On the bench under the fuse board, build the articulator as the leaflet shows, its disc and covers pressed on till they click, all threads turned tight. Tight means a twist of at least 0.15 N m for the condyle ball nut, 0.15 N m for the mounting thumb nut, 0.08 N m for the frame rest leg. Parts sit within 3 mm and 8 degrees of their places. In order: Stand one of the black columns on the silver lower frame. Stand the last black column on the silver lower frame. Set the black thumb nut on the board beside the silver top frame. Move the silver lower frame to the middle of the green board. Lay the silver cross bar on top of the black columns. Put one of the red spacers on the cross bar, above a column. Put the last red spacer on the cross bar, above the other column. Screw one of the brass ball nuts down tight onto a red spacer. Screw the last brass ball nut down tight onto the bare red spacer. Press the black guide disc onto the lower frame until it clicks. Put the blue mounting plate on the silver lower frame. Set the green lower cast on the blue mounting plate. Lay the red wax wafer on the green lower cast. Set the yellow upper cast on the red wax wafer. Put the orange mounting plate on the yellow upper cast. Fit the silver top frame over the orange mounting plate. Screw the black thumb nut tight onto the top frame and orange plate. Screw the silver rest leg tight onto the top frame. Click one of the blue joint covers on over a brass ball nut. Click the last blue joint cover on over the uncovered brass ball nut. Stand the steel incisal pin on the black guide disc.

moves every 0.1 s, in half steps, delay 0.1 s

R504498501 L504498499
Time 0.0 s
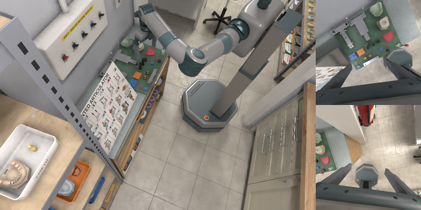C562 R557708588500600500567500574128e632655626 L500724455500600500567500574128e553663388

R512502503501500502500 L514504494
R523508507503500503500 L530518484
R549520516507500506500 L551536467
R576532524509500511500 L574552451
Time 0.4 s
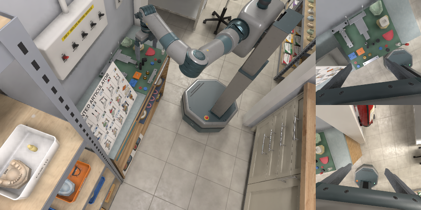C562 R560709589499600502567500574128e635655628 L503727453500600500567500574128e556664386

R603548534511500513500 L592564439
R618560538512500516500 L602574434
R623570542514500516500 L602582434
R623574542514500516500e605526570 L600590435
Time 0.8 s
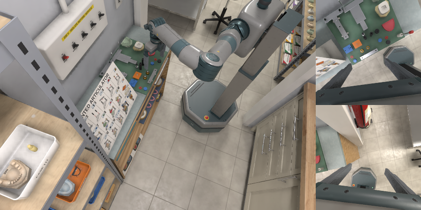C562 R576718594490599509567500574128e650657641 L518738443500600500567500574128e571657378

R624576540515500515500e605526563 L593596437
R624574540515500515500 L590600440
R624570540515500515500 L585606443
R620564538515500515500 L581610448
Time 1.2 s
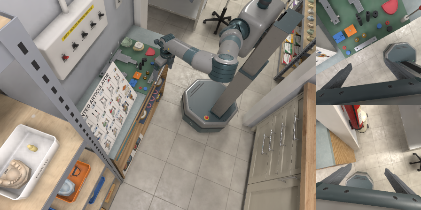C562 R595730601481597517567500574128e667662651 L531755433500600500567500574128e582653374

R605552534511500513500 L576616453
R580536525510500509500 L569618455
R552520515 L565620456e491526493
R527510508 L562620459e483536493
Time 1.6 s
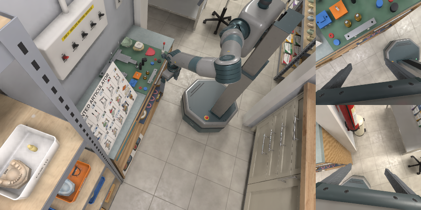C562 R609737605475594523567500574128e680667656 L543774426500600500567500574128e584654373

L554606463
R506500502500502500500 L546584471
L532554482
L519528491
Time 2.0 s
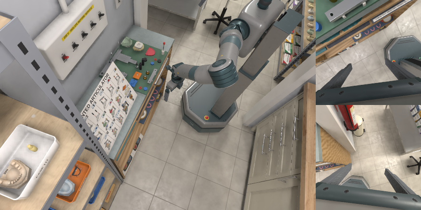C562 R611737606475594523568500574128e681668656 L550789421500600500567500574128e581660372

L509510496
hold
hold
hold
hold
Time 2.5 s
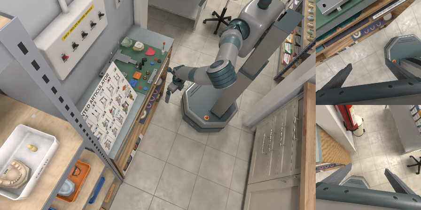C562 R611737606475594523568500574128e681668656 L551790420500600500567500574128e581660372

hold
R504498499 L504496501
R506498500
L504496499
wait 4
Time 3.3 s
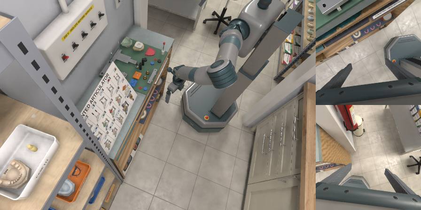C562 R611737606475594523568500574128e681667656 L551790420500600500567500574128e581660372

B500502501
B500508503
B500516506
B499524509
B499531512
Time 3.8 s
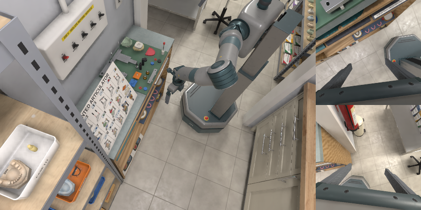C562 R608737603474594522567500574128e675668652 L549790416500600500566500575128e579660366

B499539515
L501500498 B499546518
B498552521
B498557523
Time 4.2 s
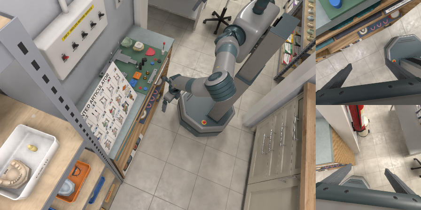C562 R592737586474594521563500577128e656668638 L542790398500600500563500578128e574660348

B498561524
B497565525
B497569527
B497571528
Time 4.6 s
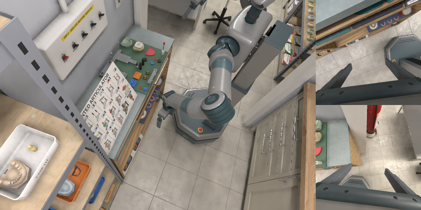C562 R569737560472594520558500582128e629667615 L533790368500600500557500582128e569660320

B497572529
B497572529
B497572528
B497570527
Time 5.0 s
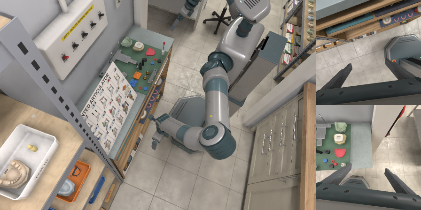C562 R546737527471594517551500586128e600667588 L526790334500600500550500587128e565660289

B498568527
B498564526
B498560524
B498555521
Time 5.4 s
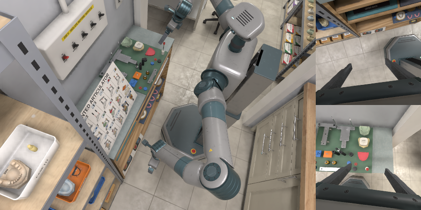C562 R524737493469594515543500590128e577668561 L520790298500600500543500590128e564660260

B498549519
B498543517
B499536515
B500529511
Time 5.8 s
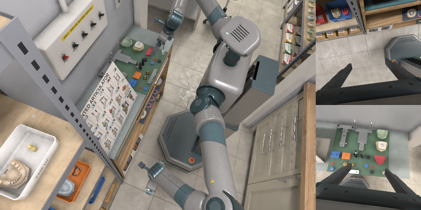C562 R514737473469594514539500592128e562668542 L519790278500600500538500592128e564660241

B500521508
B500513505
hold
hold
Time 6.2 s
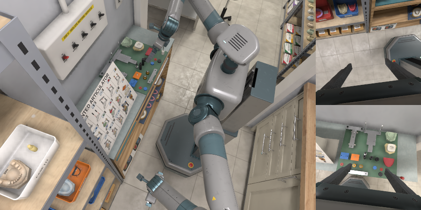C562 R509737464469594513537500593128e558668536 L519790269500600500536500593128e564660235

hold
hold
hold
R501498498
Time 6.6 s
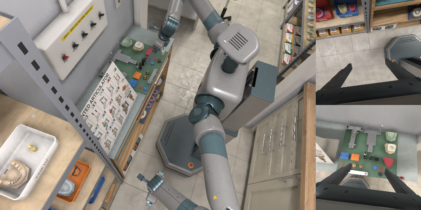C562 R510737464468594513537500593128e557668536 L519790270500600500536500593128e564660235

hold
hold
R501500502500500500481
R493510502501504502500
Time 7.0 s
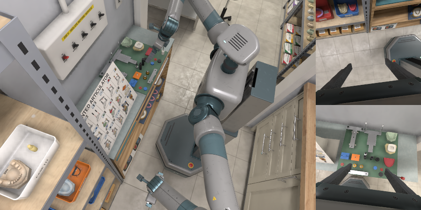C562 R509737464468594513537500593128e557668536 L519790269500600500536500593128e564660235

R481522501503508505460
R458546502504518509460
R438568505505524512460
R423584507506530514460
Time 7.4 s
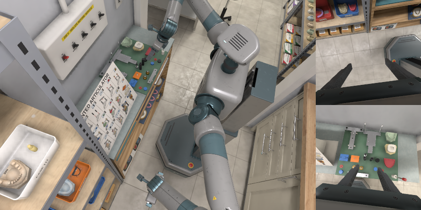C562 R505742464467593516542500591054e552671533 L519790269500600500536500593128e564660235

R421590507508532517480
R434574506508526515500
R453554503507520512500
R474530503
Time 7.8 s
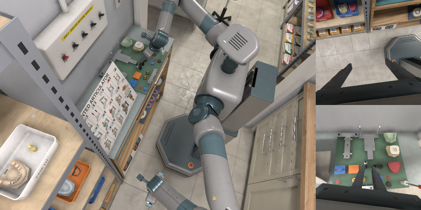C562 R493755465464590525556500583026e542681528 L519790269500600500536500593128e564660235

hold
R498504501
hold
hold
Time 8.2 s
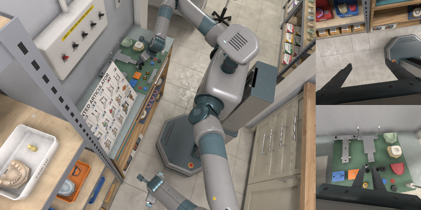C562 R491758465462588528559500581026e540682527 L519790269500600500536500593128e564660235

hold
hold
R504518501
R504536501e496520501
R504552501e492532498
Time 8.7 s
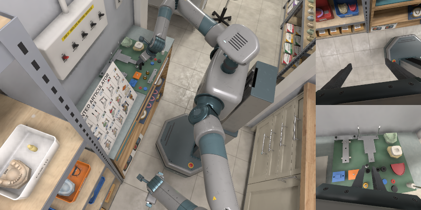C562 R491760465462588528559500581026e540684526 L519790269500600500536500593128e564660235

R502552501e492532498
R504540501
hold
hold
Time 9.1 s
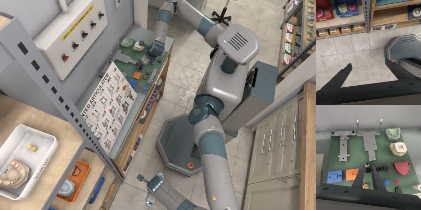C562 R491767465462588528559500581026e539688526 L519790269500600500536500593128e564660235

hold
hold
R502498501500500500474
hold
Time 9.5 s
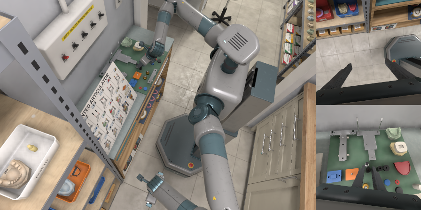C562 R491767465462588528559500581016e539688526 L519790269500600500536500593128e564660235

hold
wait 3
R502480501
R501456502
R499420502
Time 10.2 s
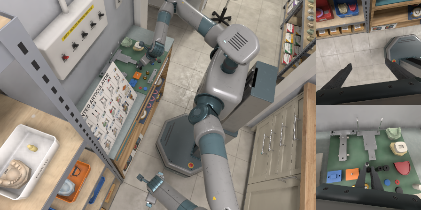C562 R491766465462588528559500581016e539687526 L519790269500600500536500593128e564660235

R495394505500498500500
R468380512500494500500
R436388519500490500500
R398418529500486500500
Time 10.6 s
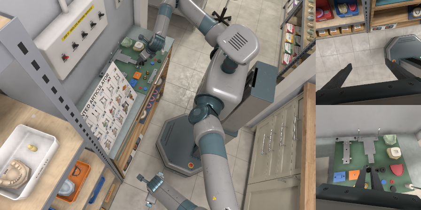C562 R488750466462588527558500582016e542676527 L519790269500600500536500593128e564660235

R369450535500482500500e501478496
R351476541499478502500
R345490541501476502500
R347494541501476504500
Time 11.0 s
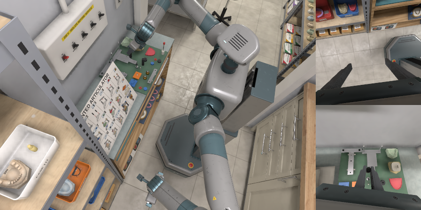C562 R468742471461589523550499587016e541674526 L519790269500600500536500593128e564660235

R355498540501476504500
R382498533501482504500
R416498526501486504500
R452498515
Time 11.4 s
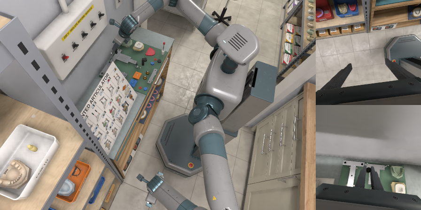C562 R446742477458589518539500592016e537677522 L519790269500600500536500593128e564660235

hold
hold
hold
hold
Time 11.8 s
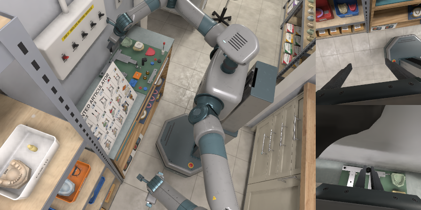C562 R441742479456588518537500593016e536678521 L519790269500600500536500593128e564660235

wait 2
R502500501
R502502501
R502506501
R504510501
R504512501
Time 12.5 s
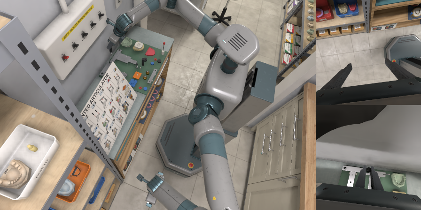C562 R441743478456588518537500593016e536678521 L519790269500600500536500593128e564660235

R504512501
hold
hold
hold
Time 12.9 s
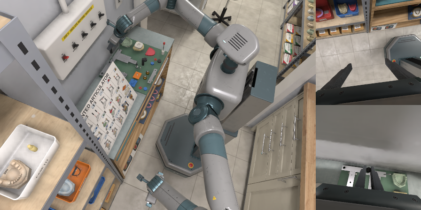C562 R441745478456588518537500593016e536679521 L519790269500600500536500593128e564660235

R502502501
R502514501
R502530501
R504548501
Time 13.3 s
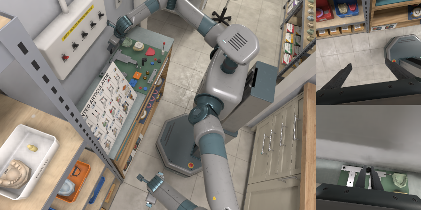C562 R441747478456588518537500593016e536680521 L519790269500600500536500593128e564660235

R504562501
R504570501
R502572501
R504564501
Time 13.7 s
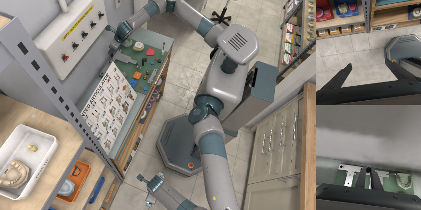C562 R441759478456588518537500593016e535686522 L519790269500600500536500593128e564660235

R502550501
R504530501
R504514501500500500510
R504504501500500500509
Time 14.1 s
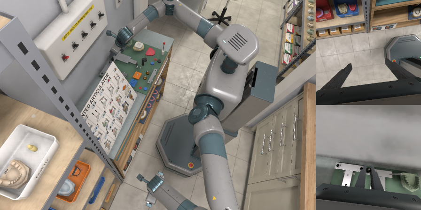C562 R441764478456588518537500593026e534690521 L519790269500600500536500593128e564660235

hold
hold
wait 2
R502478501
R502458501
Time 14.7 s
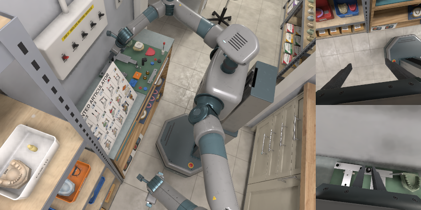C562 R441764478456588518537500593025e534690521 L519790269500600500536500593128e564660235

R504430501
R510420501e508452502
R529432500499500498500e514454508
R557458498496500493503
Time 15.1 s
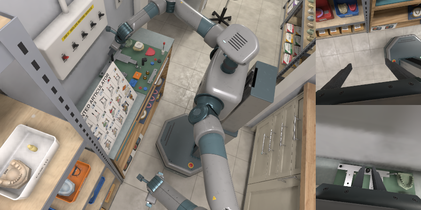C562 R442753478456588518537500593025e536683522 L519790269500600500536500593128e564660235

R602482494494500486500
R640494492492500483500
R667500490491500479500
R680504489492500477500
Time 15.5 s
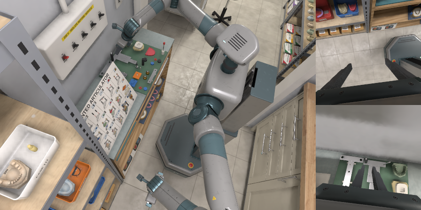C562 R460751477463592514537500593028e544680529 L519790269500600500536500593128e564660235

R682512490492500477500e569490551
R673520491492500477500
R641534493493500481500
R605542495494500484500
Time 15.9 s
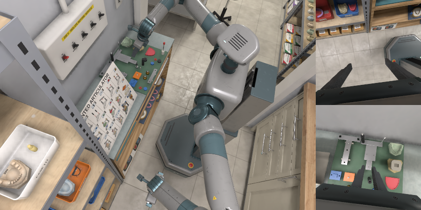C562 R487754475473596510536500593028e554680537 L519790269500600500536500593128e564660235

R563536497
hold
hold
R506502500
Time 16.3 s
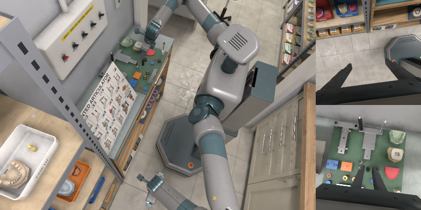C562 R494758475477597509537500593028e557682539 L519790269500600500536500593128e564660235

hold
hold
R504518499
R506536500
R506552500
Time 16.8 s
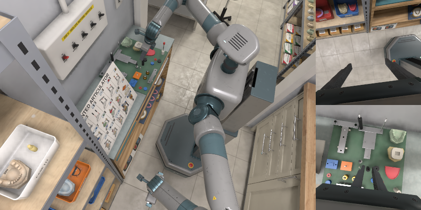C562 R495760474478597509537500593028e556684539 L519790269500600500536500593128e564660235

R504554501
R504538501
R504522501
hold
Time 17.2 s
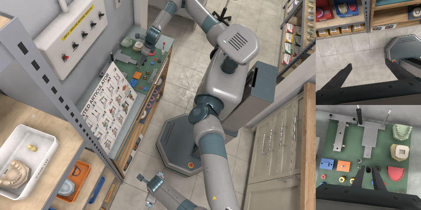C562 R495768474478597509537500593028e556688539 L519790269500600500536500593128e564660235

hold
hold
R502498501498500499472
hold
hold
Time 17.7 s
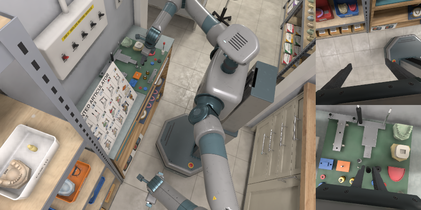C562 R495768474478597509537500593017e556688539 L519790269500600500536500593128e564660235

hold
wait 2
R502480501
R501456502
R499420504
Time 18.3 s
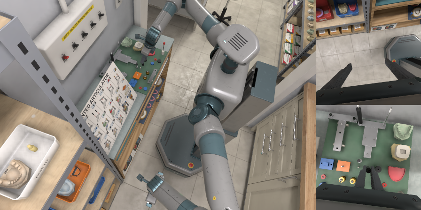C562 R495767474478597508537500593017e556687539 L519790269500600500536500593128e564660235

R491392508e509434496
R469382522e508432494
R441386539e503438490
R410418560e491464487
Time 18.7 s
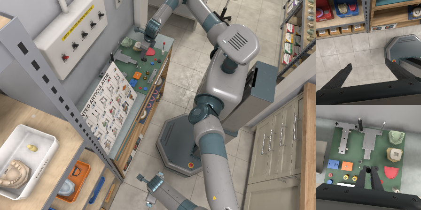C562 R492751476478597508537500593017e558677538 L519790269500600500536500593128e564660235

R385450575e480484484
R372478584
R366490589
R369496587
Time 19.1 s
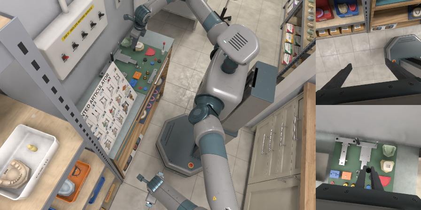C562 R474743487479598507536501593017e554676536 L519790269500600500536500593128e564660235

R376498583
R399500569
R425500551
R458500532
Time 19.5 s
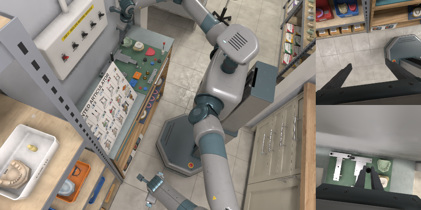C562 R456743499479598507536501593017e546678531 L519790269500600500536500593128e564660235

hold
hold
R501498502
hold
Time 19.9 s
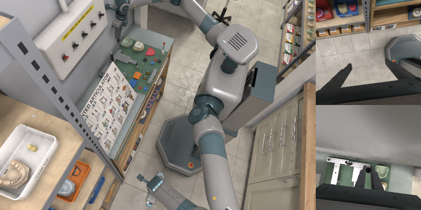C562 R452743502478597508537500593017e545679530 L519790269500600500536500593128e564660235

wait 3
R504500501
R504502501
R504506501
R504510501
R504512501
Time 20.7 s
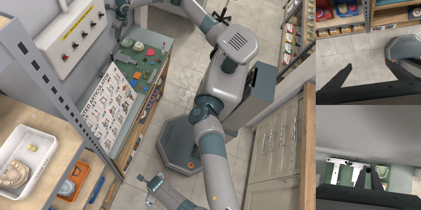C562 R452744502478597508537500593017e545679530 L519790269500600500536500593128e564660235

R504512501
hold
hold
hold
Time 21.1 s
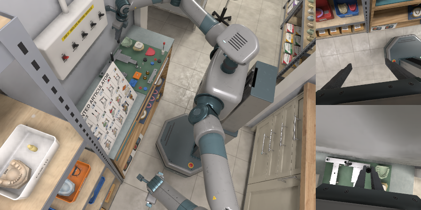C562 R452746502478597508537500593017e545680530 L519790269500600500536500593128e564660235

R501502502
R502514501
R502530501
R504550501e498522501
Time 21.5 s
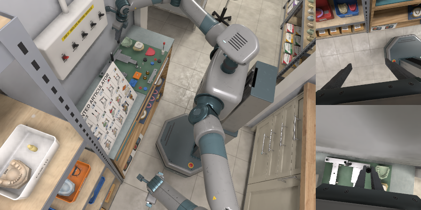C562 R452747502478597508537500593017e545681530 L519790269500600500536500593128e564660235

R504564501e496528501
R503570503
R504570501
R502562501
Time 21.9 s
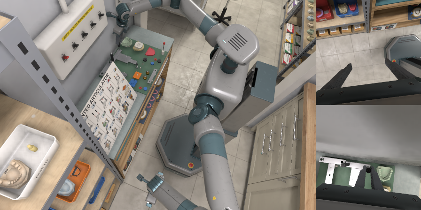C562 R452758502478597508537500593017e545686531 L519790269500600500536500593128e564660235

R502550501
R502532501
R504516501500500500510
R504504501500500500508
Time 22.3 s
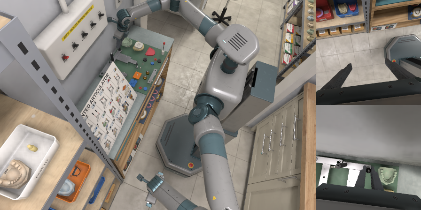C562 R452765502478597508537500593027e544689531 L519790269500600500536500593128e564660235

hold
hold
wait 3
R502478501
R502458501
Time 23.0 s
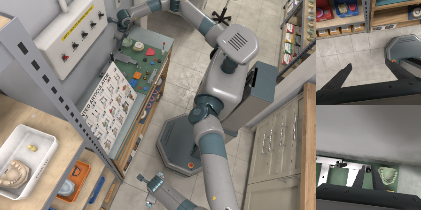C562 R452765502478597508537500593025e544689531 L519790269500600500536500593128e564660235

R504434501
R511426499500500500503
R532442490499500496500
R557464481496500493506
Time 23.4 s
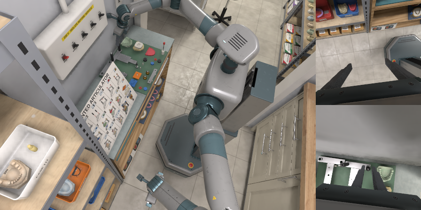C562 R453755502478597508537500593028e545684531 L519790269500600500536500593128e564660235

R594486469495500488500
R625496457492500483506e547484532
R646508448493500479500
R657524445492500477500
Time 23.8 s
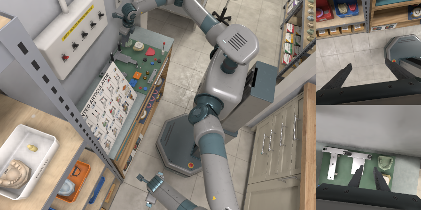C562 R469753496485599505537500593039e552682536 L519790269500600500536500593128e564660235

R658556443492500477500
R650584447491500479500
R624590459493500481500
R592576470494500486500
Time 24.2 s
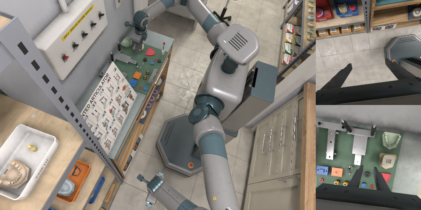C562 R492764487496600502537500593039e559686541 L519790269500600500536500593128e564660235

R555548481
hold
hold
hold
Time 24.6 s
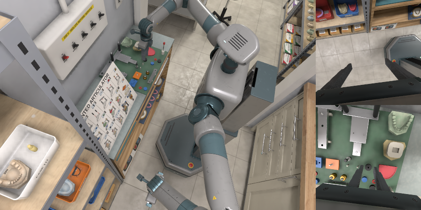C562 R499770485500600500537500593039e561690542 L519790269500600500536500593128e564660235

hold
hold
R504512501
R504524501e498504499
R506534502e498512499
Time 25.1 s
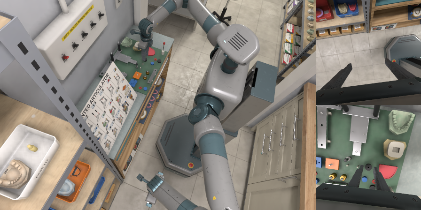C562 R499771485500600500537500593039e561691542 L519790269500600500536500593128e564660235

R504532501
R504522501
hold
hold
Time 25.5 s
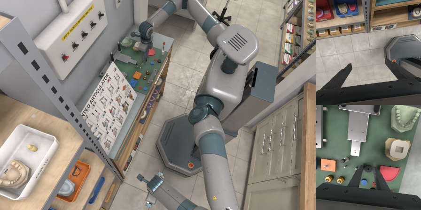C562 R499776485500600500537500593039e560692542 L519790269500600500536500593128e565660235

hold
R502500501500500500461
hold
hold
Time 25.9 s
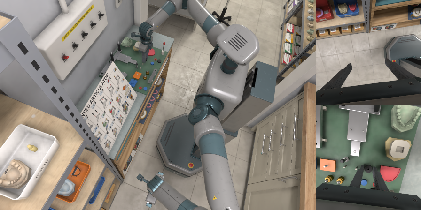C562 R499776485500600500537500593026e560692542 L519790269500600500536500593128e565660235

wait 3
R493480494
R482458484
R462434466
R445422451
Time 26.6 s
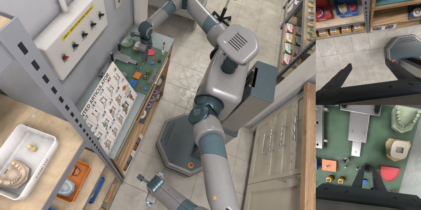C562 R498772483500600500537500593026e558690540 L519790269500600500536500593128e565660235

R430436438
R422462432
R418486429e413488432
R420502429
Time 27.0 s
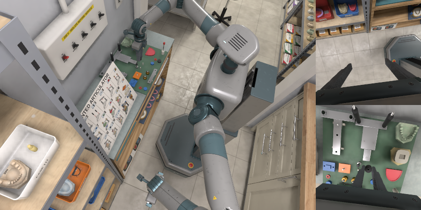C562 R487763474501600500537500593026e545686531 L519790269500600500536500593128e565660235

R430530438
R444556449
R464570467
R480564482
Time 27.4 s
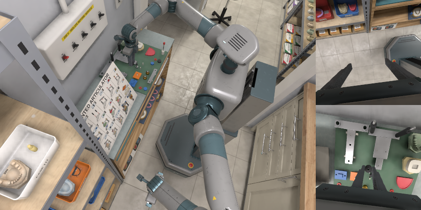C562 R475770464501600500537499593026e535690522 L519790269500600500536500593128e565660235

R491542493
hold
hold
hold
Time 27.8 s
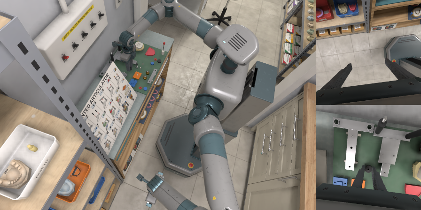C562 R473776463500600500537500593026e534693521 L519790269500600500536500593128e565660235

hold
R504500501500500500510
R504498501500498500509
hold
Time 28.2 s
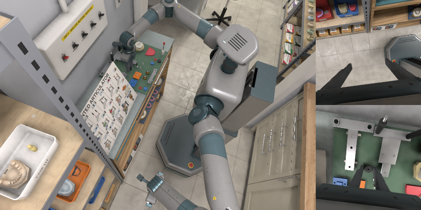C562 R473776463500600500536500593035e534693521 L519790269500600500536500593128e565660235

hold
hold
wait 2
R502484501
R501470502500500500507
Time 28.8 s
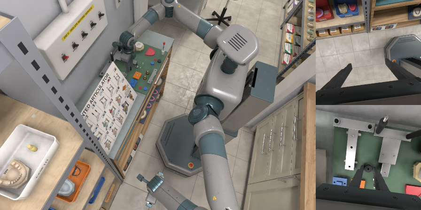C562 R473775463500600500536500593035e534693521 L519790269500600500536500593128e565660235

R495466511
R487472525500500500525
R468484553
R453492578498500499514
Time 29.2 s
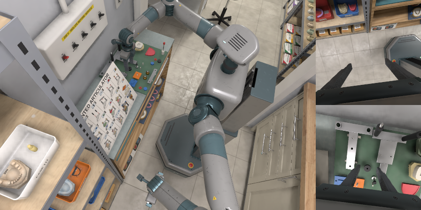C562 R471771466500600500536500593062e534691521 L519790269500600500536500593128e565660235

R440496599
R437498603499502502500
R446498588
R460498566
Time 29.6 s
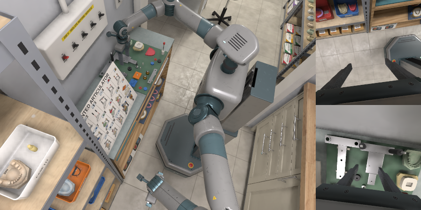C562 R462771481501600499536501593076e535692522 L519790269500600500536500593128e565660235

R478498540
hold
hold
hold
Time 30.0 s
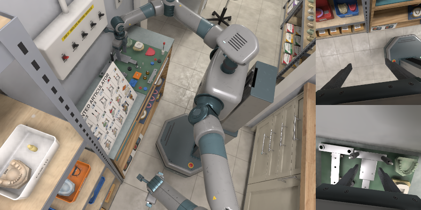C562 R459771486500600500536500593076e535692522 L519790269500600500536500593128e565660235

hold
R502512501
R502524501
R502534501
R502534501
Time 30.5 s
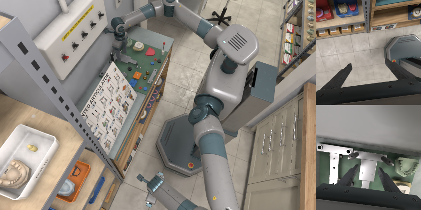C562 R459774486500600500537500593076e535694522 L519790269500600500536500593128e565660235

hold
R502512501
hold
hold
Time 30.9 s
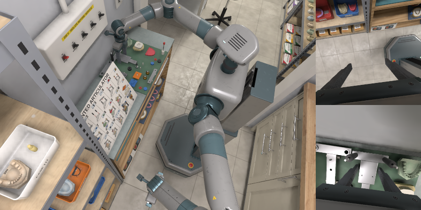C562 R458777486500600500537500593076e535696522 L519790269500600500536500593128e565660235

hold
R504498501500500500460
R504498501500500500460
R504498501500500500460
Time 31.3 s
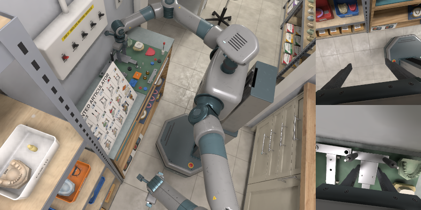C562 R458777486500600500536500593063e535696522 L519790269500600500536500593128e565660235

R504498501500500500490
R502498501500500500490
R502498501500500500490
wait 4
R502478501e499482498
R504460501
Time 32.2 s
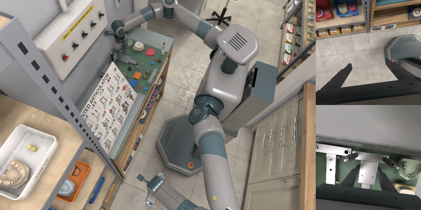C562 R459777486500600500536500593064e535696522 L519790269500600500536500593128e565660235

R510436503
R522428502
R553440503
R584462505
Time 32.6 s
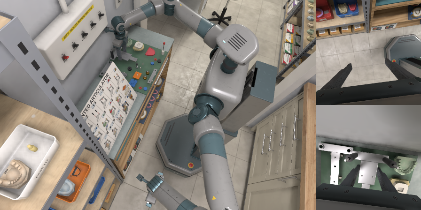C562 R461768486500600500536500593064e537690524 L519790269500600500536500593128e565660235

R602482508
R600492508
R575494507
R545500502
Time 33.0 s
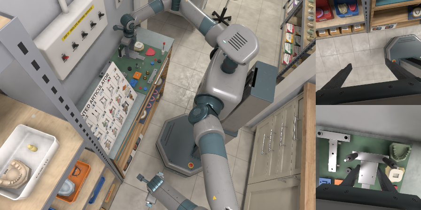C562 R476766487499600500536500593064e547688533 L519790269500600500536500593128e565660235

R520522502
R508544500
R504558501
R504554501
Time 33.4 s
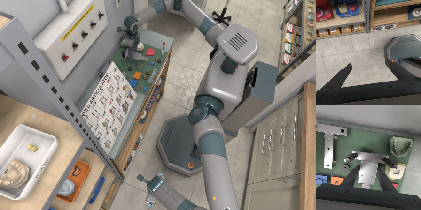C562 R478772487500600500537500593064e548691534 L519790269500600500536500593128e564660235

R504538501
hold
hold
hold
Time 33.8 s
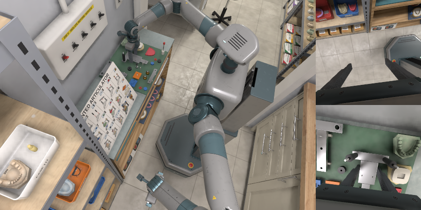C562 R478777487500600500537500593064e548694534 L519790269500600500536500593128e564660235

hold
R502498501500500500510
R502498501500500500507
hold
hold
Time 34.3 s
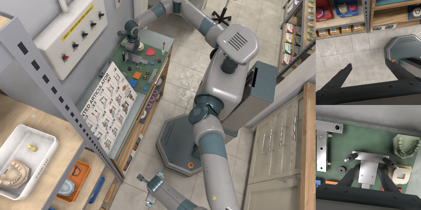C562 R478777487500600500537500593071e548694534 L519790269500600500536500593128e564660235

hold
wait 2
R502480501e497484497
R502458501
R505436497500504500500
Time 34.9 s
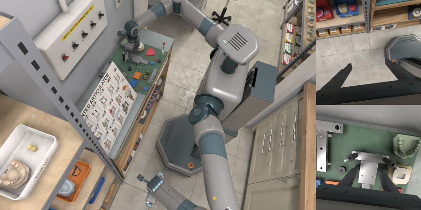C562 R478776487500600500537500593071e548693534 L519790269500600500536500593128e564660235

R513430491500512500489
R532446470500536500500
R552468448500562500475
R571486427500586500500
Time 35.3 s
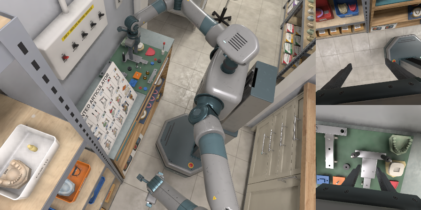C562 R480766484500600500546500589047e549688534 L519790269500600500536500593128e565660235

R581496415500600500500e500486500
R584498410498606499486e490486491
R587498408498610499500
R587498406498610499500
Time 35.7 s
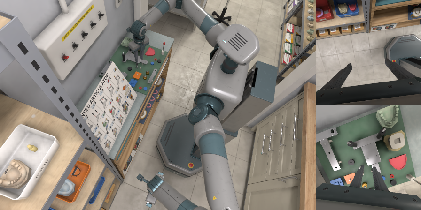C562 R492765471499600500585500553032e548685533 L519790269500600500536500593128e564660235

R588500409498608499500
R586502410498606499500
R580508417498600499500e465500471
R565520431498584499500e466508472
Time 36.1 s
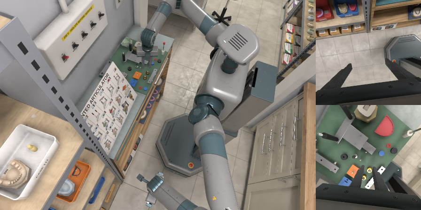C562 R505766456499600501600501497032e544685530 L519790269500600500536500593128e564660235

R550526450499562498500
R531522471
R516510488498516499500
hold
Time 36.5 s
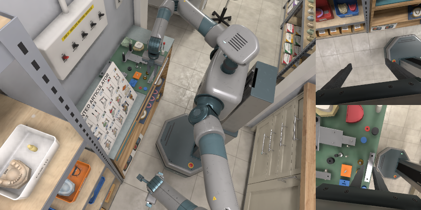C562 R513769448500600501594500465032e540687527 L519790269500600500536500593128e565660235

hold
hold
R502498501500500500500
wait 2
R502498501
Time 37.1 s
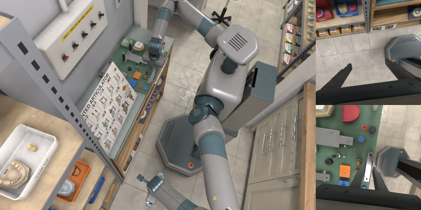C562 R513769448500600500593500464032e540687527 L519790269500600500536500593128e565660235

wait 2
R502512501
R502524501
R504534501
R502534501
R502524501
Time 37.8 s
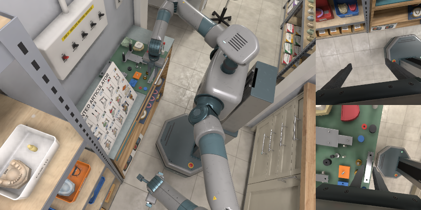C562 R513773448500600500593500464032e540690527 L519790269500600500536500593128e565660235

hold
hold
hold
R504500501500500500468
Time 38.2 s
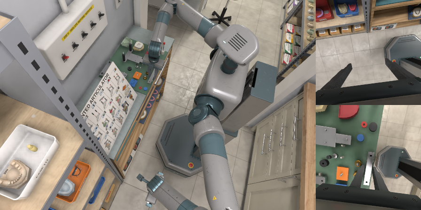C562 R513775448500600500593500464032e540691527 L519790269500600500536500593128e565660235

hold
hold
hold
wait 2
R501480502
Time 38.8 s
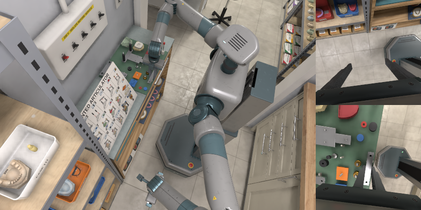C562 R513775448500600500593500464021e540691527 L519790269500600500536500593128e565660235

R496456507
R477418523e516440509
R455392541
R426386568
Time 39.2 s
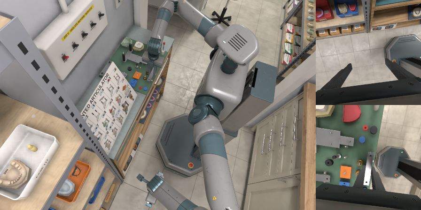C562 R510766450500600500593500464021e542684528 L519790269500600500536500593128e564660235

R406398590
R391430604
R385460613
R385484613e503502503
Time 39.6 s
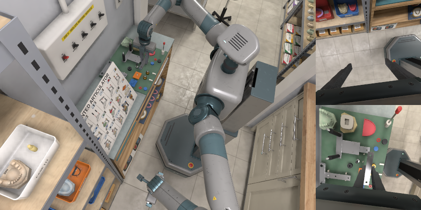C562 R494753465501600499593499464021e547679531 L519790269500600500536500593128e564660235

R384494615
R387498611
R393498607
R413500587
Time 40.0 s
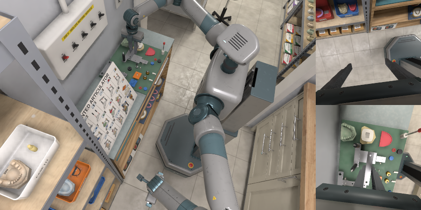C562 R475752483501600499593499464021e546680531 L519790269500600500536500593128e564660235

R436500563
R462500537
hold
hold
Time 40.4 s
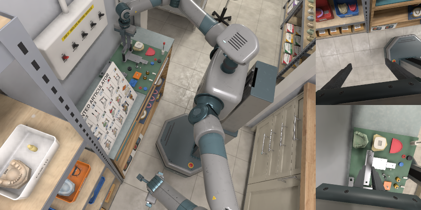C562 R467752491500600500593500464021e543681529 L519790269500600500536500593128e564660235

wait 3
R504500501500502500500
hold
R505504504
R503508503
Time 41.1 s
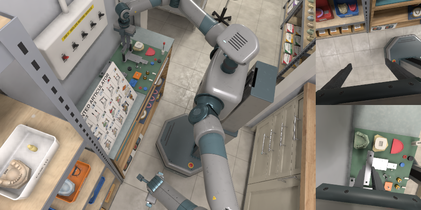C562 R467752491500600500593500463021e543681529 L519790269500600500536500593128e564660235

R503512503
R502512501
R502510501
R502508501
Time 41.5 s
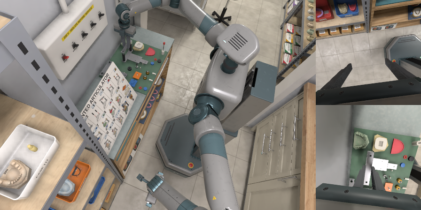C562 R467754491500600500593500463021e543683529 L519790269500600500536500593128e564660235

hold
hold
hold
R501508502
R502514501
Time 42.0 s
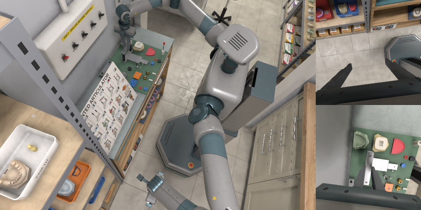C562 R467755491500600500593500463021e543683529 L519790269500600500536500593128e564660235

R503520503
R503520503
R503514503
R503514503500500500510
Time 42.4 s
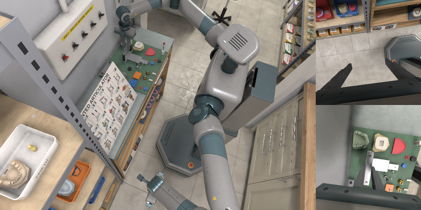C562 R467757491500600500593500463021e543684529 L519790269500600500536500593128e564660235

R503514503500500500508
hold
R502500501
hold
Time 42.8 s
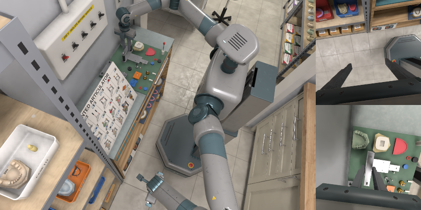C562 R467759491500600500593500463029e543685529 L518790269500600500536500593128e564660235

hold
hold
hold
R502482501
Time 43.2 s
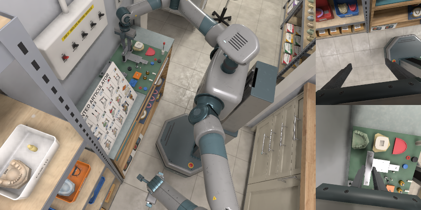C562 R467759491500600500593500463029e543685529 L519790269500600500536500593128e564660235

R502464499
R506454493500496500500
R511460482500490500500
R522474452500472500500e496480493
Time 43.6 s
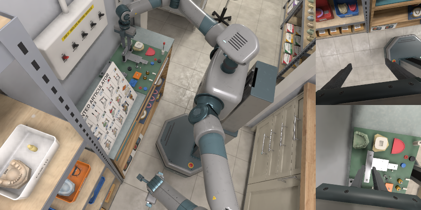C562 R468754490500600500594500465029e543682529 L519790269500600500536500593128e564660235

R534486418500452500500
R549494381500432500500
R560498357500420500503
R565498344500412500500
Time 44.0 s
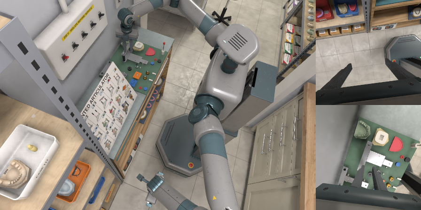C562 R473752474499600501600501495032e541680526 L519790269500600500536500593128e564660235

R568502341499408498500
R569516339499408498500e440508439
R569538339499408498500e434520431
R568572343498410499500e431536422
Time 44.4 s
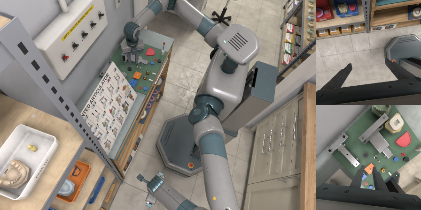C562 R483754449500600501590500544032e532681518 L519790269500600500536500593128e564660235

R563596352498414499500
R553594380498430499500
R540574412498448499500
R525546449498470499500
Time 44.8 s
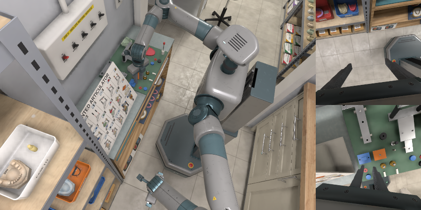C562 R492768428500600501564500577032e522689506 L519790269500600500536500593128e565660235

hold
hold
hold
hold
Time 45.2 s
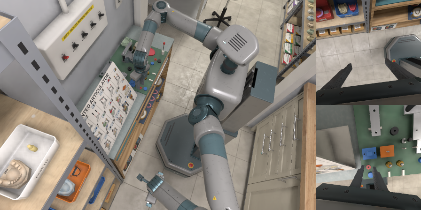C562 R493771425500600500559500581032e521691504 L519790269500600500536500593128e565660235

hold
R502510501
R503522503
R503532503
R503532503
R504524501
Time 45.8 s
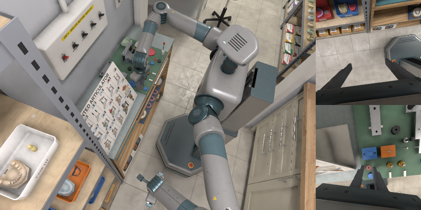C562 R493775425500600500559500580032e521694504 L519790269500600500536500593128e565660235

hold
hold
R502500501500500500497
hold
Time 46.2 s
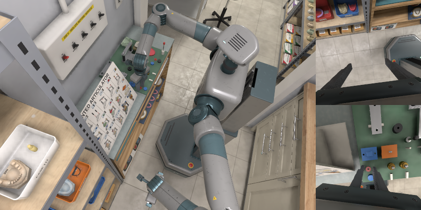C562 R493777425500600500559500580031e521695504 L519790269500600500536500593128e565660235

R502500501500500500497
hold
R501500502500500500497
hold
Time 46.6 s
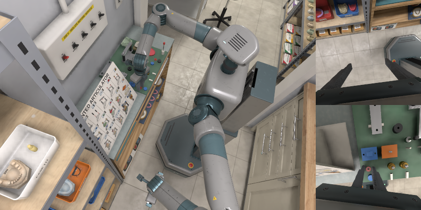C562 R493777425500600500559500580023e521695504 L519790269500600500536500593128e565660235

R501500502500500500497
hold
R502500501500500500497
hold
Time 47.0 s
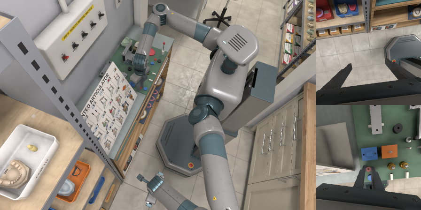C562 R493777425500600500559500580019e521695504 L519790269500600500536500593128e565660235

hold
hold
R501480502500500500491
R498456508500500500491
R485418529500500500491
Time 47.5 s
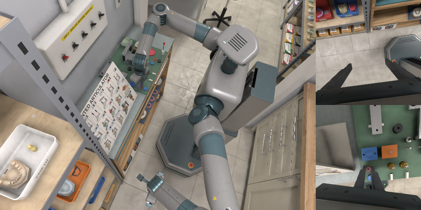C562 R493776425500600500559500580018e521693504 L519790269500600500536500593128e565660235

R472392554
R454382589
R438388613
R429418632e551456560
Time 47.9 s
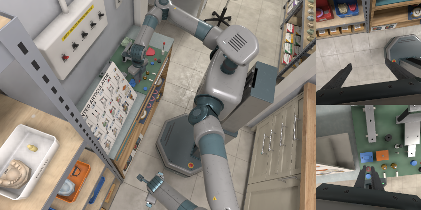C562 R488760434500600500559500580018e526684511 L519790269500600500536500593128e565660235

R424452641
R421478644
R421492644
R422496640
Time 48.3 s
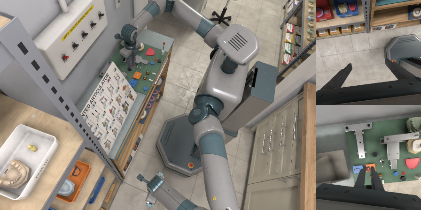C562 R476752455501600499559500581018e533682519 L519790269500600500536500593128e564660235

R429498633
R444500609
R458500580
R477500545
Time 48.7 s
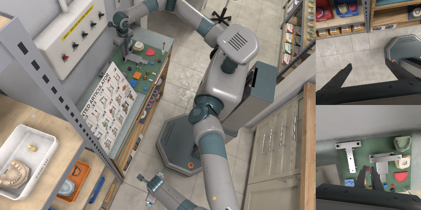C562 R465752475501600499559500580018e536683522 L519790269500600500536500593128e564660235

R490500522
hold
hold
hold
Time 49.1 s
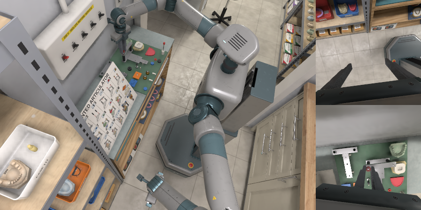C562 R462752479501600500559500580018e536684522 L519790269500600500536500593128e564660235

hold
R502500501
R502502501
R502506501
R502510501
R502512501
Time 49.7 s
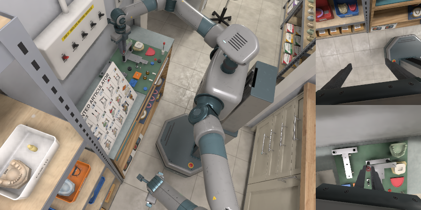C562 R462753479501600500559500580018e536684522 L519790269500600500536500593128e564660235

R502512501
hold
hold
hold
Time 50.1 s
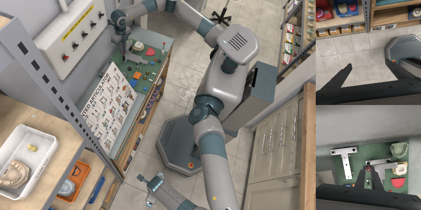C562 R462755479501600500559500580018e536685522 L519790269500600500536500593128e564660235

R501506502
R501510502
R501512502
R504506501500500500510
R504502501500500500509
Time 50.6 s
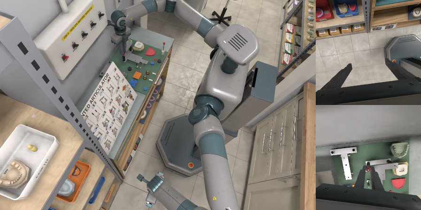C562 R462756479501600500559500580027e535686522 L519790269500600500536500593128e564660235

R504500501
hold
hold
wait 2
R502486501
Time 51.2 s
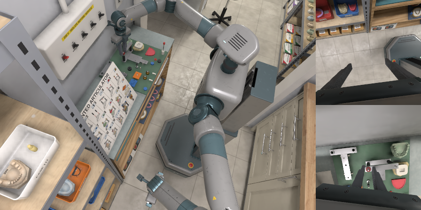C562 R462756479501600500559500580027e536686522 L519790269500600500536500593128e564660235

R502474501
R506462502
R516462502
R545472509e528478525
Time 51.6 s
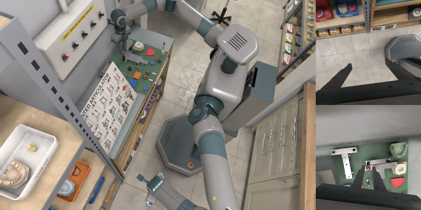C562 R463752479501600500559500580027e536684522 L519790269500600500536500593128e564660235

R581484515499500502503
R623502523
R653518525
R669546528
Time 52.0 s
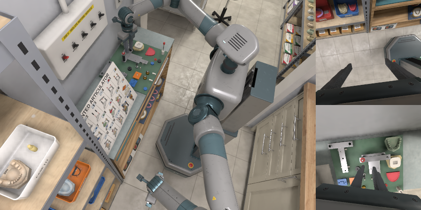C562 R478751482499600500559500580030e547682532 L519790269500600500536500593128e564660235

R675570527
R673588527e617544571
R666592524499500498503
R636578518
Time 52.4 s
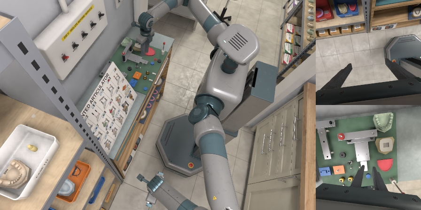C562 R505763486499600500559500581031e566688545 L519790269500600500536500593128e564660235

R602558513
R560532507
R530516504
hold
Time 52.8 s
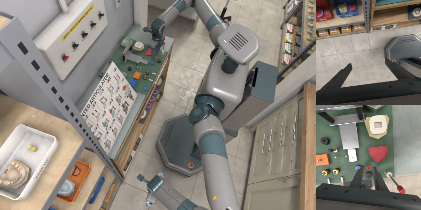C562 R517771488500600500559501581033e576693549 L519790269500600500536500593128e564660235

R504500501500500500500
hold
hold
hold
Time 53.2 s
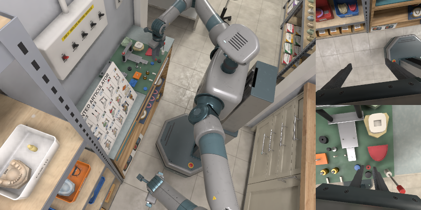C562 R518771488500600500559500581033e576693549 L519790269500600500536500593128e564660235

hold
R502512501
R504524501
R504534499
R504534499
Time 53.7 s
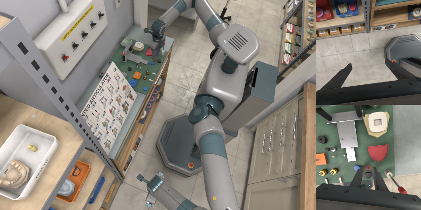C562 R518774488500600500559500581033e576694549 L519790269500600500536500593128e564660235

R502524501
R502512501
hold
hold
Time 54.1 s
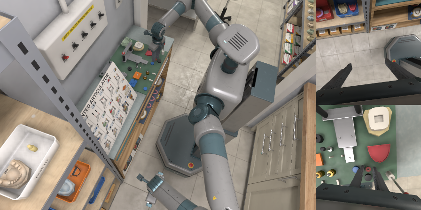C562 R518777488500600500559500581033e576696549 L519790269500600500536500593128e564660235

R502500501500500500497
R502500501500500500496
hold
R502500501500500500497
hold
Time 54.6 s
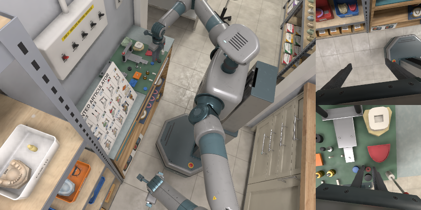C562 R518777488500600500559500581026e575696549 L519790269500600500536500593128e564660235

R502500501500500500497
hold
R502500501500500500497
hold
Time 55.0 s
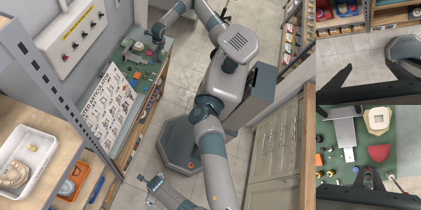C562 R518777488500600500559500581020e575696548 L519790269500600500536500593128e564660235

R502500501500500500497
hold
hold
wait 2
R499480502500500500490
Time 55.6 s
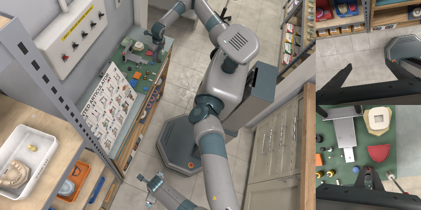C562 R518777488500600500559500581019e575696548 L519790269500600500536500593128e564660235

R491458504500500500490
R467420513500500500491e487454494
R437392524e476438489
R405382535
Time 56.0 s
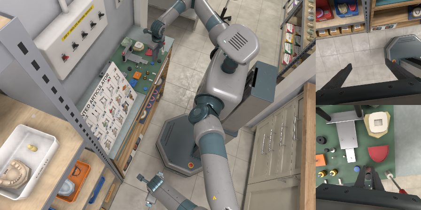C562 R515770489500600500559500581019e574691548 L519790269500600500536500593128e564660235

R378388542
R364418546
R359450549
R361478550e421492457
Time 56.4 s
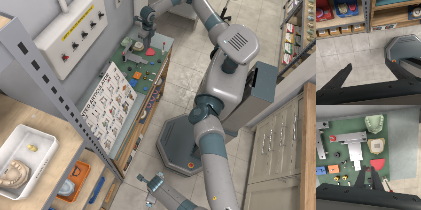C562 R496754495501600499559500581019e564684543 L519790269500600500536500593128e564660235

R368492547e418494452
R393498538
R423502530
R457502519
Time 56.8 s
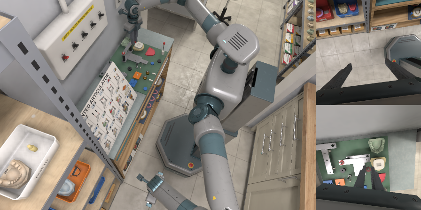C562 R476752502502600499559500581019e552683536 L519790269500600500536500593128e564660235

hold
R495500505
hold
hold
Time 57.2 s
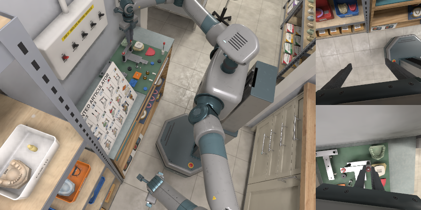C562 R472752504500600500559500580019e551684535 L519790269500600500536500593128e564660235

hold
hold
R502500499
R502502499
R502508499
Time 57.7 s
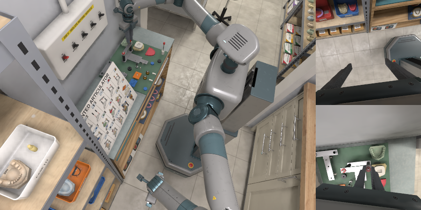C562 R472752503500600500559500581019e551684535 L519790269500600500536500593128e564660235

R502512501
R504514501
R504512501
R504510501
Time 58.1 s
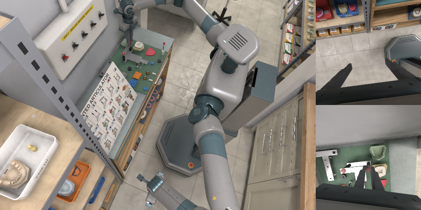C562 R472754503500600500559500581019e551684535 L519790269500600500536500593128e564660235

hold
hold
R502498501
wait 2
R502502501
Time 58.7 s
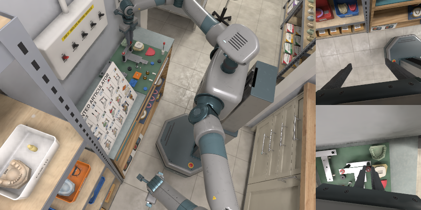C562 R472755503500600500559500581019e551685535 L519790269500600500536500593128e564660235

R502506501
R502508501
R502506501500500500510
R502504501500500500508
hold
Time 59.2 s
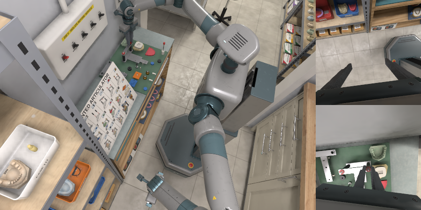C562 R472756503500600500559500581028e550686535 L519790269500600500536500593128e564660235

hold
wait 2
R504482501
R505466497500498500500
R513458485499490502500
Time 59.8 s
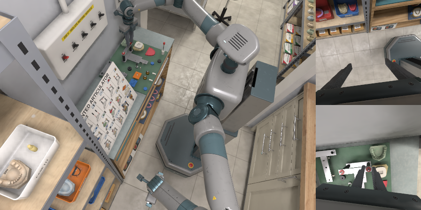C562 R472756503501600500559500581027e551685535 L519790269500600500536500593128e564660235

R527464464499478502504
R548478435500458500500
R568490407500440500504
R582496386500428500500
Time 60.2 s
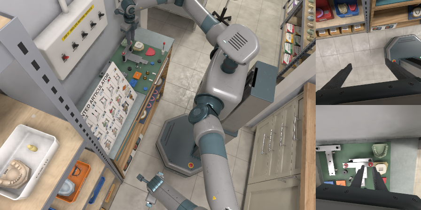C562 R476751497500600500548500588034e552683536 L519790269500600500536500593128e564660235

R590500376500422500500e497494497
R593510371498420499500e486500490
R593526371499418498500e477506485
R591560372499418498500
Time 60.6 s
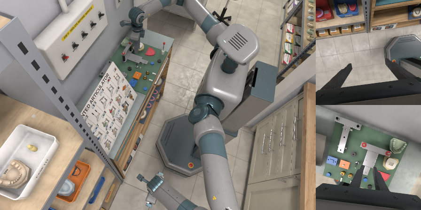C562 R489751477499600501507499600034e551683535 L519790269500600500536500593128e564660235

R587586379499422498503
R572590402498438499500
R554574428496454499500
R534546460498474499500
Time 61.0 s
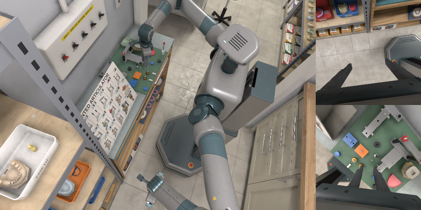C562 R501763459500600501468499595037e545690531 L519790269500600500536500593128e564660235

hold
R509508492
hold
hold
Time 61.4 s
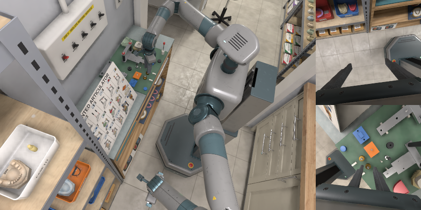C562 R504768455500600500460500592037e544692530 L519790269500600500536500593128e564660235

hold
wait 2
R503516503
R503534503
R503550503
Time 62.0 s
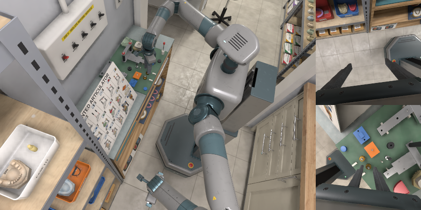C562 R504769455500600500460500592037e544693530 L519790269500600500536500593128e564660235

R504550501
R502536501
hold
R502506501
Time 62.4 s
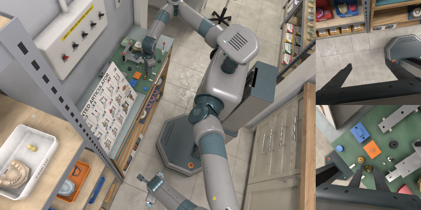C562 R504776455500600500460500592037e543698530 L519790269500600500536500593128e564660235

hold
hold
R502498501500500500463
hold
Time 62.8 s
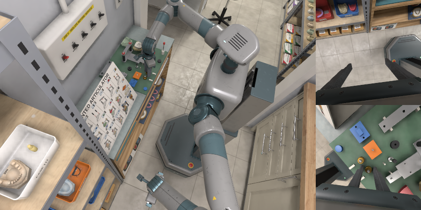C562 R504777455500600500460500592036e543698530 L519790269500600500536500593128e564660235

R502498501
hold
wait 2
R499480504
R492456506e503466503
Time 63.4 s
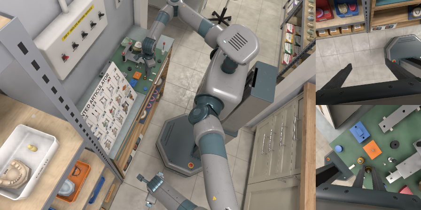C562 R504777455500600500460500592024e543698530 L519790269500600500536500593128e564660235

R470420518
R444392534
R412380552
R390388564
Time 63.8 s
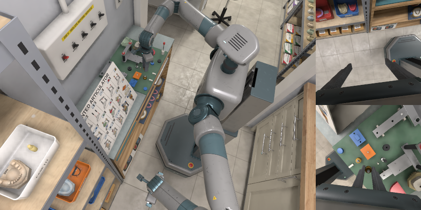C562 R497762459500600500460500592024e544688530 L519790269500600500536500593128e565660235

R375418572
R370450575e476480476
R373476574e469488470
R380490572
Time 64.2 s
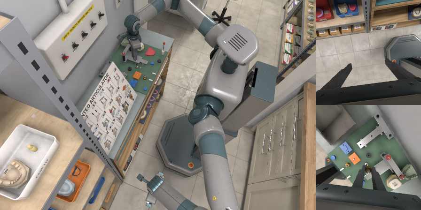C562 R477752471501600499460501592024e541684527 L519790269500600500536500593128e564660235

R402498559
R429500544
R459500526
hold
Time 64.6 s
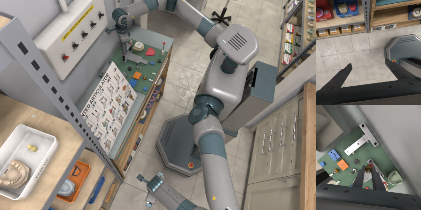C562 R463752479501600499460501592024e536684523 L519790269500600500536500593128e564660235

hold
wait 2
R502500501
R502502501
R502504501
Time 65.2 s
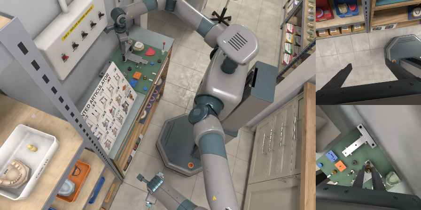C562 R462752479500600500460500592024e536684522 L519790269500600500536500593128e564660235

R504508501
R504510501
R504512501
R504512501
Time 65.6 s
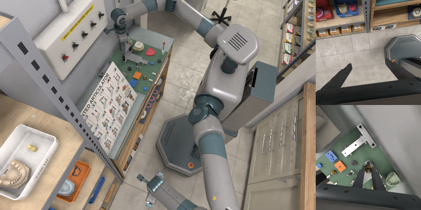C562 R462753479500600500460500592024e536685522 L519790269500600500536500593128e564660235

hold
hold
hold
R501500502500544500505
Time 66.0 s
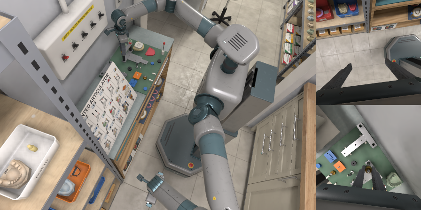C562 R462754479500600500460500592024e536686522 L519790269500600500536500593128e564660235

R501500502499590502500
R501500502499628502500
R501500502499644502500
R501500502500648500500e501490498
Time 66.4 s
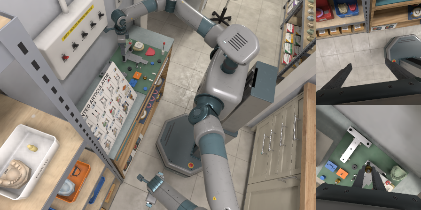C562 R462754479500600500505500600024e536685523 L519790269500600500536500593128e564660235

R501500502500650500500
R501500502500650500500
R501500502499650502500
R501500502499650502500
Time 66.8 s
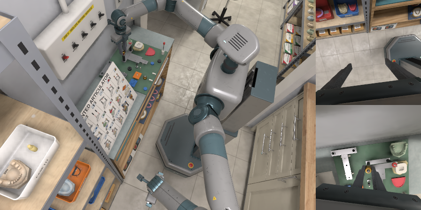C562 R462754479500600500576500565024e536684522 L519790269500600500536500593128e564660235

R501500502499650502500e499488498
R501500502500650500500
R501500502500634500510
R501500502500558500500
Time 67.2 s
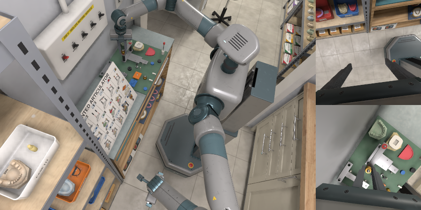C562 R462755479500600500599500488030e536682522 L519790269500600500536500593128e564660235

R502498501499470502500
R502496499499398502500
R504496499499366502500
R504498501500354500500e500506500
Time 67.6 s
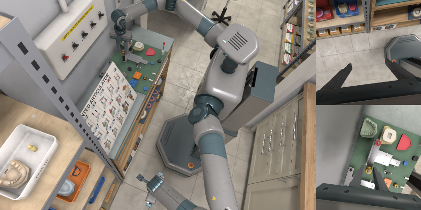C562 R462755479500600500600500500034e536683522 L519790269500600500536500593128e564660235

R502500501500352500497
R502498501500350500500
R502498501500350500500
R502498501500350500500
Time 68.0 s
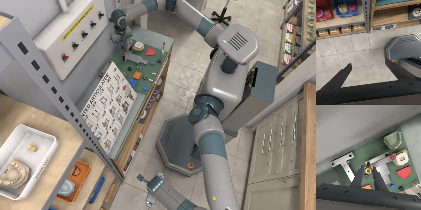C562 R462755479500600500569500572031e536684522 L519790269500600500536500593128e564660235

R504498501500350500500
R504498501500350500500e497504497
R502498499499366502494
R502500501499442502500
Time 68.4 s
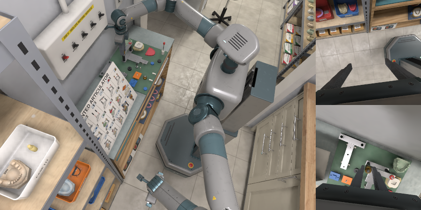C562 R462755479500600500494500600031e536685523 L519790269500600500536500593128e564660235

R502500501500530500496
R503500503500602500500
R503500503500634500496
R503500503500646500500
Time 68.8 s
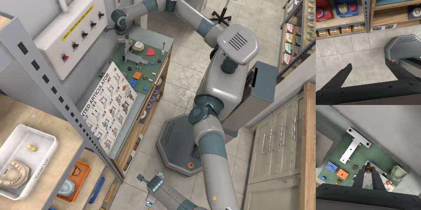C562 R462755479500600500505500600024e536685523 L519790269500600500536500593128e564660235

R503500503500648500500e499490498
R504500501500650500500
R504500501500650500500
R502500501500650500500
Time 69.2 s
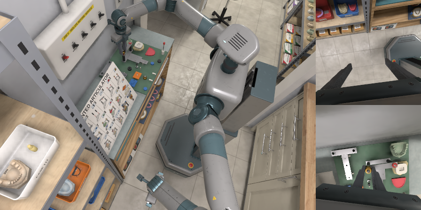C562 R462755479499600500576500565024e536684523 L519790269500600500536500593128e564660235

R502500501500650500500
R502500501500650500500e494488492
R502500501500634500510
R502500501500558500500
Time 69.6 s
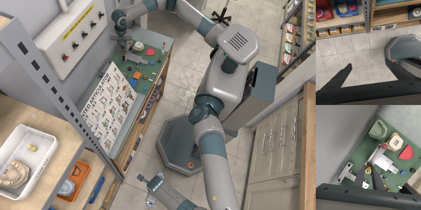C562 R462755479500600500599500489024e536682522 L519790269500600500536500593128e564660235

R502498501500470500500
R502496501500400500500
R504496501500366500500
R504498501500354500500
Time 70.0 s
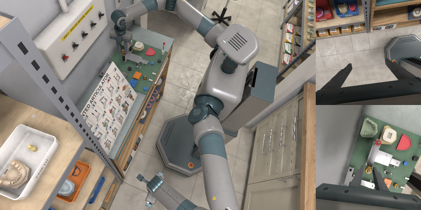C562 R462755479500600500600500499034e536683522 L519790269500600500536500593128e564660235

R502500501500352500497e498510499
R502500501500350500500
R502498501500350500500
R502498501500350500500
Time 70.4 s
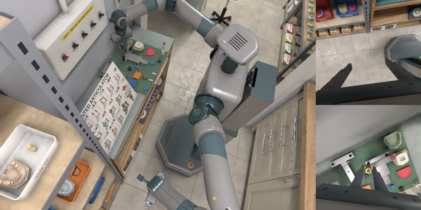C562 R462755479500600500569500572031e536685522 L519790269500600500536500593128e564660235

R504498501500350500500
R504498501500350500500e500506500
R504498501500366500494
R502498501500442500500
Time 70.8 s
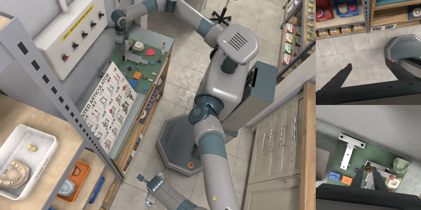C562 R462755479500600500494500600027e536686523 L519790269500600500536500593128e564660235

R502498501500530500496
R501500502500602500500
R501500502500634500495e501488498
R501500502500646500500
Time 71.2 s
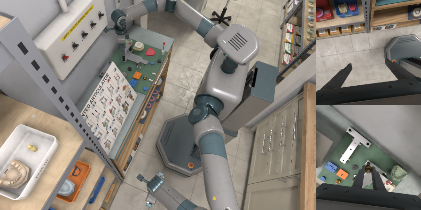C562 R462755479500600500506500600024e536685523 L519790269500600500536500593128e564660235

R501500502500648500500
R501500502500650500500
R501500502500650500500
R502500501500650500500
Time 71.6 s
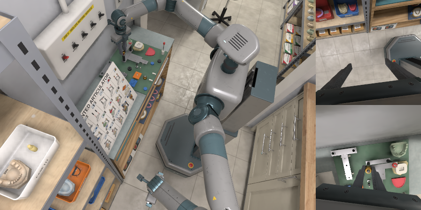C562 R462755479500600500576500565024e536684522 L519790269500600500536500593128e564660235

R504500501500650500500
R504500501502650501500
R502500501502634501510e499486496
R502500501500558500500
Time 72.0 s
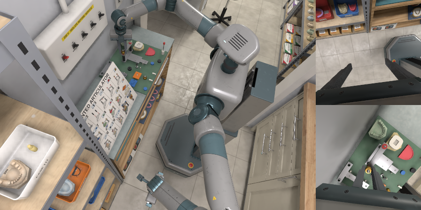C562 R462755479500600500599500488024e536683522 L519790269500600500536500593128e564660235

R502498501500470500505
R502496501500398500500
R504496501499366502500
R504498501500354500500
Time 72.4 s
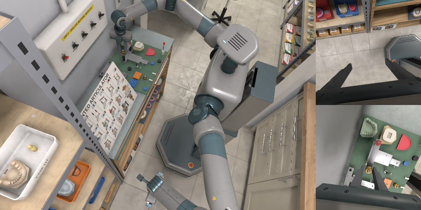C562 R462755479500600501600500500032e536683522 L519790269500600500536500593128e564660235

R502498501500352500500
R502498501500350500500e495506496
R502498501500350500500
R504498501500350500500
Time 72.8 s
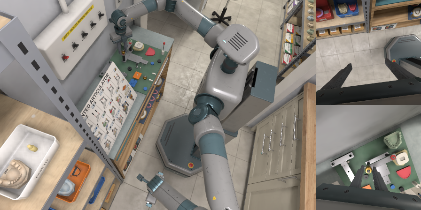C562 R462755479500600500569500572032e536684522 L519790269500600500536500593128e564660235

R504498501500350500500
R504498501500350500500
R502498501500358500500
R502500501500396500500
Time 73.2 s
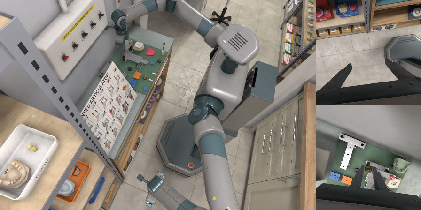C562 R462755479500600500494500600032e536686523 L519790269500600500536500593128e564660235

hold
hold
hold
hold
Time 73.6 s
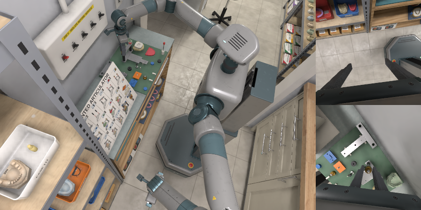C562 R462755479500600500460500592032e536687523 L519790269500600500536500593128e564660235

hold
R504498501500546500490e499492498
R503498503500590500500
R501498502500628500500
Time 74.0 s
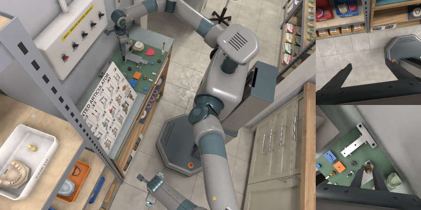C562 R462755479500600500477500597024e536686523 L519790269500600500536500593128e564660235

R501498502500644500496
R501498502500648500500
R502498501500650500500
R502498501500650500500e497486495
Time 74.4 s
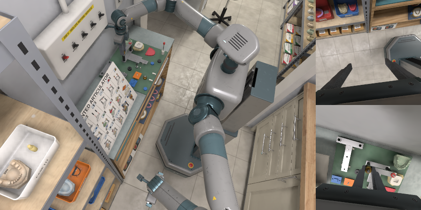C562 R462755479500600500544500590024e536685522 L519790269500600500536500593128e564660235

R502498501500650500500
R504498501500650500500
R503498503500650500500
R501498502500650500500
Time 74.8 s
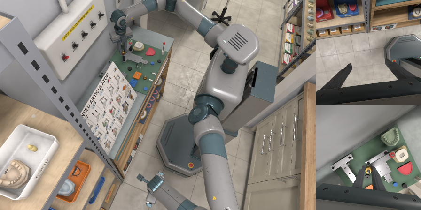C562 R462755479500600500596500529023e536683522 L519790269500600500536500593128e564660235

R501498502500634500510
R502496501502558501500
R504496501502470501500
R504498501500398500500e500504500
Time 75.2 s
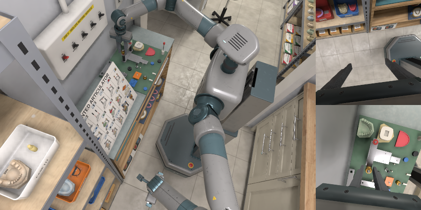C562 R462755479500600500595500470033e536683522 L519790269500600500536500593128e564660235

R504498501500366500500
R502500501500354500500
R502498501500352500500
R502498501500350500500
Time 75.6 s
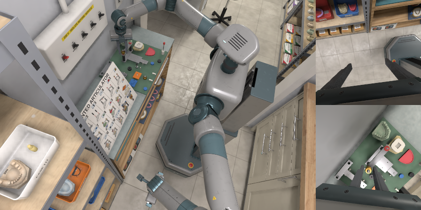C562 R462755479500600500592500539033e536684522 L519790269500600500536500593128e564660235

R502498501500350500500
R504498501500350500500e500504500
R504498501500350500500
R504498501500350500500
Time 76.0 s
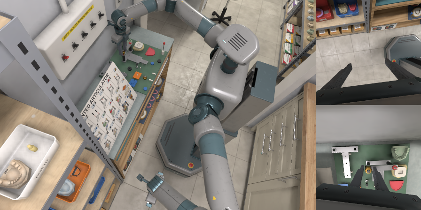C562 R462755479500600500535500594033e536685523 L519790269500600500536500593128e564660235

R502498501500366500491
R502500501500442500500
R502500501500530500496
R502500501500602500500
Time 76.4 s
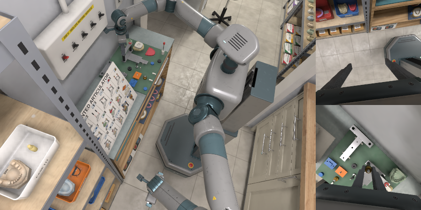C562 R462755479500600500476500597025e536686523 L519790269500600500536500593128e564660235

R502500501500634500495e495490495
R502500501500646500500
R504500501500648500500
R503500503500650500500
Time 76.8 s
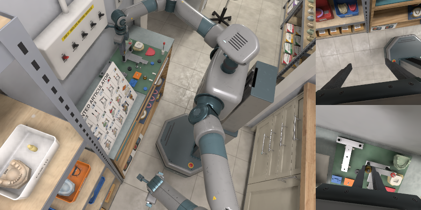C562 R462755479500600500544500590024e536685522 L519790269500600500536500593128e564660235

R503500503500650500500
R503500503500650500500
R502500501500650500500e497488495
R502500501500650500500
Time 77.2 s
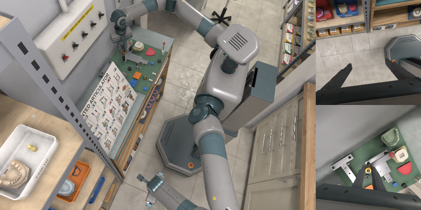C562 R462755479500600500596500529024e536684522 L519790269500600500536500593128e564660235

R502500501500634500510
R502500501500558500500
R502498501500470500500
R502496501500398500500
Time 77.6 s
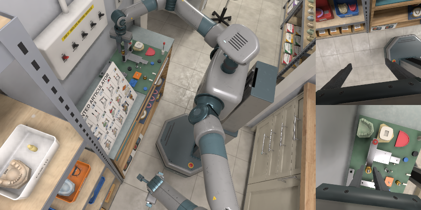C562 R462755479500600500595500470034e536682522 L519790269500600500536500593128e564660235

R504496501500366500500
R504498501500354500500e498510499
R502500501499352502500
R502498501499350502497
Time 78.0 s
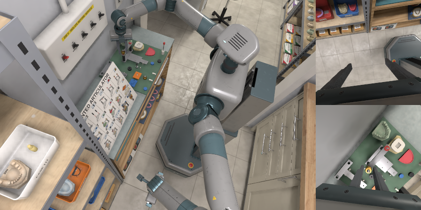C562 R462755479500600500592500539034e536684522 L519790269500600500536500593128e564660235

R502498501500350500500
R504498501500350500500e495506496
R504498501500350500500
R504498501500350500500
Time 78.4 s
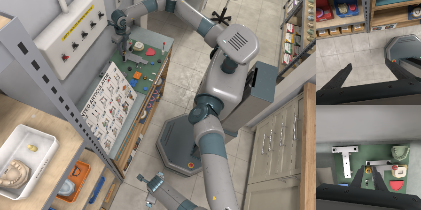C562 R462755479500600500534500594031e536685523 L519790269500600500536500593128e564660235

R504498501500366500493
R502500501500442500500
R502500501500530500494
R501500502500602500500e499494498
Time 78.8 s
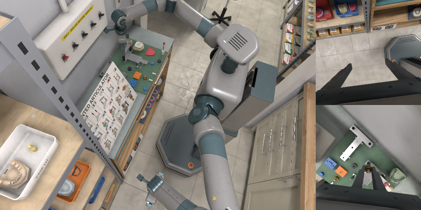C562 R462755479500600500476500597024e536686523 L519790269500600500536500593128e564660235

R501500502500634500500
R501500502500646500500
R501500502500648500500
R501500502500650500500e495488495
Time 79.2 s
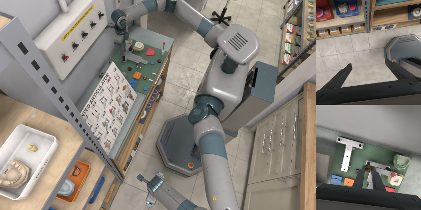C562 R462755479500600500544500590024e536685523 L519790269500600500536500593128e564660235

R501500502502650501500
R501500502502650501500
R501500502502650501500
R503500503500650500500
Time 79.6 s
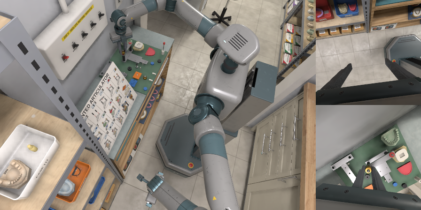C562 R462755479500600500596500529024e536683522 L519790269500600500536500593128e564660235

R503500503500634500510
R503500503500558500500
R502498501500470500500
R502496499499400502500e500502500
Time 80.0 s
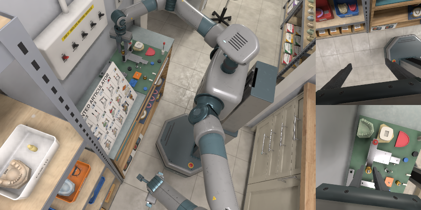C562 R462755480500600500596500470034e536683522 L519790269500600500536500593128e564660235

R502498499499366502500
R502498501499354502500
R502498501500352500497
R502498501500350500500
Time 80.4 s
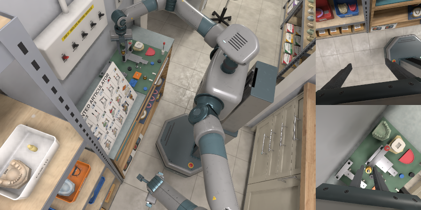C562 R462755479499600500592500539034e536684523 L519790269500600500536500593128e564660235

R502498501500350500500
R504498501500350500500e495506496
R504498501500350500500
R504498501500350500500
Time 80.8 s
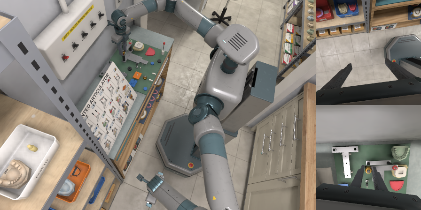C562 R462755479500600500535500594031e536685523 L519790269500600500536500593128e564660235

R504498501500358500500
R504500501500396500500
R502500501
R502498501
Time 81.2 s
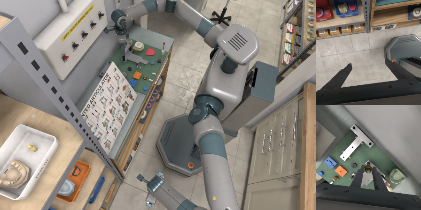C562 R462755479500600499465501594031e536687523 L519790269500600500536500593128e564660235

hold
hold
hold
R502498501502544501490
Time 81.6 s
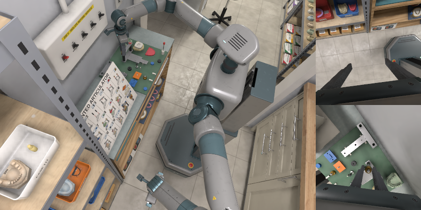C562 R462755479500600499460501592031e536687523 L519790269500600500536500593128e564660235

R502500501502590501500e501490498
R504500501500628500500
R502500501500644500500
R504500501500648500495
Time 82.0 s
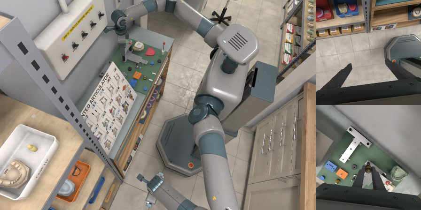C562 R462755479500600500505500600024e536685522 L519790269500600500536500593128e564660235

R504500501500650500500
R504500501500650500500
R504500501500650500500e501488498
R504500501500650500500
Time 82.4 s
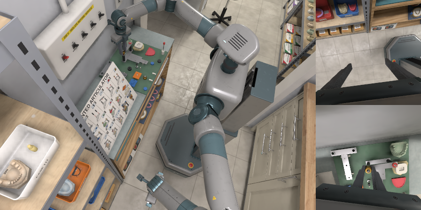C562 R462755479500600500576500565024e536684522 L519790269500600500536500593128e564660235

R504500501500650500500
R504500501500650500500
R504500501500634500510
R502498501500558500500
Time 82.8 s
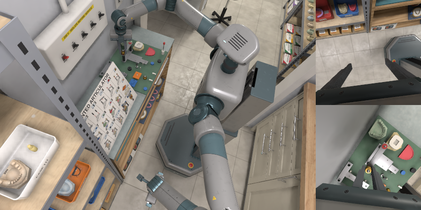C562 R462755479500600500599500488024e536683522 L519790269500600500536500593128e564660235

R501498502500470500500
R501496502500398500500
R502498501500366500500e500508500
R502498501500354500500
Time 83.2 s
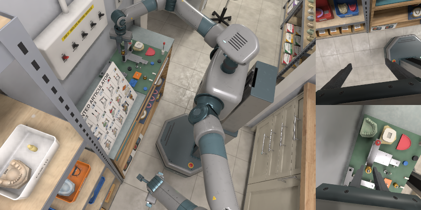C562 R462755479500600500600500500034e536684522 L519790269500600500536500593128e564660235

R502498501500352500497
R502498501500350500500
R502498501500350500500
R504498501500350500500e500504500
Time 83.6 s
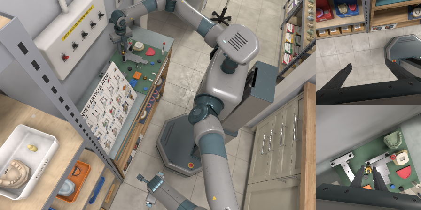C562 R462755479500600500569500572031e536685522 L519790269500600500536500593128e564660235

R504498501500350500500
R504498501500350500500
R502498501500366500493
R502500501500442500500
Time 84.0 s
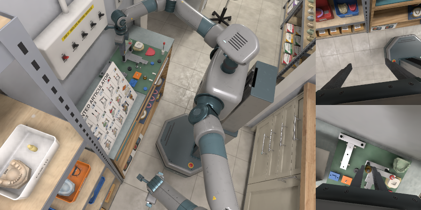C562 R462755479500600500494500600031e536686523 L519790269500600500536500593128e564660235

R502500501500530500496
R502500501499602502500
R502500501499636502496e499490498
R501500502500646500500
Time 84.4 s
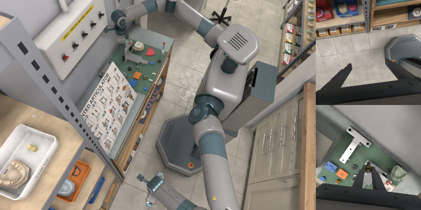C562 R462755479500600500505500600024e536686523 L519790269500600500536500593128e564660235

R501500502500648500500
R501500502500648500500
R501500502500650500500
R503500503500650500500
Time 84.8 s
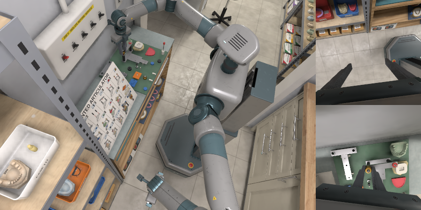C562 R462755479500600500576500565024e536684522 L519790269500600500536500593128e564660235

R503500503500650500500e501486498
R503500503500650500500
R503500503500634500510
R501500502500560500500
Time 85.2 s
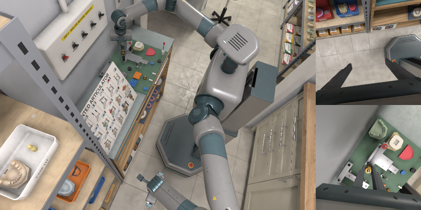C562 R462755479500600500599500489024e536682522 L519790269500600500536500593128e564660235

R502498501500470500500
R502496501500398500500
R502496499500364500500
R504498499500354500500
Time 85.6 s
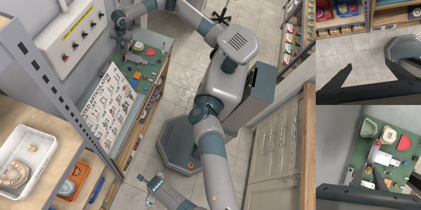C562 R462755479500600500600500500034e536683522 L519790269500600500536500593128e564660235

R502500501499352502500
R502498501499352502497e498506499
R502498501500350500500
R504498501500350500500
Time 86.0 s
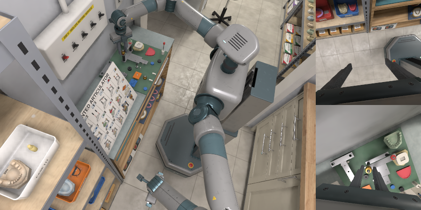C562 R462755479500600500569500572031e536685523 L519790269500600500536500593128e564660235

R504498501500350500500
R504500501500350500500
R502498501500366500494
R502500501500442500500
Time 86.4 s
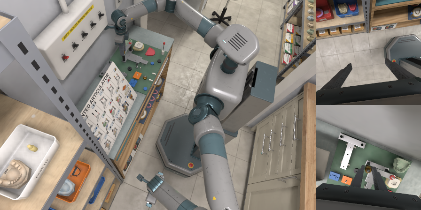C562 R462755479500600500494500600025e536687523 L519790269500600500536500593128e564660235

R502500501500530500494e499494498
R502500501502602501496
R501500502502634501495
R501500502502646501500
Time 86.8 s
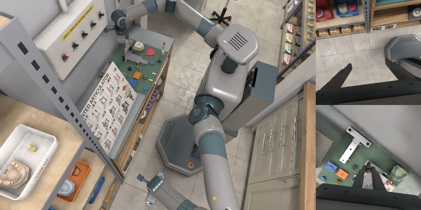C562 R462755479500600500506500600024e536686522 L519790269500600500536500593128e564660235

R503500503500648500500
R503500503499650502500
R503500503499650502500e497492497
R503500503500650500500
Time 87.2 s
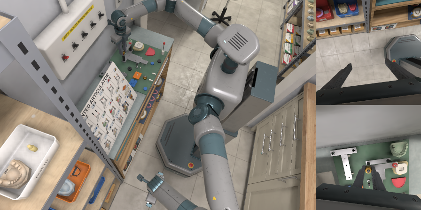C562 R462755479500600500576500565024e536685522 L519790269500600500536500593128e564660235

R503500503500650500500
R503500503500650500500
R503500503500634500510e495490495
R501498502500558500500
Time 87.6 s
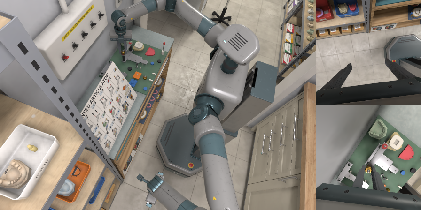C562 R462755479500600500599500489025e536683522 L519790269500600500536500593128e564660235

R502498501500470500500
R502496499500400500500
R502498499500366500500
R502498499500354500500
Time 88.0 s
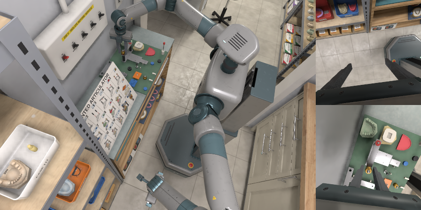C562 R462755479500600500600500499034e536684522 L519790269500600500536500593128e564660235

R502498501500350500497e500506500
R502498501500350500500
R504498501500350500500
R504498501500350500500
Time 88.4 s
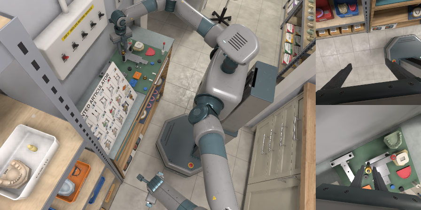C562 R462755479500600500569500572031e536685522 L519790269500600500536500593128e564660235

R504498501500350500500
R502498501500352500500
R502498501500358500500
R502498501500396500500e497504497
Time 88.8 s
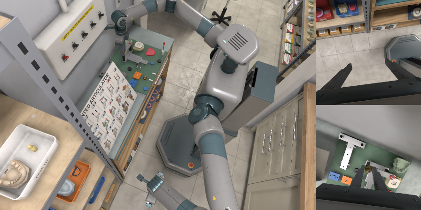C562 R462755479500600500494500600031e536687523 L519790269500600500536500593128e564660235

hold
hold
hold
hold
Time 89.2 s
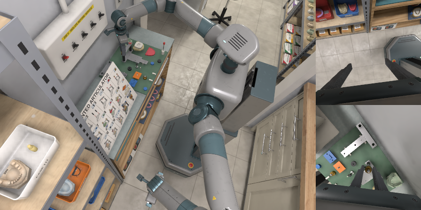C562 R462755479500600500460500592031e536687522 L519790269500600500536500593128e564660235

hold
R504500501500544500490
R504500501500590500500
R503500503500628500500e499492498
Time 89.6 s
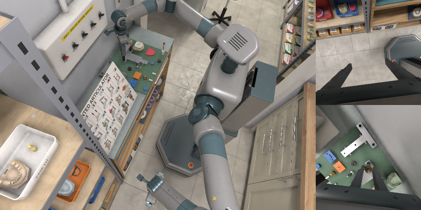C562 R462755479500600500469500595024e536687522 L519790269500600500536500593128e564660235

R503500503499644502500
R503500503500648500496
R503500503500650500500
R503500503500650500500
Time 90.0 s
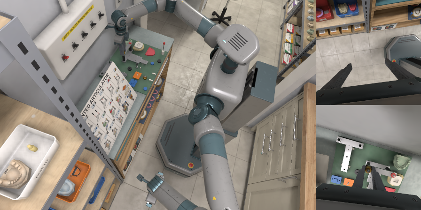C562 R462755479500600500544500590024e536685522 L519790269500600500536500593128e564660235

R503500503500650500500
R503500503500650500500e501488498
R503500503500650500505
R503500503500650500500
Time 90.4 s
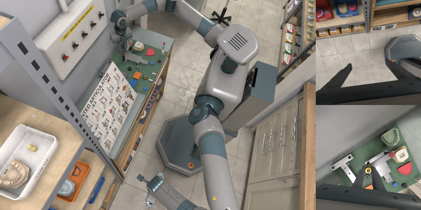C562 R462755479500600500596500529024e536684522 L519790269500600500536500593128e564660235

R503500503500634500510
R503500503500558500500
R501500502500470500508
R501500502500400500500
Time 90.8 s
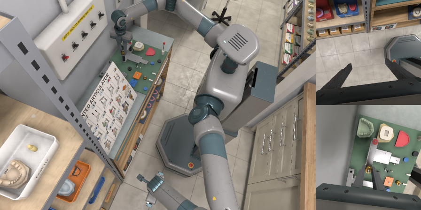C562 R462755479500600500596500470024e536683522 L519790269500600500536500593128e564660235

R502498501500366500500
R502498499500354500500e497504497
R502496499499350502500
R502498499500350500500
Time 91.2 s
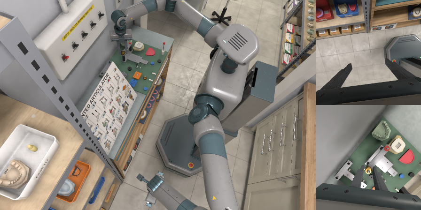C562 R462755479500600500592500538032e536684522 L519790269500600500536500593128e564660235

R502498501500350500500
R502498501500350500500
R504498501500350500500
R504498501500350500500
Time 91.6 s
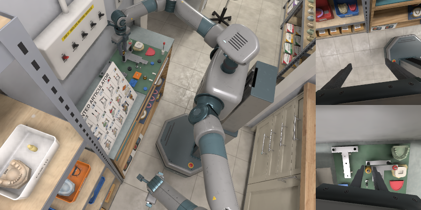C562 R462755479500600500535500594032e536686522 L519790269500600500536500593128e564660235

R504498501500366500493e500506500
R502500501500442500500
R501498502500530500494
R501500502500602500500
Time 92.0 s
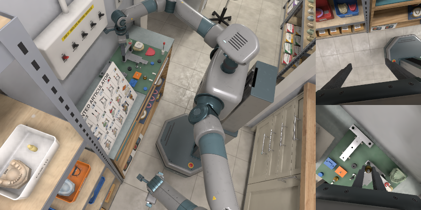C562 R462755479500600500476500597025e536687523 L519790269500600500536500593128e564660235

R501500502499634502500e499488498
R501500502500646500494
R501500502502648501500
R501500502500650500500
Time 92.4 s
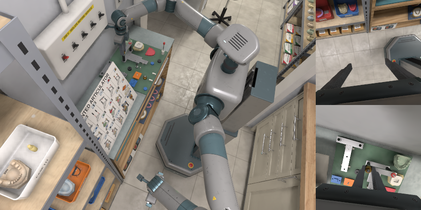C562 R462755479500600500544500590024e536685522 L519790269500600500536500593128e564660235

R501500502502650501500
R503500503500650500500
R503500503502650501500
R503500503500650500500
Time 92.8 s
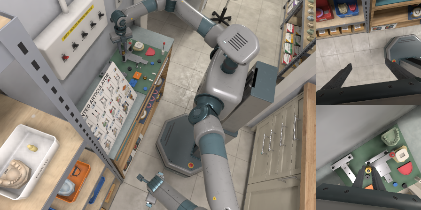C562 R462755479500600500596500529024e536684522 L519790269500600500536500593128e564660235

R503500503500634500510e501488498
R503498503500558500500
R502498501500470500500
R502496499500400500500
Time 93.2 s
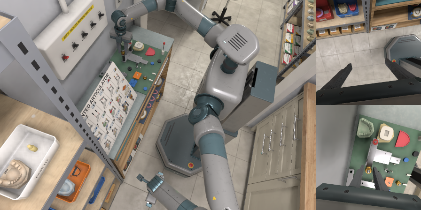C562 R462756480500600500596500470034e536683522 L519790269500600500536500593128e564660235

R502498499500366500500
R502498501500354500500
R502498501500350500497
R502498501500350500500e500508500
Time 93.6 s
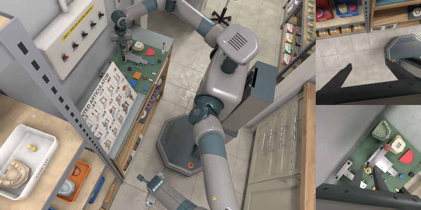C562 R462755479500600500592500539034e536685522 L519790269500600500536500593128e564660235

R504498501500350500500
R504498501500352500500
R504498501500350500500
R502500501500350500500
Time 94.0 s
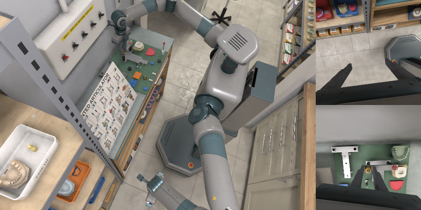C562 R462755479500600500535500594031e536686523 L519790269500600500536500593128e564660235

R502500501500366500494e497504497
R502500501500442500500
R502498501500530500495
R504498501500602500500
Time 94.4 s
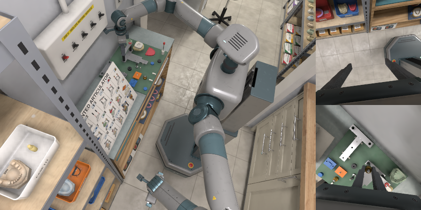C562 R462756479500600500476500597024e536687522 L519790269500600500536500593128e564660235

R503498503500634500500
R503498503500646500500
R503498503502648501495e501490498
R503498503502650501500
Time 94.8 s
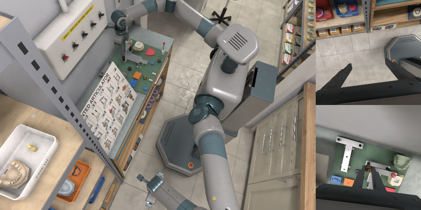C562 R462756479500600500544500590024e536686523 L519790269500600500536500593128e564660235

R503498503502650501500
R503498503500650500500
R503498503500650500500e495490495
R503498503500650500500
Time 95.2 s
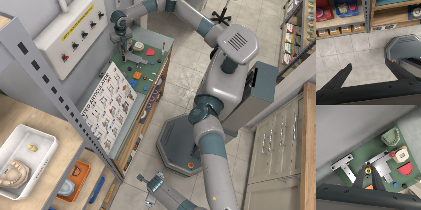C562 R462756479500600500596500529024e536685522 L519790269500600500536500593128e564660235

R503498503500636500510
R503498503500560500500
R502498501500470500500
R502498499500398500500
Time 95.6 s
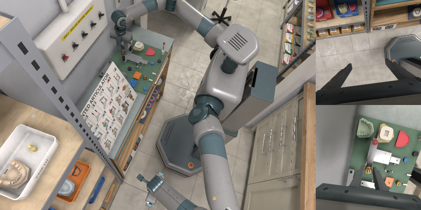C562 R462755480500600500595500470034e536684522 L519790269500600500536500593128e564660235

R502498499500364500500e497504497
R502498501500354500500
R502496501500352500497
R502498501500350500500
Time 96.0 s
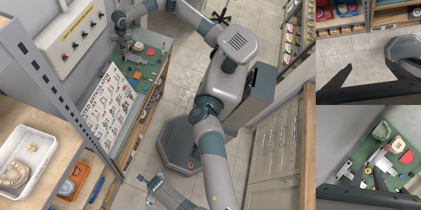C562 R462756479500600500592500539034e536684522 L519790269500600500536500593128e564660235

R502498501500350500500
R504498501500350500500
R504498501500350500500
R504498501500350500500e500504500
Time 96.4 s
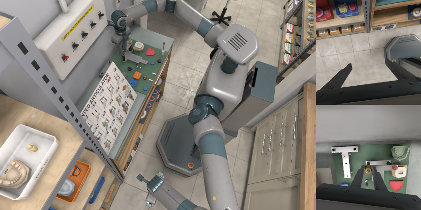C562 R462755479500600500534500594031e536686523 L519790269500600500536500593128e564660235

R502500501500358500500
R502498501500396500500
hold
R502498501500476500500
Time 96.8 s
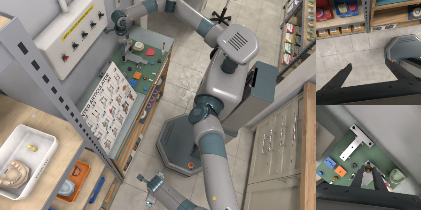C562 R462755479500600500465500594031e536687523 L519790269500600500536500593128e564660235

hold
hold
hold
hold
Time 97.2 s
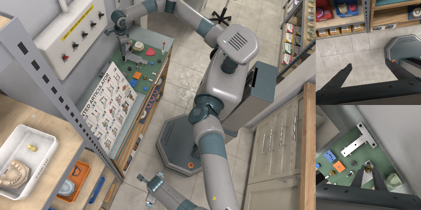C562 R462755479500600500459500591031e536687522 L519790269500600500536500593128e564660235

R504498501499546502490
R504500501499592502500
R504500501500630500500
R503500503500644500494e499492498
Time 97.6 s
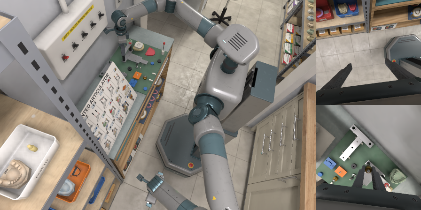C562 R462755479499600500495500600024e536687523 L519790269500600500536500593128e564660235

R504500501500648500500
R504500501500648500500
R503500503500650500500
R503498503500650500500
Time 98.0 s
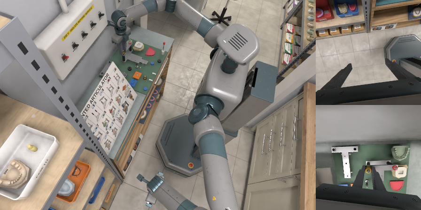C562 R462755479500600500569500573024e536685522 L519790269500600500536500593128e564660235

R503498503500650500500e495492495
R502498501500458500500
hold
hold
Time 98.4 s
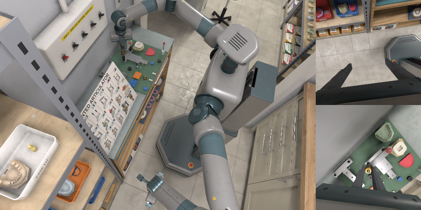C562 R462756479500600501592500540024e536685522 L519790269500600500536500593128e564660235

hold
hold
hold
hold
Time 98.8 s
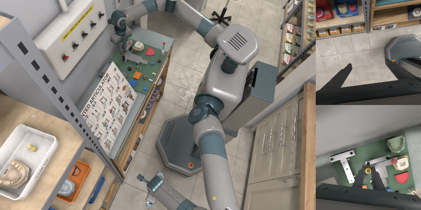C562 R462756479500600501573500569024e536685522 L519790269500600500536500593128e564660235

R504498501498520499500
R504498499498550499500
R504498499498574499500
R504498499499584502500
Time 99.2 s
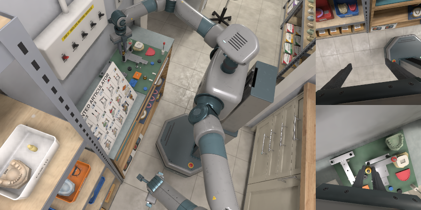C562 R462756479500600500585500553024e536685522 L519790269500600500536500593128e564660235

R504498499499564502500
hold
hold
hold
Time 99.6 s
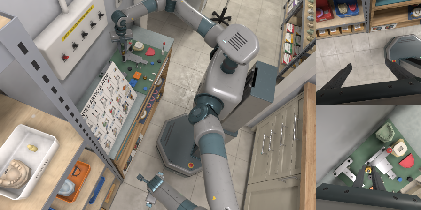C562 R462756479499600500596500529024e536685523 L519790269500600500536500593128e564660235

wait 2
R504498501498508499500
R503498503498512499500
hold
R503498503500508500500
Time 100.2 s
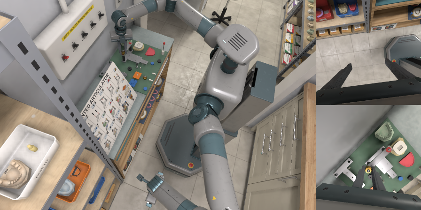C562 R462756479500600499597500525024e536685523 L519790269500600500536500593128e564660235

hold
hold
hold
R503498503500502500510
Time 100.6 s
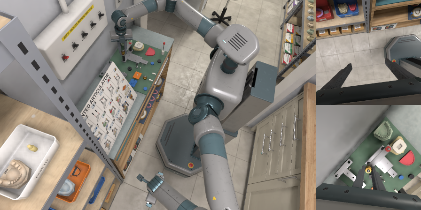C562 R462756479500600499597500523024e536685523 L519790269500600500536500593128e564660235

R503498503500502500508
hold
hold
R502498499
hold
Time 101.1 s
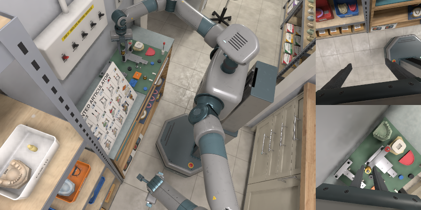C562 R462756479500600499597500522032e536685523 L519790269500600500536500593128e564660235

hold
hold
R502484501500490500500
R504468501500484500500
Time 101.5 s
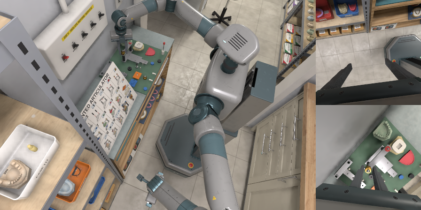C562 R462755479500600500597500523032e536685523 L519790269500600500536500593128e564660235

R504448501500484500500
R507440498500488500500
R521450485500482500500
R541472466500470500503
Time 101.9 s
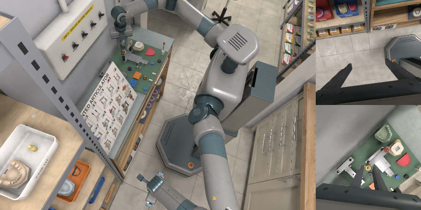C562 R463747479500600500595500531032e537681523 L519790269500600500536500593128e564660235

R571496439500448500500e513492512
R599516414500430500500e511500512
R619544397500416500500e507516510
R630570387501408498500e497536503
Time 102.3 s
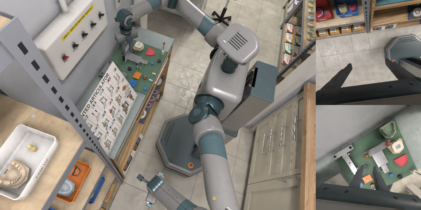C562 R476748467499600500580500561035e539680525 L519790269500600500536500593128e564660235

R632592386501406498500e488550497
R624598392499410498500e480556488
R604586411499426498500
R577562435499446498500
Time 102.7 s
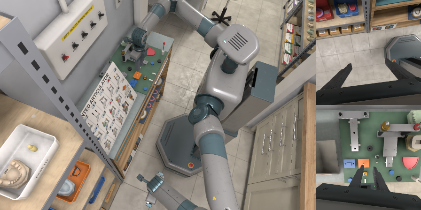C562 R495763450500600501542500591035e536688523 L519790269500600500536500593128e564660235

R546536461498468499500
hold
hold
R504500499
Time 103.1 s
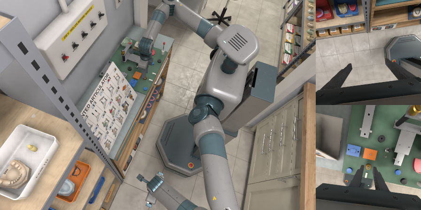C562 R500768445500600500529500596035e535691522 L519790269500600500536500593128e564660235

hold
hold
R504516501500504500500
R504536501500506500500
R504550501
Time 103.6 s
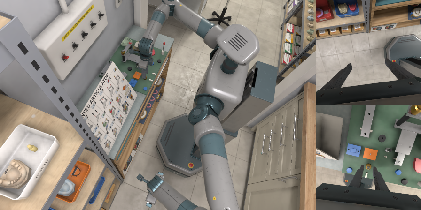C562 R500770445500600500530500595035e535693522 L519790269500600500536500593128e564660235

R504552501
R502536501
R504520501
hold
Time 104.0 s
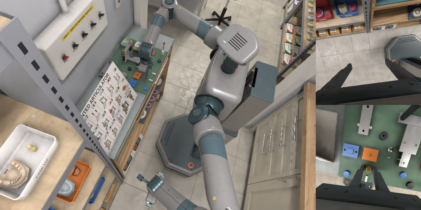C562 R501777445500600500531500595035e535697522 L519790269500600500536500593128e564660235

hold
hold
R501498502500500500465
hold
hold
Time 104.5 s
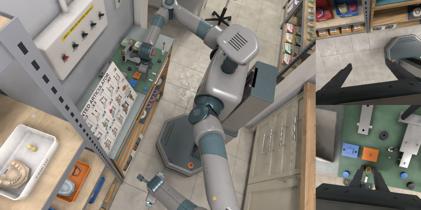C562 R501777445500600500531500595024e535697522 L519790269500600500536500593128e564660235

hold
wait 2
R500478506500494500500
R496456515500488500500
R482420543500480500500
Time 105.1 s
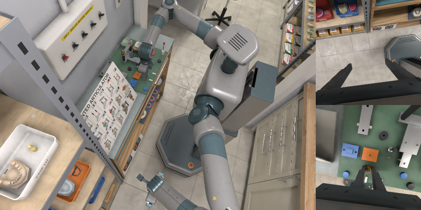C562 R500776445500600500530500595024e535696522 L519790269500600500536500593128e564660235

R469394570500476500500
R452380603500470500500e552428544
R441386625500464500500e558434546
R435416640500462500500
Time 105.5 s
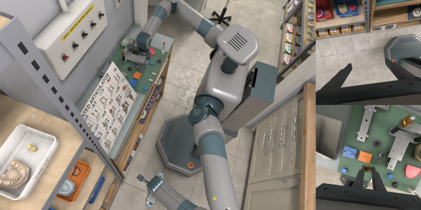C562 R495760456500600500517500599024e542686529 L519790269500600500536500593128e564660235

R433450645500460500500
R433478647502460501500
R431492647502458501500
R432498643501460502500
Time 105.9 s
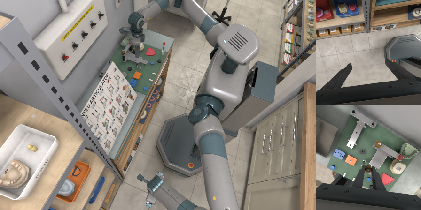C562 R484752479501600499495501600024e549684534 L519790269500600500536500593128e564660235

R436500636501462502500
R450500610501470502500
R464500581503478503500
R480500546504486501500
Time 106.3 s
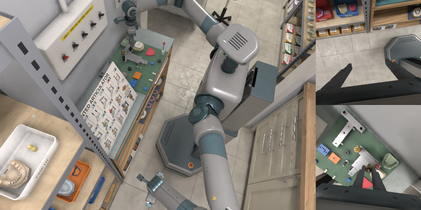C562 R474752499501600499475501597024e551686535 L519790269500600500536500593128e564660235

hold
hold
R501498502
hold
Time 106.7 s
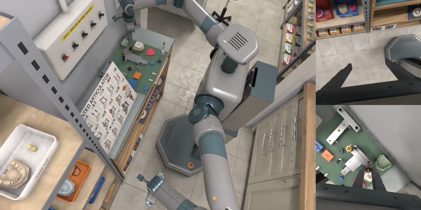C562 R472752503501600500471500596024e551686535 L519790269500600500536500593128e564660235

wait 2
R502500501499502502500
R504504501
R504508501
R503512503
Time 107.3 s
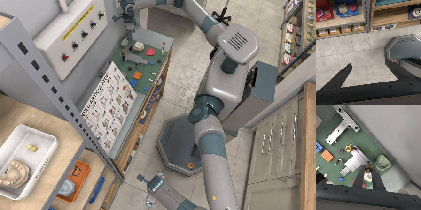C562 R472752503500600500472500596024e551686536 L519790269500600500536500593128e564660235

R502514501
R502512501
hold
hold
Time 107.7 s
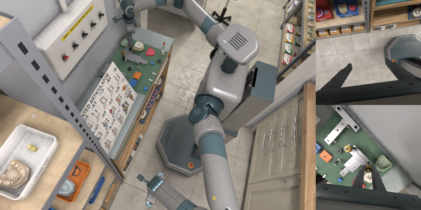C562 R472754503500600500472500596024e551688536 L519790269500600500536500593128e564660235

R502500501500508500505
R502500501500542500500e497492497
R502500501500582500500
R502500501500616500500
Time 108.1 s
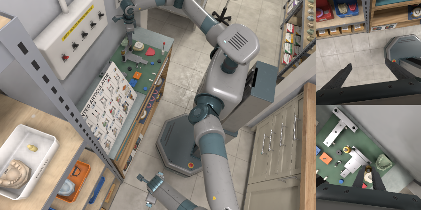C562 R472754503500600500489500599024e551687535 L519790269500600500536500593128e564660235

R502500501500634500500
R502500501499640502500
R502500501499642502500e500494500
R502500501499642502500
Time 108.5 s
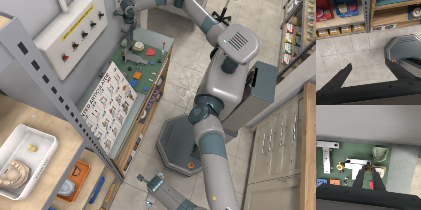C562 R472754503500600500559500581024e551686535 L519790269500600500536500593128e564660235

R502500501500644500500
R500500500500644500500
R500500500500644500500e499494498
R499500502499644502500
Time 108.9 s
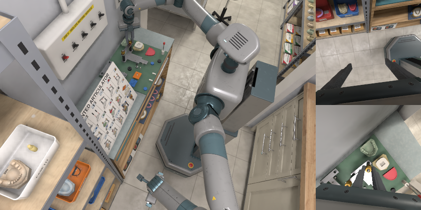C562 R472754503500600500599500515024e551685535 L519790269500600500536500593128e564660235

R501500502499644502500
R501500502500644500500
R501500502500644500500e499492498
R501500502500642500500
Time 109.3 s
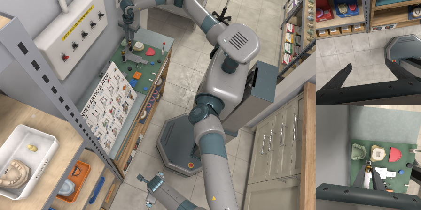C562 R472754503500600500581500441024e551684535 L519790269500600500536500593128e564660234

R501500502500628500510
R501500502500552500500
R502498501500466500500
R502496499499394502500e502500501
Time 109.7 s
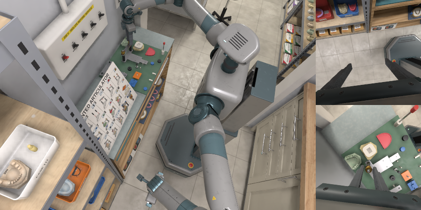C562 R472755503501600500550500413034e550684535 L519790269500600500536500593128e564660235

R504498499499360502500
R504498501500348500500
R504498501500346500500
R504498501500346500497
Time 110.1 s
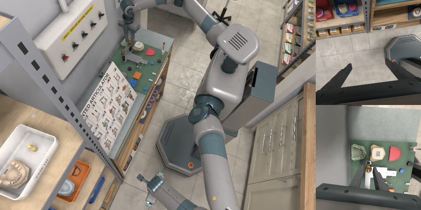C562 R472754503500600500597500474034e551684535 L519790269500600500536500593128e564660235

R504500501500346500500
R504498501500346500500e500504500
R504498501500346500500
R504498501500346500500
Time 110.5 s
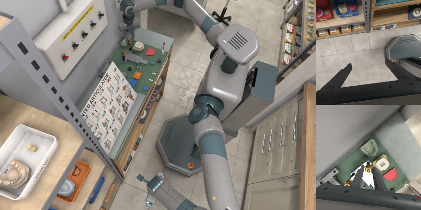C562 R472755503500600500584500555031e551685535 L519790269500600500536500593128e564660235

R504498501500344500500
R504498501500344500500
R503498503500344500500
R503500503500380500494e500504500
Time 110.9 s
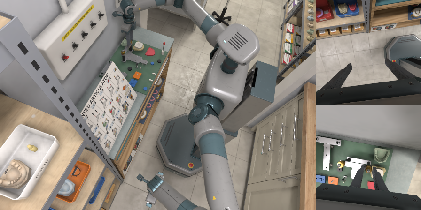C562 R472754503500600500514500599031e551687536 L519790269500600500536500593128e564660235

R503500503500468500500
R502500501500556500490
R502498501500618500500
R502498501500644500496e497492497
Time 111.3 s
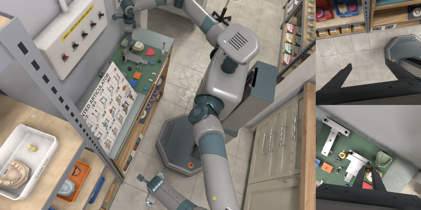C562 R472755503500600500517500599024e551687536 L519790269500600500536500593128e564660235

R502498501500652500500
R502498501500654500500
R502498501500656500500
R502498501500656500500
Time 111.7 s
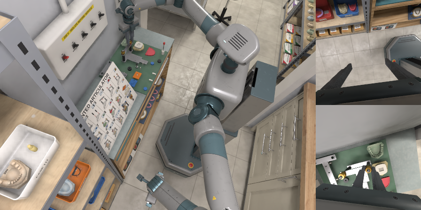C562 R472755503500600500584500554024e551686535 L519790269500600500536500593128e564660235

R500498500500656500500e499492498
R499498502500654500500
R501498502500654500500
R501498502502654501500
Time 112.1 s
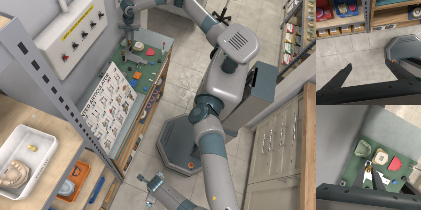C562 R472755503500600500596500472024e551685535 L519790269500600500536500593128e564660235

R501498502502656501500e499490498
R501498502500654500510
R501498502500596500500
R502498501500504500500
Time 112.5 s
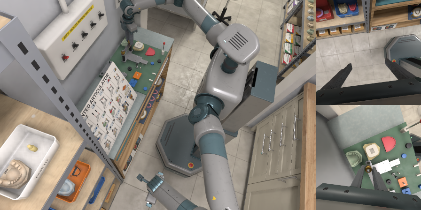C562 R472755503500600500547500412034e551683535 L519790269500600500536500593128e564660235

R502498501500420500500
R504498499500370500500e500504500
R504500499500352500500
R504500499500348500500
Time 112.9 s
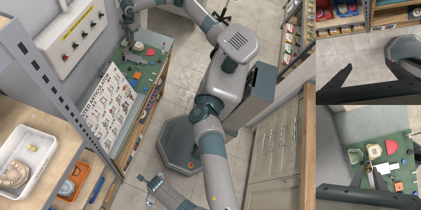C562 R472755503500600500585500447034e551684535 L519790269500600500536500593128e564660235

R504500501500346500497
R504498501500346500497
R504498501500346500500e500504500
R504498501500346500500
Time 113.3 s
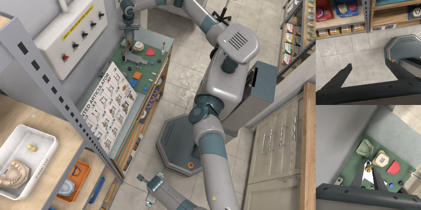C562 R472755503500600500596500528031e551686535 L519790269500600500536500593128e564660235

R504498501500346500500
R504498501500344500500
R503498503500344500500
R503498503500344500500e498504499
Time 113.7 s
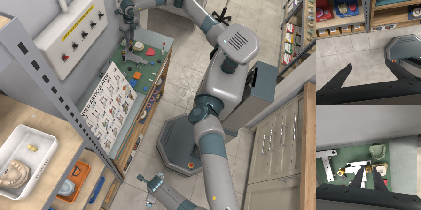C562 R472755503500600500542500591031e551687536 L519790269500600500536500593128e564660235

R503500503500356500494
R504500501500430500500
R504500501500522500493
R502500501500600500494
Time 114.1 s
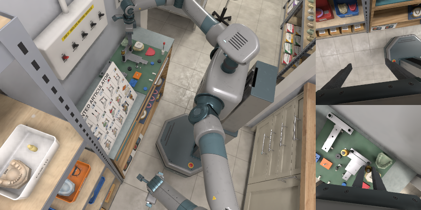C562 R472755503500600500494500600024e551687536 L519790269500600500536500593128e564660235

R502500501500638500500e497494497
R502500501500650500500
R502500501500654500500
R502500501500654500500
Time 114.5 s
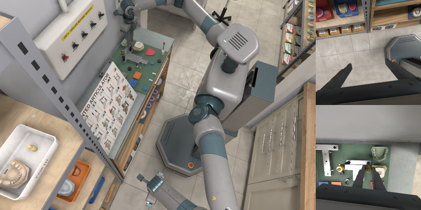C562 R472755503500600500565500576024e551686535 L519790269500600500536500593128e564660235

R502500501500656500500e499492498
R502500501500654500500
R502500501500654500500
R501500502500654500500
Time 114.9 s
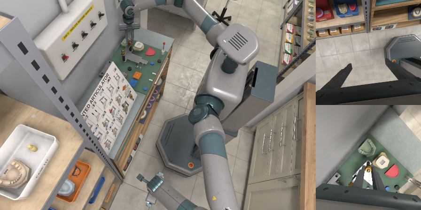C562 R472755503500600500600500501024e551685535 L519790269500600500536500593128e564660235

R501500502500656500500
R501500502500656500500e499490498
R501500502500656500500
R501500502500640500500
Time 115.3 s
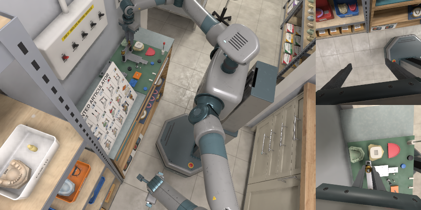C562 R472755503500600500567500426024e551684535 L519790269500600500536500593128e564660235

R501500502500598500500
hold
hold
hold
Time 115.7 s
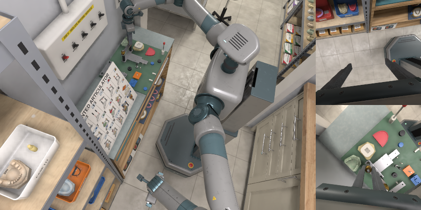C562 R472755503500600500530500405024e551683535 L519790269500600500536500593128e564660235

hold
R502500501500454500510
R502498501499406502508
R502498501499366502500
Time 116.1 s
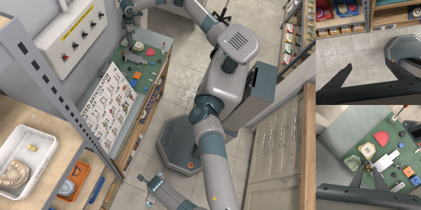C562 R472755503500600500547500412033e551684535 L519790269500600500536500593128e564660235

R504498499499350502500e498502499
R504498499500346500500
R504498499500346500500
R504498501500346500500
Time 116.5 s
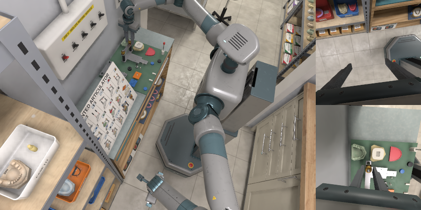C562 R472755503500600500597500475032e551684535 L519790269500600500536500593128e564660235

R504500501500346500500
R504498501500346500500
R504498501500346500500
R504498501500346500500e500504500
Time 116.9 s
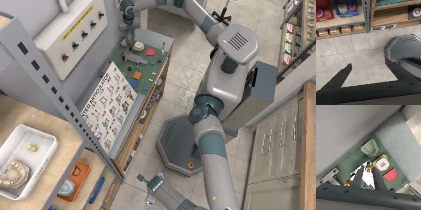C562 R472755503500600500583500555032e551686535 L519790269500600500536500593128e564660235

R503498503500346500500
R503500503500348500500
R503500503500348500500
R503500503500382500493
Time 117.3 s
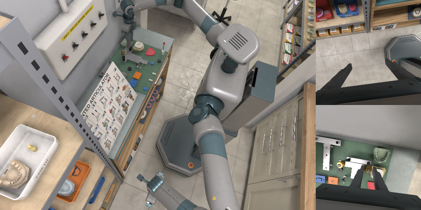C562 R472755503500600500514500599032e551687536 L519790269500600500536500593128e564660235

R504498501500468500500
R502498501500556500495e497492497
R502498501500618500494
R502498501500644500500
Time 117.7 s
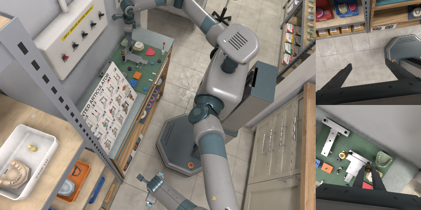C562 R472755503500600500518500598024e551687535 L519790269500600500536500593128e564660235

R502498501500652500500
R502498501500654500500
R502498501500654500500
R502498501502654501500e499490498
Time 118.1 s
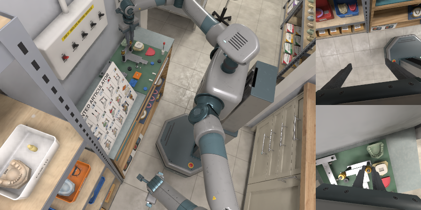C562 R472755503500600499585500553024e551686536 L519790269500600500536500593128e564660235

R500498500502656501500
R500498500500656500500
R499498502500656500500
R501498502500654500500
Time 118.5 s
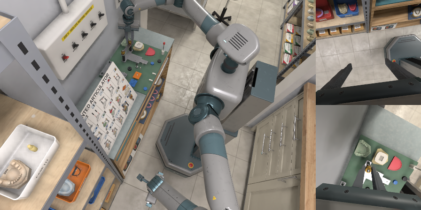C562 R472755503500600500596500471024e551685535 L519790269500600500536500593128e564660235

R501498502500654500500e499490498
R501498502499654502510
R501498502499596502500
R502498501500506500500
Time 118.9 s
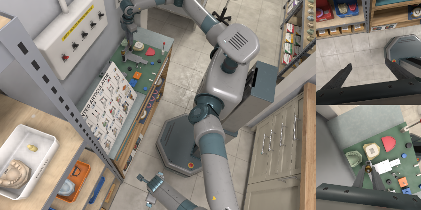C562 R472755503500600500546500411034e551684535 L519790269500600500536500593128e564660235

R504498501500420500500
R504498499500370500500
R504498499500352500500e500504500
R504498499500346500500
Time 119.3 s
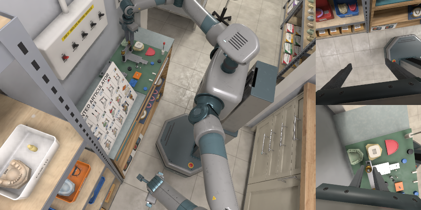C562 R472755503500600500584500446034e551685535 L519790269500600500536500593128e564660235

R504498501500346500497
R504498501500346500500
R504500501500346500500
R504500501500346500500e500504500
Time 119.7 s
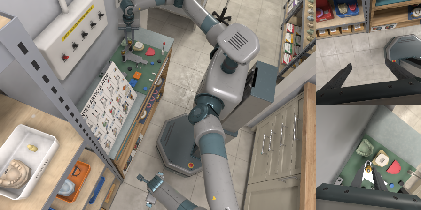C562 R472755503500600500596500527031e551686535 L519790269500600500536500593128e564660235

R504500501500346500500
R503498503500346500500
R503498503500344500500
R503498503500344500500
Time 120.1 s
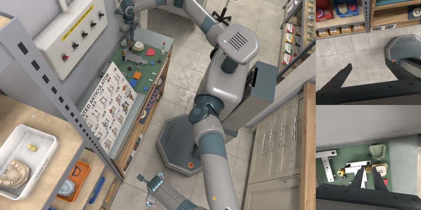C562 R472755503500600500543500590031e551686536 L519790269500600500536500593128e564660235

R503498503500356500494
R504500501500430500500
R502498501500522500491e495496496
R502500501500600500494
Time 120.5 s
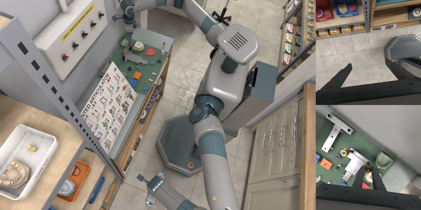C562 R472755503500600500495500600024e551688536 L519790269500600500536500593128e564660235

R502500501500638500500
R502500501500650500500
R502500501500654500500e497492497
R502500501500654500500
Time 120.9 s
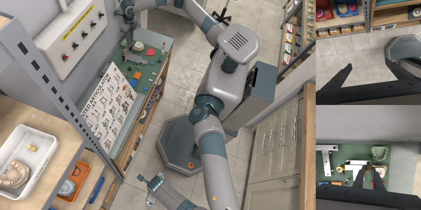C562 R472755503500600500566500575024e551687536 L519790269500600500536500593128e564660235

R500500500500654500500
R500500500500654500500
R500500500500654500500
R501500502500656500500e497490497
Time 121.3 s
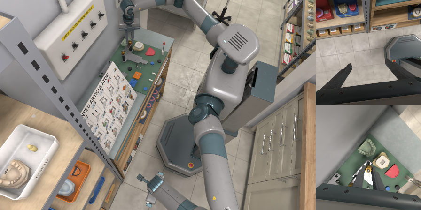C562 R472755503500600500600500501024e551686535 L519790269500600500536500593128e564660235

R501500502500656500500
R501500502500656500500
R501500502500654500500
R501498502500626500510
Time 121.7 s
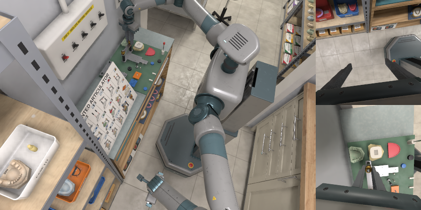C562 R472755503500600500566500425024e551684535 L519790269500600500536500593128e564660235

R501498502500542500500
R502498501500452500508e497496497
R502498499500386500500
R504498499500358500500
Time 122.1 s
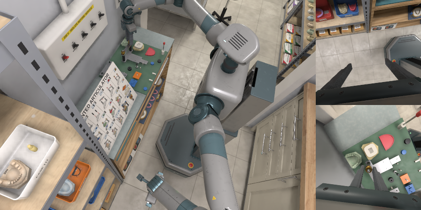C562 R472755503500600500566500425032e551684535 L519790269500600500536500593128e564660235

R504498499500348500500
R504498501500346500500
R504498501500346500500
R504498501500346500500
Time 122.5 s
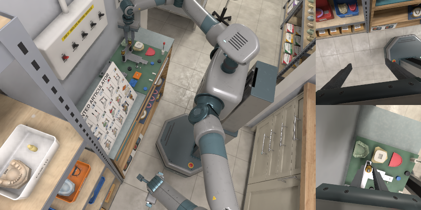C562 R472755503500600500600500498032e551685535 L519790269500600500536500593128e564660235

R504498501500346500500e500504500
R504498501500344500500
R504498501500344500500
R504498501500346500500
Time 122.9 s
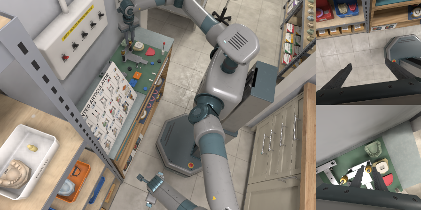C562 R472755503500600500567500574032e551686535 L519790269500600500536500593128e564660235

R503500503500346500500
R503500503500346500500e500502500
R503500503500370500500
R503498503500416500500
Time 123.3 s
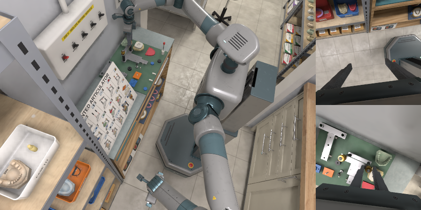C562 R472755503500600500491500600032e551687536 L519790269500600500536500593128e564660235

hold
R504498501500486500500
hold
hold
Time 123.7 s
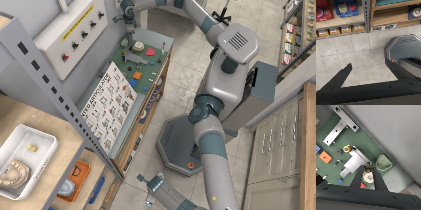C562 R472755503500600500474500596032e551687536 L519790269500600500536500593128e564660235

hold
R502500501500546500489
R502500501500594500500
R502500501500632500500
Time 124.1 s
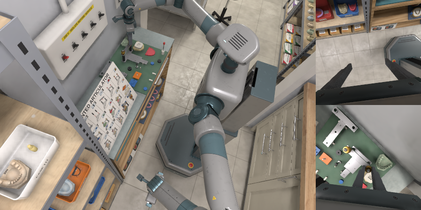C562 R472755503500600500492500600024e551687536 L519790269500600500536500593128e564660235

R502500501500648500500
R500500500500652500496e497494497
R500500500500656500500
R500500500500656500500
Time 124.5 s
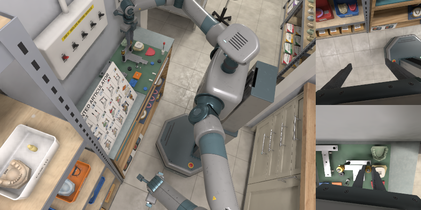C562 R472755503500600500567500574024e551686535 L519790269500600500536500593128e564660235

R500500500500656500500
R499500502500656500500
R499500502500654500500e499492498
R501500502500654500500
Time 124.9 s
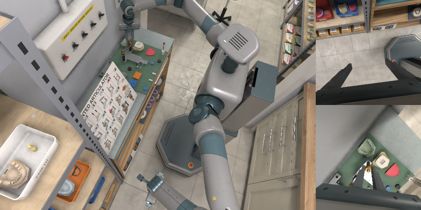C562 R472755503500600500600500498024e551686535 L519790269500600500536500593128e564660235

R501500502502654501500
R501500502502656501500
R501500502500656500500e499490498
R501500502500622500510
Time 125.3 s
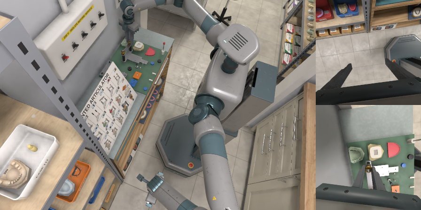C562 R472755503500600500565500424024e551684535 L519790269500600500536500593128e564660235

R501500502499534502500
R502498501499444502500
R502496501499382502500
R504496499500356500500
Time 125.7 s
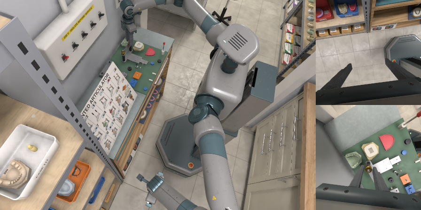C562 R472755503500600500567500426034e551684535 L519790269500600500536500593128e564660235

R504498499500348500500
R504500499500346500500e500504500
R504500501500344500497
R504498501500344500500
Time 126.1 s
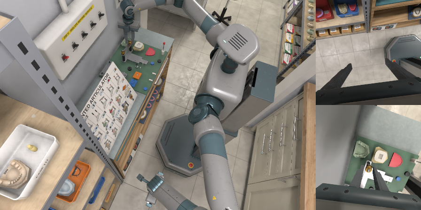C562 R472755503500600500600500500031e551685535 L519790269500600500536500593128e564660235

R504498501500346500500
R504498501500346500500
R503498503500346500500
R503498503500346500500e500504500
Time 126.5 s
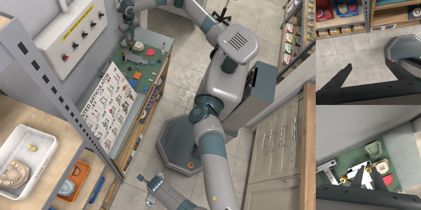C562 R472755503500600500566500575031e551687535 L519790269500600500536500593128e564660235

R503500503500346500500
R503500503500346500494
R504500501500404500500
R504498501500494500500
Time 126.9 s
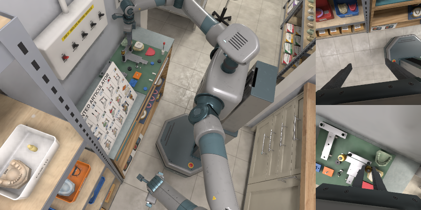C562 R472755503500600500493500600025e551688536 L519790269500600500536500593128e564660235

R504498501500580500496e497492497
R502498501500630500500
R502498501500648500495
R502498501500654500500
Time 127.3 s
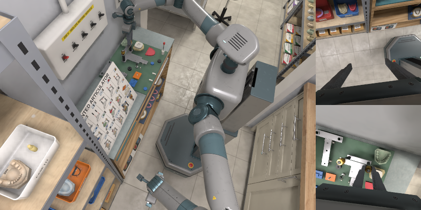C562 R472755503500600500544500590024e551687535 L519790269500600500536500593128e564660235

R502498501500654500500
R502498501500654500500
R502498501500654500500e495490496
R500498500500654500500
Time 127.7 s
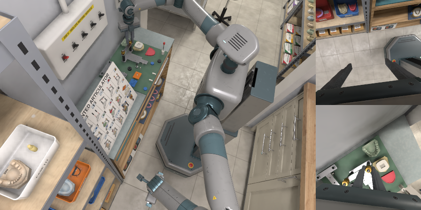C562 R472755503500600500596500527024e551686535 L519790269500600500536500593128e564660235

R500498500500654500500
R499498502500656500500
R501498502500650500500
R501498502500624500500
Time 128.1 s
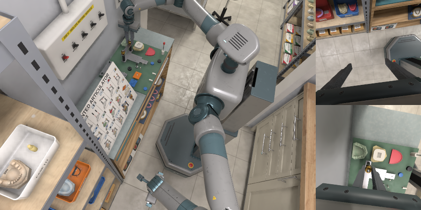C562 R472755503500600500584500446024e551685535 L519790269500600500536500593128e564660235

R501498502500592500500
R502498501500568500500
R502498501500556500500e497494497
R502498501500554500500
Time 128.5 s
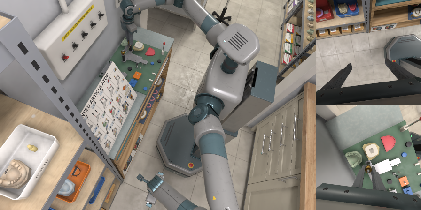C562 R472755503500600500551500414024e551685535 L519790269500600500536500593128e564660235

R502498501500550500510
R502498501500506500500
R502498501500444500500
R504498501500390500500
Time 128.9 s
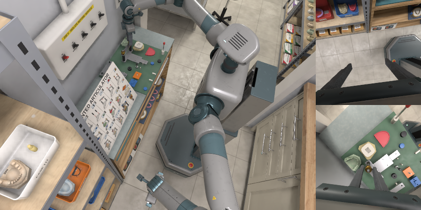C562 R472755503500600500543500410034e551684535 L519790269500600500536500593128e564660235

R504498501500360500500e500504500
R504498501500350500500
R504498499500346500500
R504498499500346500497
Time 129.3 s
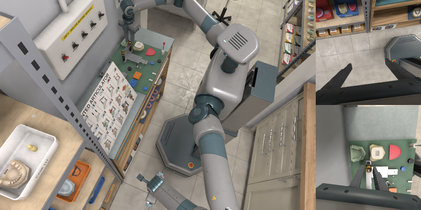C562 R472755503500600500594500467034e551685535 L519790269500600500536500593128e564660235

R504500501500346500500
R504498501500346500500e500504500
R504500501500346500500
R504498501500346500500
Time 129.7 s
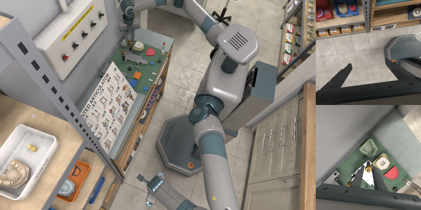C562 R472755503500600500587500549031e551686535 L519790269500600500536500593128e564660235

R504498501500344500500
R503498503500344500500
R503500503500344500500e500506500
R503500503500362500494
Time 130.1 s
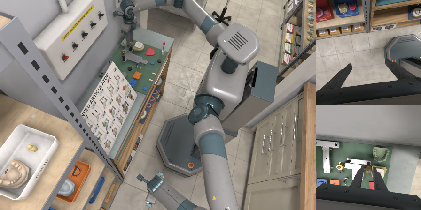C562 R472755503500600500521500598031e551687536 L519790269500600500536500593128e564660235

R503498503500440500500
R502498501500532500496
R502498501500604500500
R502498501500640500495e497490497
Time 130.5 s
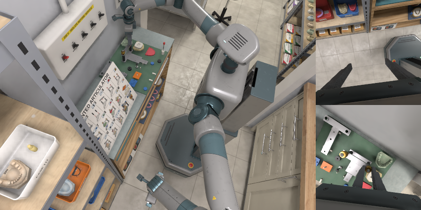C562 R472755503500600500513500599024e551688536 L519790269500600500536500593128e564660235

R502498501500650500500
R502498501500654500500
R502498501500654500500
R502498501500654500500
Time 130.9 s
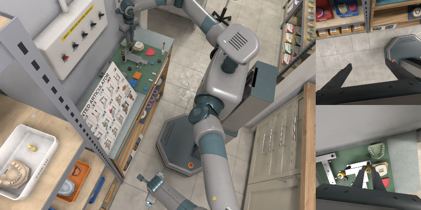C562 R472755503500600500582500558024e551686536 L519790269500600500536500593128e564660235

R500498500500654500500
R500498500500654500500e497492497
R499498502500656500500
R501498502500656500500
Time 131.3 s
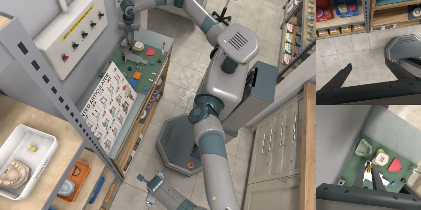C562 R472755503500600500597500477024e551685535 L519790269500600500536500593128e564660235

R501498502500656500500
R501498502500654500500e499492498
R501498502500636500500
R501498502500594500500
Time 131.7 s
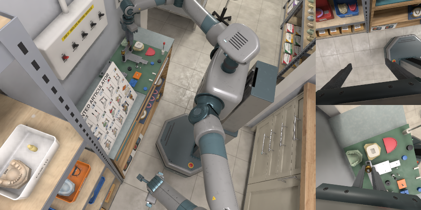C562 R472755503500600500549500413024e551684535 L519790269500600500536500593128e564660235

hold
hold
hold
hold
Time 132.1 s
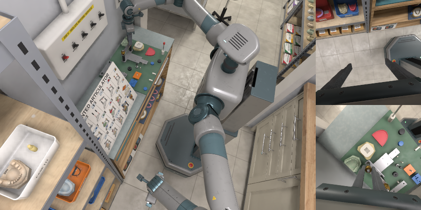C562 R472755503500600500529500404024e551684535 L519790269500600500536500593128e564660235

R502498501500454500510
R502498501500406500508
R504498499500366500500e500504500
R504498499500350500500
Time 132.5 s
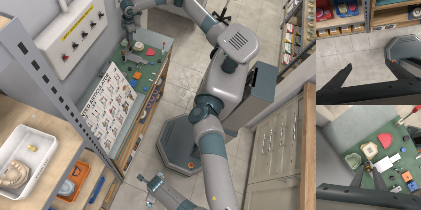C562 R471755503500600500562500422032e551685535 L519790269500600500536500593128e564660235

R504498499500346500500
R504498499500346500500
R504500501500346500500
R504498501500346500500e500504500
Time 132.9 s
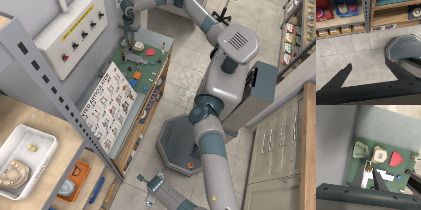C562 R472755503500600500600500494032e551686535 L519790269500600500536500593128e564660235

R506498502500346500500
R504498501500346500500
R504498501500346500500
R503500503500346500500
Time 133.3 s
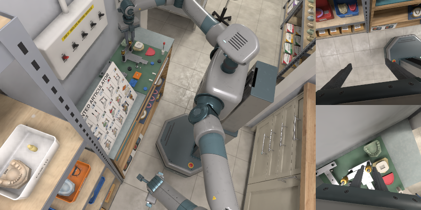C562 R472755503500600500571500571032e551687536 L519790269500600500536500593128e564660235

R503500503500346500500
R503500503500346500500e500504500
R503498503500380500493
R504498501500468500500
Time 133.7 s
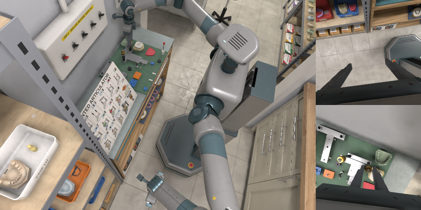C562 R472755503500600500497500600025e551688536 L519790269500600500536500593128e564660235

R502498501500556500496
R502498501500618500500
R502498501500644500494e497492497
R502498501500652500500
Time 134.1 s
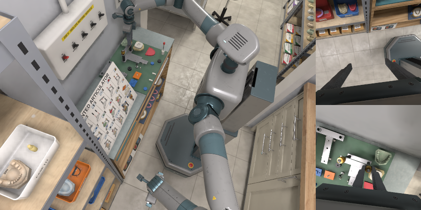C562 R472755503500600500538500593024e551687536 L519790269500600500536500593128e564660235

R502498501500654500500
R502498501500654500500
R502498501500656500500
R502498501500656500500e497492497
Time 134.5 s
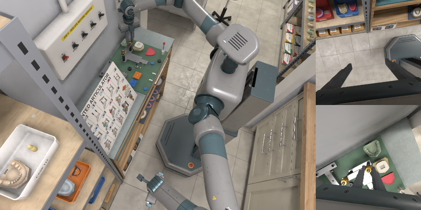C562 R472755503500600500594500533024e551686536 L519790269500600500536500593128e564660235

R501498502500656500500
R501498502500654500500
R501498502500654500500
R501498502500654500500e499492498
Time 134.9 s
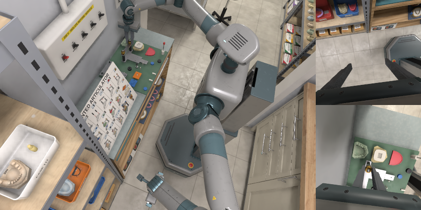C562 R472755503500600500587500451024e551685535 L519790269500600500536500593128e564660235

R501498502500654500510
R501498502500596500500
R502498501500506500500
R504498499500420500500
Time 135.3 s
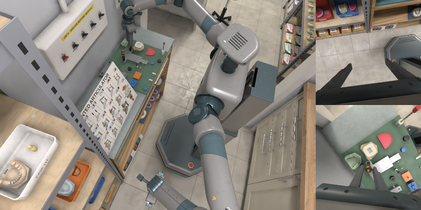C562 R472755503500600500545500411034e551684535 L519790269500600500536500593128e564660235

R504498499500370500500e498506499
R504498499500352500500
R504498501500346500500
R504498501500346500497
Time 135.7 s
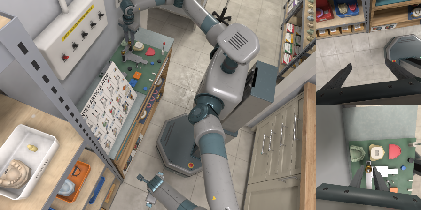C562 R472755503500600500593500465034e551685535 L519790269500600500536500593128e564660235

R504500501500346500500e500504500
R504500501500346500500
R504500501500346500500
R504498501500346500500
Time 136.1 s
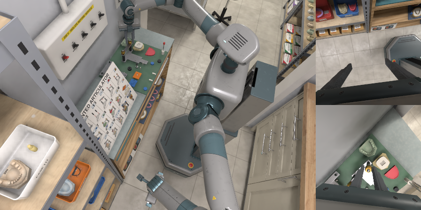C562 R472755503500600500589500546031e551686535 L519790269500600500536500593128e564660235

R503498503500346500500
R503498503500344500500
R503498503500344500500e498504499
R504498501500356500494
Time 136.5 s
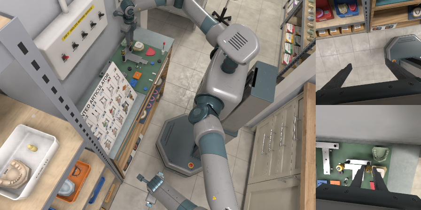C562 R472755503500600500523500597031e551688536 L519790269500600500536500593128e564660235

R504498501500430500500
R502500501500522500495
R502500501500600500500
R502500501500638500500e499492498
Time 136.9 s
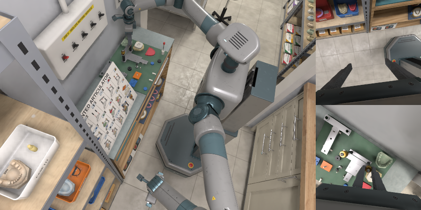C562 R472755503500600500511500599024e551688536 L519790269500600500536500593128e564660234

R502500501500650500500
R502500501500654500495
R502498501500490500500
hold
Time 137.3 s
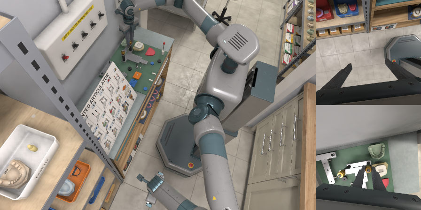C562 R472755503500600500575500567024e551686535 L519790269500600500536500593128e564660235

hold
hold
hold
R502498501500538500504
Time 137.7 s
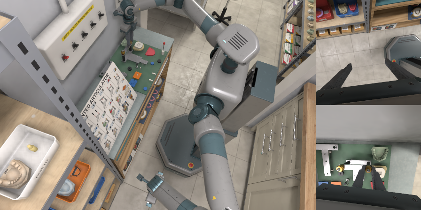C562 R472755503500600500546500589024e551687536 L519790269500600500536500593128e564660235

R502498499502586501500
R502498499502624501500
R502498499499632502500e500492500
R500498500499600502500
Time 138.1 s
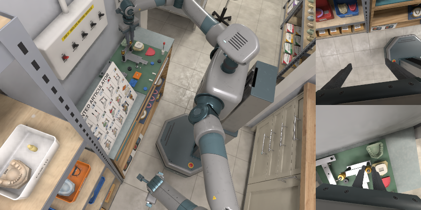C562 R472755503500600500584500554025e551687535 L519790269500600500536500593128e564660235

hold
R500498500500524500500 L502500501
hold
hold
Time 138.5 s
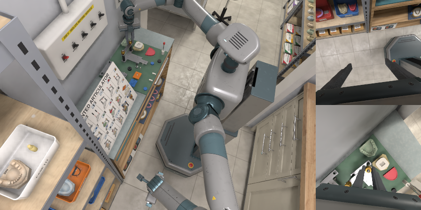C562 R472755503500600501595500532024e551686535 L519790269500600500536500593128e564660234

hold
R501498498499502502510
R501498498499500502508
hold
R504498501500500500500
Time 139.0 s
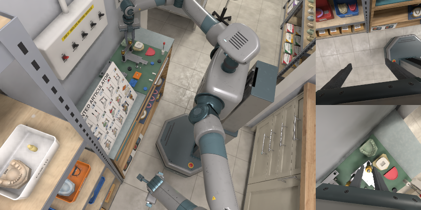C562 R472755503500600501595500531031e551686535 L519790269500600500536500593128e564660234

hold
hold
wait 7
R504480501500496500500
R506458502500492500500
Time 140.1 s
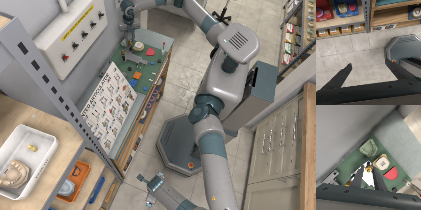C562 R472755503500600501595500531031e551686535 L519790269500600500536500593128e564660234

R508436500500490500500
R518428497500488500503
R546444486500478500500
R579468473500464500500
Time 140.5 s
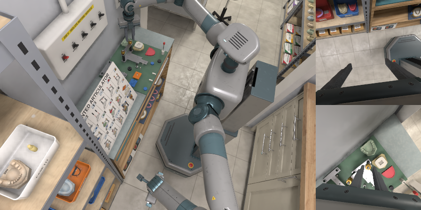C562 R473746503500600501593500536034e552681536 L519790269500600500536500593128e564660234

R617496461500446500500
R645520450500432500505e582512548
R662556444498424499500e584528547
R668588442499422498500e583542545
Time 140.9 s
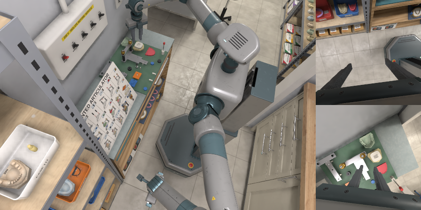C562 R491746496499600501579500561039e564682543 L519790269500600500536500593128e564660235

R666612442499422498500e576558538
R658620443499426498500e566562531
R630604454497440497500
R597580465497456497500
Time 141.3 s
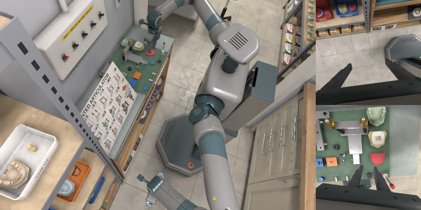C562 R516762487499600501547500588039e576691549 L519790269500600500536500593128e564660235

R558548479499474498500
hold
hold
hold
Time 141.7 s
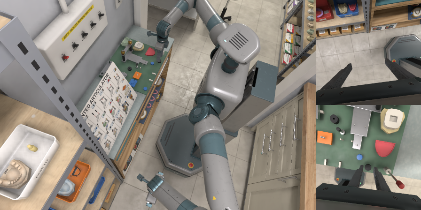C562 R525770484499600500533500594039e578694549 L519790269500600500536500593128e564660235

hold
R504512501
R504524501498502499500
R504532499
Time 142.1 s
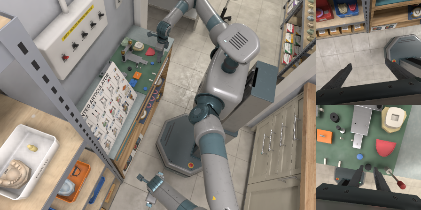C562 R525772484500600500533500594039e578695549 L519790269500600500536500593128e564660235

R504532499
R504524501
hold
hold
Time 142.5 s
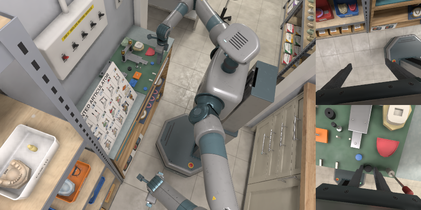C562 R525776484500600500534500594039e578698549 L519790269500600500536500593128e564660235

hold
R502498501500500500497
R502498501500500500496
hold
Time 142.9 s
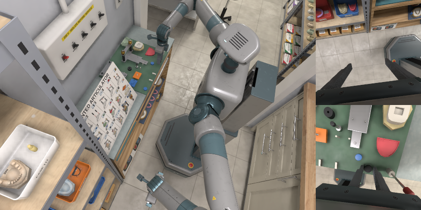C562 R525777484500600500534500594035e578698549 L519790269500600500536500593128e564660235

R502498501500500500497
hold
R502498501500500500497
hold
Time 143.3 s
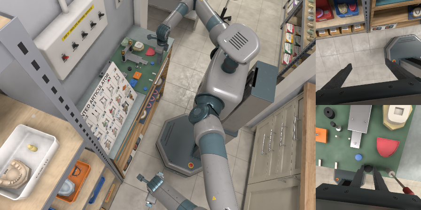C562 R525777484500600500534500594029e578698549 L519790269500600500536500593128e564660235

R502500501499500502497
hold
hold
hold
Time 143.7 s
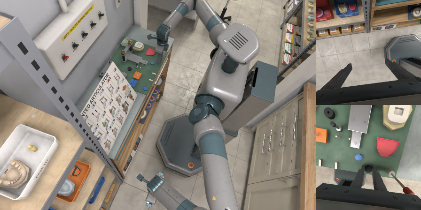C562 R525777484500600499534501594028e578698550 L519790269500600500536500593128e564660235

hold
R496480499500492500490
R487462496500482500490
R461452491500462500490
R436456484500440500500e442470477
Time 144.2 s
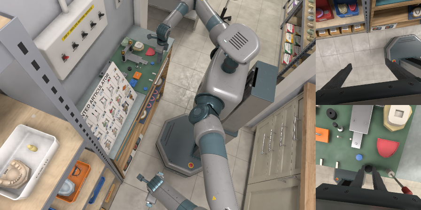C562 R524773483500600499529501596027e577696549 L519790269500600500536500593128e564660235

R410470479500420500500e420476467
R397484475500410500500e410484460
R401494476500414500500
R414498480499424502500
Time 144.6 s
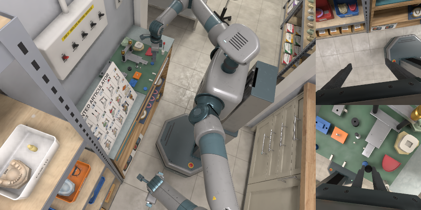C562 R510769480501600499487501599027e564693543 L519790269500600500536500593128e564660235

R442506485501448502500
R467512493501468504500
R487512496
hold
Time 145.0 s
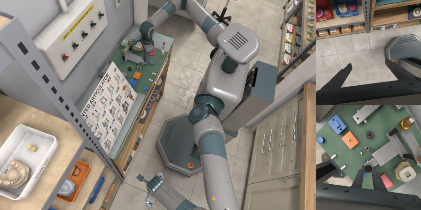C562 R501770478500600500460500591027e558694540 L519790269500600500536500593128e564660235

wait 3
R504500501
hold
R503504503
R503508503
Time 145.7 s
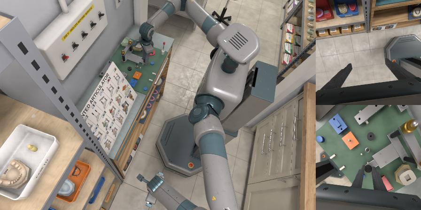C562 R500771477500600500458500591027e558694540 L519790269500600500536500593128e564660235

R502512501
R502514501
R502512501
hold
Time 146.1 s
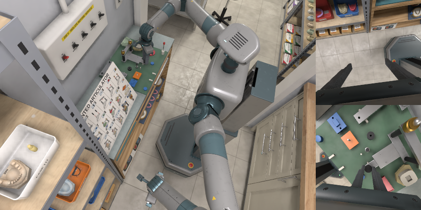C562 R500773478500600500458500591027e557696540 L519790269500600500536500593128e564660235

hold
R504508501
R504512501500498500500
R504516501
R504518501
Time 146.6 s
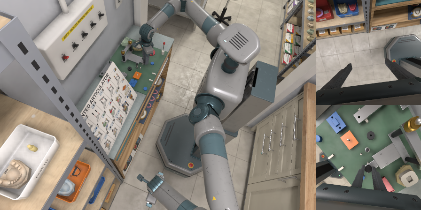C562 R500773478499600500458500591027e558696540 L519790269500600500536500593128e564660234

R504520501
R504518501
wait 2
R504508501
R504502501501500498510
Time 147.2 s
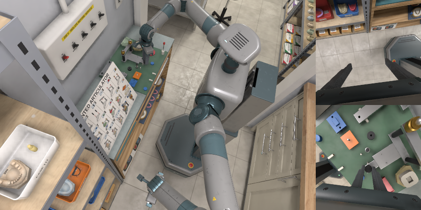C562 R500774478499600500458500591027e558696540 L519790269500600500536500593128e564660234

R504500501501500498508
hold
hold
hold
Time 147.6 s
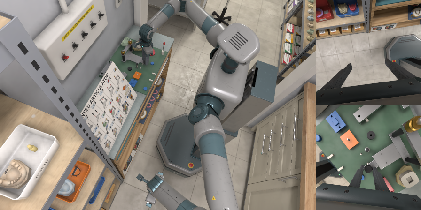C562 R500774478500600500458500591035e557696540 L519790269500600500536500593128e564660235

hold
hold
hold
R502480501
R502460499500500500503
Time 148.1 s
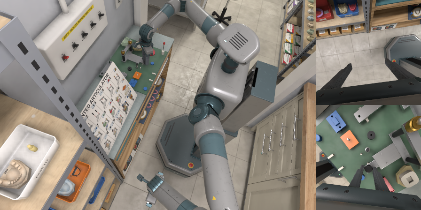C562 R500774478500600500458500591035e557696540 L519790269500600500536500593128e564660235

R496444484499508502500
R488442463499518504510e475466485
R470458423498538506500e441472460
R455476387497556510509
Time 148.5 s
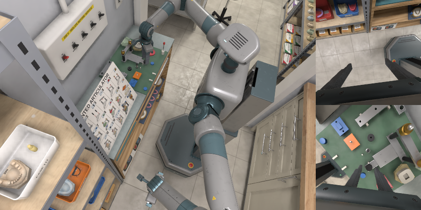C562 R499766475499600500463500593047e554691538 L519790269500600500536500593128e564660235

R443490357497572512500
R438496345498578514503
R437500343500580515500
R443506351500576515500
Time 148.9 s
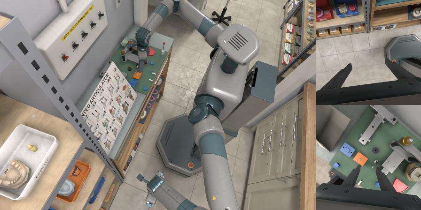C562 R490764453493600501499499600059e536690523 L519790269500600500536500593128e564660235

R454518379501564513500
R467528412499548510500
R483526449
hold
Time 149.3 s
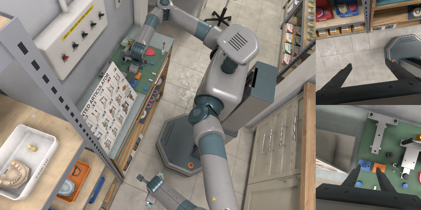C562 R482767434488599505533499594059e523693508 L519790269500600500536500593128e564660235

R498504493499504504500
hold
hold
hold
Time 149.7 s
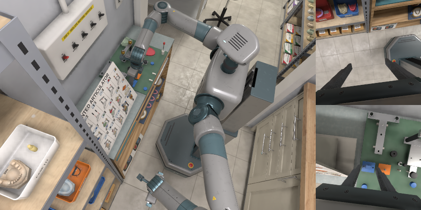C562 R481768432487599505536500593059e523694507 L519790269500600500536500593128e564660235

R504512501500500500500
R503524503
R503532503
R503532503
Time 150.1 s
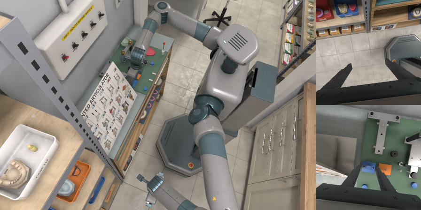C562 R481771432487599505536500593059e523695507 L519790269500600500536500593128e564660235

R504522501e497508495
hold
R502502501
hold
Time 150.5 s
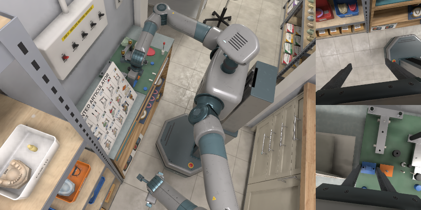C562 R481774432487599505536500593059e523696507 L519790269500600500536500593128e564660235

hold
R502498501500500500460
R502498501500500500460
R502498501500500500460
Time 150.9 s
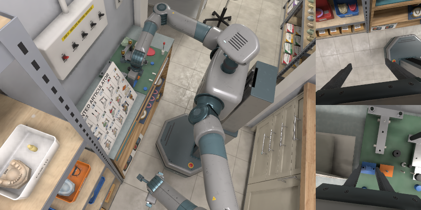C562 R481774432487599505536500593053e522696507 L519790269500600500536500593128e564660235

R502498501500500500490
R504498501500500500490
R504498501500500500490
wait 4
R502480501
R503460505
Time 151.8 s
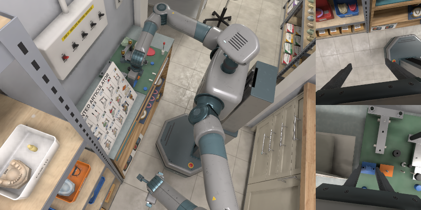C562 R482774432487599505536500593053e522696507 L519790269500600500536500593128e564660235

R504440522
R507434550
R507448591
R511468630500502500500
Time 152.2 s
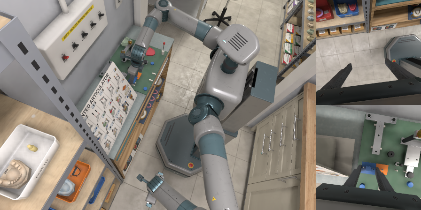C562 R482765438487599505536500593053e526690512 L519790269500600500536500593128e564660235

R511488657
R512494670500504500500
R513498672
R513500666e606500588
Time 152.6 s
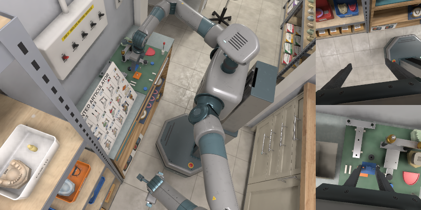C562 R483764463487599505537501593053e542690529 L519790269500600500536500593128e564660235

R512510639e587504567
R509522607e562510545
R507536564e537518525
R505542535
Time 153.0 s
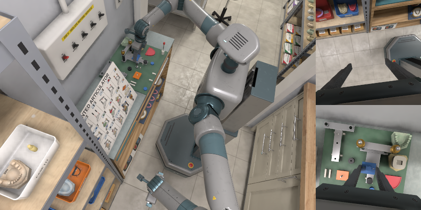C562 R485766482487599505538500593053e554692538 L519790269500600500536500593128e564660235

R502534513500502500500
hold
R502506501
hold
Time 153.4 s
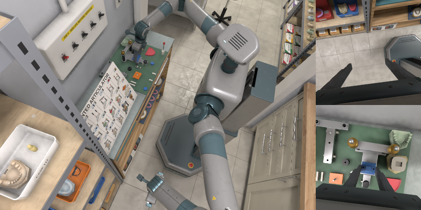C562 R485771484487599505538500592053e555694538 L519790269500600500536500593128e564660235

hold
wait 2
R503500503500498500500
R503504503
R503508503
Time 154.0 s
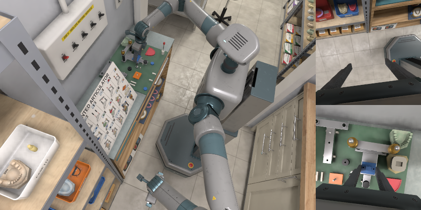C562 R485771484487599505538500592053e555694538 L519790269500600500536500593128e564660235

R502512501
R502514501
R502512501
hold
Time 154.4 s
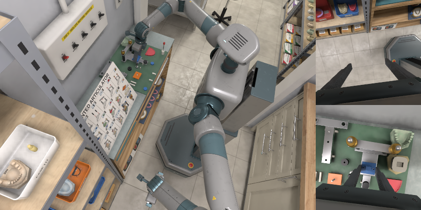C562 R485773484487599505538500593053e555695538 L519790269500600500536500593128e564660235

hold
R504500501500500500510
R502500501500500500508
R502498501
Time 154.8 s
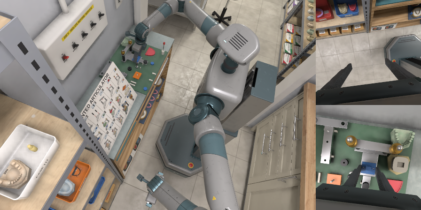C562 R485774484487599505538500593063e555695538 L519790269500600500536500593128e564660235

hold
hold
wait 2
R501482502
R501462504500500500507
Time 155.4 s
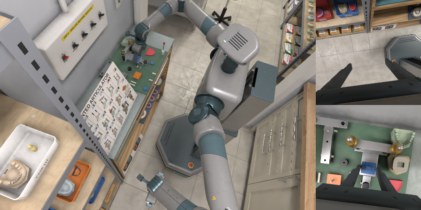C562 R485774484487599505538500593061e555695538 L519790269500600500536500593128e564660235

R490428522499500502500
R475402543501500502513
R453390576501498504500
R435398604503498505515
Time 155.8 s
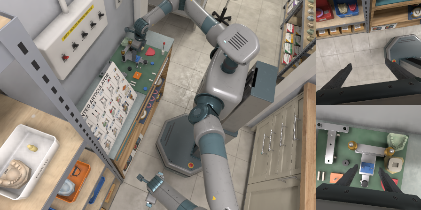C562 R482763488486599506538500593081e556689539 L519790269500600500536500593128e564660235

R420432627502498507500
R413470637502498507500e502492501
R415522636502498507500e489514495
R422560626504500507500
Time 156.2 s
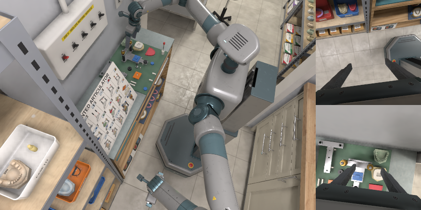C562 R470752507484598506536501593096e557686540 L519790269500600500536500593128e564660235

R443574596
R462566566
R479542536
hold
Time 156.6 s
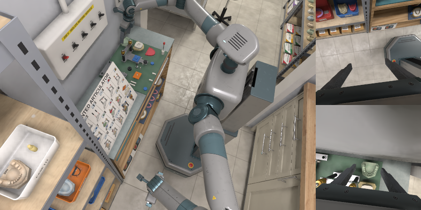C562 R460763522482598507537500593096e555692538 L519790269500600500536500593128e564660235

hold
hold
hold
hold
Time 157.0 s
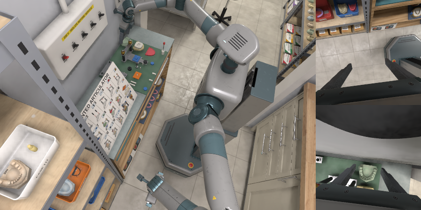C562 R459764523481598508537500593096e555693538 L519790269500600500536500593128e564660235

R504512501
R506524500
R506538500
R504544499
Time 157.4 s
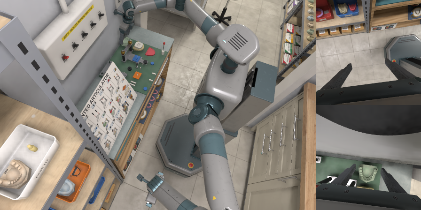C562 R460768523481598508537500593096e555694538 L519790269500600500536500593128e564660235

R502544501
R502538501
R502526501
R502512501
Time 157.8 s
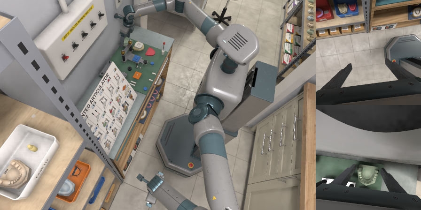C562 R460774523481598508537500593096e555697538 L519790269500600500536500593128e564660235

hold
hold
R504498501499498502460
R504498501499498502460
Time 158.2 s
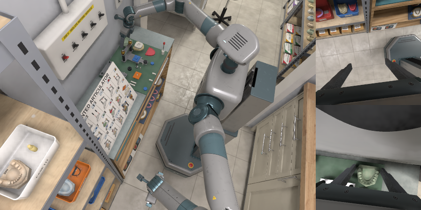C562 R460775523481598508536500593086e555698538 L519790269500600500536500593128e564660235

R502498501500500500460
R502498501500500500490
R502498501500500500490
R502498501500500500490
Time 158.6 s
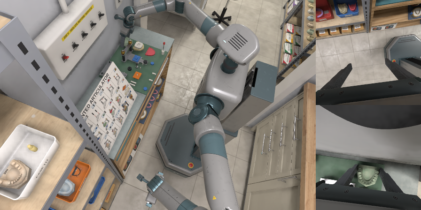C562 R460775523481598508536500593083e555698538 L519790269500600500536500593128e564660235

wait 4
R502482501
R502462501
R502426501
R504398499
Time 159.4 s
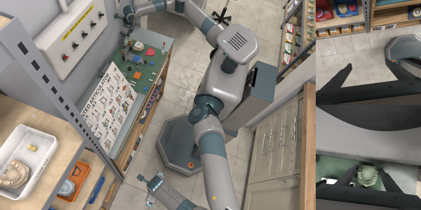C562 R460771523481598508536500593083e555696539 L519790269500600500536500593128e564660235

R508378494
R513372483
R524378459
R538392432
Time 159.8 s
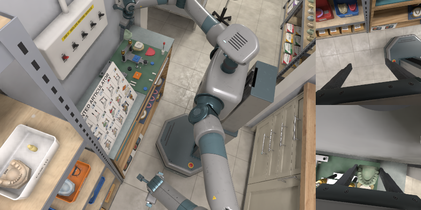C562 R461752521480598508536500593083e556687539 L519790269500600500536500593128e564660235

R552422405500502500500e510452501
R563454389
R570494381
R570524379499502498500
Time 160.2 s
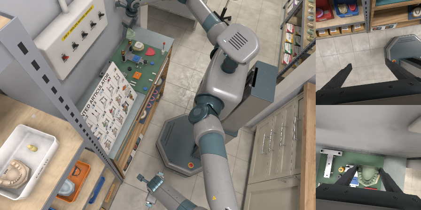C562 R469742504480598509537499593083e558680539 L519790269500600500536500593128e564660235

R563560389
R554588405
R540610434
R524612461
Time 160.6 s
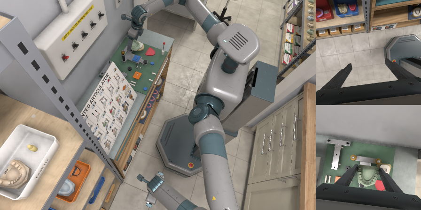C562 R478754489481598509538499593083e555685538 L519790269500600500536500593128e564660235

R513596483e490548497
R508570494e496534499
R505540497e498516499
hold
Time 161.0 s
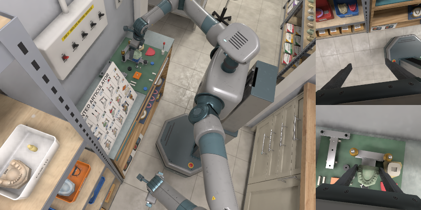C562 R479767486481598508538500593083e554692538 L519790269500600500536500593128e564660235

hold
hold
hold
R501498502500502500500
R502500501
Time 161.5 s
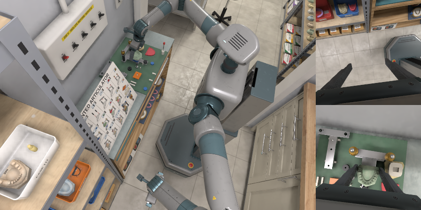C562 R479768486481598508538500593083e554692538 L519790269500600500536500593128e564660235

R502504501
R502508501
R504512501
R504512501
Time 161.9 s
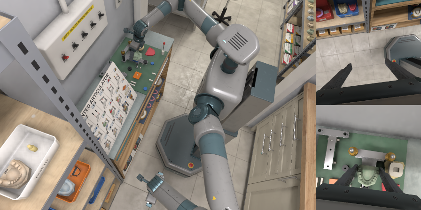C562 R479769486481598508539500592083e554693538 L519790269500600500536500593128e564660235

R504510501
hold
hold
hold
R502500501500500500510
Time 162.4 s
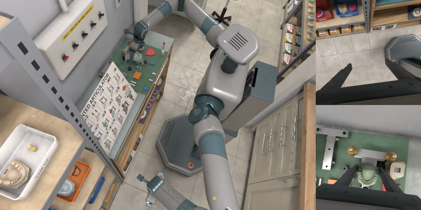C562 R479770486481598508539500592083e554694538 L519790269500600500536500593128e564660235

R502500501500500500508
hold
hold
hold
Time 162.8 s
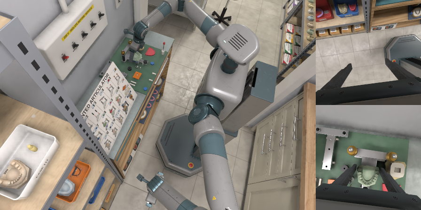C562 R479771486481598508539500592091e554694538 L519790269500600500536500593128e564660235

hold
R504480501
R502460501
R502440501
R504434501
R512448508
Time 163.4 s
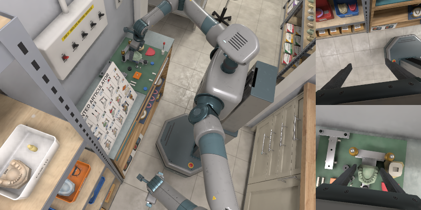C562 R479765486481598508539500592091e554690538 L519790269500600500536500593128e564660235

R524468517497500495500
R554488543495498488500
R585496568491498481500
R610500588490498476500
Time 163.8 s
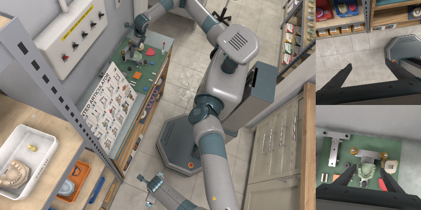C562 R483760489484599507538500592091e561688542 L519790269500600500536500593128e564660235

R619504592489498474500e601500548
R603526575491498479500
R574548552494498484500
R542562529
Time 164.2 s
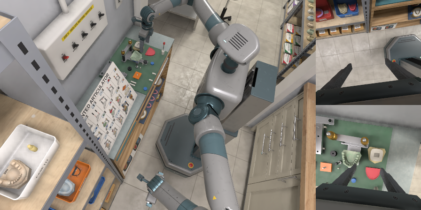C562 R501761503496600501537500593091e575690548 L519790269500600500536500593128e564660235

R519558514
R509540507499500498500
hold
R504508501
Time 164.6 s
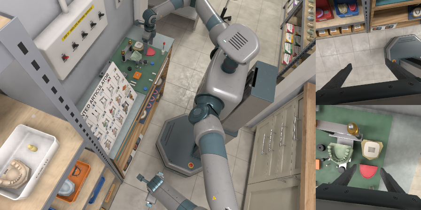C562 R504770505500600500537500593091e577693549 L519790269500600500536500593128e564660235

hold
hold
hold
hold
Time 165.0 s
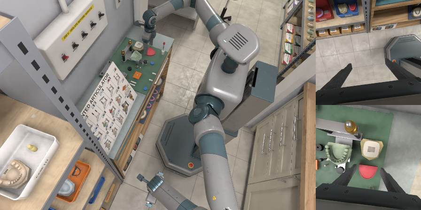C562 R504771505500600500537500593091e577694549 L519790269500600500536500593128e564660235

hold
R501498498
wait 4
R504510501
R504524499
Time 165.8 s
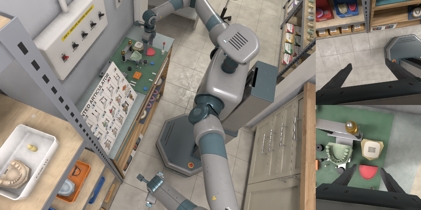C562 R504771505500600500537500593091e576694549 L519790269500600500536500593128e564660235

R504534499
R502532501
R502522501
R502512501
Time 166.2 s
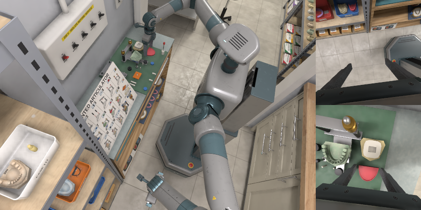C562 R504776505500600500537500593091e576696549 L519790269500600500536500593128e564660235

hold
hold
R502498501500500500460
R502498501500500500460
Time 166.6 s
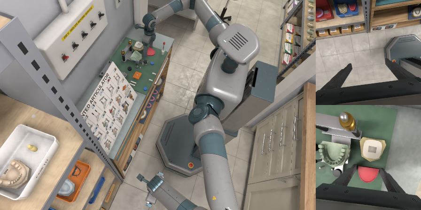C562 R504777505500600500537500593091e576697549 L519790269500600500536500593128e564660235

R502498501500500500460
R502498501500500500490
R502498501500500500490
R502498501500500500490
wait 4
R502482501
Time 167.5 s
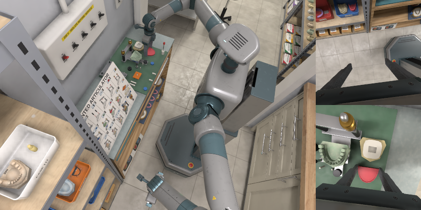C562 R504777505500600500537500593078e576697549 L519790269500600500536500593128e564660235

R500464500
R495432495
R487410488e483456493
R458404465e452450480
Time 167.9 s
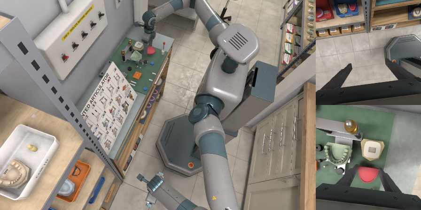C562 R503769504500600500537500593078e576693549 L519790269500600500536500593128e564660235

R427416442500502500500e413454461
R398448419e380468441
R387478409500504500500e370484430
R400504419e390500435
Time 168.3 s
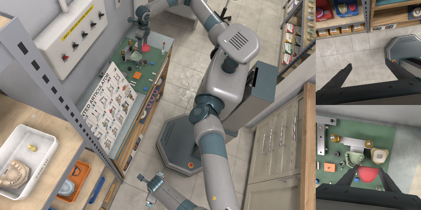C562 R489758494501600500538500593078e560687541 L519790269500600500536500593128e564660235

R426520439
R458520465
hold
R495504496
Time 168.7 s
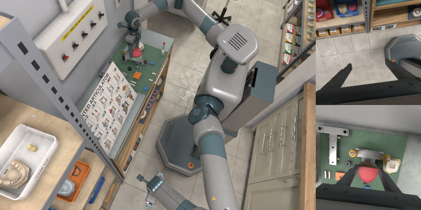C562 R480761486500600500539500592078e550688535 L519790269500600500536500593128e564660235

hold
hold
hold
hold
R501502502
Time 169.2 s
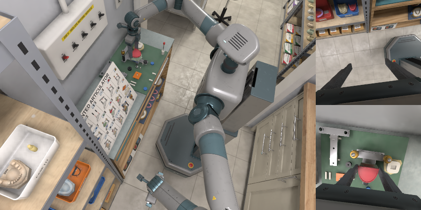C562 R479762486500600500539500592078e549689534 L519790269500600500536500593128e564660235

R501504502500502500500
R501508502
R502512501
R504512501
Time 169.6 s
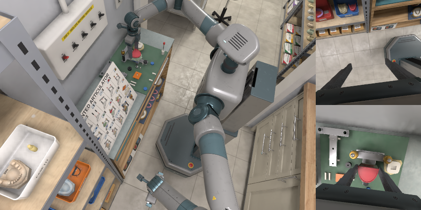C562 R479763486500600500539500592078e549689534 L519790269500600500536500593128e564660235

hold
hold
hold
R502500501500500500510
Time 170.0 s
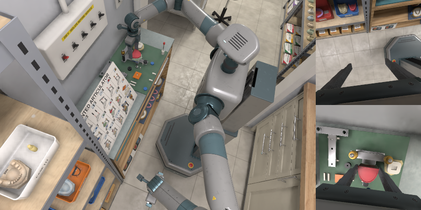C562 R479764486500600500539500592078e549690534 L519790269500600500536500593128e564660235

R502500501500500500507
hold
hold
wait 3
R502482501
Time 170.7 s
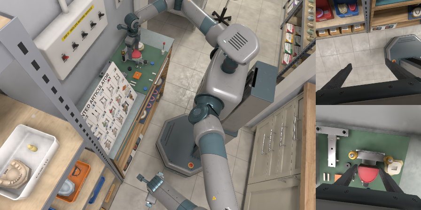C562 R479764486500600500539500592085e549690534 L519790269500600500536500593128e564660235

R501468502
R504464507
R508472517500500500492
R514482539500498500500
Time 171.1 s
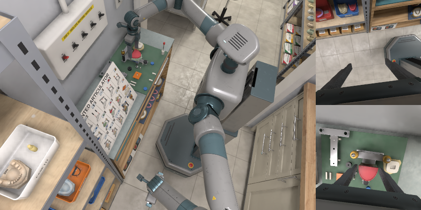C562 R479760487500600500539500592079e550688535 L519790269500600500536500593128e564660235

R521490566500496500487
R528496591500496500500
R532500607500496500500
R532506607500496500500
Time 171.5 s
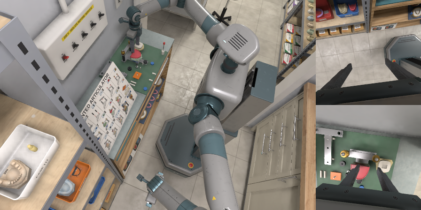C562 R483759499500600500537500593066e557688540 L519790269500600500536500593128e564660235

R529516596500496500500
R520528568
R513538541e521514512
R507532521 Le496502499
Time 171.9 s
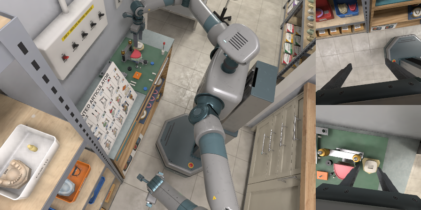C562 R486762511500600500536500593066e565691544 L519790269500600500536500593128e564660235

hold
hold
hold
hold
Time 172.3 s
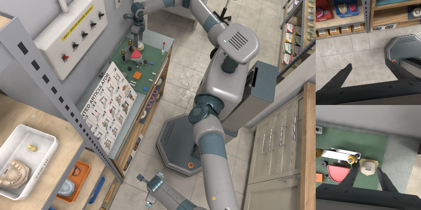C562 R486765512500600500536500593066e565692544 L519790269500600500536500593128e564660235

hold
R504512499
R504524499
R504534499e498512499
R504532501e498510499
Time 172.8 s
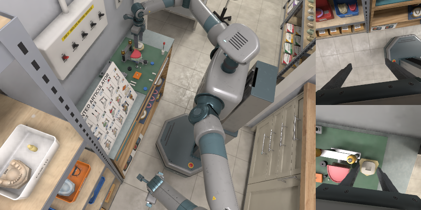C562 R486767512500600500536500593066e565693544 L519790269500600500536500593128e564660235

R502522501
hold
hold
hold
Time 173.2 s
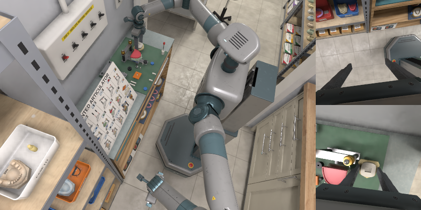C562 R487771512500600500536500593066e565694544 L519790269500600500536500593128e564660234

R502500501500502500460
R502500501500502500460
R502498501500500500460
R504498501500500500490
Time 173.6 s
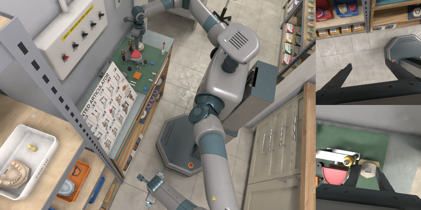C562 R486771512500600500536500593053e565694544 L519790269500600500536500593128e564660234

R504498501500500500490
R504498501500500500490
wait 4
R502484501
R502466501
R502434501
R502408501
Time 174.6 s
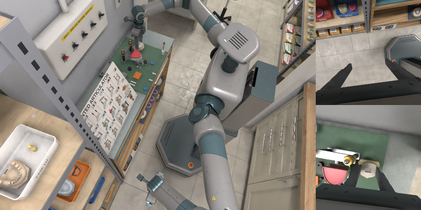C562 R487768512500600500536500593054e565692544 L519790269500600500536500593128e564660234

R502390501
R502388499
R503404497
R501430488e492462491
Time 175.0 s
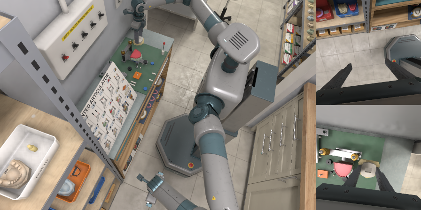C562 R487752512500600500536500593054e566685544 L519790269500600500536500593128e564660234

R499458460
R494484426500502500500
R491512387
R489534364500504500500
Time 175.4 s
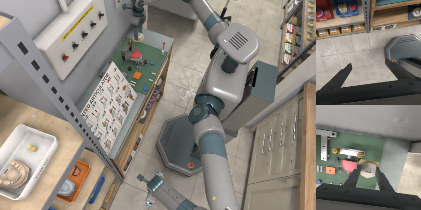C562 R486746505500600500537500593054e561682541 L519790269500600500536500593128e564660235

R491546373
R493544402
R498530443
R501516473
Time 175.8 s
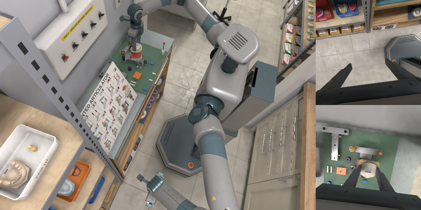C562 R484752486500600501538499593054e552685536 L519790269500600500536500593128e564660235

hold
hold
hold
hold
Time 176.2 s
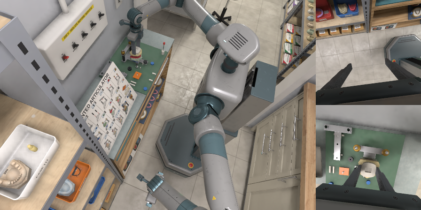C562 R484754484500600500538500592054e551685536 L519790269500600500536500593128e564660235

hold
R504500501500502500500
R504504501
R504508501e500498500
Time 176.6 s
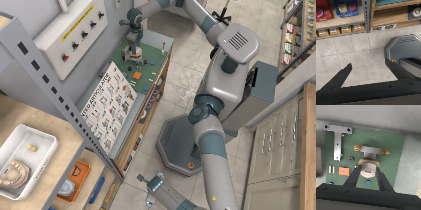C562 R484754484500600500539500592054e551685536 L519790269500600500536500593128e564660235

R502512501
R502510501
hold
hold
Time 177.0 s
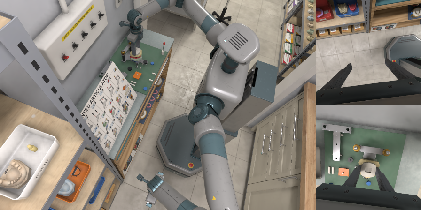C562 R484756484500600500539500592054e551685536 L519790269500600500536500593128e564660235

hold
R502500501500500500510
R502500501500500500508
hold
hold
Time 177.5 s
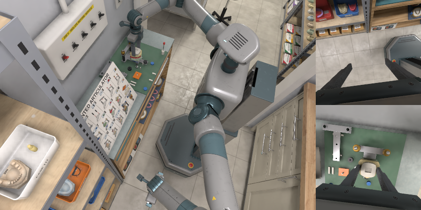C562 R484756484500600500539500592062e551685536 L519790269500600500536500593128e564660234

hold
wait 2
R502480501
R502464501
R502458501
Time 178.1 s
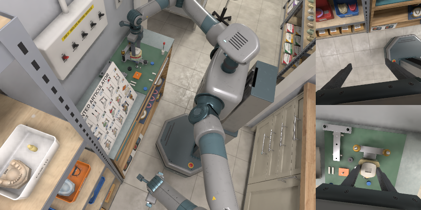C562 R483754484500600500539500592062e551685535 L519790269500600500536500593128e564660235

R505464497
R505478483
R507488460500500500503
R510494420500498500500
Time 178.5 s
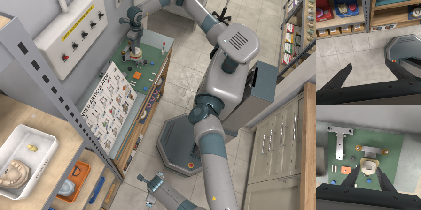C562 R484750482500600500539500592064e550682535 L519790269500600500536500593128e564660235

R513500381
R517512353500496500500e423496434
R517530345e417506426
R517562370e429524436
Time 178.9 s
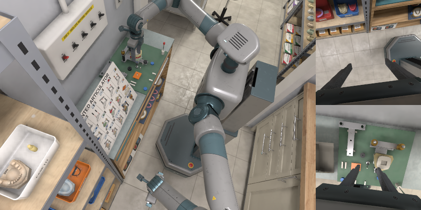C562 R485751461500600501537499593065e540682526 L519790269500600500536500593128e564660235

R513588404
R511592447
R507576475
R504546493
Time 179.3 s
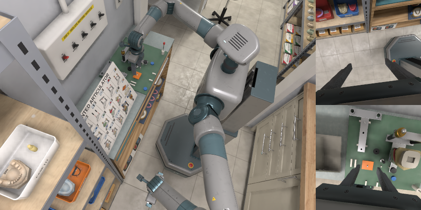C562 R487765449500600501537499593065e533689520 L519790269500600500536500593128e564660235

R505522497499498502500
hold
hold
hold
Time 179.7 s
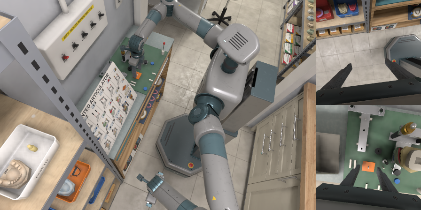C562 R487768449500600500537500593065e533691520 L519790269500600500536500593128e564660235

hold
hold
hold
R501498502
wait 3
R504514501
R506530502
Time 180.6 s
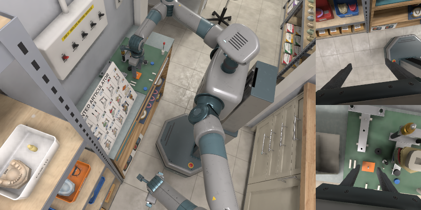C562 R487768449500600500536500593065e533691520 L519790269500600500536500593128e564660235

R506542502
R503544503
R501532502
hold
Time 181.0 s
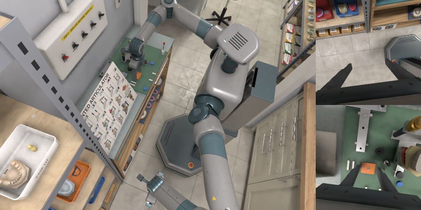C562 R487775449500600500537500593065e533695520 L519790269500600500536500593128e564660235

hold
hold
R504498501500500500460
R504498501500500500460
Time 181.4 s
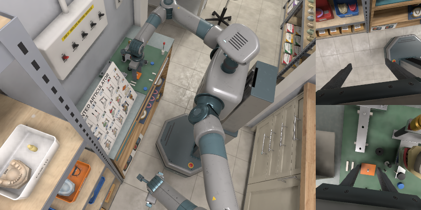C562 R487776449500600500536500593053e533695520 L519790269500600500536500593128e564660235

R504498501500500500460
R502498501500500500490
R502498501500500500490
R502498501500500500490
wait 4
R504478501
R503454505
R501418519
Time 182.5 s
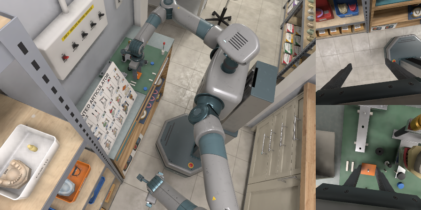C562 R487774449500600500536500593053e533694520 L519790269500600500536500593128e564660235

R499390541
R495372582500502500500
R490372622e569426557
R489398649501504498500
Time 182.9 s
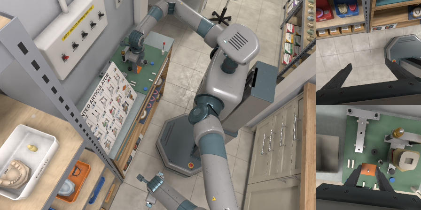C562 R486758456500600501537500593053e539684526 L519790269500600500536500593128e564660235

R488432657
R491476633
R495508598500502500500
R498518558
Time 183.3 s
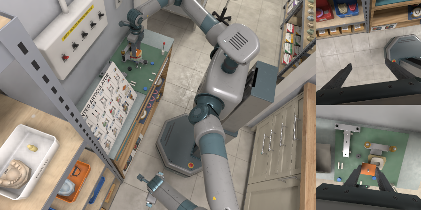C562 R484748479500600500538500592053e550681534 L519790269500600500536500593128e564660235

R500514529
hold
hold
hold
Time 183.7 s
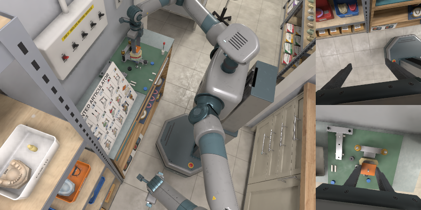C562 R484750484500600500539500592053e552682536 L519790269500600500536500593128e564660235

hold
R502498501502502501500
R500500500
R500504500
R500508500
R502512501
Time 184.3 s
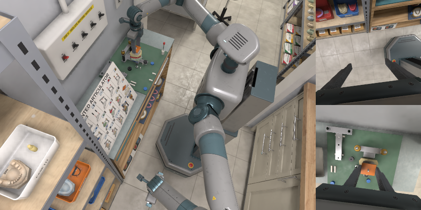C562 R484750484500600501539499592053e551683535 L519790269500600500536500593128e564660235

R502514501
R504512501
hold
hold
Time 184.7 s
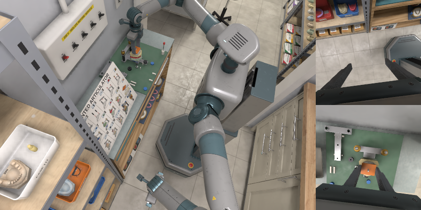C562 R483753484500600501539499592053e551684535 L519790269500600500536500593128e564660235

hold
R504500501500500500510
R502500501500500500508
hold
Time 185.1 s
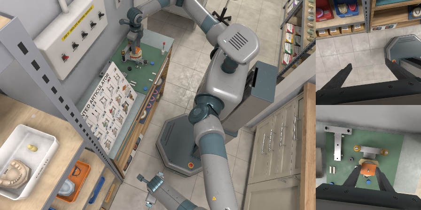C562 R484753484500600501539499592061e551684535 L519790269500600500536500593128e564660235

R502498501
hold
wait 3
R502480501
R499462498500500500497
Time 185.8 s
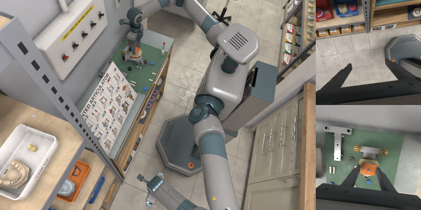C562 R484752484500600501539499592061e551684535 L519790269500600500536500593128e564660235

R484442485501500502500
R464436467503500505493
R433458437504498509500e437468444
R405494410505498512493
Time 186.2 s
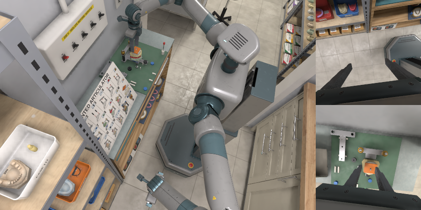C562 R479744480498600502539499592051e547679531 L519790269500600500536500593128e564660235

R383544392504496514500
R375582385506496516500
R381608391504496516500
R398616404504498516500
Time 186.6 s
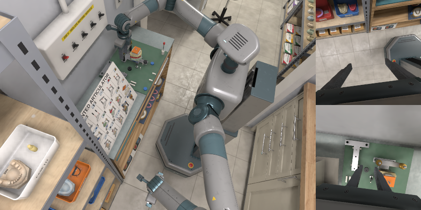C562 R459753463491600505538499593044e530683516 L519790269500600500536500593128e564660235

R428598432502498513500
R456576458
R480544482
R493522494
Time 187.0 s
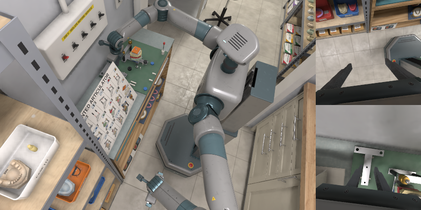C562 R450767454487599506537499593044e522691506 L519790269500600500536500593128e564660235

hold
hold
hold
hold
R504512501
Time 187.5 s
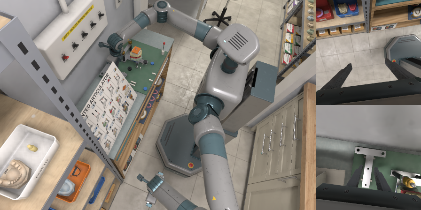C562 R449768453486599506537500593044e522692506 L519790269500600500536500593128e564660235

R506524502
R506534502
R504534501
R502524501
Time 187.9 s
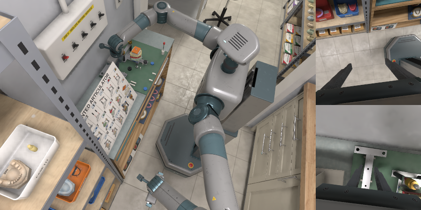C562 R450772453486599506537500593044e522694506 L519790269500600500536500593128e564660235

hold
hold
hold
R504498501499500502460
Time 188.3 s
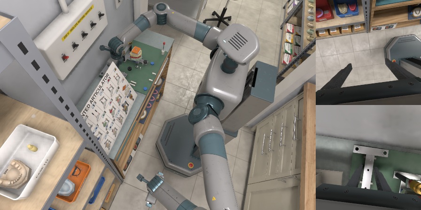C562 R450774453486599506537500593044e522695506 L519790269500600500536500593128e564660235

R504498501499500502460
R504498501499500502462
R502498501
hold
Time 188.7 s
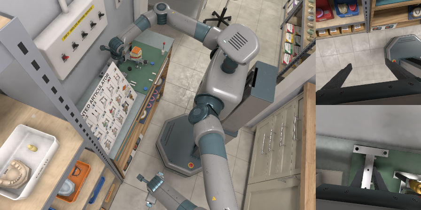C562 R450774453485599505537500593031e522696506 L519790269500600500536500593128e564660235

hold
R502478501
R503456503
R510418509
R522388519
R548370543
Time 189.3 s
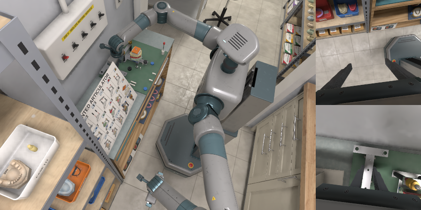C562 R450767454485599506537500593031e524690508 L519790269500600500536500593128e564660235

R576370570500502500500
R604396596e589436596
R620426611e608452608
R627458617501502498500
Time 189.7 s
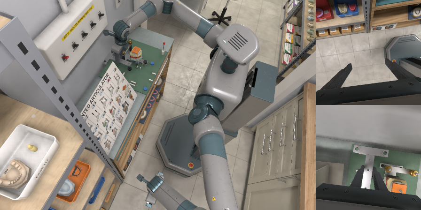C562 R461749464484599506537501593031e536679522 L519790269500600500536500593128e564660235

R624480612
R600494593501502498500
R574498569
R545500540
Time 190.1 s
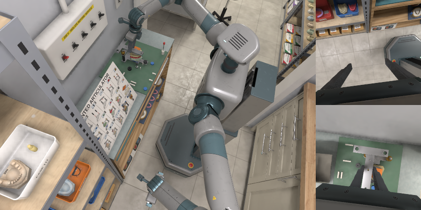C562 R479745481484599506538501592031e553679536 L519790269500600500536500593128e564660235

hold
hold
R505498504
hold
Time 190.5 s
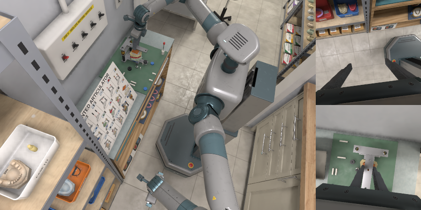C562 R483745484485599506538500592031e556679538 L519790269500600500536500593128e564660235

hold
hold
hold
R504500501500502500500
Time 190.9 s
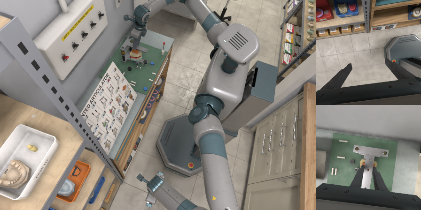C562 R483745485485599506538500592031e556679538 L519790269500600500536500593128e564660235

R504502501
R504506501
R503508503
R502512501
R501512502
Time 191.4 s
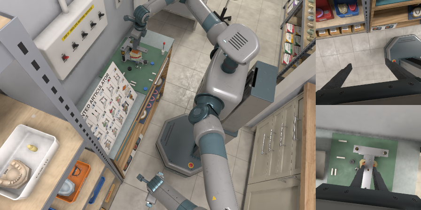C562 R483747485486599506539500592031e556680538 L519790269500600500536500593128e564660235

hold
hold
R504498501
hold
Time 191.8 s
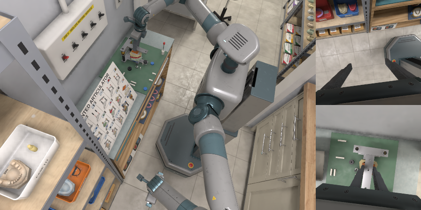C562 R483748485486599506539500592031e556681538 L519790269500600500536500593128e564660235

hold
R502506501
R502516501
hold
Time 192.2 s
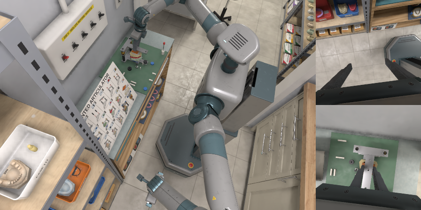C562 R483749485485599506539500592031e556681538 L519790269500600500536500593128e564660235

R504510501500500500510
R504502501500500500508
R504500501
hold
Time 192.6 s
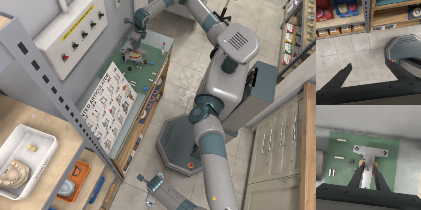C562 R483751485486599506539500592039e556682538 L519790269500600500536500593128e564660235

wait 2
R502480501
R502464499
R496456486499500498500
R488464468497498495500
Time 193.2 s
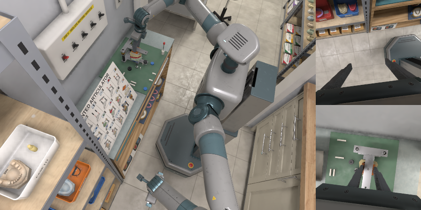C562 R483748485486599506539500592039e555680538 L519790269500600500536500593128e564660235

R474484437495498488500
R461508410492496483500e413496433
R456546398491496481500
R457578402493496481500
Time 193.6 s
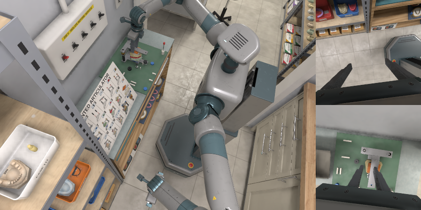C562 R479746475492600503538500593039e544679529 L519790269500600500536500593128e564660235

R471606427
R484616456496498493500
R495602480
R502578494
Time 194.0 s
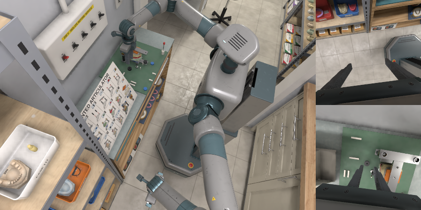C562 R473762463500600500537500593039e535689522 L519790269500600500536500593128e564660235

R501546498
hold
hold
hold
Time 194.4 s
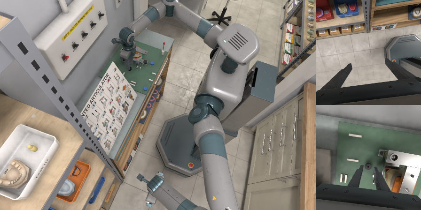C562 R473770463500600500536500593039e534693521 L519790269500600500536500593128e564660235

hold
hold
R503510503
R501524502
R502532501
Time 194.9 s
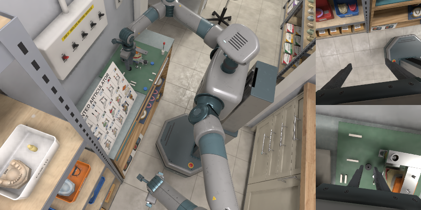C562 R473771463500600500536500593039e534693522 L519790269500600500536500593128e564660235

R502532501
R502522501
hold
hold
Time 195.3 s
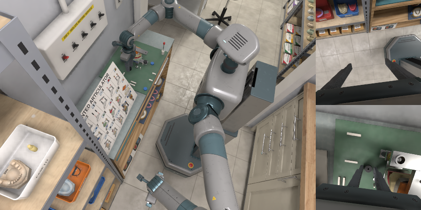C562 R473775463500600500536500593039e534696521 L519790269500600500536500593128e564660235

hold
R504498501500500500461
hold
hold
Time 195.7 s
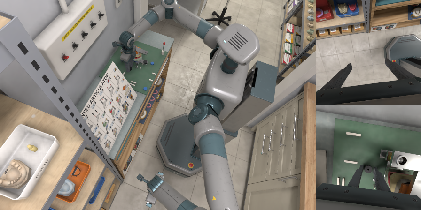C562 R473776463500600500536500593026e534696521 L519790269500600500536500593128e564660235

hold
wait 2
R502480501
R501456502
R503420503e502448501
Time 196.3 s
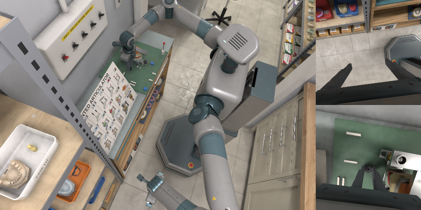C562 R473774463500600500536500593026e534695521 L519790269500600500536500593128e564660235

R506392508500494500500e507434504
R516370525500472500500
R527366549500444500500
R540384580500414500500
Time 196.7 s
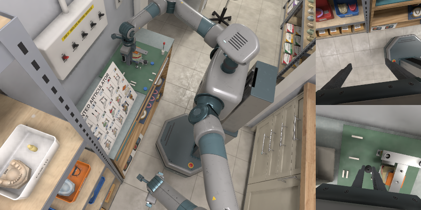C562 R475755466499600500525500597026e537684524 L519790269500600500536500593128e564660235

R550410602501392498500
R552444602501392498500
R544476585501408498500
R532496557501436498500
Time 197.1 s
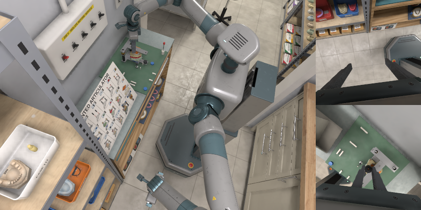C562 R482744481500600499470501595026e549681533 L519790269500600500536500593128e564660235

hold
R507500512500484500500
hold
hold
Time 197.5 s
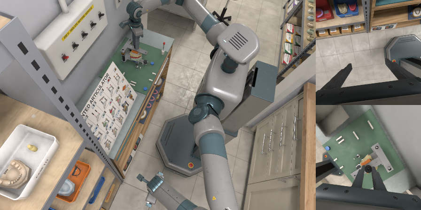C562 R484745484500600499455501589026e552682535 L519790269500600500536500593128e564660235

hold
R503500503
R502502501
hold
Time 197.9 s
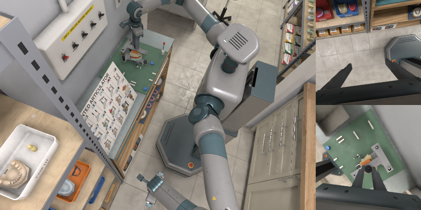C562 R484745484500600499455501589026e552682536 L519790269500600500536500593128e564660235

R502506499
R502510501
R504514501
R504512501
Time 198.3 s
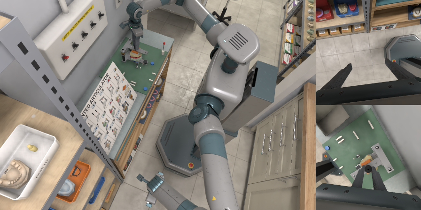C562 R484746484500600499455501589026e552683536 L519790269500600500536500593128e564660235

hold
hold
hold
R502504501500546500507e499490498
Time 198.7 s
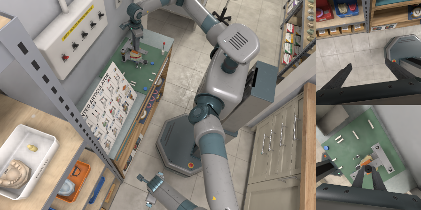C562 R484747484500600500455500589026e552683536 L519790269500600500536500593128e564660235

R501506502502594501500
R501506502502632501500
R501506502500648500500
R501506502500652500500
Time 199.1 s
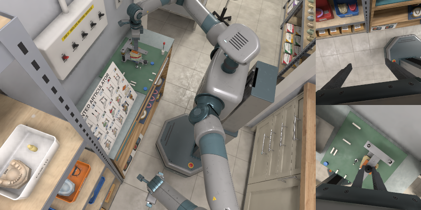C562 R484747484500600500511500599026e552681535 L519790269500600500536500593128e564660235

R503506503500654500500e499490498
R503506503500654500500
R503506503500654500500
R503506503500654500500
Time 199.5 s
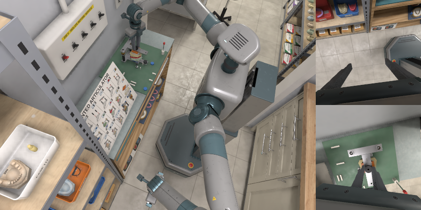C562 R484747484500600500581500559026e552680535 L519790269500600500536500593128e564660235

R503506503500654500500e501490498
R504506501500654500500
R504506501500654500500
R504506501500654500500
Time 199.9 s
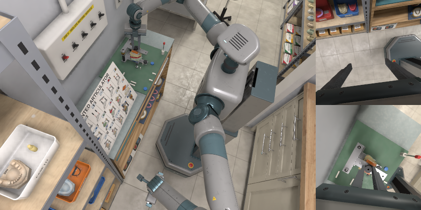C562 R484747484500600500598500479026e552678535 L519790269500600500536500593128e564660235

R504506501500654500500e501486498
R504506501500654500500
R502506501500640500510
R501502502500562500500
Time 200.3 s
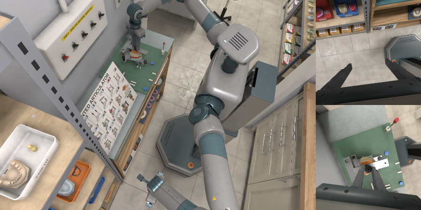C562 R484748484500600500551500414036e552676535 L519790269500600500536500593128e564660235

R501498502500472500500
R502492501500398500500e498504499
R504494501500362500500e498504499
R504496501500350500500
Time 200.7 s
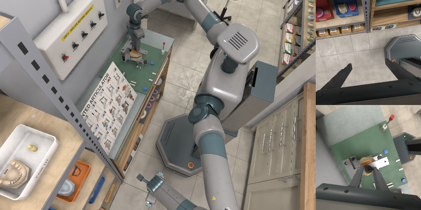C562 R484747484501600500574500433036e552676535 L519790269500600500536500593128e564660235

R502498501500348500500
R502498501500348500500
R502498501500348500500
R502498501500348500500e499512502
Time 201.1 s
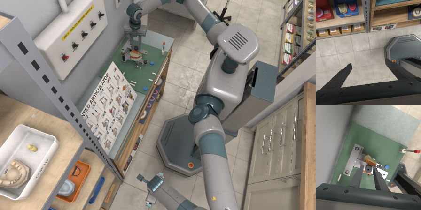C562 R484747484500600500600500510036e552679535 L519790269500600500536500593128e564660235

R502500501500346500500
R502498501500346500500
R502498501500346500500
R504498501500348500500e501508502
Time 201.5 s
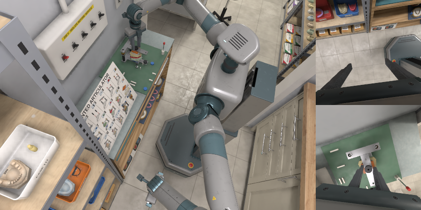C562 R484747484500600500559500581036e552681535 L519790269500600500536500593128e564660235

R504500501500348500500
R504500501500348500500
R502500501500362500492
R502502501500440500500
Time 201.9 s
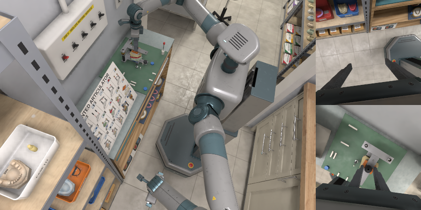C562 R484747484500600500481500598031e552682536 L519790269500600500536500593128e564660235

R501504502500530500494e500500500
R504504501500604500500
R503504503500638500496
R503504503500650500500e499490498
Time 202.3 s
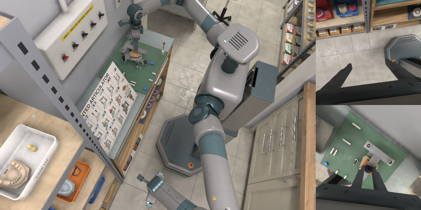C562 R484747484500600500511500599027e552682536 L519790269500600500536500593128e564660235

R503504503500654500500
R504504501500656500500
R504504501500656500500
R504504501500656500500e501486498
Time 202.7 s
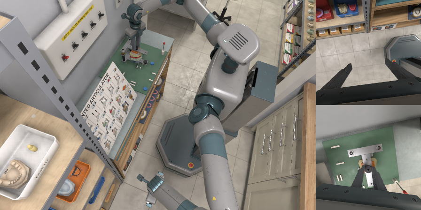C562 R484747484500600500581500559027e552680535 L519790269500600500536500593128e564660235

R504504501500654500500
R504504501500654500500
R504504501500654500500
R504504501500656500500e501488498
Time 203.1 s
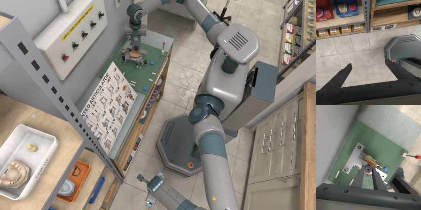C562 R484748484500600500598500480027e552678535 L519790269500600500536500593128e564660235

R504504501500656500500
R502504501500656500500
R502504501500640500510
R502502501500562500500
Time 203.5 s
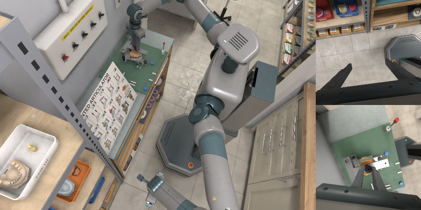C562 R484748484501600500551500414037e552676535 L519790269500600500536500593128e564660235

R501496502500472500500e500498500
R504492501500398500500
R504494501500364500500
R504496501500352500500
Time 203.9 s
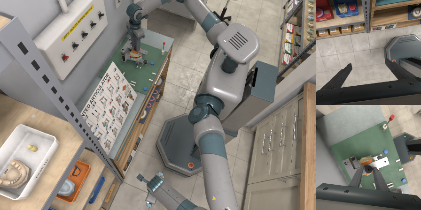C562 R484747484501600500574500433037e552677535 L519790269500600500536500593128e564660235

R502498501500348500497e499512502
R501498502500346500500
R502500501500346500500
R502498501500348500500
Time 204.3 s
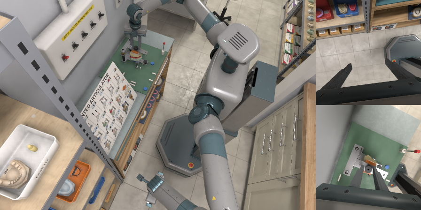C562 R484747484500600501600500510034e552679535 L519790269500600500536500593128e564660235

R502500501500348500500e496510499
R502498501500348500500
R504498501500346500500
R504498501500346500500
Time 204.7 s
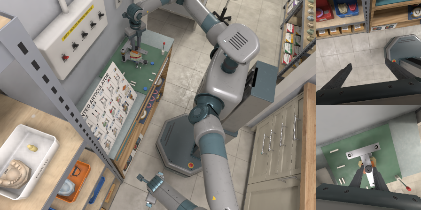C562 R484747484500600500560500580034e552681535 L519790269500600500536500593128e564660235

R504500501500346500500e496512499
R502500501500348500500
R502498501500356500500
R502498501500394500500
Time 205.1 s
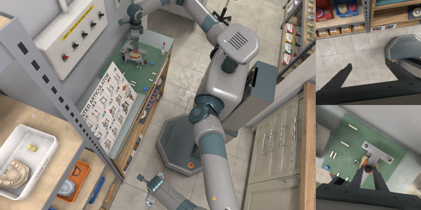C562 R484747484500600500481500598034e552683536 L519790269500600500536500593128e564660235

hold
hold
R504498501500492500500
hold
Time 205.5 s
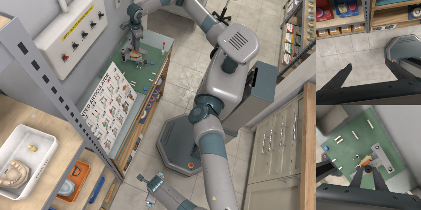C562 R484747484500600500456500590034e552683536 L519790269500600500536500593128e564660235

hold
hold
R501502502500548500490
R501504502500594500500e497494497
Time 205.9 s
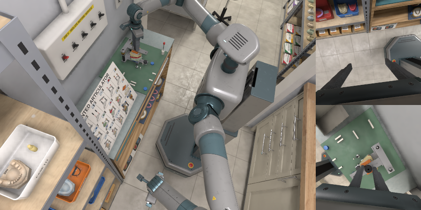C562 R484747484500600500459500591026e552683536 L519790269500600500536500593128e564660235

R501506502500632500500
R501506502500646500500
R501506502500652500497e499490498
R501504502500654500500
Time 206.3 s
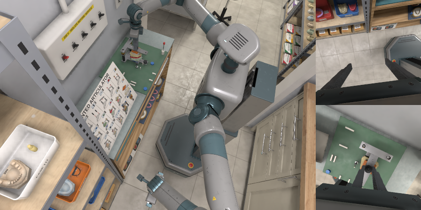C562 R484748484500600500531500595026e552682535 L519790269500600500536500593128e564660234

R503504503500654500500
R504504501500650500500
R504504501500624500500e499490498
R504504501500594500500
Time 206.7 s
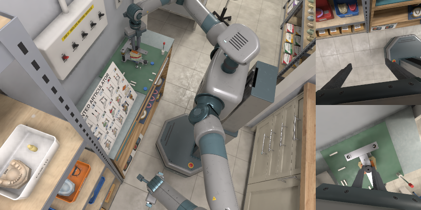C562 R484748484500600500590500544025e552680535 L519790269500600500536500593128e564660235

R504504501500568500500
R504504501500556500500
R503504503500552500500
R503504503500558500500
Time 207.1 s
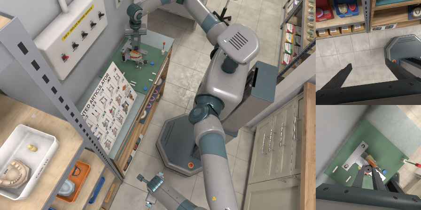C562 R484748484500600500599500510025e552679535 L519790269500600500536500593128e564660235

R503504503500582500500
R504504501500612500500e499492498
R504504501500636500500
R504504501500644500500
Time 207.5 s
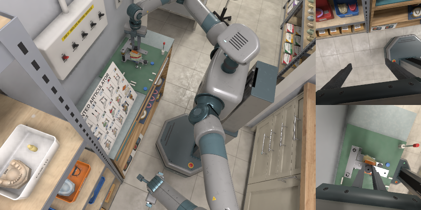C562 R484748484500600500591500459025e552678535 L519790269500600500536500593128e564660234

R504504501500622500500
R504504501500594500500e499492498
R504504501500568500500
R504504501500558500500
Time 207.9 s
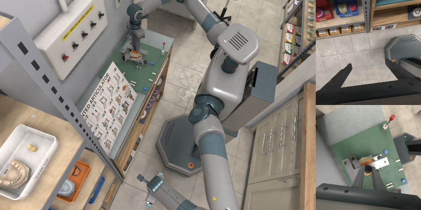C562 R484748484500600500553500415025e552677535 L519790269500600500536500593128e564660235

R504504501500552500500
R503504503500546500503
R503502503500520500500
R502500501500490500500
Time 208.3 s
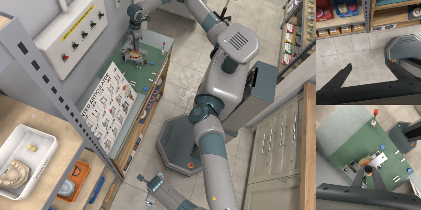C562 R484748485500600500531500405028e552676535 L519790269500600500536500593128e564660235

R502494501500466500500
R502494501500454500500
R502494501500450500500e497498497
R502496501500444500506
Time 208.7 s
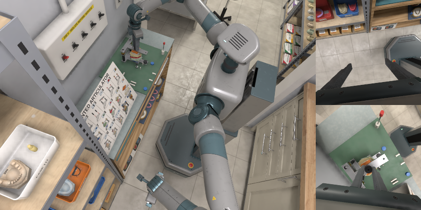C562 R484748485500600500549500413028e552677535 L519790269500600500536500593128e564660235

R502496501500418500500
R502498501500388500500
R504498501500364500500
R504498501500354500500e499512502
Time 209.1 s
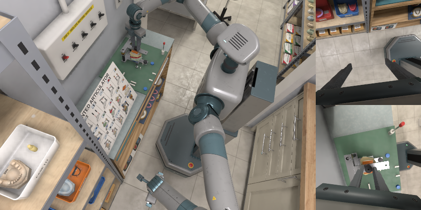C562 R484747484500600500587500450034e552678535 L519790269500600500536500593128e564660235

R504498501500350500500
R502498501500348500500
R502500501500348500500e496508499
R501500502500346500500
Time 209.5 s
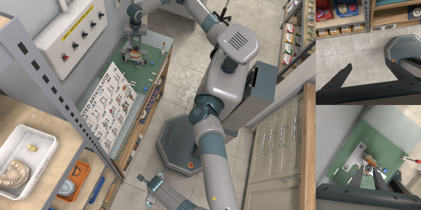C562 R484748484500600500595500530034e552680535 L519790269500600500536500593128e564660235

R501498502500348500500
R502498501500346500500
R504498501500348500500
R504500501500348500500e496510499
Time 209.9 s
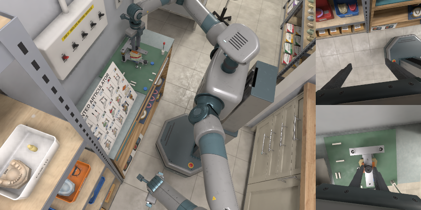C562 R484747484500600500541500591034e552682536 L519790269500600500536500593128e564660235

R502498501500348500500
R502500501500362500493
R502502501500440500500
R504506501500530500497
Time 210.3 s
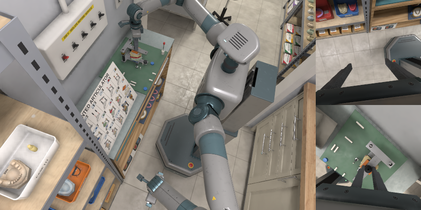C562 R484748484500600500471500596027e552683536 L519790269500600500536500593128e564660234

R504504501500604500500e499492498
R503504503500638500497
R503504503500650500500
R504504501500654500500
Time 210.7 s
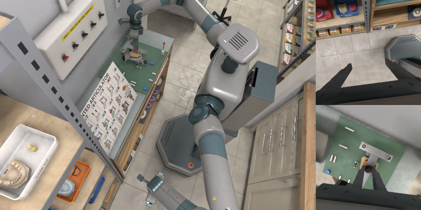C562 R484748484500600500531500595026e552682536 L519790269500600500536500593128e564660235

R504504501500654500500
R504504501500656500500e499488498
R504504501500656500500
R504504501500656500500
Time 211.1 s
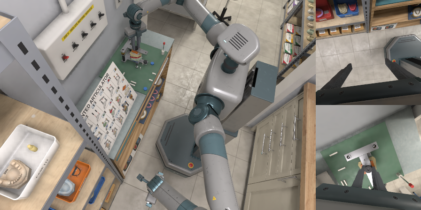C562 R484748484500600500591500541026e552680535 L519790269500600500536500593128e564660235

R504504501500654500500
R504504501500654500500e501488498
R504504501500654500500
R504504501500650500500
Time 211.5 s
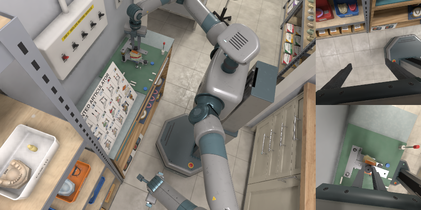C562 R484748484500600500587500450026e552678535 L519790269500600500536500593128e564660235

R502504501500624500500
R502504501499594502500
R502504501499570502500
R502504501499558502500e499492498
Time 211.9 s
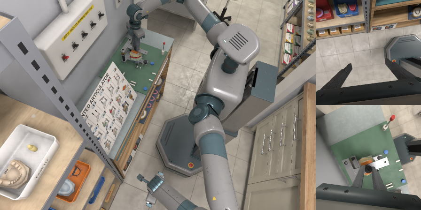C562 R484748484500600500554500416026e552677535 L519790269500600500536500593128e564660235

R502504501500554500500
R502502501500542500500
R501500502500490500503
R501498502500430500509
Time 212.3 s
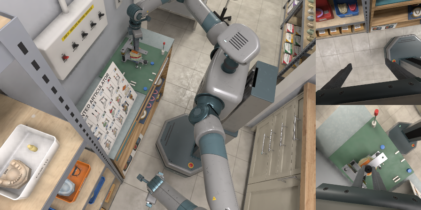C562 R484748484500600500535500406029e552676535 L519790269500600500536500593128e564660235

R503496503500382500500
R504494501500360500500e499512502
R504496501500352500500
R504498501500348500500
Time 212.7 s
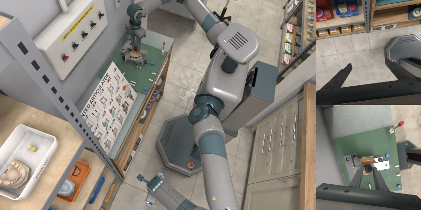C562 R484748485500600500586500449035e552678535 L519790269500600500536500593128e564660235

R502500501500346500500e496510499
R502500501500346500500
R502498501500348500500
R502498501500348500500
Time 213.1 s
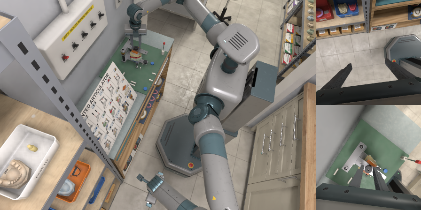C562 R484748484500600500595500530035e552680535 L519790269500600500536500593128e564660235

R502498501500348500500e496510499
R502500501500346500500
R502500501500346500500
R504498501500348500500
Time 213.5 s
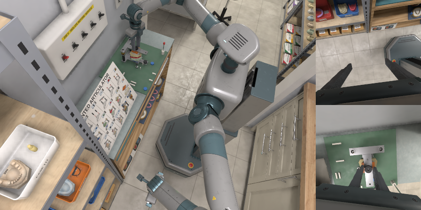C562 R484748484500600500541500591035e552682536 L519790269500600500536500593128e564660235

R504498501500348500500e496510499
R504498501500356500500
R504498501500394500500
R502498501500438500500
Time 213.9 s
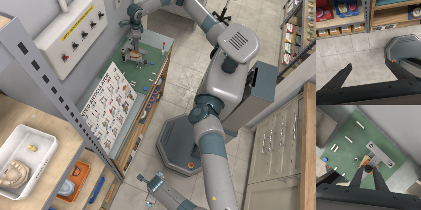C562 R484748484500600500465500594035e552684536 L519790269500600500536500593128e564660235

hold
hold
hold
hold
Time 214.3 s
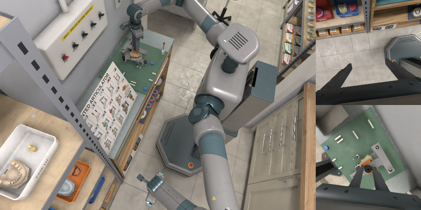C562 R484748484500600500455500589035e552684536 L519790269500600500536500593128e564660234

R504502501502548501490
R504504501502594501500e497496497
R504506501500632500500
R502504501500646500497e499490498
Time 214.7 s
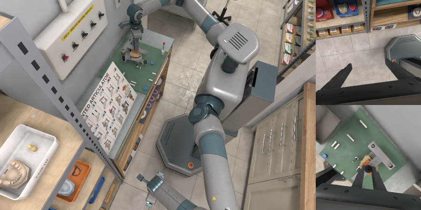C562 R484748484500600501491499600026e551683536 L519790269500600500536500593128e564660235

R501504502500652500500
R501504502500654500500
R503504503500654500496
R503504503499648502508e504490501
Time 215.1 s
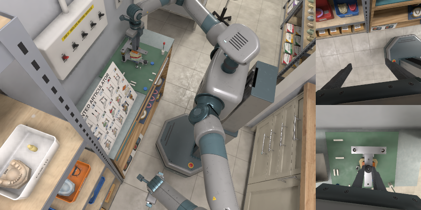C562 R484748484500600501567499574025e551682535 L519790269500600500536500593128e564660235

R504504501499622502500
R504504501500592500500
R504504501500568500500
R504504501500556500500
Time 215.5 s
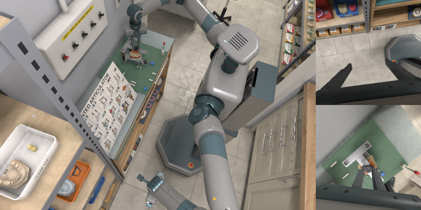C562 R484748484500600500597500524025e552680535 L519790269500600500536500593128e564660235

R504504501500552500500
R503504503500556500500
R503504503500582500500
R504504501500612500500e499490498
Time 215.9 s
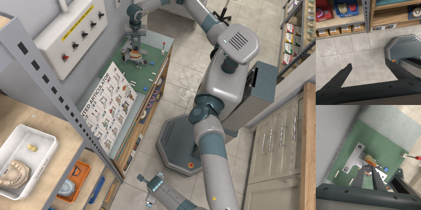C562 R484748484500600500600500492025e552680535 L519790269500600500536500593128e564660235

R504504501500636500500
R504504501500648500500
R504504501500652500500
R504504501500638500510e501488498
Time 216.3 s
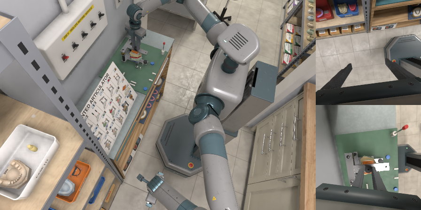C562 R484748484500600500567500425025e552678535 L519790269500600500536500593128e564660235

R504500501500560500500
R502496501500470500500
R502492501499396502500
R502494501500362500500
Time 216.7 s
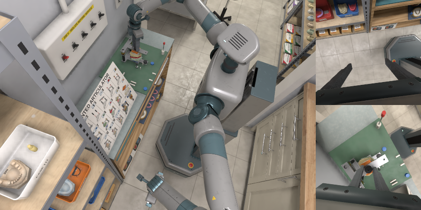C562 R484748484501600500560500420035e552677535 L519790269500600500536500593128e564660235

R503496503500352500500e499512502
R503498503500348500500
R502500501500348500500
R502500501500348500500e496510499
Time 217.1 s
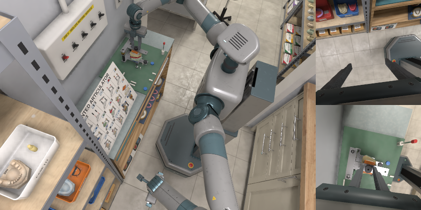C562 R484748484500600500599500489035e552680535 L519790269500600500536500593128e564660235

R502500501500348500500
R502498501500348500500
R502498501500346500500
R504498501500346500500e496510499
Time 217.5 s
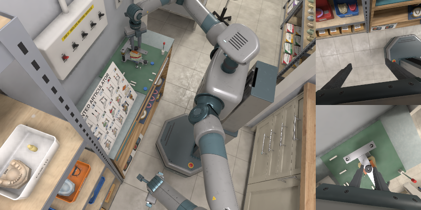C562 R484748484500600500575500566035e552682535 L519790269500600500536500593128e564660235

R502498501500346500500
R502498501500348500500
R502500501500348500500
R504500501500364500492e498508499
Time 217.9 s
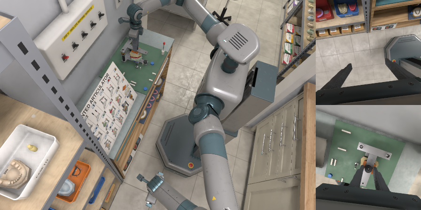C562 R484748484500600500501500600035e552683536 L519790269500600500536500593128e564660235

R504502501500440500500
R504504501500530500489
R504504501500604500500
R501502502500638500500e497494497
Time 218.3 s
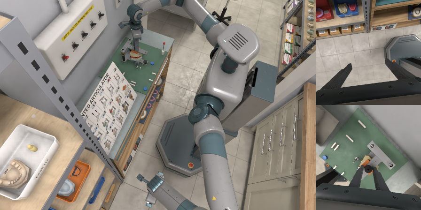C562 R484748484500600500492500600035e552684536 L519790269500600500536500593128e564660235

R501500502500648500500
R501500502500652500497
R503500503500652500500e501484498
R503500503500654500500
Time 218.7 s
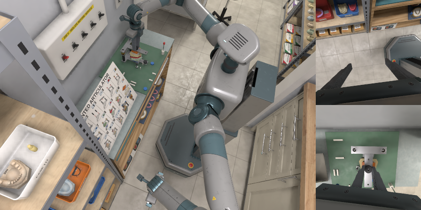C562 R484748484500600500568500574026e552682535 L519790269500600500536500593128e564660235

R503500503500652500500
R504500501500652500500
R504500501500652500500
R504500501500654500500e501486498
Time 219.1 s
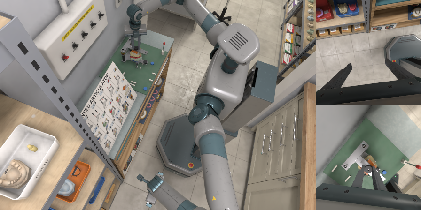C562 R484749484500600500599500489026e552680535 L519790269500600500536500593128e564660235

R504500501500654500500
R504500501500654500500
R504500501500652500500
R504498501500638500500
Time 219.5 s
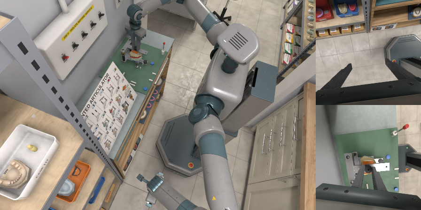C562 R484749484500600500566500425026e552678535 L519790269500600500536500593128e564660235

R504496501500560500500
R504494501500470500509e497498497
R504492501500396500500
R502494501500362500500
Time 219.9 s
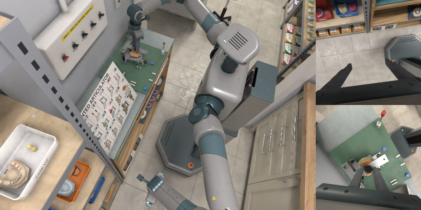C562 R484748484500600500559500420035e552678535 L519790269500600500536500593128e564660235

R502496501500350500500
R501498502500348500500e496508499
R501498502500348500500
R501498502500348500500
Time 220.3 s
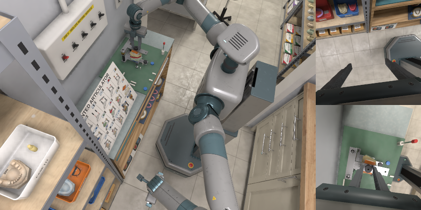C562 R484748484500600500599500489035e552680535 L519790269500600500536500593128e564660235

R502498501500348500500
R502500501500348500500
R502500501500348500500e496510499
R502500501500346500500
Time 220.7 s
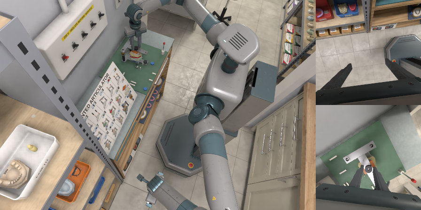C562 R484748484500600500575500566035e552682535 L519790269500600500536500593128e564660235

R502498501500346500500
R504498501500346500500
R504498501500348500500e498508499
R504498501500356500500
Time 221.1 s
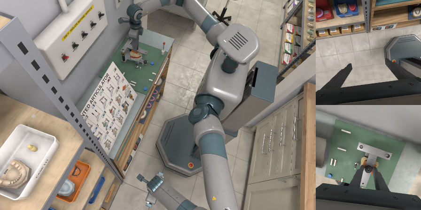C562 R484748484500600500501500600035e552684536 L519790269500600500536500593128e564660235

R502498501500394500500
R502498501500438500500
hold
hold
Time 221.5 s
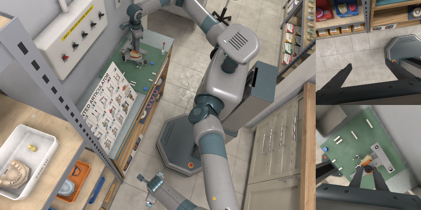C562 R484748484500600500456500590035e551684535 L519790269500600500536500593128e564660235

hold
hold
R504502501499548502489
R504504501499594502500
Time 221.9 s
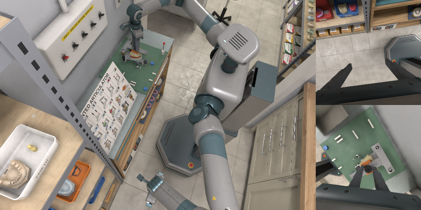C562 R484748484500600500459500591029e551684536 L519790269500600500536500593128e564660235

R504504501500632500500e502492501
R504504501500646500500
R504504501500652500500
R504504501500648500497
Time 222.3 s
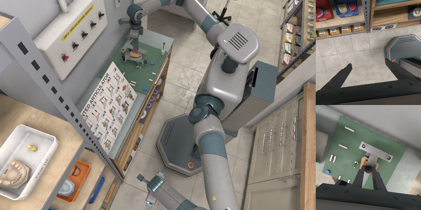C562 R484748484500600500531500595026e552683536 L519790269500600500536500593128e564660235

R504504501500624500500
R504504501498594499500
R504502501500568500500
R504502501500556500500e497496497
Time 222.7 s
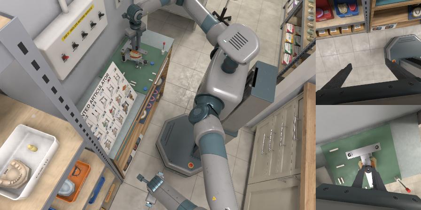C562 R484748485500600501579500561026e552682535 L519790269500600500536500593128e564660235

R502502501500552500500
R502502501500558500500
R502502501500582500500
R504502501500612500500e499490498
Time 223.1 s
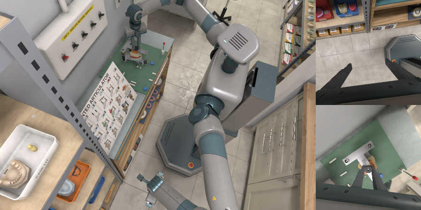C562 R484748485500600501594500533025e552682535 L519790269500600500536500593128e564660235

R504502501500636500500
R504504501499648502500
R504502501499654502500e501488498
R502502501500650500500
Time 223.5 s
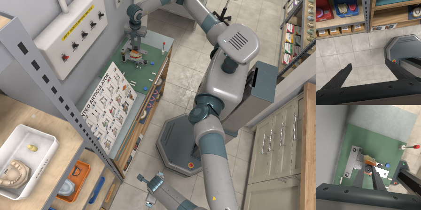C562 R484748485500600500591500459026e552680535 L519790269500600500536500593128e564660235

R502502501500624500500
R502502501500592500500
R502502501499568502500
R502502501499558502500
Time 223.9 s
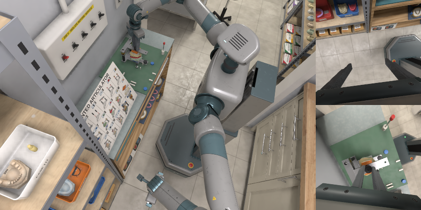C562 R484748484501600500553500415025e552678535 L519790269500600500536500593128e564660235

R502502501500554500500
R502502501500542500503
R502500501500490500500e500498500
R504496501500428500506
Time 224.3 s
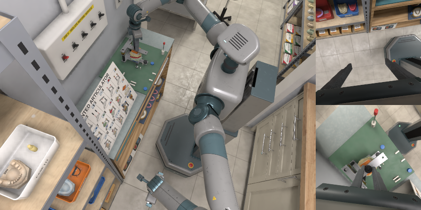C562 R484749484501600500534500406029e552678535 L519790269500600500536500593128e564660235

R504492501500380500500
R504494501500358500500
R502498501500350500500e496510499
R501498502500348500500
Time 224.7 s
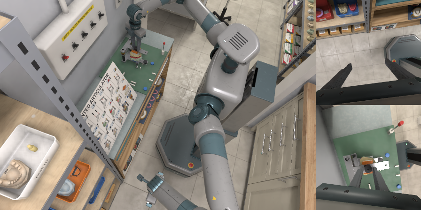C562 R484748484500600500586500449035e552680535 L519790269500600500536500593128e564660235

R501498502500346500500
R502498501500348500500
R504498501498348499500e496510499
R504500501500348500500
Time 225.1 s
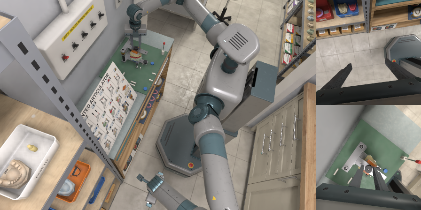C562 R484748484500600501595500530035e552681535 L519790269500600500536500593128e564660235

R502500501500346500500
R502500501500346500500
R502498501500346500500e498506499
R502498501500348500500
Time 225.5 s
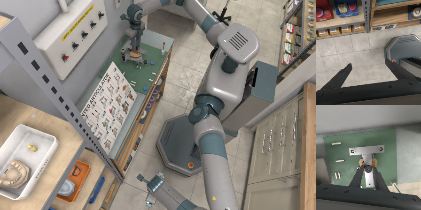C562 R484748484500600500541500591035e552683536 L519790269500600500536500593128e564660235

R504498501500348500500
R504500501500356500489
R504502501500394500500
R502504501500446500500
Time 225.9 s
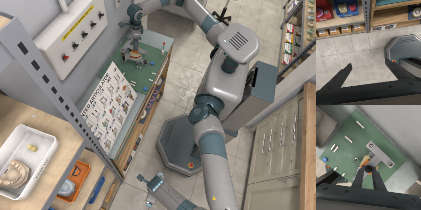C562 R484748484500600500465500594027e552684536 L519790269500600500536500593128e564660235

R502504501500522500500
R502506501500584500500e497494497
R502506501500628500500
R502506501500646500505
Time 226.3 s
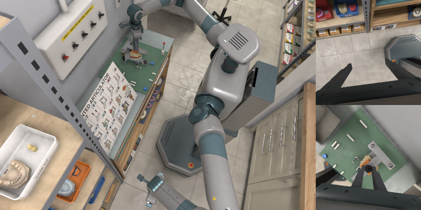C562 R484748484500600500491500600027e552684536 L519790269500600500536500593128e564660235

R501506502500652500500
R503504503500650500500
R503504503500624500500e499490498
R503504503500594500500
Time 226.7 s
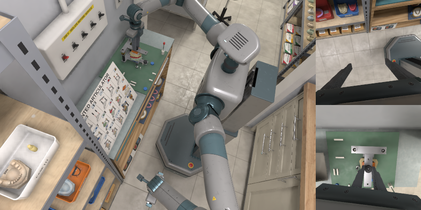C562 R484748484500600500564500577027e552683535 L519790269500600500536500593128e564660234

R504504501500570500500
R504504501500560500500
R504504501500556500500
R503504503500558500500
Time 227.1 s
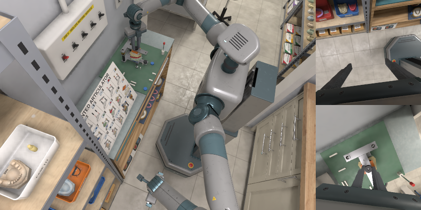C562 R484748484500600500587500550027e552682535 L519790269500600500536500593128e564660234

R504506501500584500500
R504506501500614500500
R504506501500638500500e499492498
R503506503500650500500
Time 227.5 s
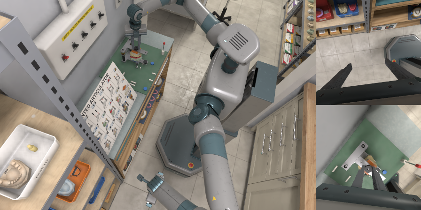C562 R484748484500600500600500500027e552681535 L519790269500600500536500593128e564660235

R504506501500654500500
R504506501500656500500
R504504501500656500500e499490498
R504504501500640500510
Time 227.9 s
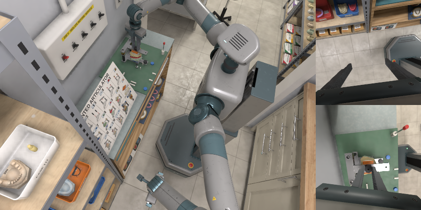C562 R484748484500600500567500426027e552679535 L519790269500600500536500593128e564660235

R504502501500562500500
R502496501500472500500
R502492501500398500500e498504499
R502494501500364500500e498504499
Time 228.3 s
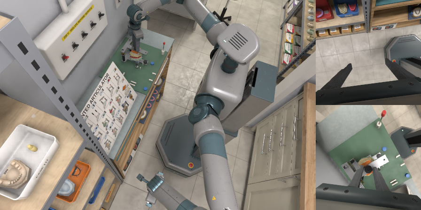C562 R484748484501600500560500420037e552679535 L519790269500600500536500593128e564660235

R501496502500352500500
R501498502500348500500
R501500502500346500500
R504500501500346500500e496512499
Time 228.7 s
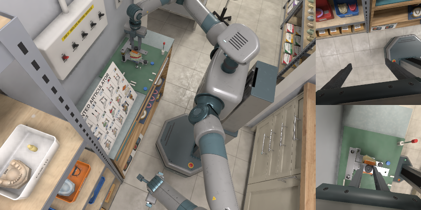C562 R484748484500600500599500489037e552681535 L519790269500600500536500593128e564660235

R504500501500348500500
R504498501500348500500
R502498501500348500500
R502498501500352500500e498506499
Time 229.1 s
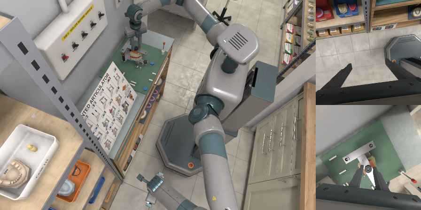C562 R484748484500600500575500566037e552683536 L519790269500600500536500593128e564660235

R502500501500378500500
R502500501500408500500
R504498501500432500500
R504498501500444500500
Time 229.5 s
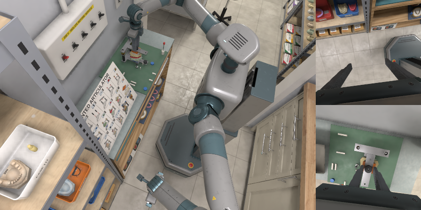C562 R484748484500600500525500597037e552683536 L519790269500600500536500593128e564660235

R504498501500448500500
R502498501500444500500
R502498501500420500500
R502498501500396500500
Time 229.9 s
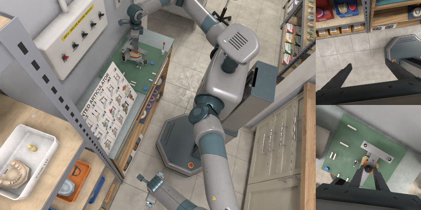C562 R484748484500600500493500600037e552684536 L519790269500600500536500593128e564660235

R502500501500412500500
R504500501500444500500
hold
hold
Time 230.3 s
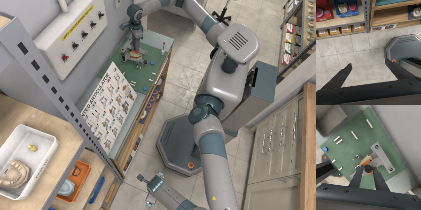C562 R484748484500600500456500590037e551685536 L519790269500600500536500593128e564660235

hold
R502498501
R502500501500500500487
R502502501
R502504501500526500500e502492501
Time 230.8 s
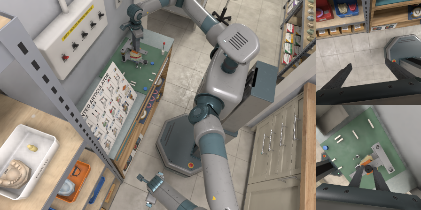C562 R484748484500600500455500589027e551685536 L519790269500600500536500593128e564660235

R502504501500570500494
R501504502500614500500
R501504502500640500500
R503504503500650500500
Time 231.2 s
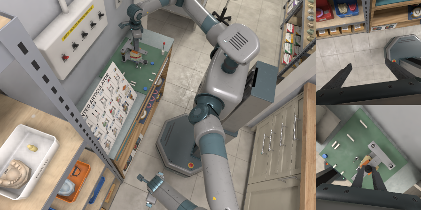C562 R484748484500600500491500600027e551684536 L519790269500600500536500593128e564660235

R503504503502652501500
R503504503502654501500e499490498
R503504503502654501500
R503504503500654500500
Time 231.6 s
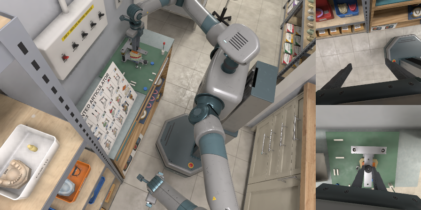C562 R484748484500600500567500574027e552683536 L519790269500600500536500593128e564660235

R503504503500654500500
R503504503500656500500e499488498
R504504501500656500500
R502498501500490500500
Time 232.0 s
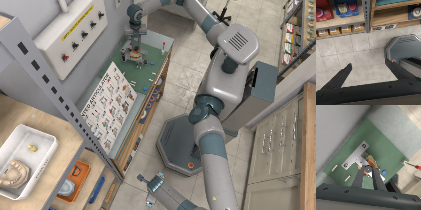C562 R484748484500600500600500501027e552681535 L519790269500600500536500593128e564660235

R502498501
hold
hold
hold
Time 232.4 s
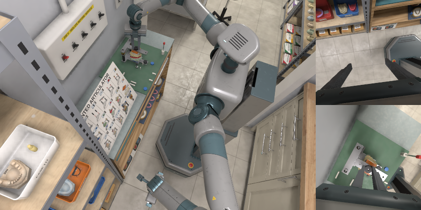C562 R484748484500600500599500511026e552682535 L519790269500600500536500593128e564660235

R502496501500534500507
R502496501499578502500
R502498501499610502500
R502498501499616502500
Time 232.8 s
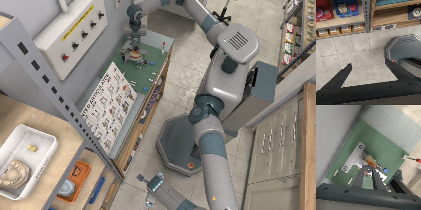C562 R484748484500600500600500492025e552682535 L519790269500600500536500593128e564660235

R504498501499588502500
R502498501500552500500
hold
hold
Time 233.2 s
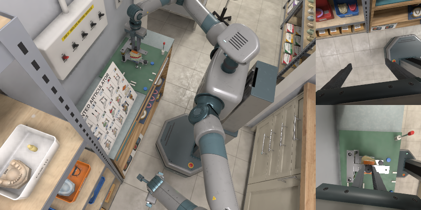C562 R484748484500600500587500450026e552681535 L519790269500600500536500593128e564660235

hold
hold
R503498503499502502510
R503498503499502502509
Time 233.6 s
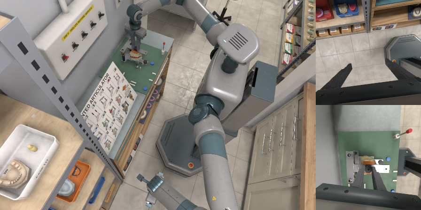C562 R484748484500600500586500449026e552681535 L519790269500600500536500593128e564660235

hold
hold
hold
hold
R502480501500498500500
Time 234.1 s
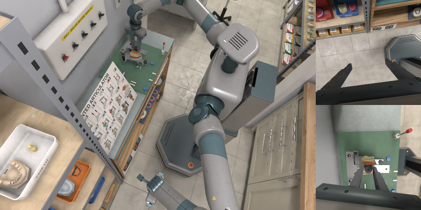C562 R484748484499600500585500448035e552681536 L519790269500600500536500593128e564660235

R502462499500492500497
R502452492500476500500e496474493
R505458481500456500496e493474490
R507472460500420500500
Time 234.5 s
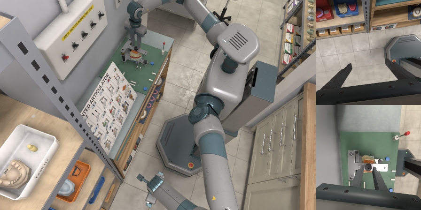C562 R484743483499600500590501457028e552678535 L519790269500600500536500593128e564660235

R508486442500386500496
R510496430500360500500
R508506427500352500500
R507532438500370500500e463522475
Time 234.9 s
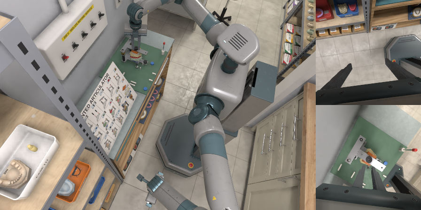C562 R485741474499600500597500523024e547679532 L519790269500600500536500593128e564660235

R507560452500400500500e470534481
R506590473500438500500
R506608487
R503598497
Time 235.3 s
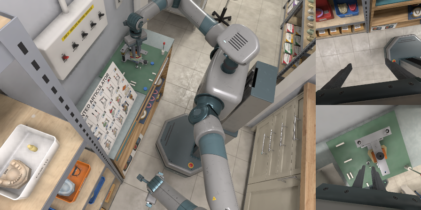C562 R485753467500600500578500563024e543685530 L519790269500600500536500593128e564660235

R504578499
R502546501
R504522501500500500500
R502506501
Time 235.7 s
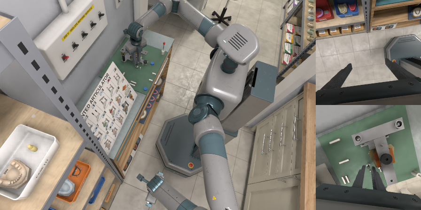C562 R485763467500600500577500564024e543691530 L519790269500600500536500593128e564660235

hold
hold
R504512501
R504524501
R504534501
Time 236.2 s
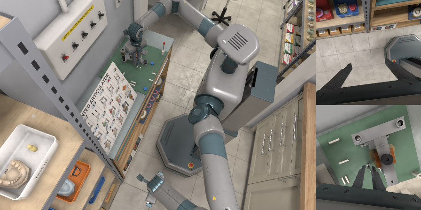C562 R485764467500600500577500564024e543692530 L519790269500600500536500593128e564660235

R504534501
hold
R504512501
hold
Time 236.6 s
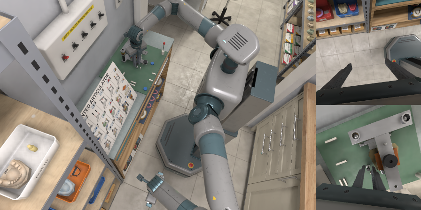C562 R485769467500600500577500564024e543695530 L519790269500600500536500593128e564660235

hold
R502498501
R502498501500502500476
hold
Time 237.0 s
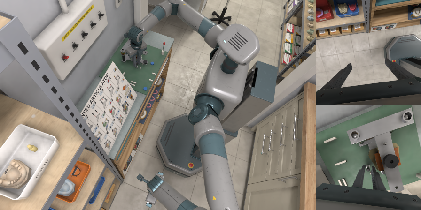C562 R486770467500600500577500564012e543695530 L519790269500600500536500593128e564660235

hold
hold
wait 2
R502478501500498500500
R502456501
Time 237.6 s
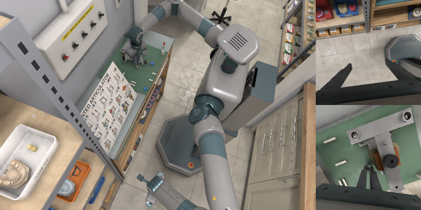C562 R485769467500600500577500563010e543695530 L519790269500600500536500593128e564660235

R501418502500496500500
R500392506500490500500
R494370521500466500500
R485366537500436500500e513430504
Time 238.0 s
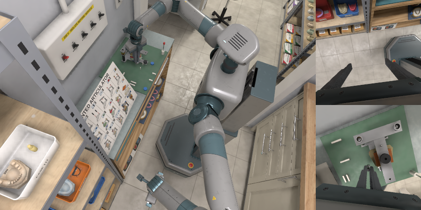C562 R485755468500600500573500568010e543687530 L519790269500600500536500593128e564660235

R478378554500408500500e515438504
R472396563500390500500
R470422568500380500500
R468452570500376500500
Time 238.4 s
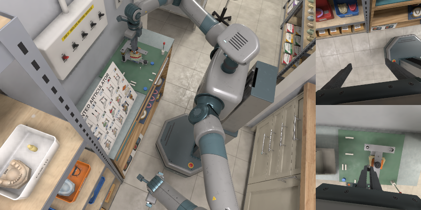C562 R480737477500600499528501596010e546679531 L519790269500600500536500593128e564660235

R469482570500378500500
R475508559502396501500
R480526546502420501500
R490524528502450501500
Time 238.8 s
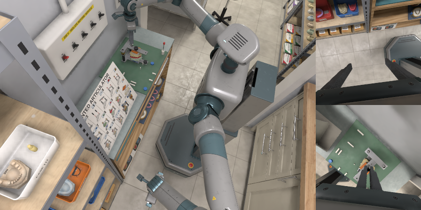C562 R476736486501600499469501595010e547681532 L519790269500600500536500593128e564660235

hold
R500504506
R501500502
hold
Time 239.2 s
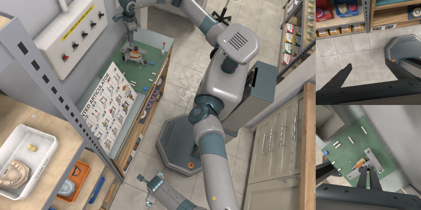C562 R475738488501600500459500591010e547683532 L519790269500600500536500593128e564660235

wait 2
R502500501499502502500
R502504499
R502508499
R502510501
R504512501
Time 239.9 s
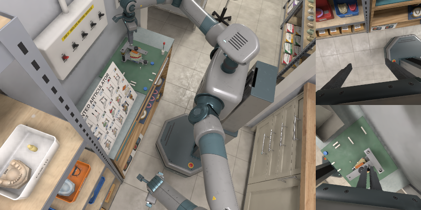C562 R475739488500600500459500591010e547683532 L519790269500600500536500593128e564660235

R504510501
R504506501
hold
hold
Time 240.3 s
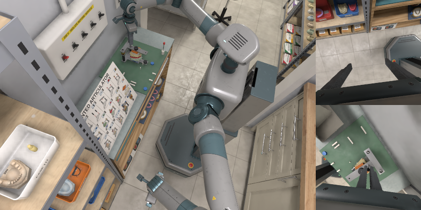C562 R475741488500600500460500591010e547684532 L519790269500600500536500593128e564660235

R502500501500546500507e499492498
R502500501500594500500
R502500501500632500500e503464497
R502500501500648500500
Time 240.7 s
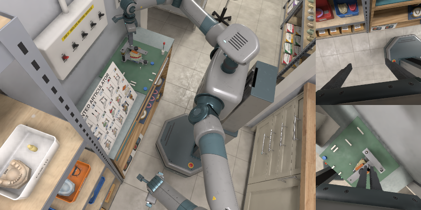C562 R475741488500600500486500599011e547682532 L519790269500600500536500593128e564660235

R502500501500652500500e503466497
R502500501500654500500
R501500502499632502500
R501500502499602502500
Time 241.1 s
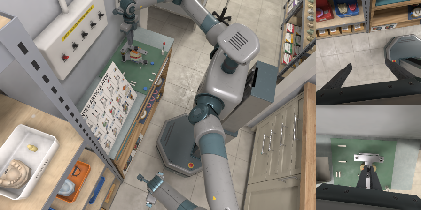C562 R475741488500600500564500577011e547678532 L519790269500600500536500593128e564660235

R502500501499574502500
R502500501500558500500
R502500501500554500500
R502500501500552500500e501492498
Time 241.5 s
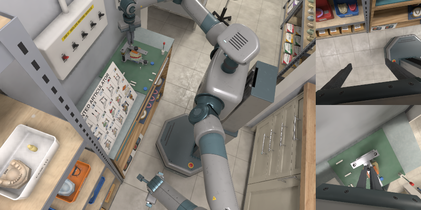C562 R475741488500600500590500543011e548677532 L519790269500600500536500593128e564660235

R502500501499566502500
R501500502499594502500
R501500502499624502500
R501500502500644500500e499484496
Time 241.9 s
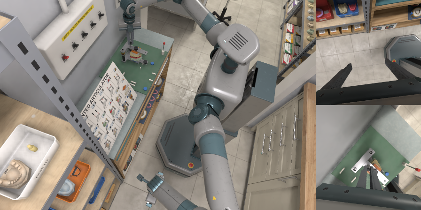C562 R475741488500600500600500504011e548676531 L519790269500600500536500593128e564660235

R501500502500652500500
R501500502500654500500
R501500502499640502510
R501500502501586502500
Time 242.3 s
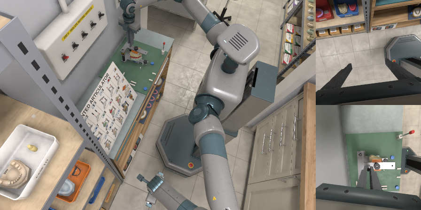C562 R475741488501600500571499430011e548673531 L519790269500600500536500593128e564660235

R501498502501526502500
R502498501500478500500
R502496501500456500500
R502498501500450500491
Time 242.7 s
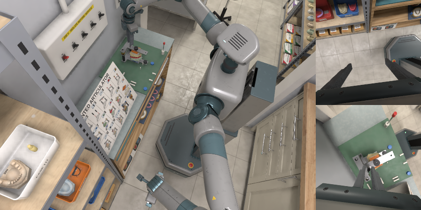C562 R475741488500600500557500418021e548673531 L519790269500600500536500593128e564660235

R502498501500446500500e500502500
R504498501500424500504
R504498501500392500500
R504498501500366500500
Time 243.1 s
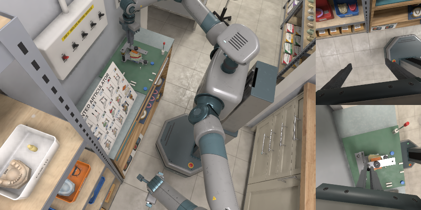C562 R475741488500600500582500442019e548674531 L519790269500600500536500593128e564660235

R504498501500352500500e498514501
R502498501500348500500
R502498501500346500500
R502500501500346500500
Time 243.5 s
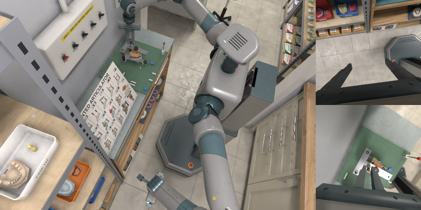C562 R475741488500600500598500518019e548677532 L519790269500600500536500593128e564660235

R504498501500346500500e494512498
R504500501500346500500
R504498501500346500500
R504498501500346500500
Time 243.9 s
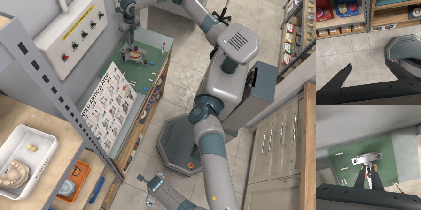C562 R475741488500600500552500585019e548679532 L519790269500600500536500593128e564660235

R504498501500344500500e496510499
R504500501500372500493
R502500501500458500500
R502500501500548500497
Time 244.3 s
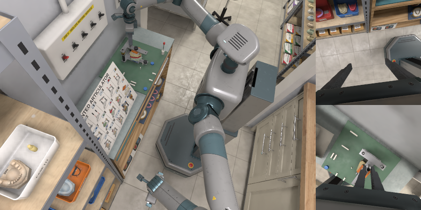C562 R475741488500600500477500597012e548680532 L519790269500600500536500593128e564660235

R502500501500614500500
R502500501500642500497e501488498
R502500501500652500500
R502500501500654500500
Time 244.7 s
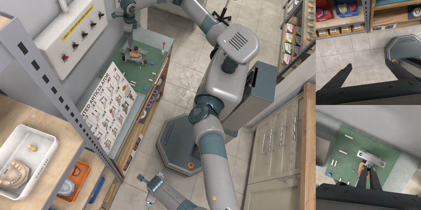C562 R475741488500600500531500595011e548679532 L519790269500600500536500593128e564660235

R501500502500656500500
R501500502500654500500e497484495
R501500502500654500500
R501500502500654500500
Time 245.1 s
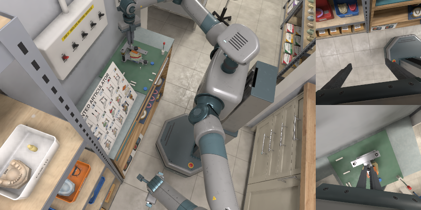C562 R475741488500600500592500540011e548676532 L519790269500600500536500593128e564660235

R501500502500656500500
R501500502502656501500
R501500502502656501500e501482496
R501500502502654501500
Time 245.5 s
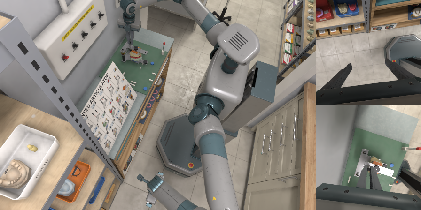C562 R475741488500600500591500458011e548675531 L519790269500600500536500593128e564660235

R501500502499604502500
R501498502499514502500
R501498502499428502508
R501498502500374500500e499512502
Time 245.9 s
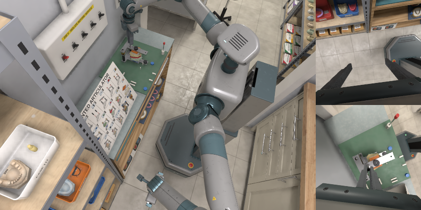C562 R475741488500600500562500422010e548674531 L519790269500600500536500593128e564660235

R502498501500352500500
R504498499500346500500
R504498499500346500500
R504498501500346500500e498514501
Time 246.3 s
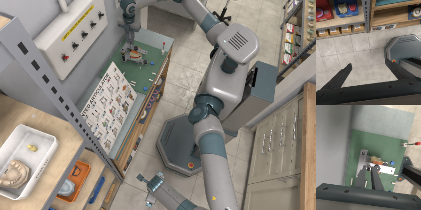C562 R475741488500600500599500488019e548676532 L519790269500600500536500593128e564660235

R504500501500346500500
R504498501500346500500
R504500501500346500500
R504500501500346500500e496510499
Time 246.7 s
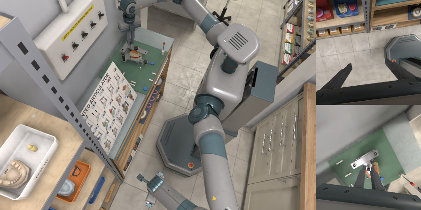C562 R475741488500600500575500566019e548678532 L519790269500600500536500593128e564660235

R502498501500344500500
R504498501500344500500
R504498501500348500493
R503500503500396500500
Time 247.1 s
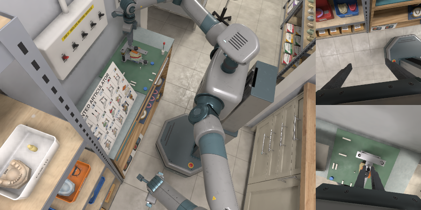C562 R475741488500600500499500600016e547680532 L519790269500600500536500593128e564660235

R502500501500458500500
R502500501500512500500
R502498501500538500500
R502498501500548500500
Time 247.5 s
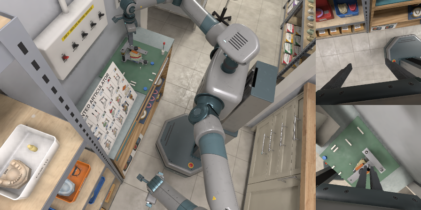C562 R475741488500600500474500596012e547681532 L519790269500600500536500593128e564660235

R502498501499552502500e499490498
R504498501499570502497
R504498501500598500500
R504498501500626500497
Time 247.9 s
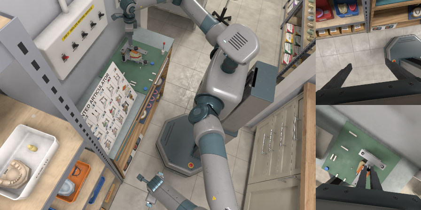C562 R475741488500600500505500600011e548679532 L519790269500600500536500593128e564660235

R502500501500644500500
R502500501500652500500e501488498
R502498501500654500500
R502498501500654500500
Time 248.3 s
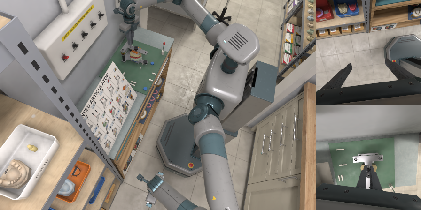C562 R475741488500600500573500568011e548678532 L519790269500600500536500593128e564660235

R502498501500654500500e499484496
R501500502499656502500
R501500502499656502500
R501500502499650502500
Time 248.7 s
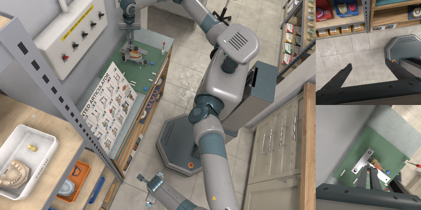C562 R475741488500600500600500490011e548675531 L519790269500600500536500593128e564660235

R501498502500624500500e499486496
R501498502500592500500
R501498502500568500500
R501498502500556500500
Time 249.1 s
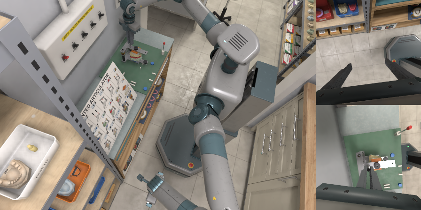C562 R475741488501600500572500431011e548674531 L519790269500600500536500593128e564660235

R501498502501552502500
R501498502501550502500
R501498502501540502500
hold
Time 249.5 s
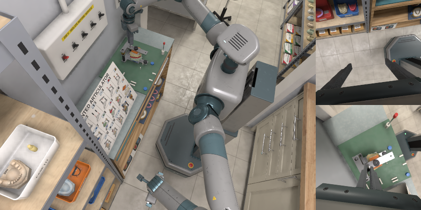C562 R475741488500600500550500413011e548673531 L519790269500600500536500593128e564660235

hold
R501498502500504500500
hold
hold
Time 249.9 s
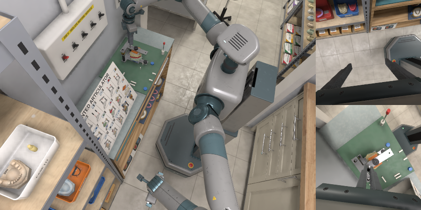C562 R475741488500600500542500409011e548673531 L519790269500600500536500593128e564660235

R501498502500452500500
R501498502500404500508e499508502
R501498502499364502500
R502498501499350502500
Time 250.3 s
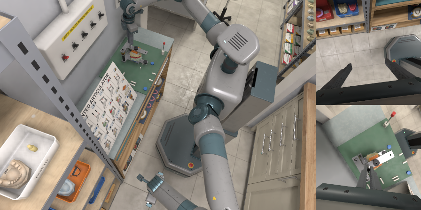C562 R475741488500600500566500425019e548674531 L519790269500600500536500593128e564660235

R502498499500346500500
R504498499500346500500e494512498
R504498501500346500500
R504500501500346500500
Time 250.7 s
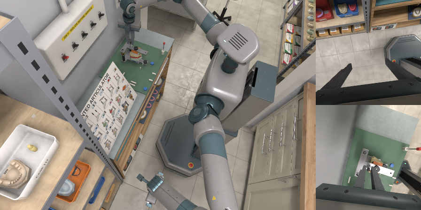C562 R475741488500600500600500499019e548676532 L519790269500600500536500593128e564660235

R504500501500346500500
R504498501500346500500
R504498501500346500500e494512498
R502498501500344500500
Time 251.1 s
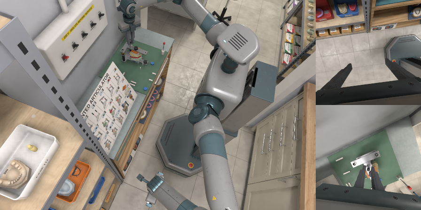C562 R475741488500600500567500574019e548679532 L519790269500600500536500593128e564660235

R502498501500344500500
R504500501500344500500
R504500501500380500493
R504500501500468500500e497498497
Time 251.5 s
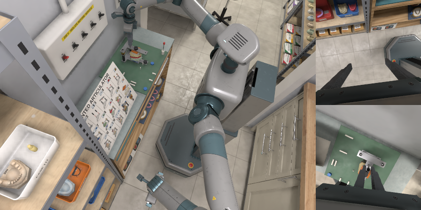C562 R475741488500600500489500599019e547681532 L519790269500600500536500593128e564660235

R502500501500556500496
R502498501500618500496
R502498501500644500500
R501498502500652500500
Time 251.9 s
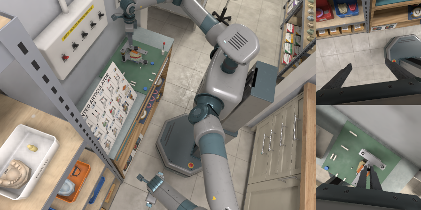C562 R475741488500600500513500599011e547680532 L519790269500600500536500593128e564660235

R501498502500654500500e501486498
R501498502502656501500
R501498502502656501500
R501498502500656500500
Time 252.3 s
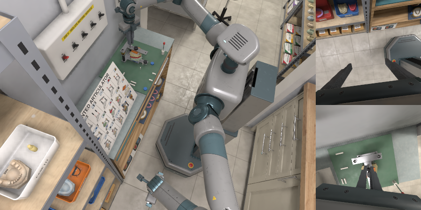C562 R475741488500600500582500557010e548678532 L519790269500600500536500593128e564660235

R501498502499654502500e499482496
R501498502499654502500
R501498502502654501500
R501498502500656500500
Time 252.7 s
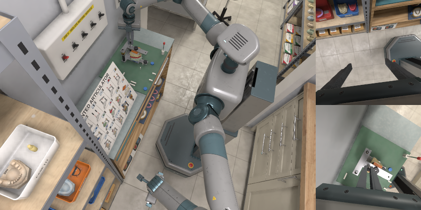C562 R475741488500600500597500476011e548675531 L519790269500600500536500593128e564660235

R501498502500654500500
R501498502499596502500
R501498502501504502500e499492498
R501498502501420502508
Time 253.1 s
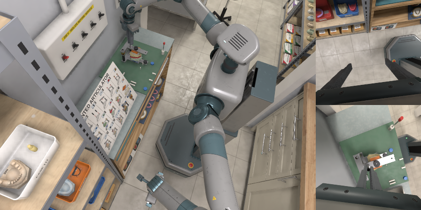C562 R475741488500600500557500418011e548674531 L519790269500600500536500593128e564660235

R501498502500370500500
R504498501500352500500
R504498501500346500500
R504498499500346500500
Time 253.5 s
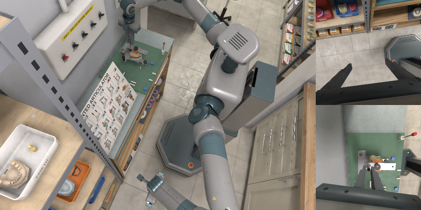C562 R475741488500600500595500469019e548676532 L519790269500600500536500593128e564660235

R504498499500346500500e494512498
R504498501500346500500
R504500501500346500500
R504500501500346500500
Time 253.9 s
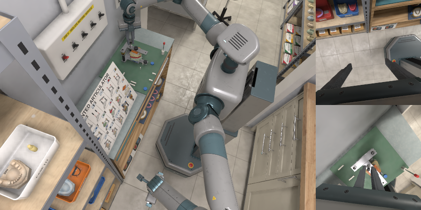C562 R475741488500600500586500551019e548678532 L519790269500600500536500593128e564660235

R504500501500344500500
R502498501500344500500e496510499
R504498501500344500500
R502498501500356500493
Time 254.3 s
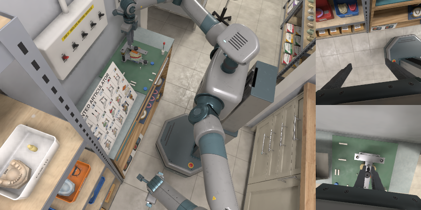C562 R475741488500600500518500598019e548680532 L519790269500600500536500593128e564660235

R504500501500430500500
R502500501500522500496
R502500501500600500500e499492498
R502500501500638500500
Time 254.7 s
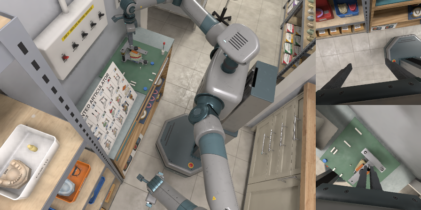C562 R475741488500600500486500599011e547681532 L519790269500600500536500593128e564660235

R502500501500650500500
R502500501500654500500e501488498
R501500502500654500500
R501500502500656500500
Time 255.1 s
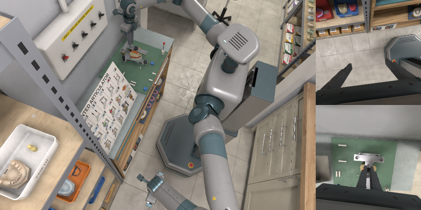C562 R475741488500600500562500578011e548678532 L519790269500600500536500593128e564660235

R501500502500656500500e499482496
R501500502500656500500
R501500502500654500500
R501500502500654500500
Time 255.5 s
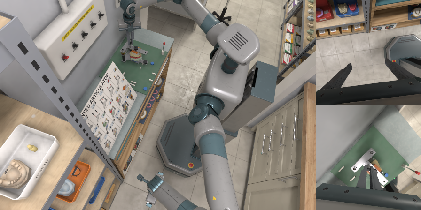C562 R475741488500600500600500505011e548676532 L519790269500600500536500593128e564660235

R501500502502642501500
R501500502502614501500
R501500502502584501500
R501500502500564500500e501490498
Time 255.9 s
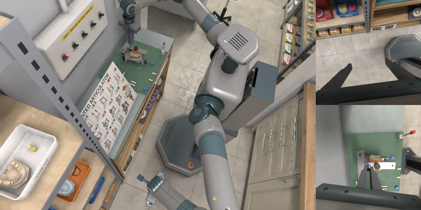C562 R475741488500600500577500436011e548675531 L519790269500600500536500593128e564660235

R501500502499556502500
R501500502499552502500
R501500502499542502500
R501500502500488500500
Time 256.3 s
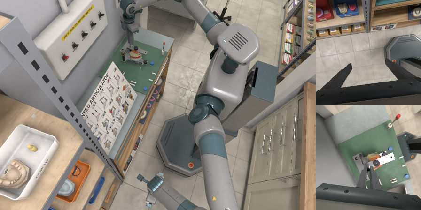C562 R475741488500600500554500416011e548673531 L519790269500600500536500593128e564660235

R501498502500428500508
R501498502500378500500
R501498502500354500500e499514502
R504498501500346500500
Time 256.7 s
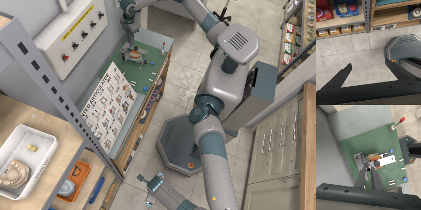C562 R474741488500600500580500439019e548675531 L519790269500600500536500593128e564660235

R504498499500346500500
R504498499500346500500
R504500501500346500500e499512502
R504500501500344500500
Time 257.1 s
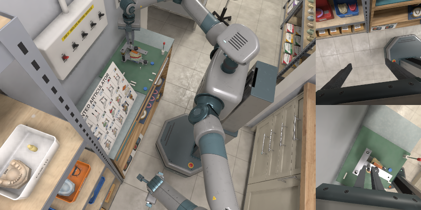C562 R475741488500600500598500519019e548677532 L519790269500600500536500593128e564660235

R504500501500344500500
R504498501500346500500
R502498501500346500500
R502498501500346500500e496510499
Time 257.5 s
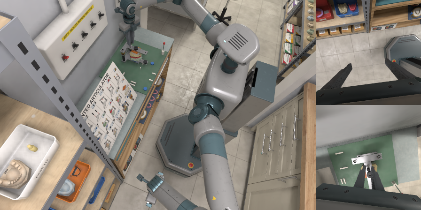C562 R475741488500600500550500586019e548680532 L519790269500600500536500593128e564660235

R504500501500346500500
R504498501500362500500
R504498501500406500500
R504498501500450500500
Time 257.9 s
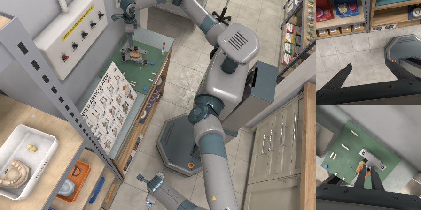C562 R475741488500600500472500596019e547681532 L519790269500600500536500593128e564660235

hold
hold
hold
R502498501500546500491
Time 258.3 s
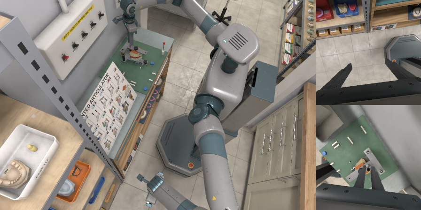C562 R475741488500600500459500591019e547681532 L519790269500600500536500593128e564660235

R502500501500594500500e501490498
R502500501500634500500
R502500501499648502497
R502500501500654500500
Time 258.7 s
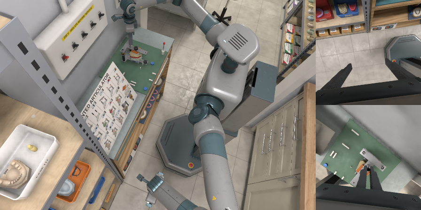C562 R475741488500600500506500600011e547680532 L519790269500600500536500593128e564660235

R501500502500654500500
R501500502500656500500e501486498
R501500502500656500500
R501500502500656500500
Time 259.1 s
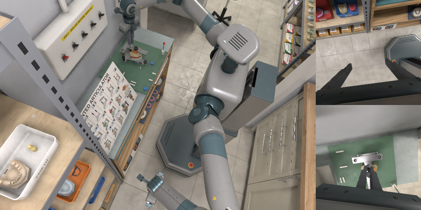C562 R475742488500600500579500562011e548678532 L519790269500600500536500593128e564660235

R501500502500654500500
R501500502502654501500e499484496
R501500502502654501500
R501500502502642501500
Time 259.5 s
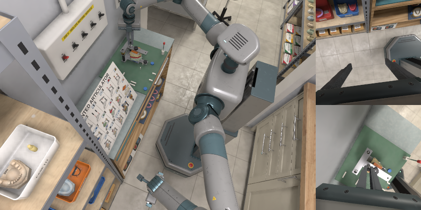C562 R475742488500600500598500482011e548676531 L519790269500600500536500593128e564660235

R501498502499612502500
R501498502499582502500
R503498503499562502500
R503498503500554500500
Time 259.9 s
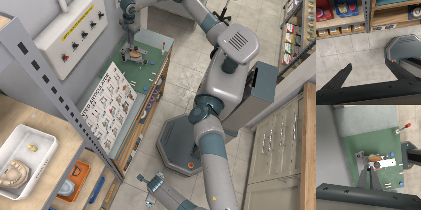C562 R475742488500600500570500429011e548675531 L519790269500600500536500593128e564660235

R503498503500552500500e501490498
R501498502500538500500
R501498502502482501500
R502498501500422500508
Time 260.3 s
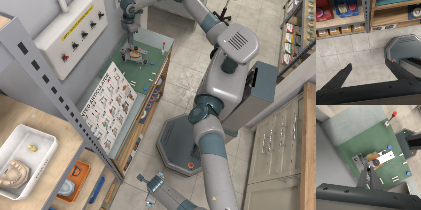C562 R475742488500600500550500413011e548673531 L519790269500600500536500593128e564660235

R502498501500374500500
R502498501500354500500e498516501
R502498501499348502500
R502498501499346502500
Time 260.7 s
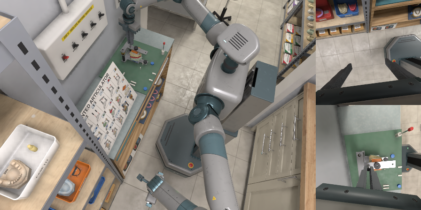C562 R475742488500600500591500459017e548676531 L519790269500600500536500593128e564660235

R504500501500346500500e499512502
R504498501500346500500
R504498501500346500500
R504498501500344500500
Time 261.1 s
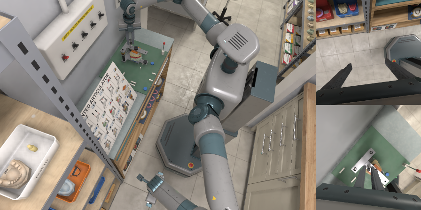C562 R475741488500600500591500541019e548678532 L519790269500600500536500593128e564660235

R504500501500344500500
R504500501500344500500e496510499
R504500501500346500500
R504498501500346500500
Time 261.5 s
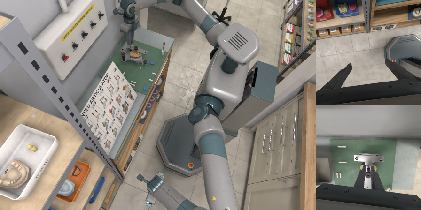C562 R475742488500600500519500598019e548680532 L519790269500600500536500593128e564660235

R502498501500388500493
R502498501500476500500
R502500501500564500497
R502500501502622501500e501488498
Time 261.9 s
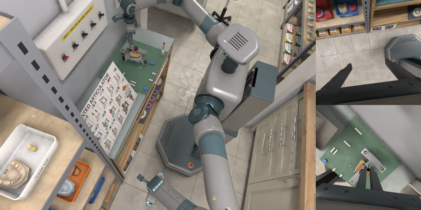C562 R475742488500600500480501598011e547681532 L519790269500600500536500593128e564660235

R502500501502646501497
R502500501500652500500
R502500501500648500500
R502500501500620500500
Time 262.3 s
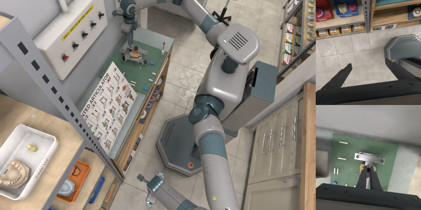C562 R475742488500600500554500584011e547679532 L519790269500600500536500593128e564660235

R501500502500590500500e501490498
R501500502499566502500
R501500502499556502500
R502500501500552500500
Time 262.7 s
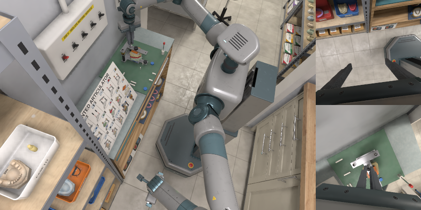C562 R475742488500600500588500547011e548678532 L519790269500600500536500593128e564660235

R502500501500554500500
R502500501500576500500
R501500502500608500500
R501500502500634500500e502486499
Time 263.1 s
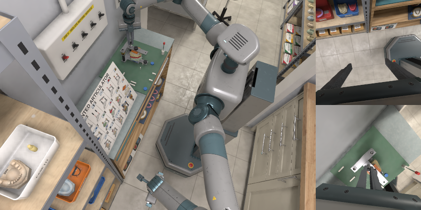C562 R475742488500600500599500514011e548677532 L519790269500600500536500593128e564660235

R501500502500648500500
R501500502501652502500
R501500502501654502500
R501500502499604502500
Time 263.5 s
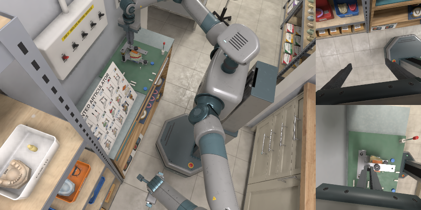C562 R475742488500600500580500439011e548675531 L519790269500600500536500593128e564660235

R501498502500514500500
R501498502500428500508e498504499
R501498502500374500500
R502498501500352500500
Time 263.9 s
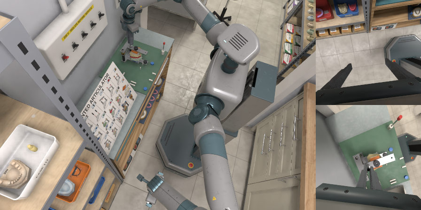C562 R475742488500600500574500432019e548675531 L519790269500600500536500593128e564660235

R504498499500346500500
R504498499500346500500e498516501
R504498501500346500500
R504498501500346500500
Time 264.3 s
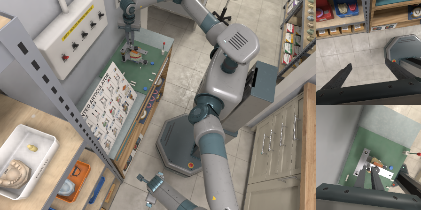C562 R475742488500600500600500509019e548677532 L519790269500600500536500593128e564660235

R504500501500346500500e496508499
R504500501500346500500
R502498501500344500500
R502498501500344500500
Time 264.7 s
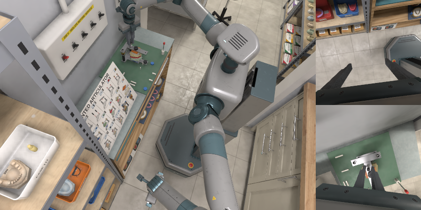C562 R475742488500600500560500580019e548679532 L519790269500600500536500593128e564660235

R504498501500344500500
R504500501500352500493
R504500501500422500500e500502500
R502500501500514500497
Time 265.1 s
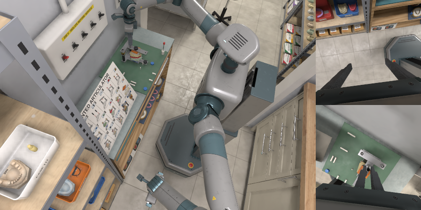C562 R475742488500600500481500598012e547681532 L519790269500600500536500593128e564660235

R502498501500594500500
R502498501500634500500
R502500501500650500500
R502500501500654500497e501488498
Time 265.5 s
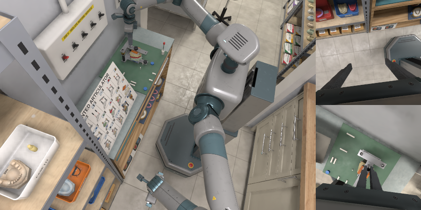C562 R475742488500600500523500597011e547680532 L519790269500600500536500593128e564660235

R501500502500654500500
R501498502500654500500
R501498502500654500500
R501498502500656500500e502486499
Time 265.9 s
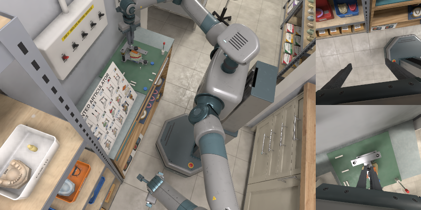C562 R475742488500600500588500548010e548678532 L519790269500600500536500593128e564660235

R501500502500656500496
R501500502502656501504
R501500502502654501500
R501498502502654501500e501482496
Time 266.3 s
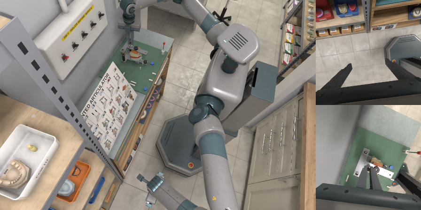C562 R475742488500600500594500465010e548676531 L519790269500600500536500593128e564660235

R501498502499644502500
R503498503499604502500
hold
hold
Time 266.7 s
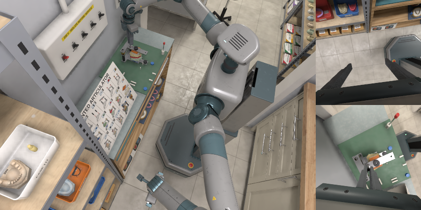C562 R475742488500600500548500412010e548674531 L519790269500600500536500593128e564660235

hold
R502498501502502501500
hold
hold
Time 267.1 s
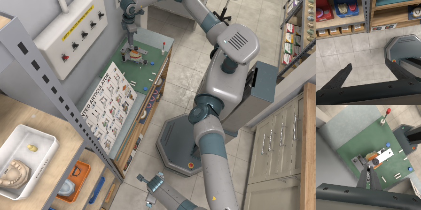C562 R475742488500600500543500410010e548674531 L519790269500600500536500593128e564660235

R501498502500492500510
R501498502500452500500
R502498501500408500500
R504498501500370500500e498512501
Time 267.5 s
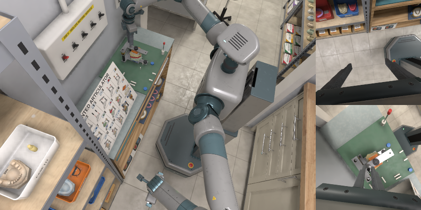C562 R475742488500600500553500415020e548674531 L519790269500600500536500593128e564660235

R504498501500354500500
R504500501500348500500
R502500501500346500500
R502500501500346500500e499514502
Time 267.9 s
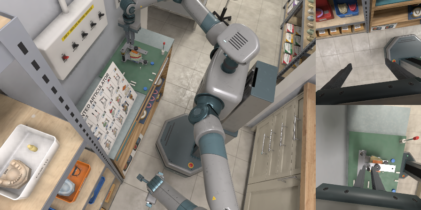C562 R475742488500600500597500477020e548677532 L519790269500600500536500593128e564660235

R504498501500346500500
R504498501500346500500
R504498499500346500500
R504500501500344500500
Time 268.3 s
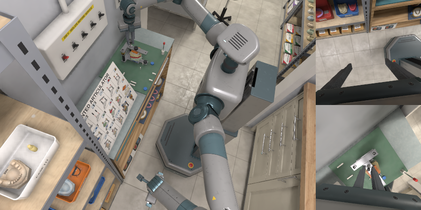C562 R475742488500600500582500558020e548679532 L519790269500600500536500593128e564660235

R504498501500344500500e496510499
R504500501500344500500
R504498501500346500500
R504498501500382500492
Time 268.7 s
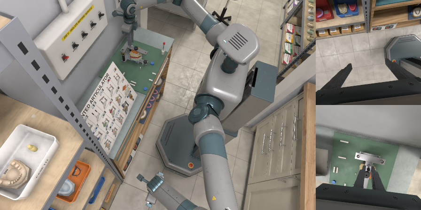C562 R475742488500600500510500599020e548681532 L519790269500600500536500593128e564660235

R502498501500468500500
R502500501500556500493e499492498
R502500501500618500500
R502500501500644500500
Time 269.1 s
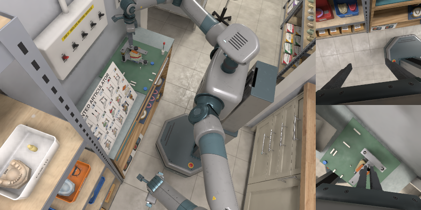C562 R475742488500600500494500600011e548680532 L519790269500600500536500593128e564660235

R502500501500652500500
R502500501500654500496
R501500502500654500504e497484495
R501500502500654500500
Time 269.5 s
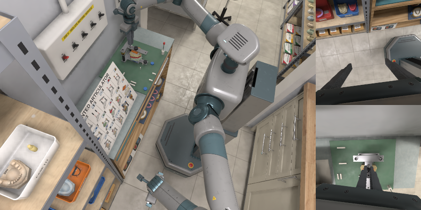C562 R475742488500600500569500572010e548679532 L519790269500600500536500593128e564660235

R501500502500656500500
R501500502500656500500
R501500502500656500500
R501500502500654500500e499484496
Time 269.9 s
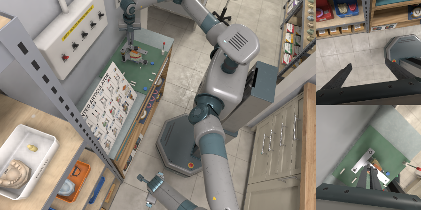C562 R475742488500600500600500496010e548677532 L519790269500600500536500593128e564660235

R501500502500654500500
R501498502500654500510
R501498502500596500500
R503498503500506500500
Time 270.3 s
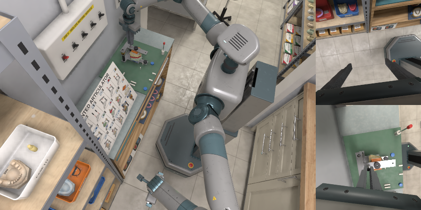C562 R475742488500600500564500423020e548674531 L519790269500600500536500593128e564660235

R504498501500420500500
R504498501500370500500e499510502
R504498499500352500500
R502498501500346500500
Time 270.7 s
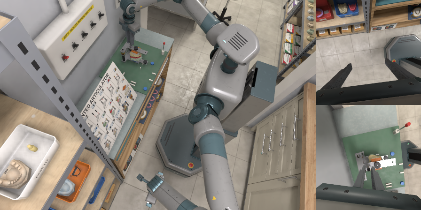C562 R475742488500600500587500450020e548676532 L519790269500600500536500593128e564660235

R502498501500346500500
R502498501500346500500
R504498501500346500500e496510499
R504500501500346500500
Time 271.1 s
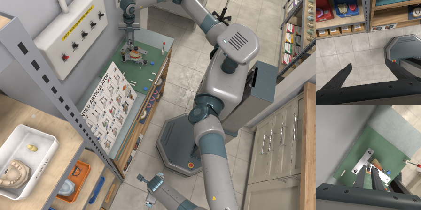C562 R475742488500600500595500531020e548678532 L519790269500600500536500593128e564660235

R504498501500346500500
R504498501500344500500
R504498501500344500500
R504500501500344500500e496508499
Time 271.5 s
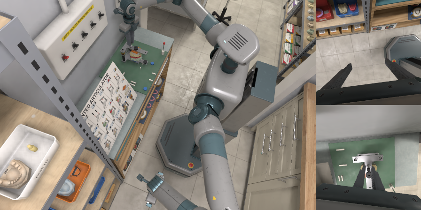C562 R475742488500600500539500592020e547680532 L519790269500600500536500593128e564660235

R504500501500356500491
R502498501500430500500
R502498501500522500496
R502498501500600500500
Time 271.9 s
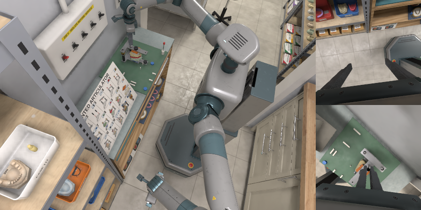C562 R475742488500600500476500597011e547681532 L519790269500600500536500593128e564660235

R502498501500638500500
R502498501500650500500e501488498
R502498501500654500496
R502498501499654502504
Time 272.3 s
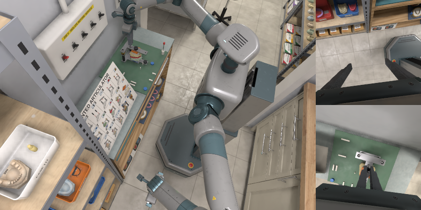C562 R475742488500600500545500589010e547680532 L519790269500600500536500593128e564660235

R501498502500656500500
R501498502500638500500e502486499
R502498501500476500500
hold
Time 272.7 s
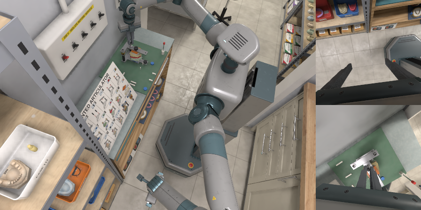C562 R475742488500600500595500530011e548678532 L519790269500600500536500593128e564660235

hold
hold
hold
R504498501500494500514
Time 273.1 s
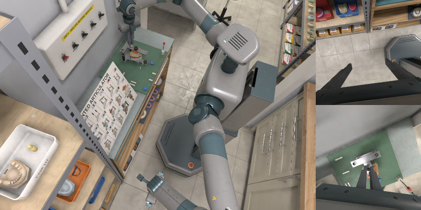C562 R475742488500600500578500562010e547679532 L519790269500600500536500593128e564660235

hold
hold
hold
R502500501499494502500
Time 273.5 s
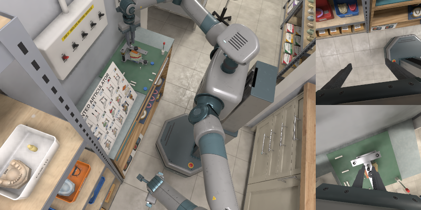C562 R475742488501600500577499564024e547679532 L519790269500600500536500593128e564660235

R502502501499472502500
R502506501499444502500
R503508503500410500500
R503512503500388500500
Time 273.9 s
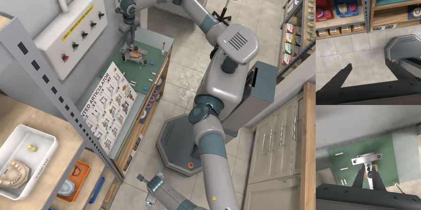C562 R475743488500600500560500580024e548680532 L519790269500600500536500593128e564660235

R503514503500378500500
R504516501500384500500
R504524501500418500500
R504532501500454500500
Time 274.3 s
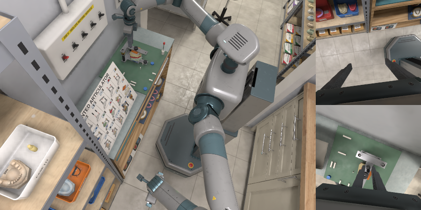C562 R475745488500600500502500600024e547683532 L519790269500600500536500593128e564660235

R504528501
R502516501500496500488
R502504501
hold
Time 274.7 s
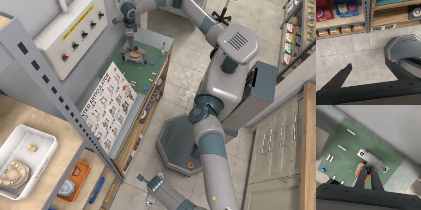C562 R475749488500600500494500600017e547685533 L519790269500600500536500593128e564660235

R502500501500500500493
R502500501500508500500e502494501
R502500501500544500504e502494501
R502500501500584500500
R502500501500616500500
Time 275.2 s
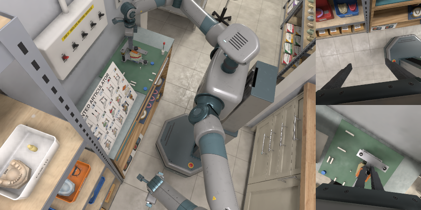C562 R475749488500600500512500599017e547684533 L519790269500600500536500593128e564660235

R501500502500620500500
R501500502499590502500
hold
hold
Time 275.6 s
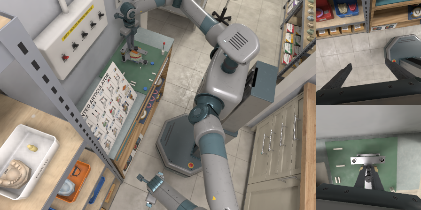C562 R475749488500600500560500580017e547684533 L519790269500600500536500593128e564660235

R504498501500506500500
hold
R504498501500502500510
R504498501500500500508
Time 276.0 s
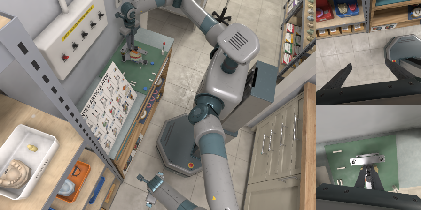C562 R475749488500600500562500578025e548684533 L519790269500600500536500593128e564660235

hold
R502498501500500500500
hold
hold
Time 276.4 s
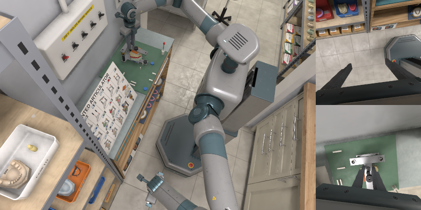C562 R475749488500600500563500578025e547684533 L519790269500600500536500593128e564660235

hold
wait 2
R504484501500496500500
R504466501500494500500e497478495
R502436501e500462494
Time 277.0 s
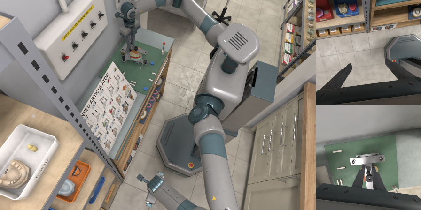C562 R475747488500600500561500579025e547683533 L519790269500600500536500593128e564660235

R502416499
R505422495500498500500
R510442486500496500503
R520468458500494500500
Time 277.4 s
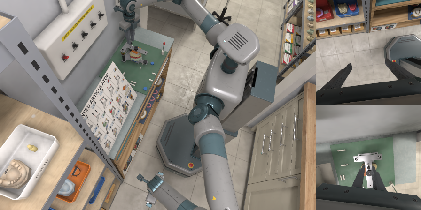C562 R475735487500600500560500580028e548677531 L519790269500600500536500593128e564660235

R534492424500490500504
R549518387500484500500
R560544361500480500503
R569574347498478499500e452524463
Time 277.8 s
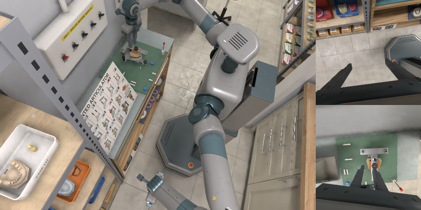C562 R481737472500600501554500584034e544676529 L519790269500600500536500593128e564660235

R570594341498480499500e442536454
R572608342498478499500
R573614340498478499500
R572614344498478499500
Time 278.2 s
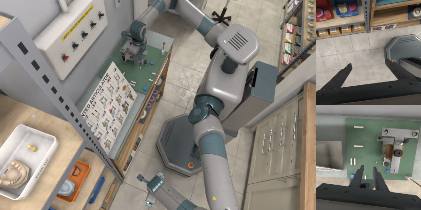C562 R491753447500600501544500590034e534683520 L519790269500600500536500593128e564660235

R568608351498480499503
R556586379498484499500
R542564412498488499500
R525536449
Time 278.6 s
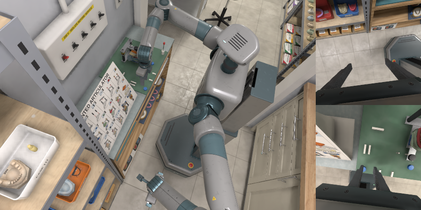C562 R500768426500600501535499594037e523692507 L519790269500600500536500593128e564660235

hold
hold
hold
hold
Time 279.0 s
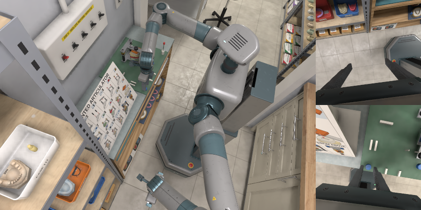C562 R502770423500600500534500594037e522694505 L519790269500600500536500593128e564660235

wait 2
R501512502
R503524503500502500500
R504534501
R504532501
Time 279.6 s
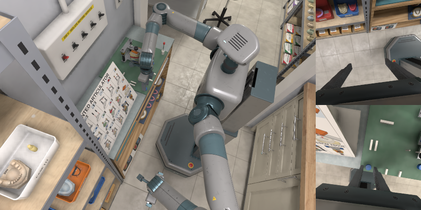C562 R502773423500600500534500594037e522696505 L519790269500600500536500593128e564660235

R502522501
R502512501
hold
hold
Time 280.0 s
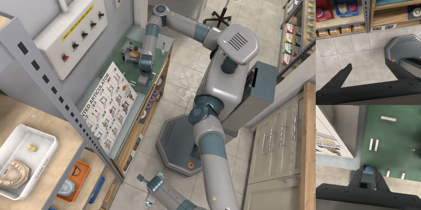C562 R502776423500600500535500594037e521698505 L519790269500600500536500593128e564660235

hold
R504498501500500500497
R502498501500500500496
hold
R502498501500500500497
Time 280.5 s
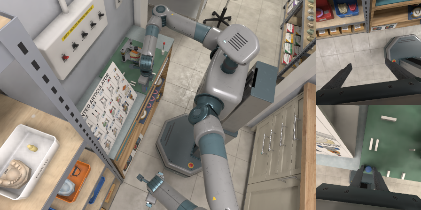C562 R502776423500600500535500594033e521698505 L519790269500600500536500593128e564660235

hold
R504498501500500500497
hold
R502498501499500502497
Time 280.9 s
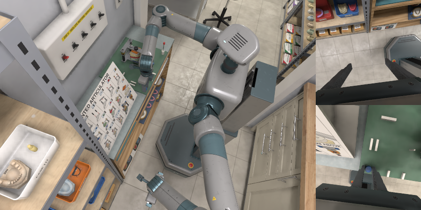C562 R502776423500600500535500594027e521698505 L519790269500600500536500593128e564660235

hold
R501498502500500500497
hold
hold
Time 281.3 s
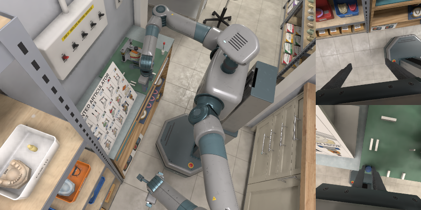C562 R502776423500600500535500594024e521698505 L519790269500600500536500593128e564660235

R502498501500500500496
R502498501499500502509
hold
hold
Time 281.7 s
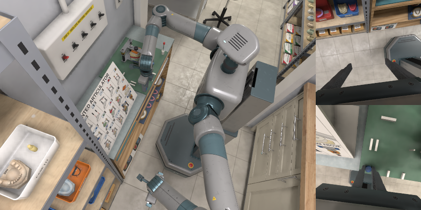C562 R502776423500600500535500594024e522698505 L519790269500600500536500593128e564660235

hold
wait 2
R501490504500498500490
R495476511
R477452535
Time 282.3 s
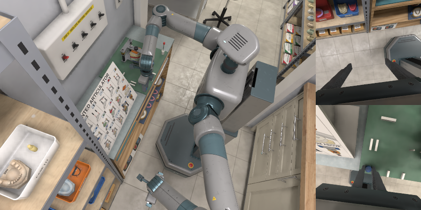C562 R502775423500600500534500594024e522698506 L519790269500600500536500593128e564660235

R457432563
R433414595e542442558
R417406622e549440562
R407402636e550440558
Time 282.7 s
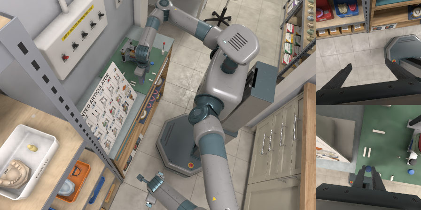C562 R493764436500600500534500594024e527690513 L519790269500600500536500593128e564660235

R403402643e546446549
R401414642
R401426642501502502500
R404450639
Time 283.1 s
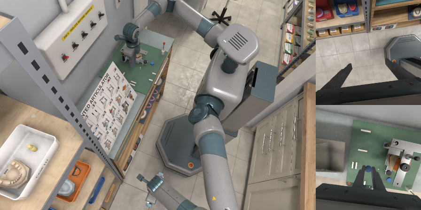C562 R477750458500600499534501594024e535683521 L519790269500600500536500593128e564660235

R410470634
R427488610502502501500
R446496580
R470498546
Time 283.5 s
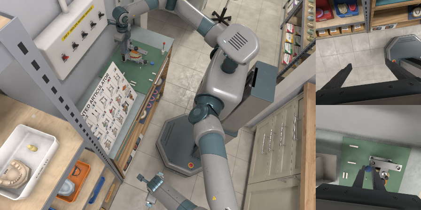C562 R464746477500600499535501594024e536682522 L519790269500600500536500593128e564660235

R488500521
hold
hold
hold
hold
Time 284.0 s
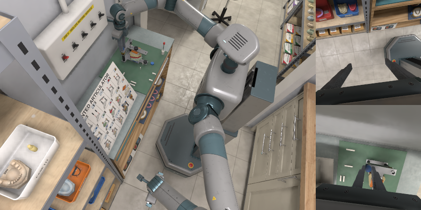C562 R462746479500600500535500594024e536682522 L519790269500600500536500593128e564660235

hold
R504500501
R504504501
R503508503
R503512503
R504514501
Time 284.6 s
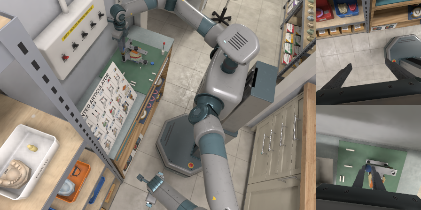C562 R462747479500600500535500594024e536683522 L519790269500600500536500593128e564660235

R504512501
hold
R502498501
hold
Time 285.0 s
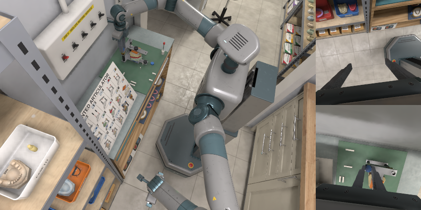C562 R462747479500600500535500594024e536683522 L519790269500600500536500593128e564660235

hold
R504498501
hold
hold
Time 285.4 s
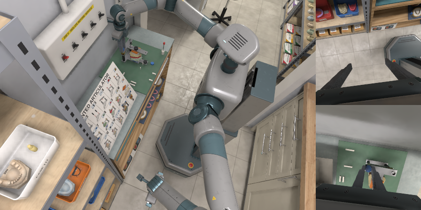C562 R462747479500600500535500594024e536683522 L519790269500600500536500593128e564660235

hold
R504500501
R504500499
R506500500
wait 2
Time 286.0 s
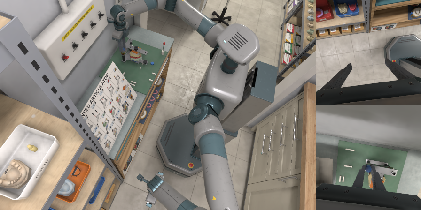C562 R462748479500600500535500594024e536683522 L519790269500600500536500593128e564660235

R504500501
R504504501
R502508501
hold
hold
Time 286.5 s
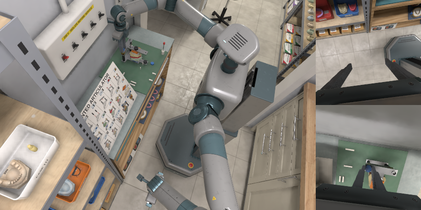C562 R462748479500600500535500594024e536684522 L519790269500600500536500593128e564660235

hold
R502506501
R502510501500498500500
R502514501
R502518501
hold
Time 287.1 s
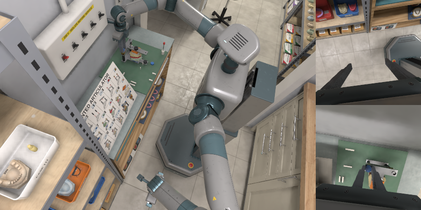C562 R462749479499600500535500594024e536684522 L519790269500600500536500593128e564660235

hold
hold
R504508501
R504500501498498499510
R502498501498498499508
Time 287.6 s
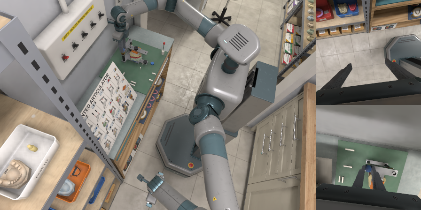C562 R462749479499600501534500594024e536684522 L519790269500600500536500593128e564660235

hold
hold
hold
hold
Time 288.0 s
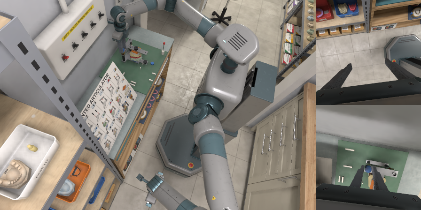C562 R462749479500600500534500594032e536684522 L519790269500600500536500593128e564660235

hold
hold
R504480501
R510458501
R529432500
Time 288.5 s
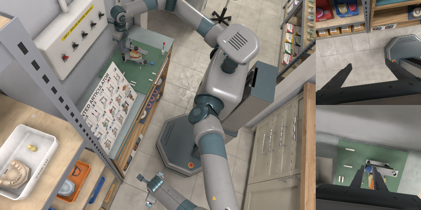C562 R462748479500600500534500594032e536683522 L519790269500600500536500593128e564660235

R552424498500500500503
R584438499
R606462499
R623484500
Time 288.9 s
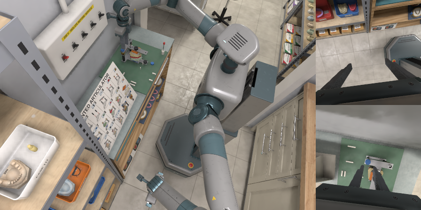C562 R470737479499600500534500594035e542678528 L519790269500600500536500593128e564660235

R630494498498502499500e573494556
R634502497e576498555
R634514497499504498503e573502550
R632542498e570520547
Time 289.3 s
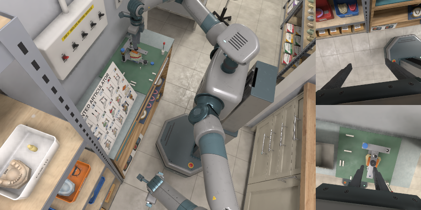C562 R490736478499600500534500594035e555677537 L519790269500600500536500593128e564660235

R623572498e565536543
R602600498
R577618499
R546624499
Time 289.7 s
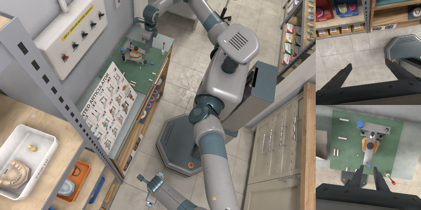C562 R508747478499600500535500594038e564684543 L519790269500600500536500593128e564660235

R523624498
R511604499
R506578500e498540499
R504546501
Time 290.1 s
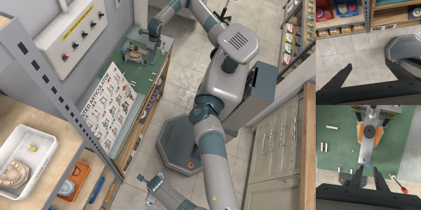C562 R512766477500600500535500594038e565694544 L519790269500600500536500593128e564660235

hold
hold
hold
hold
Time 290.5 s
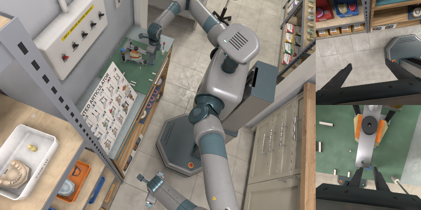C562 R512770478500600500535500594038e565695544 L519790269500600500536500593128e564660235

R502512501500502500500
R504524499
R504532499
R504532499
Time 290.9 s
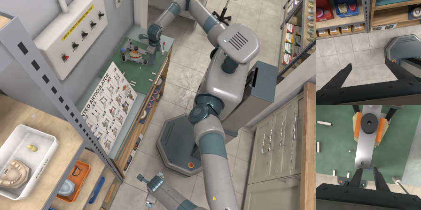C562 R512773477500600500536500593038e565697544 L519790269500600500536500593128e564660235

R502522501
hold
hold
R502500501
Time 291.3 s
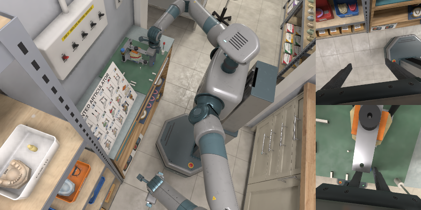C562 R512776477500600500536500593038e564699544 L519790269500600500536500593128e564660235

R502500501500500500497
R502500501500500500496
hold
R502498501500500500497
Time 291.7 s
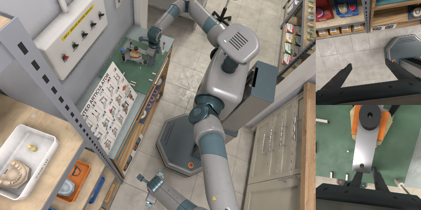C562 R512776477500600500536500593034e564699544 L519790269500600500536500593128e564660235

hold
R502498501499500502497
hold
R503498503499500502497
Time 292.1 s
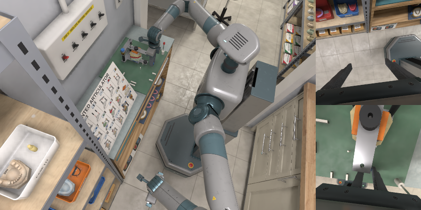C562 R512776477500600500536500593028e564699544 L519790269500600500536500593128e564660235

R503498503500500500500
R502498501500500500497
R502500501
hold
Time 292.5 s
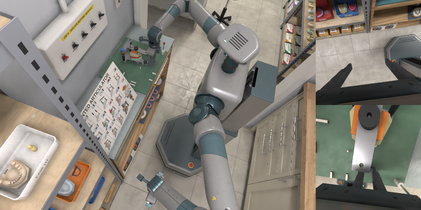C562 R512776477500600500536500593024e565699544 L519790269500600500536500593128e564660235

R502500501500500500496
R502498501500500500509
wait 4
R504480501500500500490
R502456501
R502420501
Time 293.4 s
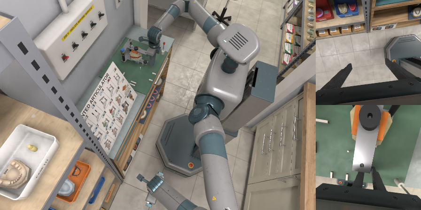C562 R512775477500600500536500593024e565698544 L519790269500600500536500593128e564660235

R502392501
R504374501e502428499
R501370502e503422497
R491388508500502500500
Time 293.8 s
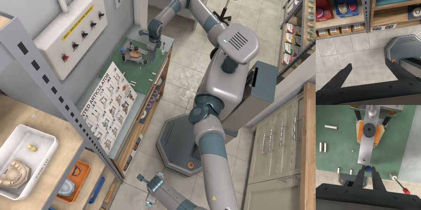C562 R512759477500600500536500593024e565688544 L519790269500600500536500593128e564660235

R474414518500504500500
R443448540500512500500
R408474561500518500500
R381490582500524500500
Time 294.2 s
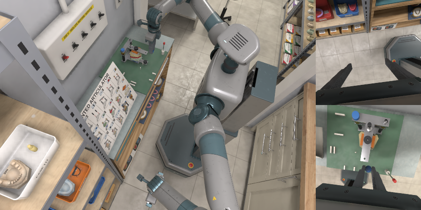C562 R507745481500600500539500592024e564682543 L519790269500600500536500593128e564660235

R363498592500526500500e453500474
R360500595501526502500
R366500591503526503500
R391502575503522503500
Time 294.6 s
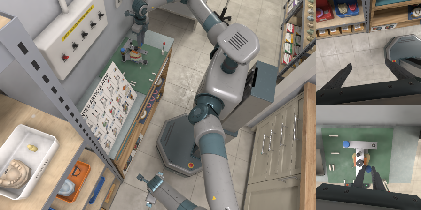C562 R486745494501600499552501586024e556682539 L519790269500600500536500593128e564660235

R419506556503516503500
R455506535
hold
hold
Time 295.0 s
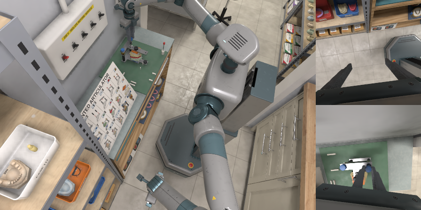C562 R473746503501600500559500581024e551683535 L519790269500600500536500593128e564660235

hold
R502500501
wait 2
R502500501
R502500501
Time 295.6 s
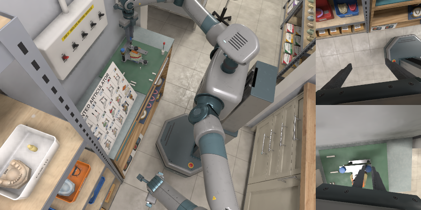C562 R472746503500600500559500581024e551683535 L519790269500600500536500593128e564660235

R502502501
R502506501
R502510501
R502512501
R502514501
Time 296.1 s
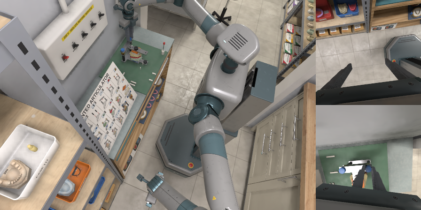C562 R472747503500600500559500581024e551684535 L519790269500600500536500593128e564660235

hold
hold
R502500501
hold
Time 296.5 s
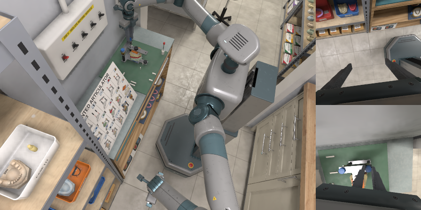C562 R472747503500600500559500581024e551684535 L519790269500600500536500593128e564660235

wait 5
R504500501
hold
R506500502
hold
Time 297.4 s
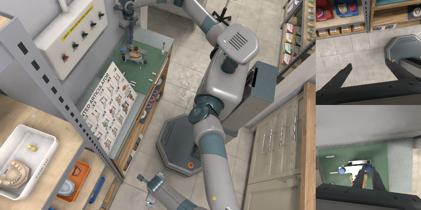C562 R472747503500600500559500581024e551684535 L519790269500600500536500593128e564660235

hold
R504500501
R502504501
R502506501
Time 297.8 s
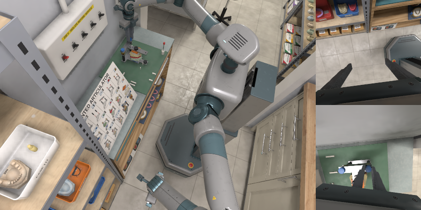C562 R472748503500600500559500581024e551684535 L519790269500600500536500593128e564660235

R502506501
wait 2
R502506501
R502510501
R502514501
R502516501
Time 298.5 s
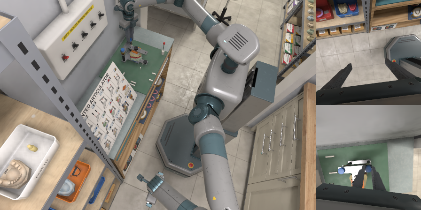C562 R472748503500600500559500581024e551685535 L519790269500600500536500593128e564660235

hold
hold
R502520501
R502522501
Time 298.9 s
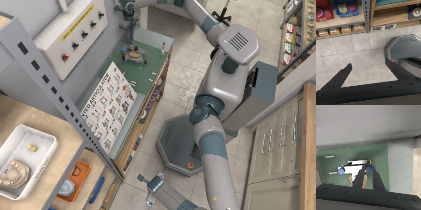C562 R472749503500600500559500581024e551685535 L519790269500600500536500593128e564660235

hold
hold
hold
R502510501
R502500501500500500510
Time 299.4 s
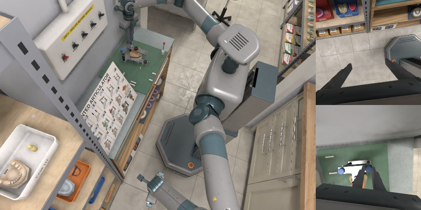C562 R472749503500600500559500581024e551685535 L519790269500600500536500593128e564660235

R502498501500500500508
hold
R504492501500500500500
hold
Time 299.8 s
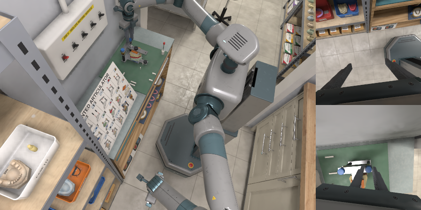C562 R472749503500600500559500581032e551685535 L519790269500600500536500593128e564660235

hold
hold
hold
hold
hold
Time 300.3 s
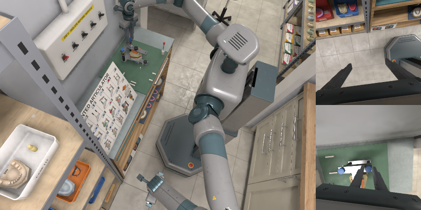C562 R472749503500600500559500581032e551685535 L519790269500600500536500593128e564660235

R504484501
R504470501
R510468501
R527476501500498500500
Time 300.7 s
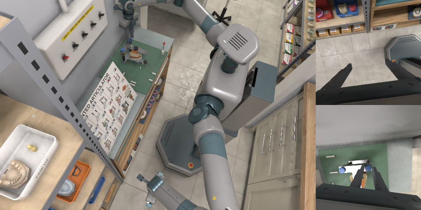C562 R472745503500600500559500581032e551683535 L519790269500600500536500593128e564660235

R562488501500492500500
R601494502500488500496
R639498500500482500500
R662498501498480499500e620500561
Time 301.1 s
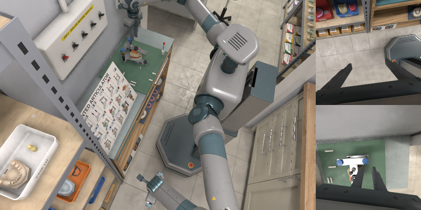C562 R485744503500600501554499584028e561683541 L519790269500600500536500593128e564660235

R675498498498478499500
R677498499498478499500
R675500498499478498500
R667502498499480498500
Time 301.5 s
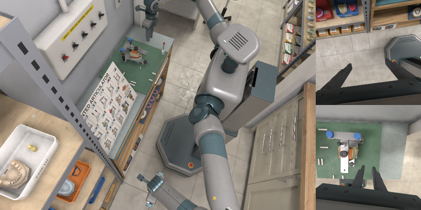C562 R512744503499600501544500590028e582684550 L519790269500600500536500593128e564660235

R638512498499484498500
R602520498499488498500
R561520499
hold
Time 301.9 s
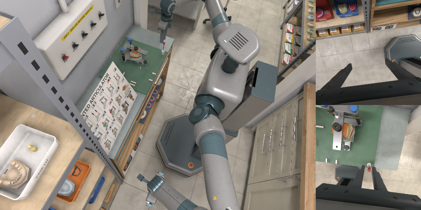C562 R530746502499600500537500593028e598687554 L519790269500600500536500593128e564660235

hold
hold
hold
hold
R504512501500500500497
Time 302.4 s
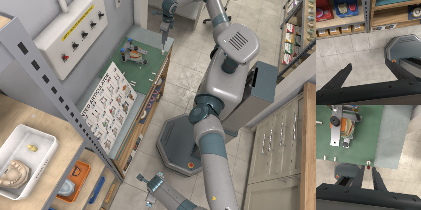C562 R531747502500600500537500593028e598687554 L519790269500600500536500593128e564660235

R503524503e504504501
R503534503
R504532501
R504522501
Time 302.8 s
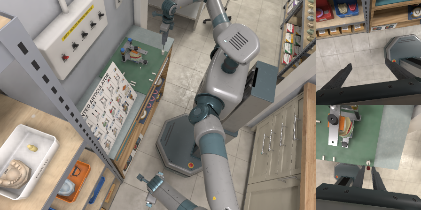C562 R531750503500600500537500593025e599688554 L519790269500600500536500593128e564660235

hold
R502504501
hold
R502500499500500500497
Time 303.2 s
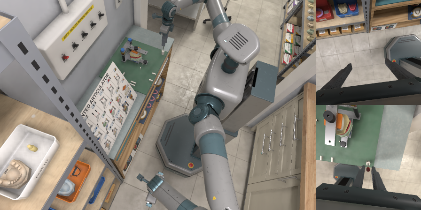C562 R531753503500600500537500593025e599689554 L519790269500600500536500593128e564660235

R502498499500500500496
hold
R502498501500500500497
hold
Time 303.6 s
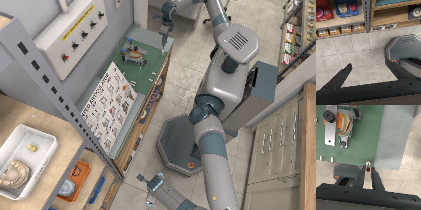C562 R531753503500600500537500593018e599689554 L519790269500600500536500593128e564660235

R502498501500500500497
hold
R502500501500500500497
hold
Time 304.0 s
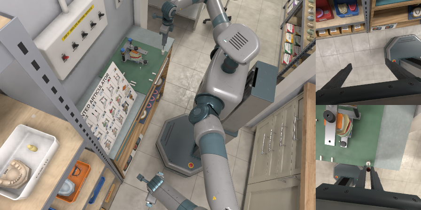C562 R531753503500600500537500593013e599689554 L519790269500600500536500593128e564660235

hold
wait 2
R502480501500500500493
R502456501500500500493
R501418498500500500494
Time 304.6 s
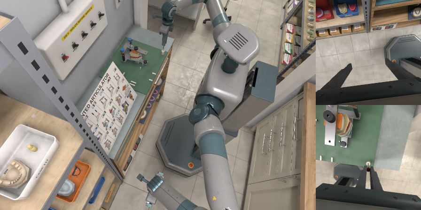C562 R531752503501600500537500593012e599688554 L519790269500600500536500593128e564660235

R495392495
R475374478e454436485
R449374459
R418396431
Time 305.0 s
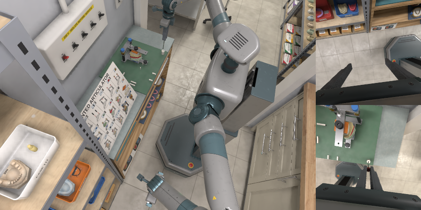C562 R529735501500600500537500593012e593680552 L519790269500600500536500593128e564660235

R391426408
R378460396
R378482396e349466430
R399494415
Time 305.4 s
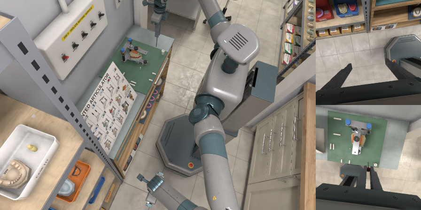C562 R512724488502600500537499593012e569672543 L519790269500600500536500593128e564660235

R426498437
R460500466
R484500485
hold
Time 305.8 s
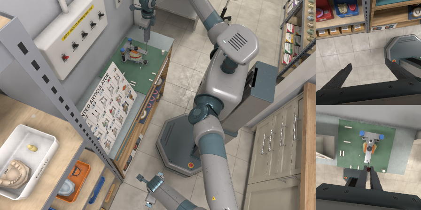C562 R500723478501600500537499593012e559670537 L519790269500600500536500593128e564660235

hold
hold
hold
hold
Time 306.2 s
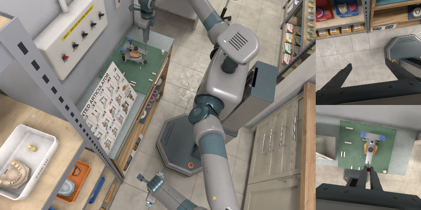C562 R500724477501600500537500593012e558670537 L519790269500600500536500593128e564660235

R502500501
R500502500
R500506500
R502510501
R504514501
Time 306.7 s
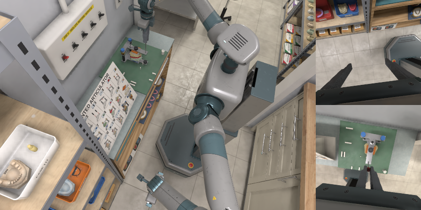C562 R500724477501600500537500593012e558670537 L519790269500600500536500593128e564660235

R504514501
hold
hold
R501502502
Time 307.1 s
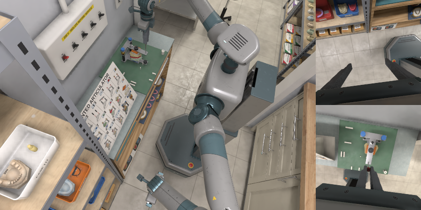C562 R500726477501600500537500593012e558671537 L519790269500600500536500593128e564660235

R501500502500498500500
R504498501
hold
R504498501500500500500
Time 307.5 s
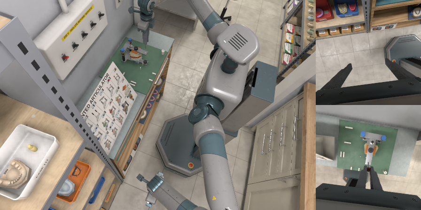C562 R500727477501600500536500593012e558672537 L519790269500600500536500593128e564660235

hold
R502502501
R502516501
R502536501
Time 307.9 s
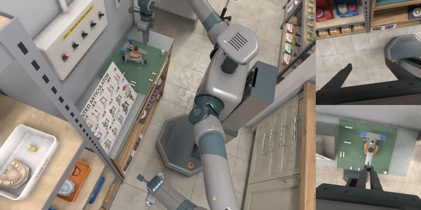C562 R500727477501600500536500593012e558672537 L519790269500600500536500593128e564660235

R504556501
R503570503
R503576503e500540508
R504576501e498536506
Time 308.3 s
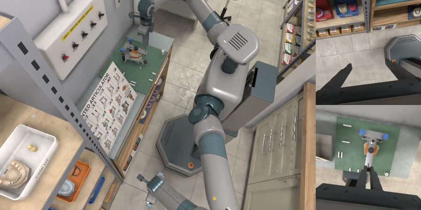C562 R500739477501600500536499593012e557678538 L519790269500600500536500593128e564660235

R504566501
R502552501
R502532501
R502516501500500500510
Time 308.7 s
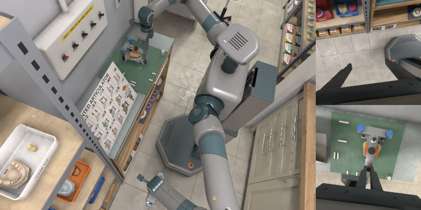C562 R500747477501600500536500593012e557682539 L519790269500600500536500593128e564660235

R504504501500500500509
hold
hold
hold
hold
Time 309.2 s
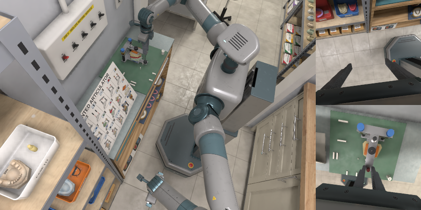C562 R500747477501600500536499593021e557682539 L519790269500600500536500593128e564660235

R502480501
R504456501500500500509
R508424502499500502500
R517406505501500504537
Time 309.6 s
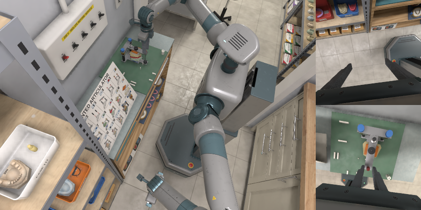C562 R500742477501600500536500593030e558680539 L519790269500600500536500593128e564660235

R540416513502500507500
R563440520503500511540e561466526
R584468526506500514540
R598484530506500516531
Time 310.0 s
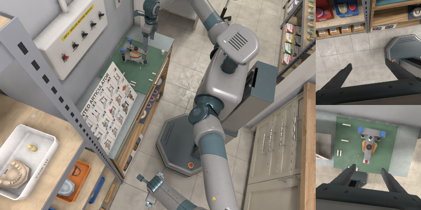C562 R507731480496600502536500593107e566674542 L519790269500600500536500593128e564660235

R601494531507500519500
R598498530506500516500
R580500525504500514500
R559500519504500509500
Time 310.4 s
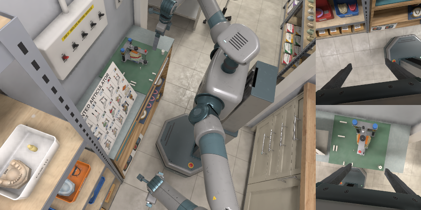C562 R522730484486599506536500593128e581675549 L519790269500600500536500593128e564660235

R537500510
hold
hold
hold
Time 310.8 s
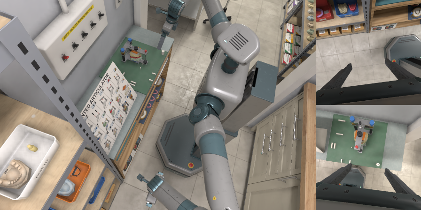C562 R527731485483598507536500593128e586675550 L519790269500600500536500593128e564660235

R502498501
hold
hold
hold
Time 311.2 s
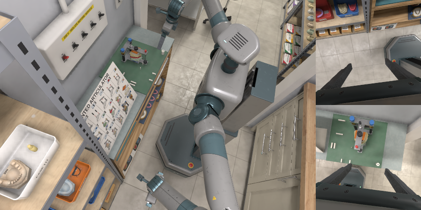C562 R527730485484598507536500593128e586675550 L519790269500600500536500593128e564660235

hold
hold
hold
hold
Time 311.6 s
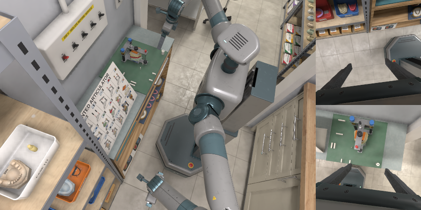C562 R527730485484598507536500593128e586675550 L519790269500600500536500593128e564660235

done
